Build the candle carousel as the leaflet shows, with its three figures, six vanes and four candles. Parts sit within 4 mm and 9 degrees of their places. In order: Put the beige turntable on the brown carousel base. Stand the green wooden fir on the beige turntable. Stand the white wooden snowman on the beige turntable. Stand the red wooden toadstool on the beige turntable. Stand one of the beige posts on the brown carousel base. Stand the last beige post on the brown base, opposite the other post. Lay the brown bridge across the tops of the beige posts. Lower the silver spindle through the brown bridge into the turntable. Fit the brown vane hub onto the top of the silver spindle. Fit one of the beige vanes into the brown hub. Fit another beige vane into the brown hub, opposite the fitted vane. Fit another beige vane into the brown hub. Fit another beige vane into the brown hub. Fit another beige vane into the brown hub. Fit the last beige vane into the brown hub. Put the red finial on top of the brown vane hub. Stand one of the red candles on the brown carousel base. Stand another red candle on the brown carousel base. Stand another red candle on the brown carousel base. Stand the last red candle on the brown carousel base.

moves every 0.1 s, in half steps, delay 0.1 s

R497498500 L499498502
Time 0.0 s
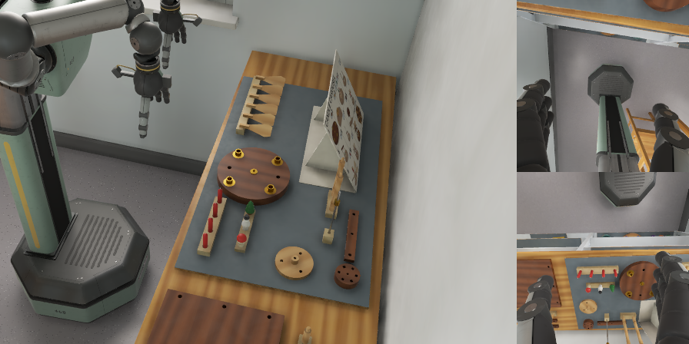C545 R445755546500600500516500599126t500425645i523574647m500574647r477574647e377678514 L448769645500600500485500401126t500576645i523426647m500426647r477426647e427681716

Ri500503499r500503499
Ri500511495r500511495
Ri500520489r500520489
Ri500519489r500519489
Ri500516489r500516489
Ri500511491r500511491
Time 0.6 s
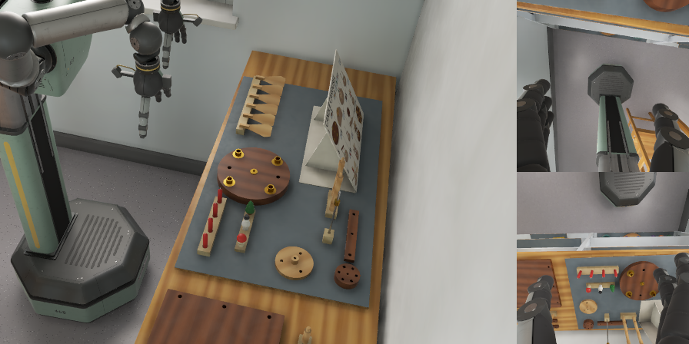C545 R445755546500600500516500599126t500425645i523594636m500574647r477594636e377678514 L449769645500600500485500401126t500576645i523426647m500426647r477426647e427681716

Ri500507494r500507494
L496500502
hold
B500499502
B500495508
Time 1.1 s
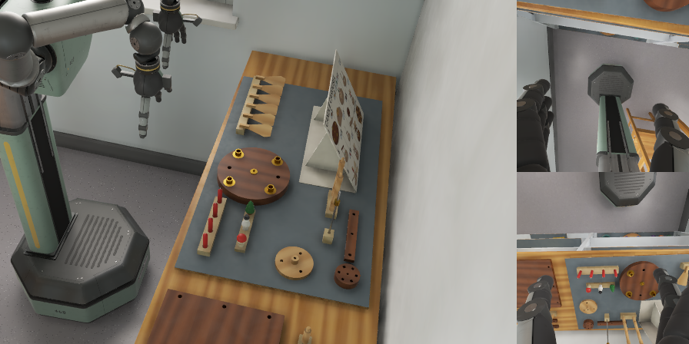C545 R445755546500600500516500599126t500424645i523602629m500574647r477602629e377678514 L448769645500600500485500401126t500576645i523426647m500426647r477426647e427681716

B499490516
R497500500 B498486524
B498481531
B498476539
B498473546
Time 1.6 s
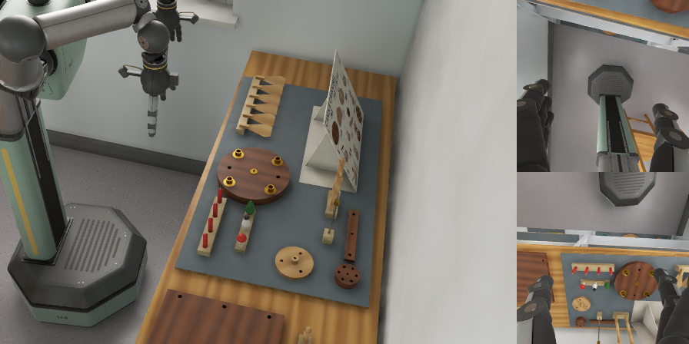C545 R450755548500600500507500600126t500424645i523602629m500574647r477602629e384678511 L445769647500600500494500400126t500576645i523426647m500426647r477426647e419681716

B498469553
B498465558
B498462564
B498459569
B498456573
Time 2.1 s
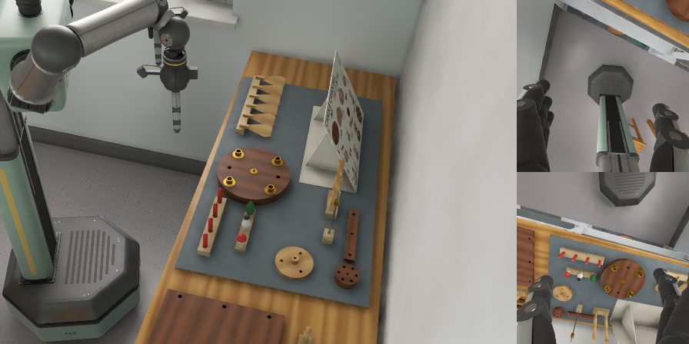C545 R463755555500600500485500599126t500424645i523602629m500574647r477602629e405678504 L436769649500600500516500401126t500576645i523426647m500426647r477426647e397681712

B498455575
B499454578
B499452582
B498452581
B498451581
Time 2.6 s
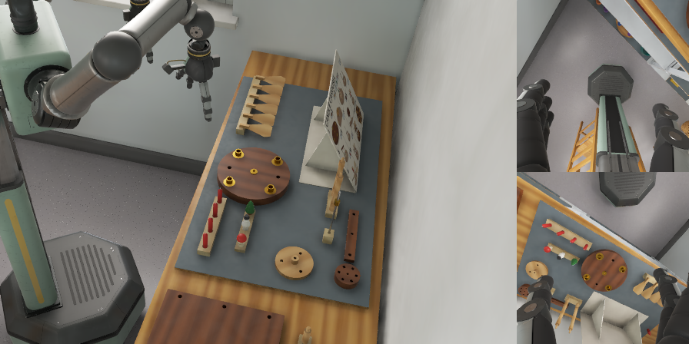C545 R477755567500600500457500590126t500424645i523602629m500574647r477602629e437678502 L424769649500600500544500410126t500576645i523426647m500426647r477426647e369681698

B498452580
B498452581
B498454578
B498456574
B498457572
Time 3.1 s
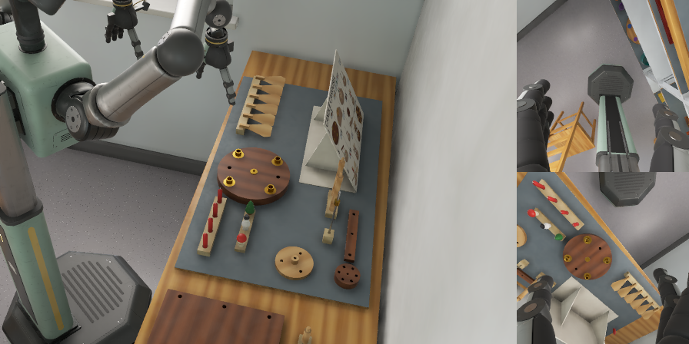C545 R487755583500600500432500573126t500424645i523602629m500574647r477602629e469678509 L411769645500600500569500428126t500576645i523426647m500426647r477426647e344681675

B498460567
B498463562
B498466557
B498470551
B498474545
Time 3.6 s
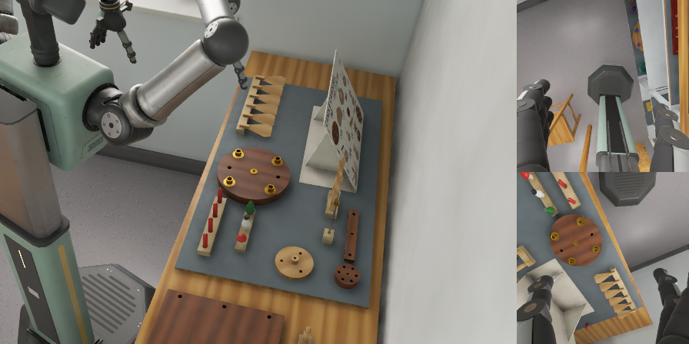C545 R492755597500600500416500554126t500424645i523602629m500574647r477602629e492678522 L403769640500600500584500446126t500576645i523426647m500426647r477426647e330681652

B498478537
B499483529
B499487521
B499492514
hold
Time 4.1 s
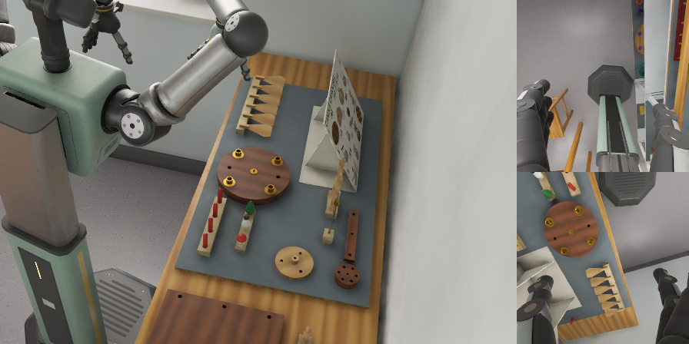C545 R493755605500600500410500544126t500424645i523602629m500574647r477602629e503678531 L400769637500600500590500457126t500576645i523426647m500426647r477426647e325681639

hold
hold
hold
hold
hold
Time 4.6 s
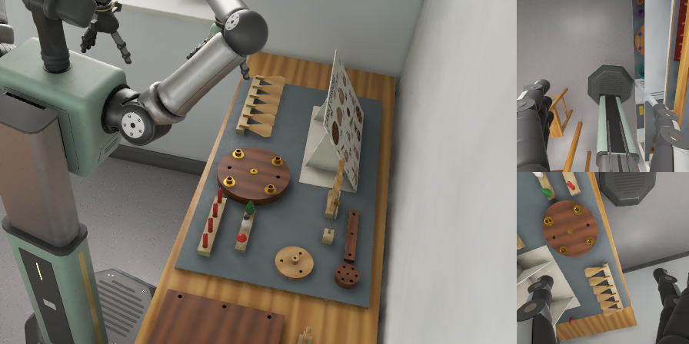C545 R492755606500600500410500544126t500424645i523602629m500574647r477602629e504678531 L399769637500600500590500457126t500576645i523426647m500426647r477426647e325681637

R513516472t500503500m500497500e502500476
R527532445500498500500t500507500m500494500e503502446
R536542427t500509500m500491500e511512432
R544548417501498498500t500510500m500490500e515522427
R545550416500496500500t500509500m500490500e512524425
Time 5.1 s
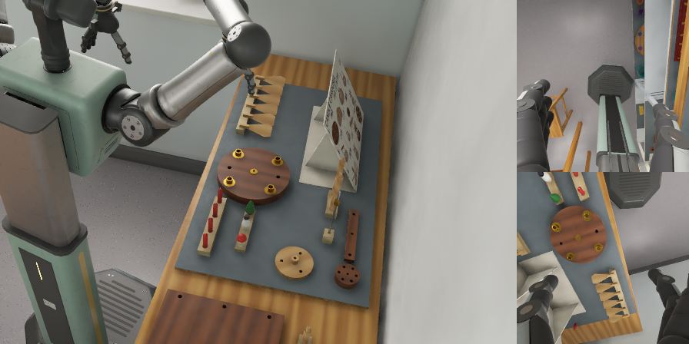C545 R499762594500600500410500543115t500432645i523602629m500565647r477602629e505679521 L399769637500600500590500457126t500576645i523426647m500426647r477426647e325681637

R545550416500496500500t500508499m500490499e504522426
R544548417498496499500t500506499m500489499e496518429
R544550414498496499500t500506500m500489500e494524431
R544550414500496497500t500507500m500489500e490522433
R542548416500496497500t500508500m500489500e484516438
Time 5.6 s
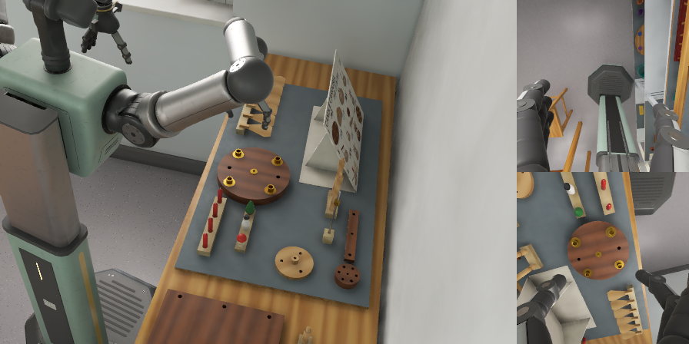C545 R511777571499600500408499539088t500443645i523602629m500549646r477602629e506687499 L399769637500600500590500457126t500576645i523426647m500426647r477426647e325681637

R542548416498496499500t500509500m500489500e485520442
R544548414498496499500t500509500m500495500e486526445
R542548416498496499500t500509500m500495500e482520449
R544548414498496499500t500509500e477512455
R542550413t500509499m500497500e481518456
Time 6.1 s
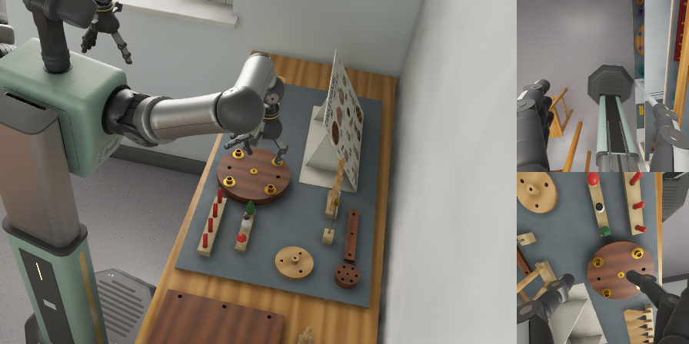C545 R524791548499600500406499534065t500455645i523602629m500537646r477602629e502693482 L399769637500600500590500457126t500576645i523426647m500426647r477426647e325681637

R542550413500496497500t500500499m500495500e482518462
R542550413t500506499i500497503m500485497r500497503
R542550416498498499500t500502500i500501500m500501500r500501500
R543550419500498500500t500503500m500501500
R543552419500498500500t500502500m500507501
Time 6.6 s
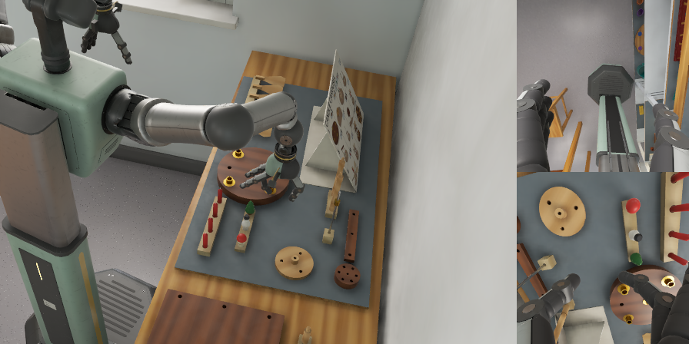C545 R536806525499600500405499531051t500461645i523603629m500530646r477603629e497697473 L399769637500600500590500457126t500576645i523426647m500426647r477426647e325681638

R540554419500498497500
R540556419
R539560423e518514507
R534566432e525520510
R523566452
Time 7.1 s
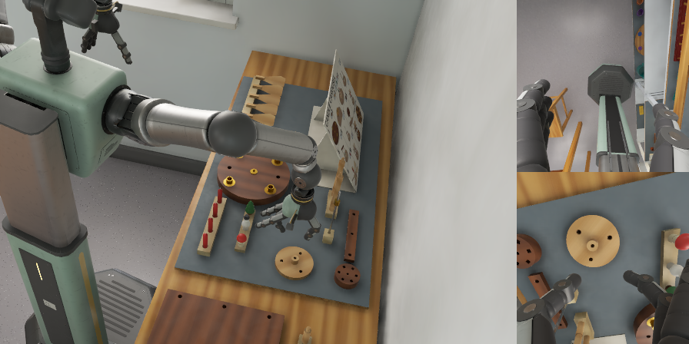C545 R548823503499600500405499530054t500463645i523601630m500534646r477601630e498700471 L399769637500600500590500457126t500576645i523426647m500426647r477426647e325681638

R513558474
R503534490
hold
hold
hold
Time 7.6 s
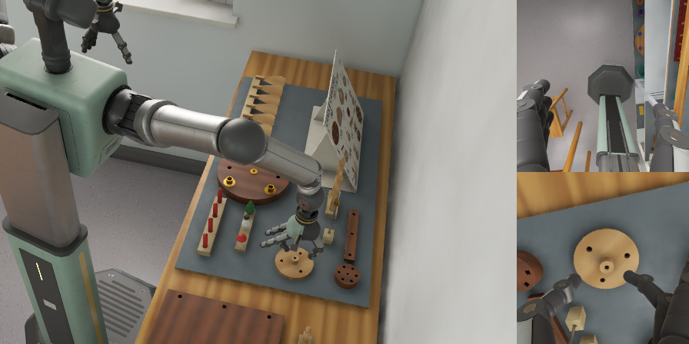C545 R551833498499600500405499530054t500463645i523601630m500534646r477601631e503706472 L399769637499600500590500457126t500576645i523426647m500426647r477426647e325681637

hold
hold
hold
R496496499
hold
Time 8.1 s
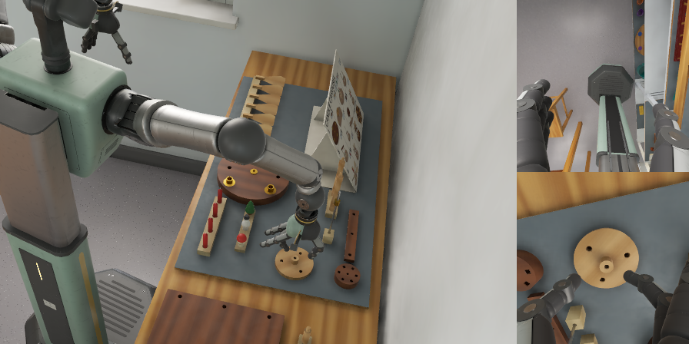C545 R551833498499600500405499530054t500463645i523601630m500534646r477601631e503706472 L399769637499600500590500457126t500576645i523426647m500426647r477426647e325681637

hold
hold
hold
R493522499t500503500m500497500
R489542501t500507500m500493500
R492542501499498502500t500510500m500490500
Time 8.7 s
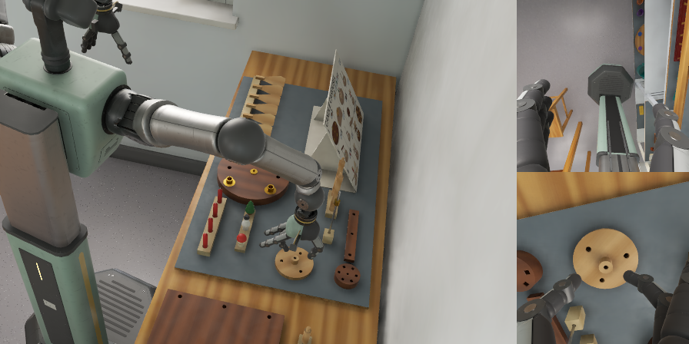C545 R550835498499600500405500530053t500463645i523601630m500534646r477601631e504707472 L399769637500600500590500457126t500576645i523426647m500426647r477426647e325681637

R496530499t500511500m500489500
R497514497t500511500m500489500
R496502499t500511500m500489500
Rt500510500m500496500
Rt500504500m500496500
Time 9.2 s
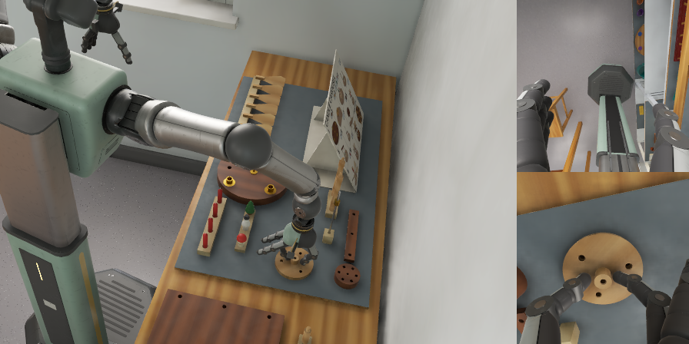C545 R549842498498600499404499529024t500477645i523601630m500519646r477601631e507711474 L399769637499600500590500457126t500576645i523426647m500426647r477426647e325681638

Rt500500499m500498500
Rt500503499i500500499m500491497r500500499
Rt500507497i500497503m500486494r500497503
Rt500510496i500494505m500484493r500494505
Ri500493505m500486494r500493505
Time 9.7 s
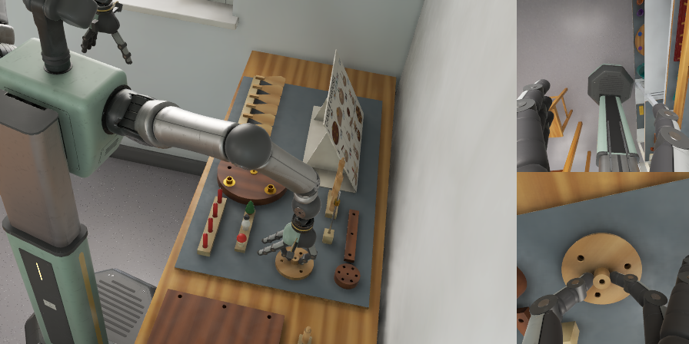C545 R549842498499600499404499529017t500480644i523598633m500515646r477598633e507711474 L399769637499600500590500457126t500576645i523426647m500426647r477426647e325681637

R498490499t500510497i500493505m500486495r500493505
R497480500i500494504r500494504
R492468509i500493504r500493504
R490458522
R481452549i500494504m500485494r500494504
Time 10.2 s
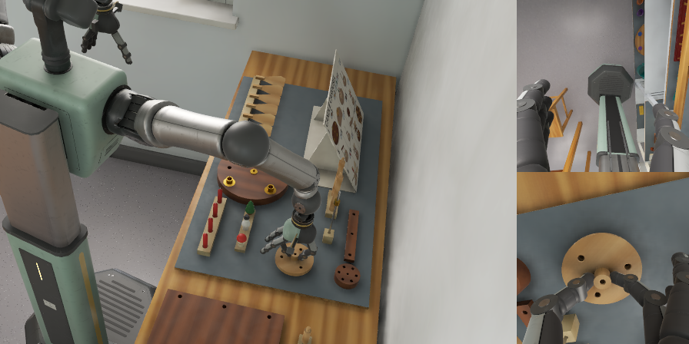C545 R548837500499600499404499529017t500481644i523588640m500516646r477588640e506709473 L399769637499600500590500457126t500576645i523426647m500426647r477426647e325681637

R472452573i500494503r500494503
R467458589
R464464595
R466470596i500497501r500497501e524522512
R466474596
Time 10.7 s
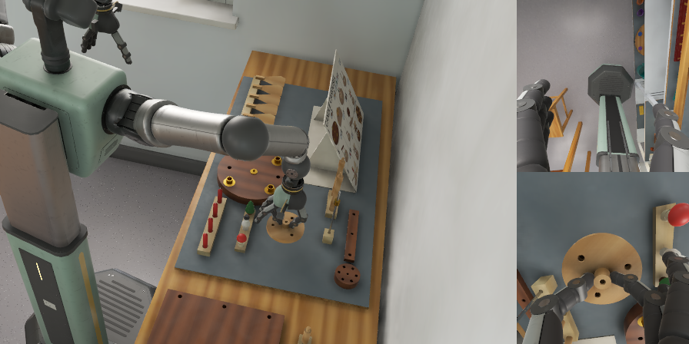C545 R541826522499600499404500529017t500481644i523580644m500516646r477580644e505706475 L399769637499600500590500457126t500576645i523426647m500426647r477426647e325681637

R466476596500496500500
R463478596500488500500
R463480599500474500500
R466484596500466500500e549552550
R473488571502472501500e536540542
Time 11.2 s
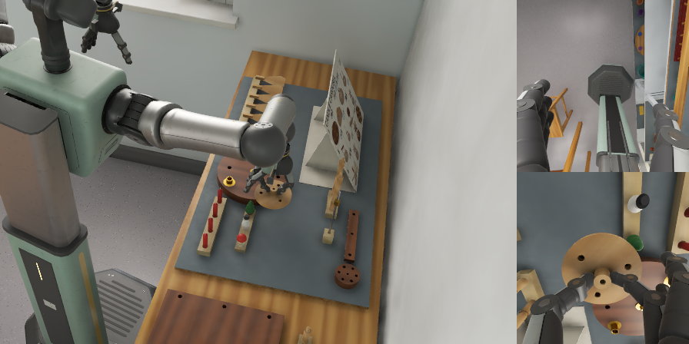C545 R532821549499600499401500516017t500481644i523579645m500516646r477579645e516717482 L399769637499600500590500457126t500576645i523426647m500426647r477426647e325681638

R482494542500482500500e523528529
R487494528501488498500e517526524
R487496528501490498500e518536520
R487496528500490500500
R487496528500488500500e518546522
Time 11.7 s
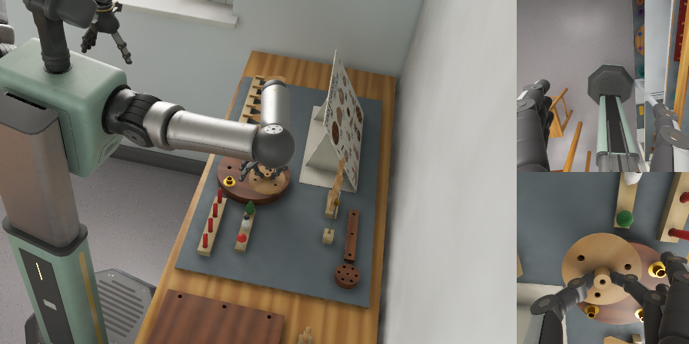C545 R528820561500600499400500500017t500481644i523579645m500516646r477579645e523726491 L399769637500600500590500457126t500576645i523426647m500426647r477426647e325681637

R489496530500488500500e515526525
R490498522e511508527
R487500523e510496526
R488498524e506470531
R487498523503498500500e501448534
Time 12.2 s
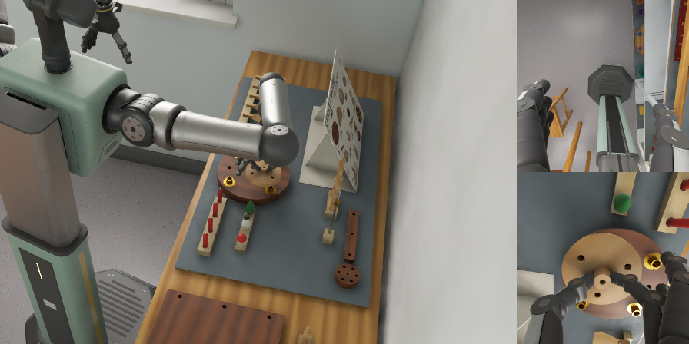C545 R526820568499600499400499495017t500481644i523579645m500516646r477579645e526732497 L399769637499600500590500457126t500576645i523426647m500426647r477426647e325681637

R488498524
R488498521
R488500521e498458537
R490500522
R488502524
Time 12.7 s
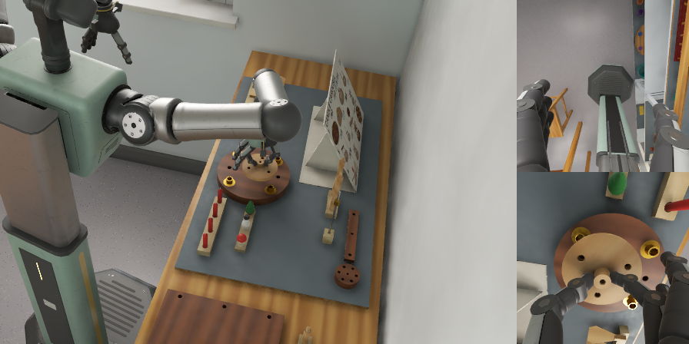C545 R523820574500600500400500494017t500481644i523579645m500516646r477579645e526719506 L399769637499600500590500457126t500576645i523426647m500426647r477426647e325681637

R481512539
R479526548
R482534535499498502500
R490532515
R496518502
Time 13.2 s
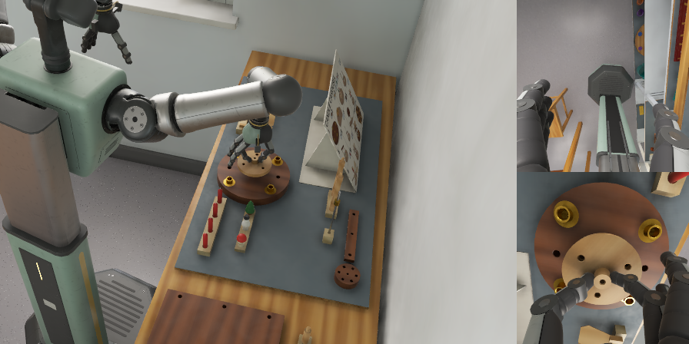C545 R520827583499600498400499494017t500481644i523579645m500516646r477579645e527713522 L399769637499600500590500457126t500576645i523426647m500426647r477426647e325681637

hold
hold
hold
hold
hold
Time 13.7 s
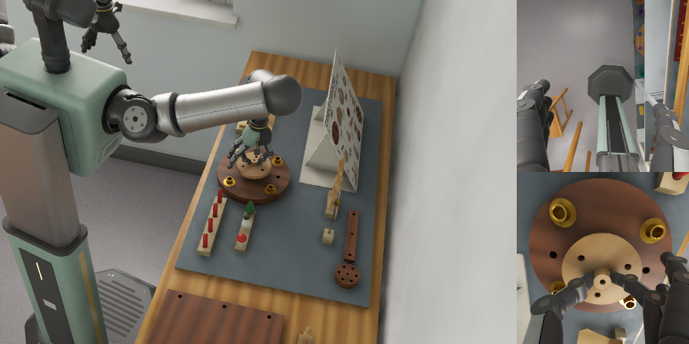C545 R520828583499600499400499494017t500481644i523579645m500516646r477579645e527714523 L399769637500600500590500457126t500576645i523426647m500426647r477426647e325681637

R500504497
R501510496
R500514497
R498514499
hold
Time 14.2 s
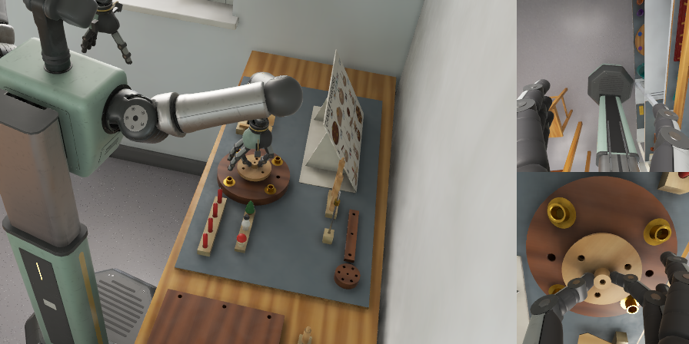C545 R520831583499600499400499494017t500481644i523579645m500516646r477579645e527715524 L399769637499600500590500457126t500576645i523426647m500426647r477426647e325681637

hold
hold
hold
hold
hold
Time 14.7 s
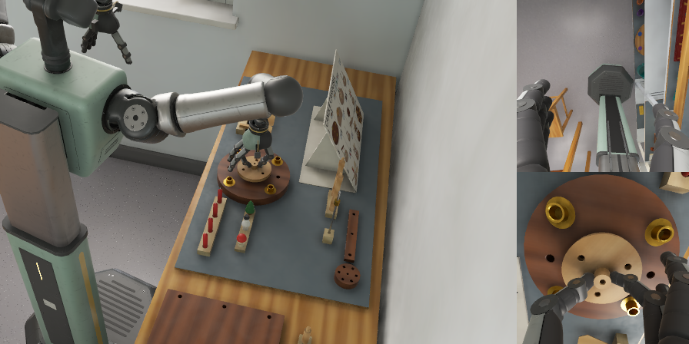C545 R520832583499600499400499494017t500481644i523579645m500516646r477579645e527715524 L399769637499600500590500457126t500576645i523426647m500426647r477426647e325681637

hold
hold
R497504497
R497510497
hold
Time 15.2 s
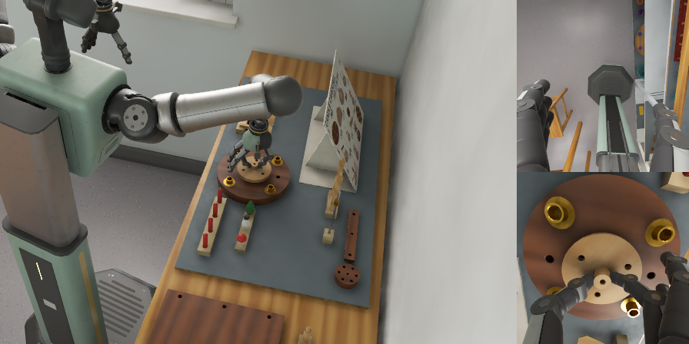C545 R520833583499600499400499494017t500481644i523579645m500516646r477579645e527715524 L399769637500600500590500457126t500576645i523426647m500426647r477426647e325681637

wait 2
Rt500507498m500489496
Rt500502499m500496499
Rt500499500m500501500
hold
Rt500499500m500501500
hold
Rt500497500m500503500
Rt500494500i500508496m500506500r500508496
Rt500494500i500516491m500506500r500516491
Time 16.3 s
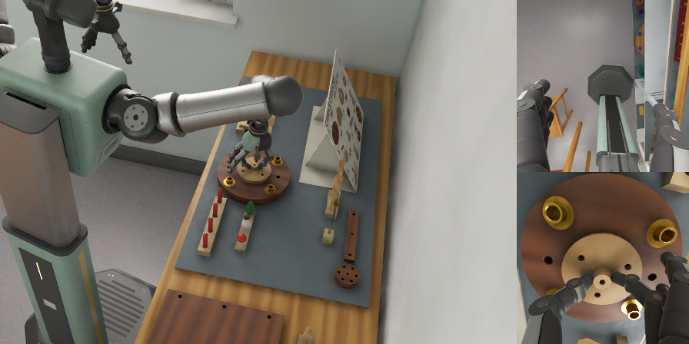C545 R520833583499600499400499494022t500478645i523579645m500518646r477579645e528716525 L399769637499600500590500457126t500576645i523426647m500426647r477426647e325681637

R497496500t500497500i500516490r500516490
R497492500i500514490r500514490
R497472497t500497500i500510493m500505500r500510493
R498452493501498498500t500493500m500508500
R497440475506488499500t500490500i500503497m500510500r500503497
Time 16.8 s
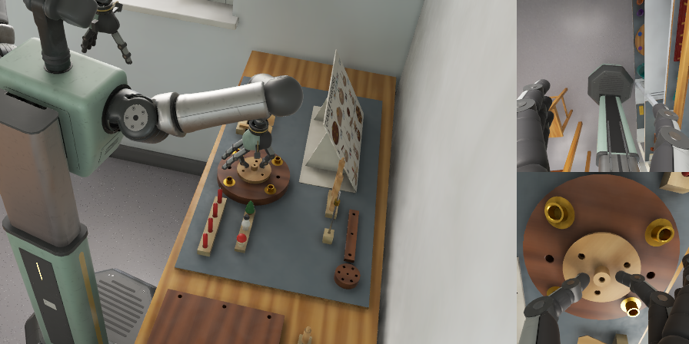C545 R520831583499600499400499494034t500473645i523599632m500525646r477599632e527715524 L399769637499600500590500457126t500576645i523426647m500426647r477426647e325681637

R497442456510478500500i500501499r500501499e496536397
R497460459510478500500e498556411
R498482470504484501500t500498500i500501499r500501499
R500492477502490501500
R500492477503492500500e495540462
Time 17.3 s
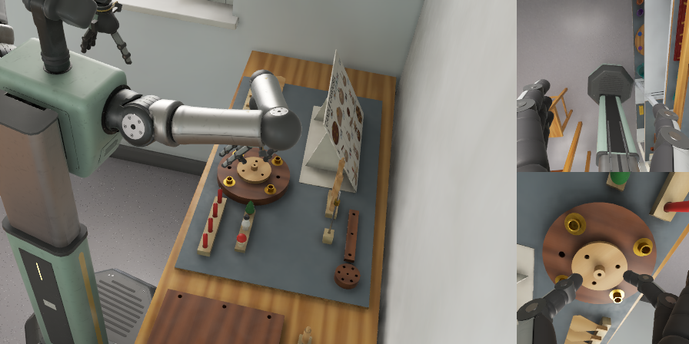C545 R519819575498600506402499478052t500464645i523602629m500534646r477602629e526724502 L399769636500600500590500457126t500576645i523426647m500426647r477426647e325681637

R498492477503492500500e495546462
R491492482503488500500
R491492482503488500500
R498492477503490500500
R498492477504490501500
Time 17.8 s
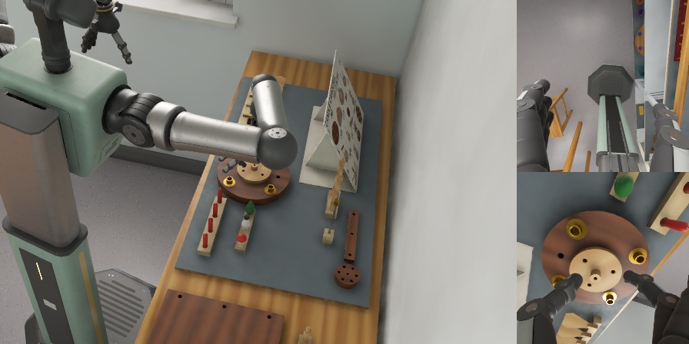C545 R519818571496600509405499468053t500464645i523602629m500534646r477602629e525729494 L399769637500600500590500457126t500576645i523426647m500426647r477426647e325681637

R496492479504490501500
R495490478506488502500
R494492454507478503500
R493494422511466506500
R492502406509472505500
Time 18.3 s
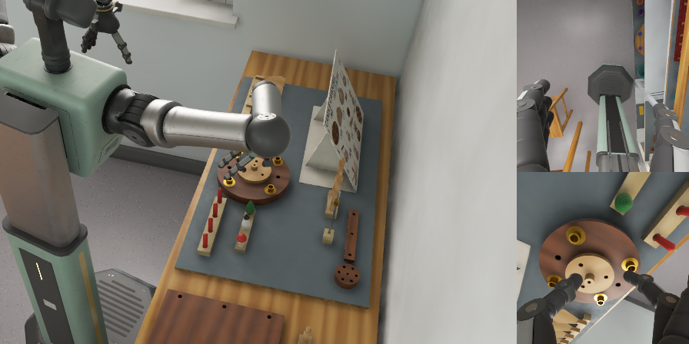C545 R518817564493599513410499456053t500464645i523602629m500534646r477602629e517713487 L399769637499600500590500457126t500576645i523426647m500426647r477426647e325681637

R490516404504488501500
R491532428
R496544461
R498536483
hold
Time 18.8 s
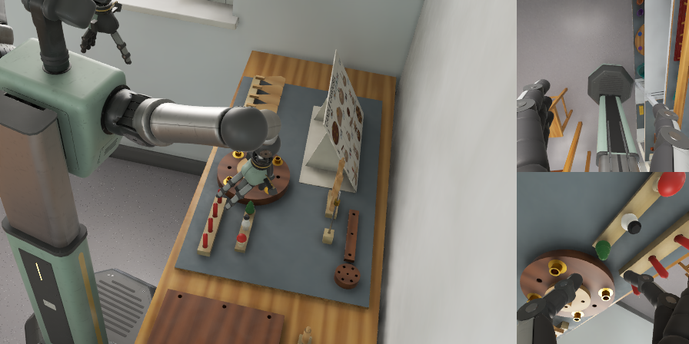C545 R516823544489598516417500445053t500464645i523602629m500534646r477602629e505702478 L399769637500600500590500457126t500576645i523426647m500426647r477426647e325681637

R497500497500500500500
hold
hold
hold
R499532502500498500500t500502500m500498500
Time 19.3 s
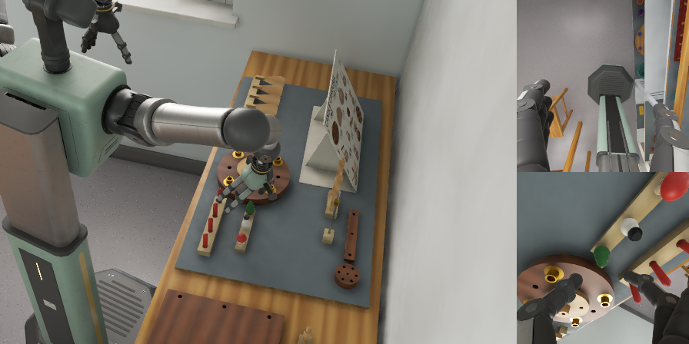C545 R516825543489598516417499445053t500464645i523602629m500534646r477602629e506703478 L399769637500600500590500457126t500576645i523426647m500426647r477426647e325681637

R499562502t500505500m500495500
R497564500t500509500m500491500
R498548499t500511500m500489500
R497524497498500499500t500512500m500489500
Rt500512500m500489500
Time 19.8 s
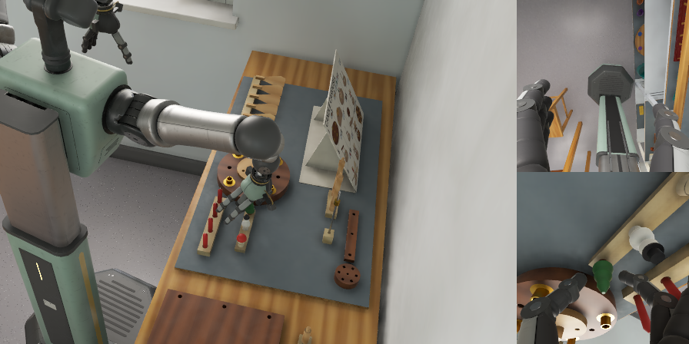C545 R517838543488598515417499444037t500471645i523602629m500526646r477602629e513711481 L400769637499600500590500457126t500576645i523426647m500426647r477426647e325681637

R496498499t500502499m500497499
Rt500505498i500497503m500492497r500497503
Rt500508497i500495504m500486495r500495504
Rt500510497i500494505m500485495r500494505
Rt500510497i500494505r500494505
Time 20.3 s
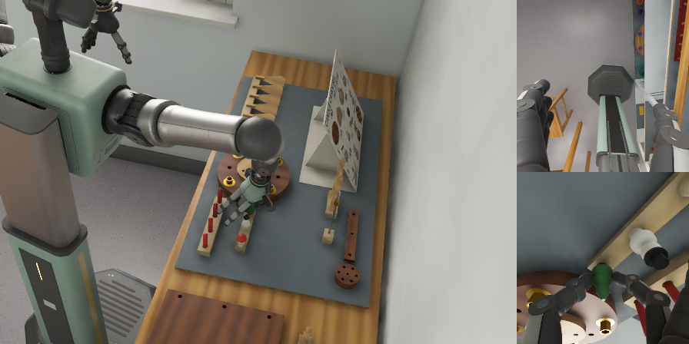C545 R516839543489598515417499444020t500480644i523600631m500517645r477600631e513712481 L399769637500600500590500457126t500576645i523426647m500426647r477426647e325681637

Ri500494505r500494505
R497494500i500493505r500493505
R497482500i500493504r500493504
R497468500i500493504r500493504
R501458506i500493504r500493504
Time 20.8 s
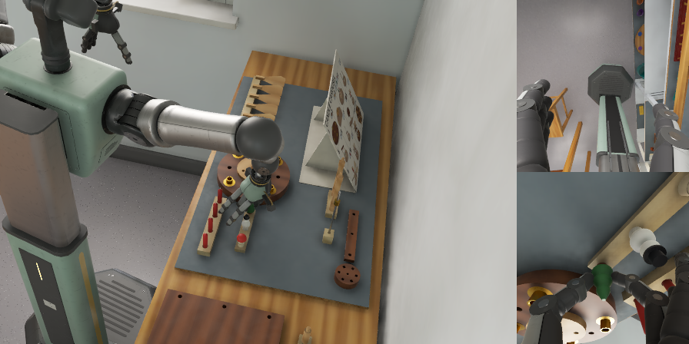C545 R516837543489598515417499444019t500481644i523590639m500517646r477590639e513711481 L399769637499600500590500457126t500576645i523426647m500426647r477426647e325681637

R503452518i500493504r500493504
R509450543i500493504r500493504
R514450565
R521454579i500496502r500496502
R524462584
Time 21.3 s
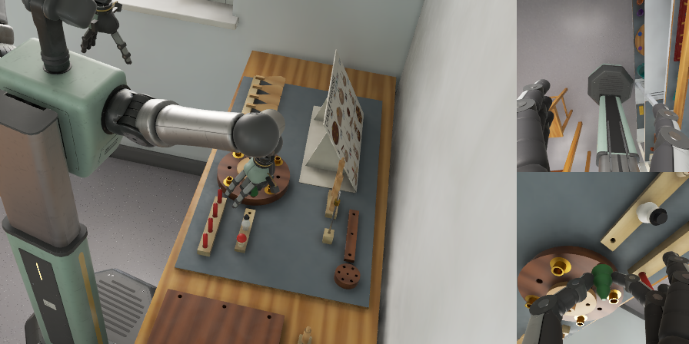C545 R519825552489598515417499444019t500481644i523580644m500517646r477580644e512710482 L399769637500600500590500457126t500576645i523426647m500426647r477426647e325681637

R520472583
R518486576
R516504562
R513522547500500500500
R505530525
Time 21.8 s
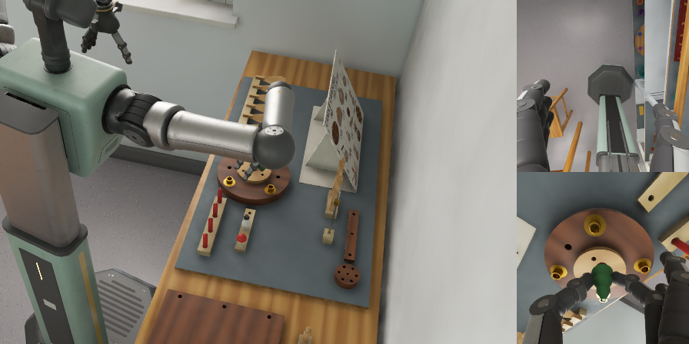C545 R525820573488598515417499444019t500481644i523578645m500517646r477578645e524730492 L399769637500600500590500457126t500576645i523426647m500426647r477426647e325681637

R500530510
R497516500
hold
hold
hold
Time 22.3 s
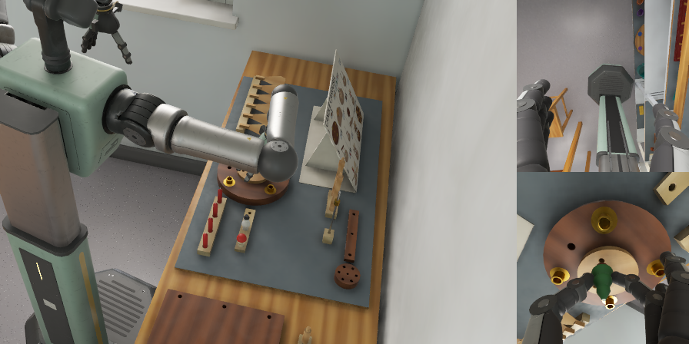C545 R526826577488598515417498444019t500481644i523578645m500517646r477578645e526741495 L399769637500600500590500457126t500576645i523426647m500426647r477426647e325681637

R502504501500500503500
R502512501501500506500
R500514500
R498512499
R497508497
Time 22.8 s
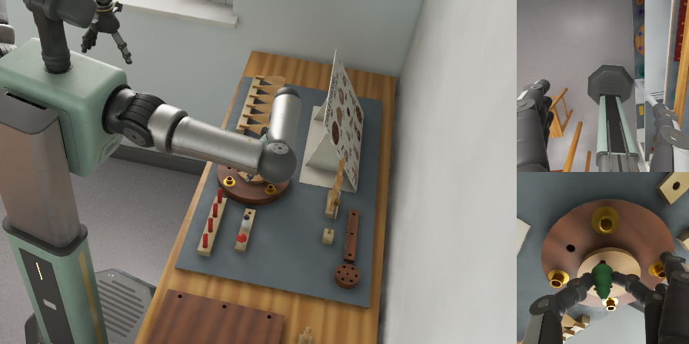C545 R527828578486598515417496444019t500481644i523578645m500517646r477578645e526744496 L399769637499600500590500457126t500576645i523426647m500426647r477426647e325681637

hold
hold
hold
R497502497
R497506497
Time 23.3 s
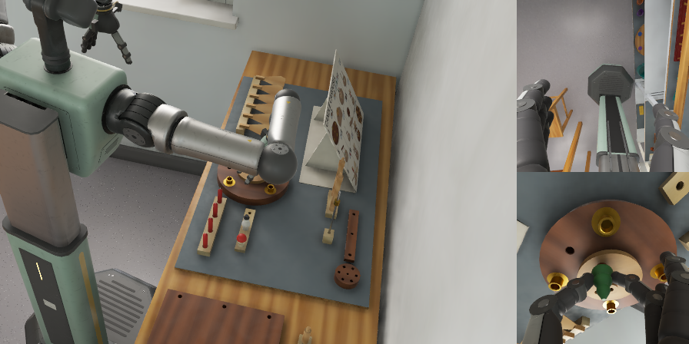C545 R527830577486598515417496444019t500481644i523578645m500517646r477578645e526744496 L399769637500600500590500457126t500576645i523426647m500426647r477426647e325681637

R498506499
hold
hold
hold
R497496497t500505499m500493498
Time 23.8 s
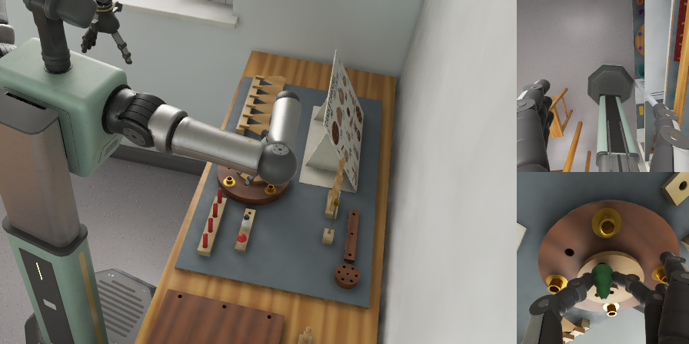C545 R527831577486598515417496444019t500481644i523578645m500517646r477578645e526745496 L399769637499600500590500457126t500576645i523426647m500426647r477426647e325681637

Rt500499500m500499500
Rm500501500
hold
Rt500499500m500501500
hold
Rt500495500m500504500
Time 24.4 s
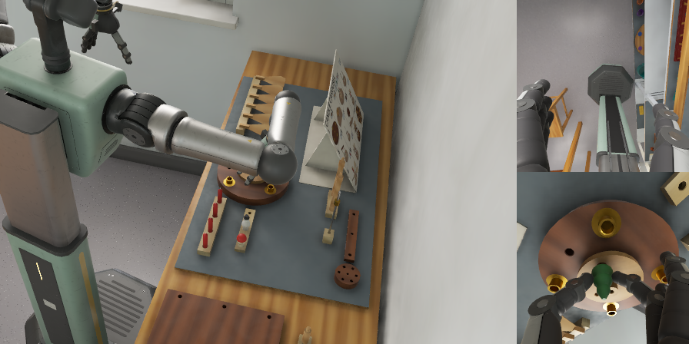C545 R527831577486598515417496444023t500479644i523578645m500519646r477578645e526745496 L399769637499600500590500457126t500576645i523426647m500426647r477426647e325681637

hold
Rt500497500i500504498m500504500r500504498
Rt500498500i500514492m500503500r500514492
R496494499t500498500i500517490r500517490
R496476499t500495500i500513491m500505500r500513491
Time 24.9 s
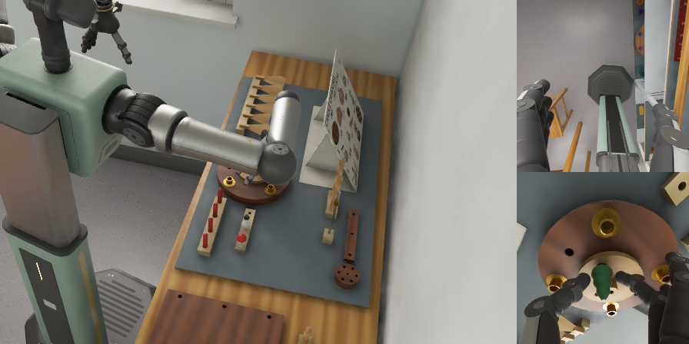C545 R527831577486598515417496444032t500474645i523587641m500524646r477587641e526745496 L399769637499600500590500457126t500576645i523426647m500426647r477426647e325681637

R497456497t500492500i500511491m500508500r500511491
R497446497i500508493r500508493
R497446495i500506496r500506496
R492446478
R484448456i500501499r500501499
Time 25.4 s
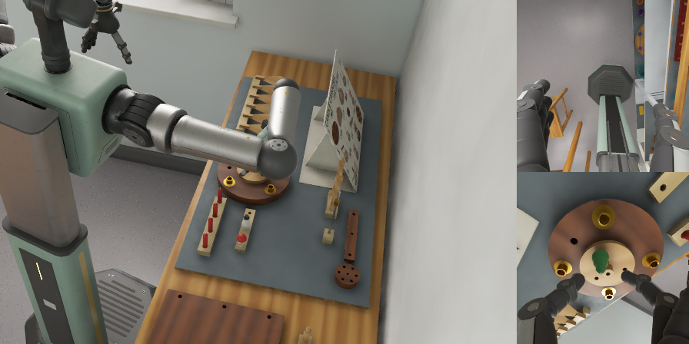C545 R526819577486598515417497444047t500467645i523602630m500532646r477602630e526740495 L399769637499600500590500457126t500576645i523426647m500426647r477426647e325681637

R474462427
R469474405
R468488397r500501499
R471500394
R472510395500500500500
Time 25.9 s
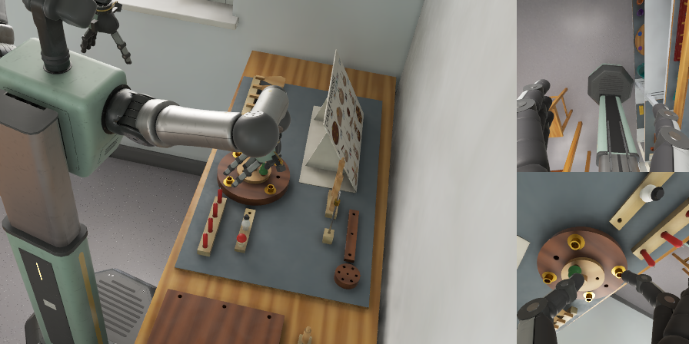C545 R520812554486598515417497444048t500466645i523602629m500532646r477602629e511708481 L399769637500600500590500457126t500576645i523426647m500426647r477426647e325681637

R473518400
R473526406500500497500
R476536416499500494500
R481544444
R490546471
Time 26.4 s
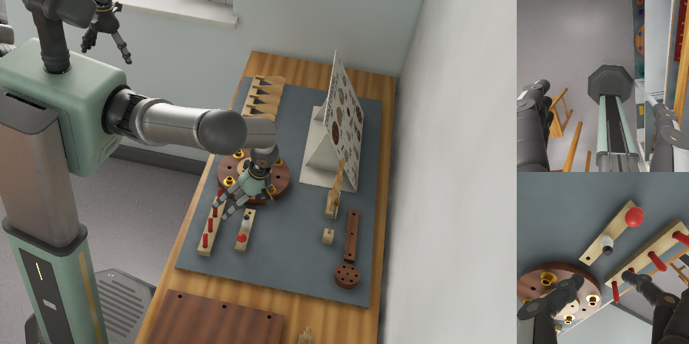C545 R514819529489598515417499444048t500466645i523602629m500532646r477602629e494698469 L399769637500600500590500457126t500576645i523426647m500426647r477426647e325681637

R496530489
hold
hold
hold
hold
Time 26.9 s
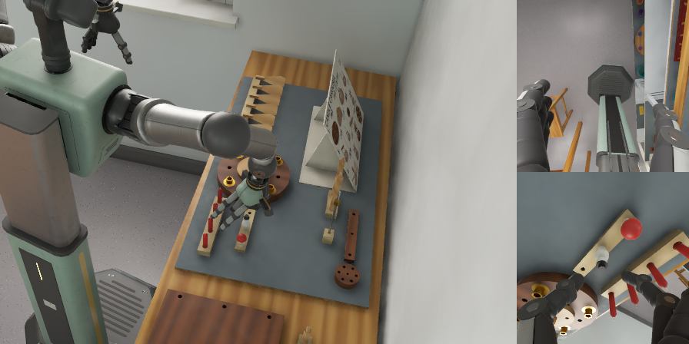C545 R513825527489598515417499444048t500466645i523602629m500532646r477602629e495700469 L399769637499600500590500457126t500576645i523426647m500426647r477426647e325681638

hold
R500524500t500503500m500497500
R500548500t500506500m500494500
R500548497t500510500m500491500
R497536497t500511500m500489500
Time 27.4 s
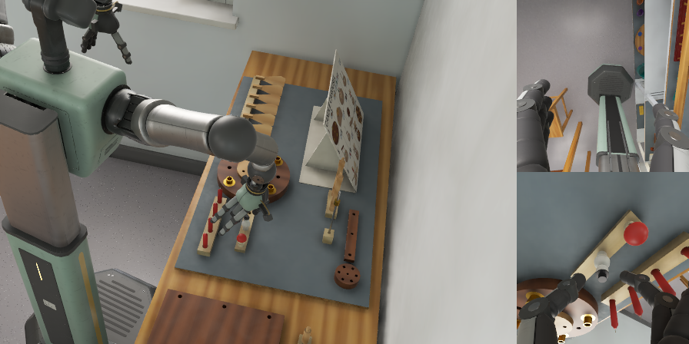C545 R513832527488598515417498444041t500470645i523602629m500528646r477602629e499703470 L399769637500600500590500457126t500576645i523426647m500426647r477426647e325681637

R497518497t500511500m500489500
Rt500511500m500489500
Rt500501500m500498500
Rt500505499i500498502m500493498r500498502
Rt500502500i500501500m500498500r500501500
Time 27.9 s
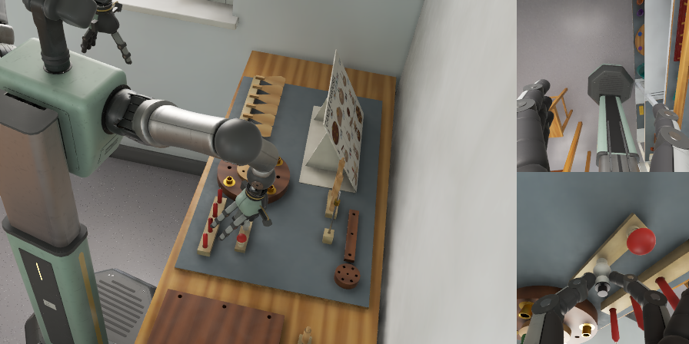C545 R513835527489598515417499444017t500481645i523602629m500516646r477602629e502706471 L399769637500600500590500457126t500576645i523426647m500426647r477426647e325681637

Rt500504501m500497501
Rt500500501m500499500
Rt500503498i500497503m500493497r500497503
R497496500t500507496i500494505m500487494r500494505
R497482500t500509496i500494505m500486494r500494505
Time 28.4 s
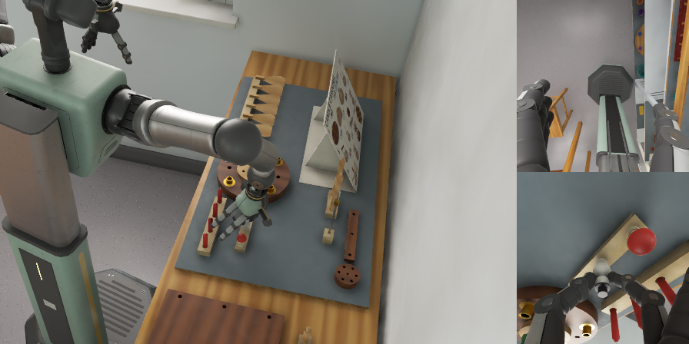C545 R513835527489598515417499444011t500484645i523602630m500512646r477602630e502706471 L399769637499600500590500457126t500576645i523426647m500426647r477426647e325681638

R499468502t500510496i500494505m500486494r500494505
R498456512501498498500t500509497i500494505r500494505
R500452526500496500500i500494505r500494505
R504452552500494500500i500494504r500494505
R509454577500492500500e532520518
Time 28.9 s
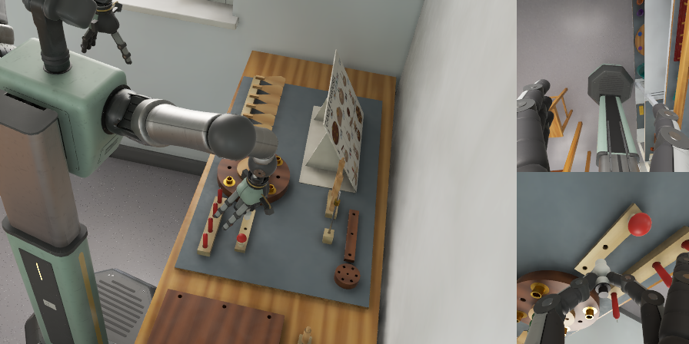C545 R514825531489598515418499442009t500485644i523592638m500512645r477592638e498702470 L399769637500600500590500457126t500576645i523426647m500426647r477426647e325681638

R511462591500490500500i500497502e550538528
R513466598500488500500i500495503
R512472600500488500500
R510478598500488500500
R509482597500488500500
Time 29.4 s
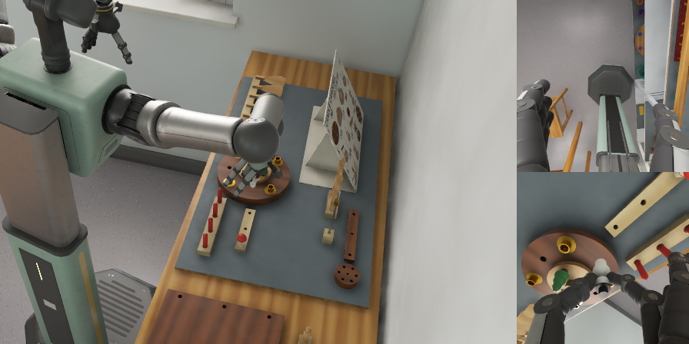C545 R518816557487598513425499434009t500485644i523585642m500512645r477588641e511711479 L399769637499600500590500457126t500576645i523426647m500426647r477426647e325681638

R511488591501490498500i500498501r500501499
R507492568501492498500
R502496535e525570536 Le503500500
R499496517i500498501e511538522
R497498507e509526515 Le503500500
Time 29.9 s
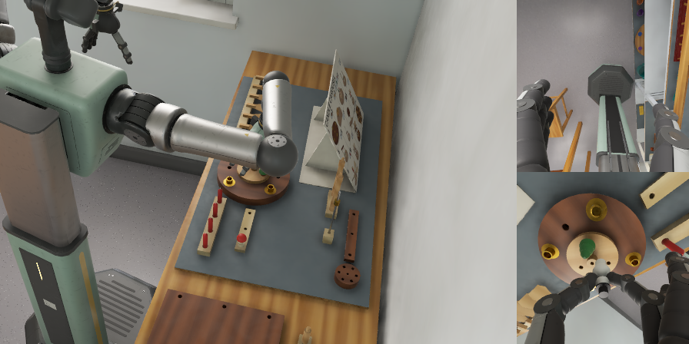C545 R520815575486598513430499429009t500485644i523583643m500512645r477584643e525735493 L399769637499600500590500457126t500576645i523426647m500426647r477426647e325681637

R501498506e504508511 Le503500500
R504498508e504488511
R500498516500498500500e506476518
R494500521500496500500e507470523
R494500521500496500500
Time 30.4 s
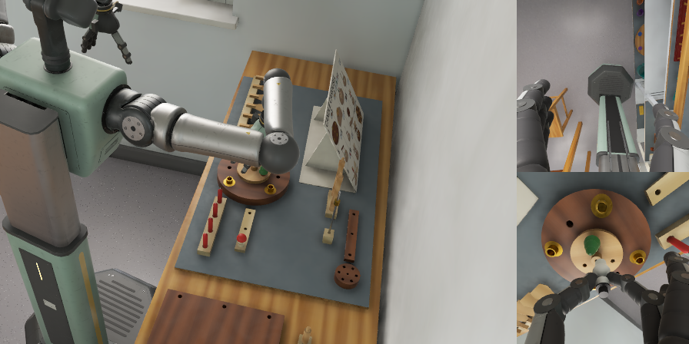C545 R521815578486598512430499429009t500485644i523582644m500512645r477584643e526736497 L399769637499600500590500457126t500576645i523426647m500426647r477426647e325680637

R497498516
R497496513501498498500
R498498512
R498498512502498501500
R500498513
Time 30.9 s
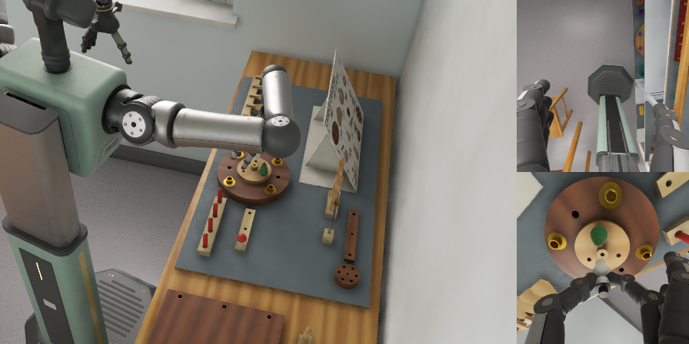C545 R521815583486598512431499428009t500485644i523582644m500512645r477584643e527728502 L399769637500600500590500457126t500576645i523426647m500426647r477426647e325681637

R499502517500498500500
R500512531500496500500
R500522544500494500500
R501532534
R497534516
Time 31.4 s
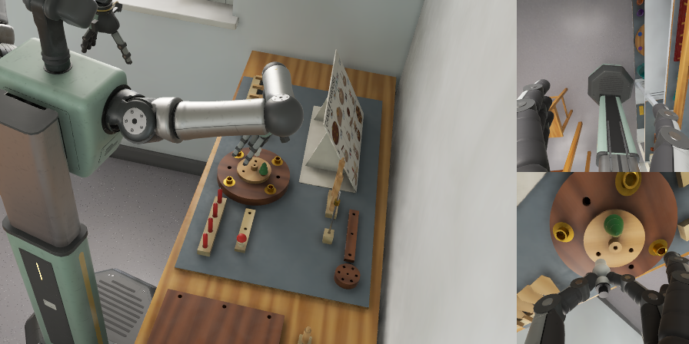C545 R522819591485598511434499425009t500485644i523582644m500512645r477584643e528720512 L399769637499600500590500457126t500576645i523426647m500426647r477426647e325681637

R499518502503500500500
hold
R497498497
hold
hold
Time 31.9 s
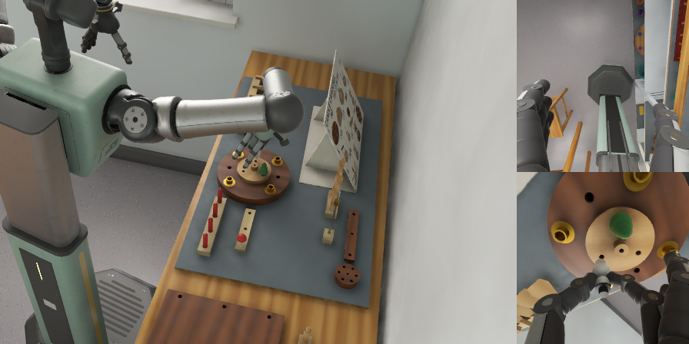C545 R522823591485598512434499425009t500485644i523582644m500512645r477584643e528720515 L399769637499600500590500457126t500576645i523426647m500426647r477426647e325681637

R497504500493500502500
R498512499488500506500
R497516500
R497514500
hold
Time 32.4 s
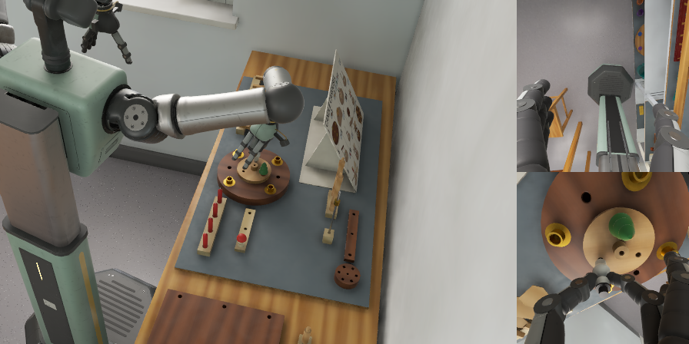C545 R522826592483598507434493425009t500485644i523582644m500512645r477584643e528718521 L399769637499600500590500457126t500576645i523426647m500426647r477426647e325681637

hold
hold
hold
R497500500
R498504499500502500500
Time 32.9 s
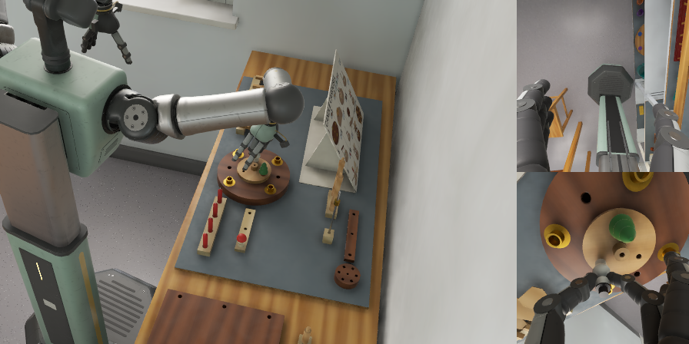C545 R522826592483598507434494425009t500485644i523582644m500512645r477584643e528718521 L399769637499600500590500457126t500576645i523426647m500426647r477426647e325681637

R500506497500506500500
hold
hold
hold
Rt500508497i500499500
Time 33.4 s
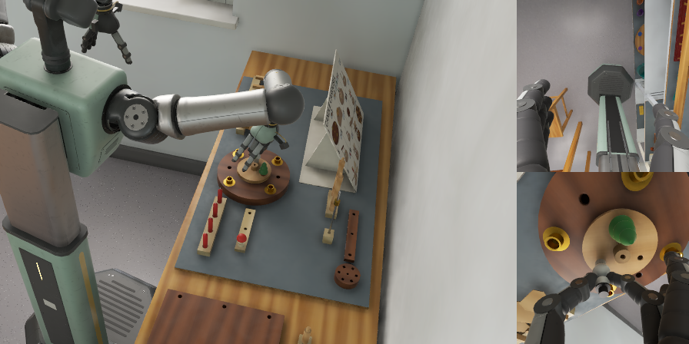C545 R522828592483598507432494427009t500485644i523582644m500512645r477584643e528719521 L399769637499600500590500457126t500576645i523426647m500426647r477426647e325681637

Rt500504499m500493498r500502499
Rt500499500i500501500m500500501r500501500
R498496499i500501500m500501500
Rt500499500
Rt500499500m500501499r500499500
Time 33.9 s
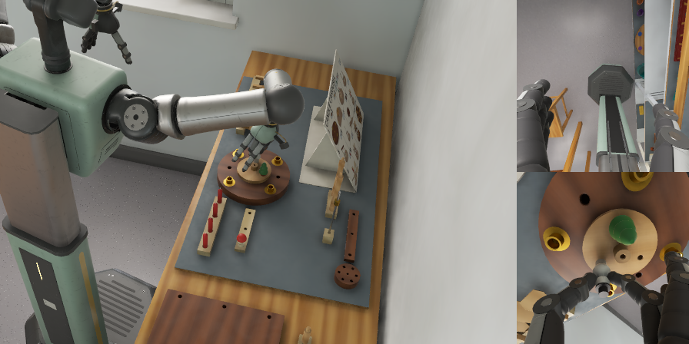C545 R522827592483598507432494427012t500483644i523582644m500513646r477584643e528719521 L399769637499600500590500457126t500576645i523426647m500426647r477426647e325681637

Rt500498500i500502499m500502500r500502499
Rt500494500i500506497m500507500r500504497
Rt500492500i500510493m500508500r500511492
Rt500494500i500512491r500510492
Ri500509493m500504501
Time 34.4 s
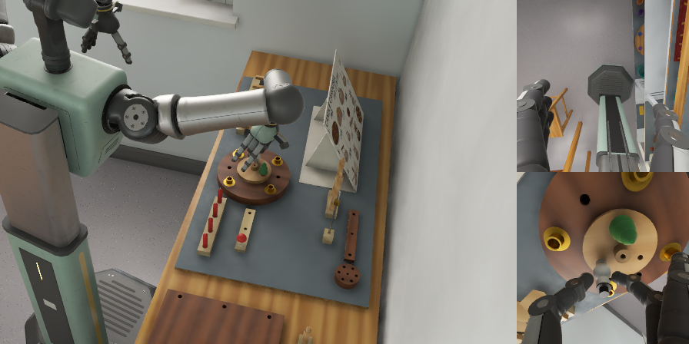C545 R522827592483598507432494427025t500477645i523590640m500520646r477588641e528719521 L399769637499600500590500457126t500576645i523426647m500426647r477426647e325681637

R496494499m500503501r500508494
R497468497t500495501m500505501r500512490
R497440495500498500500t500494500i500506496m500506500
R495432478500486500500i500504497m500505500r500508493
R494438457500472500500i500504496r500504496e493494461
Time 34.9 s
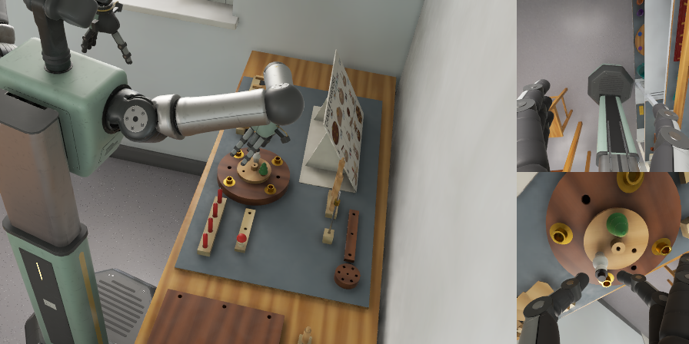C545 R522819591483598507433494426037t500472645i523597634m500527647r477599633e528717519 L399769637499600500590500457126t500576645i523426647m500426647r477426647e325681637

R490454430500460500500i500505495r500504496e495518439
R488468413501452498500t500499500e496540429
R488486423500456500500i500502498r500504496e497544443
R490496443498464499500e498536465
R491500451498470499500e493514474
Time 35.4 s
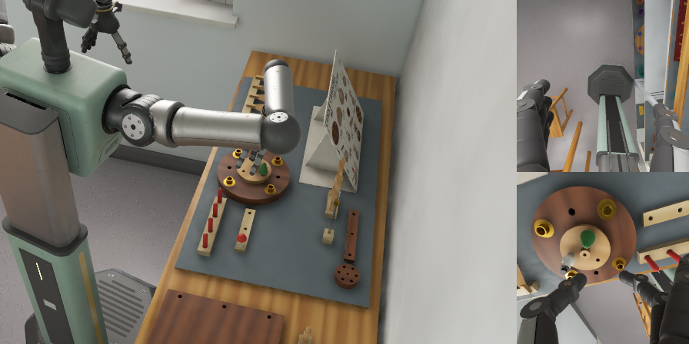C545 R520810573481598502466495406041t500470645i523597634m500529647r477599632e526725501 L399769637500600500590500457126t500576645i523426647m500426647r477426647e325680637

R491498454498472499500e489490476
R490498448500466500500e483468473
R488502436500460500500r500504496e473438470
R487502430500456500500e464414471
R485504423502448501500e457406480
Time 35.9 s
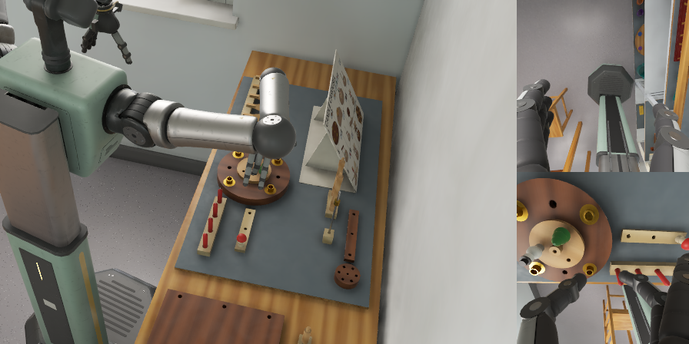C545 R517811559482598496499496400041t500470645i523596635m500529647r477599633e522720493 L399769637499600500590500457126t500576645i523426647m500426647r477426647e325681637

R483506414502438501500r500504496e452416479
R482508408502434501500e452436474
R483510404502432501500
R483512401502432501500r500504496
R483516401502436501500
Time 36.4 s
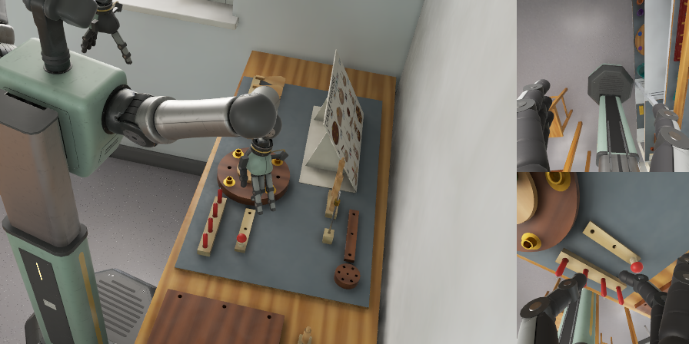C545 R514813534486598488556498417041t500470645i523596635m500529647r477598633e509699485 L399769637499600500590500457126t500576645i523426647m500426647r477426647e325681637

R483526406500440503500
R485538413500446503500
R489548434502458501500r500504496
R493552464500474500500r500506494e518510512
R497540485500486500500e526512519
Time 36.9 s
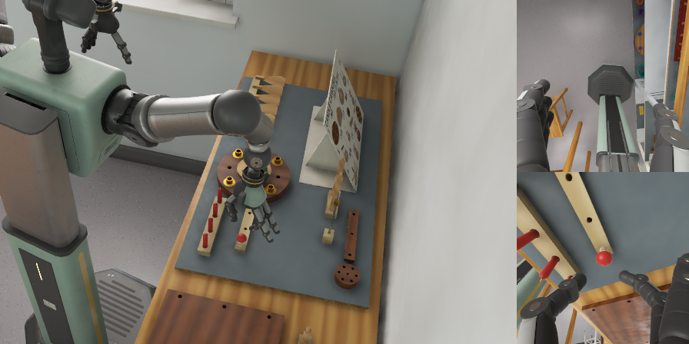C545 R511823512490598483588501453041t500470645i523596635m500529647r477598633e500694480 L399769637500600500590500457126t500576645i523426647m500426647r477426647e325681637

R498516496500494500500r500504496e514508509
Rr500504496
R496496499
Rr500504496
hold
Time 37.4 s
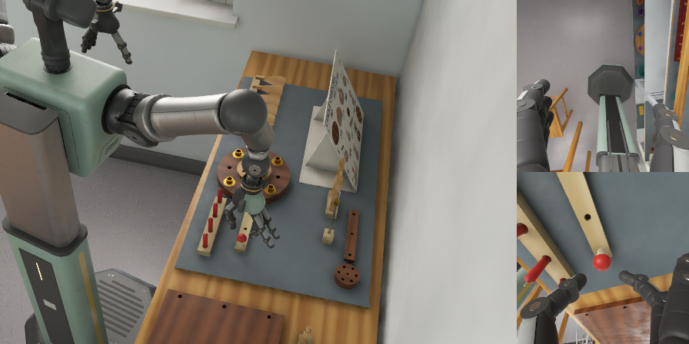C545 R510827511491598483590501456041t500470645i523596635m500529647r477598633e504695482 L399769637500600500590500457126t500576645i523426647m500426647r477426647e325681637

R498506499
R500532500
R499554502500502497500r500504496
R497552500
R497538497
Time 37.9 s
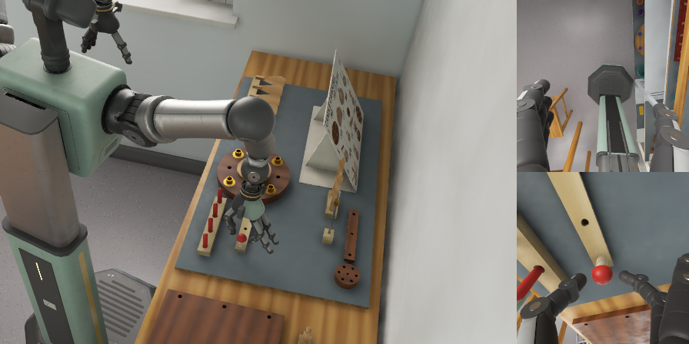C545 R511835512491598482590500456041t500470645i523596635m500529647r477598633e508700483 L399769637499600500590500457126t500576645i523426647m500426647r477426647e325681637

R497520497
R496504499r500504496
hold
hold
Rt500501500i500507494m500498500r500505496
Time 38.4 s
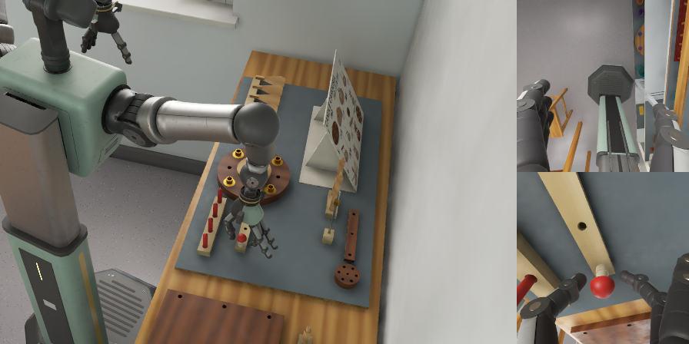C545 R510839511492598482590500456041t500470645i523596635m500529647r477598633e511705484 L399769637500600500590500457126t500576645i523426647m500426647r477426647e325681637

R498500499t500505500m500494500
R498500499t500508500m500491500
Rt500511500m500489500
Rt500511500m500489500
Rt500511500m500495500
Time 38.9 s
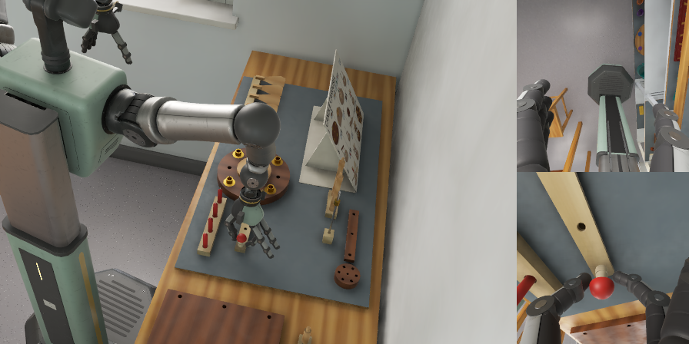C545 R511840511492598482590500456023t500478645i523601631m500519647r477601630e511705484 L399769637499600500590500457126t500576645i523426647m500426647r477426647e325681637

Rt500504500m500494500
Rt500504500
Rt500502499i500501499m500494498
Rt500506497i500499501m500488494r500498502
Rt500509496i500495504m500484492r500494505
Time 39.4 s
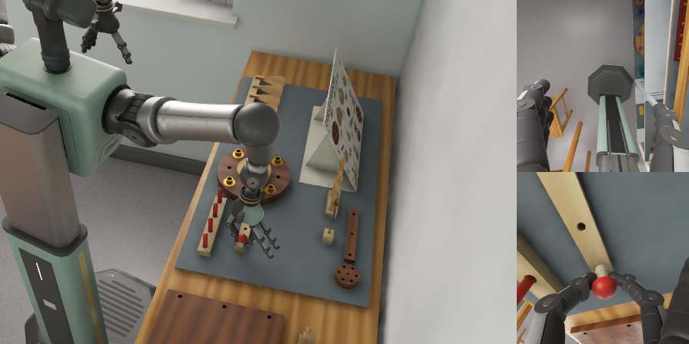C545 R511840511492598482590500456012t500484645i523600631m500514647r477602630e511705484 L399769637499600500590500457126t500576645i523426647m500426647r477426647e325681637

Rt500509496i500493506m500485493r500492507
Rt500510497i500493505m500485494r500493506
Ri500493505r500493505
R497498500i500494504
Ri500493504m500484493r500497502
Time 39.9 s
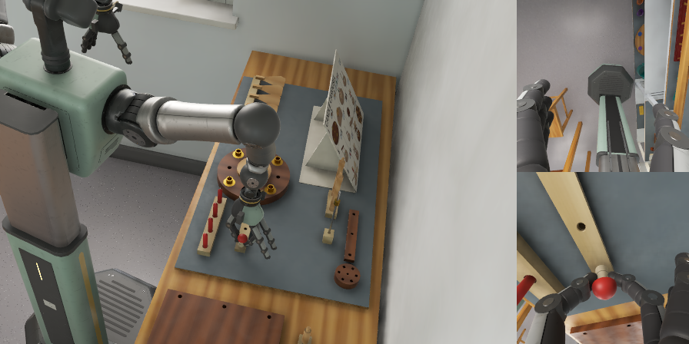C545 R511840511492598482590500456010t500486644i523591638m500513646r477591639e511705484 L399769637499600500590500457126t500576645i523426647m500426647r477426647e325681637

R497496500t500509496r500496502
R497484500i500495503r500496502
R497468500i500495503r500496502
R497456510r500495503
R497450526
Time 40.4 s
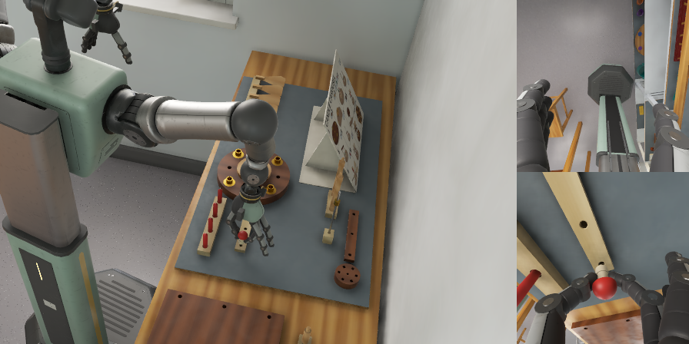C545 R511835512492598482590500456010t500486644i523583643m500513646r477585642e510702484 L399769637499600500590500457126t500576645i523426647m500426647r477426647e325681637

R497452554
R498458581
R500466595499504502500
R500472601499508502500e551564529
R500478598500516500500e551566536
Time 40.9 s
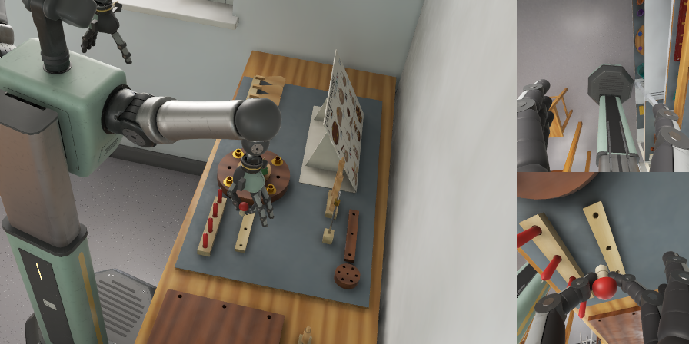C545 R511824532491598482589500454010t500486644i523581644m500513646r477582644e512703487 L399769637499600500590500457126t500576645i523426647m500426647r477426647e325681637

R500480592500524500500e545548552
R498482588500528500500e538528562
R499486584501528498500e530520561
R500486582501528498500e519490572
R500488592502530501500e508462594
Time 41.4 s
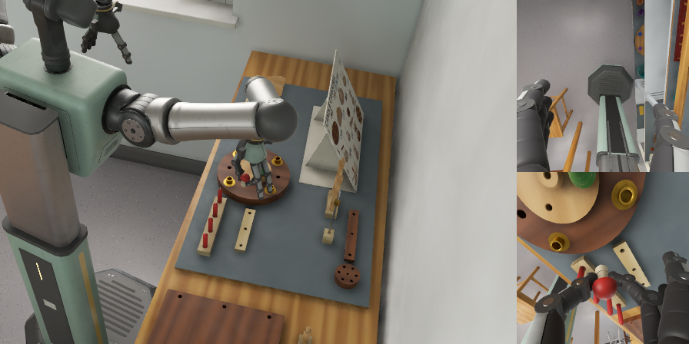C545 R511820556488598484575499434010t500486644i523581644m500513646r477582644e523714500 L399769637499600500590500457126t500576645i523426647m500426647r477426647e325681637

R499496602502530501500
R498512591503526500500
R499526571503522500500
R498534540503514500500
R497534516
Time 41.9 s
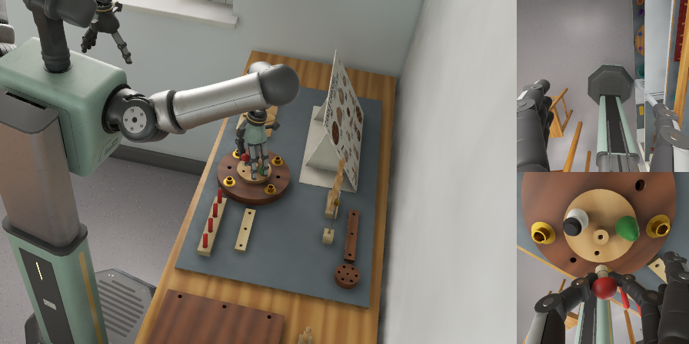C545 R512823579484598487556498417010t500486644i523581644m500513646r477582644e525708525 L399769637499600500590500457126t500576645i523426647m500426647r477426647e325681637

R499520504503502500500
hold
hold
R497498497
R497500497498500499500
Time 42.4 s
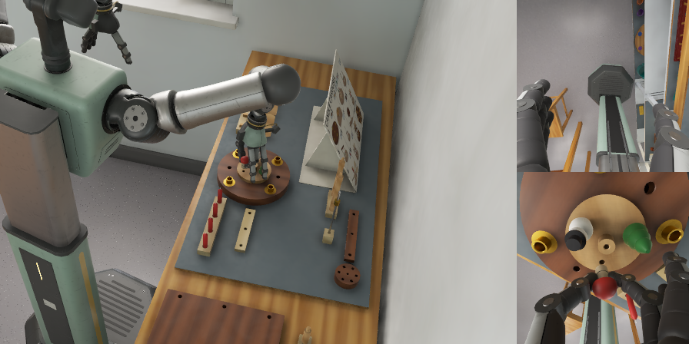C545 R512827580484598489555499417010t500486644i523581644m500513646r477582644e526710528 L399769637500600500590500457126t500576645i523426647m500426647r477426647e325680637

R497504500488500493500
R495508503482500488500
R493506505486500491500
R494500501495500496500
R497498497
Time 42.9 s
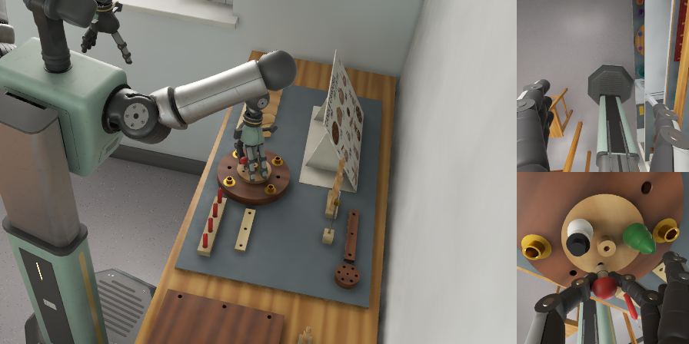C545 R512829581490597479555488417010t500486644i523581644m500513646r477582644e524708539 L399769637499600500590500457126t500576645i523426647m500426647r477426647e325681637

hold
hold
R498498499
R501500498
R500506497
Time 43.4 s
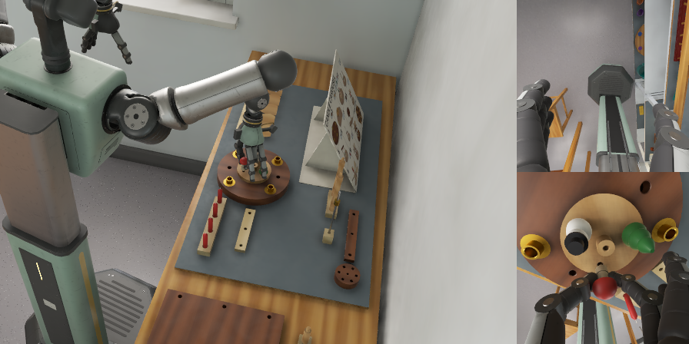C545 R512829580490597479555488417010t500486644i523581644m500513646r477582644e523708539 L399769637500600500590500457126t500576645i523426647m500426647r477426647e325680637

R497510497
R497508497
hold
hold
hold
R499502502500504500500
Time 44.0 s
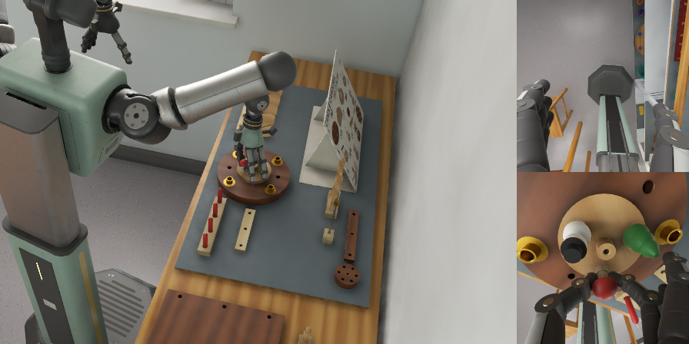C545 R512831580490597479555488417010t500486644i523581644m500513646r477582644e524709540 L399769637499600500590500457126t500576645i523426647m500426647r477426647e325680637

R499508502500508500500
R497506500
hold
hold
Rt500506498m500487495
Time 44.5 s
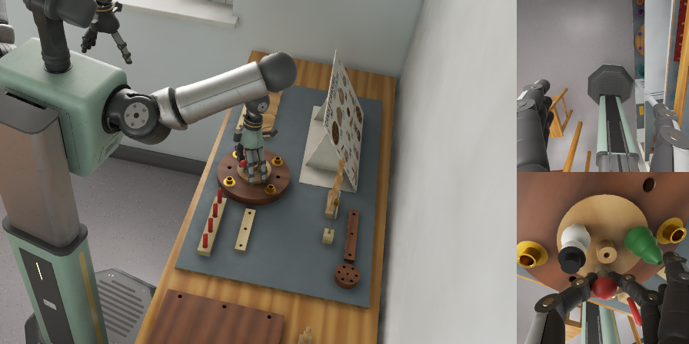C545 R512832580490597480552488415010t500486644i523581644m500513646r477582644e524710540 L399769637500600500590500457126t500576645i523426647m500426647r477426647e325680637

R498496499t500502499m500496498
Rt500499500m500501500
hold
Rt500499500
Rt500499500m500501500
Rt500497500m500503500
Rt500492500i500507496m500508500r500507496
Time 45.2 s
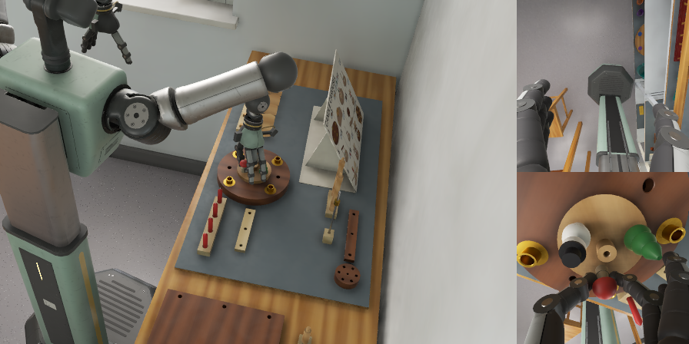C545 R512831580490597480552488415014t500484644i523581644m500516647r477582644e524709540 L399769637500600500590500457126t500576645i523426647m500426647r477426647e325681637

Rt500489500i500512493m500510500r500512493
Rt500490501i500516490m500509500r500515490
Ri500513490r500512491
Rt500496500i500508493r500509493
Ri500507494r500504497
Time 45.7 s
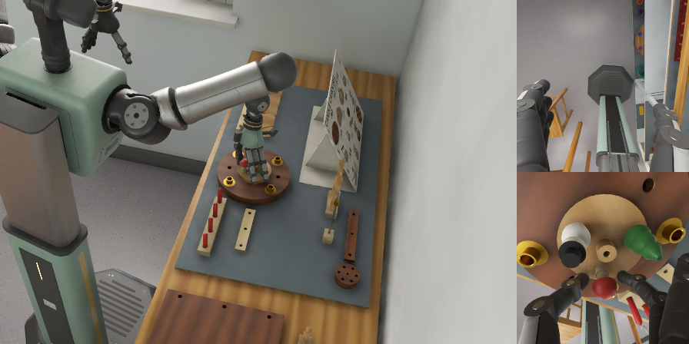C545 R512832580490597480552488415036t500473645i523596635m500526647r477597634e524709540 L399769637500600500590500457126t500576645i523426647m500426647r477426647e325680637

Ri500507494r500504496
R497496500t500499500i500507494m500501500
R497478500t500496500i500504496m500505500r500504497
R498460499t500494500i500502498m500506500
R498454496
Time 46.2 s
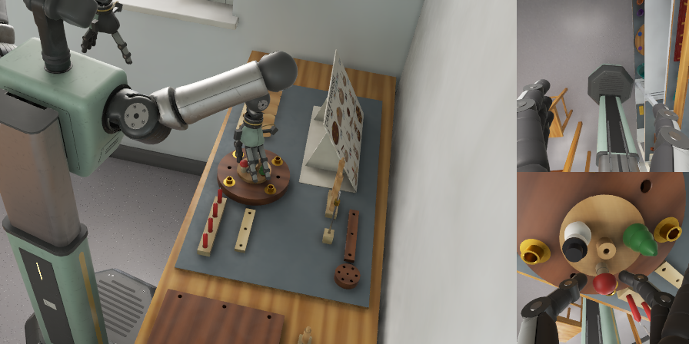C545 R512829581490597480552488415042t500469645i523602630m500530647r477601631e524709540 L399769637499600500590500457126t500576645i523426647m500426647r477426647e325681637

R500452497500502500500r500501499
R515442494501504498500
R534436489504508495500
R556434479508514494500e500492428
R573438467511520493500
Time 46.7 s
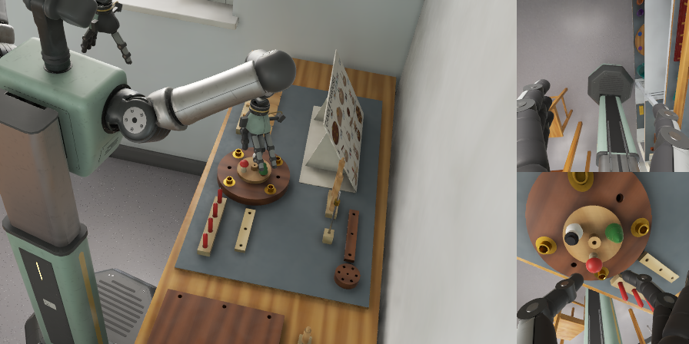C545 R517814579491598483547489413050t500465645i523603629m500533647r477603629e522702530 L399769637500600500590500457126t500576645i523426647m500426647r477426647e325681637

R579444456512524492500e490496420
R579450451510524490500e480482430
R577452449509526489500e473472445
R579454451509528489500e475478451
R581456455508530491500
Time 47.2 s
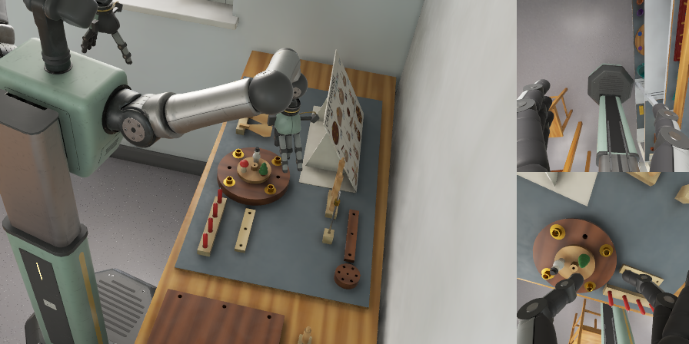C545 R540800567496600495525496403050t500465645i523603629m500533647r477603629e518700507 L399769637499600500590500457126t500576645i523426647m500426647r477426647e325681637

R584460457505530491500
R589464464502530494500
R593466475500528497500
R594470492498526499500
R595480507498524499500
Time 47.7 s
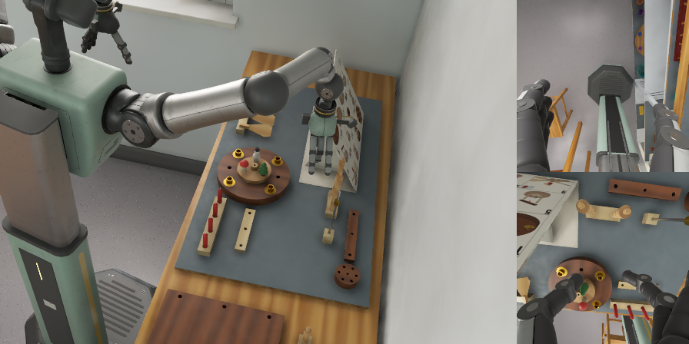C545 R565790558499600499497499400050t500465645i523603629m500533647r477603629e516698504 L399769637500600500590500457126t500576645i523426647m500426647r477426647e325681637

R586496521500522500500
R575512528501518498500
R548530521500512497500
R521538509500508497500
R504524501
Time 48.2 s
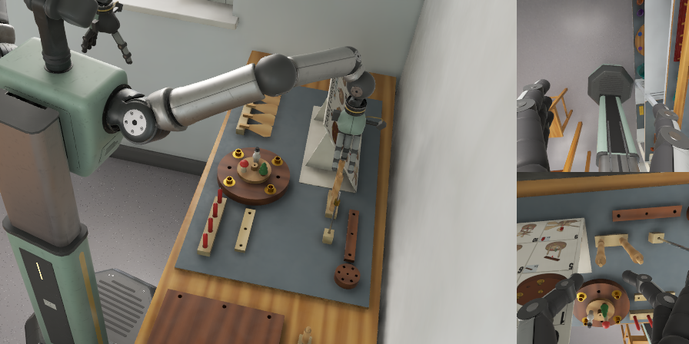C545 R585794563499600498480498402050t500465645i523603629m500533647r477603629e521701524 L399769637499600500590500457126t500576645i523426647m500426647r477426647e325681637

hold
hold
hold
hold
hold
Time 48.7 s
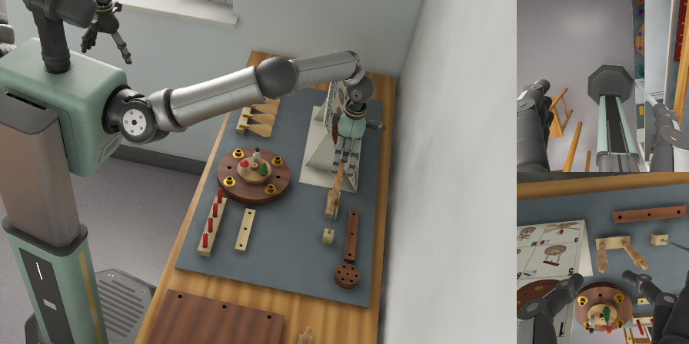C545 R585796563500600499479499402050t500465645i523603629m500533647r477603629e522702525 L399769637500600500590500457126t500576645i523426647m500426647r477426647e324681637

R496526499t500503500m500496500
R496550499500498500500t500507500m500493500
R496552499t500510500m500490500
R497538500t500512500m500489500
R496520499t500512500m500488500
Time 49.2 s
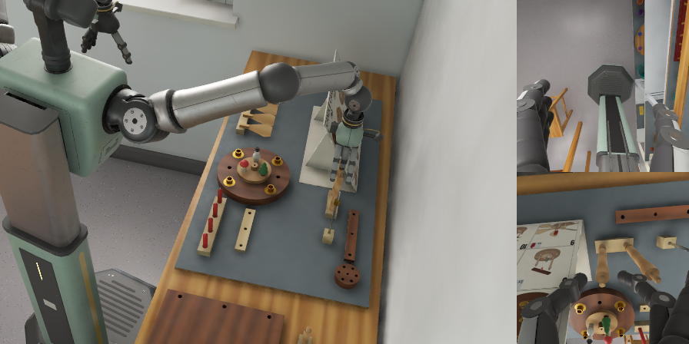C545 R585806564500600498480498402035t500472645i523603629m500525647r477603629e524706525 L399769637499600500590500457126t500576645i523426647m500426647r477426647e325681637

Rt500509500m500495500
Rt500504499i500499501m500493498r500499501
Rt500501500i500501500m500498500r500500499
Rt500503500m500496500
Rt500503499i500499501m500496499r500501500
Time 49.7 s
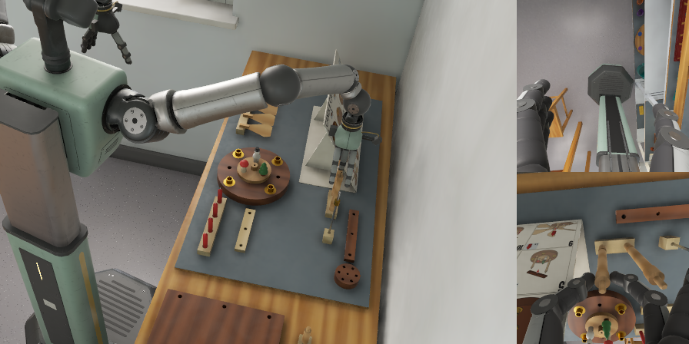C545 R585807564500600498480498402018t500481645i523603629m500516647r477602630e525708524 L399769637500600500590500457126t500576645i523426647m500426647r477426647e324681637

Rt500507498i500497503m500490496r500499502
Rt500510496i500494505m500485493r500496504
R498494499i500492506r500494505
R497472497t500511496i500493505m500485494r500494505
R494448498i500493505r500494505
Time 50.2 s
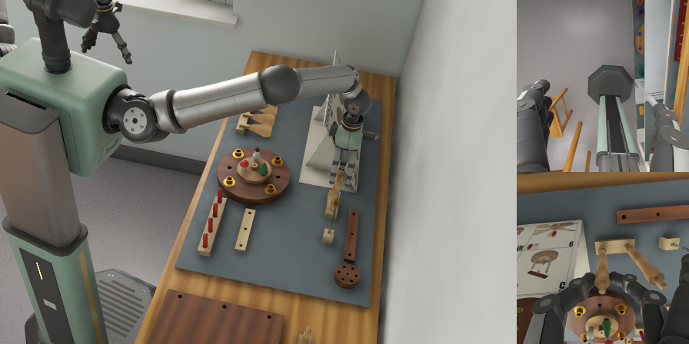C545 R585807563500600498480498402014t500483644i523595635m500514646r477598633e525708524 L399769637499600500590500457126t500576645i523426647m500426647r477426647e325681637

R484438492i500493504r500494505
R470438486i500493504r500493505
R448440481i500493504e482474452
R427442482i500493504e474468443
R415456493i500493504r500496502e469462452
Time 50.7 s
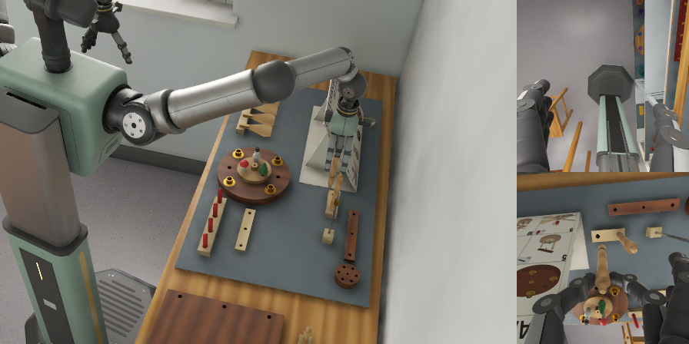C545 R577791561500600499480499402014t500483644i523585641m500515646r477589640e520700517 L399769637499600500590500457126t500576645i523426647m500426647r477426647e324681637

R407466510i500494503r500496502e472468464
R406484530r500496502
R410498548r500495502
R418514557
R422526558r500495502
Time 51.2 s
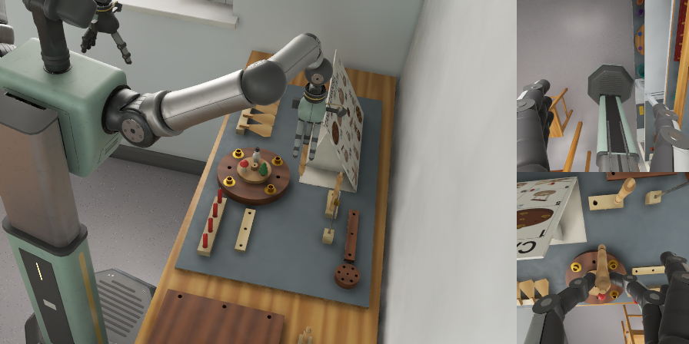C545 R553786569500600499481499402014t500483644i523579645m500515646r477582643e515694507 L399769637499600500590500457126t500576645i523426647m500426647r477426647e325681637

R435536548
R449540534502500501500
R468540520
R484534507
R494518501
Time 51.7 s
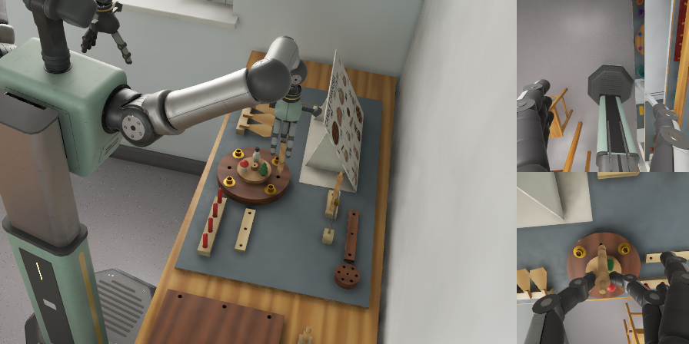C545 R540797579500600499480499402014t500483644i523578645m500515646r477579644e518696513 L399769637499600500590500457126t500576645i523426647m500426647r477426647e325681637

hold
hold
hold
R496498499
hold
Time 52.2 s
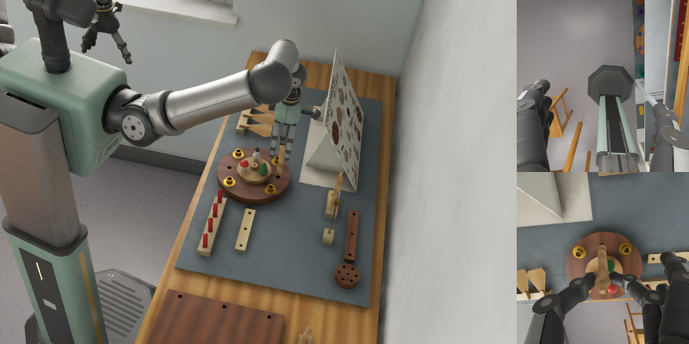C545 R540798579500600499480499402014t500483644i523578645m500515646r477579644e518697513 L399769637500600500590500457126t500576645i523426647m500426647r477426647e325681637

R497504500
R497510500
R496514499
R497514497
hold
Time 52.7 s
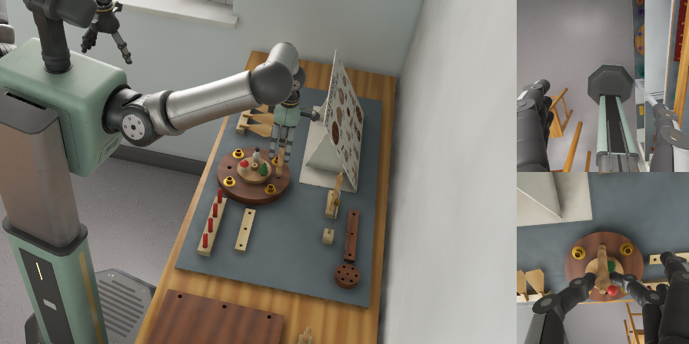C545 R540801579500600499480499402014t500483644i523578645m500515646r477579644e519698514 L399769637499600500590500457126t500576645i523426647m500426647r477426647e325681637

R498500499
hold
hold
R496512499
R496524499
R498518499
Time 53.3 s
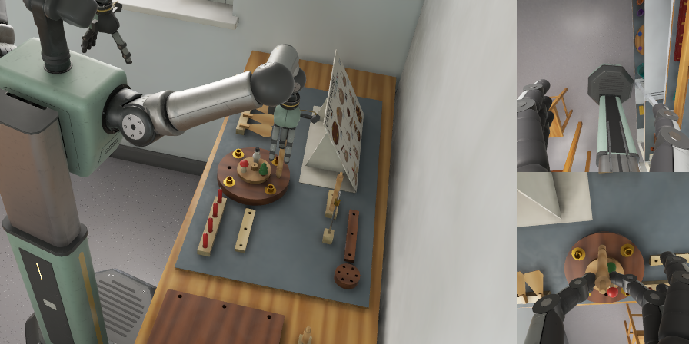C545 R540803579500600499480499402014t500483644i523578645m500515646r477579644e520699514 L399769637500600500590500457126t500576645i523426647m500426647r477426647e325681637

R498504499
hold
hold
Rt500507498m500488496r500499501
R498496499t500502499m500496499r500499500
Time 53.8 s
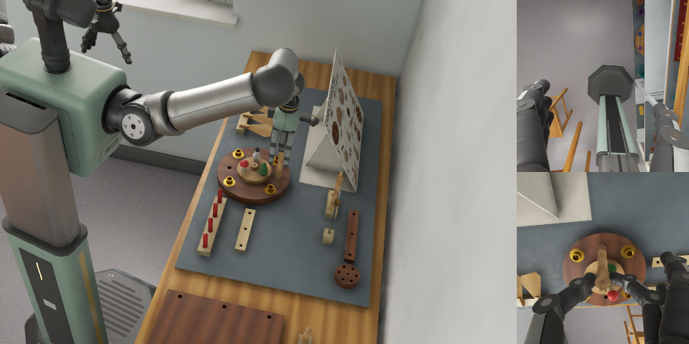C545 R540806579500600499480499402014t500483644i523578645m500515646r477579645e520701514 L399769637500600500590500457126t500576645i523426647m500426647r477426647e325681637

Rt500499500m500501500r500500499
R497498500r500501500
Rt500499500r500501500
Rm500501500
Rt500497500m500503500
Rt500494500i500508496m500507500r500508496
Ri500515491m500505500r500514492
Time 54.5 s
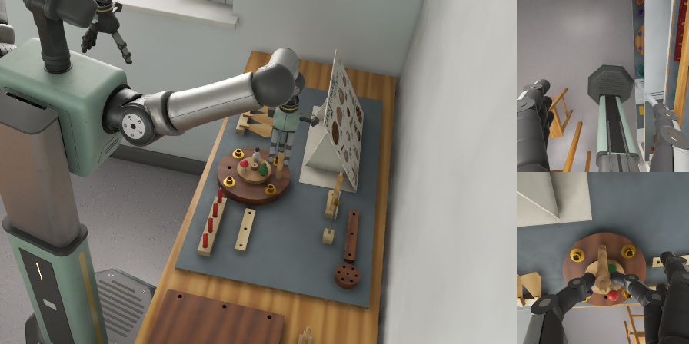C545 R540805579500600499480499402019t500481645i523578645m500518646r477579644e520700514 L399769637499600500590500457126t500576645i523426647m500426647r477426647e325681637

Ri500516490r500514492
R497492497i500515490r500513491
R497464497t500496500i500511492m500504500r500510492
R498434496t500493500m500508500r500508494
R511426483t500490500i500502498m500510500
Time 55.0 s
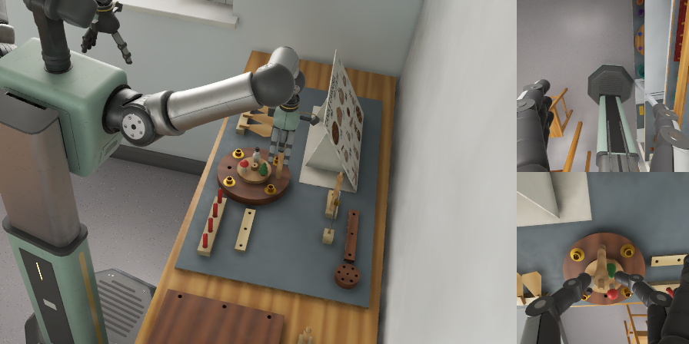C545 R540802579500600499480499402031t500475645i523600632m500523647r477597633e519699514 L399769637499600500590500457126t500576645i523426647m500426647r477426647e325681637

R529434467500502500500i500503498
R549448449500508500500
R566462438499516502500i500502498m500502500e481478485
R578474432499526502500e485480493
R581482435498532499500
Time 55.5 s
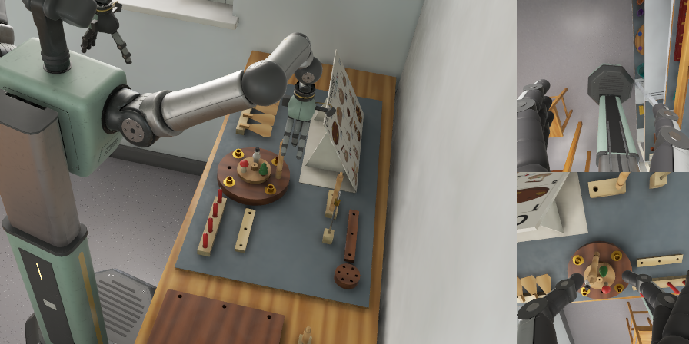C545 R551787569499600500474499403050t500466645i523602629m500533647r477602630e514693507 L399769637500600500590500457126t500576645i523426647m500426647r477426647e325681637

R580494436498538499500
R582506438500540500500
R581522445498538499500
R573534454498532499500
R551542469500522497500
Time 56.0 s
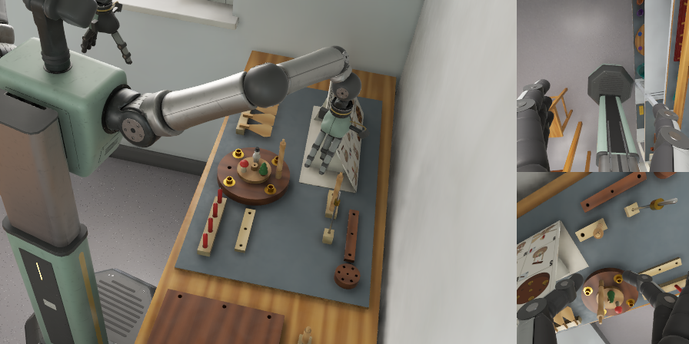C545 R574787552498600499443498418050t500465645i523603629m500533647r477602630e516696508 L399769637500600500590500457126t500576645i523426647m500426647r477426647e325680637

R524542486500512497500
R505526494
hold
R494498501501500498500
hold
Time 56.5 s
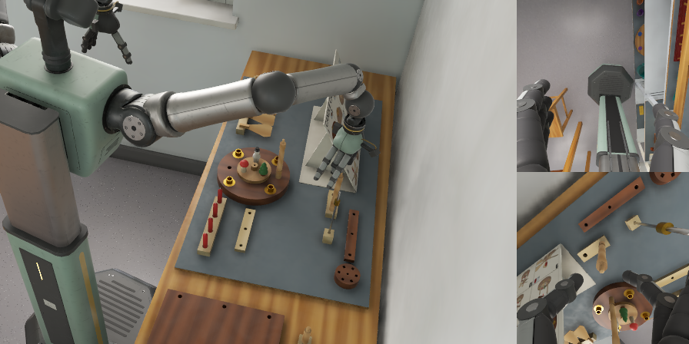C545 R582796548499600499434498425050t500465645i523603629m500533647r477602630e520701509 L399769637499600500590500457126t500576645i523426647m500426647r477426647e325680637

R498502499t500501500m500498500
R499524502t500505500m500495500
R497548500498502499500t500508500m500491500
R496550499t500511500m500489500
R497536500t500512500m500489500
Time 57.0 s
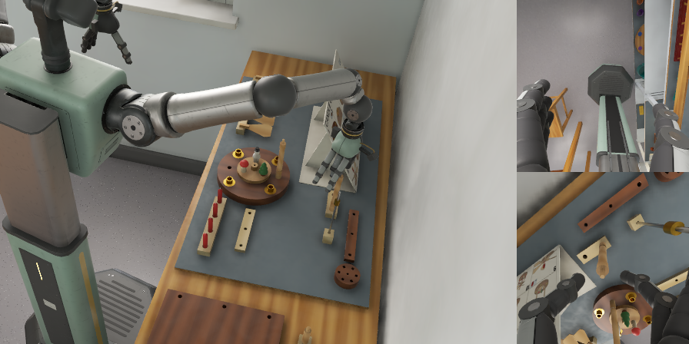C545 R581802548499600499433498425042t500469645i523603629m500529647r477602630e521705509 L399769637500600500590500457126t500576645i523426647m500426647r477426647e325680637

R496520499t500512500m500489500
Rt500501500m500498500
Rt500505499i500498502m500492498r500499501
Rt500502500i500501500m500497500r500500499
Rt500505500m500496500
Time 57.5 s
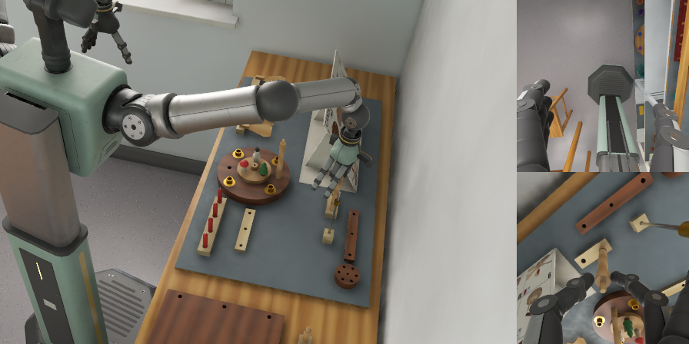C545 R581807548500600499433499425019t500480645i523602629m500517646r477602630e523707509 L399769637500600500590500457126t500576645i523426647m500426647r477426647e325680637

Rt500501499m500498499
R497494497t500505498i500498502m500491496r500501500
R497472497t500508497i500495505m500485494r500498502
R496450499t500509497i500492507m500485494r500495504
R485444503t500510496r500494505
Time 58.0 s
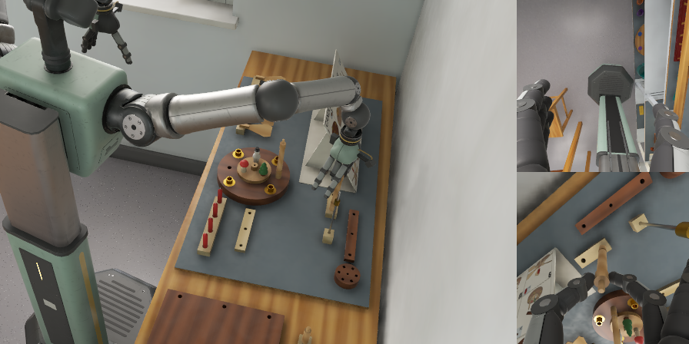C545 R582805548499600499433499425014t500482644i523600631m500514646r477599632e522706509 L399769637499600500590500457126t500576645i523426647m500426647r477426647e325680637

R470448509i500494505r500493505
R449454518i500494504
R429458527t500510497r500496503
R418462534r500495503e474466484
R413464537e474464491
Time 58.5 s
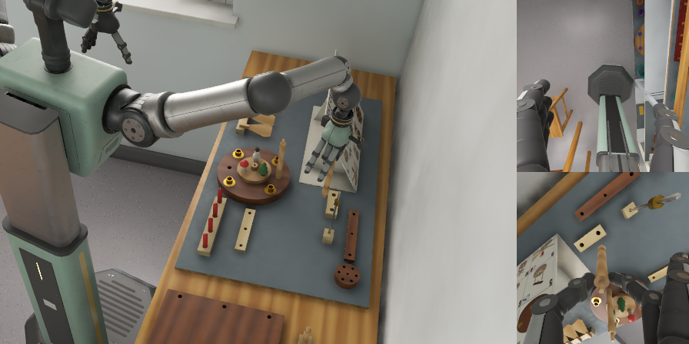C545 R572792553500600499433499425013t500482644i523588641m500513646r477590639e517699505 L399769637499600500590500457126t500576645i523426647m500426647r477426647e325680637

R410468541i500503498r500498501
R411470543r500498501
R412470545r500497502
R412472545e479466514
R409476545e476462519
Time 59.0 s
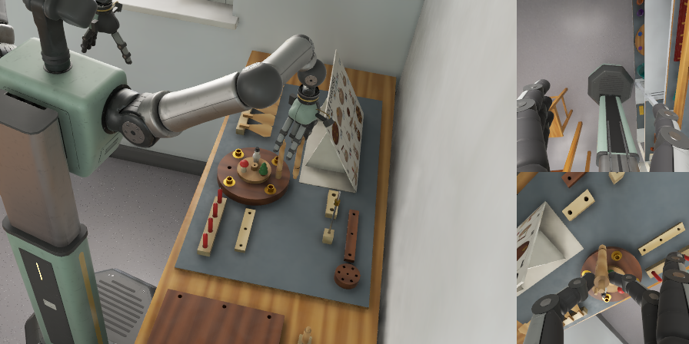C545 R548784564501600499433499425013t500482644i523585642m500513646r477585642e511691502 L399769637499600500590500457126t500576645i523426647m500426647r477426647e325681637

R407480545r500500499e485474519
R409486545
R409490545r500500499e504498521
R408500544r500496502e510502526
R408512541r500494503e508498535
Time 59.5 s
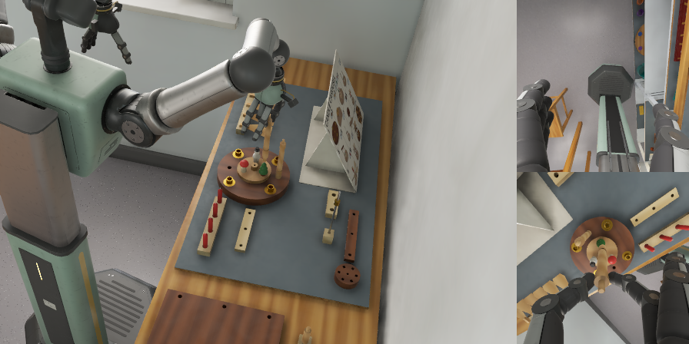C545 R524779577501600499433500425013t500482644i523585642m500513646r477583642e508685507 L399769637499600500590500457126t500576645i523426647m500426647r477426647e325681637

R411526536e507496542
R421542531e511500547
R440554523
R457562514
R477558507
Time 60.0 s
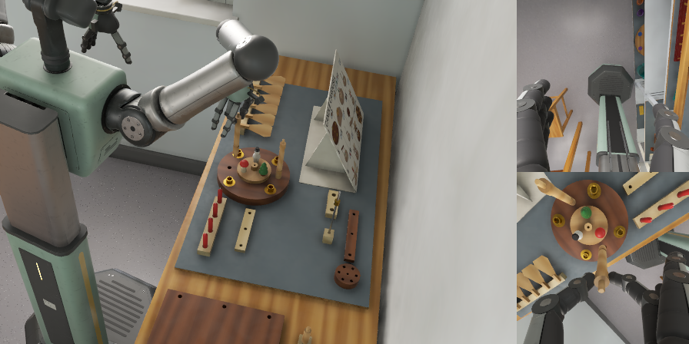C545 R503788586501600499433500426013t500482644i523586642m500513646r477578645e510685518 L399769637500600500590500457126t500576645i523426647m500426647r477426647e325680637

R489544501
R496524499
R497506497
hold
hold
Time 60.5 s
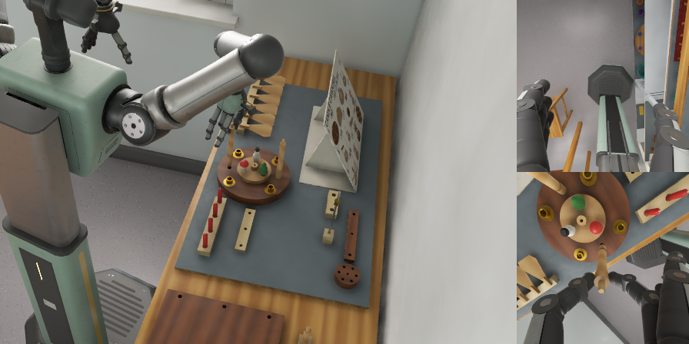C545 R500798587500600499433500426013t500482644i523586642m500513646r477578645e513688524 L399769637499600500590500457126t500576645i523426647m500426647r477426647e325680637

R500504500
R502510501
R500514500
R498514499
hold
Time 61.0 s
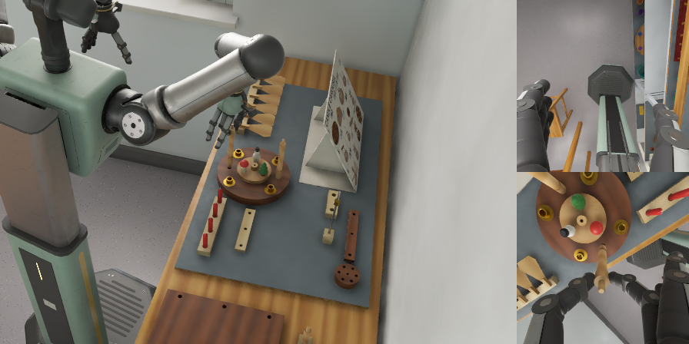C545 R500800588500600499433500426013t500482644i523586642m500513646r477578645e514689525 L399769637500600500590500457126t500576645i523426647m500426647r477426647e325680637

hold
hold
R498512499
R498526499
R498520499
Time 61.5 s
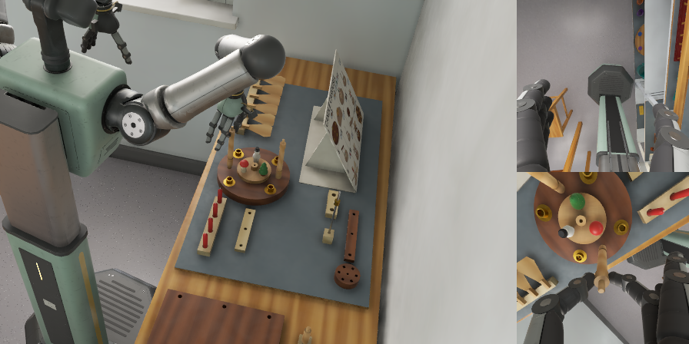C545 R500802588500600500433500425013t500482644i523586642m500513646r477578645e514690526 L399769637500600500590500457126t500576645i523426647m500426647r477426647e325680637

hold
R497500497
hold
Rt500507498i500502499m500489496
Rt500502499i500501500m500496499
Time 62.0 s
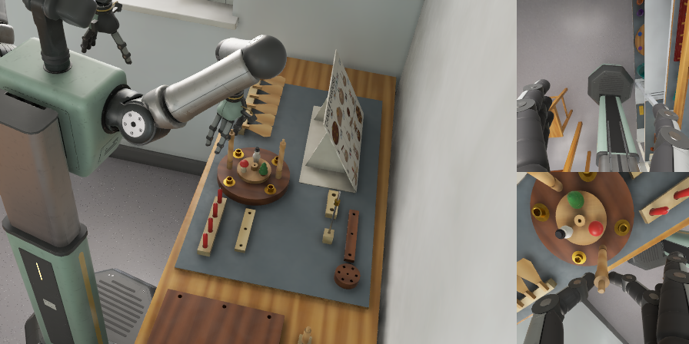C545 R500805588500600500433500426014t500482644i523586642m500513646r477578645e515691527 L399769637500600500590500457126t500576645i523426647m500426647r477426647e325680637

R498498499t500499500m500501500
Ri500499500
Rt500499500
Rt500499500m500501500
Rt500497500i500505497m500503500r500502499
Rt500494500m500507500r500509495
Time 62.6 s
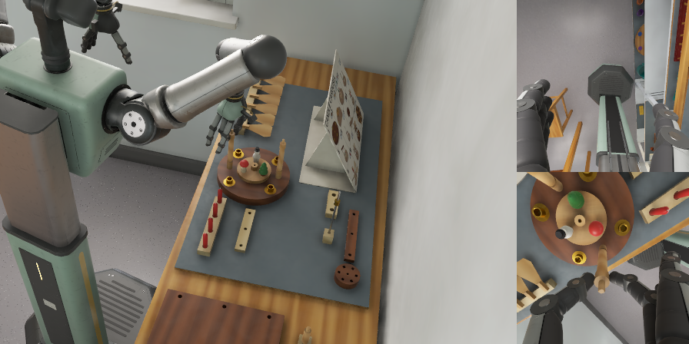C545 R500805588500600499433500426018t500480645i523581645m500516646r477578645e515691527 L399769637499600500590500457126t500576645i523426647m500426647r477426647e325681637

Rt500495500i500512493r500514492
Rt500497500i500515489r500514492
Ri500511492r500512492
R498492499i500509493r500511492
R497464497i500507494r500509493
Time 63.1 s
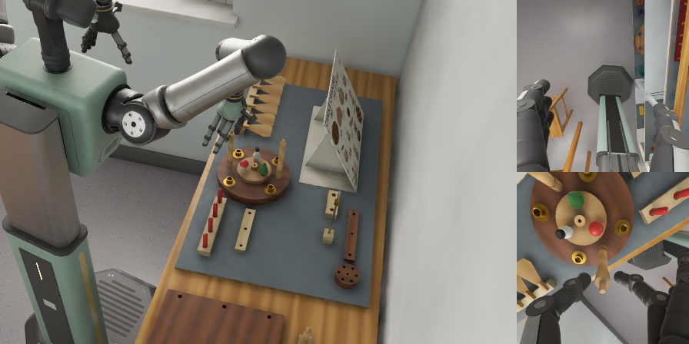C545 R500805588500600499433500426029t500475645i523596635m500522646r477593636e515691527 L399769637500600500590500457126t500576645i523426647m500426647r477426647e325680637

R500436497500502500500
R508430499500520500500
R520440504500540500500
R534450509500554500500
R544464510500560500500
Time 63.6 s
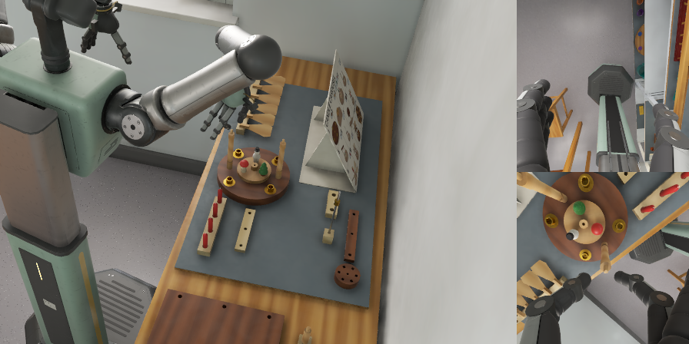C545 R503791588500600500423500437029t500475645i523602629m500522646r477602630e511686520 L399769637500600500590500457126t500576645i523426647m500426647r477426647e325680637

R548474511500562500500
R550482512500562500500
R549486509500562500500
R549490509498560499500
R552494512498560499500
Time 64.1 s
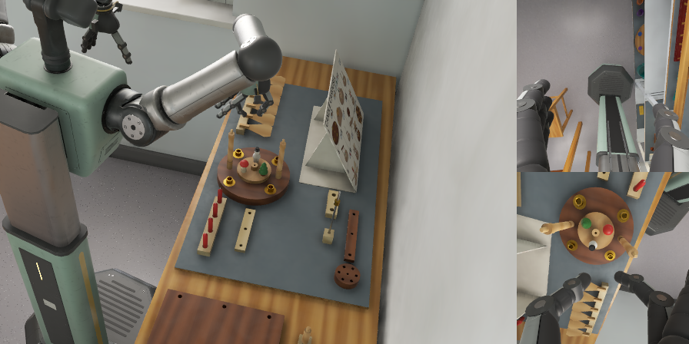C545 R516784591499600500400499490029t500475645i523603629m500522646r477602630e512687520 L399769637499600500590500457126t500576645i523426647m500426647r477426647e325681637

R554494516501560498500
R554496513501552498500
R546496509500540500500
R525498505500522500500
hold
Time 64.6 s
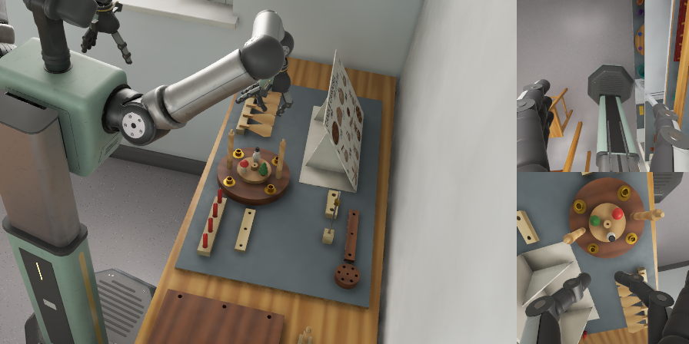C545 R531784595499600499408499540029t500475645i523603629m500522646r477602630e514689525 L399769637499600500590500457126t500576645i523426647m500426647r477426647e325680637

hold
R496496499
Rm500501500
Rt500493503i500496503m500508503r500497503
Rt500478505i500487510m500524505r500488509
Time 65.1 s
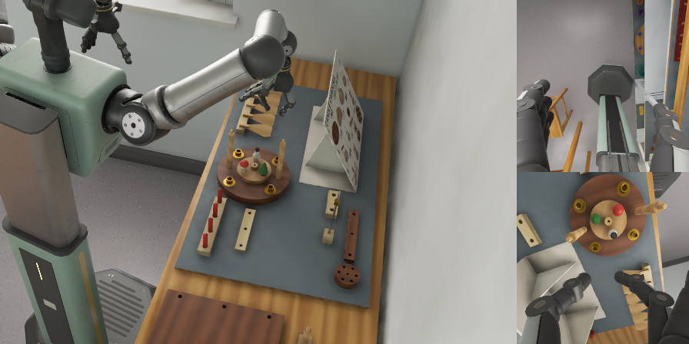C545 R532784595499600500410499543030t500475645i523602629m500523646r477602630e514689525 L399769637500600500590500457126t500576645i523426647m500426647r477426647e325680637

Rt500463504i500479514m500535503r500482513
Rt500459498i500477513m500541497r500477513
Rt500470496i500483508
Ri500491504m500516496r500489505
Rt500489497
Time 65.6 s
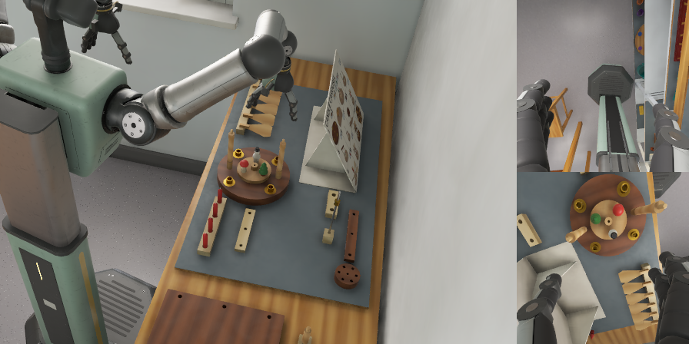C545 R532784595499600500410499543120t500432647i523576645m500570648r477577645e514689525 L399769637499600500590500457126t500576645i523426647m500426647r477426647e325680637

Rr500498501
R501498496t500498498i500497500m500499499r500497500
R520502475t500505499i500494500m500495500r500494500
R542504452500498500500t500508500i500491500m500492500r500492500
R561506434501496498500t500510500i500490500m500490500r500491500
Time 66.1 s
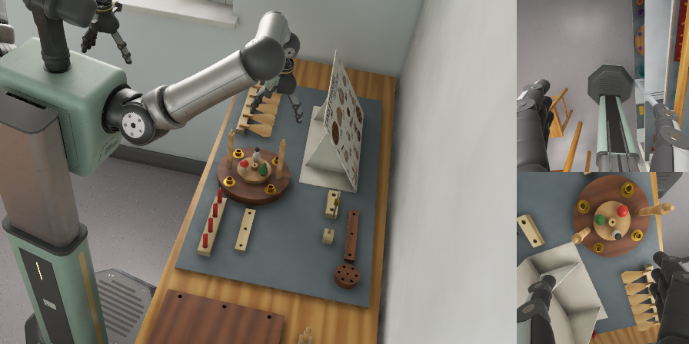C545 R535784592499600499410499543123t500429645i523569647m500569647r477569647e514689524 L399769637500600500590500457126t500576645i523426647m500426647r477426647e325680637

R573506426500496497500t500510500i500490500m500490500r500490500
R576506425498494499500t500508500i500490500m500490500r500490500
R578506429500494500500t500506500i500490500m500490500r500490500
R580506431498494499500t500506499i500489500m500489500r500489500
R580506431498492499500t500506499i500489500m500489500r500489500
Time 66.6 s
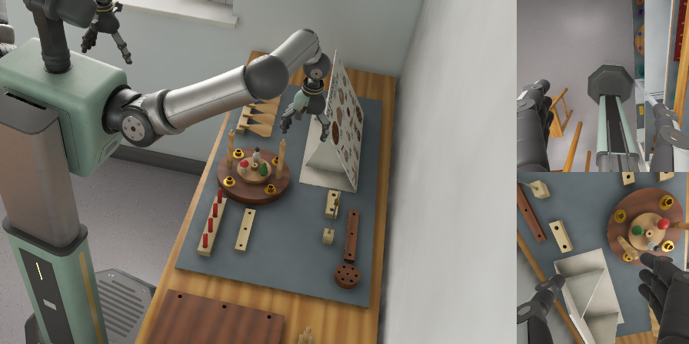C545 R556787572499600500407499538095t500441646i523553647m500553647r477554647e516694513 L399769637500600500590500457126t500576645i523426647m500426647r477426647e325681637

R578508432500492497500t500507499i500489500m500488500r500489500
R580512433500494497500t500508500i500489500m500488500r500489500
R580518433498494499500t500509500i500488500m500488500r500489500
R577526437498492499500t500510500i500488500m500489500r500489500
R572540440500492497500t500510500i500495500m500495500r500494500
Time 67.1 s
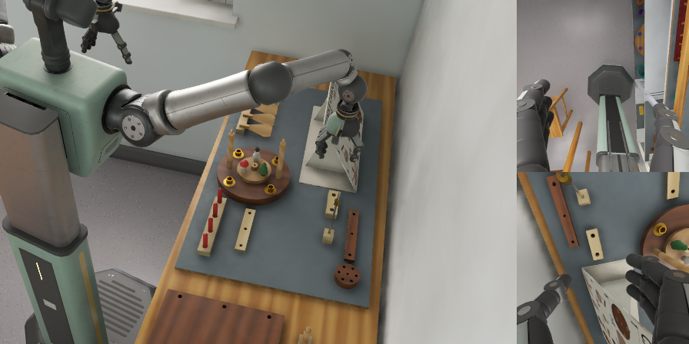C545 R579791554499600499405499531067t500451645i523536647m500536647r477537647e518697512 L399769637500600500590500457126t500576645i523426647m500426647r477426647e325681637

R564552441500492497500t500510500i500495500m500495500r500495500
R549566442500492500500t500510500r500496500
R538578443500494500500t500511500
R526586446500494497500t500502499i500498499m500497499r500497499
R516590451500494497500t500505499i500496499m500496499r500495499
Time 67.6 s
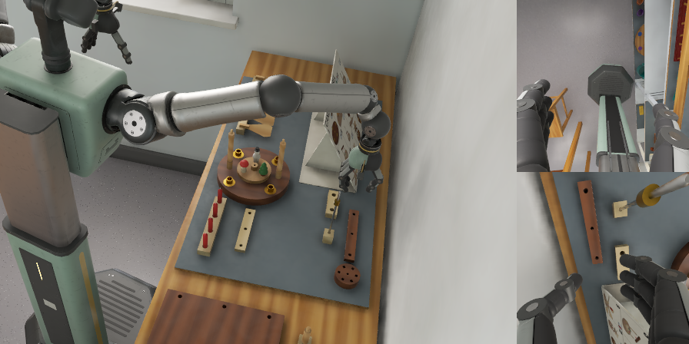C545 R594809538498600499403499525046t500465645i523530647m500529647r477530647e524709516 L399769637500600500590500457126t500576645i523426647m500426647r477426647e325681637

R505592455501494498500t500503500i500499500m500501500r500499500
R501594457501494498500t500502500m500500501r500499500
R497582466t500506499i500498500m500498500r500498500
R495566475500498497500t500502500i500501500m500501500r500501500
R494534488
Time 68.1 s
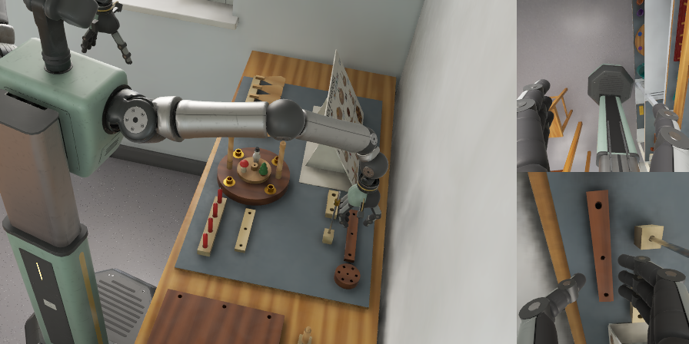C545 R596834527499600499402499520040t500470644i523527646m500527647r477527647e529723512 L399769637500600500590500457126t500576645i523426647m500426647r477426647e324681637

R495508496m500502500r500502500
hold
hold
hold
hold
R495516496500500503500
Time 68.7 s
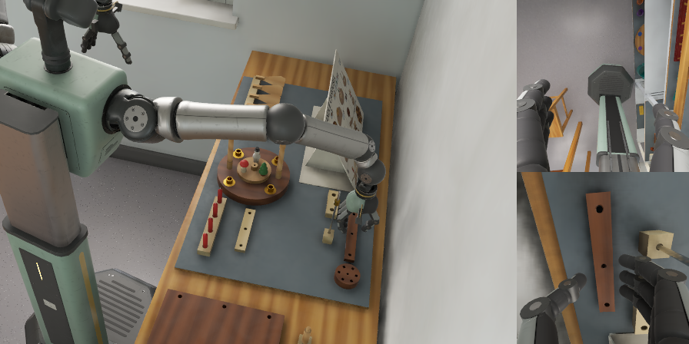C545 R596837526500600499402500519042t500470645i523529646m500529647r477529647e529726511 L399769637500600500590500457126t500576645i523426647m500426647r477426647e325681637

R493536497
R493538497
R496526499
R497512497
hold
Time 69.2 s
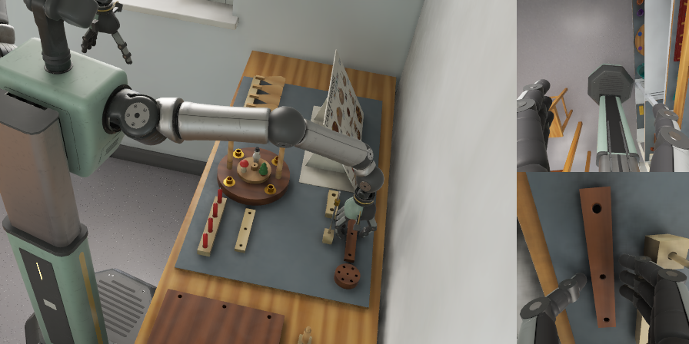C545 R595845525498600499402498520042t500470645i523529646m500529647r477529647e530730514 L399769637499600500590500457126t500576645i523426647m500426647r477426647e325681637

hold
hold
R497498500t500501500i500499500m500498500r500498500
R497500500t500505500i500495500m500495500r500495500
Rt500508500i500492500m500492500r500492500
Rt500504500i500496500m500495500r500495500
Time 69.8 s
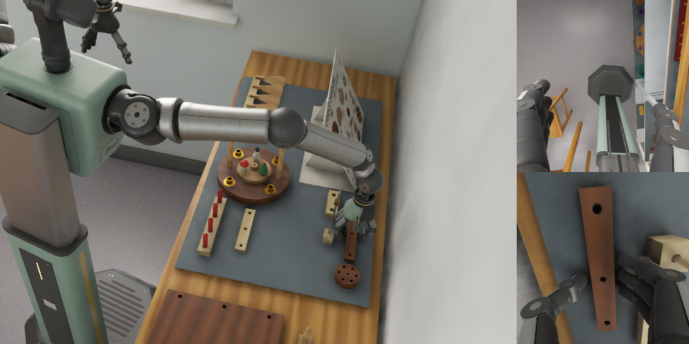C545 R595845525499600499402499520039t500471645i523527646m500527647r477527647e530731514 L399769637500600500590500457126t500576645i523426647m500426647r477426647e325681637

Rt500504500i500496500m500495500r500495500
Rt500504500i500496500m500496500r500496500
Ri500496500
Rt500501500i500501500m500499500r500499500
Rt500505498i500499499m500498499r500498499
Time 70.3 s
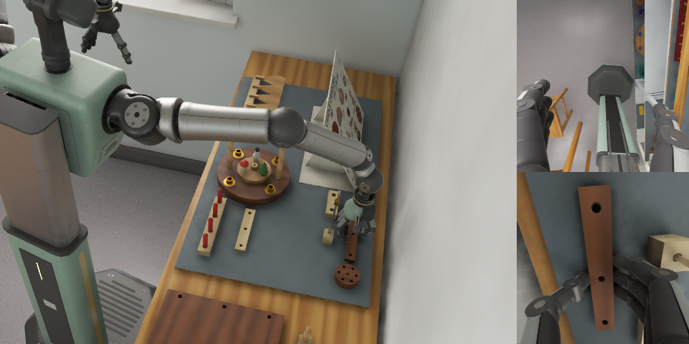C545 R596845526499600499402499520028t500475645i523521647m500520647r477520647e530731514 L399769637500600500590500457126t500576645i523426647m500426647r477426647e325681637

Rt500510497i500496499m500496499r500496499
Rt500513496i500494498m500494498r500494498
hold
R494496498i500494498m500493498r500493498
R494486498
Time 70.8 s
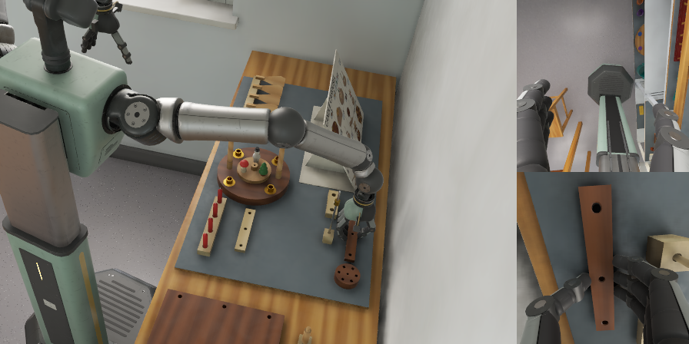C545 R595845526499600499402499519026t500476644i523520646m500520646r477519646e530731514 L399769637499600500590500457126t500576645i523426647m500426647r477426647e325681637

R497474497
R499458502
R499442507
R502424520
R500412531
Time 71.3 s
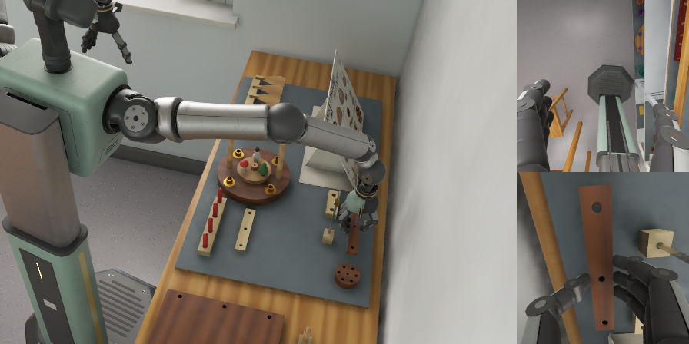C545 R596836527499600499402499519025t500476644i523520646m500519646r477519646e529726512 L399769637499600500590500457126t500576645i523426647m500426647r477426647e324681637

R498404540
R495402545
R488402550
R478406549500502500500
R471408549500514500500e484458513
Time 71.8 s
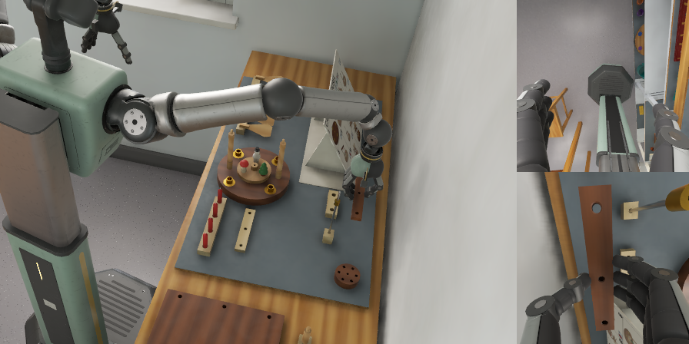C545 R595810540499600499402499520025t500476644i523520646m500519646r477519646e526712517 L399769637499600500590500457126t500576645i523426647m500426647r477426647e325681637

R462412549500526500500
R454414550500538500500
R444418550500548500500
R434426547499556502500e474456497
R426434543500562503500e470452496
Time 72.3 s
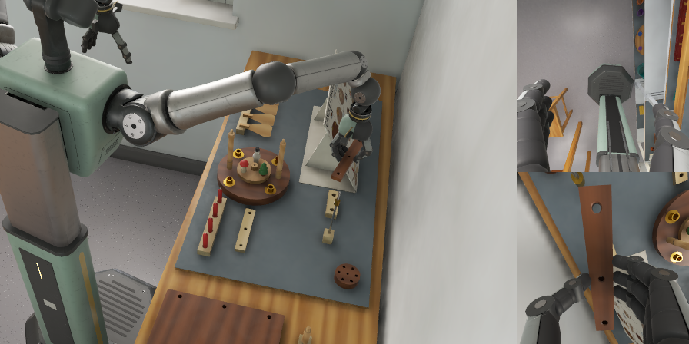C545 R584787554500600500414500551025t500476644i523520646m500519646r477519646e520700516 L399769637499600500590500457126t500576645i523426647m500426647r477426647e325681637

R419442542502564501500e465450492
R415450542500566500500e466456488
R408460541500568500500e470464486
R404472538502568501500e480480481
R403482537500564503500e483486483
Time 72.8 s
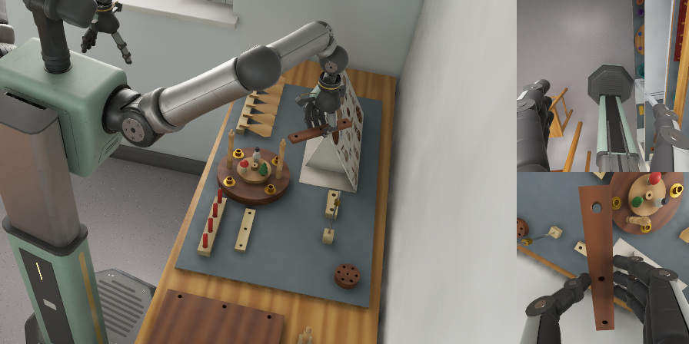C545 R561774566501600500460501592025t500476644i523520646m500519646r477519646e511687511 L399769637499600500590500457126t500576645i523426647m500426647r477426647e325681637

R401492536500560503500e488488490
R399506539502558501500e498498490
R400518537502552501500
R405532534500538503500
R411546533500526503500
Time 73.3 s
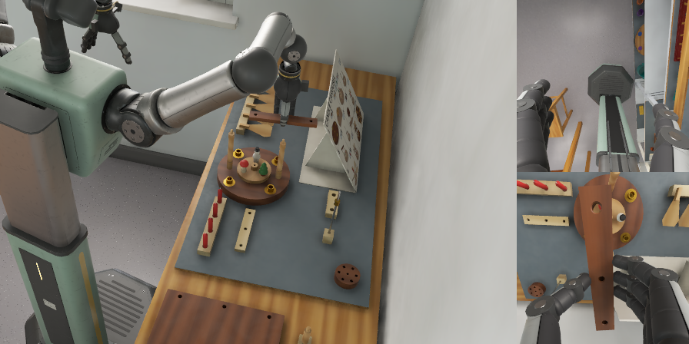C545 R534775577500600500511500599025t500476644i523520646m500519646r477519646e509686507 L399769637499600500590500457126t500576645i523426647m500426647r477426647e325680637

R429560530
R445568523502504501500
R467560512
R486546504
R496524499
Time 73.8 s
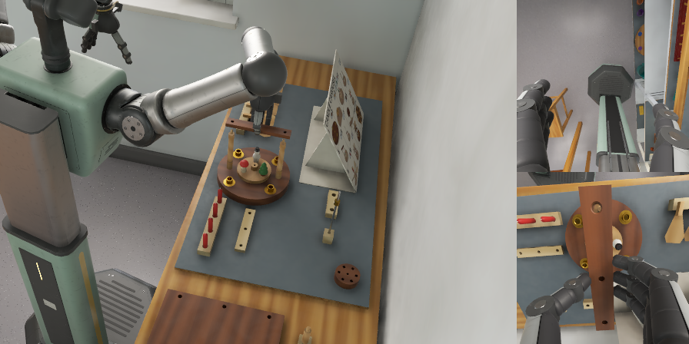C545 R520792583500600500520500598025t500476644i523520646m500519646r477519646e515692512 L399769637499600500590500457126t500576645i523426647m500426647r477426647e325680637

hold
hold
hold
R496504505500498500500
R498510509500496500500
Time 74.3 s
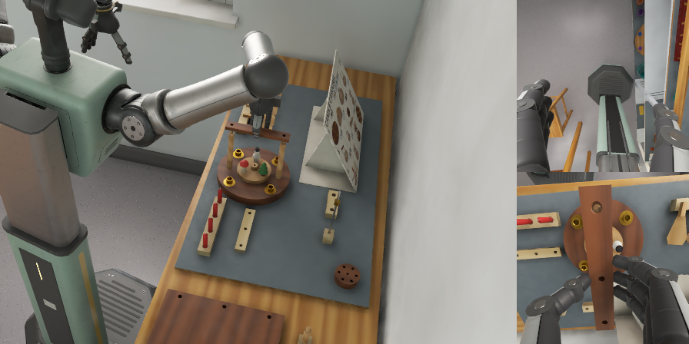C545 R520794583499600500519500598025t500476644i523520646m500519646r477519646e516693513 L399769637500600500590500457126t500576645i523426647m500426647r477426647e325680637

hold
R497500500
hold
hold
R497498497503498497500
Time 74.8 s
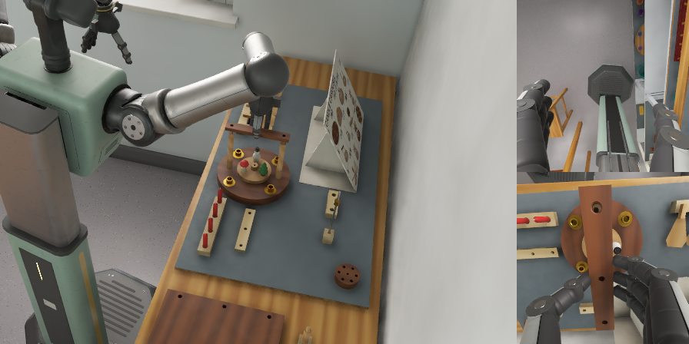C545 R520795584499600500518500598025t500476644i523520646m500519646r477519646e516694515 L399769637499600500590500457126t500576645i523426647m500426647r477426647e325680637

R500500497
R500506497503500500500
R498510499
R497508497
hold
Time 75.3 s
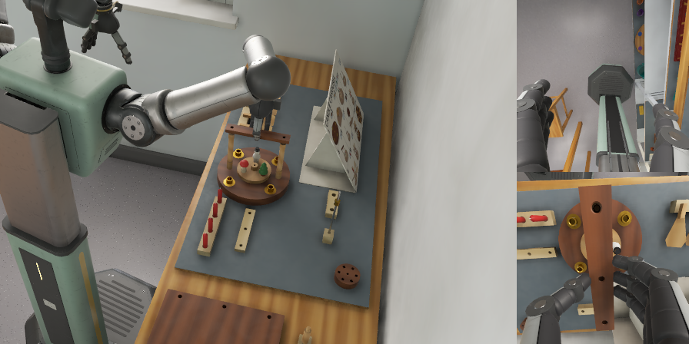C545 R520797584500600502517498598025t500476644i523520646m500519646r477519646e517695513 L399769637499600500590500457126t500576645i523426647m500426647r477426647e325680637

hold
hold
R497508500
R498520499
R498516499
hold
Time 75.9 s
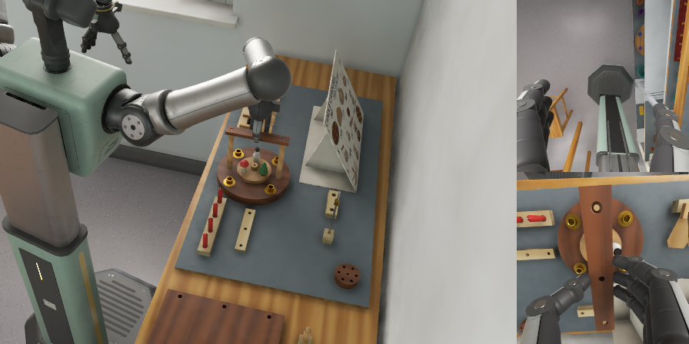C545 R520800584500600502517498598025t500476644i523520646m500519646r477519646e518696514 L399769637500600500590500457126t500576645i523426647m500426647r477426647e325680637

hold
R497498497t500509498i500496500m500495499r500495499
Rt500503500i500499500m500498500r500498500
Rt500499500i500500499m500501500r500501500
Ri500501500
Rt500499500i500501500m500501500r500501500
Ri500501500m500501500r500501500
Rt500497500i500503500m500503500r500503500
Rt500494500i500506500m500507500r500507500
Rr500507500
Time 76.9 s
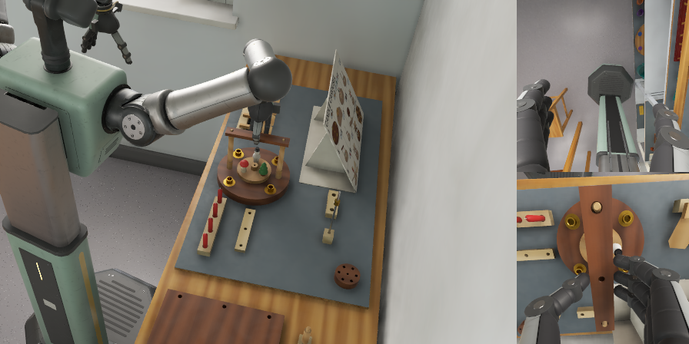C545 R520800584500600502517498598030t500474645i523522646m500522647r477521647e518696514 L399769637499600500590500457126t500576645i523426647m500426647r477426647e325680637

Rt500497500i500504500
R497494500m500502500
R498472499
R498450496500498497500
R501442480501484498500
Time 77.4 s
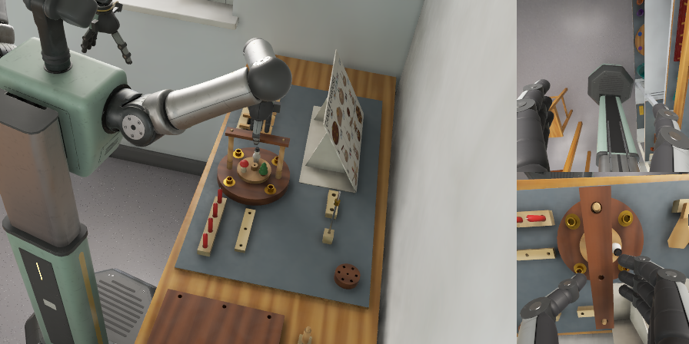C545 R521798584500600502517498598041t500469645i523528646m500528647r477528647e517696514 L399769637499600500590500457126t500576645i523426647m500426647r477426647e325680637

R507446459500468500500
R513464436497452500500
R520484418497440500500e478502435
R523502415497434500500
R521510417498432499500
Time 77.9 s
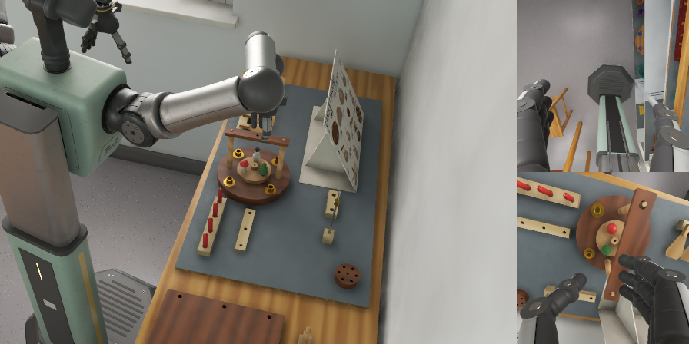C545 R524787571500600502483498598041t500469645i523528646m500528647r477528647e512694499 L399769637500600500590500457126t500576645i523426647m500426647r477426647e325681637

R517518421498432499500
R517524421497432497500
R520528418497432497500e466488462
R520528418498436499500e464484468
R518526424498448499500
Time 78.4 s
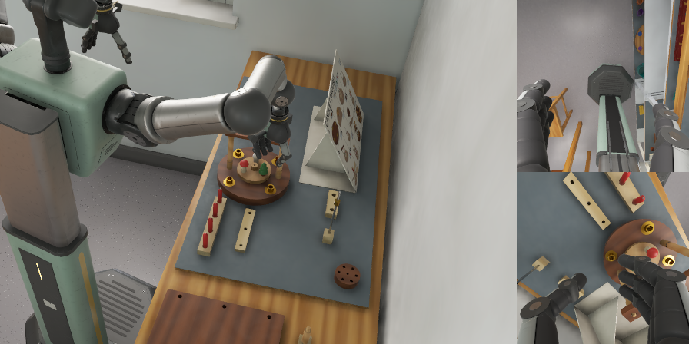C545 R530793549499600501427499568041t500469645i523528646m500528647r477528647e504695483 L399769637500600500590500457126t500576645i523426647m500426647r477426647e325681637

R516522436498460499500
R509510464498478499500
hold
hold
hold
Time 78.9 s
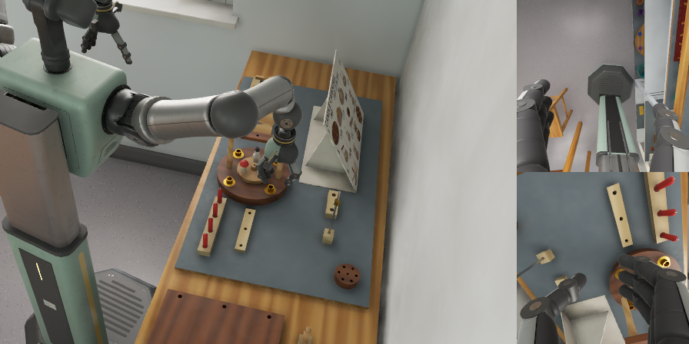C545 R534798536499600500409499543041t500469645i523528646m500528647r477528647e499693478 L399769637499600500590500457126t500576645i523426647m500426647r477426647e325681637

R496498499i500501501m500501500r500501500
Rt500494503i500512503m500507502r500511502
Rt500481505i500530503m500521504r500531502
Rt500464502i500555493m500533502r500558491
Rt500462498i500558482m500533499r500554486
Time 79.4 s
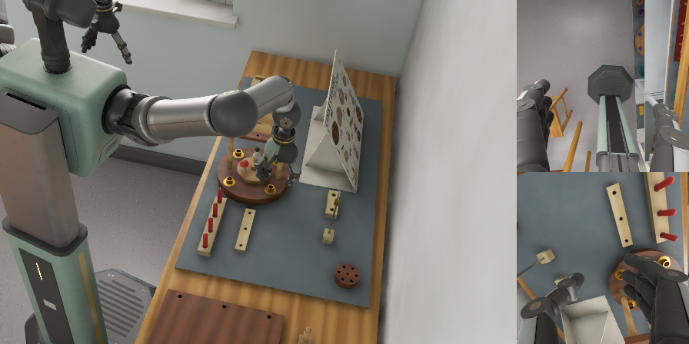C545 R534798536499600499410499543056t500463648i523541650m500537649r477541649e499693478 L399769637499600500590500457126t500576645i523426647m500426647r477426647e325681637

Rt500472496i500542480m500526496r500541482
Rr500519488
Rt500493497r500510492
Ri500504497
R503496497t500500499m500499500 L501500496500498500500
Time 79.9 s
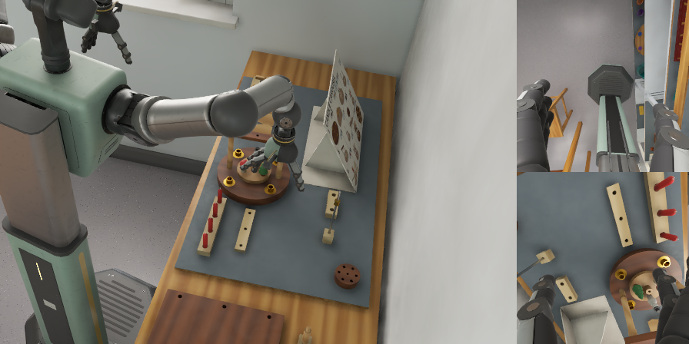C545 R534798536499600499410499543126t500426646i523601631m500573647r477600631e499693478 L399769637499600500590500457126t500576645i523426647m500426647r477426647e325681637

R522484492500504500500t500504500m500495500 L521510486496486502500
R544470484500508500500t500508500m500492500 L547520474490470502500
R563462479501510498500t500510499m500490499 L566528463486454504500
R576458477500514500500t500510499m500490499 L574532460482444503500
R580456472500516500500t500508499m500490499 L571532460480438502500
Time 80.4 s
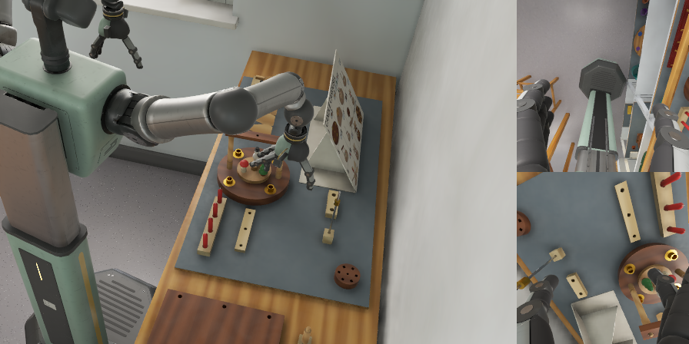C545 R543793534499600500412500547114t500433646i523603629m500565647r477602629e499692479 L409773632498600493597500477126t500576645i523426647m500426647r477426647e336683641

R578458471500518500500t500507500m500490500 L564530462480436499500
R578462471501518498500t500506500m500490500 L559528465481438495500
R579470469500516497500t500506500m500489500 L559526465481436492500e519552534
R574490472498514499500t500507500m500489500 L556526466481436492500e512552530
R565510478500512500500t500508500m500489500 L556526466483438489500
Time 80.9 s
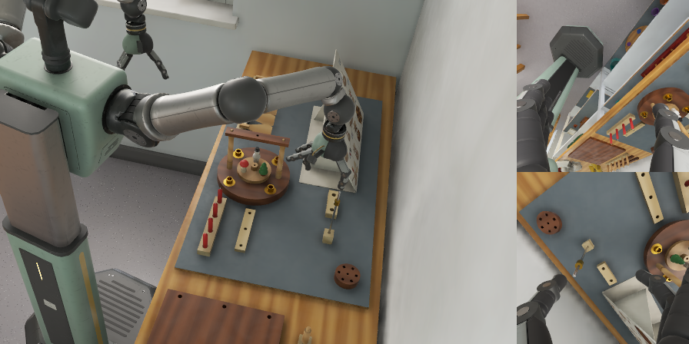C545 R566783526499600500421499561087t500444645i523603629m500549646r477602629e503690487 L428782621509597476593501536126t500576645i523426647m500426647r477426647e348696650

R541526484t500509500m500489500 L556526466483438486500
R518532491500504497500t500509500m500488500 L556524466484436485500
R503520497t500509500m500488500 L555524464488436483500
Rt500509500m500490500 L556526463490436481500
R496498499t500509500m500495500 L560528461491436480500e547532502
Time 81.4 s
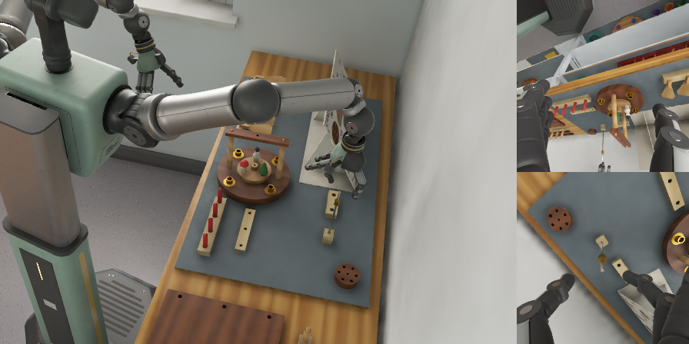C545 R576789522499600500425499566059t500455645i523603629m500532647r477602629e509695492 L446789612535590476556500583126t500576645i523426647m500426647r477426647e351710657

Rt500509500m500497500 L564530459494438479500e570522490
Rt500510500 L569532456496438479500e597518476
Rt500511500 L572534453498440480500
Rt500503499i500499501m500494499r500499501 L564530456501452483500
Rt500501499i500499500m500499500r500501500 L551524466503464487500
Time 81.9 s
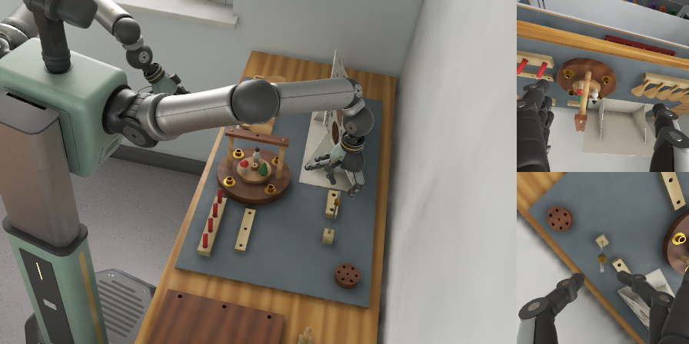C545 R576789523499600500425500566040t500468645i523603629m500526647r477602629e509695492 L465797602559581499501501600126t500576645i523426647m500426647r477426647e372717653

Rt500503499 L525512482503480493500
Rm500497499r500499501
Rt500508498i500500499m500490497r500497503 L496498502
Rt500501500i500504496m500502500r500501499
R497504497t500501501i500507494 L498498499500500500500
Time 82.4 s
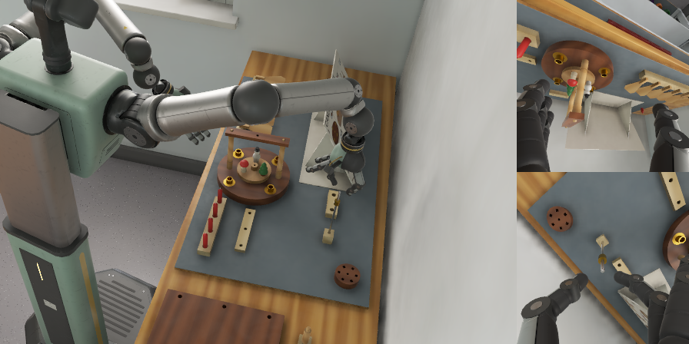C545 R576789523499600500425500566030t500473644i523598634m500520645r477601631e509695492 L473801597563577510484500599126t500576645i523426647m500426647r477426647e386718646

R500536497499500502500
R498568499i500504496m500503501
R497570500
R497552500
R496526499
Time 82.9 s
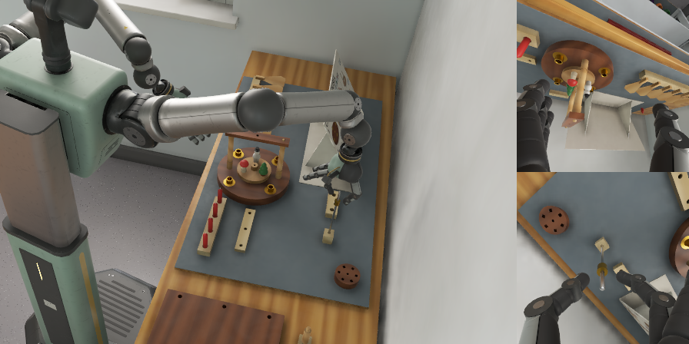C545 R576801523498600499425499566034t500473645i523602629m500525646r477603629e513701491 L473801597563577510484500599126t500576645i523426647m500426647r477426647e386718646

hold
hold
hold
Rt500502500m500498500
R498500499t500505500m500495500
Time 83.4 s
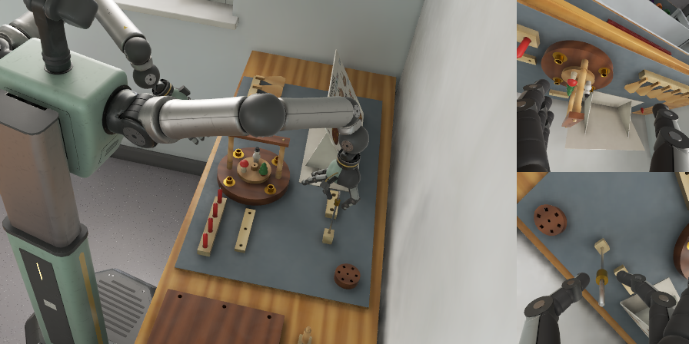C545 R576805523499600499425500566034t500474645i523602629m500525647r477603629e514703490 L473800597563577510484500599126t500576645i523426647m500426647r477426647e386718646

Rt500509500m500492500
Rt500511500m500490500
Rt500502500m500498500
Rt500505498i500498502m500492497r500498502
Rt500503500i500501500m500498500r500500499
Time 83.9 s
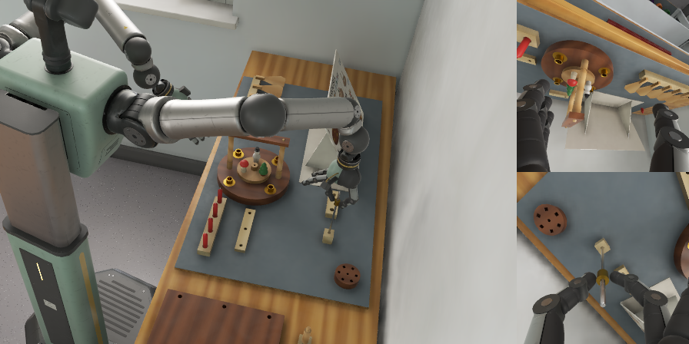C545 R576805523499600499425499566016t500483645i523602629m500516647r477603629e514703491 L473801597563577510484500599126t500576645i523426647m500426647r477426647e386718646

Rt500504500m500496500
Rt500501500i500500501m500498500r500500499
Rt500504498i500495504m500491496r500499500
Rt500508496i500494505m500485493r500497502
Rt500509496i500492506r500496503
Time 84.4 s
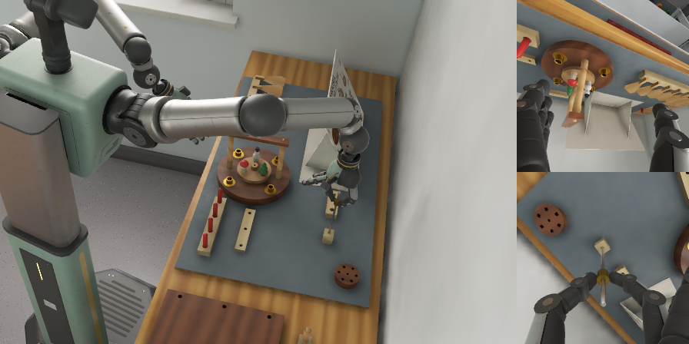C545 R576805523499600499425499566013t500484645i523601630m500514646r477598633e514703491 L473801597563577510484500599126t500576645i523426647m500426647r477426647e386718646

Rt500510496i500495504m500486494r500496503
Ri500497502r500498502
Ri500499501r500499501
Ri500499501
R496486499i500498501r500499501
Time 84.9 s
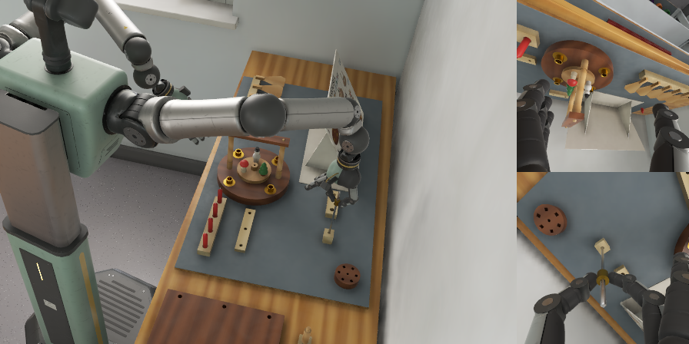C545 R576805523499600499425499566011t500485644i523590639m500513645r477590639e514703490 L473801597563577510484500599126t500576645i523426647m500426647r477426647e386718646

R496468499
R496454499
R496450499
R493452502
R489454507
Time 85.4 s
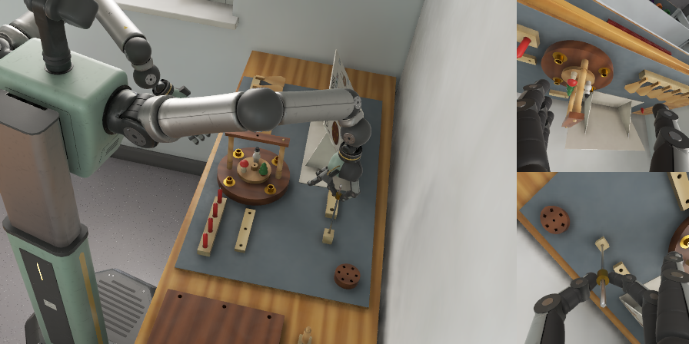C545 R576797523499600499425500566011t500485644i523584643m500513645r477589640e512699491 L473801597563577510484500599126t500576645i523426647m500426647r477426647e386718646

R480456518
R469454529
R456450542499500502500
R444448553
R438448560
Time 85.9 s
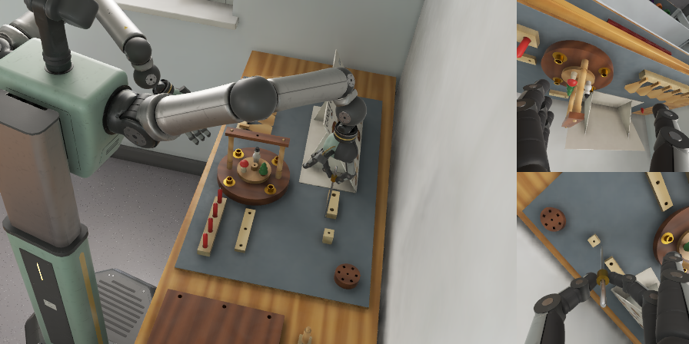C545 R570784529498600499425500566011t500485644i523583644m500513645r477589640e507692492 L473801597563577510484500599126t500576645i523426647m500426647r477426647e386718646

R437446562
R437446562e481470513
R437446562
R437446562
R435444564
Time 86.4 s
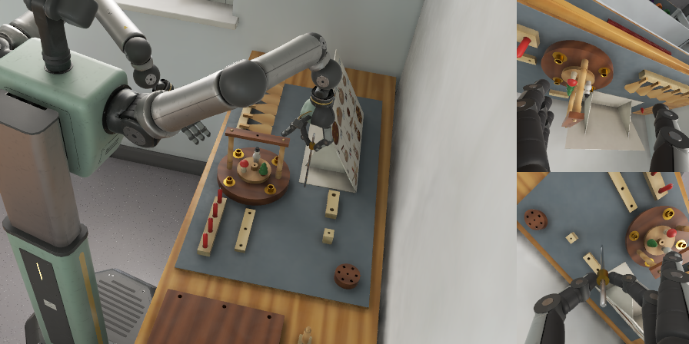C545 R554770546499600499425500566011t500485644i523583644m500513645r477589640e502684494 L473800597563577510484500599126t500576645i523426647m500426647r477426647e386718646

R438444563
R440446562503500500500
R438448563
R435450564
R435458564
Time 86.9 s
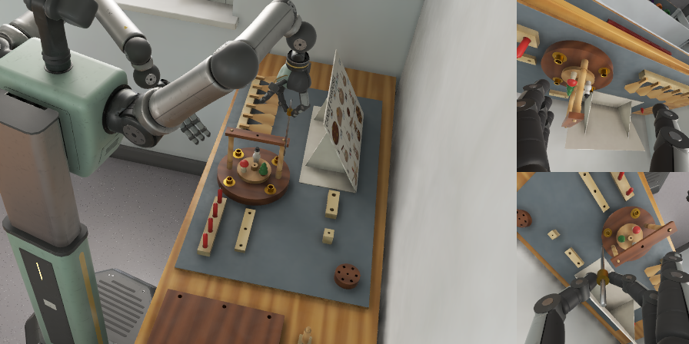C545 R538756564500600500425500566011t500485644i523583644m500513645r477589640e497677500 L473801597563577510484500599126t500576645i523426647m500426647r477426647e386718646

R440470562
R447482555
R456494544
R467508535500500500500
R475518524
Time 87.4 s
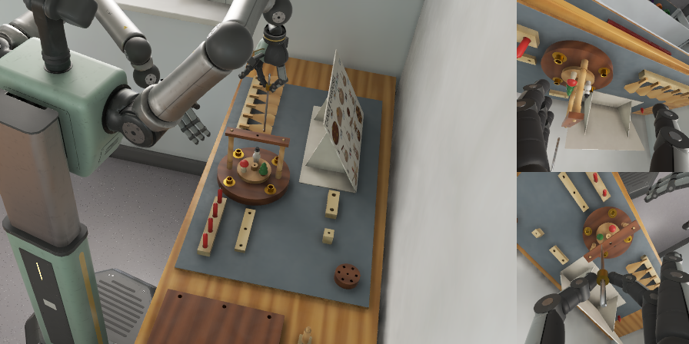C545 R523749580500600500425500566011t500485644i523583644m500513645r477589640e494672509 L473801598563577510484500599126t500576645i523426647m500426647r477426647e386718645

R484522513
R491522505
R494516501
R496506499
hold
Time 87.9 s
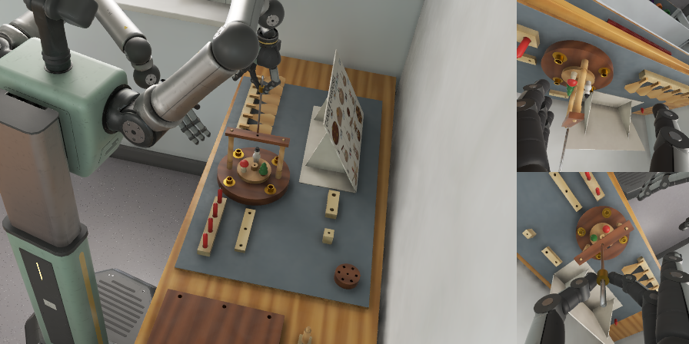C545 R520755584500600499425500566011t500485644i523583644m500513645r477589640e497674511 L473801597563577510484500599126t500576645i523426647m500426647r477426647e386718645

hold
hold
R500504500
R502508501
R499504502
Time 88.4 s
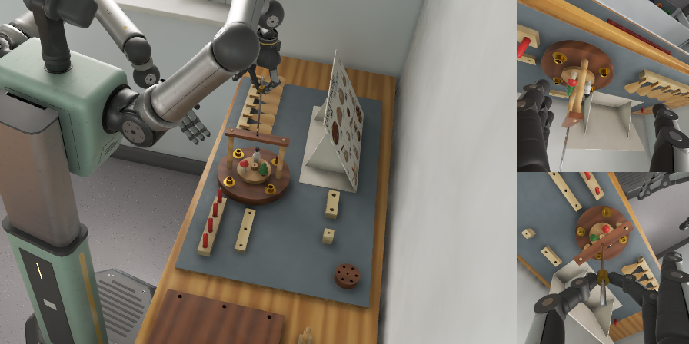C545 R520755584500600500425500566011t500485644i523583644m500513645r477589640e498674511 L473800597563577510484500599126t500576645i523426647m500426647r477426647e386718645

hold
hold
hold
hold
R497500497
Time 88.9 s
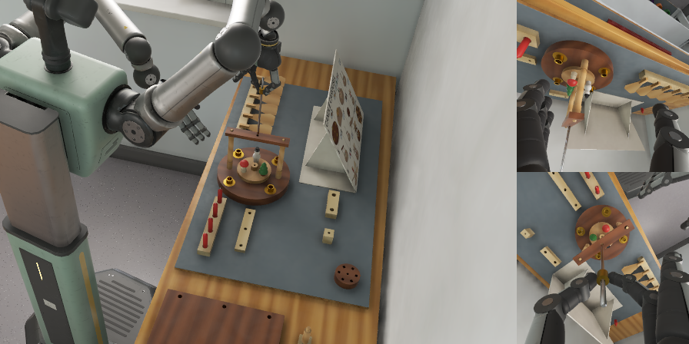C545 R520756584499600500425500566011t500485644i523583644m500513645r477589640e498675512 L473801597563577510484500599126t500576645i523426647m500426647r477426647e386718645

R497502497
R497506497
R497510497
hold
R496500499
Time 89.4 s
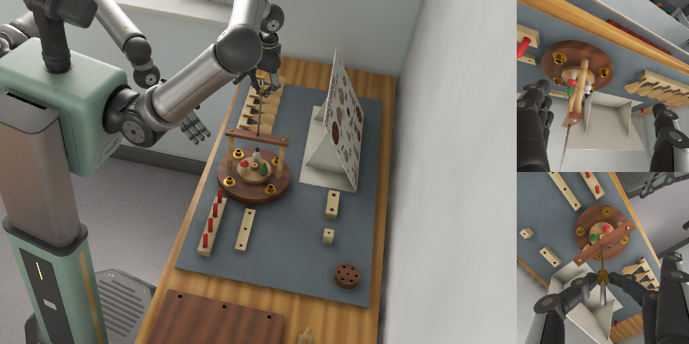C545 R520758584499600500425500566011t500485644i523583644m500513645r477589640e499675511 L473801597563577510484500599126t500576645i523426647m500426647r477426647e386718645

hold
hold
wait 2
R497526497
R497556497
R498566499
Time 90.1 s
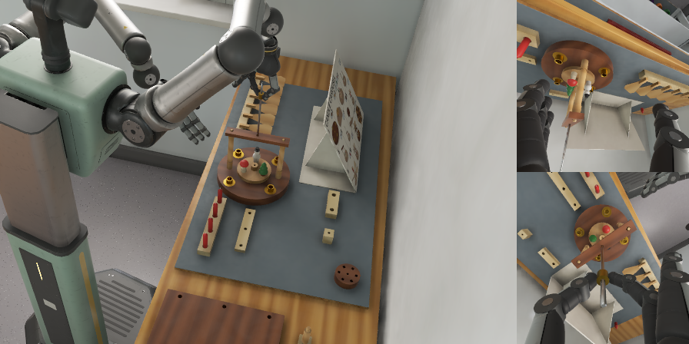C545 R520763584500600499425500566011t500485644i523583644m500513645r477589640e501677511 L473800597563577510484500599126t500576645i523426647m500426647r477426647e386718645

R497564500
R496564499
R496564499
R496564499
R497558497
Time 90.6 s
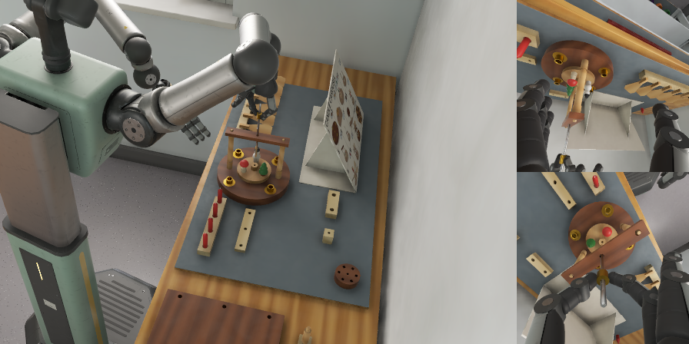C545 R520782584499600499425500566011t500485644i523583644m500513645r477589640e509684513 L473801597563577510484500599126t500576645i523426647m500426647r477426647e386718645

R497534497
hold
hold
R496496499
hold
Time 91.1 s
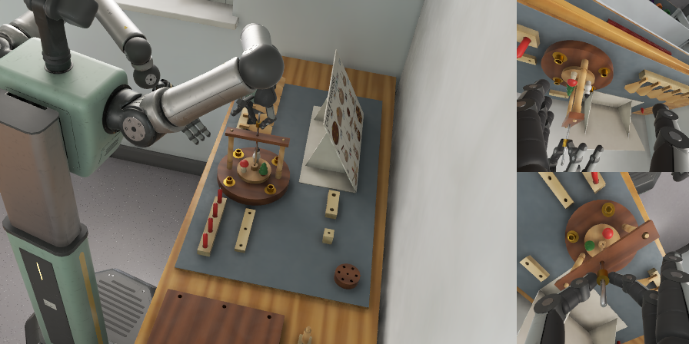C545 R520788584500600499425500566011t500485644i523583644m500513645r477589640e512688514 L473801597563577510484500599126t500576645i523426647m500426647r477426647e386718645

R498500499500500503500
R501502498
R498506499
R496510499
hold
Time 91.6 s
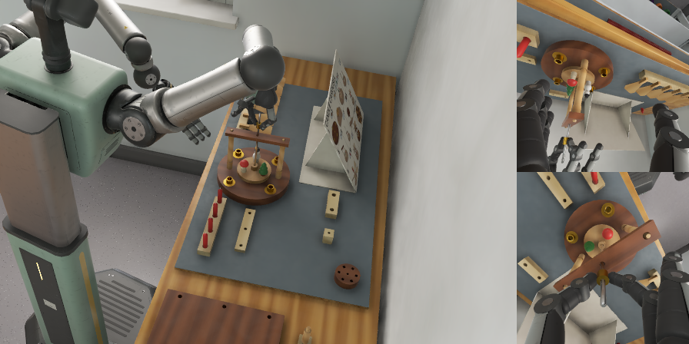C545 R520790584498600499425499566011t500485644i523583644m500513645r477589640e513689514 L473801597563577510484500599126t500576645i523426647m500426647r477426647e386718645

hold
hold
R497506497
R498514499
R498518499
R498516499
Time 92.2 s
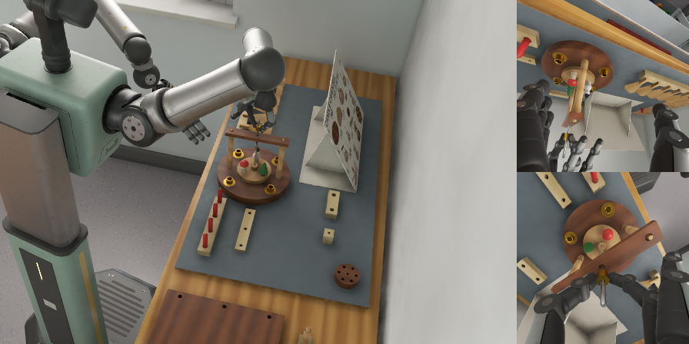C545 R520792584498600499425499566011t500485644i523583644m500513645r477589640e514690515 L473801597563577510484500599126t500576645i523426647m500426647r477426647e386718645

R496510499
hold
hold
hold
R498498499t500507498i500504497m500489496
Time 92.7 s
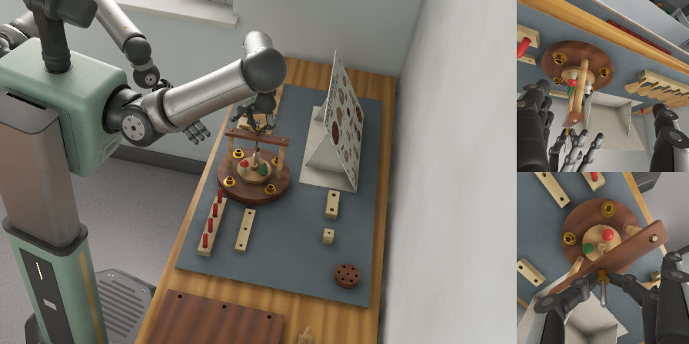C545 R520794584498600500425499566010t500485644i523583644m500513645r477589640e514691516 L473801597563577510484500599126t500576645i523426647m500426647r477426647e386718645

Rt500502499i500502499m500496499
Rt500499500i500501500m500501500
hold
Rt500499500
Rt500499500m500501500
Rt500496500i500503498m500503500r500502498
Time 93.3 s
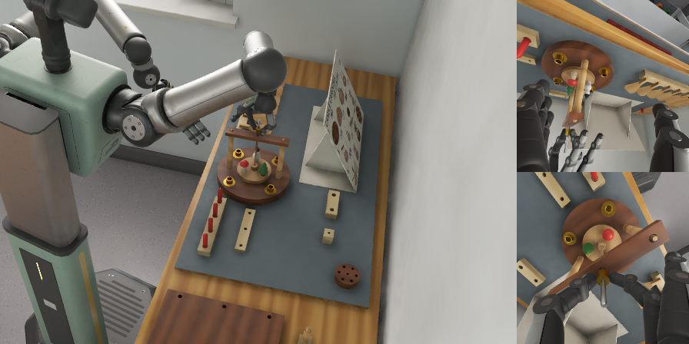C545 R520794584498600499425499566014t500483644i523584643m500515646r477589640e514691516 L473801597563577510484500599126t500576645i523426647m500426647r477426647e386718645

Rt500494500m500505500
Rt500496500i500506496r500505496
Rt500497500i500511492r500509494
Ri500511492m500502501r500509493
Ri500511492r500508494
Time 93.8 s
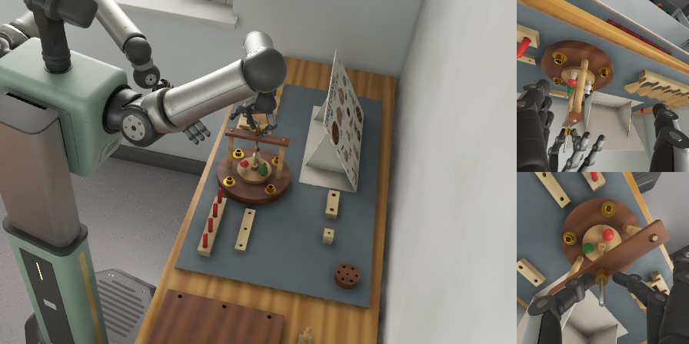C545 R520795584498600499425499566024t500478645i523592637m500520646r477596635e514691516 L473801597563577510484500599126t500576645i523426647m500426647r477426647e386718645

Rt500499501i500508494m500502501
R497482497t500495500m500504500r500503497
R497458497t500492500i500502498m500508500
R497442497t500489500m500510500r500501499
R496436499t500488500i500502498m500511500
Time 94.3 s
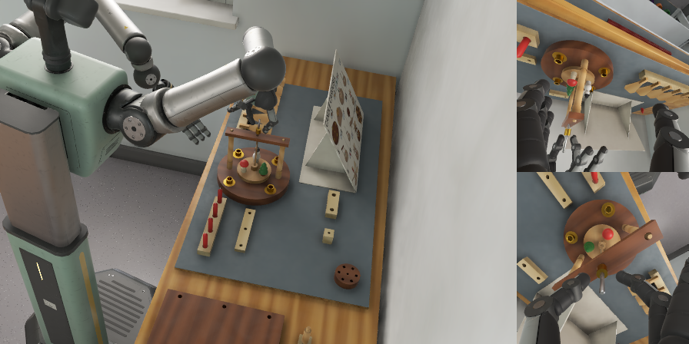C545 R521789584498600500425499566036t500473645i523600631m500526647r477601630e513689514 L473801597563577510484500599126t500576645i523426647m500426647r477426647e386718645

R504442488t500488500i500503497m500511500
R518450471t500488500m500512500e477482474
R536470447501500498500t500488500m500512500
R552494424503500497500t500487500i500504496m500512500
R559514411503500497500t500487500i500503497m500512500
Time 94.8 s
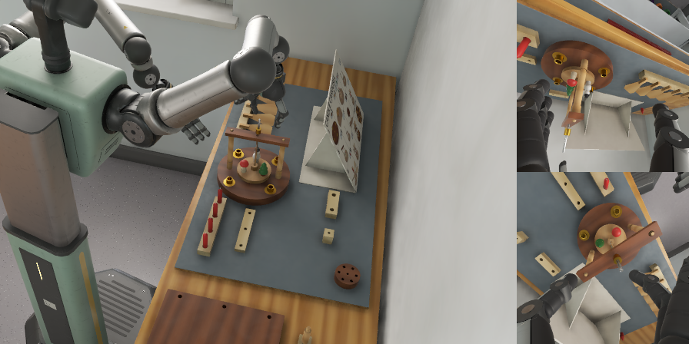C545 R527777576499600501425499566070t500456645i523600632m500544647r477602629e508685506 L473801598563577510484500599126t500576645i523426647m500426647r477426647e386718645

R559526411501500496500t500487500m500511500
R558536413501500496500t500488500m500511500e494528444
R555540416502502494500i500503498e490524448
R551542418502502494500e488520454
R551544418504500495500e489518463
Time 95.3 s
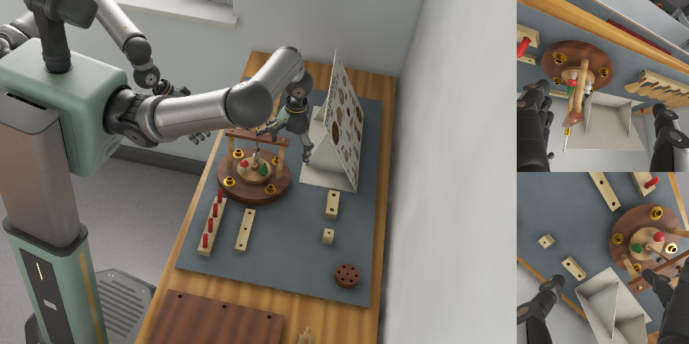C545 R543787552502600504425499566102t500440645i523601631m500559647r477602629e506694488 L473800597563577510484500599126t500576645i523426647m500426647r477426647e386718646

R552546416504500495500
R554548418502500494500i500501499
R553548419502500494500
R551548418504500495500
R550546419504500495500
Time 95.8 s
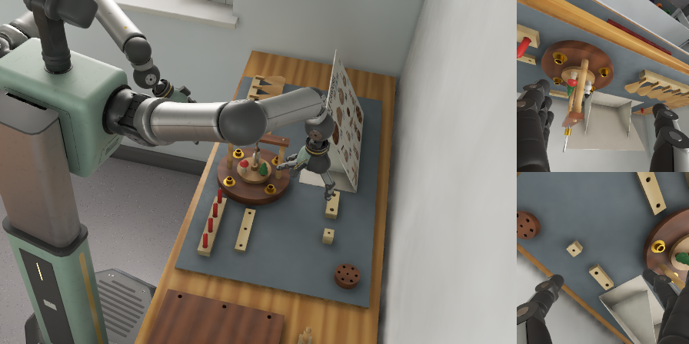C545 R559801530505600507425499566103t500439645i523602629m500560647r477602629e503698478 L473801597563577510484500599126t500576645i523426647m500426647r477426647e386718646

R551548418502500494500
R550546419502500494500
R550548417504502495500
R551548418504502495500
R551550418504500495500
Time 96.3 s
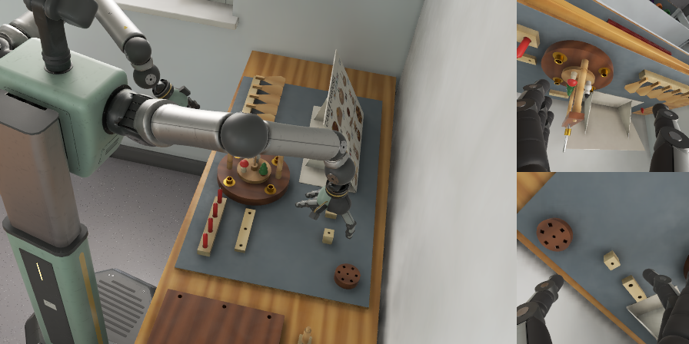C545 R574815507508599510425499566104t500439645i523603629m500560647r477602629e504704475 L473801597563577510484500599126t500576645i523426647m500426647r477426647e386718646

R547552420504500495500
R545558423502500494500
R535562441
R519560467
R507544485
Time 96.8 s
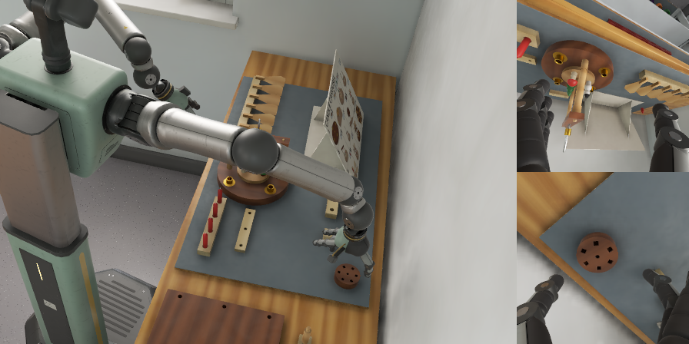C545 R586831489510599513425499566104t500439645i523603629m500560647r477602629e511715476 L473801597563577510484500599126t500576645i523426647m500426647r477426647e386718646

R498516496
R496500499
R496496499501500498500
hold
Rt500501500
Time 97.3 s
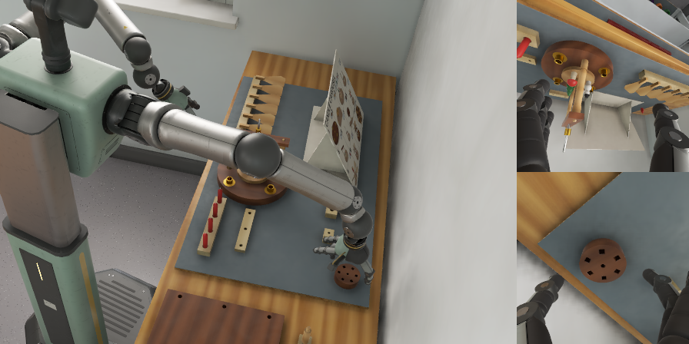C545 R586835487511599513425500566104t500439645i523603629m500560647r477602629e513719476 L473801597563577510484500599126t500576645i523426647m500426647r477426647e386718646

R499512502t500504500m500497500
R496532502501502498500t500507500m500494500
R494540501t500510500m500491500
R496532499t500509500m500490500
R497520500t500507500m500489500
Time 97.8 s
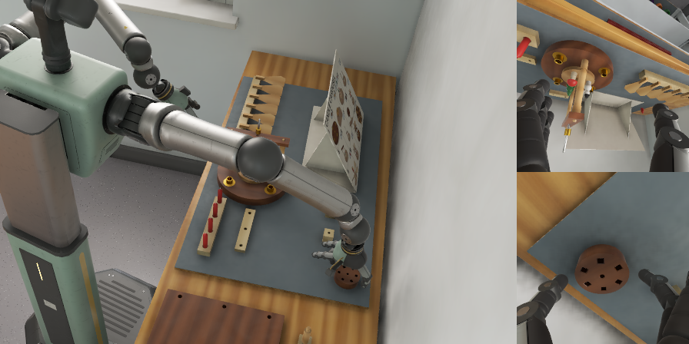C545 R586842488512598513425500566089t500446645i523603629m500553647r477602629e514723477 L473801597563577510484500599126t500576645i523426647m500426647r477426647e386718646

R498506499t500506500m500489500
Rt500506500m500496500
Rt500507500m500496500
Rt500500499m500499500
Rt500499500i500498501m500492499r500499501
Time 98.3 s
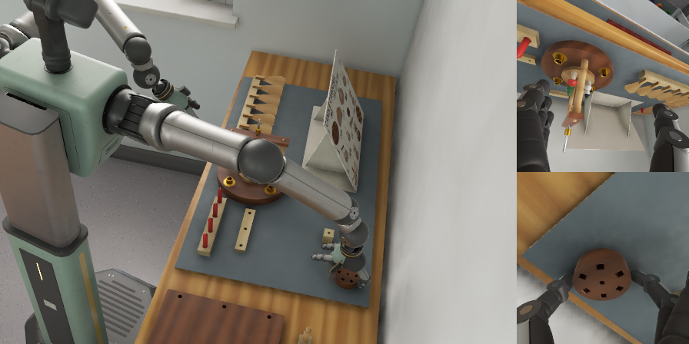C545 R586844488512598513425500566071t500454645i523603629m500542647r477602629e515724477 L473801597563577510484500599126t500576645i523426647m500426647r477426647e386718646

Rt500503500i500494505m500486498r500494505
Rt500508500i500494505m500482497
Rt500510500i500494505m500486498r500494505
R496492499t500514499i500494505m500484498r500494505
R496486499i500493505r500493505
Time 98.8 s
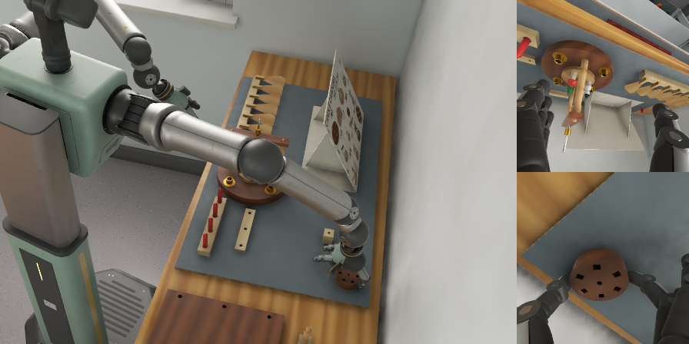C545 R586844488512598513425500566067t500453645i523596635m500537646r477596635e515724477 L473801597563577510484500599126t500576645i523426647m500426647r477426647e386718646

R496472502i500493504r500493505
R492458506t500512499i500493504m500482497
R478444524i500493504r500495503
R465434543t500511499i500493504m500482497
R455432559i500493504m500483497r500497502
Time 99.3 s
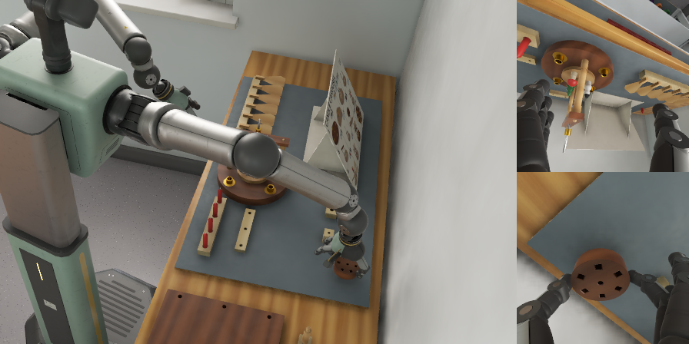C545 R583834492512598513425500567067t500454645i523585641m500538647r477587641e511718475 L473801597563577510484500599126t500576645i523426647m500426647r477426647e386718646

R448436571i500494503r500497502
R445438574
R445440574t500510499r500499500
R445442574
R446442572r500499500
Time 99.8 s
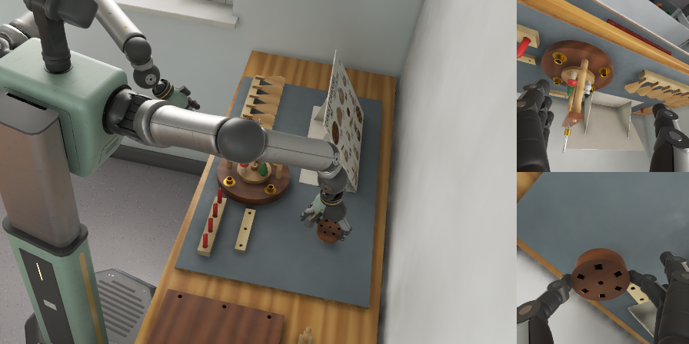C545 R570817511513598513425501567067t500454645i523578645m500538647r477584643e503705472 L473801597563577510484500599126t500576645i523426647m500426647r477426647e386718646

R448438574m500484498r500497501
R448440571t500510500r500496502
R448440571r500496502
R448436571502500501500e496490505
R446436572
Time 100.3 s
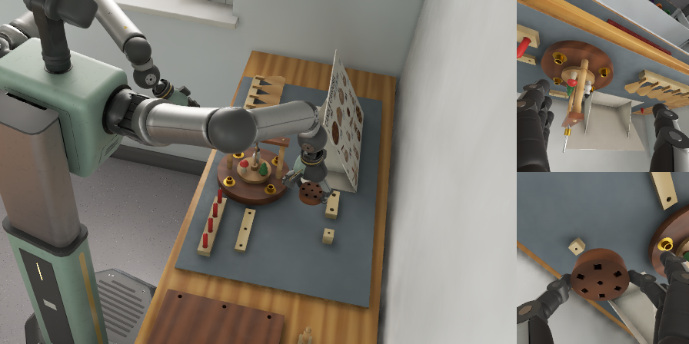C545 R556801531513598513425501567067t500453645i523578645m500538647r477580645e498698472 L473801597563577510484500599126t500576645i523426647m500426647r477426647e386718646

R448438571t500512499m500483497r500498500
R446438572
R446438572
R446440572
R445442574
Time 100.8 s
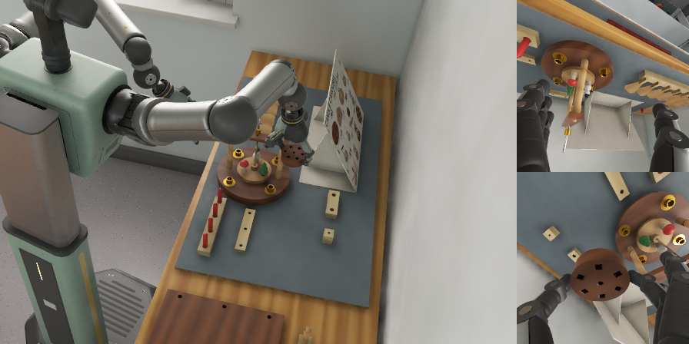C545 R542784551513598514426500567067t500454645i523578645m500538647r477577645e498695476 L473801597563577510484500599126t500576645i523426647m500426647r477426647e386718646

R444446575
R441452579
R442462581500498500500
R440472583e510464570
R446488572502498501500e508470563
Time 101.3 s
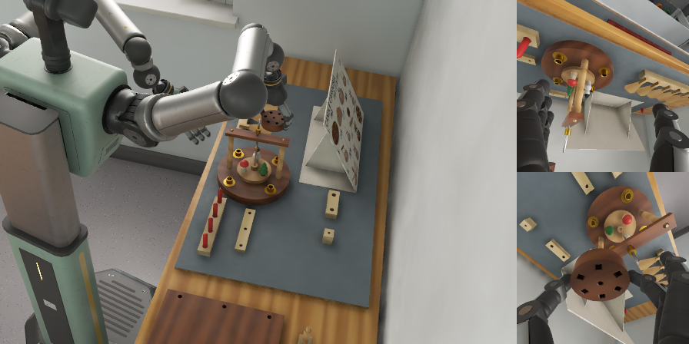C545 R527772573513598513426501567067t500454645i523578645m500538647r477577645e503688489 L473801597563577510484500599126t500576645i523426647m500426647r477426647e386718646

R456506557e511484553
R471520536
R485530516
R495524503
R496510499
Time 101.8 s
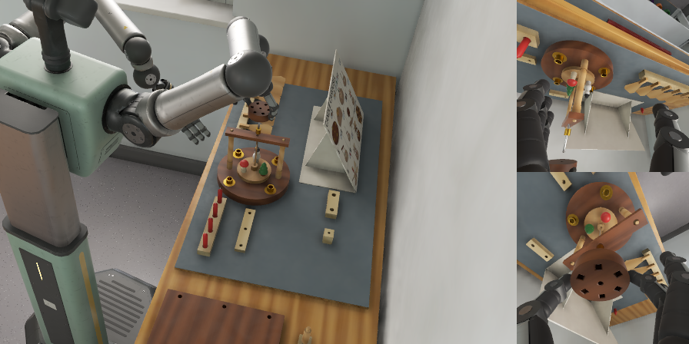C545 R519776584512598514425500567067t500454645i523578645m500538647r477577645e505684501 L473801597563577510484500599126t500576645i523426647m500426647r477426647e386718645

R496500499
hold
hold
R498502499499500502500
R500508497499498504500
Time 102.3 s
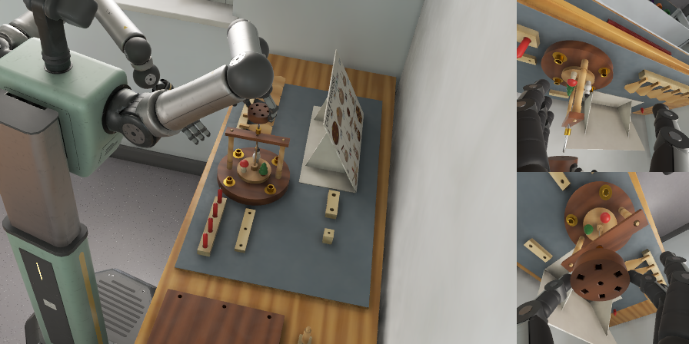C545 R519777584512598514425500566067t500454645i523578645m500538647r477577645e506685501 L473800597563577510484500599126t500576645i523426647m500426647r477426647e386718646

R498512499
R498514499502500501500
R496510499
hold
R496498499
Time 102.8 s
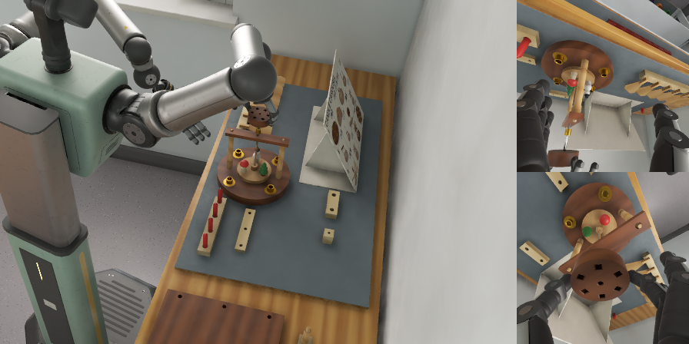C545 R520780584510598514425498566067t500454645i523578645m500538647r477577645e508687502 L473801597563577510484500599126t500576645i523426647m500426647r477426647e386718645

hold
hold
R498508499
R498520499
R496526499
R496524499
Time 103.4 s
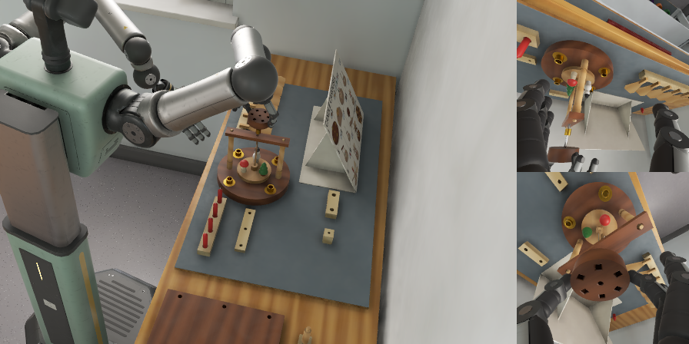C545 R520783584510598514425498566067t500454645i523578645m500538647r477577645e509688502 L473801597563577510484500599126t500576645i523426647m500426647r477426647e386718646

R497522497
R497520497
R497512497
hold
hold
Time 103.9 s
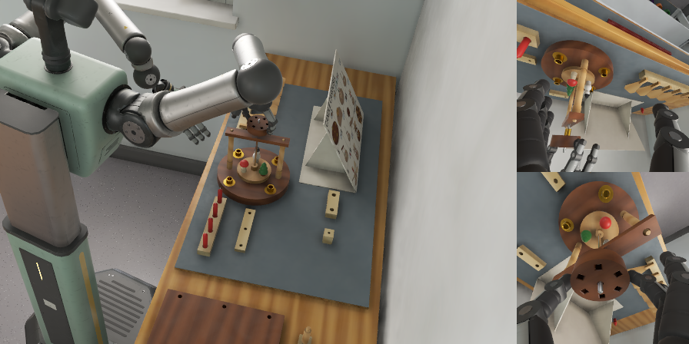C545 R520789584510598514425498566067t500454645i523578645m500538647r477577645e511690504 L473801597563577510484500599126t500576645i523426647m500426647r477426647e386718646

Rt500509500m500487498
R497498500t500503500m500495500
Rt500499500m500501500
hold
Rt500499500
Rt500499500m500501500
Rt500496501i500503499m500503500r500503499
Rt500488501i500510495m500510500r500510495
Rt500485501i500514492m500514500r500514493
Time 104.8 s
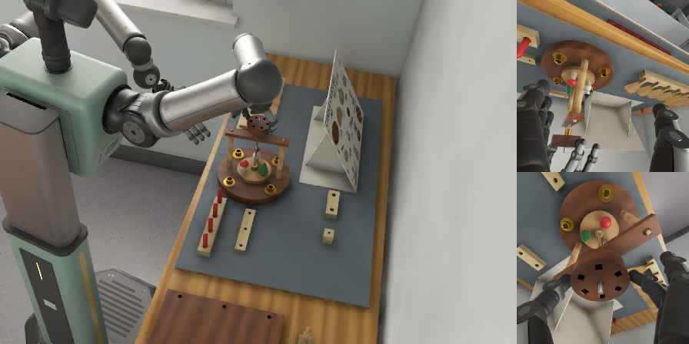C545 R520789584510598514425498566072t500451645i523579645m500541647r477578645e511690504 L473801597563577510484500599126t500576645i523426647m500426647r477426647e386718646

Rt500488500i500516489m500513500r500514492
Rt500493499i500512491r500512492
Rt500497499i500510492r500511492
Rt500500499r500508494
Ri500504497r500505496
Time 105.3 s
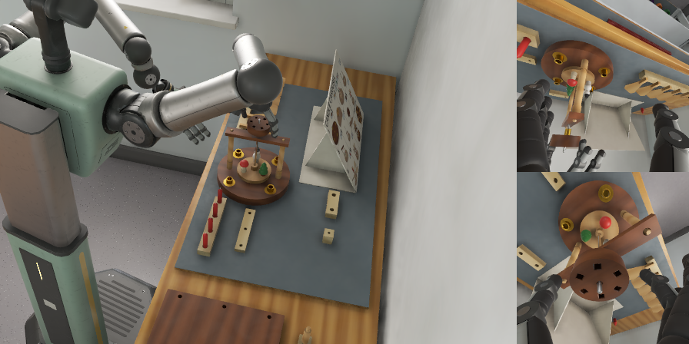C545 R520789584510598514425498566102t500436646i523598632m500556647r477597633e511690504 L473801597563577510484500599126t500576645i523426647m500426647r477426647e386718646

Rt500502500
Rt500502500 Li500495498r500495498
Rt500503500 Li500487494r500487494
Rt500503500 Li500477487r500477487
Rt500503500
Li500485489r500485489
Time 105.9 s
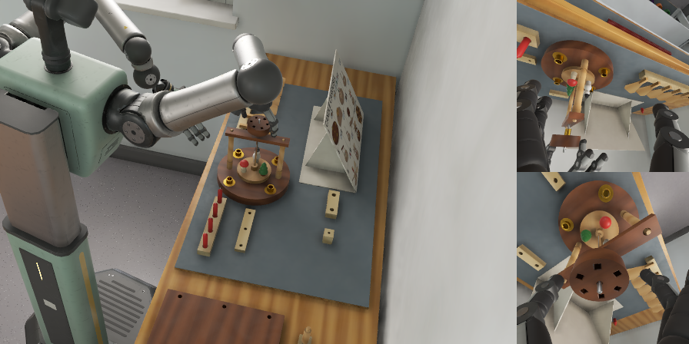C545 R520789584510598514425498566099t500439645i523602629m500556647r477602630e511690504 L473801597563577510484500599126t500576645i523413641m500426647r477413641e386718646

Li500492493r500492493
hold
hold
R496472499 L474492513498492506500t500498500m500502500
R495450496499498502500 L450482526497482513500t500495500m500505500
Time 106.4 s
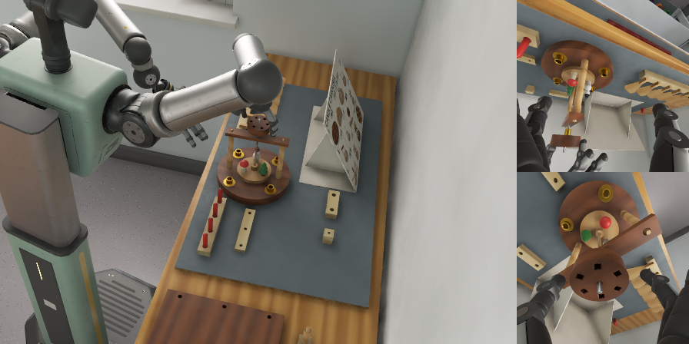C545 R520789584510598514425498566098t500441645i523602629m500556647r477602630e511690504 L473801597563577510484500599126t500576645i523398630m500426647r477398630e386718646

R494448482495490503500 L431474537495472519500t500492500m500508500e478454495
R495460462489480507500 L423474543493464525500t500490500m500510500
R494484438481470510500 L423472543490458528500t500490500m500510500e472442490
R492506424476464511500 L424472546486456530500t500491500m500510500e466434485
R490518427484474507500 L425474548483454530500t500493500m500510500e459432484
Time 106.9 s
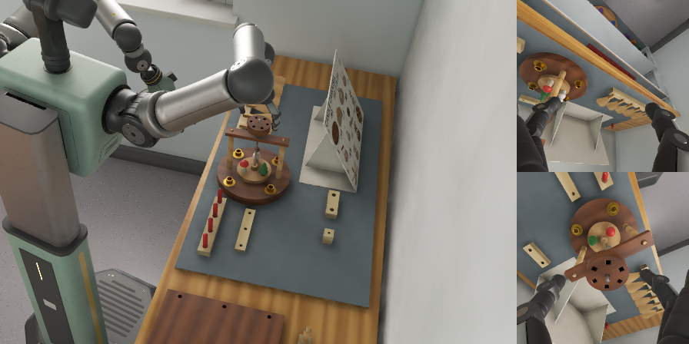C545 R519779576503600507416499554098t500441645i523602629m500556647r477602630e506687499 L455795608543588520457501590108t500564646i523398629m500439647r477398629e379706645

R488520442493488502500 L424474549482452529500t500494500m500511500e452438487
R491514464 L422472548479454526500t500494499m500511500e444454496
R493502487 L422472548477456525500t500493499m500511500e439478512
L419474552475456521500t500492500m500511500e432492520
R499498502 L422476552476460517500t500492500m500511500e427484510
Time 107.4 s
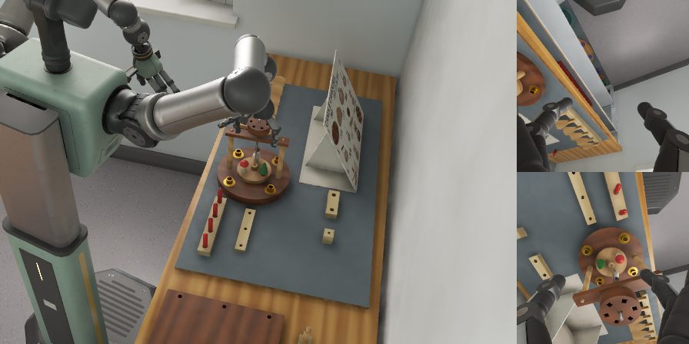C545 R517783563499600500410499543098t500441645i523602629m500556647r477602630e505688492 L434788620512598514423500564082t500554645i523398629m500455647r477398629e364693644

L432478543481470513500t500491500m500512500e435484504
L445480530487480510500t500491500m500512500e451496506
L470488514493490505500t500491500m500512500e474502507
Lt500491500m500512500e496500502
Lt500491500m500506500
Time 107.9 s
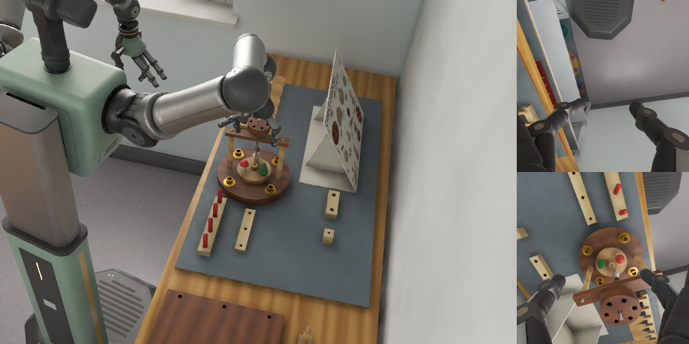C545 R517783564500600500410500543098t500441645i523602629m500556647r477602630e504688493 L418783630500600500410500543053t500543645i523398629m500472647r477398629e348691647

Lt500490500m500506500
Lt500489500
Lt500488500
L493498499
R494496498 L491498498t500493498i500502502m500510496r500502502
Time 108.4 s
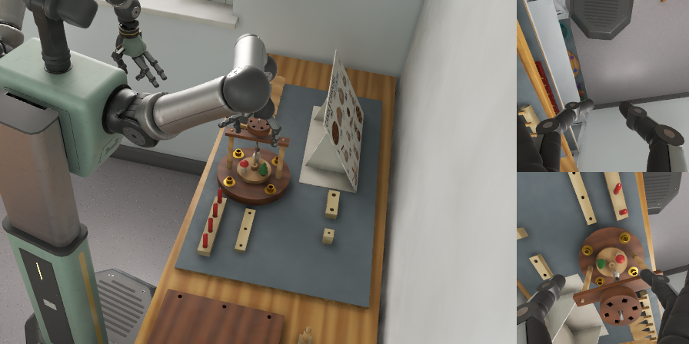C545 R517783564499600500410500543098t500441645i523602629m500556647r477602630e504688493 L418783630499600500410499543030t500529646i523398629m500481647r477398629e348691646

Lt500498500i500499500m500500499r500499500
Lt500496500
Lt500494499i500501501m500504499r500501501
Lt500499500i500501500m500498501r500501500
Lt500499500i500499499r500499499 B500500499
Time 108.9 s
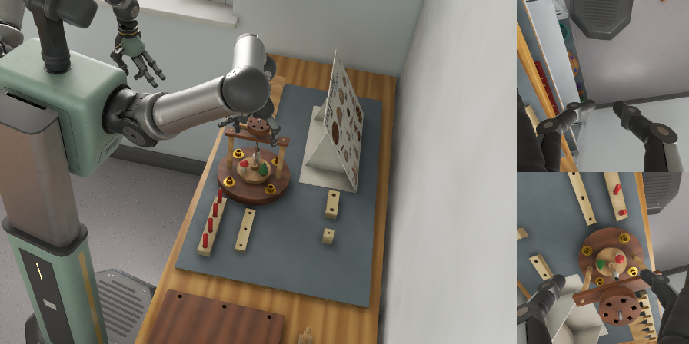C545 R517783564500600500410500543098t500441645i523602629m500556647r477602630e504688492 L418783630499600500410499543020t500521645i523398630m500484645r477398630e348691646

Li500497497r500497497 B501501495
B502503487
L497498500 B503505479
B505507471
B506508465
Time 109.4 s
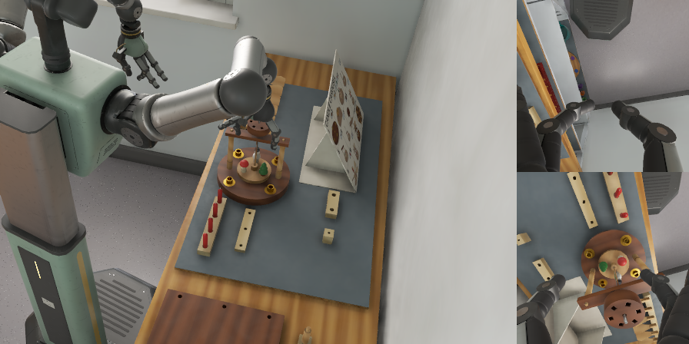C545 R517783560499600500411500546098t500441645i523602629m500556647r477602630e502688489 L420783630499600500412499547021t500520645i523400631m500482646r477400631e351691649

B507509458
B509511452
B510512444
B511513439
B511514435
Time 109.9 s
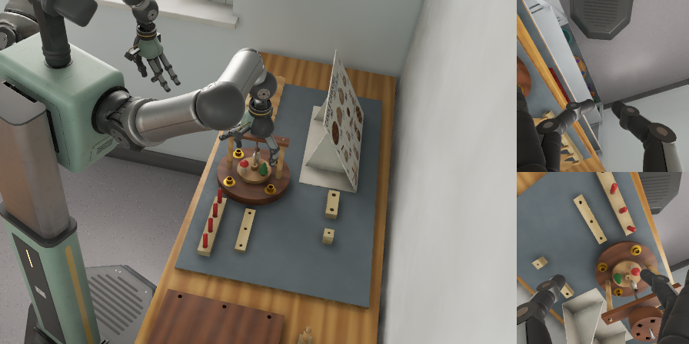C545 R517783543499600500421500561098t500441645i523602629m500556647r477602630e490688476 L433783629499600500421499561021t500520645i523400631m500482646r477400631e368691659

B512515430
B513516426
B514516424
B514517421
B515518418
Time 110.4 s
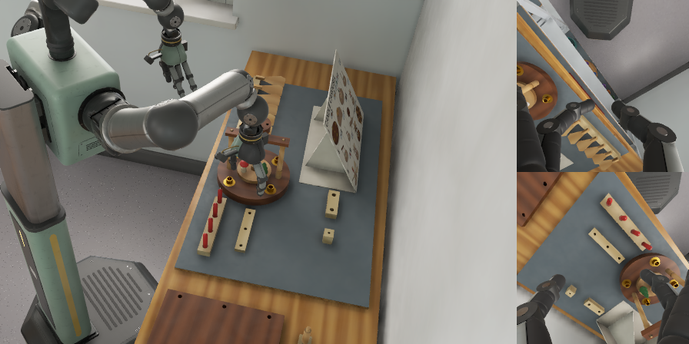C545 R510783517499600500440500580098t500441645i523602629m500556647r477602630e466688460 L453783622499600500440499580021t500520645i523400631m500482646r477400631e398691669

B515518417
B514517419
B514517419
L496498499 B514517420
B514517421
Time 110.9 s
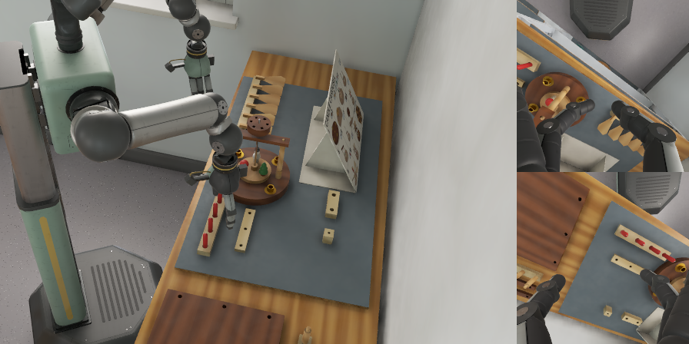C545 R494783491499600500468500595098t500441645i523602629m500556647r477602630e434688450 L472783609499600500468499595021t500520645i523400631m500482646r477400631e435691670

B514516425
B513516427
B512515431
B512514434
B511513440
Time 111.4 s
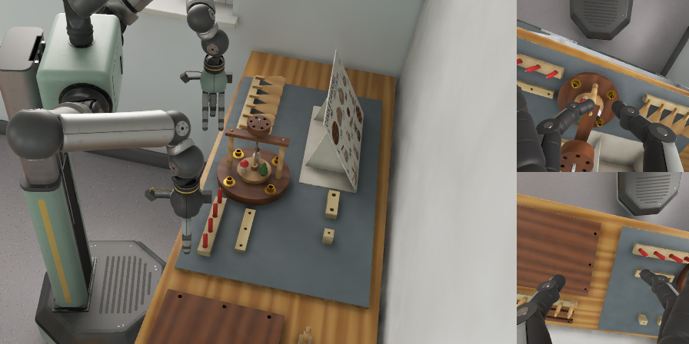C545 R473783472499600500496500600098t500441645i523602629m500556647r477602630e404688450 L485783591499600501496499600021t500520645i523400631m500482646r477400631e467690660

B509512446
B508510453
R497498503 B507509460
B506507466
B504506473
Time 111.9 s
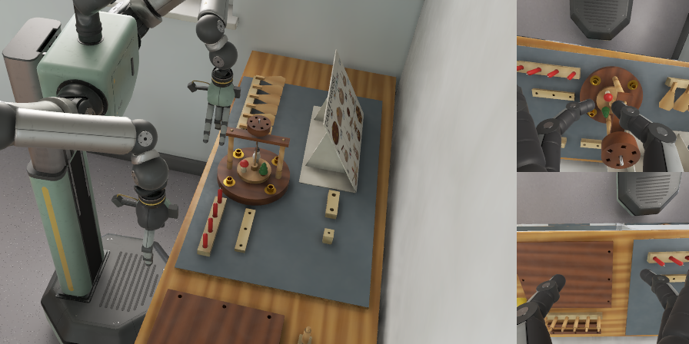C545 R455783463500600500516500599098t500441645i523602629m500556647r477602630e383688455 L491783577499600501516499599021t500520645i523400631m500482646r477400631e487690649

B503504480
B502503488
hold
hold
hold
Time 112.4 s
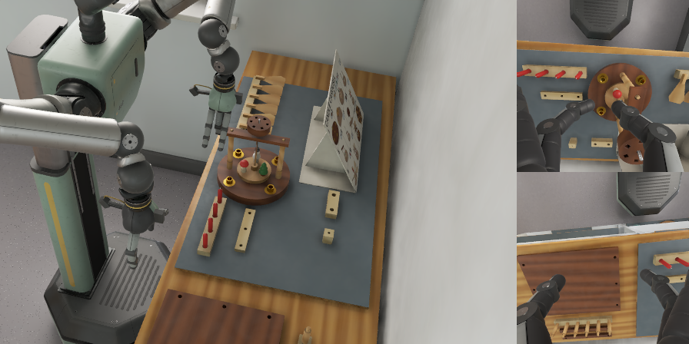C545 R449783461500600500522500597098t500441645i523602629m500556647r477602630e377688457 L492783572500600501522499597021t500520645i523400631m500482646r477400631e493690644

hold
L505508532
L512518561
L516522585499500502500
L520522596e494522590
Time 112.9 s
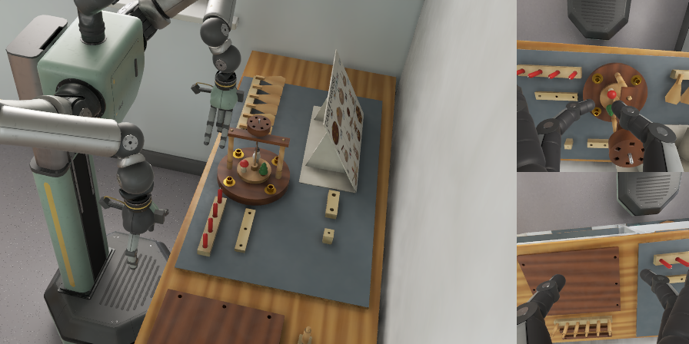C545 R449783461500600501522500598098t500441645i523602629m500556647r477602630e377688457 L494785579500600501522499598021t500520645i523400631m500482646r477400631e493692651

L520522602497500500500e484522595
L519522598e480526592
L519524598499500502500e478534588
L520530593e476538584
L521538592499498502500e475542578
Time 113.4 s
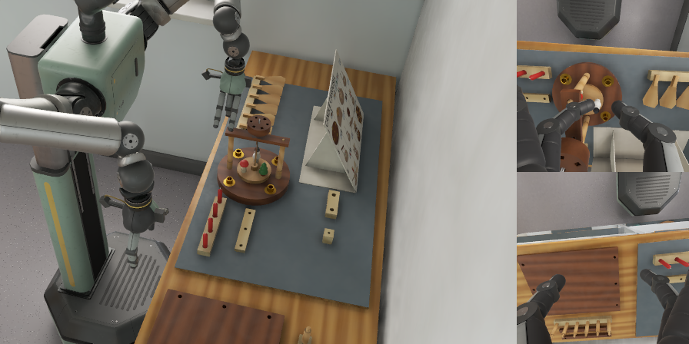C545 R449783461500600500522500598098t500441645i523602629m500556647r477602630e377688457 L499792605498600498522502597021t500520645i523400631m500482646r477400631e488700677

L521544589499498502500
L520552583499498502500
L519562578
L519570569500498500500
L519576562498498499500
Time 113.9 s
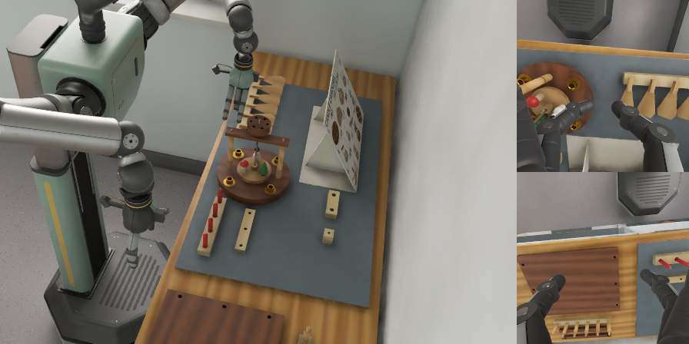C545 R449783461500600500522500598098t500441645i523602629m500556647r477602630e377688457 L505806628496600497521504598021t500520645i523400631m500482646r477400631e481714696

L517584555498498499500e488544524
L515584545500498500500
L509576530500498500500e504544508
L505562517e505544507
L502536507
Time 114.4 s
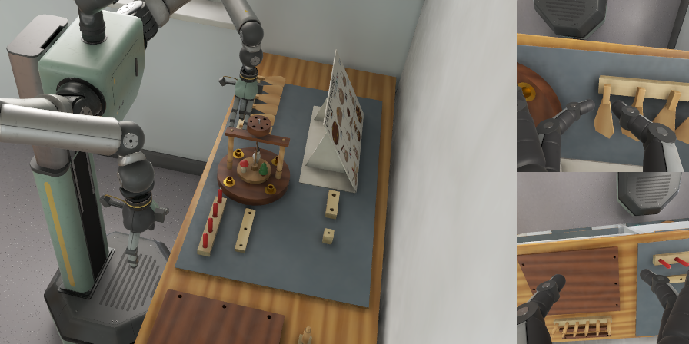C545 R449783461500600500522500598098t500441645i523602629m500556647r477602630e377688457 L509828642495600496519505598021t500520645i523400631m500482646r477400631e479727703

hold
hold
hold
L497498500
hold
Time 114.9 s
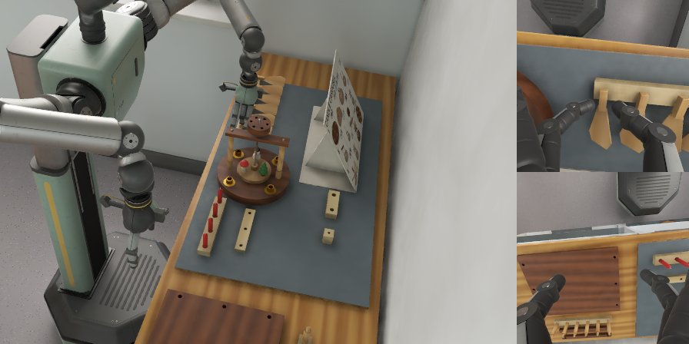C545 R449783461500600500522500598098t500441645i523602629m500556647r477602630e377688457 L510833642496600496519505598021t500520645i523400631m500482646r477400631e479730703

L498498499
L498498496
hold
hold
hold
L499512502
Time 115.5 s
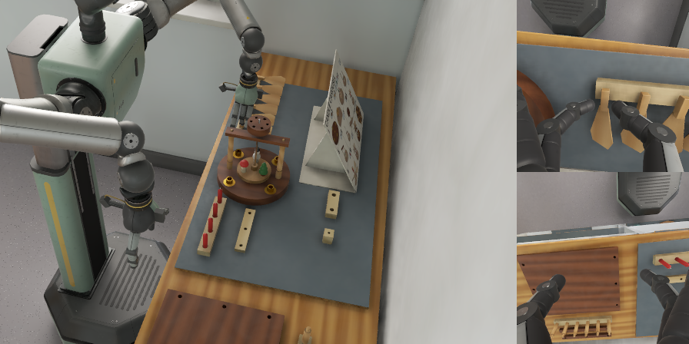C545 R449783461500600500522500598098t500441645i523602629m500556647r477602630e377688457 L510833642496600496519505598021t500520645i523400631m500482646r477400631e480730703

L499526502e506524499
L499526502
L497520503
hold
L497502500
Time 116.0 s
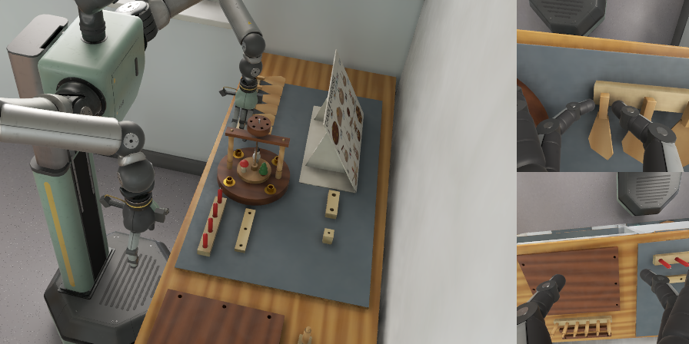C545 R449783461500600500522500598098t500441645i523602629m500556647r477602630e377688457 L510838642496600496519505598021t500520645i523400631m500482646r477400631e481733703

hold
hold
Lt500499500i500498498m500501500r500498498
L499502502t500495500m500504500
hold
Lm500505500
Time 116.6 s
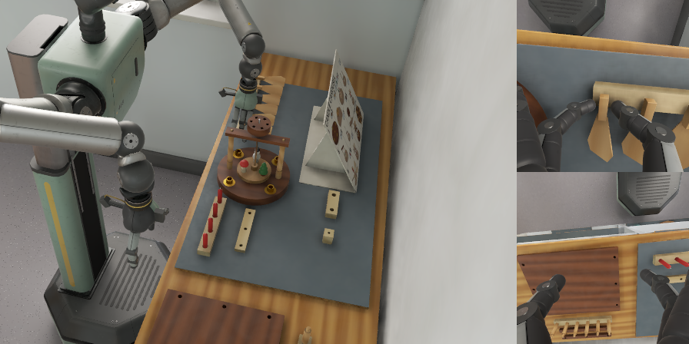C545 R449783461500600500522500598098t500441645i523602629m500556647r477602630e377688457 L510838642496600496519505598017t500519645i523400632m500484646r477400632e481734702

Lt500495500i500497497m500505500r500497497
Lm500505500
Lt500495500
Lt500498499i500497497m500504498r500497497
Lt500494497i500499499m500510495r500499499
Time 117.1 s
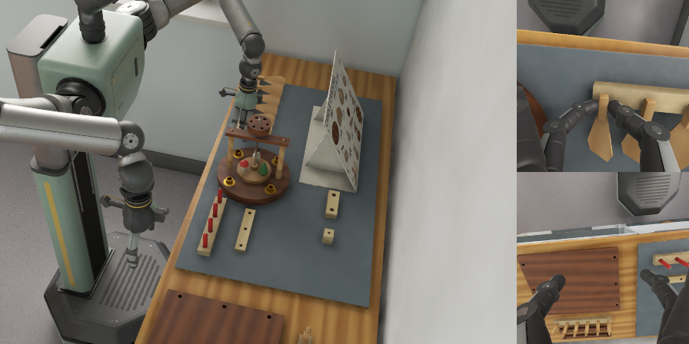C545 R449783461500600500522500598098t500441645i523602629m500556647r477602630e377688457 L510838642496600496519505598009t500515645i523401632m500488647r477401632e481734702

Lt500491495i500503502m500516492r500503502
Lt500490496i500505504m500515493r500505504
Li500505504r500505504
L497496500i500503502r500503502
L497474500i500502501r500502501
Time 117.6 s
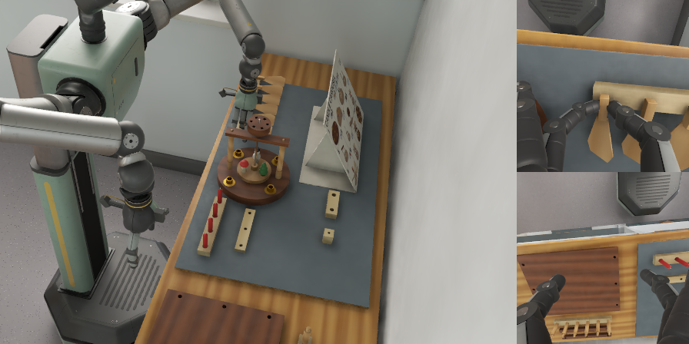C545 R449783461500600500522500598098t500441645i523602629m500556647r477602630e377688457 L510838642496600496519505598007t500514644i523408638m500489646r477408638e481734702

L498448499
L503430490500508500500i500504502r500504502
L510422482500516500500i500505503r500505503
L517412470500522500500i500506503r500506503
L521408458500528500500i500505503r500505503e523442462
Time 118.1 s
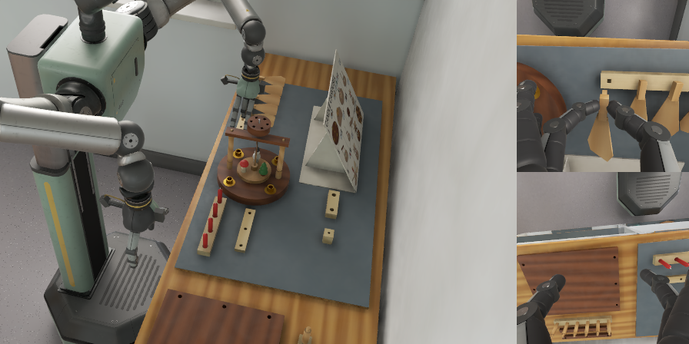C545 R449783461500600500522500598098t500441645i523602629m500556647r477602630e377688457 L511822639496600496527505596007t500514644i523414641m500489646r477414641e479729703

L523406449500532500500e525424451
L523408446500532500500i500504502r500504502e521424445
L521410442500534500500i500502501r500502501e516418439
L519412438500538500500e515422435
L517416434498538499500i500501500r500501500e510422428
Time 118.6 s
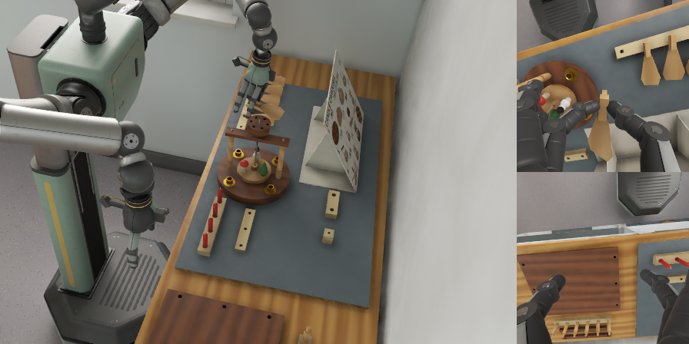C545 R449783461500600500522500598098t500441645i523602629m500556647r477602630e377688457 L518797625495600497555505583007t500514644i523419644m500489646r477419644e484710690

L517422431498538499500e505430427
L516424426498538499500e506440423
L513430420498536499500i500502501r500502501
L508436414498536499500e502448412
L505446411498534499500e493448407
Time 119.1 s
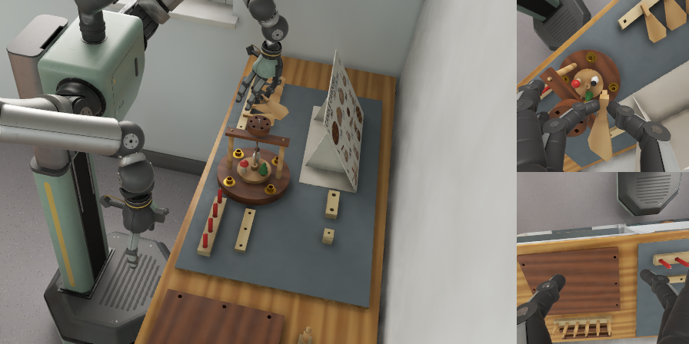C545 R449783461500600500522500598098t500441645i523602629m500556647r477602630e377688457 L523777604495600498581505558007t500514644i523421645m500489646r477421645e486692670

L498462408498530499500e498464408
L493476407498528499500
L492498421498522499500
L491518444498514499500
L494530472498510499500
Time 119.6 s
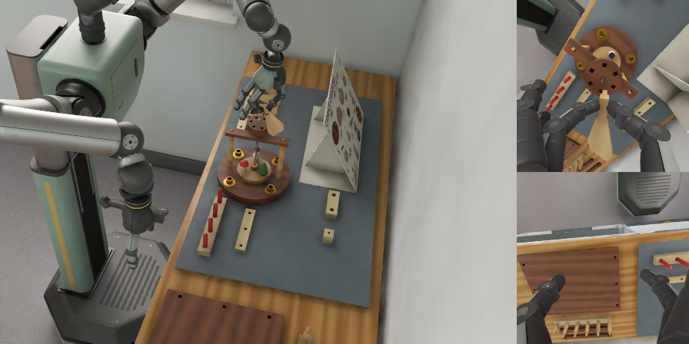C545 R449783461500600500522500598098t500441645i523602629m500556647r477602630e377688457 L523771580495600499593505536007t500514644i523422645m500489646r477422645e487684647

L496532492
L497520500498502499500
hold
hold
hold
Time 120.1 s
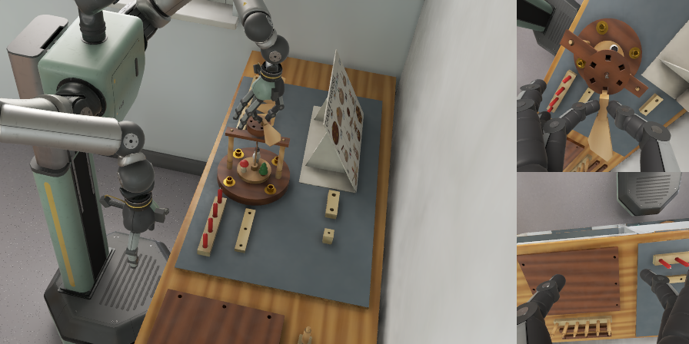C545 R449783461500600500522500598098t500441645i523602629m500556647r477602630e377688457 L522776577496600499594505532007t500514644i523422645m500489646r477422645e489686643

hold
hold
L499500507
hold
hold
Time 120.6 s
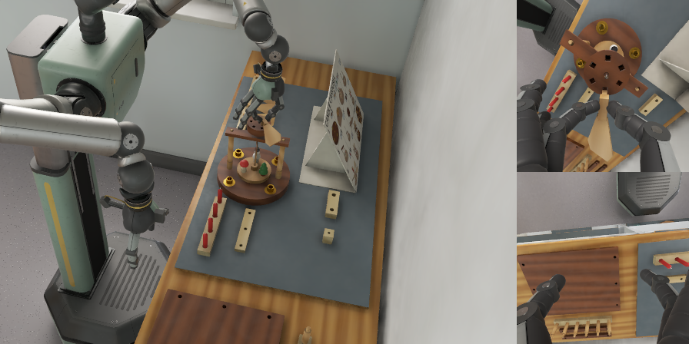C545 R449783461500600500522500598098t500441645i523602629m500556647r477602630e377688457 L522776577496600498594505533007t500514644i523422645m500489646r477422645e489686644

L497498503
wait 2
L497506503498500499500
L497512503496500499500
L497516503496500499500
L499516504
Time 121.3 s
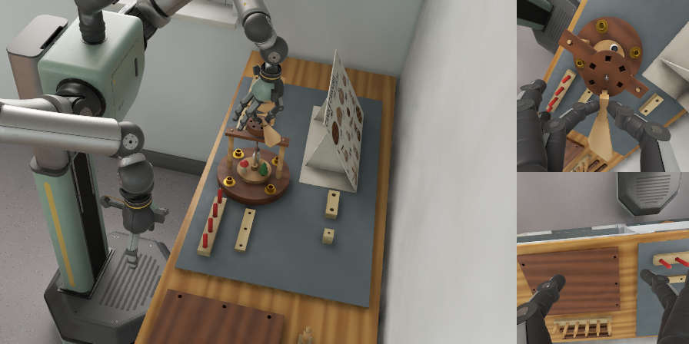C545 R449783461500600500522500598098t500441645i523602629m500556647r477602630e377688457 L522778577496600497594505533007t500514644i523422645m500489646r477422645e490687645

hold
hold
hold
hold
hold
hold
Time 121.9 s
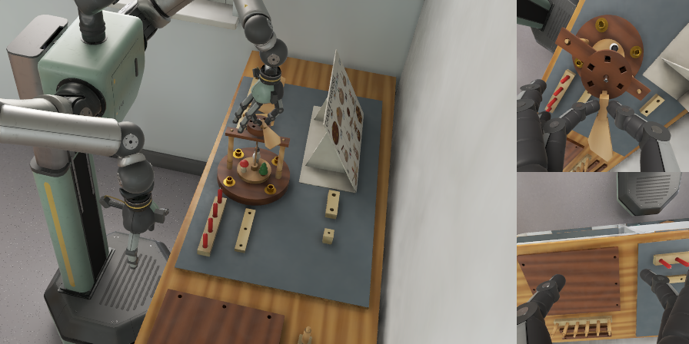C545 R449783461500600500522500598098t500441645i523602629m500556647r477602630e377688457 L522780577496600496594505532007t500514644i523422645m500489646r477422645e491689646

L497498500
hold
L497500503
hold
hold
L497504503
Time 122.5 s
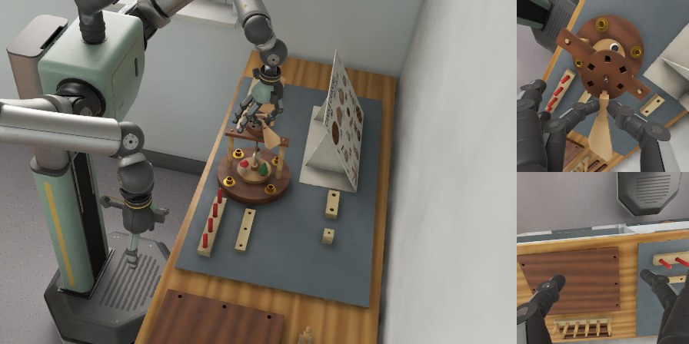C545 R449783461500600500522500598098t500441645i523602629m500556647r477602630e377688457 L522780577496600496594505533007t500514644i523422645m500489646r477422645e491689646

L499512502502500501500
L499516502
L499518502503500500500
L497512503
L497504503
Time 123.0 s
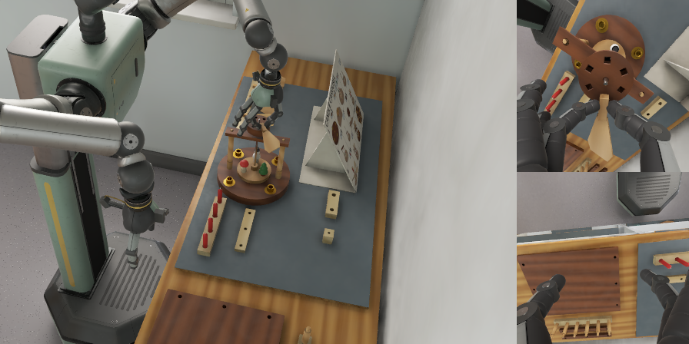C545 R449783461500600500522500598098t500441645i523602629m500556647r477602630e377688457 L522783577496600498594505532007t500514644i523422645m500489646r477422645e492690644

hold
L497502503
Lm500513494
L497500503t500496499m500507498
L497498503t500501500m500501500
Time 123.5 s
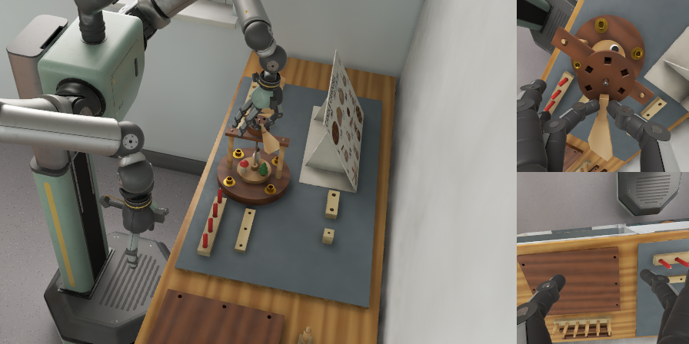C545 R449783461500600500522500598098t500441645i523602629m500556647r477602630e377688457 L522784577496600498594504533007t500514644i523422645m500489646r477422645e492690644

Lm500499500
Lt500501500
Lt500501500
Lt500502500m500499500
Lt500505500m500496500
hold
Lt500504500
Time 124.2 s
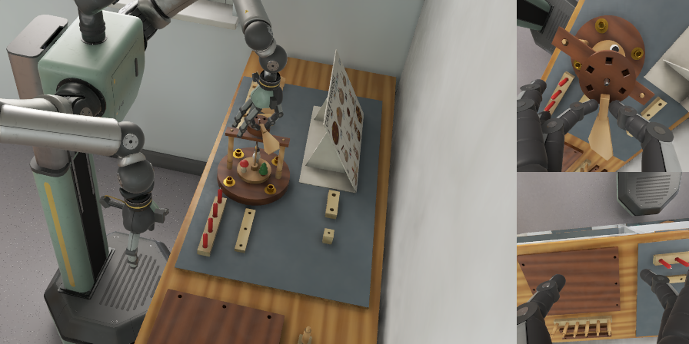C545 R449783461500600500522500598098t500441645i523602629m500556647r477602630e377688457 L522784577496600498594504533015t500518644i523422645m500485646r477422645e492690644

Lt500503500m500499500
hold
Lt500501500
Lt500499500
L499494502
L499478502e491486492
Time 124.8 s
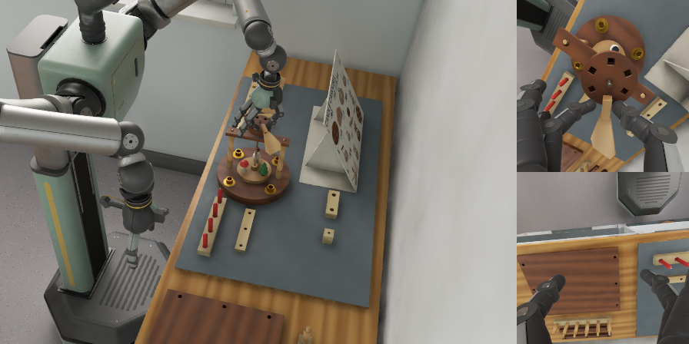C545 R449783461500600500522500598098t500441645i523602629m500556647r477602630e377688457 L522784577496600498594504533020t500521644i523422645m500484646r477422645e492690644

L498464509t500499500i500491495m500499500r500491495
L495460525500494500500i500486492m500498500r500486492
L496468546500488500500i500484490r500484490
L495490573500482500500i500487491r500487491
L493514595500476500500t500501501i500490493r500490493
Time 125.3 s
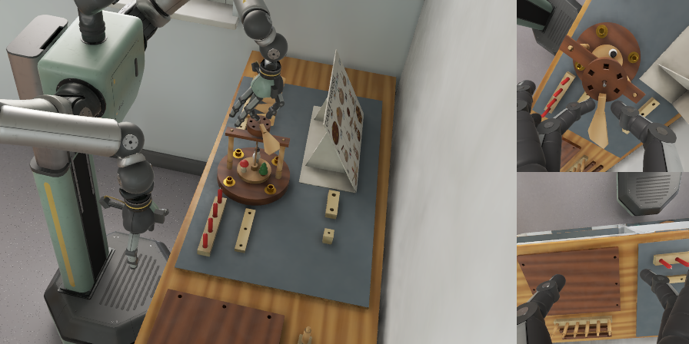C545 R449783461500600501522500598098t500441645i523602629m500556647r477602630e377688457 L522776582496600498593504537020t500520644i523410638m500482646r477410638e489686649

L492534599500472500500i500493495r500493495e492522583
L490546592500470500500i500495496r500495496e492528576
L489554586502468501500e495534573
L487558585502466501500e493540572
L487560585500464500500i500499499r500499499e489544574
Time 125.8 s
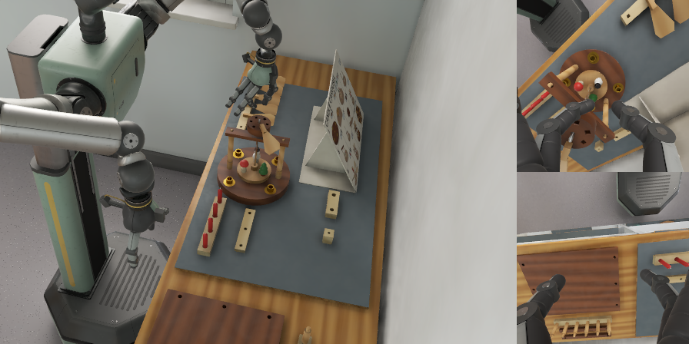C545 R449783461500600500522500598098t500441645i523602629m500556647r477602630e377688457 L520786606497600497580504560021t500521645i523399630m500482646r477399630e486693672

L489560584500464500500e486546568
L487560582500466500500e482544563
L487562582500466500500e481556565
L488562581502464501500e483570566
L487562580502466504500
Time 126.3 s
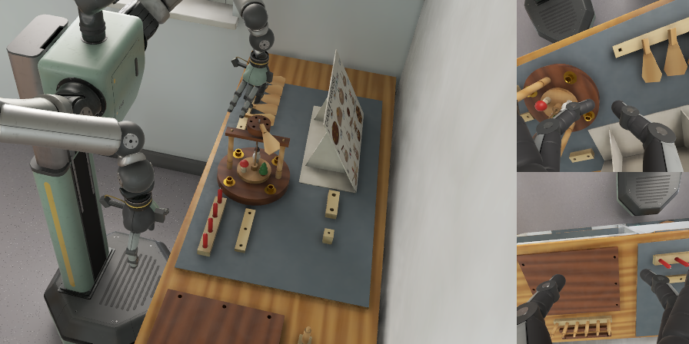C545 R449783461500600500522500598098t500441645i523602629m500556647r477602630e377688457 L517803629497600496555505583021t500521645i523398629m500482646r477398629e481706692

L488564581502468504500
L490564579500470503500
L488568575500472503500e467564548
L488570565502478501500e473566537
L492566545503484500500e484554523
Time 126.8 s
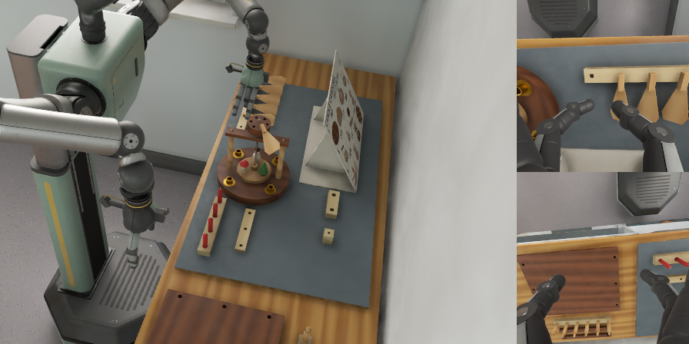C545 R449783461500600500522500598098t500441645i523602629m500556647r477602630e377688457 L513821650495600495528506596021t500521645i523398629m500482646r477398629e473724707

L497552523501490498500e494536511
L498528509
hold
hold
hold
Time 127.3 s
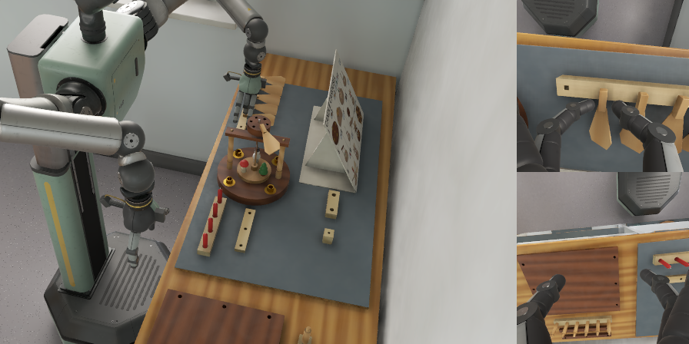C545 R449783461500600500522500598098t500441645i523602629m500556647r477602630e377688457 L513833657495600496519505598021t500521645i523398629m500482646r477398629e470733710

hold
hold
L500498497
hold
hold
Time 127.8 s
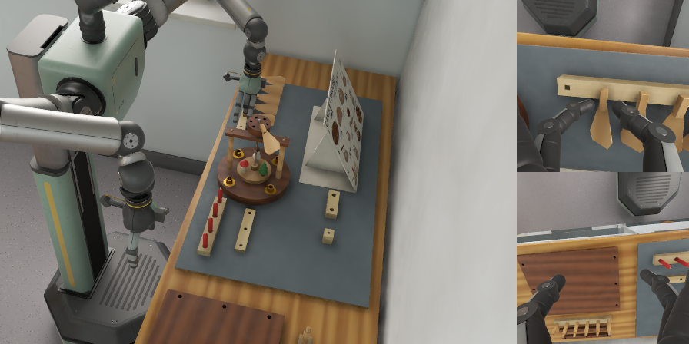C545 R449783461500600500522500598098t500441645i523602629m500556647r477602630e377688457 L513833657496600496520505598021t500521645i523398629m500482646r477398629e470733710

hold
L497514500500498500500
L497528500
L497526500e506516499
L497518500e502518501
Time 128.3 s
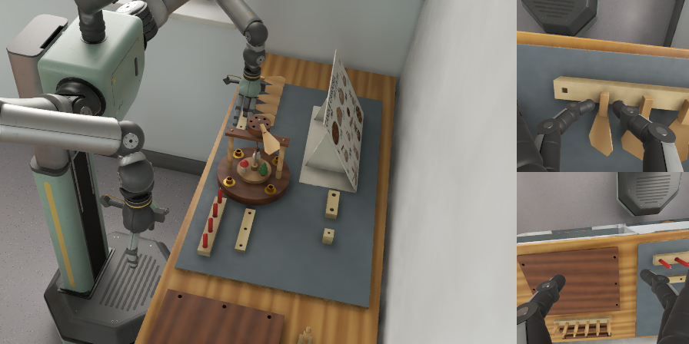C545 R449783461500600500522500598098t500441645i523602629m500556647r477602630e377688457 L512837657495600496519505598021t500521645i523398629m500482646r477398629e472734710

hold
L497502500
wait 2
Lt500498500m500501500
L498502499t500495500m500505500
hold
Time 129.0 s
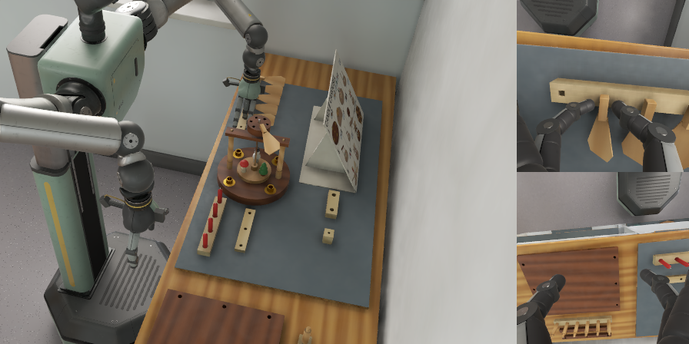C545 R449783461500600500522500598098t500441645i523602629m500556647r477602630e377688457 L512838657496600496519505598021t500520645i523398629m500482646r477398629e472736710

Lt500495500m500505500
Lt500495500m500505500
Lt500495500
Lt500497499m500503499
Lt500494497i500504503m500509496r500504503
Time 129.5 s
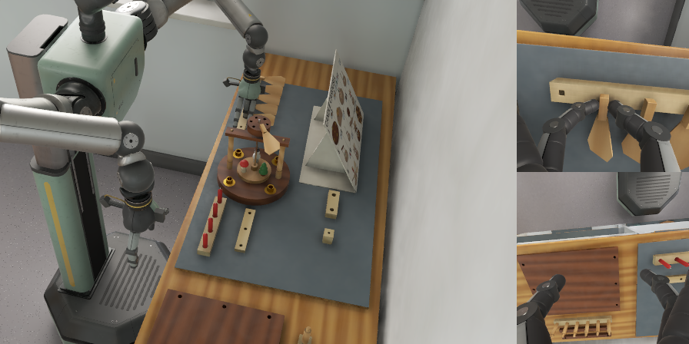C545 R449783461500600500522500598098t500441645i523602629m500556647r477602630e377688457 L513838657496600496519505598010t500515645i523398629m500488647r477398629e472736710

Lt500490496i500506505m500515493r500506505
L497502500t500490496i500506505m500515493r500506505
L497496500t500490496i500506505m500515493r500506505
L497476500i500506505r500506505
L498452499500504500500i500507505r500507505
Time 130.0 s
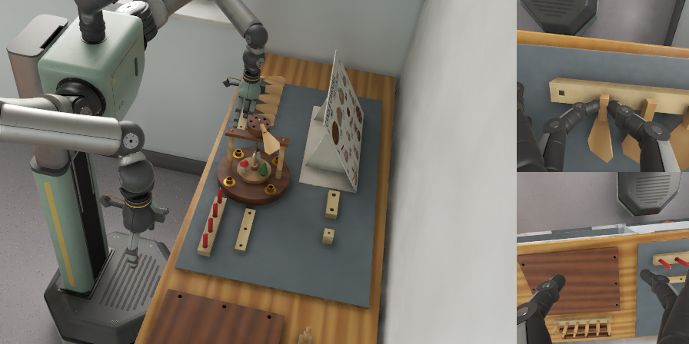C545 R449783461500600500522500598098t500441645i523602629m500556647r477602630e377688457 L512838657496600496519505598007t500514644i523404635m500489646r477404635e472736710

L498436496500524500500i500507504r500507504
L496432489500546500500i500507504r500507504
L500428482500562500500i500507504r500507504
L502432476500568500500i500507504r500507504e519462480
L501438470500570500500e523458475
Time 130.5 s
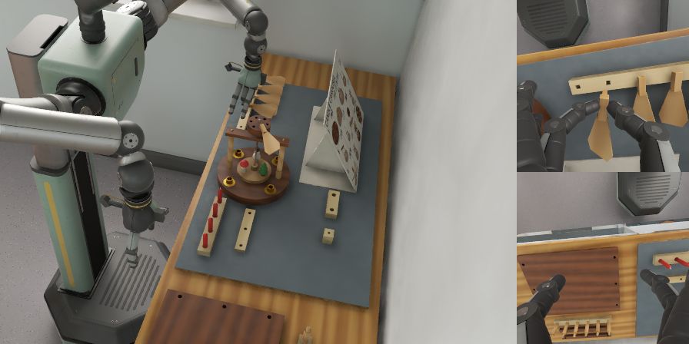C545 R449783461500600500522500598098t500441645i523602629m500556647r477602630e377688457 L513822654495600497548505588007t500514644i523415641m500489646r477415641e471731710

L501442470500570500500e523454472
L501446470500572500500i500503501r500503501e521450471
L500450472500572500500e518442465
L498452470500572500500e516446464
L500454469500570500500e512448466
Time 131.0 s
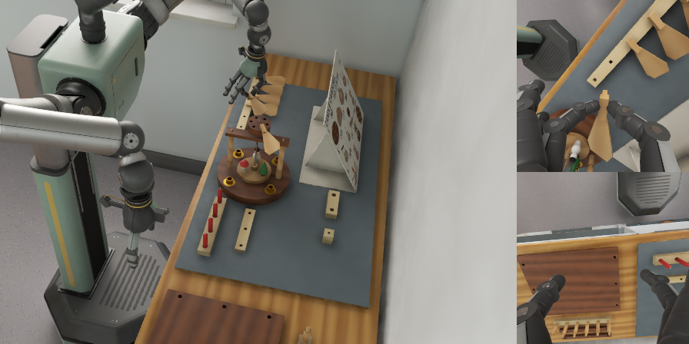C545 R449783461499600500522500598098t500441645i523602629m500556647r477602630e377688457 L513807646494600501593505537007t500514644i523421645m500489646r477421645e476718703

L502456468499570502500e511446465
L501456470499570502500e509452466
L501458470500572500500e507462472
L501460467498572499500e507466469
L501460467497572500500e505466468
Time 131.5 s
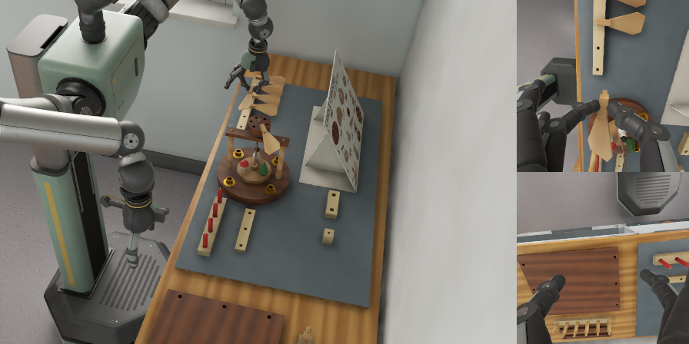C545 R449783461500600500522500598098t500441645i523602629m500556647r477602630e377688457 L514795638495600504595506471007t500514644i523422645m500489646r477422645e478705694

L500460469499570502500e497450462
L500462469500570500500e495450462
L499462466500572500500e497462466
L501462464499572502500e498468468
L501464464499570502500e500470469
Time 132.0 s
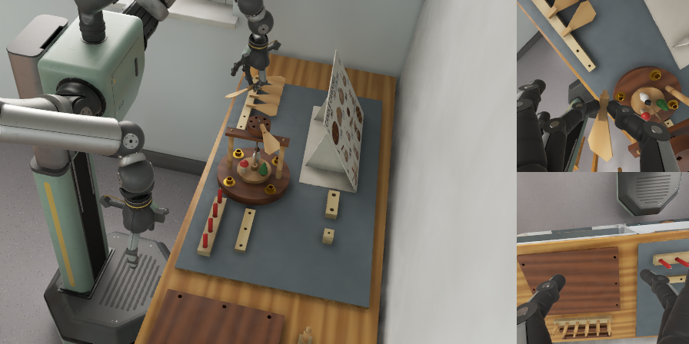C545 R449783461500600500522500598098t500441645i523602629m500556647r477602630e377688457 L515784628498600506555506417007t500514644i523422645m500489646r477422645e478693685

L501464464497570500500e500472469
L502464463497572500500e497472466
L502466460500572500500
L498468458500572500500
L501468454500572500500
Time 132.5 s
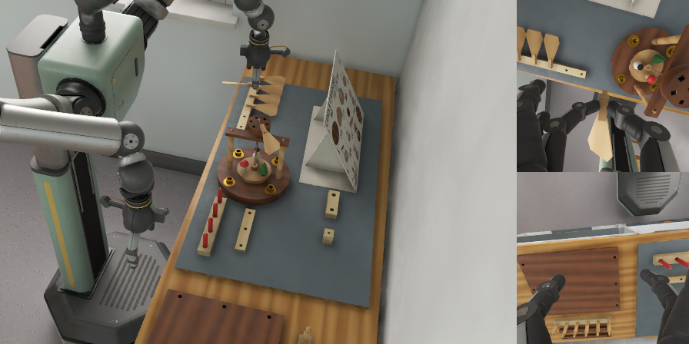C545 R449783461500600500522500598098t500441645i523602629m500556647r477602630e377688457 L516775618501600506490506401007t500514644i523422645m500489646r477422645e477685676

L501470452500572500500
L502476447500570500500
L502482447499566502500
L502494450499558502500
L502504453500552500500
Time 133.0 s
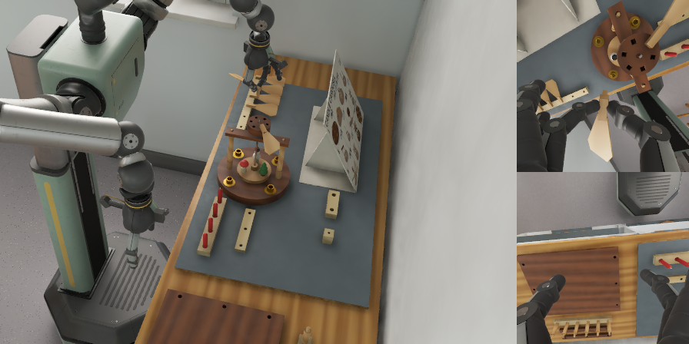C545 R449783461500600500522500598098t500441645i523602629m500556647r477602630e377688457 L517767603504600504431506428007t500514644i523422645m500489646r477422645e477679664

L503518458498546499500
L502528466498542499500
L501534480500532500500
L499534492500520500500
L497522500497508500500
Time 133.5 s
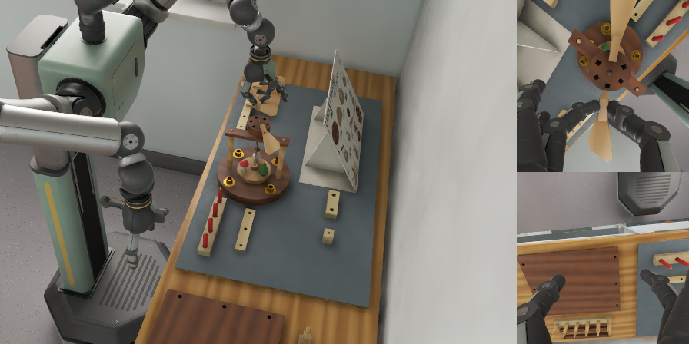C545 R449783461500600500522500598098t500441645i523602629m500556647r477602630e377688457 L518773592505600503407505463007t500514644i523422645m500489646r477422645e481680656

hold
hold
hold
hold
hold
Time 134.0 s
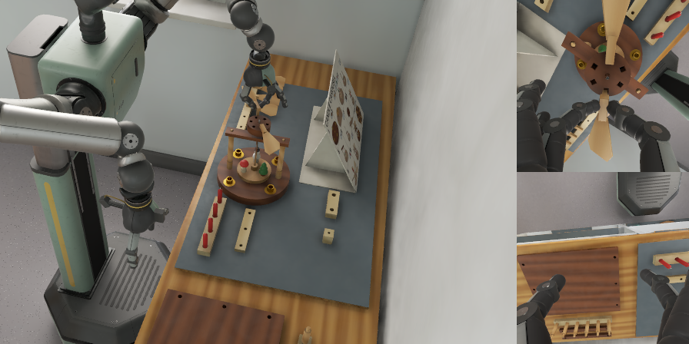C545 R449783461500600500522500598098t500441645i523602629m500556647r477602630e377688457 L518776592505600501406505467007t500514644i523422645m500489646r477422645e482681656

L499498504
L501500506501502498500
hold
L497498503500500500500
hold
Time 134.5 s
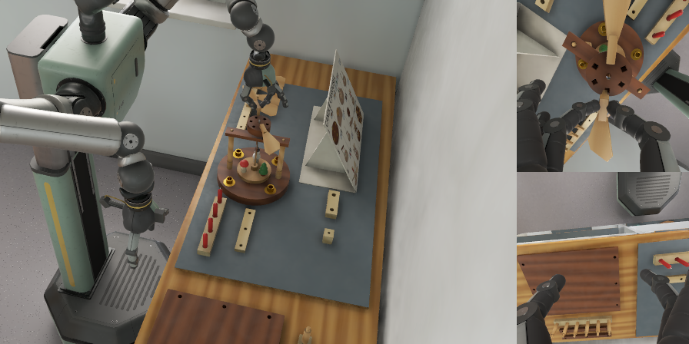C545 R449783461500600500522500598098t500441645i523602629m500556647r477602630e377688457 L518776592505600502406505467007t500514644i523422645m500489646r477422645e482681656

hold
L495506503
L492514504
L493516502
L496514502
L497508503
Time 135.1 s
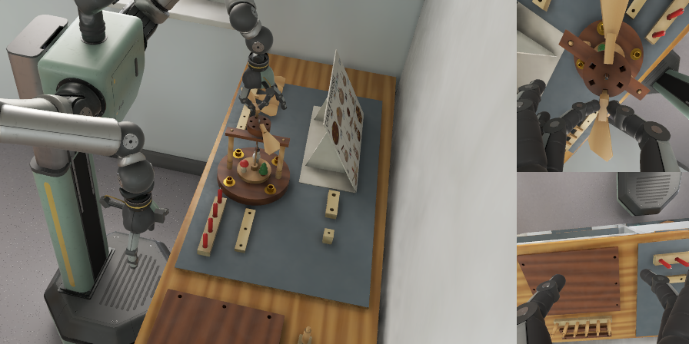C545 R449783461500600500522500598098t500441645i523602629m500556647r477602630e377688457 L518778592505600502406505467007t500514644i523422645m500489646r477422645e483682656

hold
hold
hold
L499500502
L499508502
L497516503
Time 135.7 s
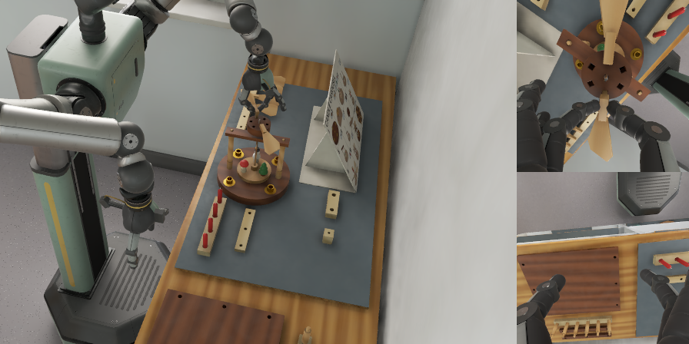C545 R449783461500600500522500598098t500441645i523602629m500556647r477602630e377688457 L517780592505600502406505467007t500514644i523422645m500489646r477422645e484683656

L496518505502500501500
L496516505
L497510503
hold
hold
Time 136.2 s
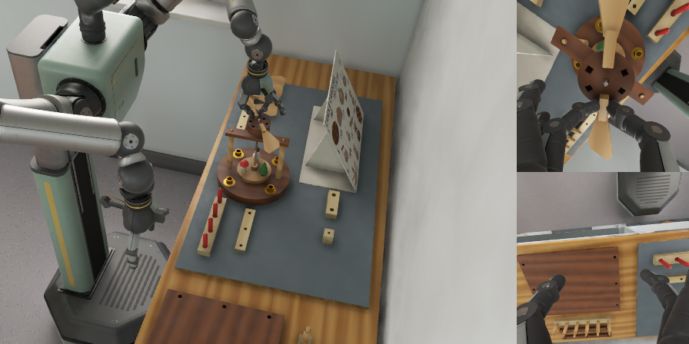C545 R449783461500600500522500598098t500441645i523602629m500556647r477602630e377688457 L517784592504600503406505467007t500514644i523422645m500489646r477422645e485684656

Lt500495498m500508497
L500498503t500501500m500501500
Lm500499500
hold
Lt500501500m500499500
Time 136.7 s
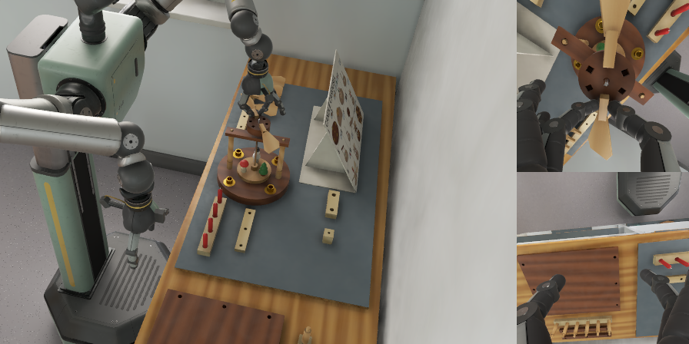C545 R449783461500600500522500598098t500441645i523602629m500556647r477602630e377688457 L517784592504600503406505467010t500515644i523422645m500488646r477422645e485684656

hold
Lt500505500m500496500
Lt500505500
Lt500505500
Lm500499500
hold
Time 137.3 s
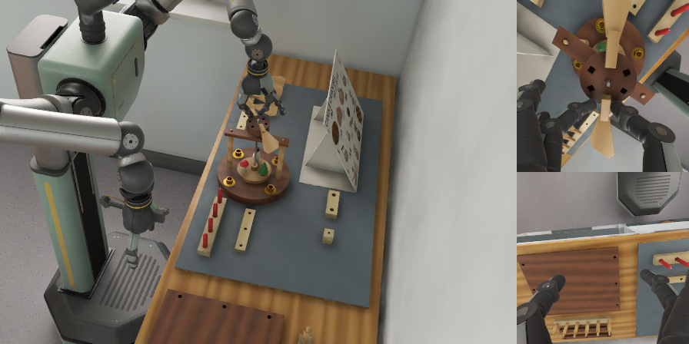C545 R449783461500600500522500598098t500441645i523602629m500556647r477602630e377688457 L517784592504600503406505467018t500520644i523422645m500484646r477422645e485684656

Lt500499500
hold
L497488503
L497470503
L497456510500486500500i500492496m500499500r500492496
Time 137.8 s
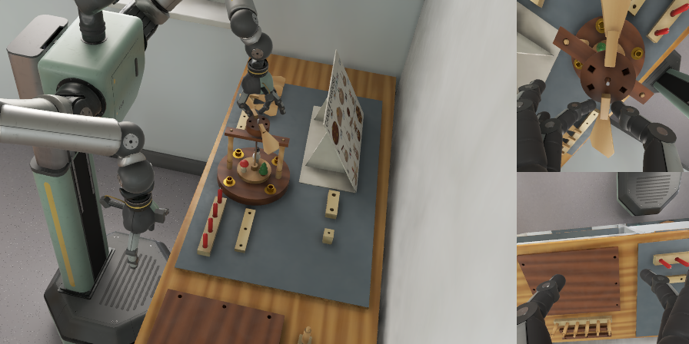C545 R449783461500600500522500598098t500441645i523602629m500556647r477602630e377688457 L517782592504600503406505467019t500520644i523422645m500484646r477422645e485684656

L495450525500466500500i500486492r500486492
L495456545497450500500i500486492m500498500r500486492
L495472563497440500500i500487491r500487491
L498490573500432500500i500490492r500490492e485506550
L498504573500428500500t500501500i500492494r500492494e488512547
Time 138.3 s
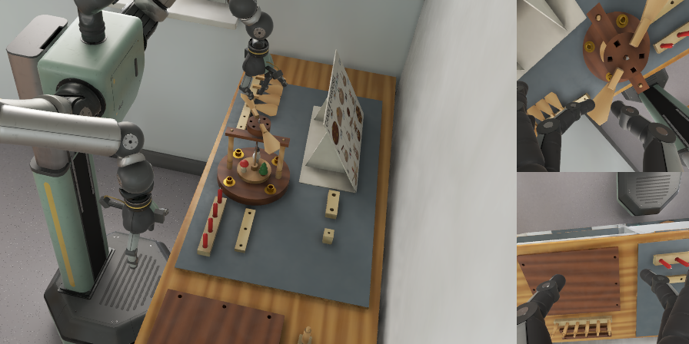C545 R449783461500600500522500598098t500441645i523602629m500556647r477602630e377688457 L516772603503600503427504432020t500520644i523405635m500482646r477405635e480682664

L497514567500428500500i500495496r500495496
L496522562500428500500i500497498r500497498
L497526557500428500500
L497528554501428498500
L498528553501428498500e499524533
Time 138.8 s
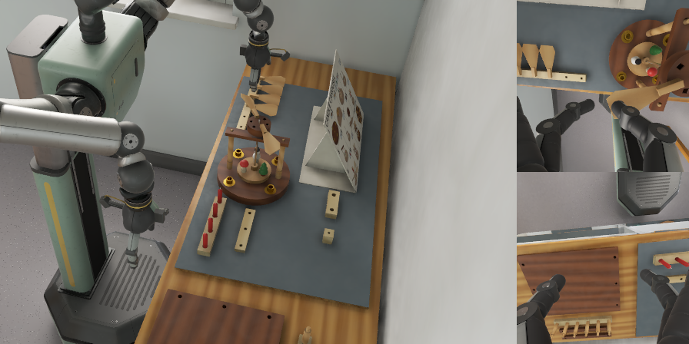C545 R449783461500600500522500598098t500441645i523602629m500556647r477602630e377688457 L516777620501600504487504401021t500520644i523397629m500482646r477397629e478688678

L497530552500428500500e496524533
L498528547500430500500
L498530547500428500500
L499530546501428498500
L497532544502428501500
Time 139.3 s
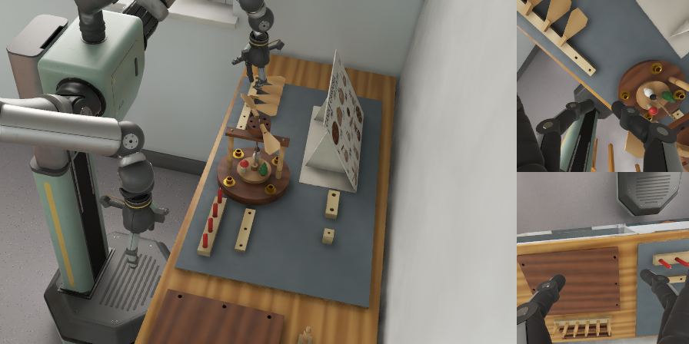C545 R449783461500600500522500598098t500441645i523602629m500556647r477602630e377688457 L516785633498600504553504415021t500520644i523397629m500482646r477397629e477696689

L497532544502428501500e494526526
L497534544501428498500e490528528
L497532542501428498500e492532529
L499534543500428500500e492534529
L499534543500430500500e490534528
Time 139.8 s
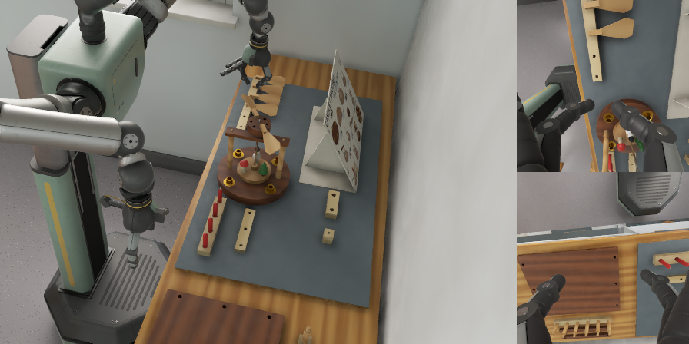C545 R449783461500600500522500598098t500441645i523602629m500556647r477602630e377688457 L515795645496600503595505469021t500520644i523397629m500482646r477397629e474705698

L499536543502428501500e489534527
L499536543503428500500e489536527
L496538543503428500500e486536527
L497542542500428500500e484536526
L499544543500428500500e483536525
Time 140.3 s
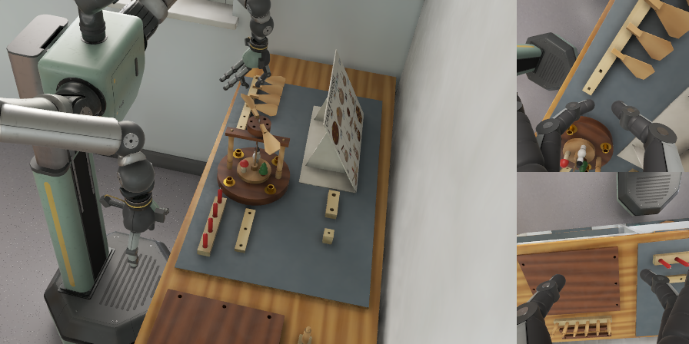C545 R449783461500600500522500598098t500441645i523602629m500556647r477602630e377688457 L515806656494600501593505537021t500520644i523397629m500482646r477397629e471715706

L497546544502428501500
L497550544502428501500
L499558543501428498500
L498566540501428498500e481560523
L498568532500438500500e487556516
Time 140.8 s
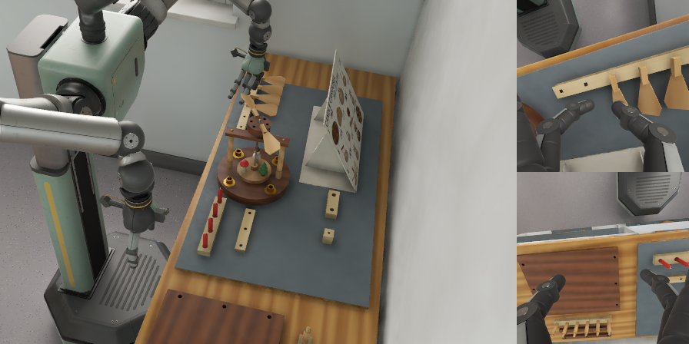C545 R449783461500600500522500598098t500441645i523602629m500556647r477602630e377688457 L515820668495600497548505587021t500520644i523397629m500482646r477397629e465726713

L495568522500452500500e495540506
L498546509501472498500e503520500
L499518502500488500500
hold
hold
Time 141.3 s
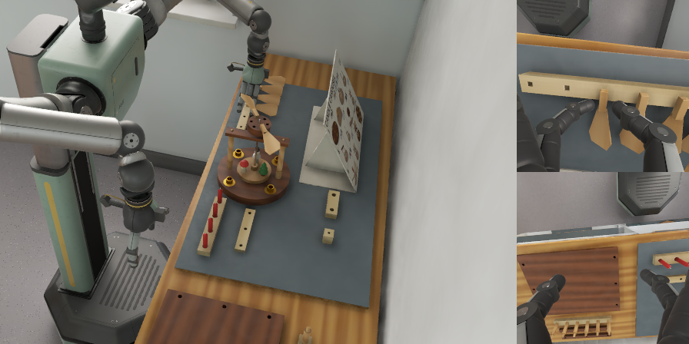C545 R449783461499600500522500598098t500441645i523602629m500556647r477602630e377688457 L515833672495600496518505598021t500520644i523397629m500482646r477397629e464735715

hold
hold
hold
L497498497
hold
hold
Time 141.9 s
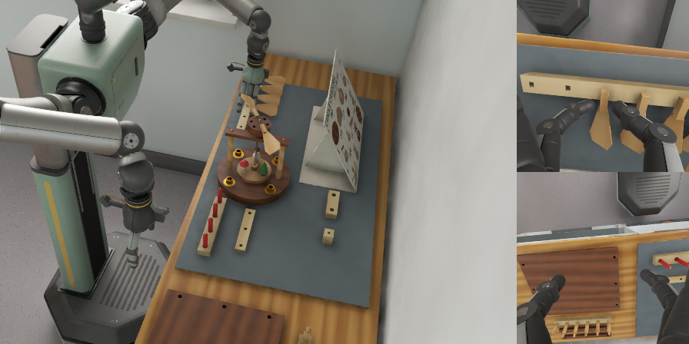C545 R449783461500600500522500598098t500441645i523602629m500556647r477602630e377688457 L515833671495600496519505598021t500520644i523397629m500482646r477397629e463735715

L497500500
L499512502501500498500
L500526500e507514498
L500526500
L499518502
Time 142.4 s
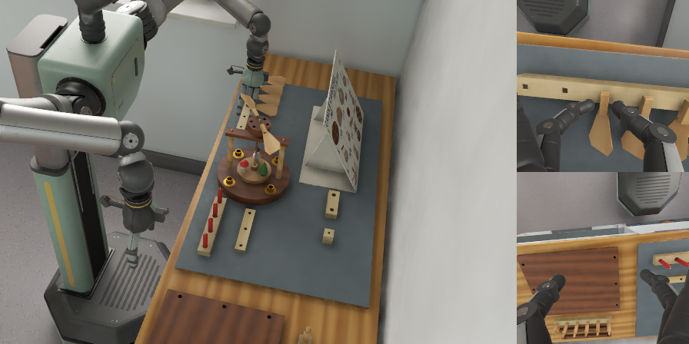C545 R449783461500600500522500598098t500441645i523602629m500556647r477602630e377688457 L515837671495600496519504598021t500520644i523397629m500482646r477397629e464737714

L497508500498502499500
hold
L498498499t500500501
hold
Lm500501500
Lt500496500m500505500
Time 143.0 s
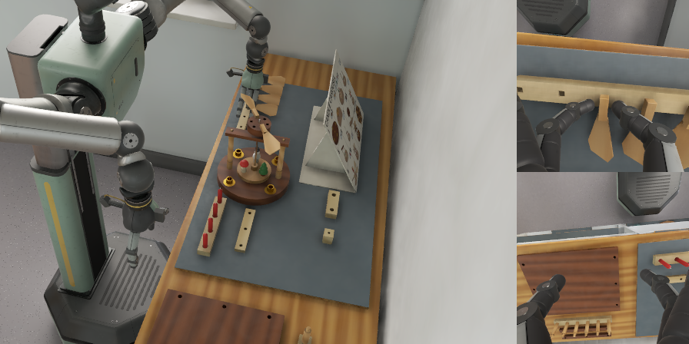C545 R449783461500600500522500598098t500441645i523602629m500556647r477602630e377688457 L515838671496600496519505598021t500520645i523397629m500482646r477397629e464738715

L498502499t500495500
Lt500495500m500505500
L497502500t500495500m500505500
Lt500495500m500504500
Lt500498499m500502499
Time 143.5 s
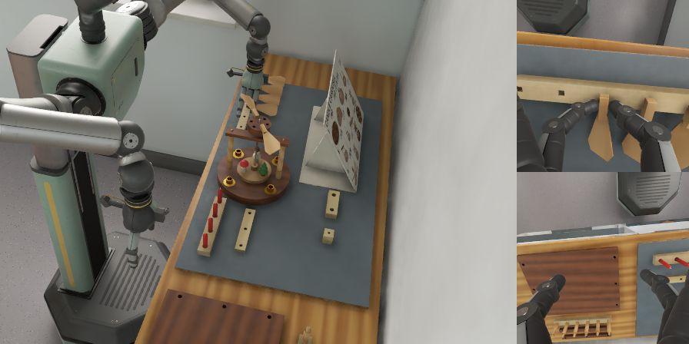C545 R449783461500600500522500598098t500441645i523602629m500556647r477602630e377688457 L515838672496600496519505598010t500516645i523397629m500488647r477397629e464738714

Lt500495498i500502501m500508497r500502501
Lt500491496i500505504m500514493r500505504
Lt500490496i500506505m500515493r500506505
Lt500490496i500506505m500515493r500506505
L497496500i500506505m500514494r500506505
L497474500i500507505r500507505
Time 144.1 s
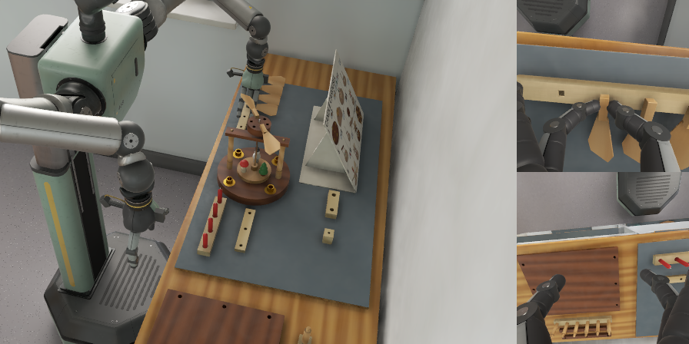C545 R449783461500600500522500598098t500441645i523602629m500556647r477602630e377688457 L515838671496600496519505598007t500514644i523403634m500490646r477403634e464738714

L498450499500502500500i500507504r500507504
L499432489500512500500i500507504r500506504
L502422476500522500500i500507504r500507504
L506414461502534501500i500507504r500507504e527464483
L509410448502542501500e537440471
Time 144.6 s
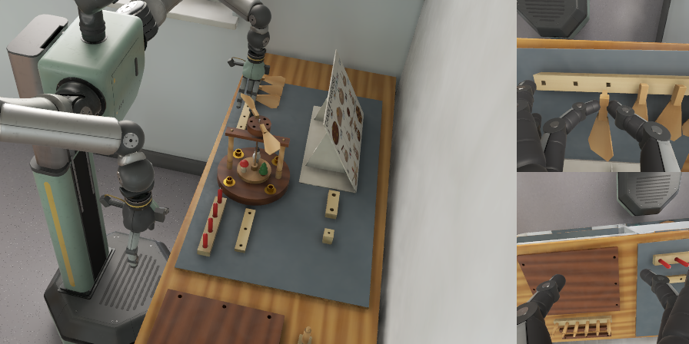C545 R449783461500600500522500598098t500441645i523602629m500556647r477602630e377688457 L516825669496600496528505596007t500514644i523414641m500490646r477413641e463735715

L509412438500546500500i500505502r500504502e537428463
L508414437500550500500e536428459
L506416433500554500500i500503501r500502501e536426452
L505418427500558500500e533418444
L504424426500558500500e526416439
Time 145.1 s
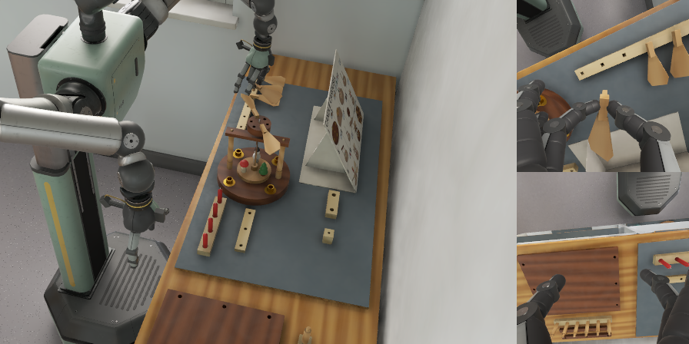C545 R449783461500600500522500598098t500441645i523602629m500556647r477602630e377688457 L519801653495600498567505574007t500514644i523421645m500490646r477420644e473717705

L503428423498558499500e519414433
L502430419498560499500e516422430
L500434418498562499500e516436430
L497438412498562499500e517446429
L495444408498560499500e509442422
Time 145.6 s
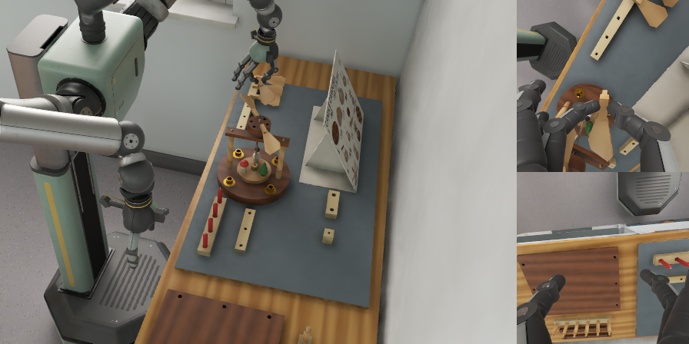C545 R449783461500600500522500598098t500441645i523602629m500556647r477602630e377688457 L520782631496600501597504526007t500514644i523422645m500490646r477420645e478696687

L492450406498558499500e501438416
L489458406498556499500e502452419
L484466402497556500500e509466419
L481478402497552500500e510476421
L481490400497548500500e512482419
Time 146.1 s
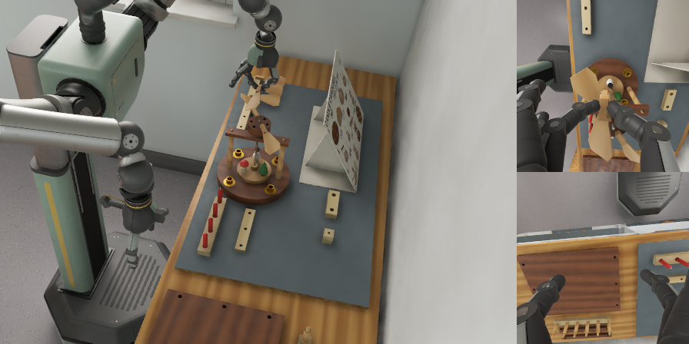C545 R449783461500600500522500598098t500441645i523602629m500556647r477602630e377688458 L518769604497600503595504470007t500514644i523422645m500490646r477420645e479682665

L480502404498544499500e516494420
L480514420498534499500e523508436
L487526440497524500500
L492534468497516500500
L496534492497510500500
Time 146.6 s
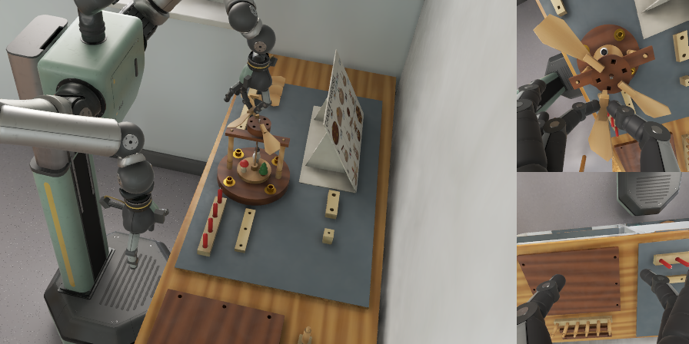C545 R449783461500600500522500598098t500441645i523602629m500556647r477602630e377688457 L514771580498600503578503438007t500514644i523422645m500490646r477420645e484681646

L496520502
hold
hold
L499498502
L500500503
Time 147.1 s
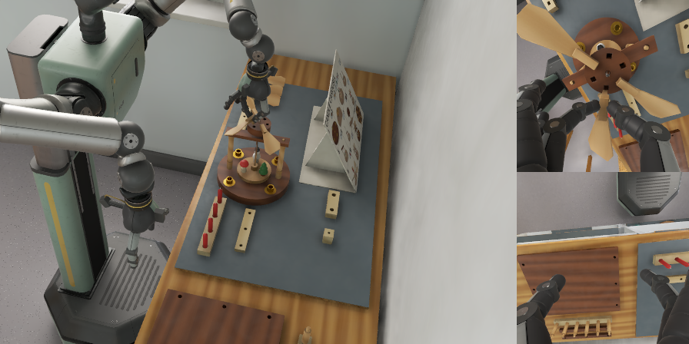C545 R449783461500600500522500598098t500441645i523602629m500556647r477602630e377688457 L514776578498600502575503434007t500514644i523422645m500490646r477420645e486683645

L505506504502500504500
L506512505503500505500
L505514504
L500514503502500501500
L497508503
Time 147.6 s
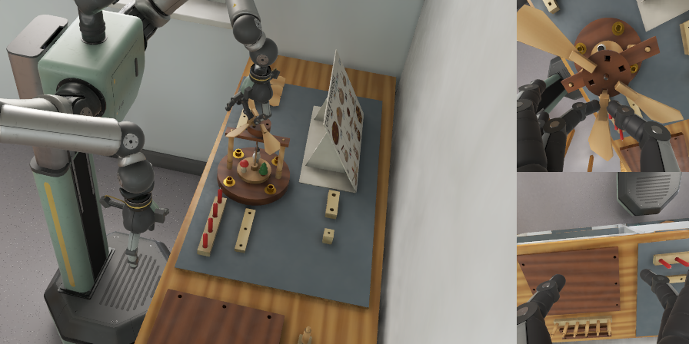C545 R449783461500600500522500598098t500441645i523602629m500556647r477602630e377688457 L515778579495600503575506434007t500514644i523422645m500490646r477420645e488684643

L497502503
hold
hold
hold
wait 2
L498498506
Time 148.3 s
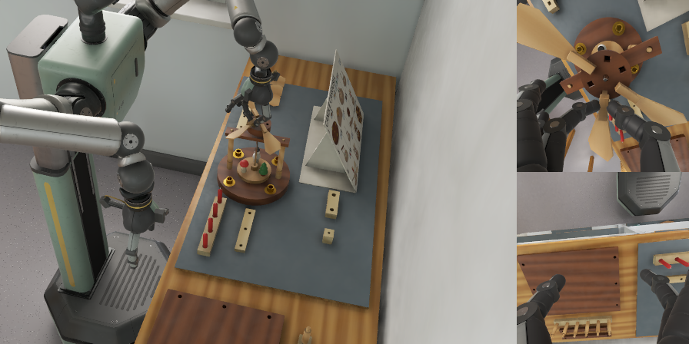C545 R449783461500600500522500598098t500441645i523602629m500556647r477602630e377688457 L515780579495600504575506434007t500514644i523422645m500490646r477420645e488685643

hold
hold
hold
L499514502
L499526502
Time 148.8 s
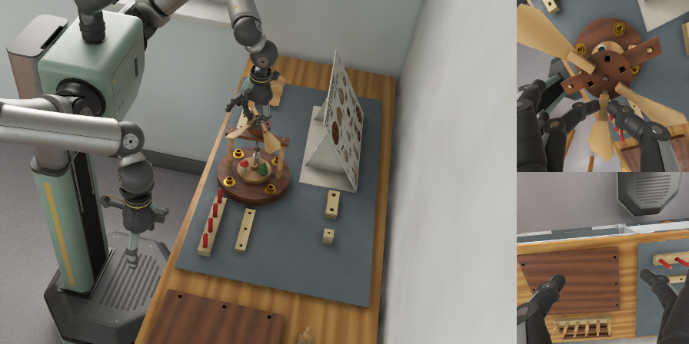C545 R449783461500600500522500598098t500441645i523602629m500556647r477602630e377688457 L515780579495600504575506435007t500514644i523422645m500490646r477420645e488685643

L496520502
L494508501500502500500
L494502501
hold
hold
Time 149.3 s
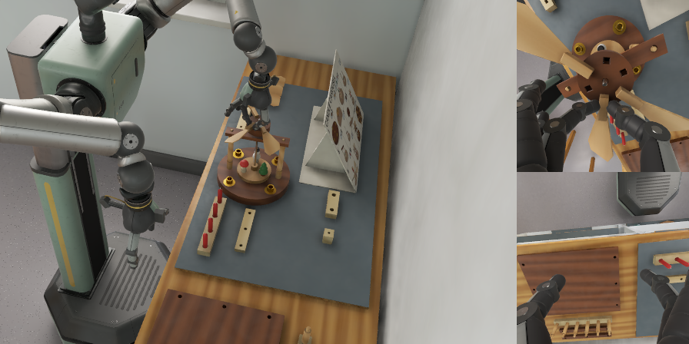C545 R449783461500600500522500598098t500441645i523602629m500556647r477602630e377688457 L514784578495600504575507434007t500514644i523422645m500490646r477420645e490687642

L499500502
Lt500493497m500511496r500501500
Lt500497499m500504499
L497498503t500501500m500500499r500499500
Lm500500499r500499500
Lt500501500m500500499
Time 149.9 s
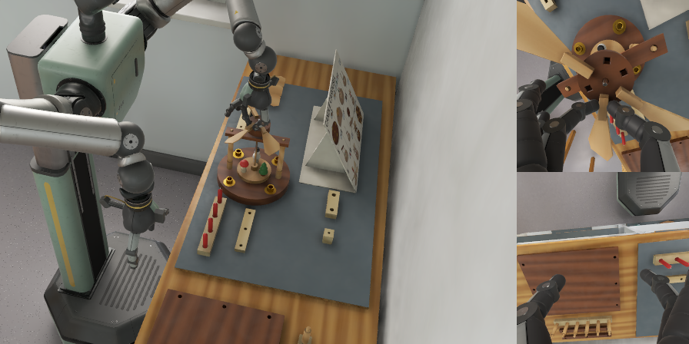C545 R449783461500600500522500598098t500441645i523602629m500556647r477602630e377688457 L514784578495600504575507434009t500514644i523422645m500488646r477421645e490687642

Lt500501500m500499500
Lt500504500m500497500
Lt500505500m500496500
Lt500505500m500497500
Lt500504500m500499500
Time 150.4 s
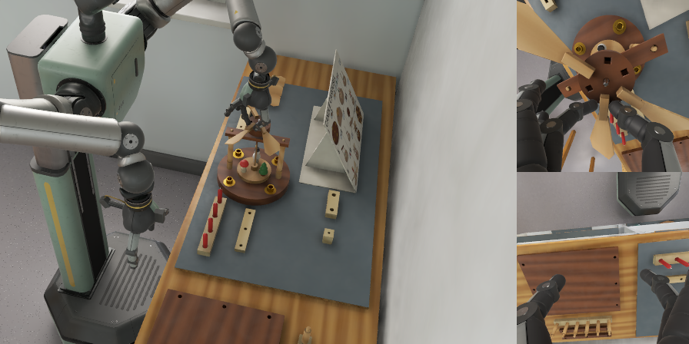C545 R449783461500600500522500598098t500441645i523602629m500556647r477602630e377688457 L514784578495600504575507434015t500518644i523422645m500485646r477420645e490687642

Lt500501500
Lt500499500
L497488503
L497470503
L501460514500496500500i500489494m500499500r500490494
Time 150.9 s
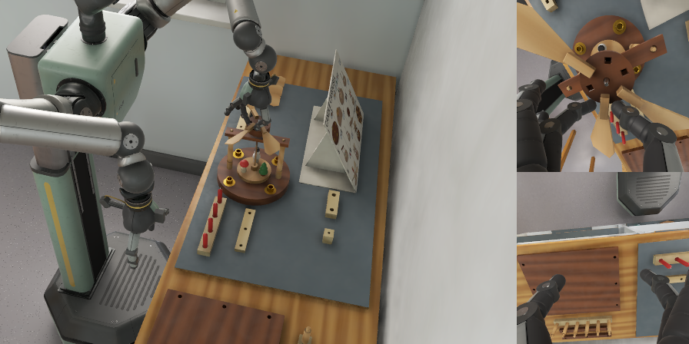C545 R449783461500600500522500598098t500441645i523602629m500556647r477602630e377688457 L514782578495600504575507434018t500520644i523422645m500484646r477420645e489686642

L505460532500488500500i500483491m500498500r500487492
L513472560500478500500i500484490r500487492
L521492589500470500500t500501501i500487491r500487491e488500565
L526510604500466500500i500495496m500499501r500490492
L528522605501462498500r500493494
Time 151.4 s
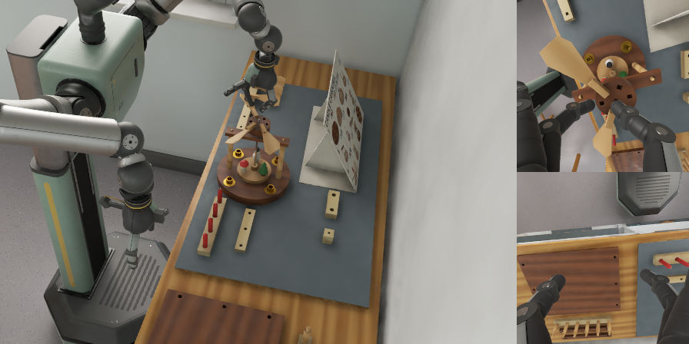C545 R449783461500600500522500598098t500441645i523602629m500556647r477602630e377688457 L518776593494600503586506449020t500520645i523403635m500482646r477402634e485684653

L528530602501458498500i500496496
L528536602501454498500i500496496r500496496
L529538598501454498500e495532563
L526542598502452501500e495532557
L524544597502450501500e493538556
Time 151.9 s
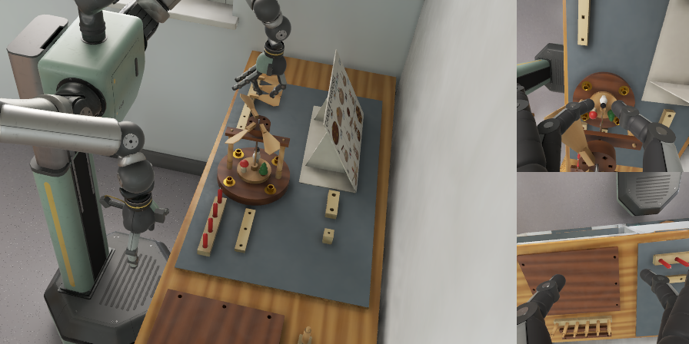C545 R449783461500600500522500598098t500441645i523602629m500556647r477602630e377688457 L526785621494600501599506488022t500521645i523401633m500481647r477400632e484692674

L526546598501448498500e491542555
L524546597501448498500e490542554
L521546597503446500500e488540550
L517546596503448500500e486540545
L514546597501448498500e485546547
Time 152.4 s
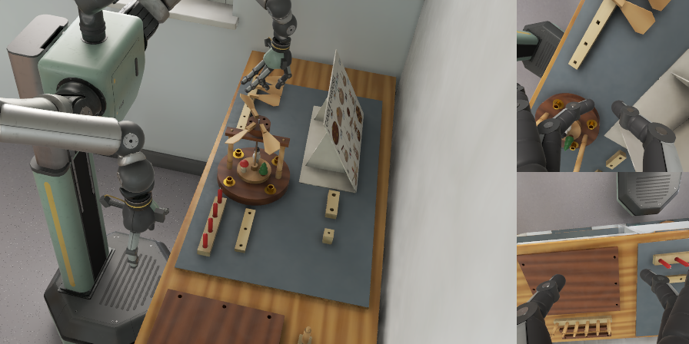C545 R449783461500600500522500598098t500441645i523602629m500556647r477602630e377688457 L533798648493600499592506538022t500521645i523401633m500481647r477401632e481703690

L509546597501448498500e482558550
L503546598503450500500
L498546601502450501500
L496542600500452500500
L488542601503454500500e469554542
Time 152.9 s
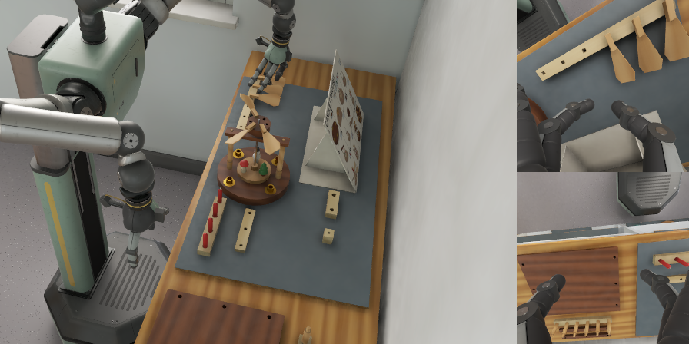C545 R449783461500600500522500598098t500441645i523602629m500556647r477602630e377688458 L534811674494600497564507577022t500521645i523401633m500481647r477401632e474717703

L482540601503456500500e466554539
L478540600503458500500e464554535
L475538598503462500500
L470538597502468501500
L468538593500474500500e465542523
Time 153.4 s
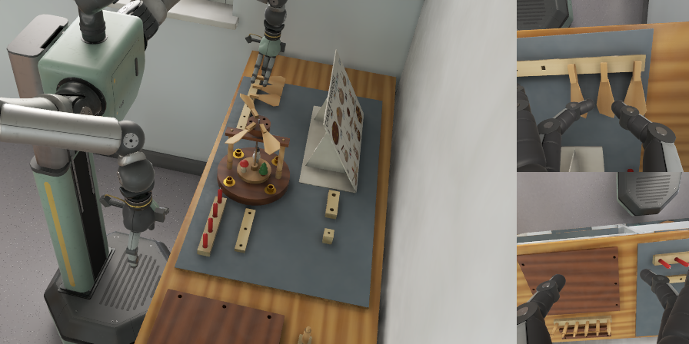C545 R449783461500600500522500598098t500441645i523602629m500556647r477602630e377688457 L529823702495600496529506596021t500521645i523401633m500481647r477401632e464731714

L473540571501482498500
L481542546
L491530521
hold
hold
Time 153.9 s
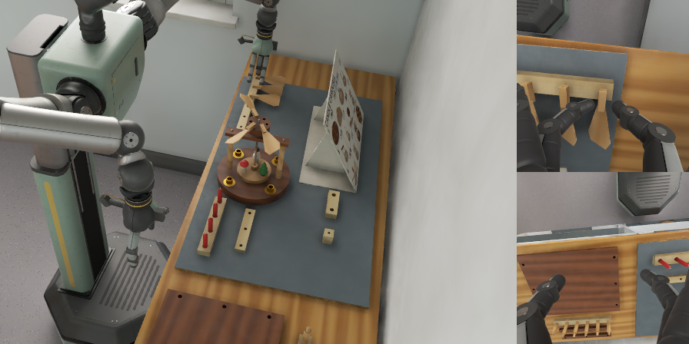C545 R449783462500600500522500598098t500441645i523602629m500556647r477602630e377688457 L524833716495600495519505598021t500521645i523401633m500481647r477401632e458739718

hold
hold
hold
hold
L499498494
hold
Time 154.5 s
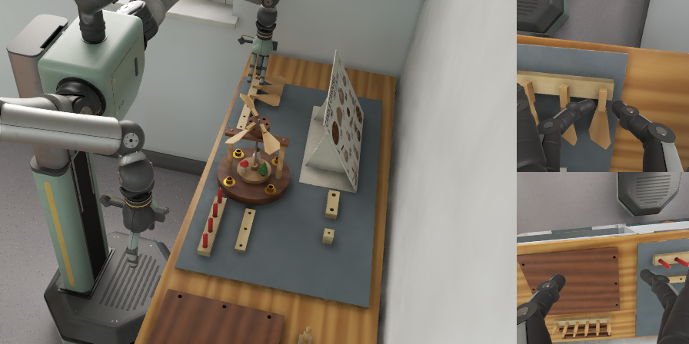C545 R449783462500600500522500598098t500441645i523602629m500556647r477602630e377688457 L524833716496600496519505598021t500521645i523401633m500481647r477401632e458739718

hold
hold
L496512499
L496526499
L498526499
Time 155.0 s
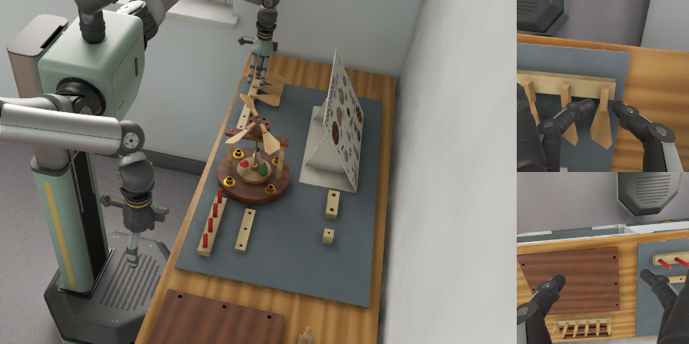C545 R449783461500600500522500598098t500441645i523602629m500556647r477602630e377688457 L524834716496600496519505598021t500521645i523401633m500481647r477401632e458739718

L498516499e508510496
L497508500
L494502501500500500500
hold
hold
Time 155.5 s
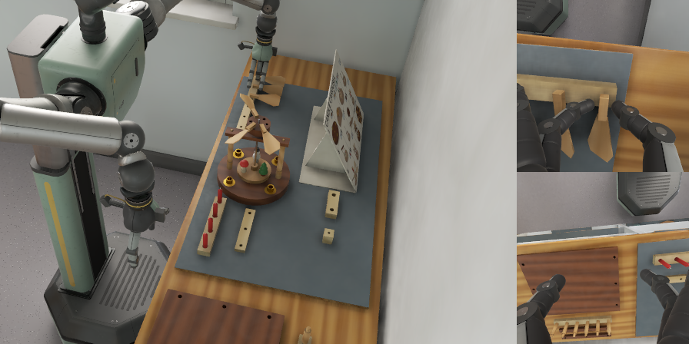C545 R449783461500600500522500598098t500441645i523602629m500556647r477602630e377688457 L524838716495600496519505598021t500521645i523401633m500481647r477401632e459740717

L498500499t500497500m500503500r500497497
Lt500494500m500506500
hold
Lt500494500m500506500
Lt500498499m500503499
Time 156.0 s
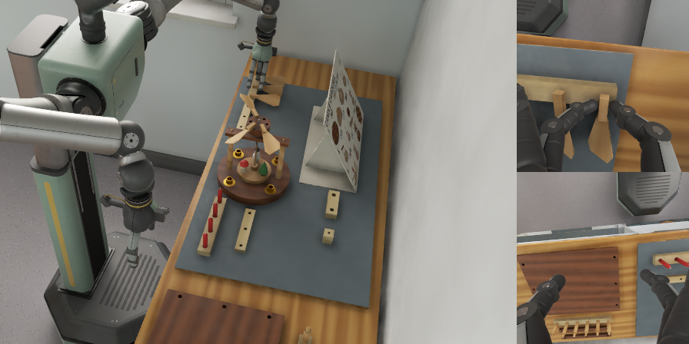C545 R449783461500600500522500598098t500441645i523602629m500556647r477602630e377688457 L524839715495600496519505598012t500516645i523401633m500486647r477401633e459740717

Lt500495498i500497498m500508497r500497498
Lt500491496i500501500m500513494r500501500
Lt500489495i500505504m500515493r500504503
Li500506505r500506505
Lt500488495i500506505r500506505
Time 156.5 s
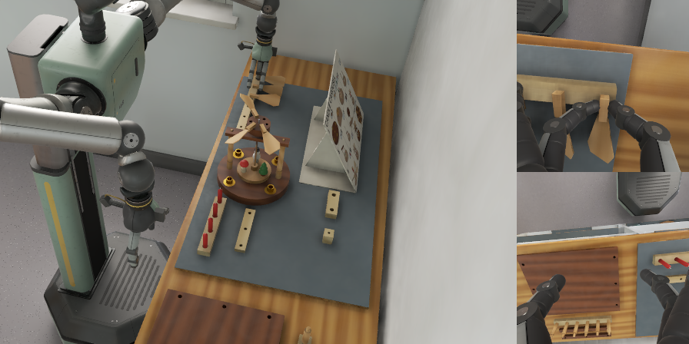C545 R449783462500600500522500598098t500441645i523602629m500556647r477602630e377688457 L524839716495600496519505598008t500515645i523403634m500490646r477403634e459740717

L497494497i500507505r500507505
L497472497i500505503
L498450496i500503502r500504503
L503446484i500504502r500505503
L508454468500498500500i500505503r500503502
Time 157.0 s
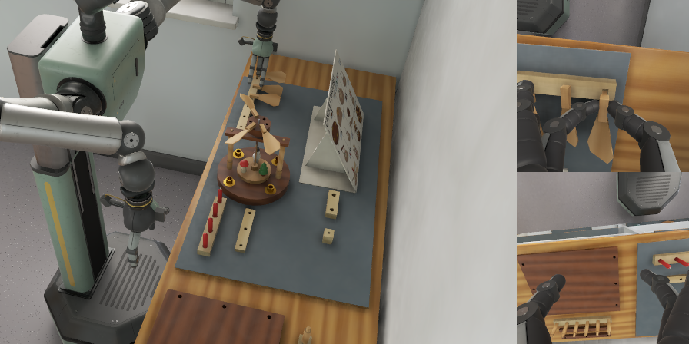C545 R449783462500600500522500598098t500441645i523602629m500556647r477602630e377688457 L524832715496600496519505598007t500514645i523411640m500490646r477411640e458740718

L518456443500492500500
L522458420500484500500i500504502r500501500
L523456405500474500500e528474484
L518454401500464500500e532464480
L514450403500458500500i500502501r500504502e528466481
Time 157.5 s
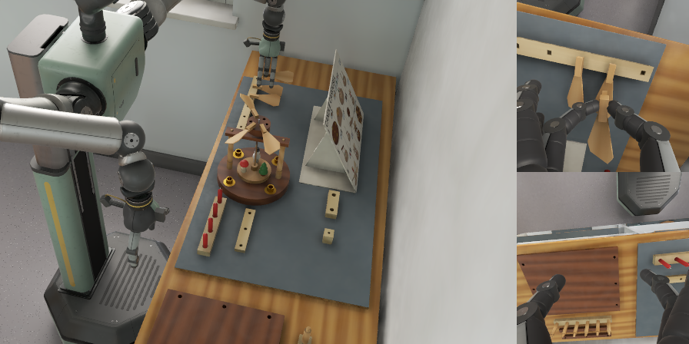C545 R449783461499600500522500598098t500441645i523602629m500556647r477602630e377688457 L530821696497600496503505600007t500514645i523418643m500490646r477415642e462736715

L508446401498454499500e528464479
L504446403500450500500i500503501r500505502e530464476
L503446407501450498500e530460473
L503444404501450498500r500503501e530456470
L500442405498450499500i500502501r500502501e535460464
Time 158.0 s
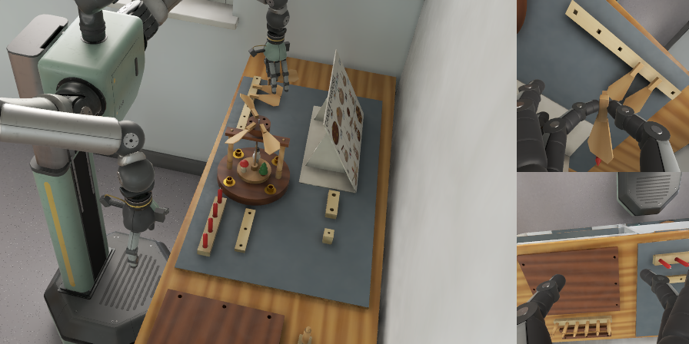C545 R449783461500600500522500598098t500441645i523602629m500556647r477602630e377688457 L533806669501600496460504591007t500514645i523421645m500490646r477421644e470726709

L496442404498452499500e530448460
L494442405500456500500e529430449
L492440406501462498500e527428442
L490440407501468498500e524432439
L489444409500482500500e520436437
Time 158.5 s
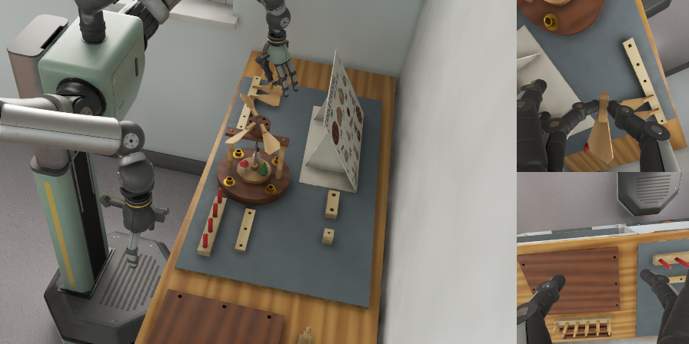C545 R449783461500600500522500598098t500441645i523602629m500556647r477602630e377688457 L532791643504600498427504568007t500514645i523423645m500490646r477422645e478710697

L489444406500494500500e519440433
L486448406e512440428
L484448405e509442425
L483450404501500498500
L483454404
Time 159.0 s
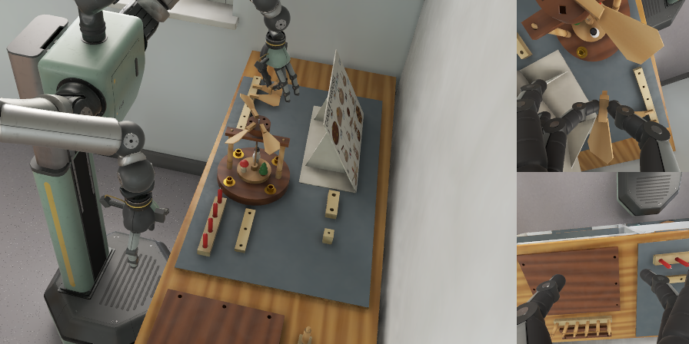C545 R449783461500600500522500598098t500441645i523602629m500556647r477602630e377688458 L529776617504600500423503564007t500514645i523423646m500490646r477422645e482692678

L481464402e504460419
L483476406e500462418
L485494423e509482435
L487512443
L493526471
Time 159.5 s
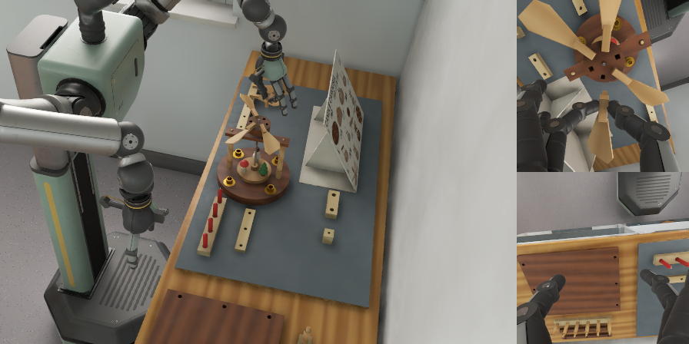C545 R449783461500600500522500598098t500441645i523602629m500556647r477602630e377688457 L526770592505600500423503564007t500514645i523423646m500490646r477422645e484683657

L496532492
L499522502
hold
hold
hold
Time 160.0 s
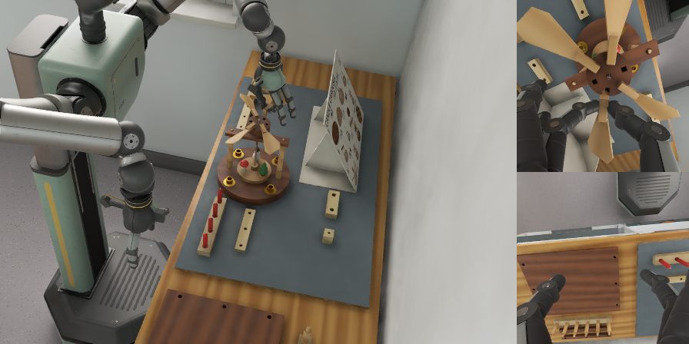C545 R449783461500600500522500598098t500441645i523602629m500556647r477602630e377688457 L525776589505600500423504564007t500514645i523423646m500490646r477422645e487686654

hold
hold
hold
L499500507
hold
hold
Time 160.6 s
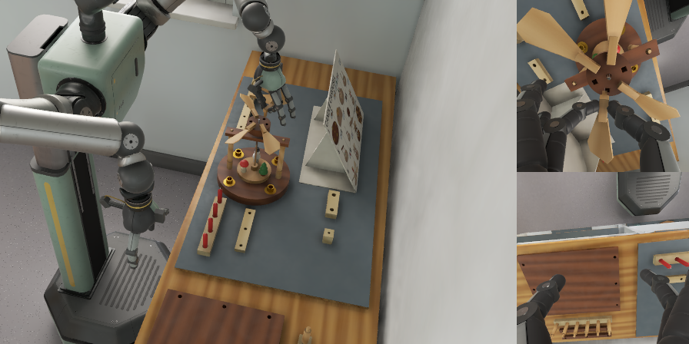C545 R449783461500600500522500598098t500441645i523602629m500556647r477602630e377688457 L525776589505600500423504564007t500514645i523423646m500490646r477422645e487686655

hold
L495506506496502502500
L492516509492502504500
L495518509
L499516504
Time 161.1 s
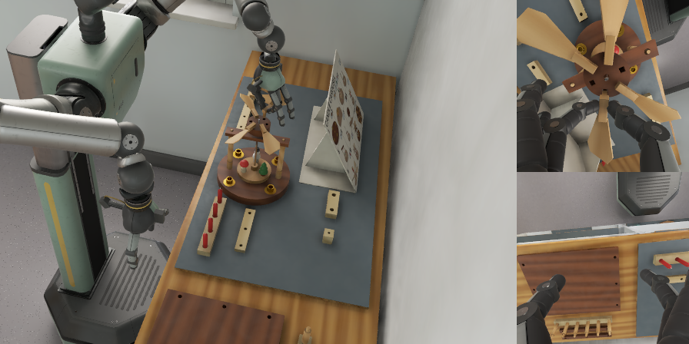C545 R449783461500600500522500598098t500441645i523602629m500556647r477602630e377688457 L525778590503600497424504565007t500514645i523423646m500490646r477422645e488688658

L499508502
hold
hold
hold
hold
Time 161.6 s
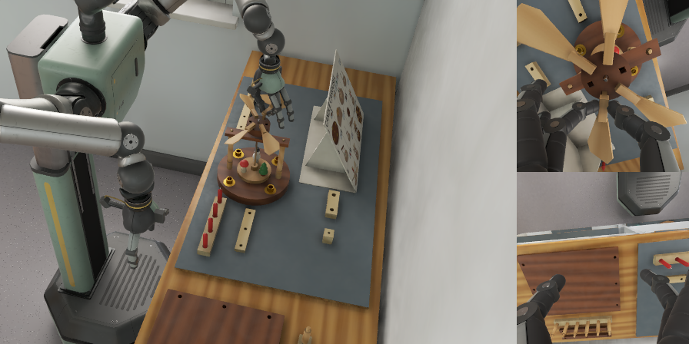C545 R449783461500600500522500598098t500441645i523602629m500556647r477602630e377688457 L525780590503600496424505565007t500514645i523423646m500490646r477422645e489689658

L499500504
L499508504
L500514503500502500500
L500516503
L501516506499502502500
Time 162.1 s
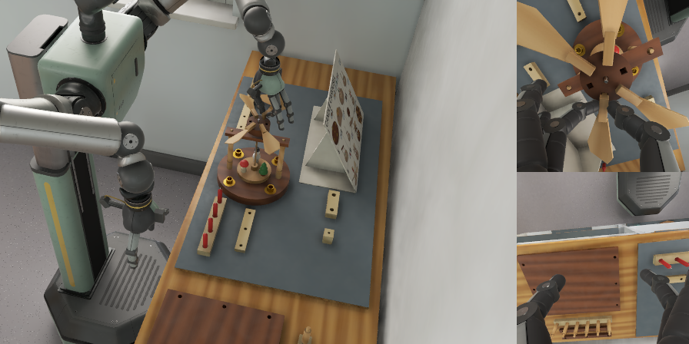C545 R449783461500600500522500598098t500441645i523602629m500556647r477602630e377688457 L525782591503600496424504565007t500514645i523423646m500490646r477422645e490690658

L499510504
hold
hold
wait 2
Lt500492497m500510496
L499498504t500497499m500504499
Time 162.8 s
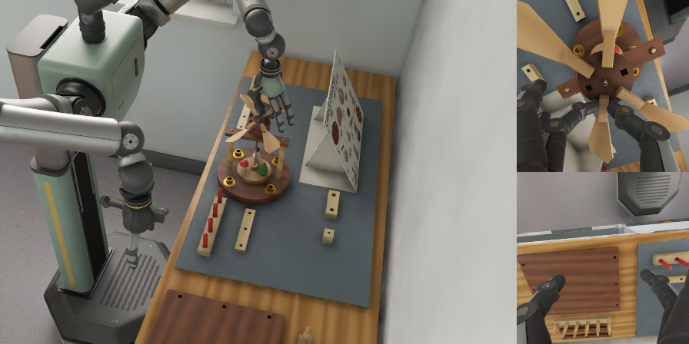C545 R449783461500600500522500598098t500441645i523602629m500556647r477602630e377688457 L525784591502600496425504566007t500514644i523423646m500489646r477422645e490691659

Lt500501500m500499500
hold
Lt500501500
Lt500501500m500500499
Lt500503500m500497500
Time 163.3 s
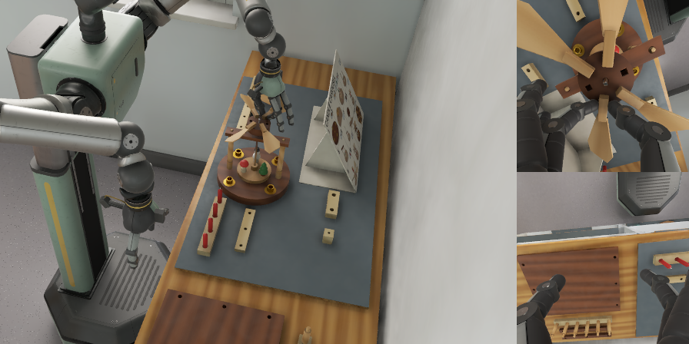C545 R449783461500600500522500598098t500441645i523602629m500556647r477602630e377688457 L525784591502600496425504566010t500515645i523423646m500487646r477422645e490691659

Lt500505500m500496500
Lt500505500
hold
Lt500501500
hold
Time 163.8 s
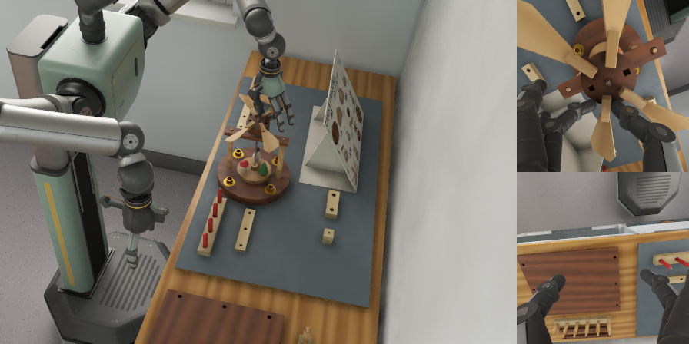C545 R449783461500600500522500598098t500441645i523602629m500556647r477602630e377688457 L525784591502600496425504566019t500520645i523423646m500484646r477422645e490691659

hold
L499488502
L497470503e487484494
L496458515500502500500t500499500i500491495m500499500r500491495e479478506
L492454535501508498500i500485492r500484491e475480524
L492464563500514497500i500483490m500499500r500483490e471486551
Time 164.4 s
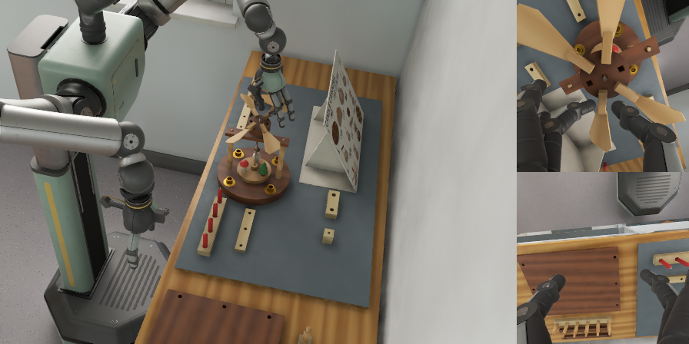C545 R449783461500600500522500598098t500441645i523602629m500556647r477602630e377688458 L525778592502600496425504566019t500520645i523421645m500483646r477421644e488688660

L491480593500520497500t500501500i500485490m500499500r500485490e465498575
L491498609500524497500t500501500i500489492r500490493e465510585
L491514609500524497500i500493494r500494495e465522585
L492528605500526497500e467530582
L492536599500528497500i500497497r500498498e468536577
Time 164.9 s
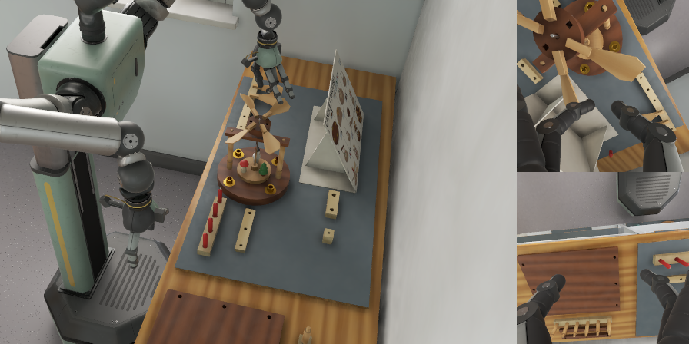C545 R449783461500600500522500598098t500441645i523602629m500556647r477602630e377688457 L523775615504600495439507579021t500520645i523400631m500482646r477399631e478689680

L491542596500530497500r500497497e469542573
L491550596500532497500e474562574
L491554593500532497500e475576572
L492556592500530497500
L493558587500530497500e471580558
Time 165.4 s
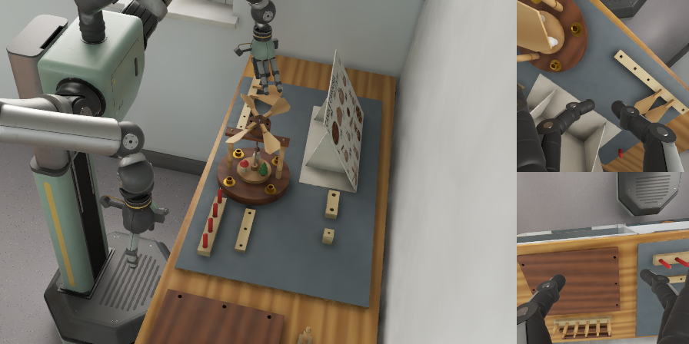C545 R449783461500600501522500598098t500441645i523602629m500556647r477602630e377688457 L521788642504600492465509593021t500520645i523400632m500482646r477400631e469705702

L493562585500532497500
L493564585500532497500e465584546
L494566583500530497500e462582541
L494568580500528497500e465576531
L494570577498528499500e468566523
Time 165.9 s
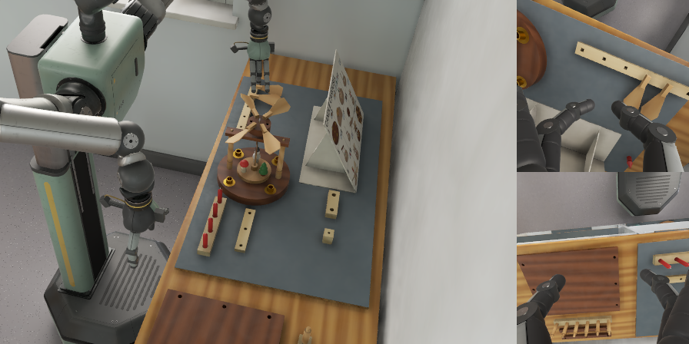C545 R449783461500600500522500598098t500441645i523602629m500556647r477602630e377688457 L519805665504599489493512599021t500520645i523400632m500482646r477400631e459728716

L493574575498526499500e472552516
L494578570501522498500e477536512
L496576556501518498500e488522506
L496570533501514498500e497514500
L497548516e503508500
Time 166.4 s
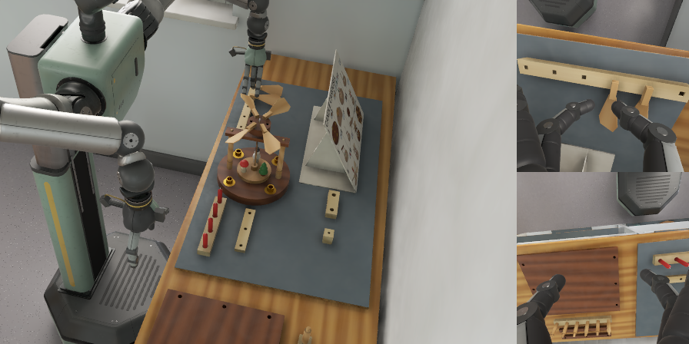C545 R449783461500600500522500598098t500441645i523602629m500556647r477602630e377688457 L518826684501599486516513598021t500520645i523400632m500482646r477400631e451741720

L498518506501502498500e501502498
Le500500500
hold
hold
L498498499
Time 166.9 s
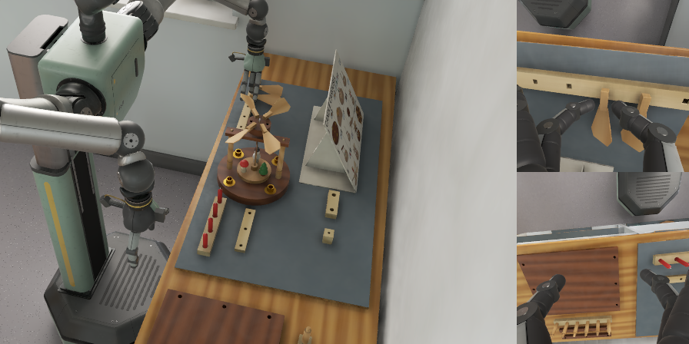C545 R449783461500600500522500598098t500441645i523602629m500556647r477602630e377688458 L518833687501599487519512597021t500520645i523400632m500482646r477400631e451742720

hold
L498498496
L498498493
L498498496
hold
hold
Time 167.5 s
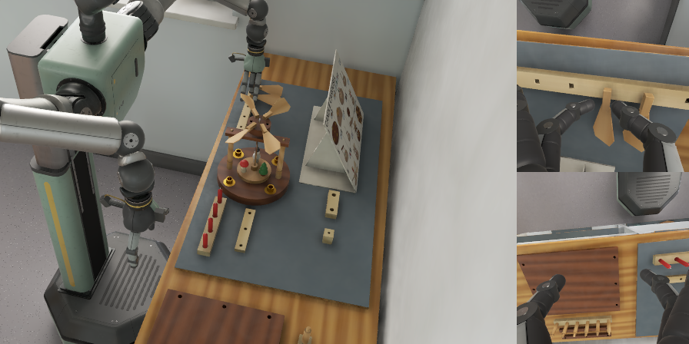C545 R449783461500600500522500598098t500441645i523602629m500556647r477602630e377688458 L518833686501599487519512597021t500520645i523400632m500482646r477400631e451742720

L499512502
L500526503
L499526502
L497518500
L498508499
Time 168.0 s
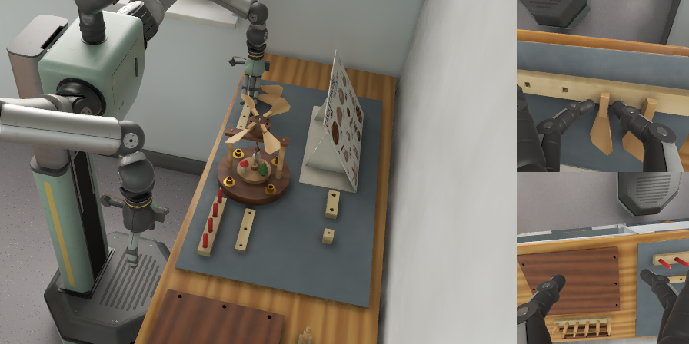C545 R449783461500600500522500598098t500441645i523602629m500556647r477602630e377688458 L518838686501599487519513597021t500520645i523400632m500482646r477400631e453742720

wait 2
Lt500500501
L497502500i500497497m500501500r500498498
Lt500496500m500504500
L498504499t500496500
Lt500495500m500504500r500497497
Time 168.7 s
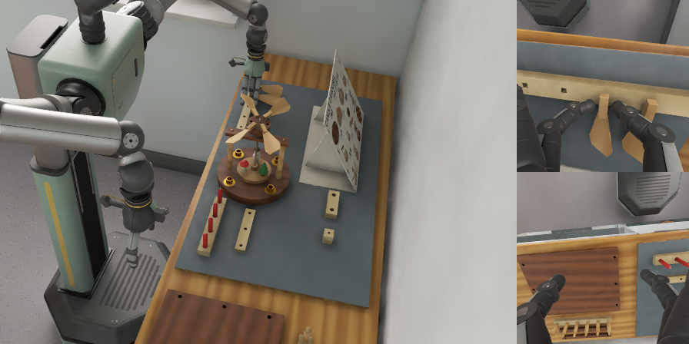C545 R449783461500600500522500598098t500441645i523602629m500556647r477602630e377688458 L518838686501599488519512597019t500519645i523400632m500483646r477400632e453742720

Li500497497m500504500
L496504499500500500500t500496500m500504500
Lt500496500m500504500
Lt500501500m500501499
Lt500497499i500498498m500507497r500498498
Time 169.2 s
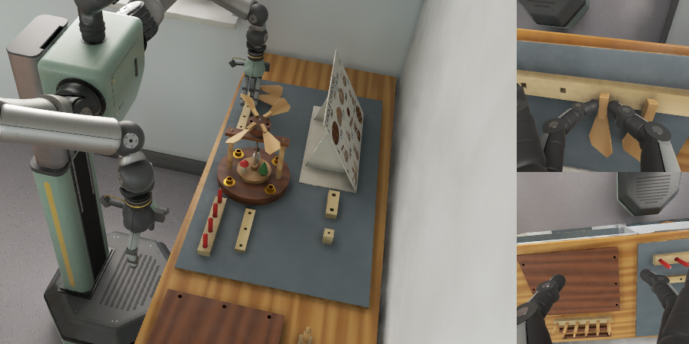C545 R449783461500600500522500598098t500441645i523602629m500556647r477602630e377688458 L518838686501599488519511598010t500515644i523401632m500488647r477401632e453741720

Lt500493497i500501501m500513494r500501501
Lt500491496i500504503m500515493r500504503
L496498499i500506504m500514494r500506504
L496476499t500491497i500506504r500506504
L500450497500504500500i500507504r500507504
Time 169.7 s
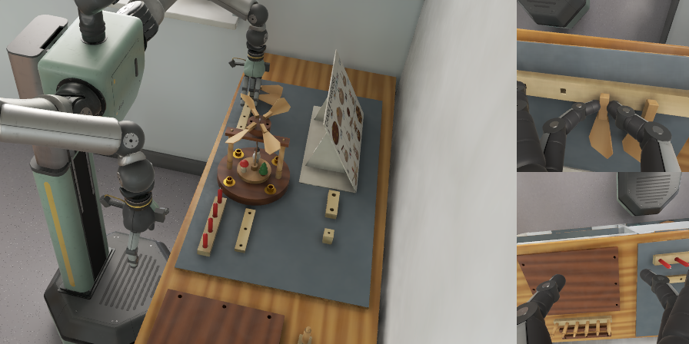C545 R449783461500600500522500598098t500441645i523602629m500556647r477602630e377688458 L518838686501599488519512597007t500514644i523406636m500489646r477406636e453742720

L503436487500516500500i500507504r500507504
L510430472500530500500i500507504r500507504
L519426454500544500500i500507504r500507504e542470483
L525422441500554500500i500507504r500507504e558458470
L524422432499562502500e560440464
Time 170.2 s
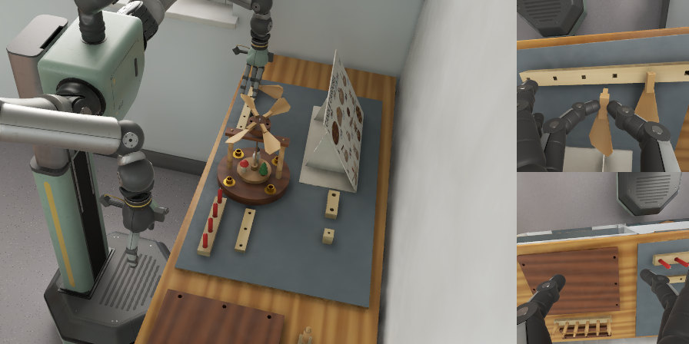C545 R449783461500600500522500598098t500441645i523602629m500556647r477602630e377688458 L521822681499599488539512591007t500514644i523416642m500489646r477416642e456738718

L524422429500566500500i500504502r500504502e563428454
L519428433500568500500e557424449
L517432431500568500500e550422445
L515436435500568500500e547432443
L512440435500568500500e542444442
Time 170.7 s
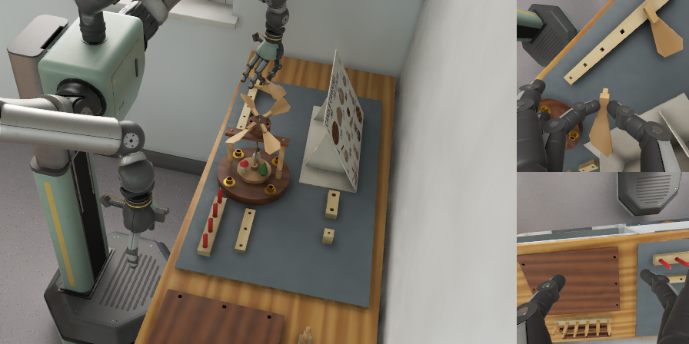C545 R449783461500600500522500598098t500441645i523602629m500556647r477602630e377688458 L528802662492599491586512550007t500514644i523421645m500489646r477421645e472719706

L507442434497568500500e533434437
L505442434497568500500e524428432
L500444433498568499500e520430428
L496446432498568499500e515436427
L491448431498570499500e508434424
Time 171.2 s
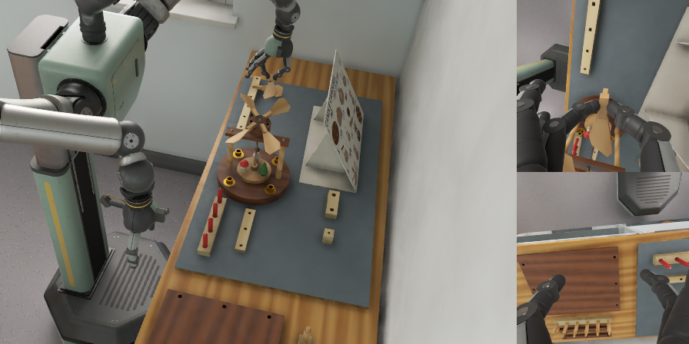C545 R449783461499600500522500598098t500441645i523602629m500556647r477602630e377688458 L530786644487599497598512487007t500514644i523422645m500489646r477422645e480701689

L488452429499570502500e503440423
L484454428499568502500e502450427
L480458427497568500500
L475462423498568499500
L469466421500568500500
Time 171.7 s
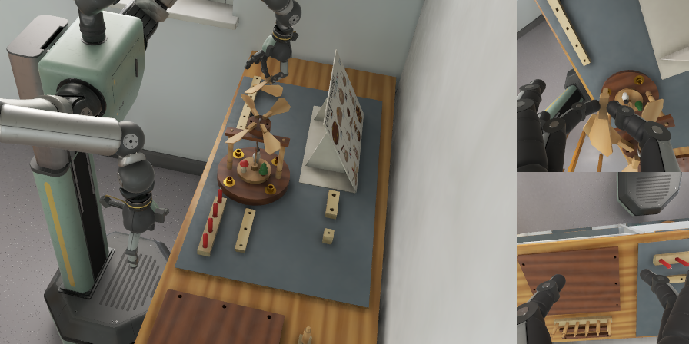C545 R449783461500600500522500598098t500441645i523602629m500556647r477602630e377688458 L527773624487599505569512429007t500514644i523422645m500489646r477422645e481685669

L463472416499568502500
L458480409499568502500
L455492407499564502500e493478430
L455504412499558502500
L463518428499548502500
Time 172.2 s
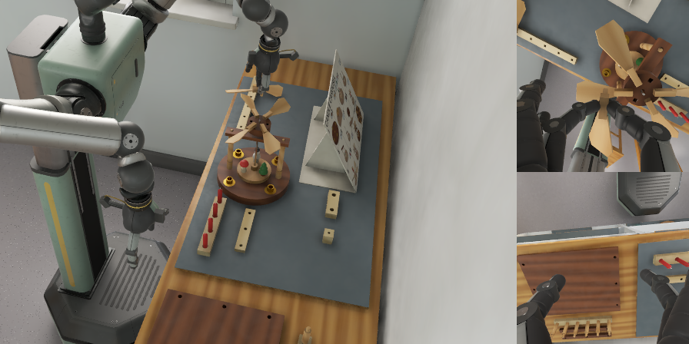C545 R449783461500600500522500598098t500441645i523602629m500556647r477602630e377688458 L518767599492599512513513402007t500514644i523422645m500489646r477422645e479677651

L474530450497534500500
L486538473497522500500e525520482
L494536492497512500500
L497522500499506502500
L497506503500502500500
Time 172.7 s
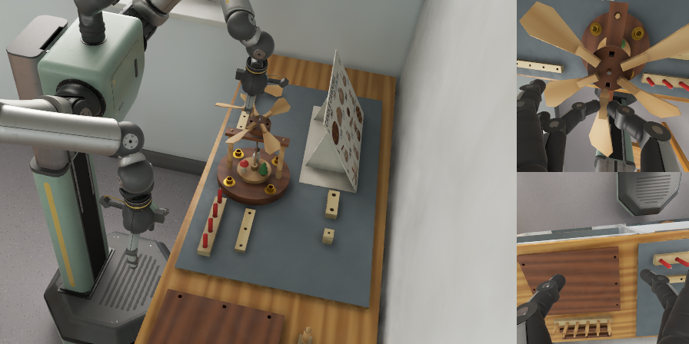C545 R449783461500600500522500598098t500441645i523602629m500556647r477602630e377688458 L512775586495599513482512402007t500514644i523422645m500489646r477422645e482679643

hold
L496498502
hold
L500506503496500502500
L502512504493498502500
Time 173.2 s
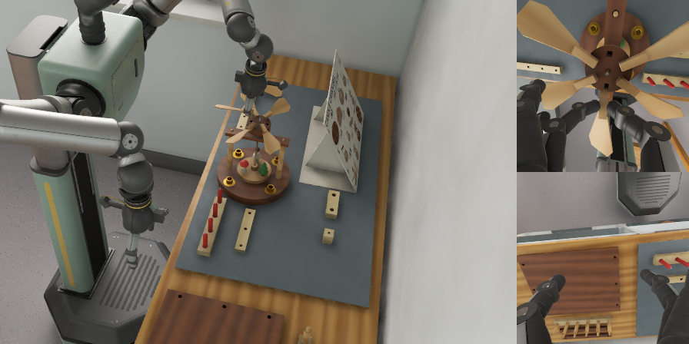C545 R449783461500600500522500598098t500441645i523602629m500556647r477602630e377688458 L512776586495599513481512402007t500514644i523422645m500489646r477422645e483680642

L502516504494498501500
L500514503497500500500
L496508502
L496502502
hold
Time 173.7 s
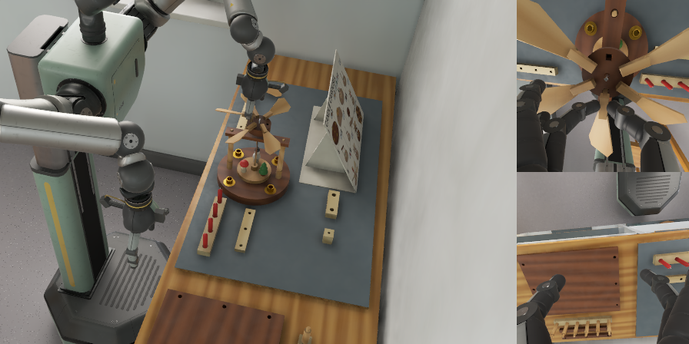C545 R449783461500600500522500598098t500441645i523602629m500556647r477602630e377688458 L512780586494599510482508402007t500514644i523422645m500489646r477422645e485682645

hold
hold
hold
L499498504
L498498506
Lt500491496i500501500m500513495r500501500
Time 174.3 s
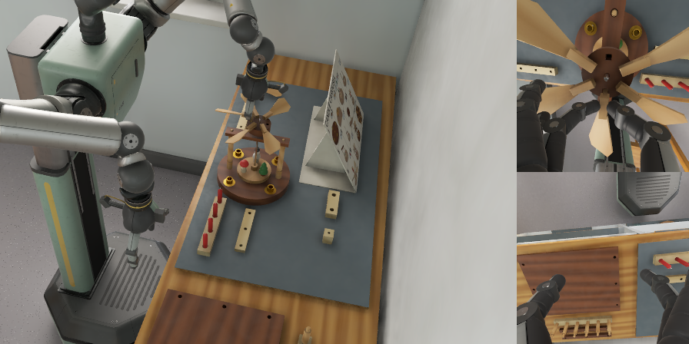C545 R449783461500600500522500598098t500441645i523602629m500556647r477602630e377688458 L512780586494599510482508402007t500514644i523422645m500489646r477422645e485682645

hold
hold
L497508503
L497516503
L496518502
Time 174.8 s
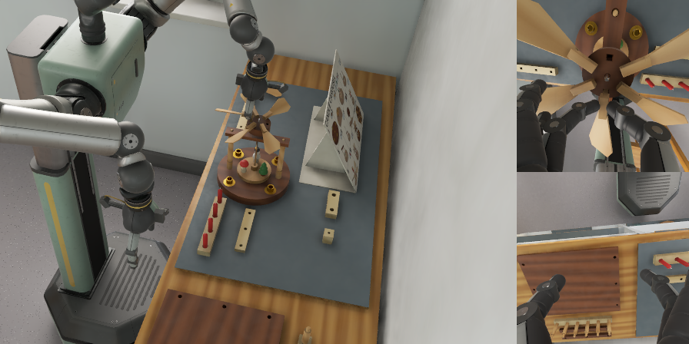C545 R449783461500600500522500598098t500441645i523602629m500556647r477602630e377688458 L512780587494599510482508402007t500514644i523423645m500489646r477423645e485683645

L496518502500502500500
hold
hold
hold
Lt500494498m500510496
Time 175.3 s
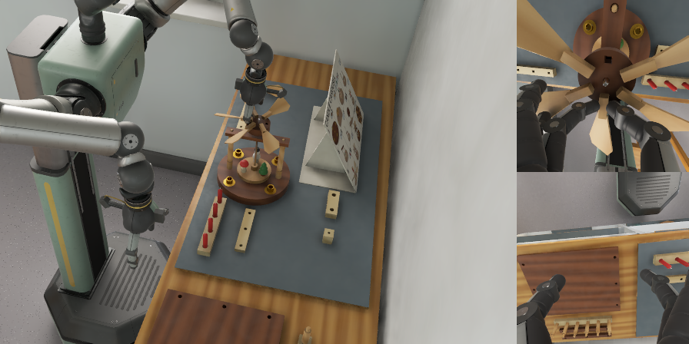C545 R449783461500600500522500598098t500441645i523602629m500556647r477602630e377688458 L512784586494599510481509402007t500513644i523423645m500489646r477423645e487684645

Lt500498499m500504499
Lt500501500m500499500
hold
Lt500501500m500499500
Lt500501500
Lt500504500m500497500
Lt500505500m500496499
Lt500505500m500497500
Lm500499500
Lt500503500
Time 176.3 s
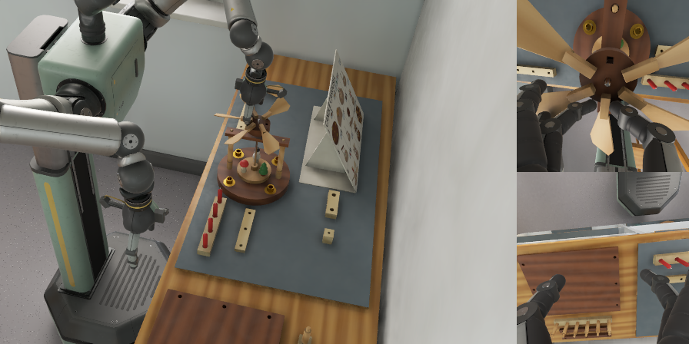C545 R449783461500600500522500598098t500441645i523602629m500556647r477602630e377688458 L512784586494599510481508402017t500518643i523423645m500484646r477423645e487684645

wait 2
Lt500500501
L497498503
L497488503t500499501
L497472503
L500460510500492500500i500490495m500498500r500490495
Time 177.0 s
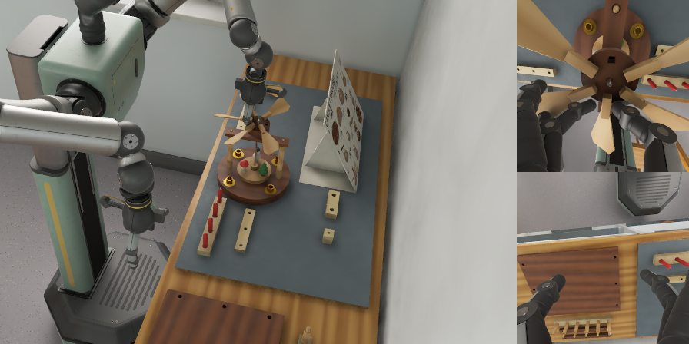C545 R449783461500600500522500598098t500441645i523602629m500556647r477602630e377688458 L512783587494599510481508402019t500520644i523423645m500484646r477423645e486684645

L501454524500482500500i500486492r500486492
L505466551500470500500i500486492r500486492
L511488581500458500500i500487492r500487492
L517508599500446500500i500490493r500490493
L522522600500440500500t500501500i500492494r500492494e497526580
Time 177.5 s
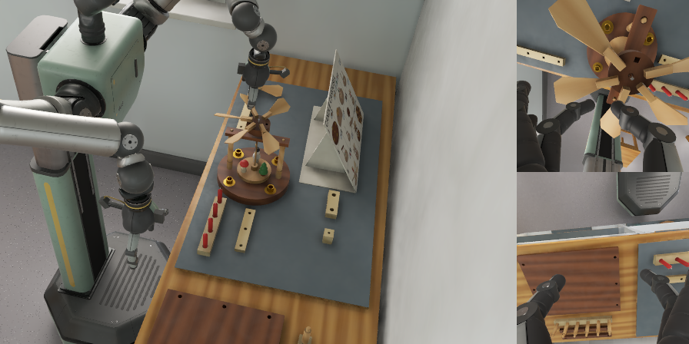C545 R449783461500600501522500598098t500441645i523602629m500556647r477602630e377688458 L513774597492599508503509400020t500520644i523406636m500482646r477406636e483682656

L523532596500436500500e496532574
L524536591500432500500i500497497r500497497e498538573
L523538589500432500500
L524538581500434500500i500499499r500499499
L523542580500430500500
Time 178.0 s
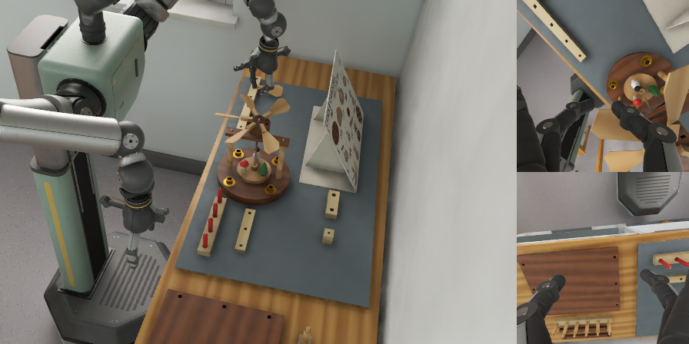C545 R449783461500600500522500598098t500441645i523602629m500556647r477602630e377688458 L520783622489599501560508421021t500520644i523400632m500482646r477400632e481692678

L522542577501430498500i500497498r500497498
L523542576503432500500i500496497r500496497e488538547
L520540573502434501500i500498498r500498498
L520540573500432500500
L516542572500432500500i500499499r500499499
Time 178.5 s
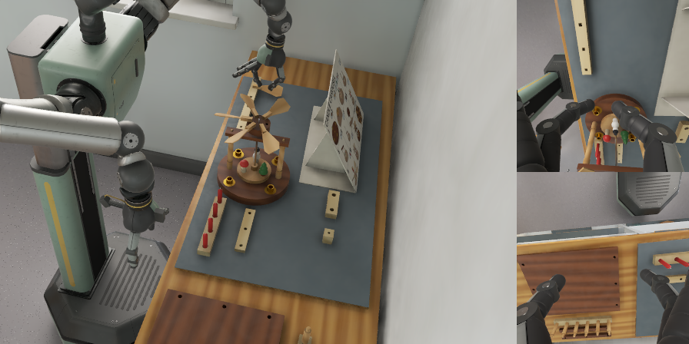C545 R449783461500600500522500598098t500441645i523602629m500556647r477602630e377688458 L526795643489599495596509475021t500520644i523398630m500482646r477398630e478704693

L513544575500432500500
L512544574503432500500
L506542575502432501500
L501544578502432501500
L496544581503434503500
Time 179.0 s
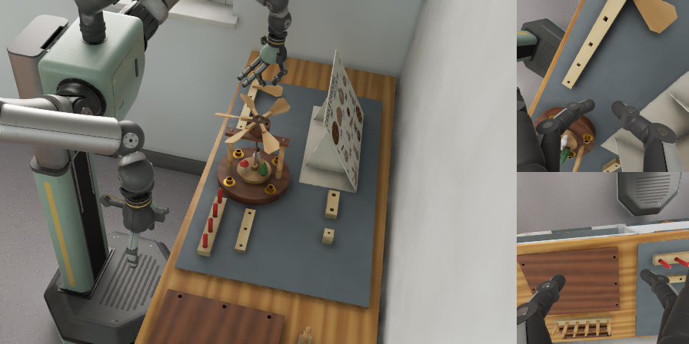C545 R449783461500600500522500598098t500441645i523602629m500556647r477602630e377688458 L530807664494599489591510539021t500520644i523399630m500482646r477399630e471718706

L489546586502432504500e463562539
L482546586500434503500e458572538
L477548589500436503500e448562538
L471546587500442503500e448552532
L467548582500448503500e450548526
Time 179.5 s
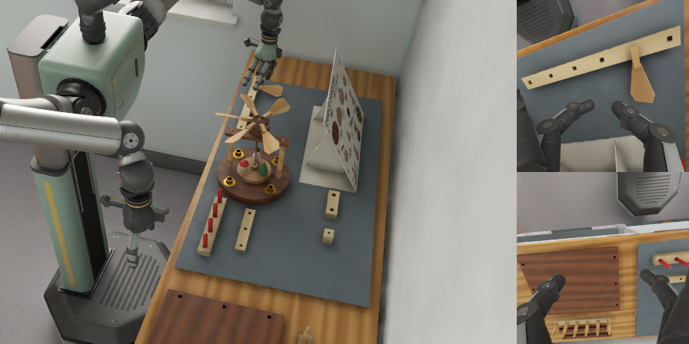C545 R449783461500600500522500598098t500441645i523602629m500556647r477602630e377688458 L527820687498599488550512586021t500520644i523399630m500482646r477399630e460734716

L471548564500458503500
L481544536500474500500
L490530515501488498500
hold
hold
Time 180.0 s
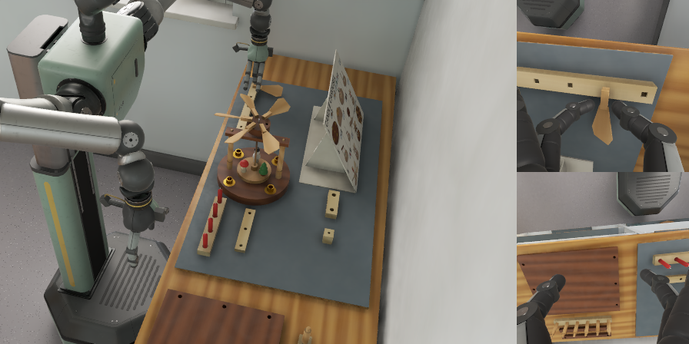C545 R449783462500600500522500598098t500441645i523602629m500556647r477602630e377688458 L521833702501599487519513597021t500520644i523399630m500482646r477399630e450743721

hold
L498498499
hold
L498502499
L498514496
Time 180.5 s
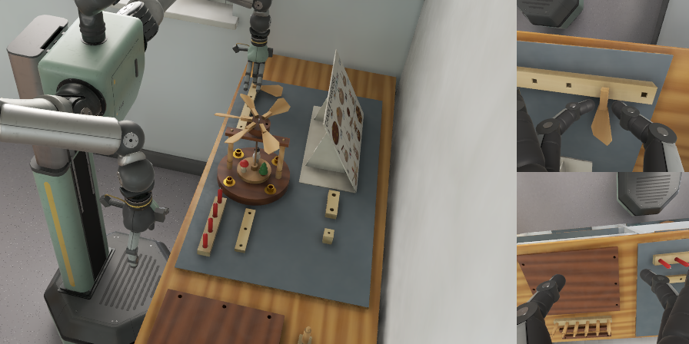C545 R449783461500600500522500598098t500441645i523602629m500556647r477602630e377689458 L521833701501599487519512597021t500520644i523399630m500482646r477399630e450743721

L498526496
L497524497
L497518500
L497508500
Lt500500501
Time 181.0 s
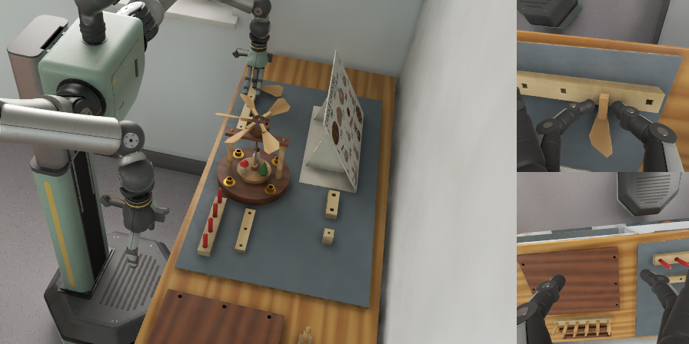C545 R449783461500600500522500598098t500441645i523602629m500556647r477602630e377688458 L521838701501599488519512597020t500520644i523399630m500482646r477399630e452743720

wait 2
L498504499t500500501i500499499m500501501r500499499
Lt500496500m500504500
Lm500505500
Lm500505500
L496504499t500496501m500505500r500498498
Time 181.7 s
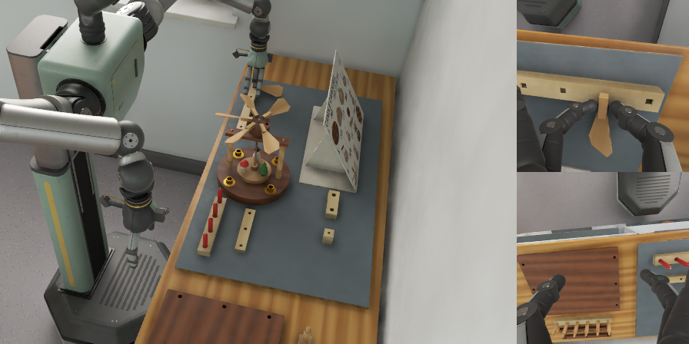C545 R449783461500600500522500598098t500441645i523602629m500556647r477602630e377689458 L521838701501599488519511597014t500517644i523399631m500486647r477399631e452743720

Lm500504500
Lt500497501m500501500
Lt500499499m500504498
Lt500495498i500500499m500510496r500499499
Lt500491496i500503503m500516493r500503502
L496500499t500491496i500506505m500516493r500506505
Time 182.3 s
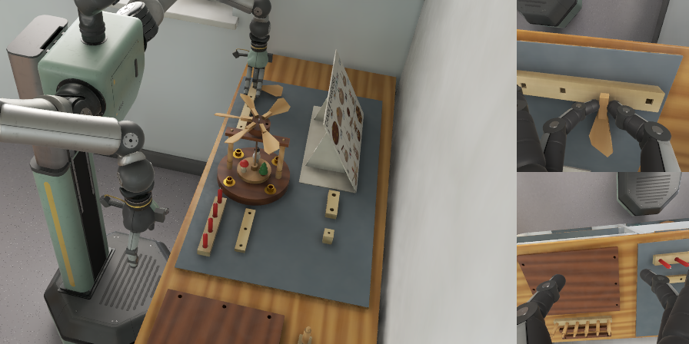C545 R449783461500600500522500598098t500441645i523602629m500556647r477602630e377689458 L521838701501599488519512597008t500514644i523401632m500489646r477401632e452743720

L496478499t500491496i500506505r500506505
L495452496i500506505r500504503
L498438483i500505504r500504503
L499440473501500498500
L501452470
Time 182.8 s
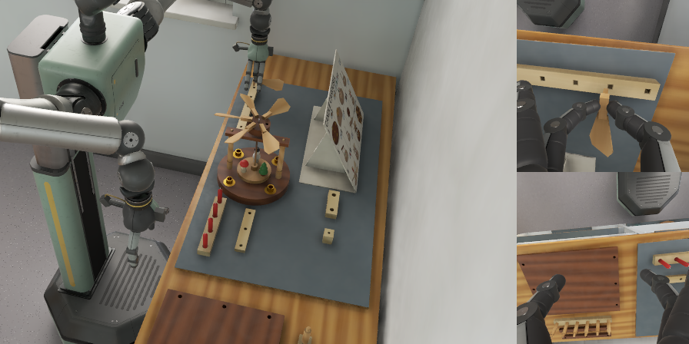C545 R449783462500600500522500598098t500441645i523602629m500556647r477602630e377689458 L521828699502599488519512597007t500514644i523409639m500490646r477409639e450743721

L501468473
L503474474
L502476476i500501501r500501501
L500474477e505486497
Re501498498 L500470472500500497500e505476497
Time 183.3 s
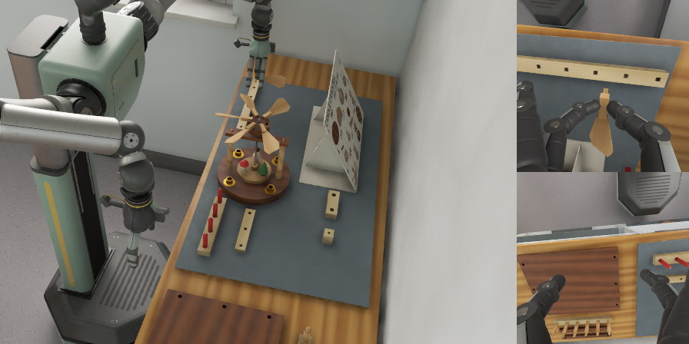C545 R449783461500600500522500598098t500441645i523602629m500556647r477602630e377688458 L522820692502599488519511597007t500514644i523410640m500490646r477411640e452741720

L502456450e513464493
L505438424501500496500e519452490
L506436417501500496500e525450485
L504438416500500497500e532456480
L504440413500502497500e537452473
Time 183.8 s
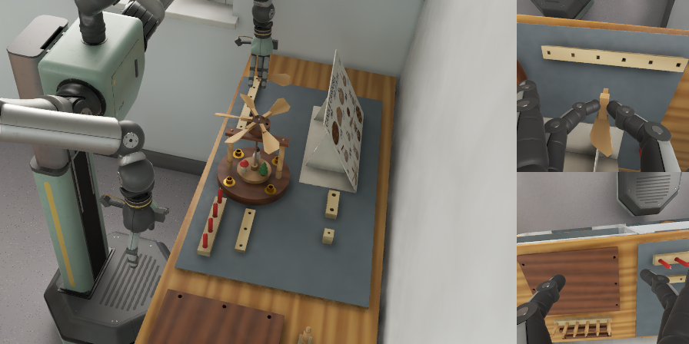C545 R449783461500600500522500598098t500441645i523602629m500556647r477602630e377689458 L524807675506599489520510598007t500514644i523413641m500490646r477411640e456732718

L505444414e540452470
L505444414e538444466
L504446413498500499500e537436458
L503444410e536434452
L503446410e537442448
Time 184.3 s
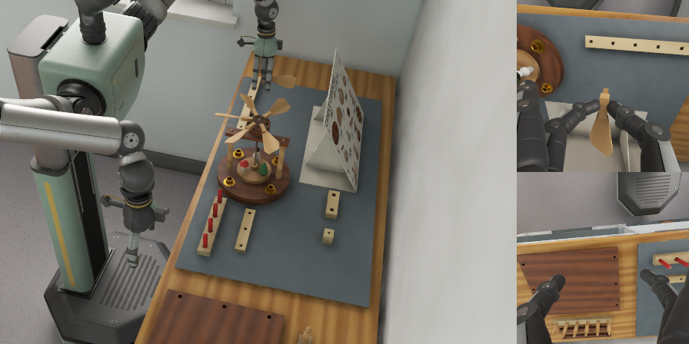C545 R449783461499600500522500598098t500441645i523602629m500556647r477602630e377688458 L526792651507599489520509597007t500514644i523413641m500490646r477411640e466717709

L502450409e538446443
L502454409e535450441
L502454409
L502456409
L500458408
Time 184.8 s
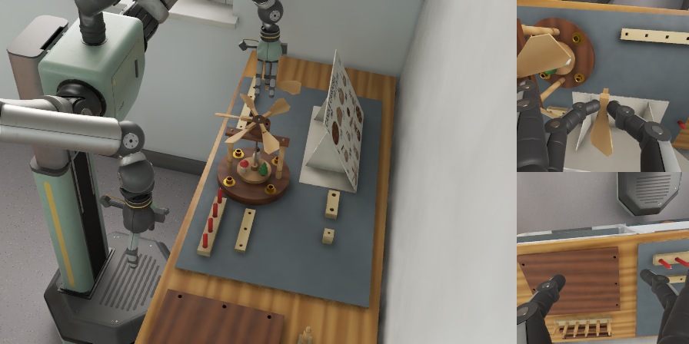C545 R449783461500600500522500598098t500441645i523602629m500556647r477602630e377689458 L528779626507599489520509597007t500514644i523413641m500490646r477411640e476702693

L499462403e529460426
L497466402e527462422
L496472404e526472421
L494482403e526480421
L493492407e525486422
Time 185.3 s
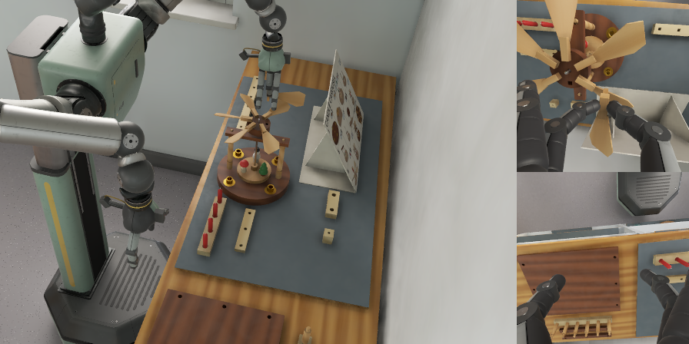C545 R449783461500600500522500598098t500441645i523602629m500556647r477602630e377688458 L528770598507599489520509598007t500514644i523413641m500490646r477411640e484692673

L493506422
L494520447
L496530473
L498532493
L499518502
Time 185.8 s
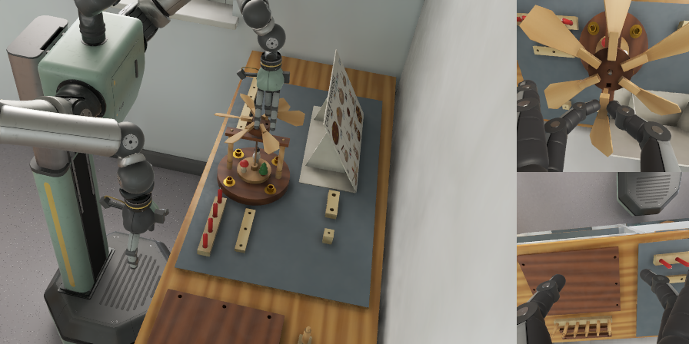C545 R449783461500600500522500598098t500441645i523602629m500556647r477602630e377688458 L527775582507599489520509598007t500514644i523413641m500490646r477411640e490691658

L497504503
hold
hold
hold
hold
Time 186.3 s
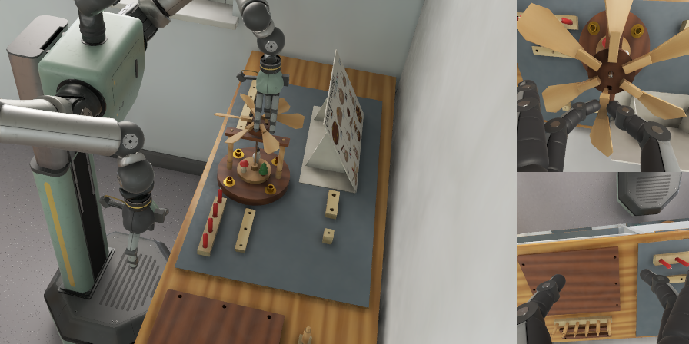C545 R449783461500600500522500598098t500441645i523602629m500556647r477602630e377688458 L527776582507599489520509597007t500514644i523413641m500490646r477411640e491692658

L501506508
L501510511
hold
L499500504
hold
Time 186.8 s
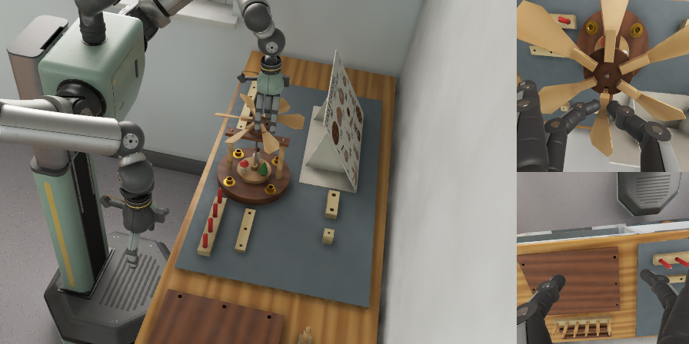C545 R449783461500600500522500598098t500441645i523602629m500556647r477602630e377688458 L527778583507599489520509597007t500514644i523413641m500490646r477411640e491693659

hold
L499508502
L499516502
hold
L497502503
hold
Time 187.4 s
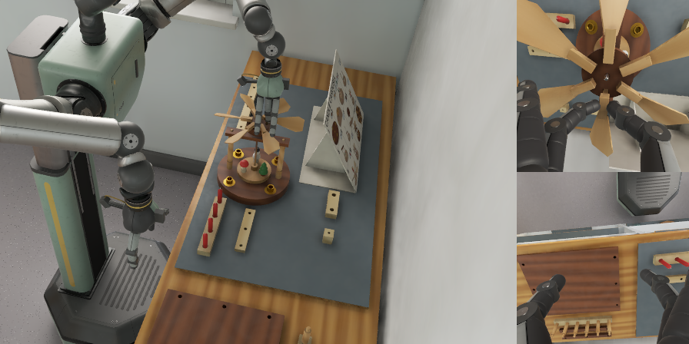C545 R449783461500600500522500598098t500441645i523602629m500556647r477602630e377688458 L528780583507599489520509597007t500514644i523413641m500490646r477411640e492694658

hold
hold
hold
L500506503
L500514503
L499518504499500502500
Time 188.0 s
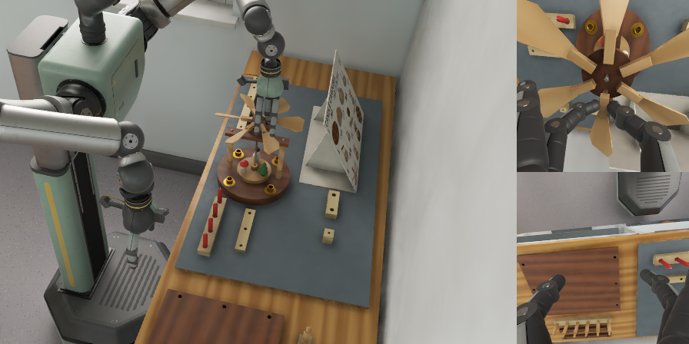C545 R449783461500600500522500598098t500441645i523602629m500556647r477602630e377688458 L527780583507599489520509597007t500514644i523413641m500490646r477411640e492695659

L499516504
L499510504
hold
hold
hold
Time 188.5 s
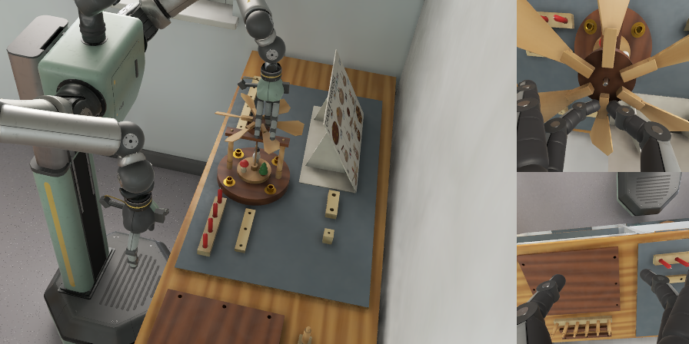C545 R449783461500600500522500598098t500441645i523602629m500556647r477602630e377688458 L528784583507599488520510597007t500514644i523413641m500489646r477411640e493697659

Lt500494498m500511496
L499500502t500498500i500499500m500503499
Lt500501500m500499500
L497500503
Lt500501500i500500501
Lt500502500m500500499
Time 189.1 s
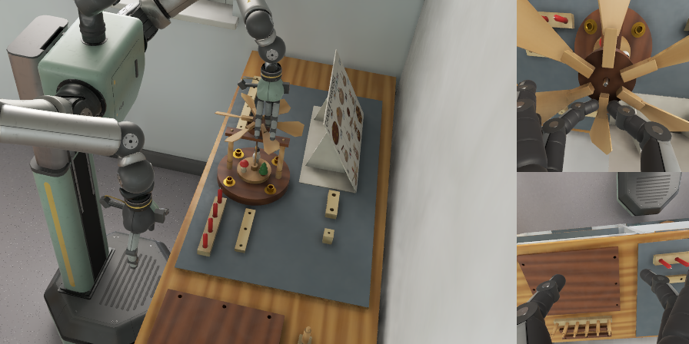C545 R449783461500600500522500598098t500441645i523602629m500556647r477602630e377688458 L528784583507599489520510597009t500514644i523412641m500487647r477411640e493697659

Lt500504500i500501500m500497499
Lt500506500m500496500
Lt500506500
Lm500499500
hold
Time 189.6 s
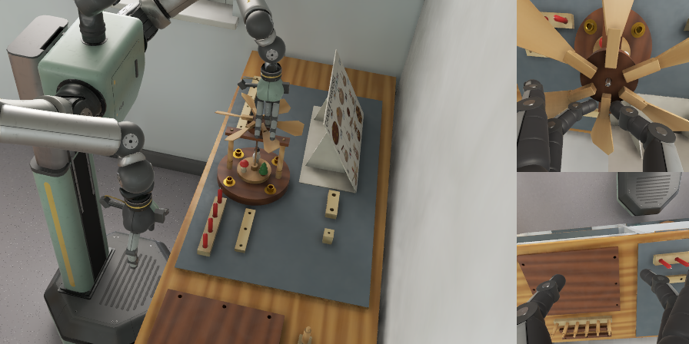C545 R449783461500600500522500598098t500441645i523602629m500556647r477602630e377688458 L528784583507599489520510597017t500519644i523417644m500484646r477411640e493697659

Lt500502501
hold
L497494503
L497478503e492486494
L500460500502500501500t500499500e487476484
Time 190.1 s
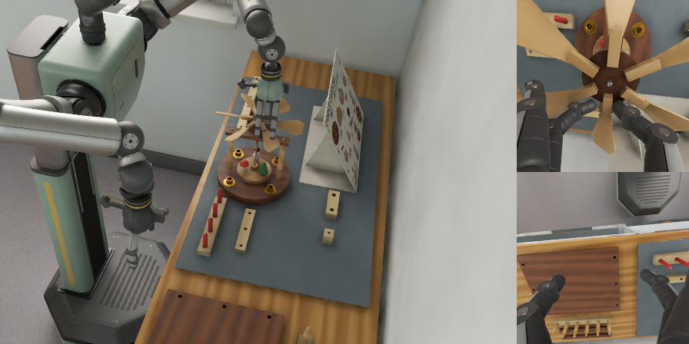C545 R449783461500600500522500598098t500441645i523602629m500556647r477602630e377688458 L528783583507599489520510597020t500522644i523418644m500484646r477411640e493696659

L503444493509500505500i500487492m500498500r500493495
L507438485514502509500t500498500i500489493m500497500r500490492
L509438476515502510500i500485489r500490493e474450412
L509448479512502507500t500499501i500491494r500493494e470452414
L503470490507500503500r500494494e484478451
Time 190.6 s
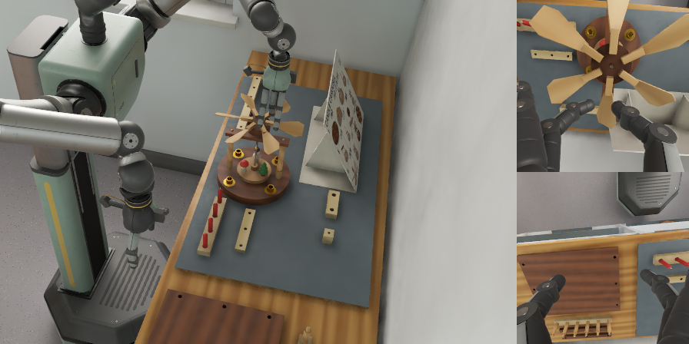C545 R449783461500600500522500598098t500441645i523602629m500556647r477602630e377688458 L530768579500600498521502598021t500520644i523406637m500482646r477403634e488686646

Li500496496r500495496
L499500507i500494495
hold
hold
Lt500506502i500502501m500495502r500503502
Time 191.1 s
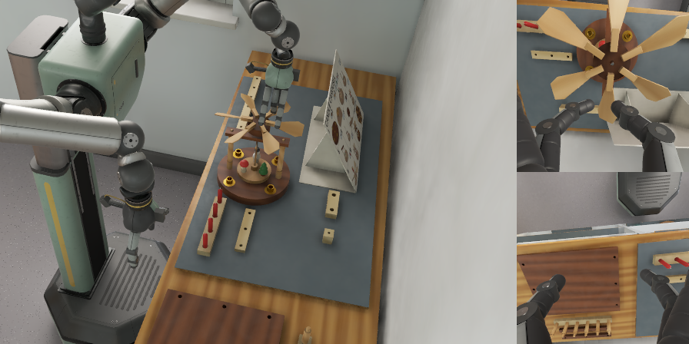C545 R449783461500600500522500598098t500441645i523602629m500556647r477602630e377688458 L530766579499600500521500598021t500520645i523398630m500481646r477397629e486684640

Lt500522505i500510507m500481504r500511508
Lt500539504i500517512m500462504r500520513
Lt500545499i500523513m500460500r500523513
Lt500537495i500519510m500464496r500518510
hold
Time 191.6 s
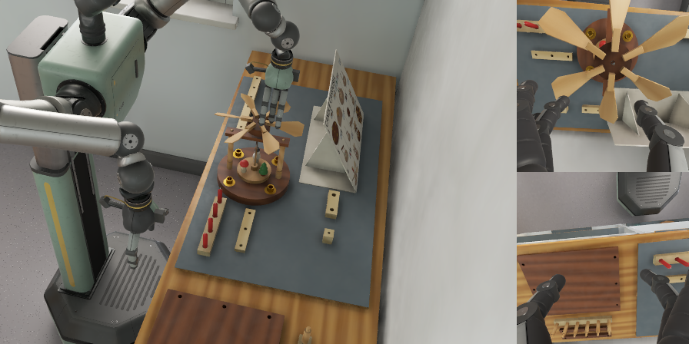C545 R449783461500600500522500598098t500441645i523602629m500556647r477602630e377689458 L530766579499600500521500598099t500559650i523419643m500442650r477419643e486684640

Lm500489497
Lt500506498
hold
B499505494
B496515482
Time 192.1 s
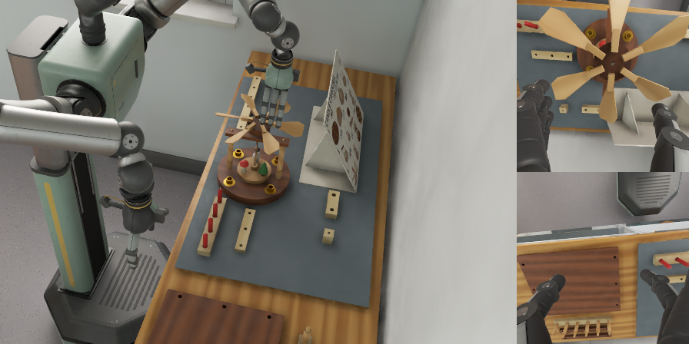C545 R449783461500600500522500597098t500441645i523602629m500556647r477602630e377689458 L530766578499600501521500598126t500575645i523426646m500426647r477426647e486684640

B493528467
L496498512498500499500 B490540454
B489550444
B488556436
L502500504 B487560430
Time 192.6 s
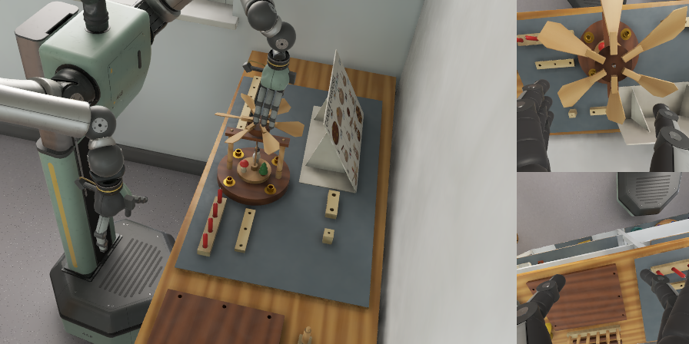C545 R429783474500600500538500593098t500441645i523602629m500556647r477602630e360688479 L528765577500600500536500593126t500576645i523426646m500426647r477426647e493683645

B487561429
B488558432
B489554437
B489547446
B491535459
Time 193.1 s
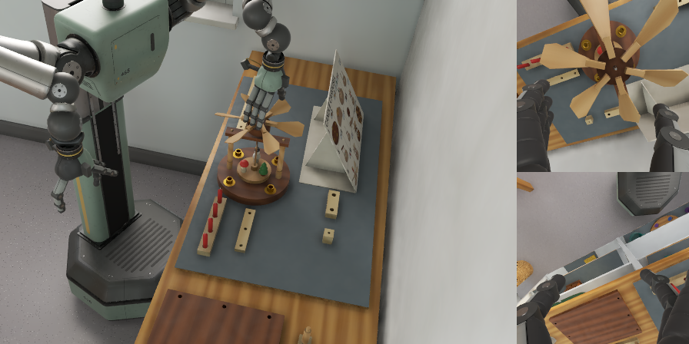C545 R402783501500600501560500580098t500441645i523602629m500556647r477602630e337689523 L524766575500600501559500581126t500576645i523426646m500426647r477426647e508684648

B494524472
B497512485
hold
hold
hold
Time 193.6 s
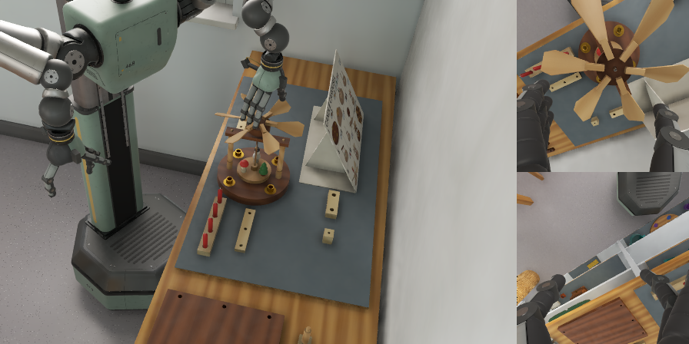C545 R396783509500600500566500576098t500441645i523602629m500556647r477602630e331689540 L523766575500600500565500576126t500576645i523426646m500426647r477426647e513684649

hold
hold
hold
hold
hold
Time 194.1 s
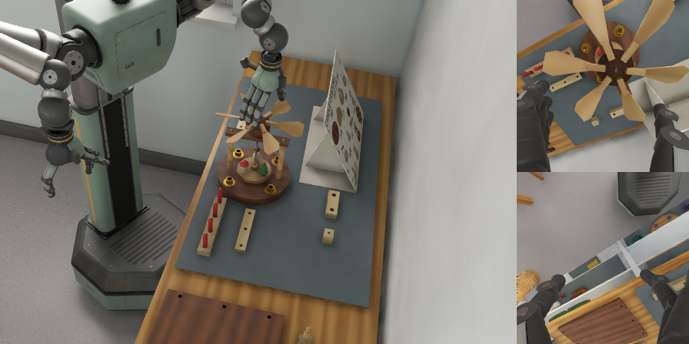C545 R396783509500600500565500576098t500441645i523602629m500556647r477602630e331688541 L523766575500600500565500576126t500576645i523426646m500426647r477426647e513684650

hold
hold
Li500498499r500498499
Li500489495r500489495
Li500481490r500482490
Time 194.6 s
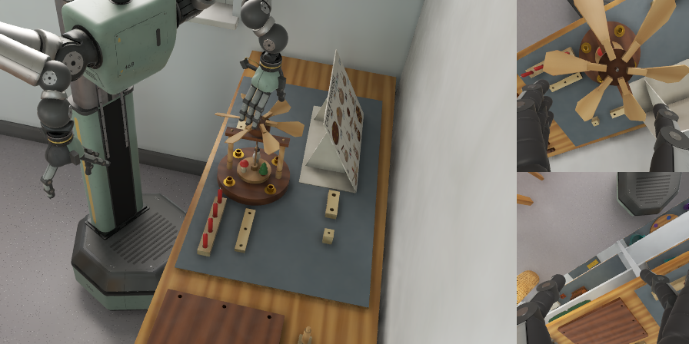C545 R396783509500600501566500576098t500441645i523602629m500556647r477602630e331689541 L523766574500600501565500576126t500576645i523425646m500426647r477425646e513684650

Li500481489r500483490
Li500484489r500487491
Li500489492r500489492
Li500493494r500492494
Lr500494495
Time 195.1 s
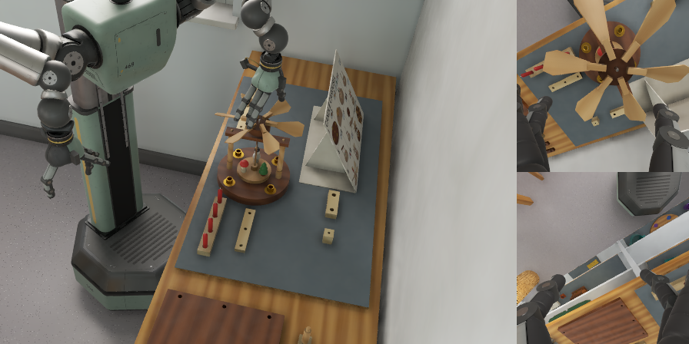C545 R396783509500600501566500576098t500441645i523602629m500556647r477602630e331689540 L523766574500600501565500576126t500576645i523399631m500426647r477402633e513684649

Lt500499500m500501500
L523496506t500495500m500504500
L558494508498500499500t500492500m500507500
L583494518497502497500t500490500m500509500
L596494534495504496500t500490500m500510500
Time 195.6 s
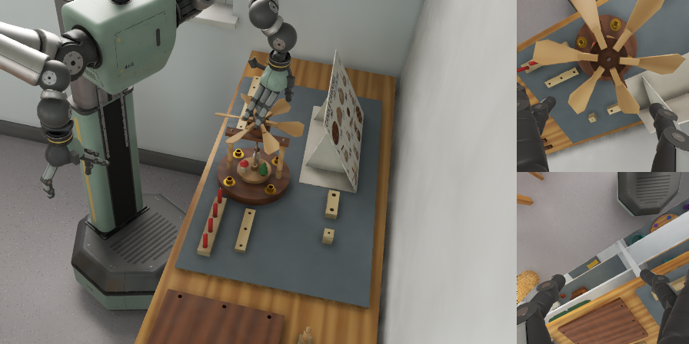C545 R396783509500600501566500576098t500441645i523602629m500556647r477602630e331688540 L531765575500600500565500576120t500570645i523402633m500432647r477398629e514684650

L597496548492506494500t500491500m500510500
L593498560490508490500t500493500m500510500e523502555
L587500568489510488500t500494500m500511500e523502567
L583500572489512488500t500494500m500511500e528510577
L579502577486512489500t500493499m500511499e536526586
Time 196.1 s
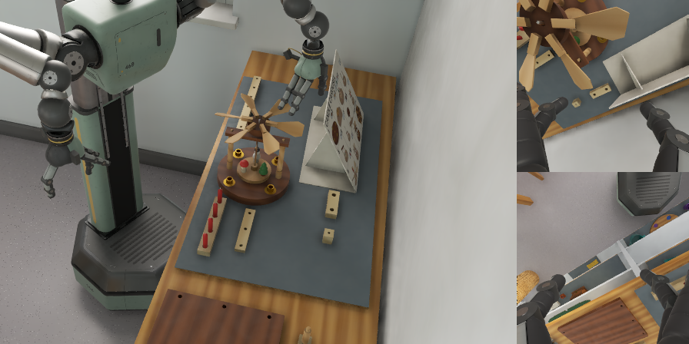C545 R396783509500600501565500576098t500441645i523602629m500556647r477602630e331689541 L557765590507599492571501571092t500558646i523402633m500449647r477398629e519685663

L577504580486510489500t500492499m500511499
L573506585486510489500t500492499m500511500e528538595
L569506587486510489500t500492500m500511501e526544595
L566510590488510490500t500491500m500511500e522554593
L563510590489510491500t500491500m500510500e514554584
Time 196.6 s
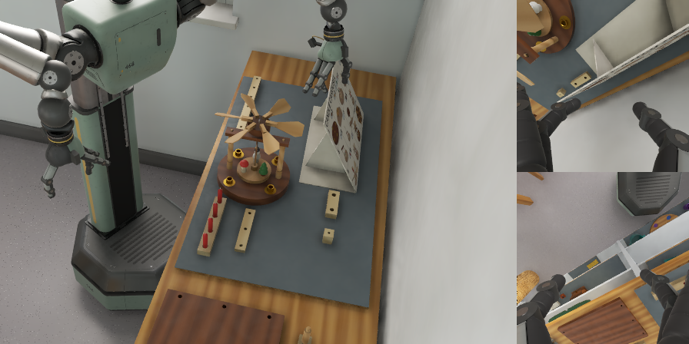C545 R396783509500600501566500576098t500441645i523602629m500556647r477602630e331689540 L578767612515596478578502563065t500548645i523402633m500465647r477398629e527694690

L562514592491508492500t500491500m500505500
L559514592492506494500t500491500m500504500
L558514591495504496500t500490500e504544549
L555516594t500489500e502536535
L552518594t500497500i500496497m500506499r500501501
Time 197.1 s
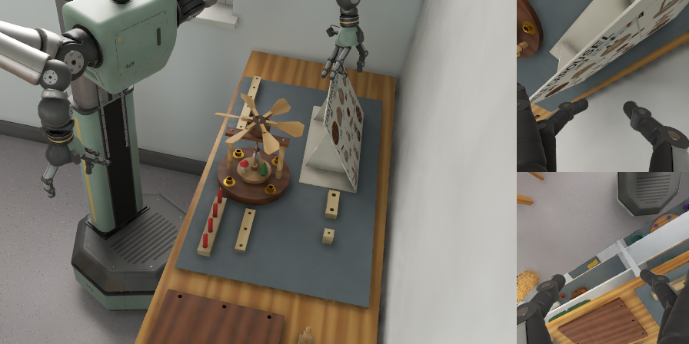C545 R396783509500600500566500576098t500441645i523602629m500556647r477602630e331688540 L594771637518594470582503557044t500535645i523402633m500474647r477398629e529708710

L551518593502498501500t500499500i500495496m500501500r500499500
L547524595505488504500t500498500m500499500
L544526592508476506500i500498498m500501500r500500501
L541530592509460508500t500499500m500498500
L535536593510444510500t500497500m500499500r500501500e507504488
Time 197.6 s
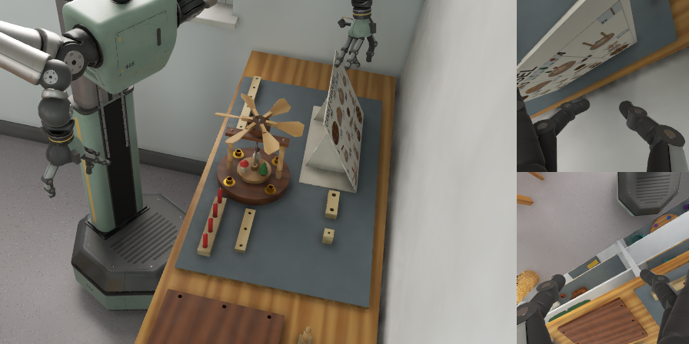C545 R396783509500600500566500576098t500441645i523602629m500556647r477602630e331689540 L608778663517595475574504567037t500530645i523399630m500476646r477397629e529713714

L528540590510434513500i500498498
L522542584510432513500r500497498
L513550580507430513500i500497497r500498498
L506554572506430512500r500497497
L498562566504430514500
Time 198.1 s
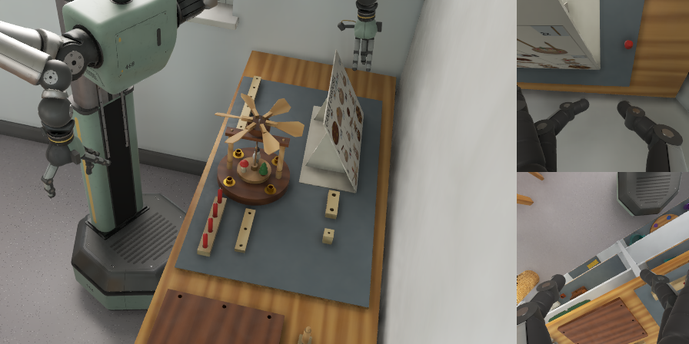C545 R396783509500600500565500576098t500441645i523602629m500556647r477602630e331689540 L614791687515599493519504598036t500528645i523399631m500474646r477399630e532717711

L490568556501430514500r500499499
L482578547497430513500
L478586539497430510500
L479594529495434509500
L479600516495438506500
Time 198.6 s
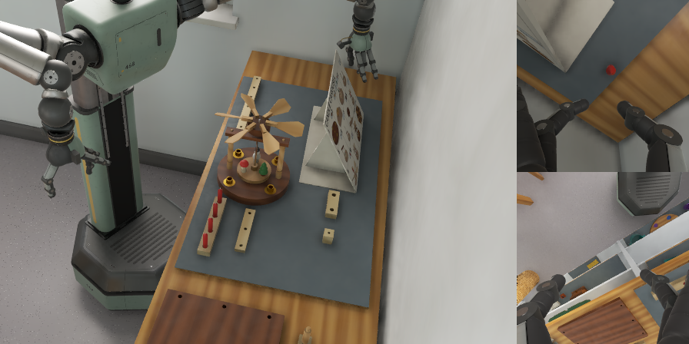C545 R396783509500600500566500576098t500441645i523602629m500556647r477602630e331689541 L611813700505600499453503588036t500528645i523399631m500474646r477398629e535727710

L482592509496448505500
L489578504499462502500
L494550501500478500500
hold
L497498500498500499500
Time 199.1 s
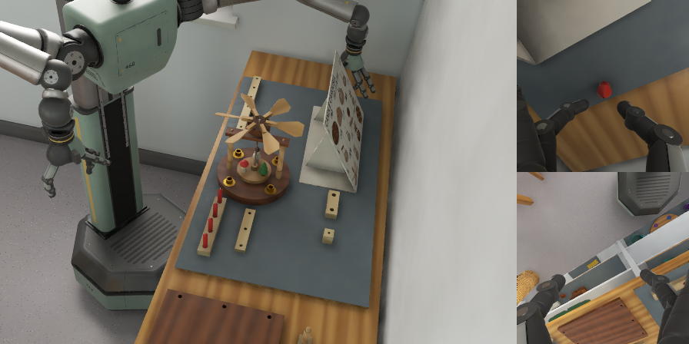C545 R397783509500600500566500576098t500441645i523602629m500556647r477602630e331689540 L608833702502600499424502565036t500528645i523399631m500474646r477398629e536739711

hold
hold
hold
hold
L495496496
hold
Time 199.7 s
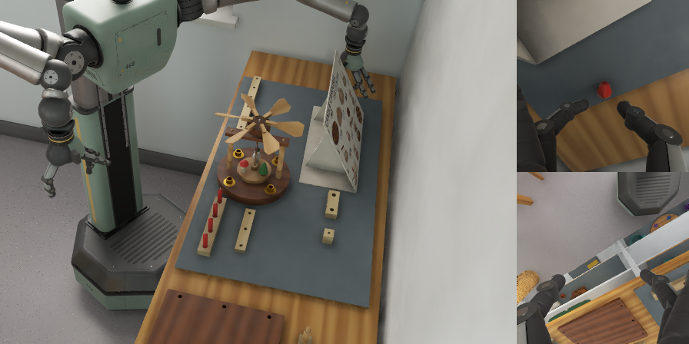C545 R396783509500600500565500576098t500441645i523602629m500556647r477602630e331689540 L608833702502600498424503565036t500528645i523399631m500474646r477398629e536739712

hold
hold
L496518499
L493538497
L494540498
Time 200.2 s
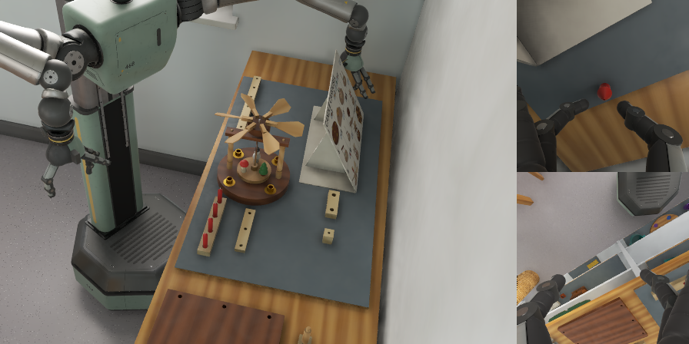C545 R396783509500600500566500576098t500441645i523602629m500556647r477602630e331689540 L608835702502600498425503566036t500528645i523399631m500474646r477398629e536739712

L497530500
L497514500
L497502500
hold
hold
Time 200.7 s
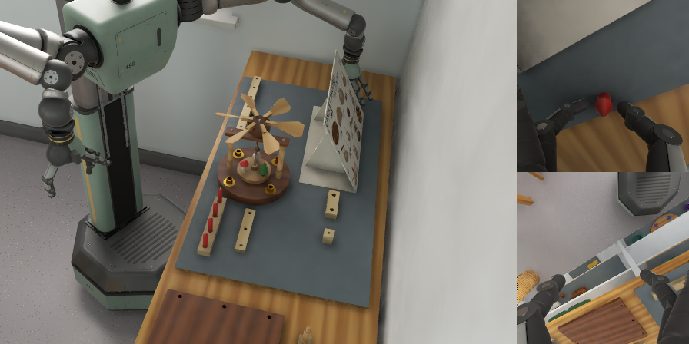C545 R396783509500600500566500576098t500441645i523602629m500556647r477602630e331689540 L607842701502600498425503566036t500528645i523399631m500474646r477398629e537742711

Lt500498500i500498498m500501500
Lt500494500m500505500
Lt500491500m500508500
Lt500494500m500505500
Lt500494500m500505500
Lt500499500m500501500
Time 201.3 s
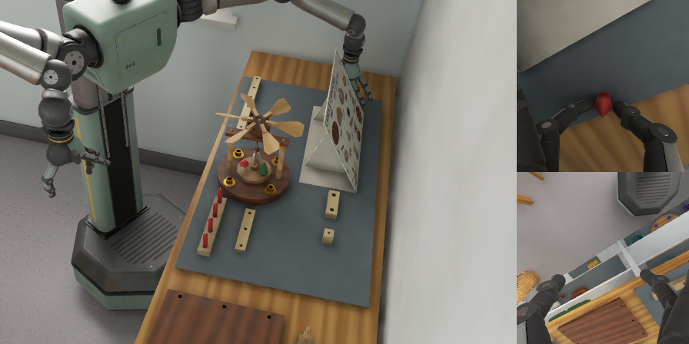C545 R396783509500600500566500576098t500441645i523602629m500556647r477602630e331689540 L607842702502600498425503566023t500521645i523400632m500480646r477398629e536742711

Lt500496498i500498498m500506498r500502502
Lt500495498i500502502m500509497r500506505
Li500504504m500508497r500506505
Lt500495499i500505504m500508498r500506505
Li500505504r500506505
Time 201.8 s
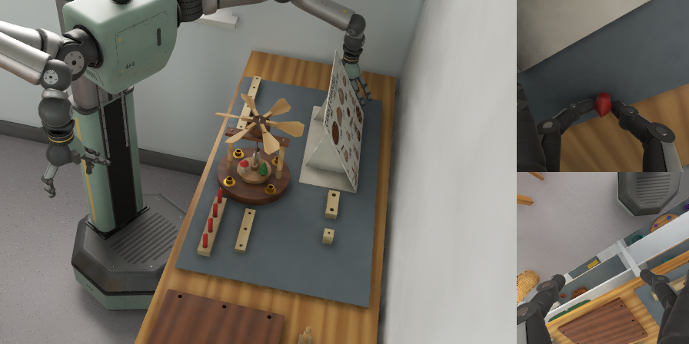C545 R396783509500600500566500576098t500441645i523602629m500556647r477602630e331689540 L607842702502600498425503566020t500519645i523403634m500482646r477402633e536742711

Lr500507505
Lt500495498i500502501r500507505
L497496500
L497490500r500504502
L497480500i500504502m500508497r500502501
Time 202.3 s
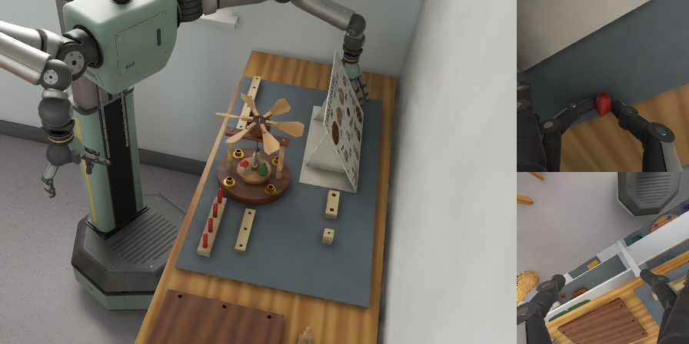C545 R396783509500600500566500576098t500441645i523602629m500556647r477602630e331689540 L607842702502600498425503566019t500519645i523409638m500482647r477411640e536742711

L497464500500506500500i500505503r500502501
L499446502500514500500i500505503r500503502
L503422505501524498500i500505503
L506404508504534495500
L508394506505542494500
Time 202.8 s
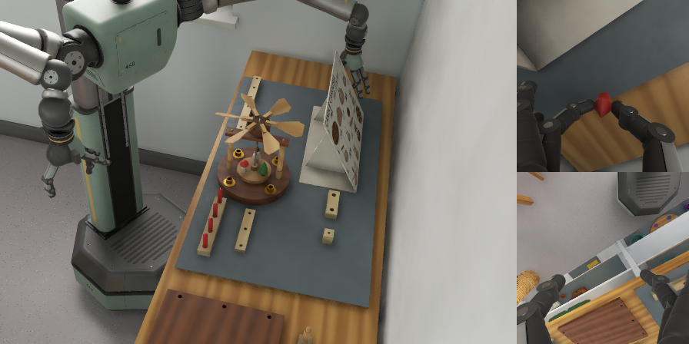C545 R396783509500600500566500576098t500441645i523602629m500556647r477602630e331689540 L608830702502600498432503573019t500519645i523415642m500482646r477415642e536738713

L508392499505550494500
L511394480505556491500
L511400458504558488500
L509412438506560487500e493452489
L506424423504562485500e494456488
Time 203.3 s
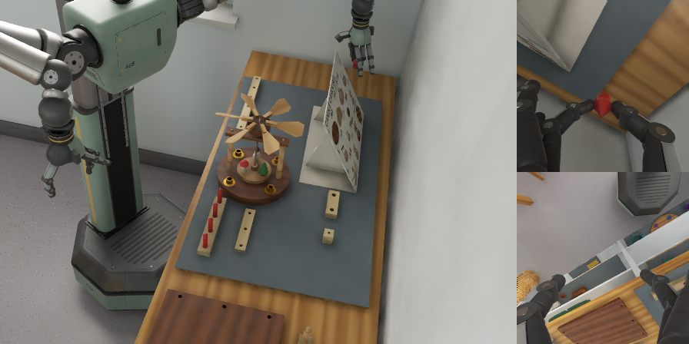C545 R396783509500600500566500576098t500441645i523602629m500556647r477602630e331689540 L612802698510599499474504597019t500519645i523417643m500482646r477416643e533726714

L499434412501562486500
L494444405499558486500
L486450403496554486500
L479452403494550488500
L470456406495538491500
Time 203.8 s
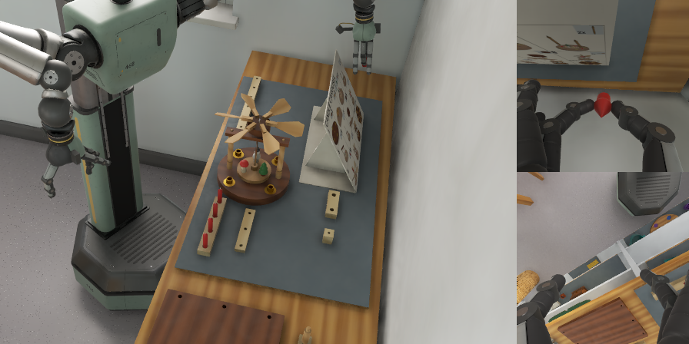C545 R396783509500600500566500576098t500441645i523602629m500556647r477602630e331689540 L612785674521597490530503595019t500519645i523417643m500482646r477416643e532718713

L462458404494528492500
L451460408495516493500
L443462415498508496500e496478489
L433462417e495466481
L428464424499498502500e493460477
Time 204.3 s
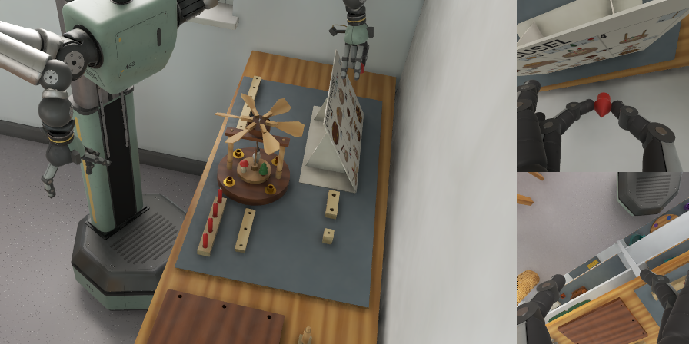C545 R396783509500600500566500576098t500441645i523602629m500556647r477602630e331688540 L602774648525595482552503585019t500519645i523417643m500482646r477416643e531714711

L423466430499496504500e490454471
L419468434502494507500e489450463
L415470433504492508500e487446456
L412472437504490511500e484442451
L413474439504490514500e479442447
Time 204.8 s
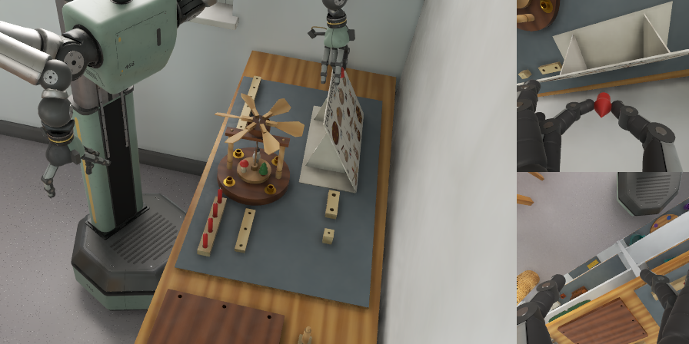C545 R396783509500600500566500576098t500441645i523602629m500556647r477602630e331688540 L581765628522596484548503588019t500519645i523417643m500482646r477416643e528701703

L409476441504488514500e477448443
L407480443505486517500e475452441
L410482442505484517500e478460441
L410488442505486517500e478466441
L409494441502486517500e479470444
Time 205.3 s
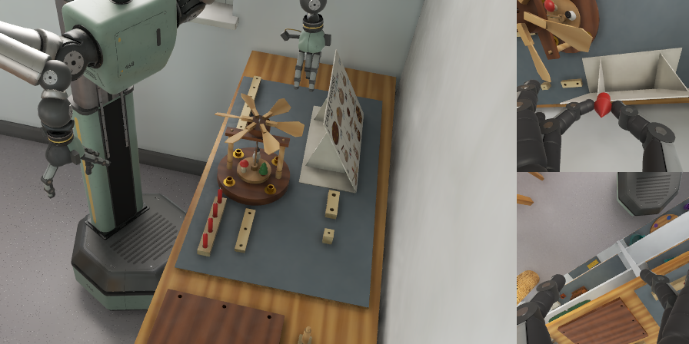C545 R396783509500600500566500576098t500441645i523602629m500556647r477602630e331688540 L556759611511599491536504593019t500519645i523417643m500482646r477416643e522687688

L408498438502486517500e486482445
L413506439501488514500e497496443
L417518438501490511500e503506443
L421528441501492508500e504510444
L435542453499496507500e509518454
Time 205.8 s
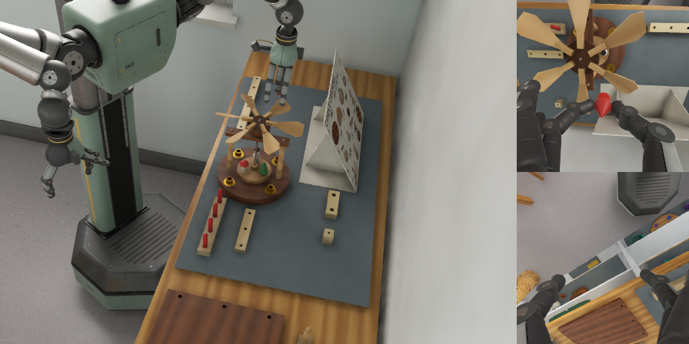C545 R396783509500600500566500576098t500441645i523602629m500556647r477602630e331688540 L532761593499600494523506597019t500519645i523417643m500482646r477416643e519683672

L450552467499498504500
L471554484
L490544497499498502500
L499526502
L500508503
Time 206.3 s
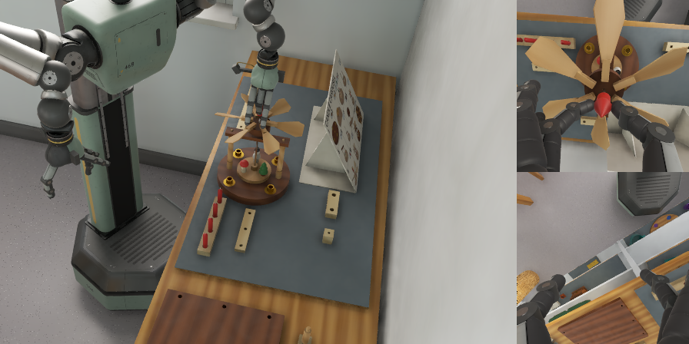C545 R396783509500600501565500576098t500441645i523602629m500556647r477602630e331689540 L520774585496600495520506598019t500519645i523417643m500482646r477416643e522688664

hold
hold
hold
hold
L502500507
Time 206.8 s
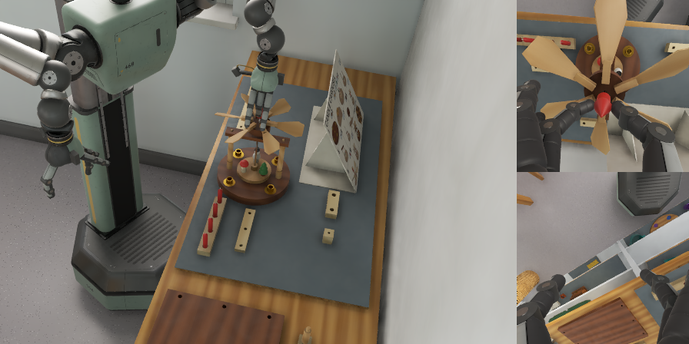C545 R396783509500600501566500576098t500441645i523602629m500556647r477602630e331689541 L520775585496600495520506598019t500519645i523417643m500482646r477416643e523689663

hold
L501498506
hold
hold
L499506502498500496500
L497514500495500493500
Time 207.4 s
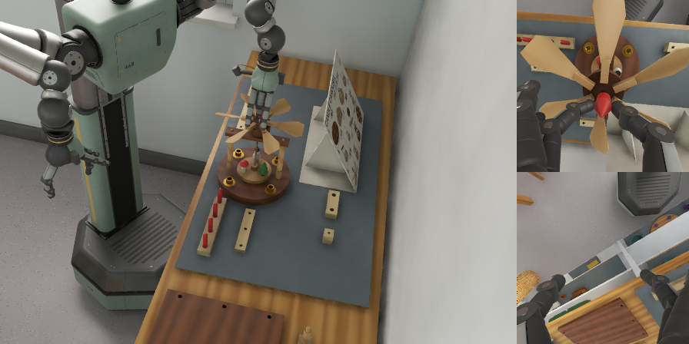C545 R396783509500600501566500576098t500441645i523602629m500556647r477602630e331689540 L520775585496600495520506598019t500519645i523417643m500482646r477416643e523689664

L497518500
L500516503
hold
hold
hold
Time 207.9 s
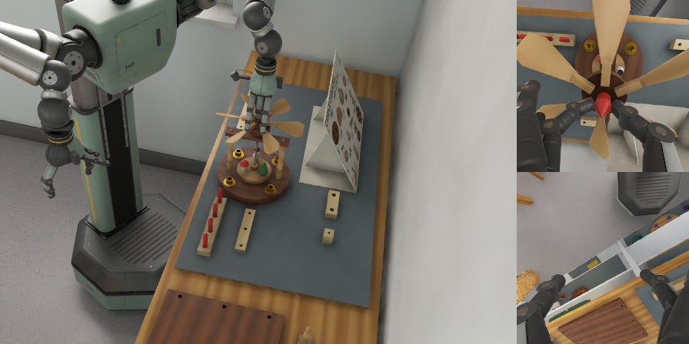C545 R396783509500600501566500576098t500441645i523602629m500556647r477602630e331689540 L520779585499600493520507598019t500519645i523417643m500482646r477416643e524691664

L496504505500500497500
L496510505
L497508503
hold
hold
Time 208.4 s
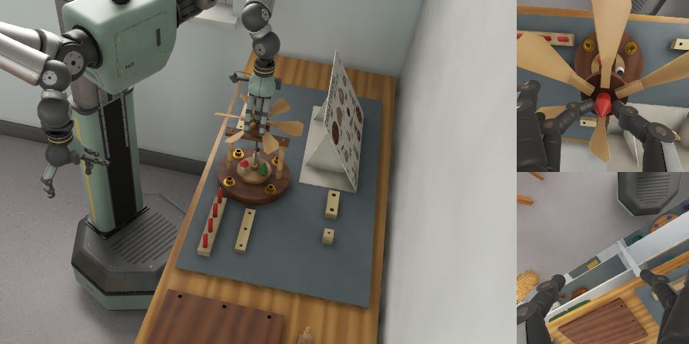C545 R396783509500600501566500576098t500441645i523602629m500556647r477602630e331689540 L520780585500600493520507598019t500519645i523417643m500482646r477416643e525691664

hold
L499498504t500497499m500506498r500499499
L499496504t500499500m500502500r500499500
Lt500501500m500499500r500500501
hold
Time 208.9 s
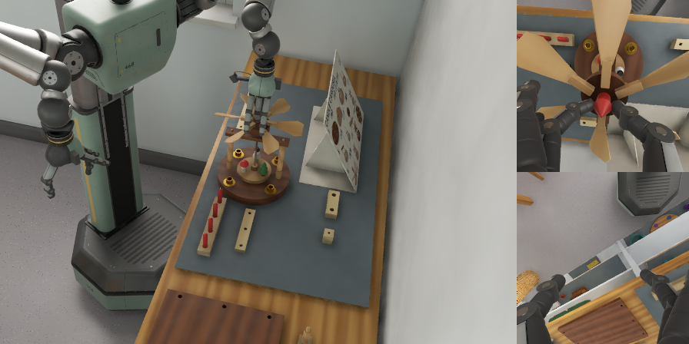C545 R396783509500600501566500576098t500441645i523602629m500556647r477602630e331689540 L520780585500600493520507598021t500520645i523417643m500481647r477414642e525691664

Lt500501500m500499500r500501500
Lt500501500
L500496503t500503500m500497500
L500492503t500505500i500494496m500495500r500494496
Lt500505500i500488492r500488492
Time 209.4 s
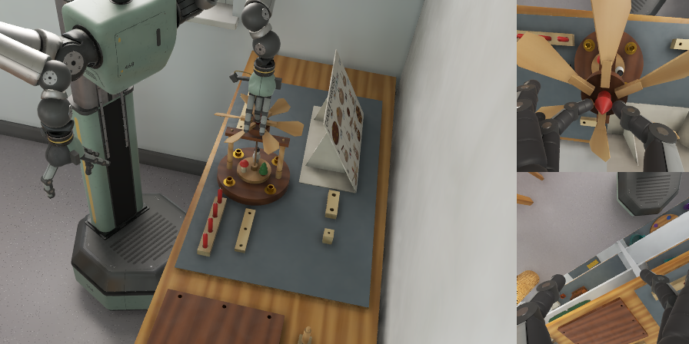C545 R396783509500600501566500576098t500441645i523602629m500556647r477602630e331689540 L520780585500600493520507598026t500522645i523416643m500479647r477416642e524691664

Li500487491r500487491
Li500489492r500488491
Li500492494
L499494504t500501500i500494495r500495496
L499472504e487484500
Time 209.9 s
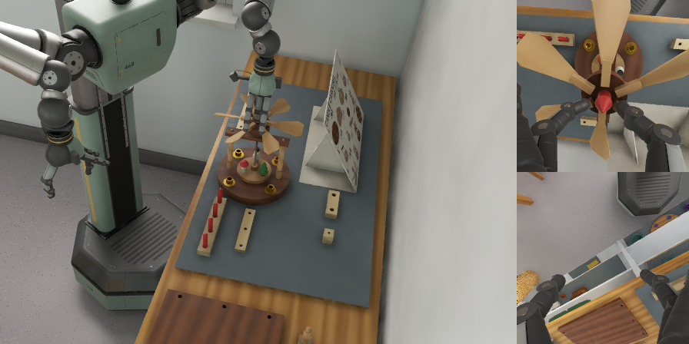C545 R396783509500600501566500576098t500441645i523602629m500556647r477602630e331689540 L520779585500600493520507598033t500526645i523400631m500475647r477400631e524691664

L497452503500504500500e479474501
L492452504503516500500
L483464505506530499500
L473474504508544499500
L467478506508552499500
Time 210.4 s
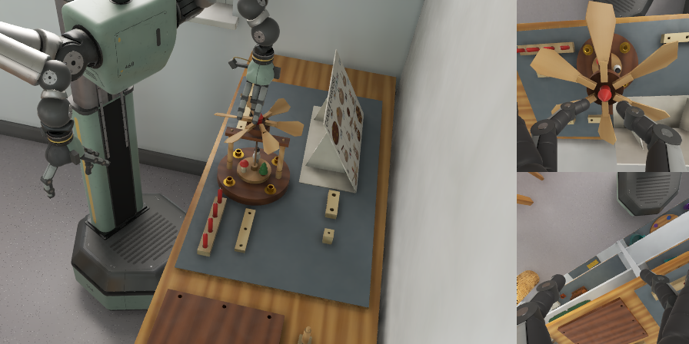C545 R396783509500600501566500576098t500441645i523602629m500556647r477602630e331689541 L517769585500600496536504593034t500527645i523398629m500475647r477398629e520685664

L464482507507548498500
L464486507504538498500e475478490
L477492507503522500500
hold
hold
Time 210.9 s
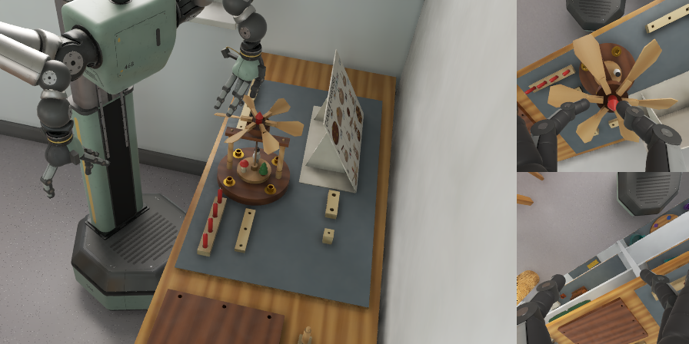C545 R396783509500600500566500576098t500441645i523602629m500556647r477602630e331688540 L509765586500600501565499576034t500527645i523398629m500475647r477398629e513679661

hold
L500498503
hold
hold
hold
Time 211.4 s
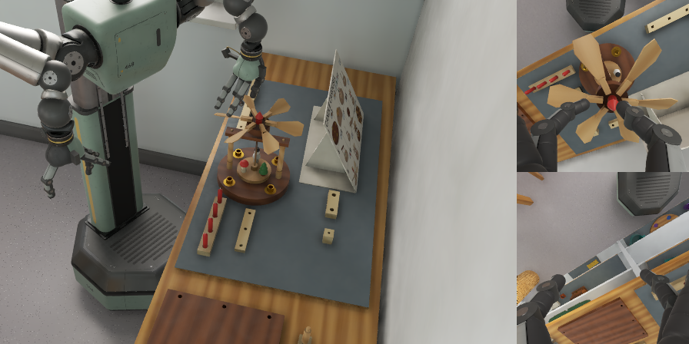C545 R396783509500600501566500576098t500441645i523602629m500556647r477602630e331688540 L510765586500600501565499576034t500527645i523398629m500475647r477398629e513679661

hold
L500498503
hold
B500500501
B499495508
B497487521
B495477535
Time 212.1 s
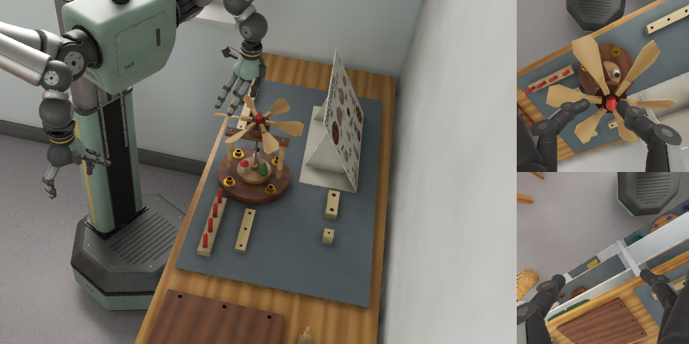C545 R398783508500600500564500577098t500441645i523602629m500556647r477602630e331689539 L510765587500600501564500577034t500527645i523398629m500475647r477398629e512679661

B493469547
B492461559
B491456566
B491454569
B492455570
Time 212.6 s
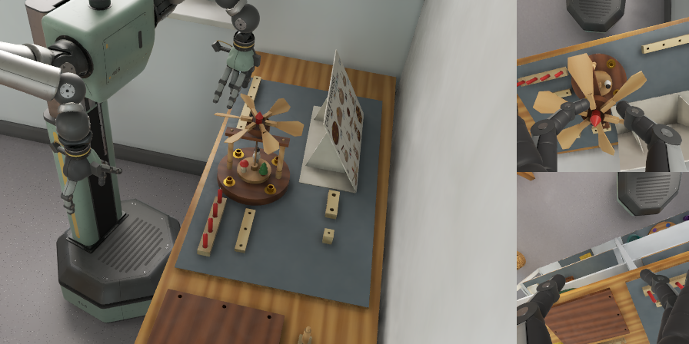C545 R410783497500600500547500588098t500441645i523602629m500556647r477602630e339689515 L503765597500600501546499589034t500527645i523398629m500475647r477398629e493679670

B492456568
B492459564
B493464556
B495472544
B496481529
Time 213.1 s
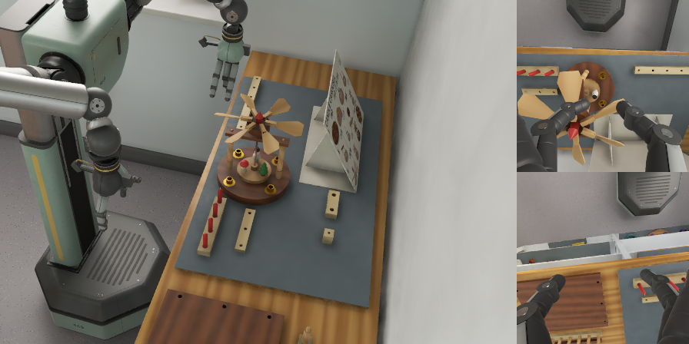C545 R429783487500600500524500597098t500441645i523602629m500556647r477602630e355688488 L495765607500600501524499597034t500527645i523398629m500475647r477398629e467679675

B498490515
hold
hold
hold
hold
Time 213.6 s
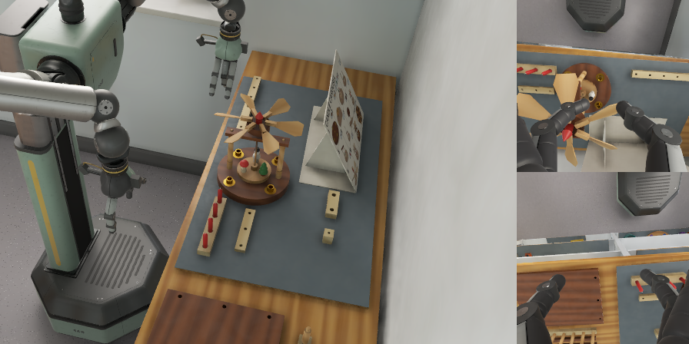C545 R432783487499600500521500598098t500441645i523602629m500556647r477602630e360688482 L494765609499600501520500598034t500527645i523398629m500475647r477398629e461679676

hold
hold
hold
hold
hold
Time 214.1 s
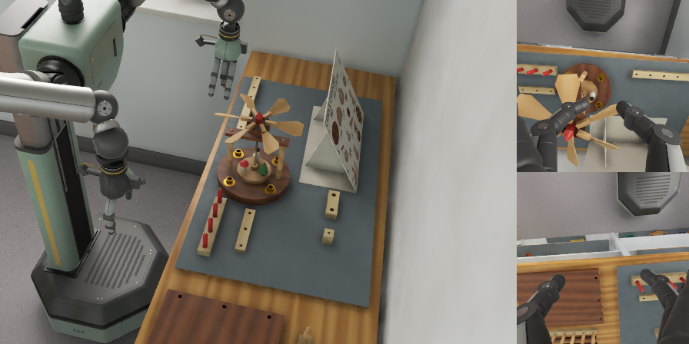C545 R432783486500600500521500598098t500441645i523602629m500556647r477602630e360689482 L494765608500600501520499598034t500527645i523398629m500475647r477398629e461679675

L494502501
L476518485498500493500t500504500m500496500
L454538471497500485500t500506500m500494500
L444554455495500475500
L443564443492500468500
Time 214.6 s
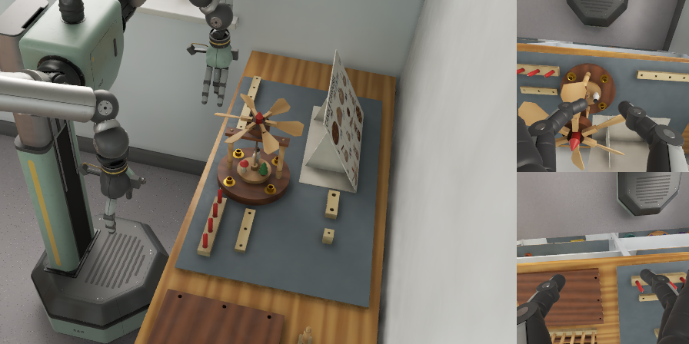C545 R432783486500600500521500598098t500441645i523602629m500556647r477602630e360689482 L488771603508600499520499598042t500530645i523398629m500471647r477398629e462680675

L449568436491500464500e508500424
L460570429490502458500e500500395
L472570423487514456500e497508379
L486570422485526455500
L502568424483538455500
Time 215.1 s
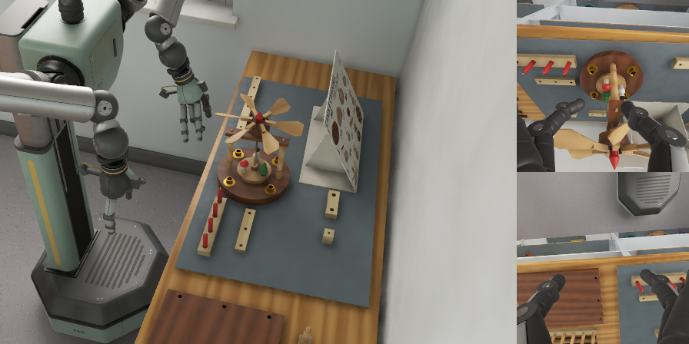C545 R432783486500600500521500598098t500441645i523602629m500556647r477602630e360689482 L479790583543589489526499596046t500532645i523398629m500469647r477398629e464682652

L514568426480550458500
L527566429476556463500e539570455
L537562435475554467500e558580495
L536552452477544474500e561576529
L531544468482532480500
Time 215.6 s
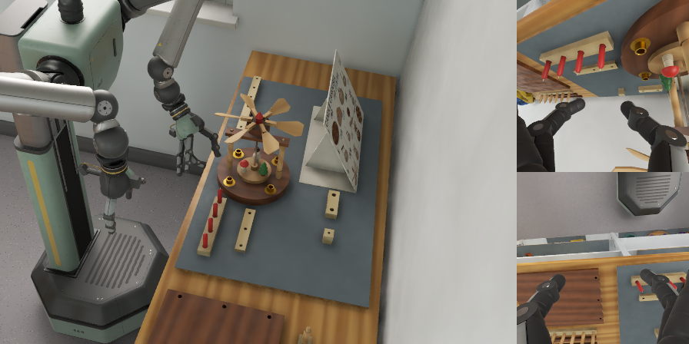C545 R432783486500600500521500598098t500441645i523602629m500556647r477602630e360688482 L485808562556565449566501575046t500533645i523398629m500469647r477398630e471697634

L529538474484526485500e549566550
L527538476487526487500e545570549
L525548485489522488500e541578538
L521554494491518492500e533580526
L514536499e519552515
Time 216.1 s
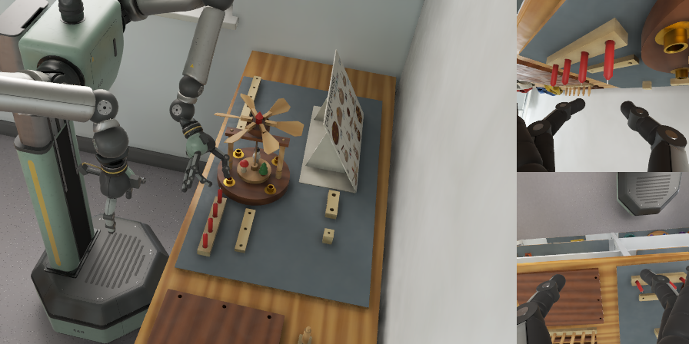C545 R432783486500600500521500598098t500441645i523602629m500556647r477602630e360688482 L491821555550552431581501559046t500533645i523398629m500469647r477398630e483716644

L506508502498504496500
L500498503
hold
hold
hold
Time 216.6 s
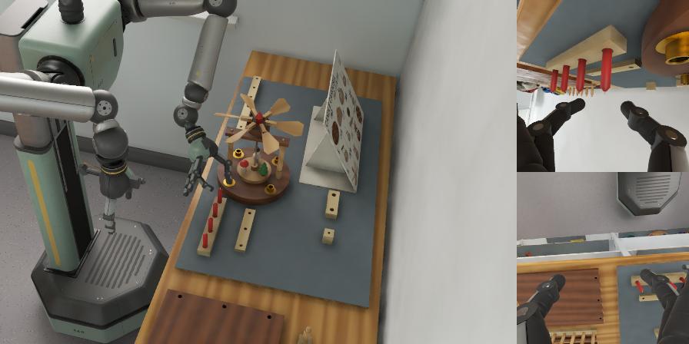C545 R432783486500600500521500598098t500441645i523602629m500556647r477602630e360689482 L492824554548550428583500556046t500533645i523398629m500469647r477398630e486722646

L502500504
L502500504
hold
L499498502
hold
Lm500501500
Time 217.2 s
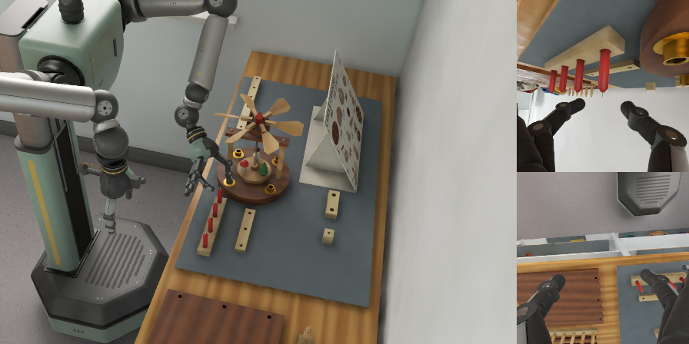C545 R432783486500600500521500598098t500441645i523602629m500556647r477602630e360688482 L492824554548550428583500556046t500533645i523398629m500469647r477398630e486723646

L499514502t500496500m500504500e506524505
L498536499t500493500m500508500e512552507
L497544500497500500500t500490500m500510500e514566511
L499540502t500488500m500511500e512566517
L497526503t500488500m500511500e507544513
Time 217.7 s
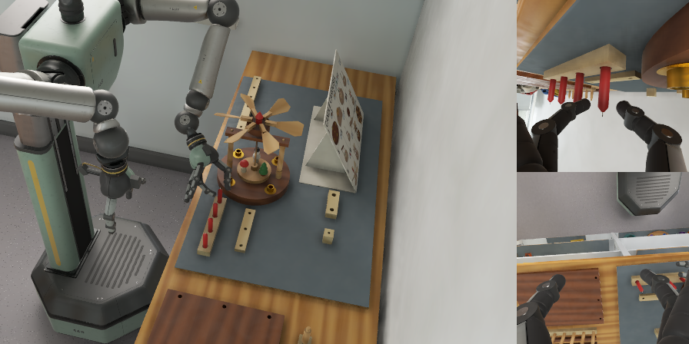C545 R432783486500600500521500598098t500441645i523602629m500556647r477602630e360688482 L492832554548550428583501556030t500525645i523398629m500478647r477398630e488732647

Lt500493500m500505500e501520506
Lt500496499i500501501m500507498r500501501
Lt500498500i500499500m500502500r500500499
Lt500496500m500504500
L500500503t500498499i500500501m500503499r500499499
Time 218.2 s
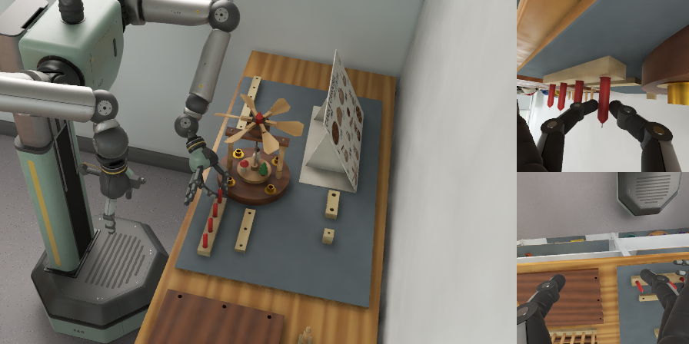C545 R432783486500600500521500598098t500441645i523602629m500556647r477602630e360689482 L492834554548550428583501556013t500517645i523397629m500486647r477399631e488737649

Lt500495498i500504504m500508496r500500499
Lt500493497i500506505m500513494r500503502
Li500508507m500511495r500506504
L497484503t500492497i500506505m500511496r500505504e505496517
L497462503i500506505r500502502e505494538
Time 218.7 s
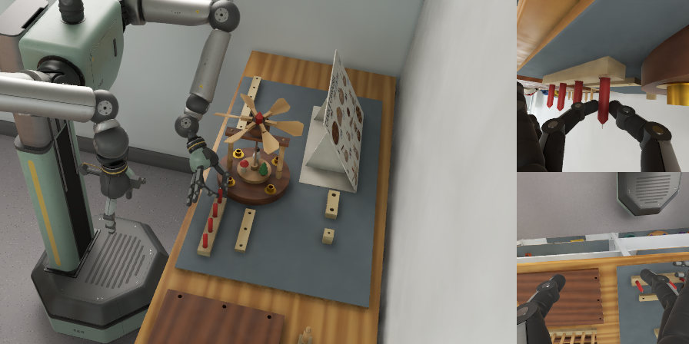C545 R432783486500600500521500598098t500441645i523602629m500556647r477602630e360689482 L492834554548550428583501556009t500515644i523404635m500488646r477409638e488737649

L492450509500502500500i500506504r500501500e506492553
L486450520500506500500e503490559
L477456538500510500500i500504502r500503502e501502581
L465460562500514500500i500505503r500506504e495522617
L465466585500518500500i500506503r500506503e481534650
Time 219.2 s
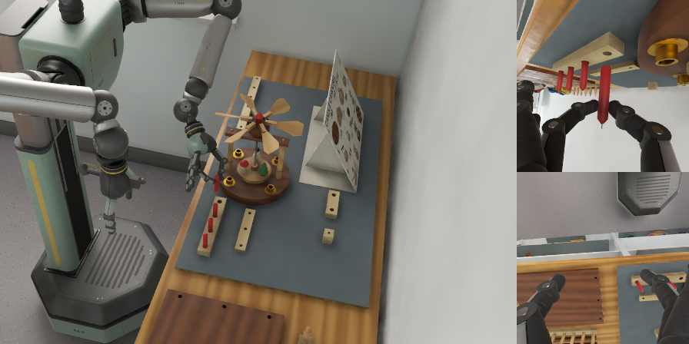C545 R432783486500600501521500598098t500441645i523602629m500556647r477602630e360688482 L488822560544550426586500551009t500515644i523412640m500488646r477412640e489736665

L473472597497522500500i500506503r500502501e462536667
L489476599497524500500r500501500e442526669
L505478599498524499500i500505502r500503501e421520660
L524480597500524500500e410514643
L542484591500526500500i500504502r500504502e412510611
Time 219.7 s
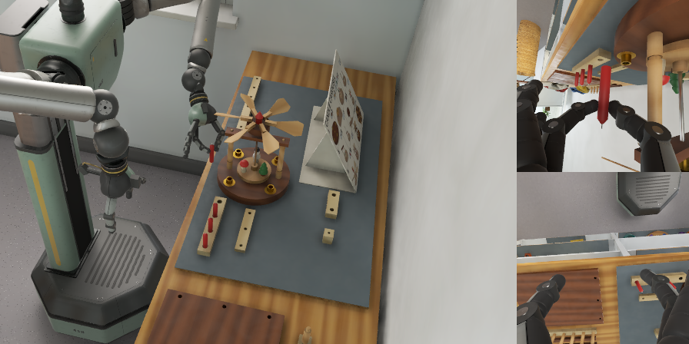C545 R432783486500600500521500598098t500441645i523602629m500556647r477602630e360689482 L484815586528550418595501532009t500515644i523420644m500488646r477418643e476743709

Re506502499 L564488580502528501500e435500574
L581486568502528501500e467486535
L591486550500526500500e499480502
L597490535500524500500e523482475
L600494520502524501500
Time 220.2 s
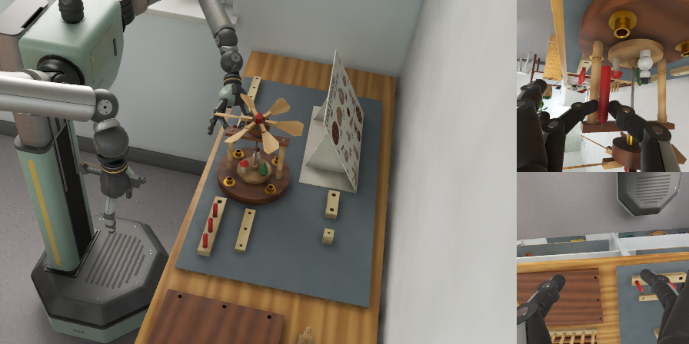C545 R432783486500600500521500598098t500441645i523602629m500556647r477602630e360689482 L504811604507550414600501508009t500515644i523423645m500488646r477421645e462742726

L603496506502524501500
L602502492500522500500
L596510480500520500500
L583518474500518500500
L563528474500512500500
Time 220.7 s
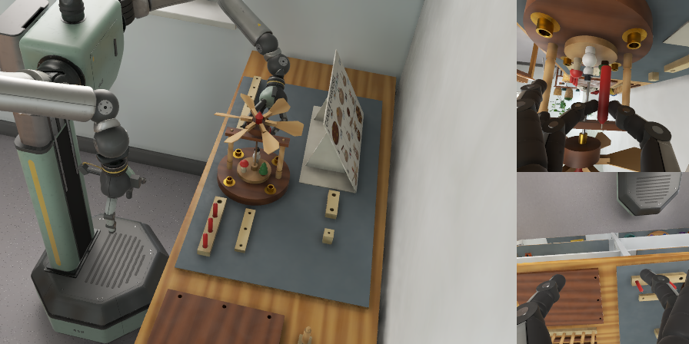C545 R432783486500600500521500598098t500441645i523602629m500556647r477602630e360689482 L532813603487550414599502486009t500515644i523423646m500488646r477421645e477742708

L539534480498508499500
L516536490
L504526498501500498500
L499510502501500498500
hold
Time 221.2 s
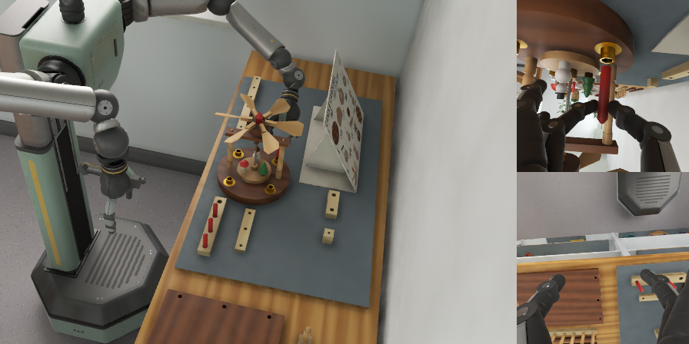C545 R432783486500600500521500598098t500441645i523602629m500556647r477602630e359689482 L539821599482550415598502480009t500515644i523423646m500488646r477421645e484748694

hold
hold
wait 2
L496496502
hold
L497498500
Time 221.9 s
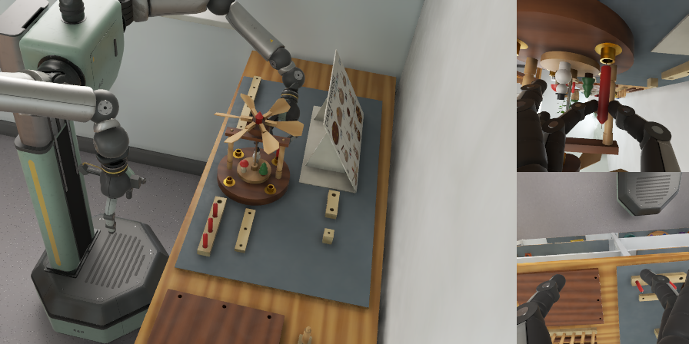C545 R432783486500600500521500598098t500441645i523602629m500556647r477602630e360689482 L539821599483550415598501481009t500515644i523423646m500488646r477421645e484748694

hold
L497498500
hold
L499504502
L500512500
L498516499
L499512502
L499506502
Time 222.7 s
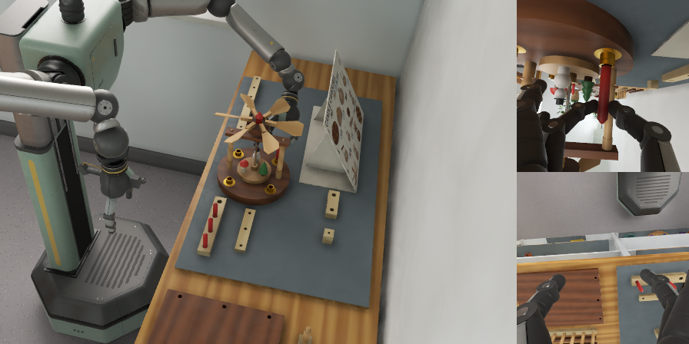C545 R432783486500600500521500598098t500441645i523602629m500556647r477602630e360689482 L539823599482550415598501481009t500515644i523423646m500488646r477421645e484750693

hold
hold
L496500502
L497510500
L499520502
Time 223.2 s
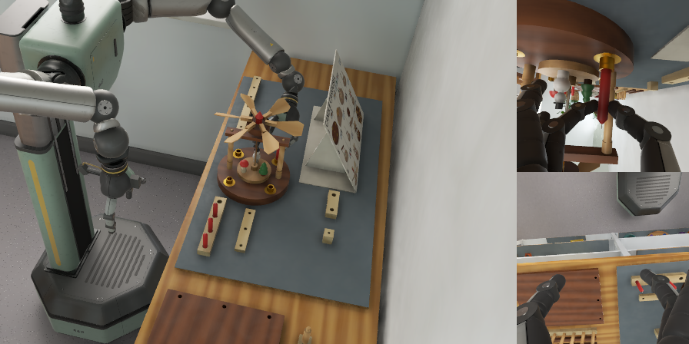C545 R432783486500600500521500598098t500441645i523602629m500556647r477602630e360689482 L539825599483550415598501481009t500515644i523423646m500488646r477421645e484750693

L499514502
hold
L496500502
hold
Lt500495498m500509496r500501500
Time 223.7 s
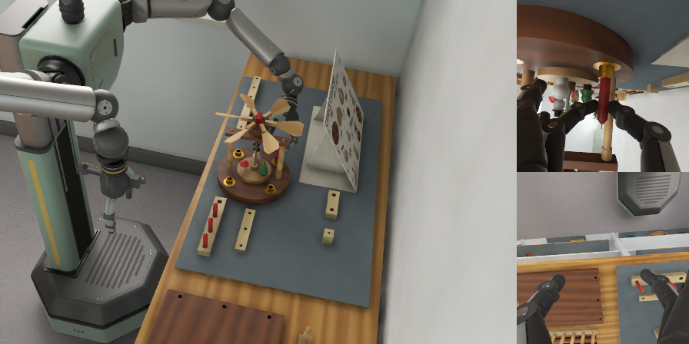C545 R432783486500600500521500598098t500441645i523602629m500556647r477602630e360689482 L539827599483550415598501481009t500515644i523423646m500488646r477421645e484752692

L499500502t500498499m500503499
L499498502t500501500m500499500r500499500
Lr500499500
Lt500501500m500499500
Lt500501500
Lt500503500m500497500
Lt500506500i500492496m500494500r500492496
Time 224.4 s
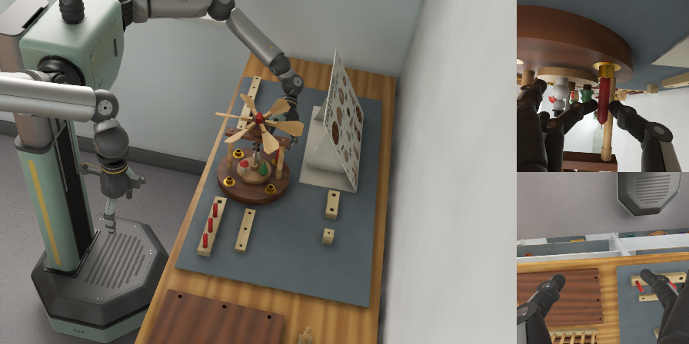C545 R432783486500600500521500598098t500441645i523602629m500556647r477602630e360689482 L539827599482550415598501481013t500517645i523423646m500486646r477421645e484752692

Lt500505500i500486492r500487492
Li500483490r500483489
Li500487491r500485489
R502500504500498497500t500501500m500499500 L499494502i500489492m500499500r500489492
R524514512499490489500t500504500m500496500 L499470502i500492494r500494495
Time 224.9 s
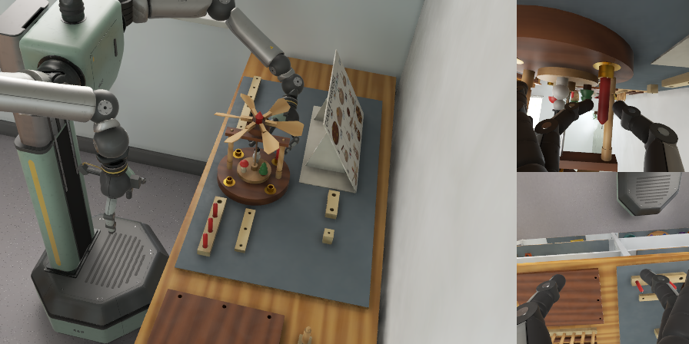C545 R432783486500600500520500598098t500441645i523602629m500556647r477602630e360689482 L539827599482550415598501481024t500522645i523405635m500480646r477403633e484752692

R548528521496478479500t500508500m500492500 L497444503i500494495r500497497
R564540529497466469500t500510500m500490500 L500442518
R573546534498458458500t500510500m500489500 L505454538
R575546535502454453500m500489500e483582455 L511476563i500496497r500498498
R573544534506452451500t500506500m500489500e482586462 L514492584i500496496
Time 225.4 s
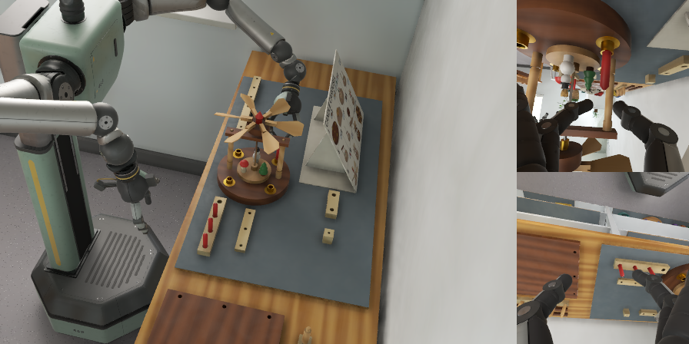C545 R449793493526596503492499600075t500451645i523602629m500544647r477602630e360699474 L540816604483550415598501481025t500522645i523401632m500480646r477402633e483745697

R573546534510450449500t500506500m500489500e480582468 L517506596i500497497r500498498
R572546532516452451500t500507500m500495500e493574474 L515516592500500503500i500499499
R573552531521450452500t500508500m500495500 L511518581r500498498
R573556528524450455500t500509500 L508516563500500500500r500497497
R571562524526454459500t500501499m500496499 L505508535
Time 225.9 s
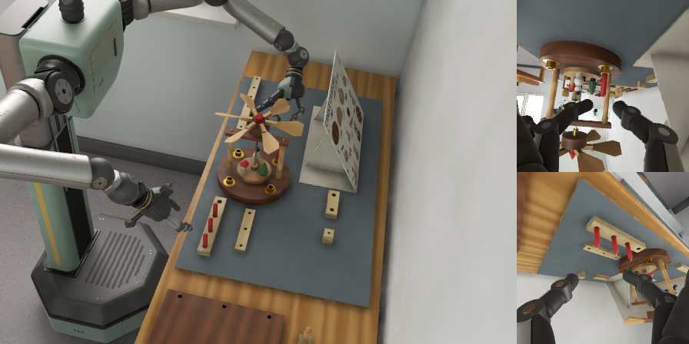C545 R470807503556575536447498585055t500460645i523602629m500533647r477602630e358721466 L544818628482550415598502481025t500522645i523397629m500480646r477405635e480746703

R568572521526458465500t500504499i500498502m500490498r500499501 Lr500495496
R545572514520470475500t500502500i500501500m500499500r500500499
R522562508514482486500t500505500
R506534505506492492500m500504501r500502498 Lr500496496
Rr500502498 L496498505r500497497
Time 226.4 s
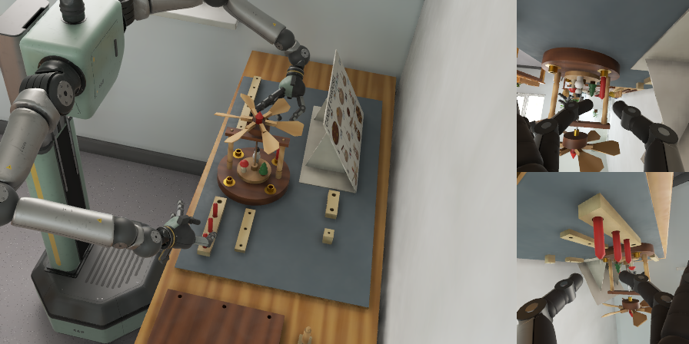C545 R483824508556551565425499566046t500465645i523602630m500529647r477599632e370752461 L545819631482550415598502481025t500522645i523397629m500480646r477400632e479746704

Lr500497497
Rr500504496 Lr500497498
Rr500504496
Lr500497497
R498498499
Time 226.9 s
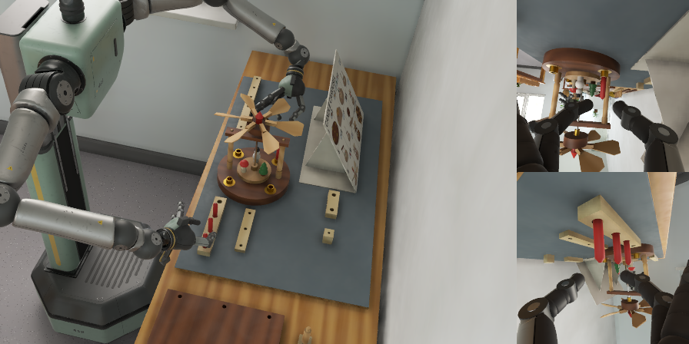C545 R483825508556551565425499566046t500467645i523602630m500530647r477599632e370754461 L545819631482550415598502481025t500522645i523397629m500480646r477399631e479746704

R498498499 L496498499
R498498499
hold
hold
R497524500m500498500r500504497
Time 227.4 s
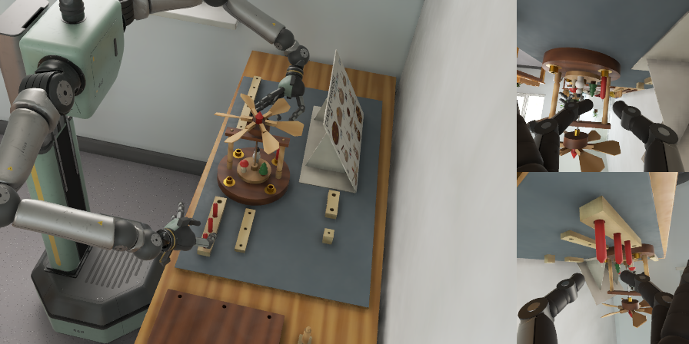C545 R483825508556551565425499566046t500467645i523602630m500530647r477599632e370754461 L545819631482550415598502481025t500522645i523397629m500480646r477398629e479746704

R496548502501500498500t500504500m500495500 L499500502
R496548502t500508500m500492500
R497536500t500510500m500490500
R497518500t500512500m500489500
Rt500512500m500488500
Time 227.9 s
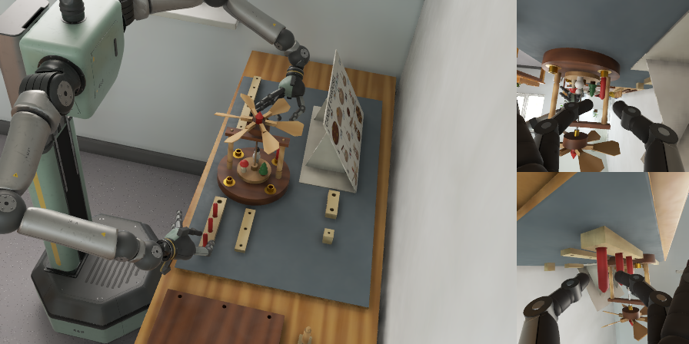C545 R483835508557550566424499566029t500475645i523602630m500521647r477602629e372760462 L545820631482550415598502481025t500522645i523397629m500480646r477398629e479746704

Rt500511500m500494500
Rt500505500m500494500
Rt500505500
Rt500502499m500494498r500499501
R499494502t500505497i500498502m500490495r500497503
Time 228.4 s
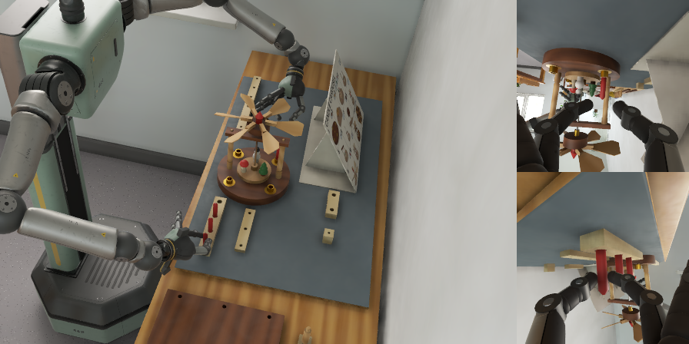C545 R483835508557550566425499566011t500485645i523602630m500513648r477602629e372760462 L545820631483550415598502481025t500522645i523397629m500480646r477398629e479746704

R499476502t500507496i500494505m500486493r500494505
R500454503500498500500i500492507r500493506
R506446512t500509497i500493506m500488495r500494505
R515450523500496500500i500493505r500494505
R537454543500494500500r500494504
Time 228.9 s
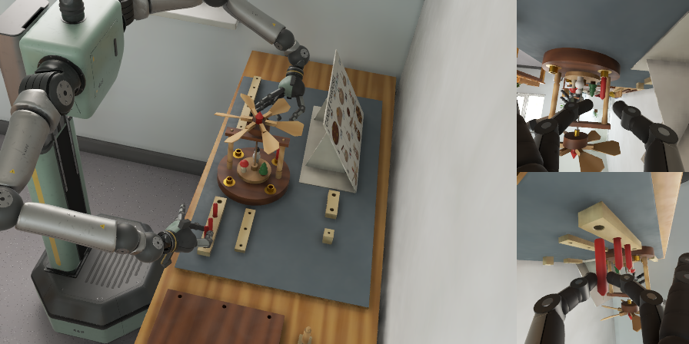C545 R484826509556550566424499565009t500485644i523594637m500511646r477595636e371757462 L545820631482550415598502481025t500522645i523397629m500480646r477398629e479746704

R556458561500492500500i500496502r500495503
R567464570500490500500t500508497i500496503r500496502
R572470574500490500500i500495503r500495503
R571476578500488500500r500493504
R571480578499488502500i500499500
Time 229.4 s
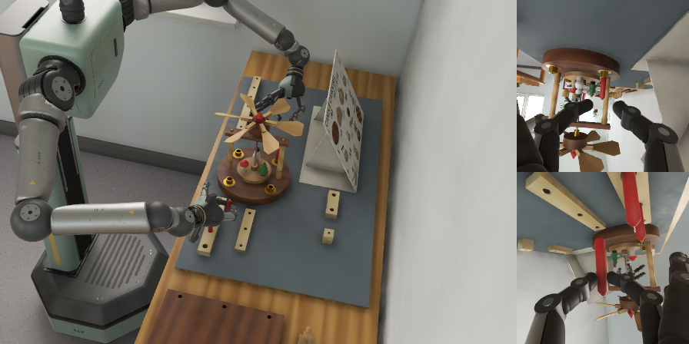C545 R501816527550550571418499558009t500485644i523586642m500511646r477587641e386769465 L545820631482550415598502481025t500522645i523397629m500480646r477398629e479746704

R571486581499488502500i500499501r500496502
R570492582498488499500i500497501r500497501
R570500582498490499500i500498501
R568506581500490500500i500501499r500497501
R561516580500492500500i500498501r500497501
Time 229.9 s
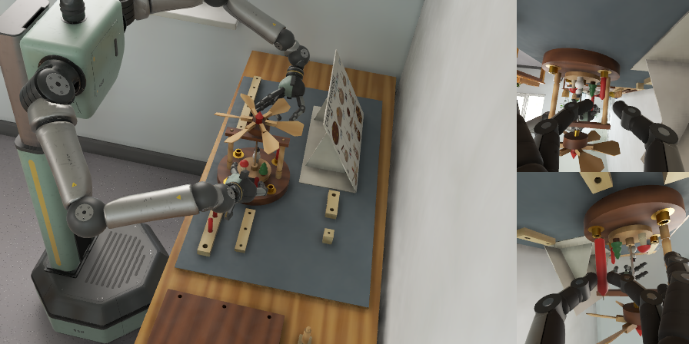C545 R521815550541551576412499548009t500485644i523583643m500511646r477580644e414778476 L545820631482550415598502481025t500522645i523397629m500480646r477398629e479746704

R550522572500494500500
R536526555500496500500
R520526532498498499500
R507516513
R499504502500500500500 L497496497
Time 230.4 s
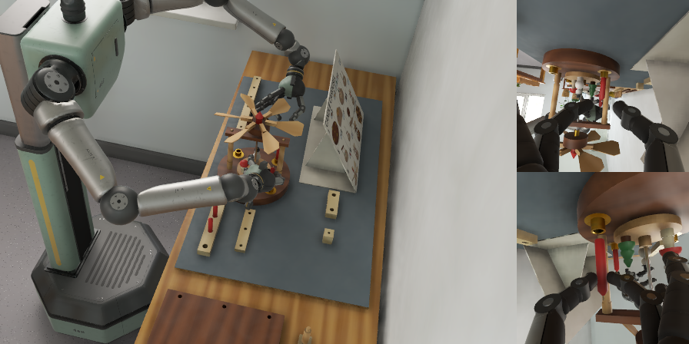C545 R531821565537551578410500543009t500485644i523581644m500511646r477578645e431781489 L545820631482550415598502481025t500522645i523397629m500480646r477398629e479746704

hold
hold
R498504499
R500510500
R500514500
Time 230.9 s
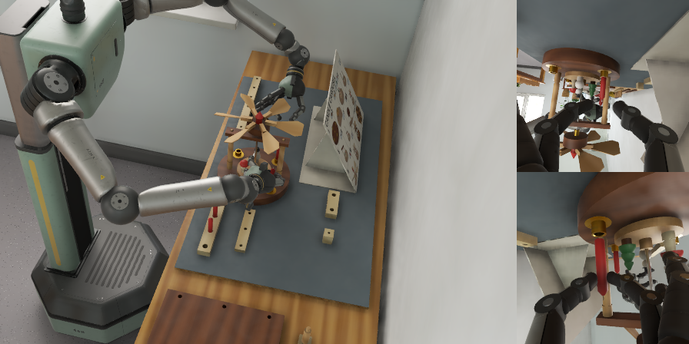C545 R531822565536551578410499543009t500485644i523581644m500511646r477578645e431781490 L545820631482550415598502481025t500522645i523397629m500480646r477398629e479746704

R498514499
hold
R496500499
hold
hold
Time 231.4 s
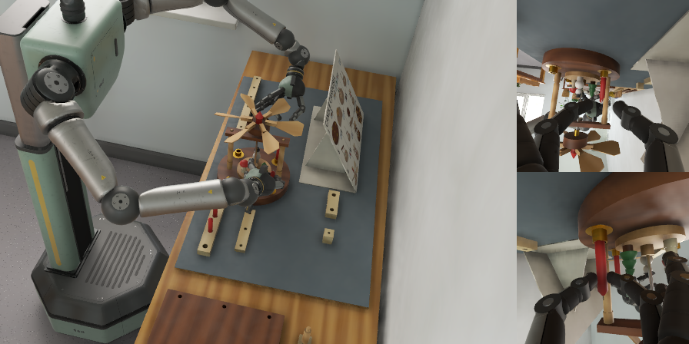C545 R531825565536551578410499543009t500485644i523581644m500511646r477578645e431782490 L545820631482550415598502481025t500522645i523397629m500480646r477398629e479746704

hold
hold
R497510500
R497522500
R497516500
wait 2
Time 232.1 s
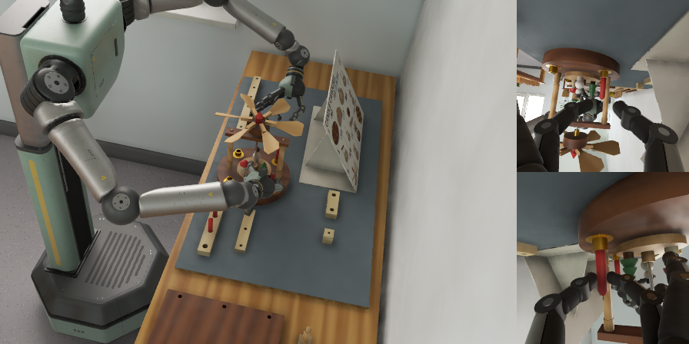C545 R532828565536551578410499543009t500485644i523581644m500511646r477578645e431783491 L545820631482550415598502481025t500522645i523397629m500480646r477398629e479746704

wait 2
Rt500504499m500494498
Rt500499500m500499500
R498498499m500501500
Rt500499500
Rt500499500m500501500
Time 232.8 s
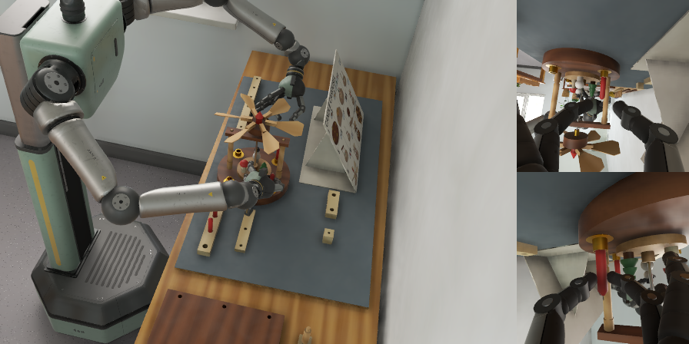C545 R531828565536551578410499543011t500484645i523581644m500513647r477578645e431783491 L545820631482550415598502481025t500522645i523397629m500480646r477398629e479746704

Rt500499500
Rt500495500i500501499m500505500r500502499
Rt500494500i500511493m500507500r500512494
Ri500514492r500517491
Rt500498500i500513491r500514492
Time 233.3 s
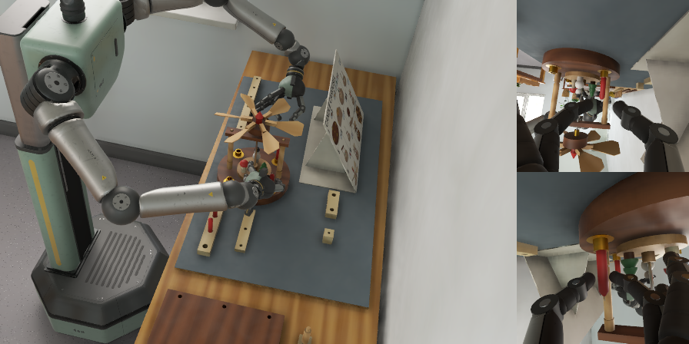C545 R532828565536551578410499543020t500480645i523583643m500517647r477581643e431783491 L545820631482550415598502481025t500522645i523397629m500480646r477398629e479746704

Ri500511491r500513491
Ri500508493r500509493
R496498499i500506495r500507494
hold
Ri500502499
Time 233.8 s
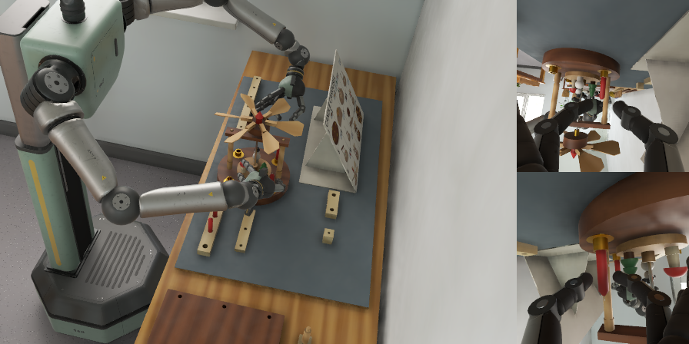C545 R531828565536551578410499543025t500478645i523600631m500521647r477601630e431783491 L545820631482550415598502481025t500522645i523397629m500480646r477398629e479746704

Rr500502498
Rr500503497
hold
R497482500t500497500m500503500
R497454500t500493500m500507500
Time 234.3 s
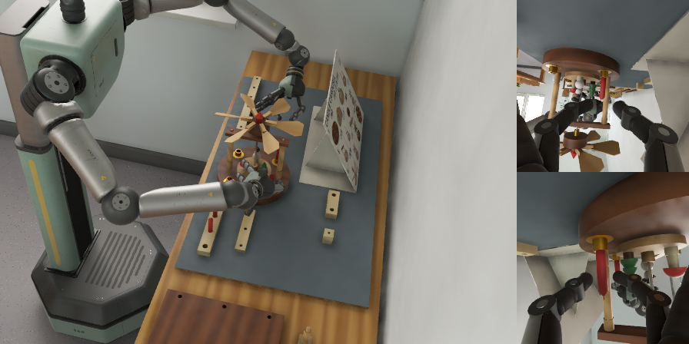C545 R531828565536551578410499543025t500478645i523603629m500521647r477601631e431783491 L545820631482550415598502481025t500522645i523397629m500480646r477398629e479746704

R488440493t500490500m500510500
R472446480
R452456461
R436462443499502502500
R426470432496506502500
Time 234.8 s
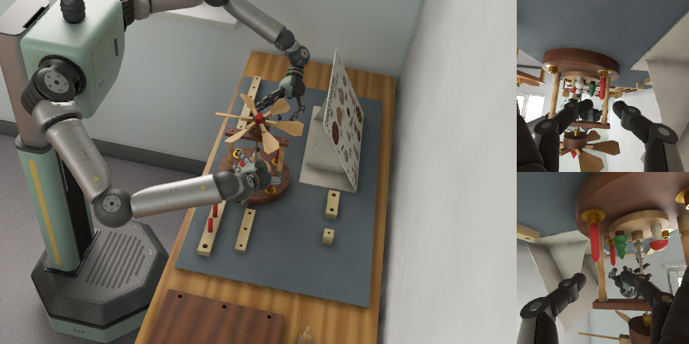C545 R526816560537551578410499543044t500468645i523602629m500530647r477601631e426779484 L545820631482550415598502481025t500522645i523397629m500480646r477398629e479746704

R423484427495512503500
R423498427493514505500
R423506427491516505500
R422512428491516505500
R419512434492516506500e408452464
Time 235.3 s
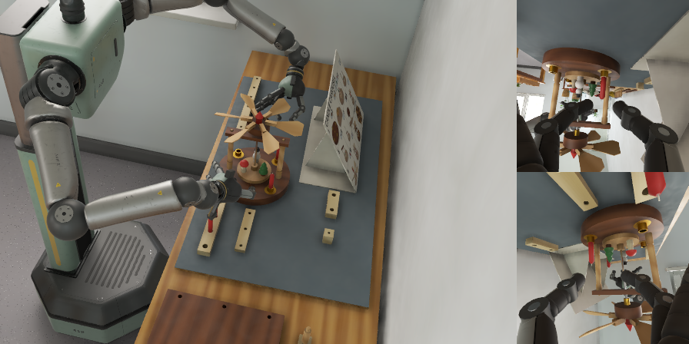C545 R506813540544557569416500554046t500467645i523602629m500531647r477601631e401773469 L545819631482550415598502481025t500522645i523397629m500480646r477398629e479746704

R421516441493514505500
R426524448496512502500
R442534463499510502500
R468544479
R488540493500502500500
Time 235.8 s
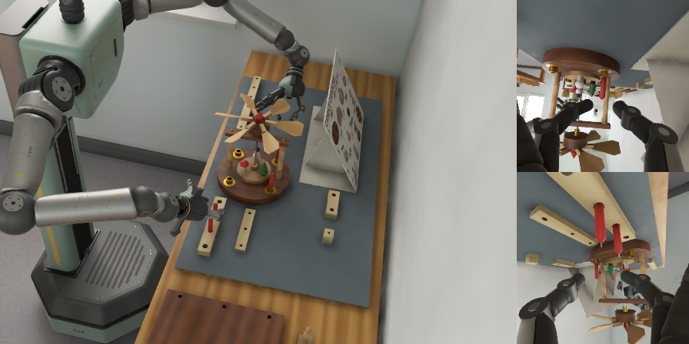C545 R487819524550562560424500565046t500467645i523602629m500531647r477601631e378760462 L545819631483550415598502481025t500522645i523397629m500480646r477398629e479746704

R496522499
hold
hold
hold
hold
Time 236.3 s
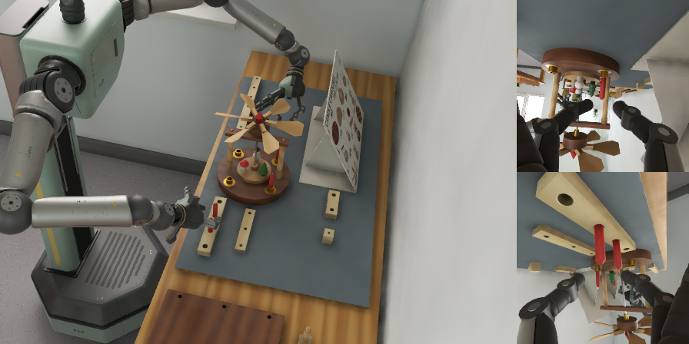C545 R486825523551562559424499565046t500467645i523602629m500531647r477601631e376760462 L545820631482550415598502481025t500522645i523397629m500480646r477398629e479746704

hold
R500498503
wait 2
R497498500
hold
R497502500t500502500m500498500r500502498
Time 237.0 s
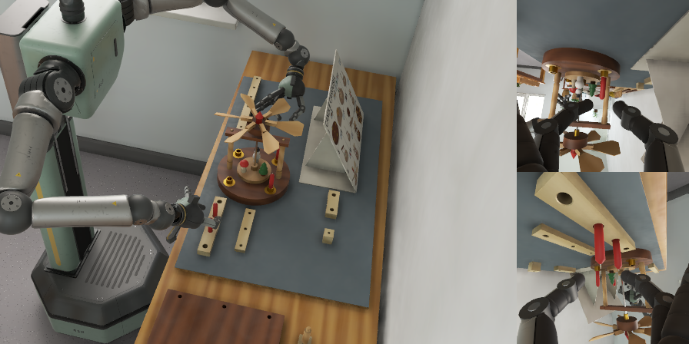C545 R486824523551562559424499565046t500467645i523602629m500531647r477601631e377760462 L545820631482550415598502481025t500522645i523397629m500480646r477398629e479746704

R497522500t500505500m500494500
R498544499t500509500m500491500
R500544500t500511500m500489500
R499536502t500512500m500489500
R497518500t500512500m500488500
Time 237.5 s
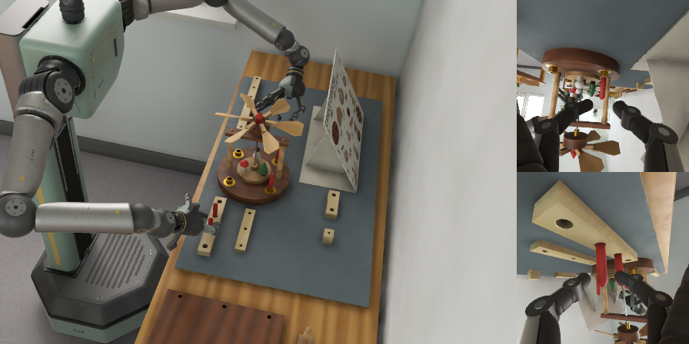C545 R486833523551562560424499565027t500476645i523602629m500521647r477600632e378764463 L545820631482550415598502481025t500522645i523397629m500480646r477398629e479746704

R497504500t500502499m500496498
Rt500506498i500498501m500491497r500501499
Rt500503500i500500499m500497500r500503497
Rt500501501i500501499m500500501
Rt500501500i500501499m500498499r500503497
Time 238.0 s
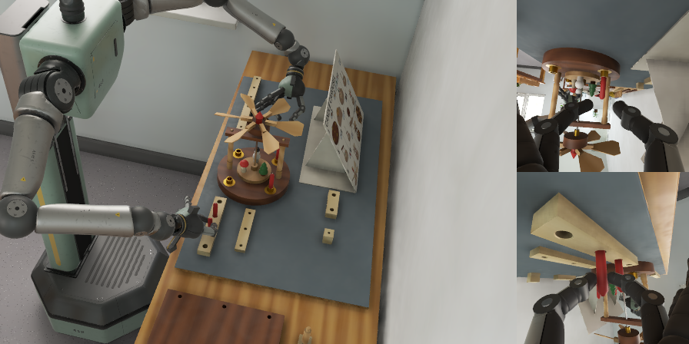C545 R486835523551562560424499565011t500484645i523601630m500513647r477599632e378765463 L545819631483550415598502481025t500522645i523397629m500480646r477398629e479746704

Rt500504498i500497503m500492496r500500499
Rt500507497i500494505m500488495r500497503
R499494502t500507497i500494505m500490496r500495504
R499474502t500508497i500494505m500489496r500495504
R497452503i500494505r500495504
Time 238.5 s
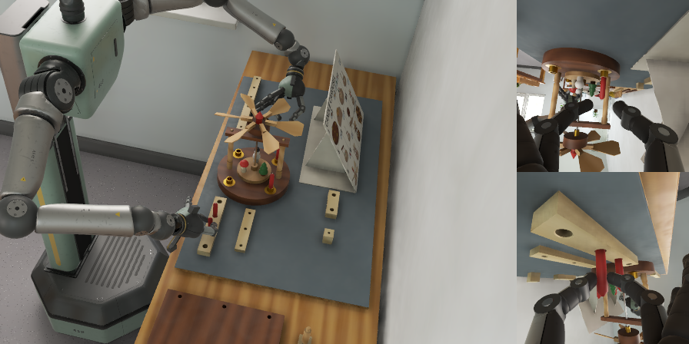C545 R486834523551562560424499565009t500485644i523597634m500511646r477594636e378765463 L545820631482550415598502481025t500522645i523397629m500480646r477398629e479746704

R501438511502500501500i500493505r500496503
R505434522i500493504r500497502
R514430543i500494504
R519436562i500493504
R523450580i500494504r500499501
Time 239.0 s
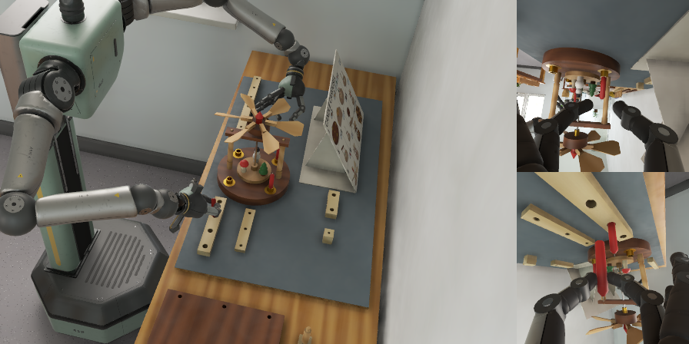C545 R488817529551562560424499565009t500485644i523587641m500512646r477589640e379761462 L545819631483550415598502481025t500522645i523397629m500480646r477398629e479746704

R525464593
R524480597
R522492600i500501499
R520504599
R517514594e569544538
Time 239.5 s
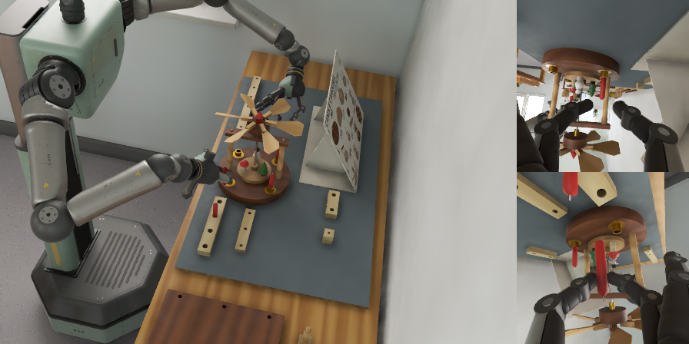C545 R495810555551562560424499565009t500485644i523582644m500512646r477587641e396773468 L545820631482550415598502481025t500522645i523397629m500480646r477398629e479746704

R512528577i500498501e553538536
R509534556
R502538532
R498536512
R499522502
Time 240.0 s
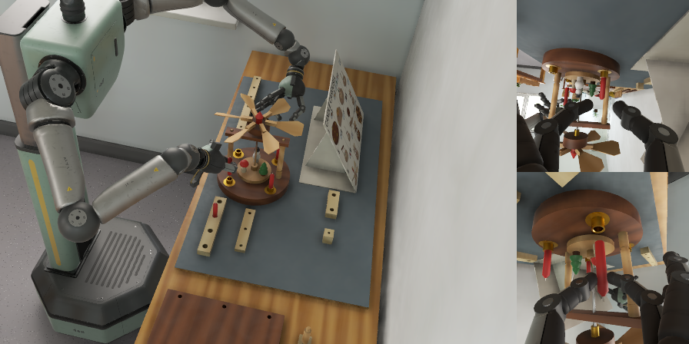C545 R498819571550562560424499565009t500485644i523581644m500512646r477587641e408783476 L545820631482550415598502481025t500522645i523397629m500480646r477398629e479746704

hold
hold
R498504499 L497498500
R500510500
R498514499
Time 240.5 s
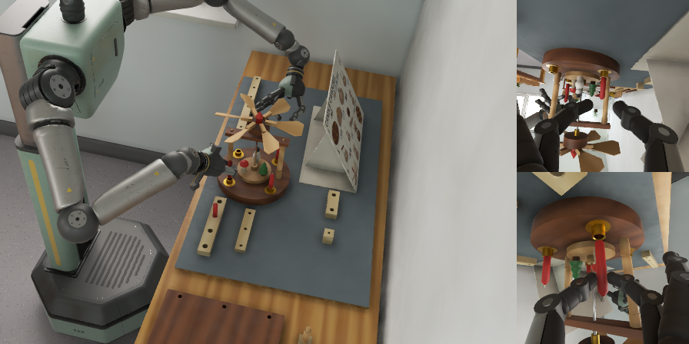C545 R498822571550562560424499565009t500485644i523581644m500512646r477587641e407785477 L545820631482550415598502481025t500522645i523397629m500480646r477398629e479746704

R498514499
R497510500
R497502500
hold
hold
R497510500
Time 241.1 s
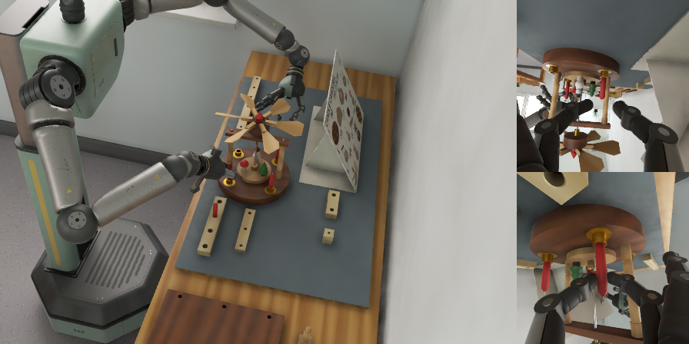C545 R498825571550562560424499565009t500485644i523581644m500512646r477587641e406786477 L545820631482550415598502481025t500522645i523397629m500480646r477398629e479746704

R497520500
R497516500
R498504499
hold
hold
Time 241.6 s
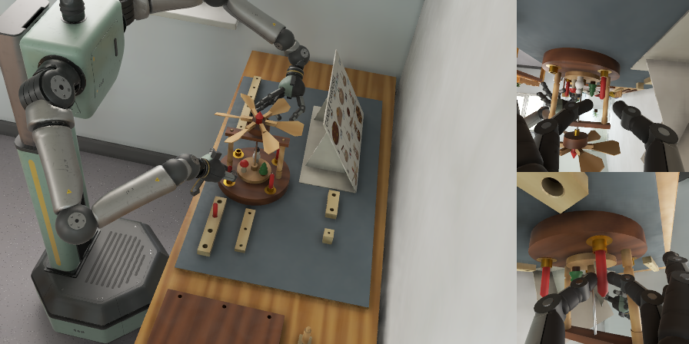C545 R498827571550562560424499565009t500485644i523581644m500512646r477587641e405787478 L545819631482550415598502481025t500522645i523397629m500480646r477398629e479746704

Rt500504499m500494498
R498498499t500499500m500499500r500501500
Rm500501500
Rt500499500
Rt500499500m500501500
Rm500501500r500499501
Rt500495500i500501499m500505500r500499501
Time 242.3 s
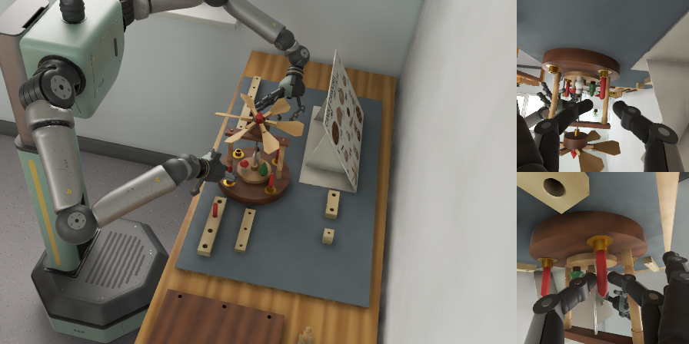C545 R498827571550562560424499565013t500483645i523581644m500513646r477587641e405787478 L545820631482550415598502481025t500522645i523397629m500480646r477398629e479746704

Rt500495500i500511493m500506500r500508495
Ri500516490r500511492
Rt500498500i500515490m500503500r500508494
R497494500t500499500i500511492m500502500
R497468500t500496500i500507494m500505500r500505496
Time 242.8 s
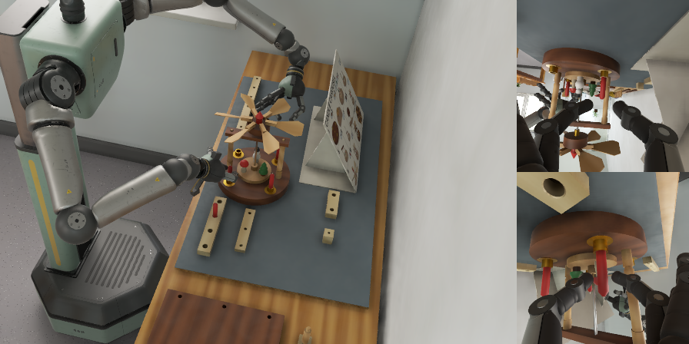C545 R498827571550562560424499565023t500478645i523595635m500519646r477595635e405787478 L545820631482550415598502481025t500522645i523397629m500480646r477398629e479746704

R497444497500502500500t500492500m500508500r500506494
R491442485500512500500t500490500m500510500
R484452466500524500500i500503497r500503497
R475462441498534499500r500502498
R469476424498534499500
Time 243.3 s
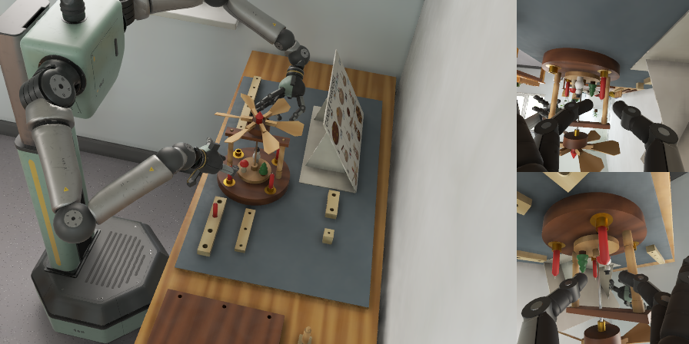C545 R497816567556562555431499572042t500470645i523600632m500529646r477599633e404782474 L545820631482550415598502481025t500522645i523397629m500480646r477398629e479746704

R468492412500522500500
R471508412500508500500r500502498
R476526419
R480540430
R487544453r500503498
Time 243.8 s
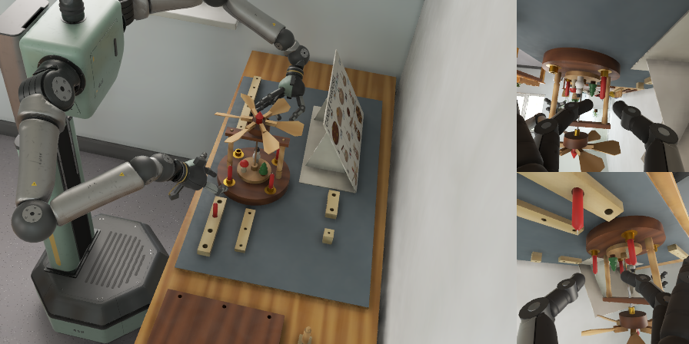C545 R490816545565563544444499583046t500468645i523600632m500531646r477597634e385770465 L545819631482550415598502481025t500522645i523397629m500480646r477398629e479746704

R492540478
R497524495498500499500r500504497
R497508500r500505496
hold
hold
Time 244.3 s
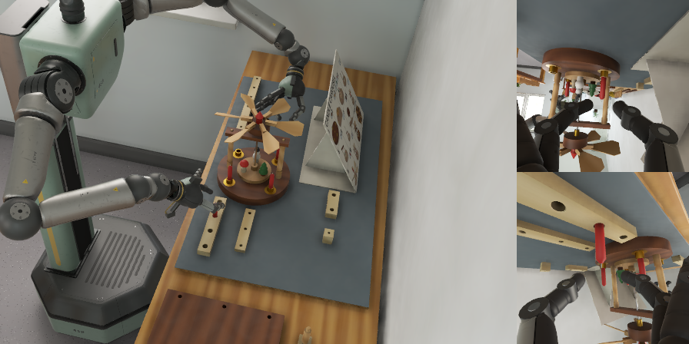C545 R489824538565562544444500583046t500468645i523600632m500531646r477601631e379768464 L545820631482550415598502481025t500522645i523397629m500480646r477398629e479746704

R497522500t500502500i500503497m500499500
R498544499503500500500t500505500m500495500
R500544500t500509500m500492500
R499536502t500511500i500503497m500490500
R497518500t500512500m500489500
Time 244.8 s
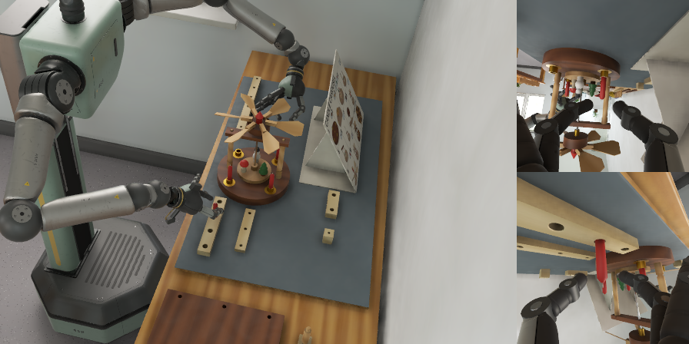C545 R488832538565562545444499583038t500472645i523599632m500527646r477603629e379771465 L545819631482550415598502481025t500522645i523397629m500480646r477398629e479746704

Rt500512500m500489500
R498498499t500502500m500498500
Rt500505498i500502498m500493498r500498502
Rt500502500i500504497m500498500r500499500
Rt500504500m500496500
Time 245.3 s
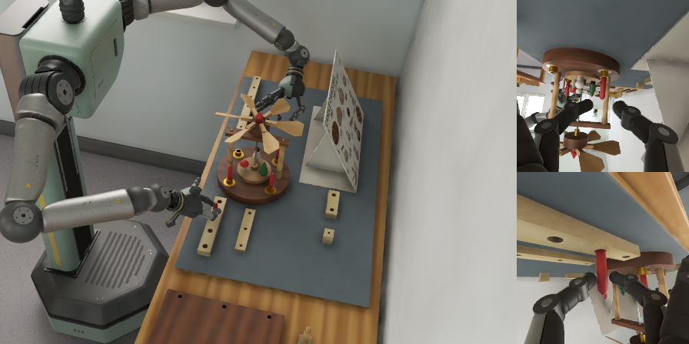C545 R488834538565562544444499583015t500483645i523599633m500515646r477603629e378772465 L545819631482550415598502481025t500522645i523397629m500480646r477398629e479746704

Rt500500501m500499500
Rt500503499i500500499m500494498r500501499
Rt500506497i500495504m500490495r500499501
Rt500507496i500494505m500489495r500496503e501512506
R499498502t500508497i500494505m500488496r500495504e495524509
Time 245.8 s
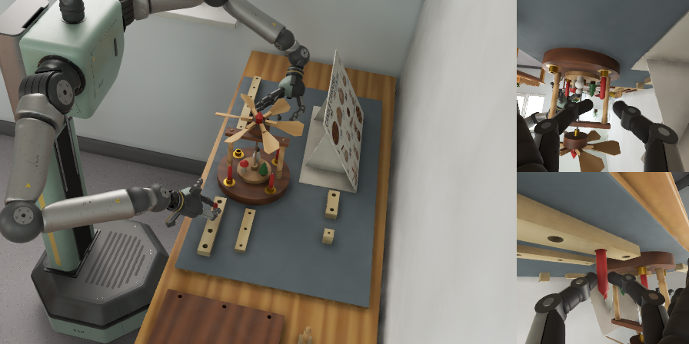C545 R488834538565562544444499583010t500485645i523600631m500513646r477597634e379772465 L545819631482550415598502481025t500522645i523397629m500480646r477398629e479746704

Ri500494505m500489496r500494504e491536514
Ri500493505r500494504e490542518
Ri500493504e489542520
Ri500493504r500495503e490544522
Ri500493504r500495503e491548526
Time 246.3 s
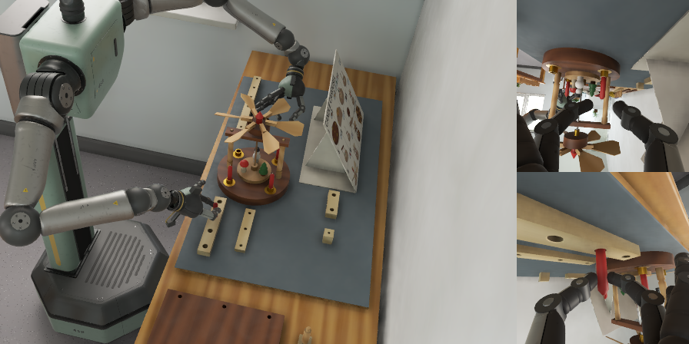C545 R489834538565562544444499583009t500485644i523590639m500512646r477589640e375780469 L545819631482550415598502481025t500522645i523397629m500480646r477398629e479746704

Ri500493504e492550529
R497484500i500493504r500496502e499530517
R496460502e508500499
R497448510
R494452523t500508497i500498501r500497501
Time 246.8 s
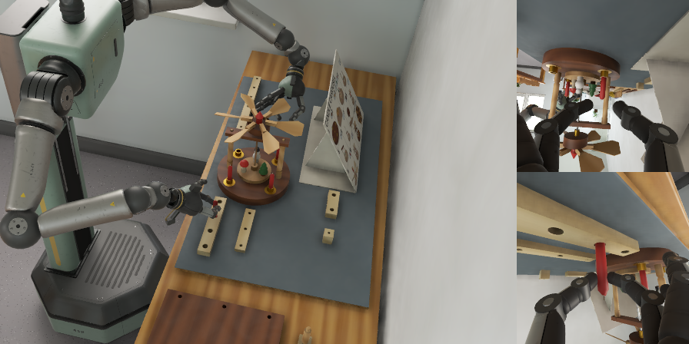C545 R488830538565562544444499583009t500485644i523580644m500512646r477583643e373788473 L545820631482550415598502481025t500522645i523397629m500480646r477398629e479746704

R494460549
R491468578i500499500r500497501
R491474596
R494480603
R494486609499504502500
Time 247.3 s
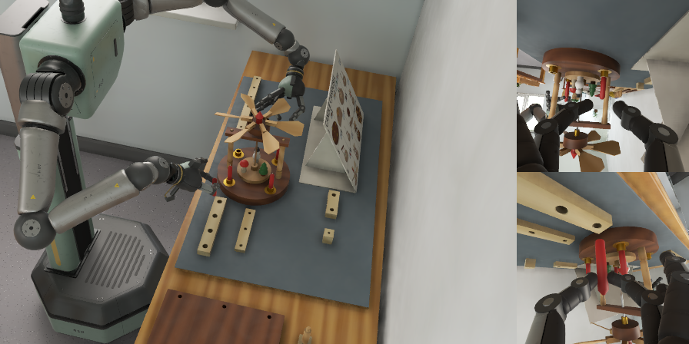C545 R487820554565562544444499583009t500485644i523578645m500512646r477579645e382793476 L545819631482550415598502481025t500522645i523397629m500480646r477398629e479746704

R495490607499512502500
R497492586500516500500
R498494547500514500500
R498496524500512500500
R496498520502512501500
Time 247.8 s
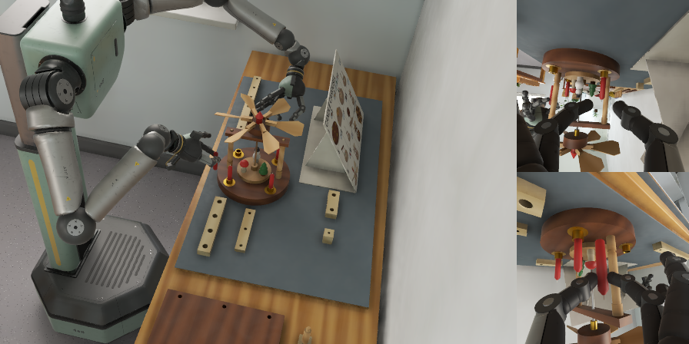C545 R487817577569562537453500588009t500485644i523578645m500512646r477579645e401805491 L545820631482550415598502481025t500522645i523397629m500480646r477398629e479746704

R498498522502512501500
R499498520500512500500e529516537
R499500520499512502500e533516542
R500494528498512499500e528532561
R502486535499510494500e490574623
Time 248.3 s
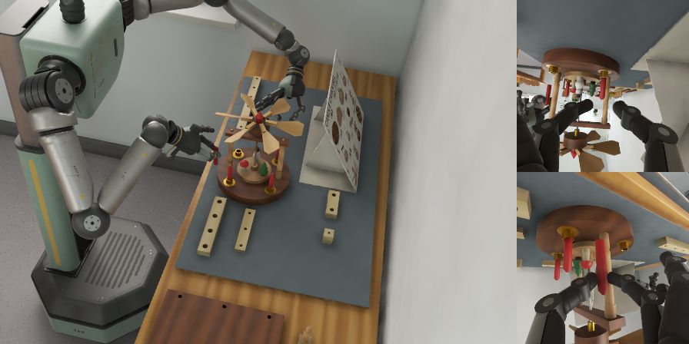C545 R487817583572563529463499593009t500485644i523578645m500512646r477579645e409809500 L545820631482550415598502481025t500522645i523397629m500480646r477398629e479746704

R500494526500512500500e444604684
R502504535499530504500e467566661
R509500569499552504500e540510600
R522492587497562500500e597476581
R534488585497562500500e609460594
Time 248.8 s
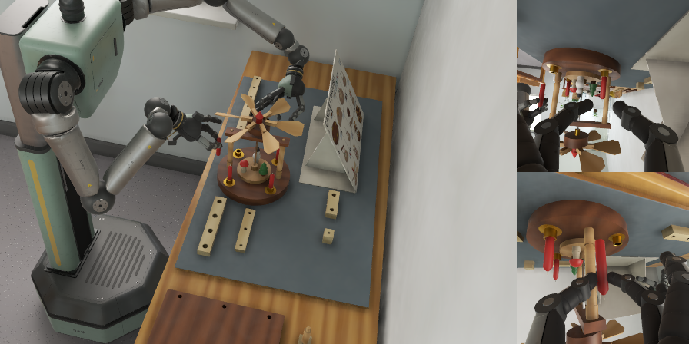C545 R489815595577562511486499599009t500485644i523578645m500512646r477579645e407824535 L545819631483550415598502481025t500522645i523397629m500480646r477398629e479746704

R542486565498554499500e606448566
R545488537498542499500e603436516
R545496505501532498500e581440486
R539510483501526498500e551458485
R528524481501520498500
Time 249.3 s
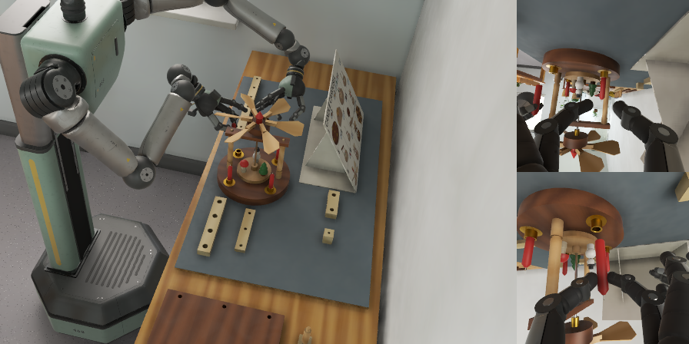C545 R500813609574562474532501595009t500485644i523578645m500512646r477579645e434810547 L545820631482550415598502481025t500522645i523397629m500480646r477398629e479746704

R514534489501514498500
R504528495500508500500
R498514499
hold
R497498497
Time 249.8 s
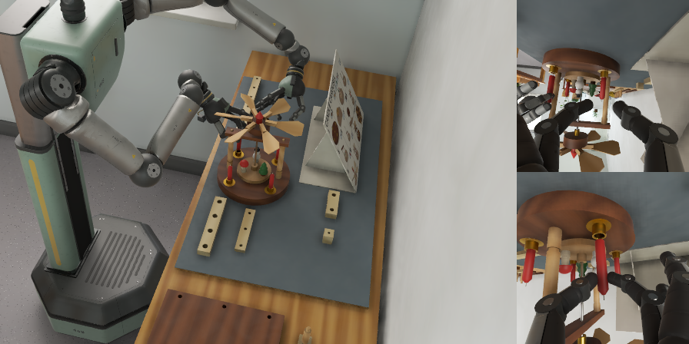C545 R505820606571562465543501590009t500485644i523578645m500512646r477579645e437807546 L545820631482550415598502481025t500522645i523397629m500480646r477398629e479746704

hold
hold
hold
R497498497
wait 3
R497502497
R497506497
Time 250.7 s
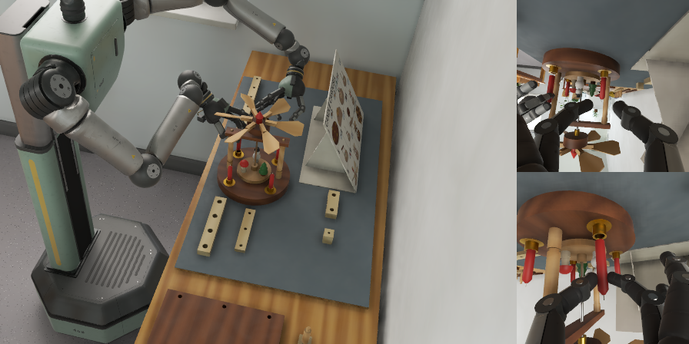C545 R505820606571562465543501590009t500485644i523578645m500512646r477579645e437807546 L545820631482550415598502481025t500522645i523397629m500480646r477398629e479746704

R498512499
R498514499
hold
hold
hold
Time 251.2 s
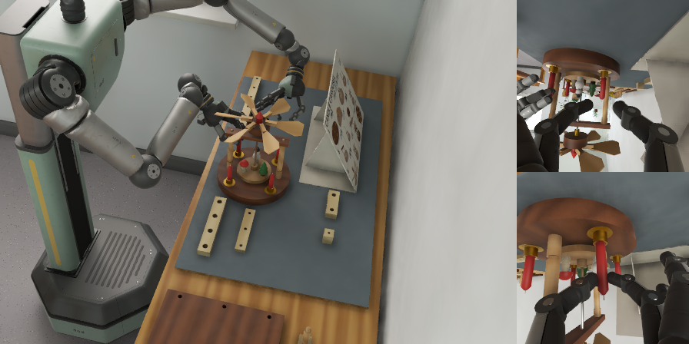C545 R505823606571562465543501590009t500485644i523578645m500512646r477579645e437807545 L545820631482550415598502481025t500522645i523397629m500480646r477398629e479746704

R496512499
R497522497
R500516497
hold
hold
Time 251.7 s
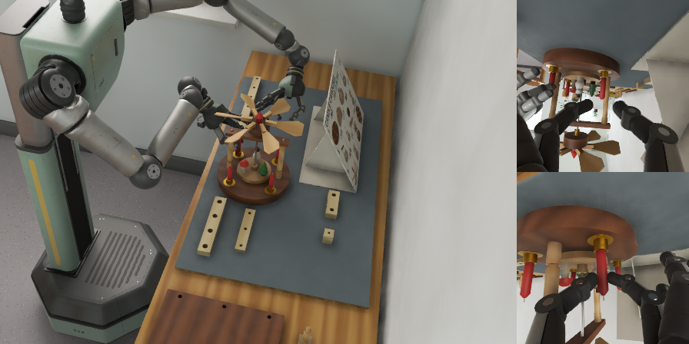C545 R505826606571561465543501590009t500485644i523578645m500512646r477579645e438807544 L545820631482550415598502481025t500522645i523397629m500480646r477398629e479746704

R496500499t500506498m500492498r500499500
Rt500502499m500497499
R498498499t500499500m500500499r500501500
Rm500501500r500501500
Rt500499500
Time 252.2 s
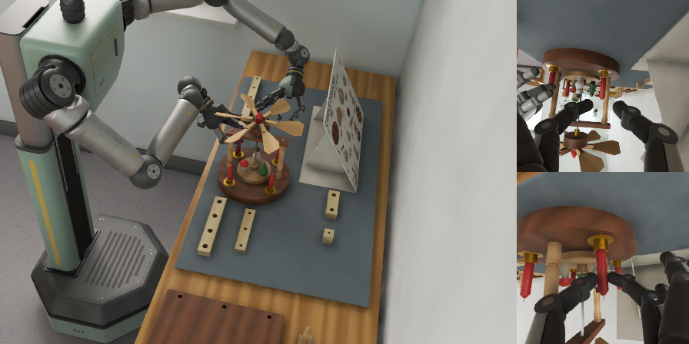C545 R504826606571562465543501590011t500484645i523578645m500513646r477578645e438807544 L545820631482550415598502481025t500522645i523397629m500480646r477398629e479746704

Rt500499500m500501500
Rt500497500m500503500
Rt500494500i500508496m500505500r500508496
Rt500495500i500514492m500505500r500514492
Ri500514492r500516491
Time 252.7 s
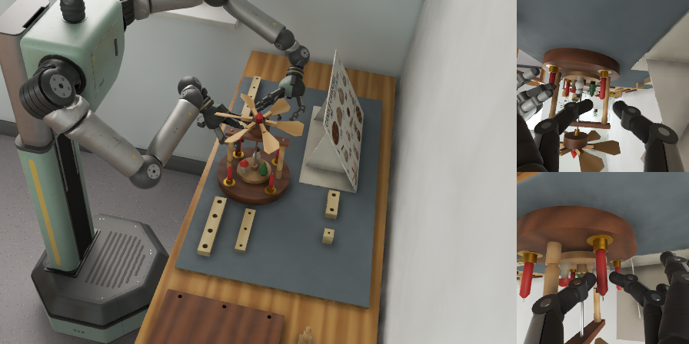C545 R505826606571562465543501590017t500481645i523580644m500516646r477581644e438807544 L545820631482550415598502481025t500522645i523397629m500480646r477398629e479746704

R497494497i500513491m500502501r500513491
R497470497t500496500i500511492m500505501r500510492
R497448500t500492500i500509493m500508500r500507494
R490456510501498498500t500490500m500510500e505494509
R480480515t500488500m500511500e511490496
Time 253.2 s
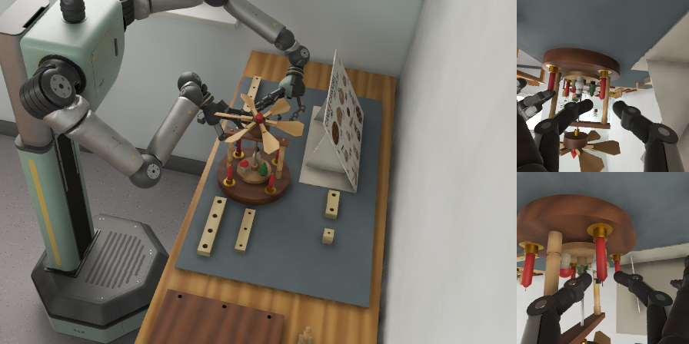C545 R505820606571562466543501590030t500475645i523600631m500523647r477600631e437807546 L545820631482550415598502481025t500522645i523397629m500480646r477398629e479746704

R465506505502494501500t500488500m500512500e498500480
R452520489500486503500e478518464
R446518456501474506500m500505500e453532428
R447508426502466507500
R458498406502458510500
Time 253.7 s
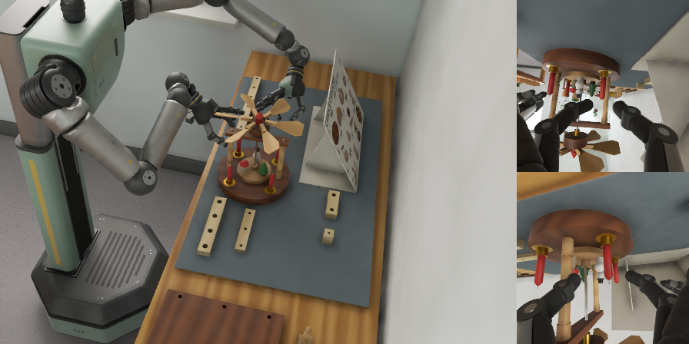C545 R495821604573564475532501595058t500462645i523602630m500537646r477602630e433810537 L545820631482550415598502481025t500522645i523397629m500480646r477398629e479746704

R471488402502454510500
R487484415502462507500
R494482431499472504500
R498482439497476503500
R500482433499484502500
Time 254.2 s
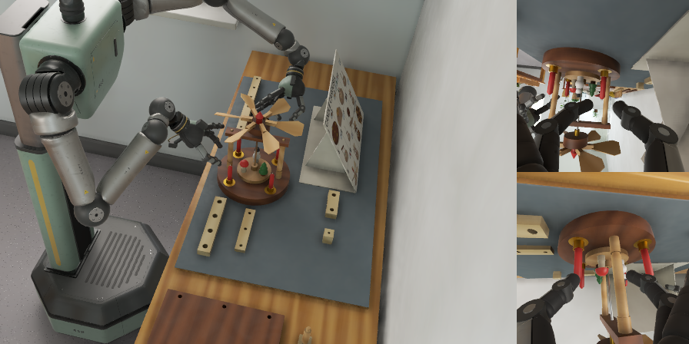C545 R489819582571570503496500600060t500461645i523602630m500538647r477602630e399824522 L545819631483550415598502481025t500522645i523397629m500480646r477398629e479746704

R501482426499492502500
R502480419e460504645
R503478410498508499500e494496577
R506474404498520496500
R509470404501532493500
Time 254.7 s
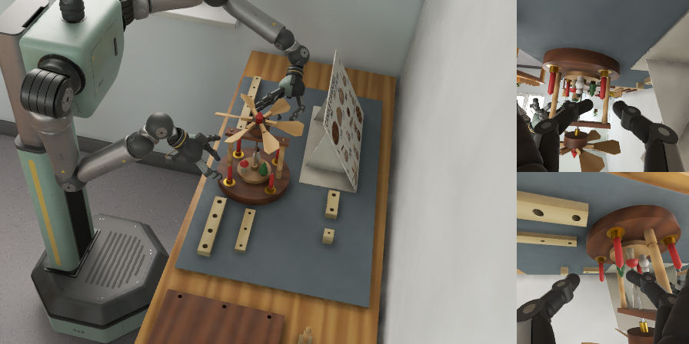C545 R490814561570571508489500599060t500461645i523602630m500538647r477602630e379829559 L545819631483550415598502481025t500522645i523397629m500480646r477398629e479746704

R510468405500542490500
R509468404498546490500
R504468406498544490500
R504466406498540490500
R501466413498532493500
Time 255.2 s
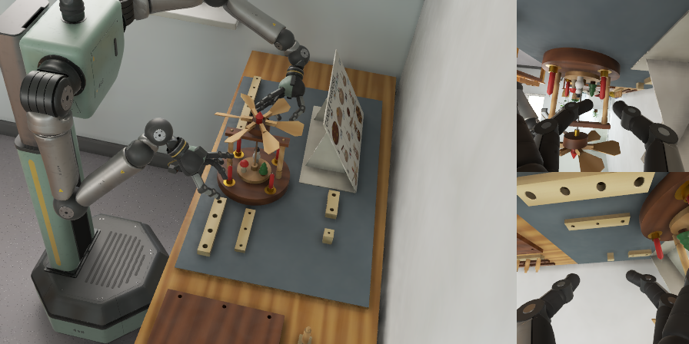C545 R492806534573566480526501597060t500461645i523602630m500538647r477602630e386827526 L545819630482550415598502481025t500522645i523397629m500480646r477398629e479746704

R495470424498520496500
R493476442500510497500
R494488469
hold
hold
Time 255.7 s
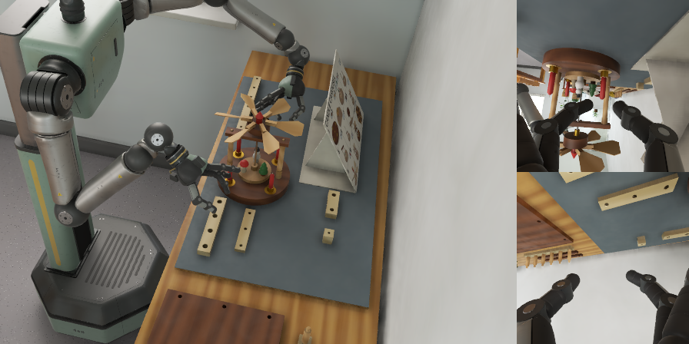C545 R492800516571563468542500591060t500461645i523602630m500538647r477602630e388826522 L545820631482550415598502481025t500522645i523397629m500480646r477398629e479746704

hold
hold
hold
hold
hold
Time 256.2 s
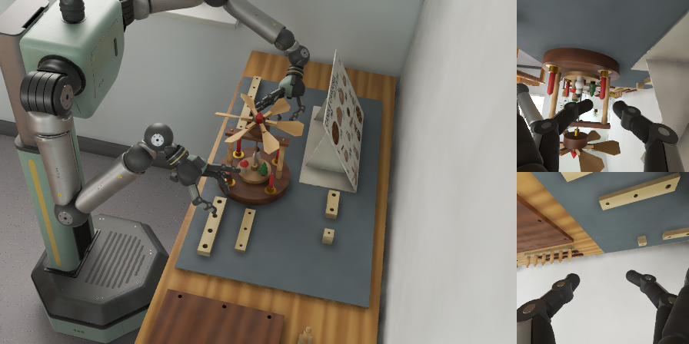C545 R493800516571563467542501591060t500461645i523602630m500538647r477602630e388825521 L545820631482550415598502481025t500522645i523397629m500480646r477398629e479746704

hold
hold
hold
hold
hold
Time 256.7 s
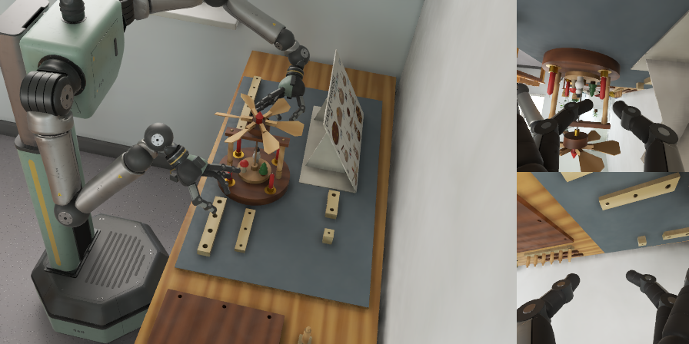C545 R493800516571563467542501591060t500461645i523602630m500538647r477602630e388825521 L545820631482550415598502481025t500522645i523397629m500480646r477398629e479746704

done
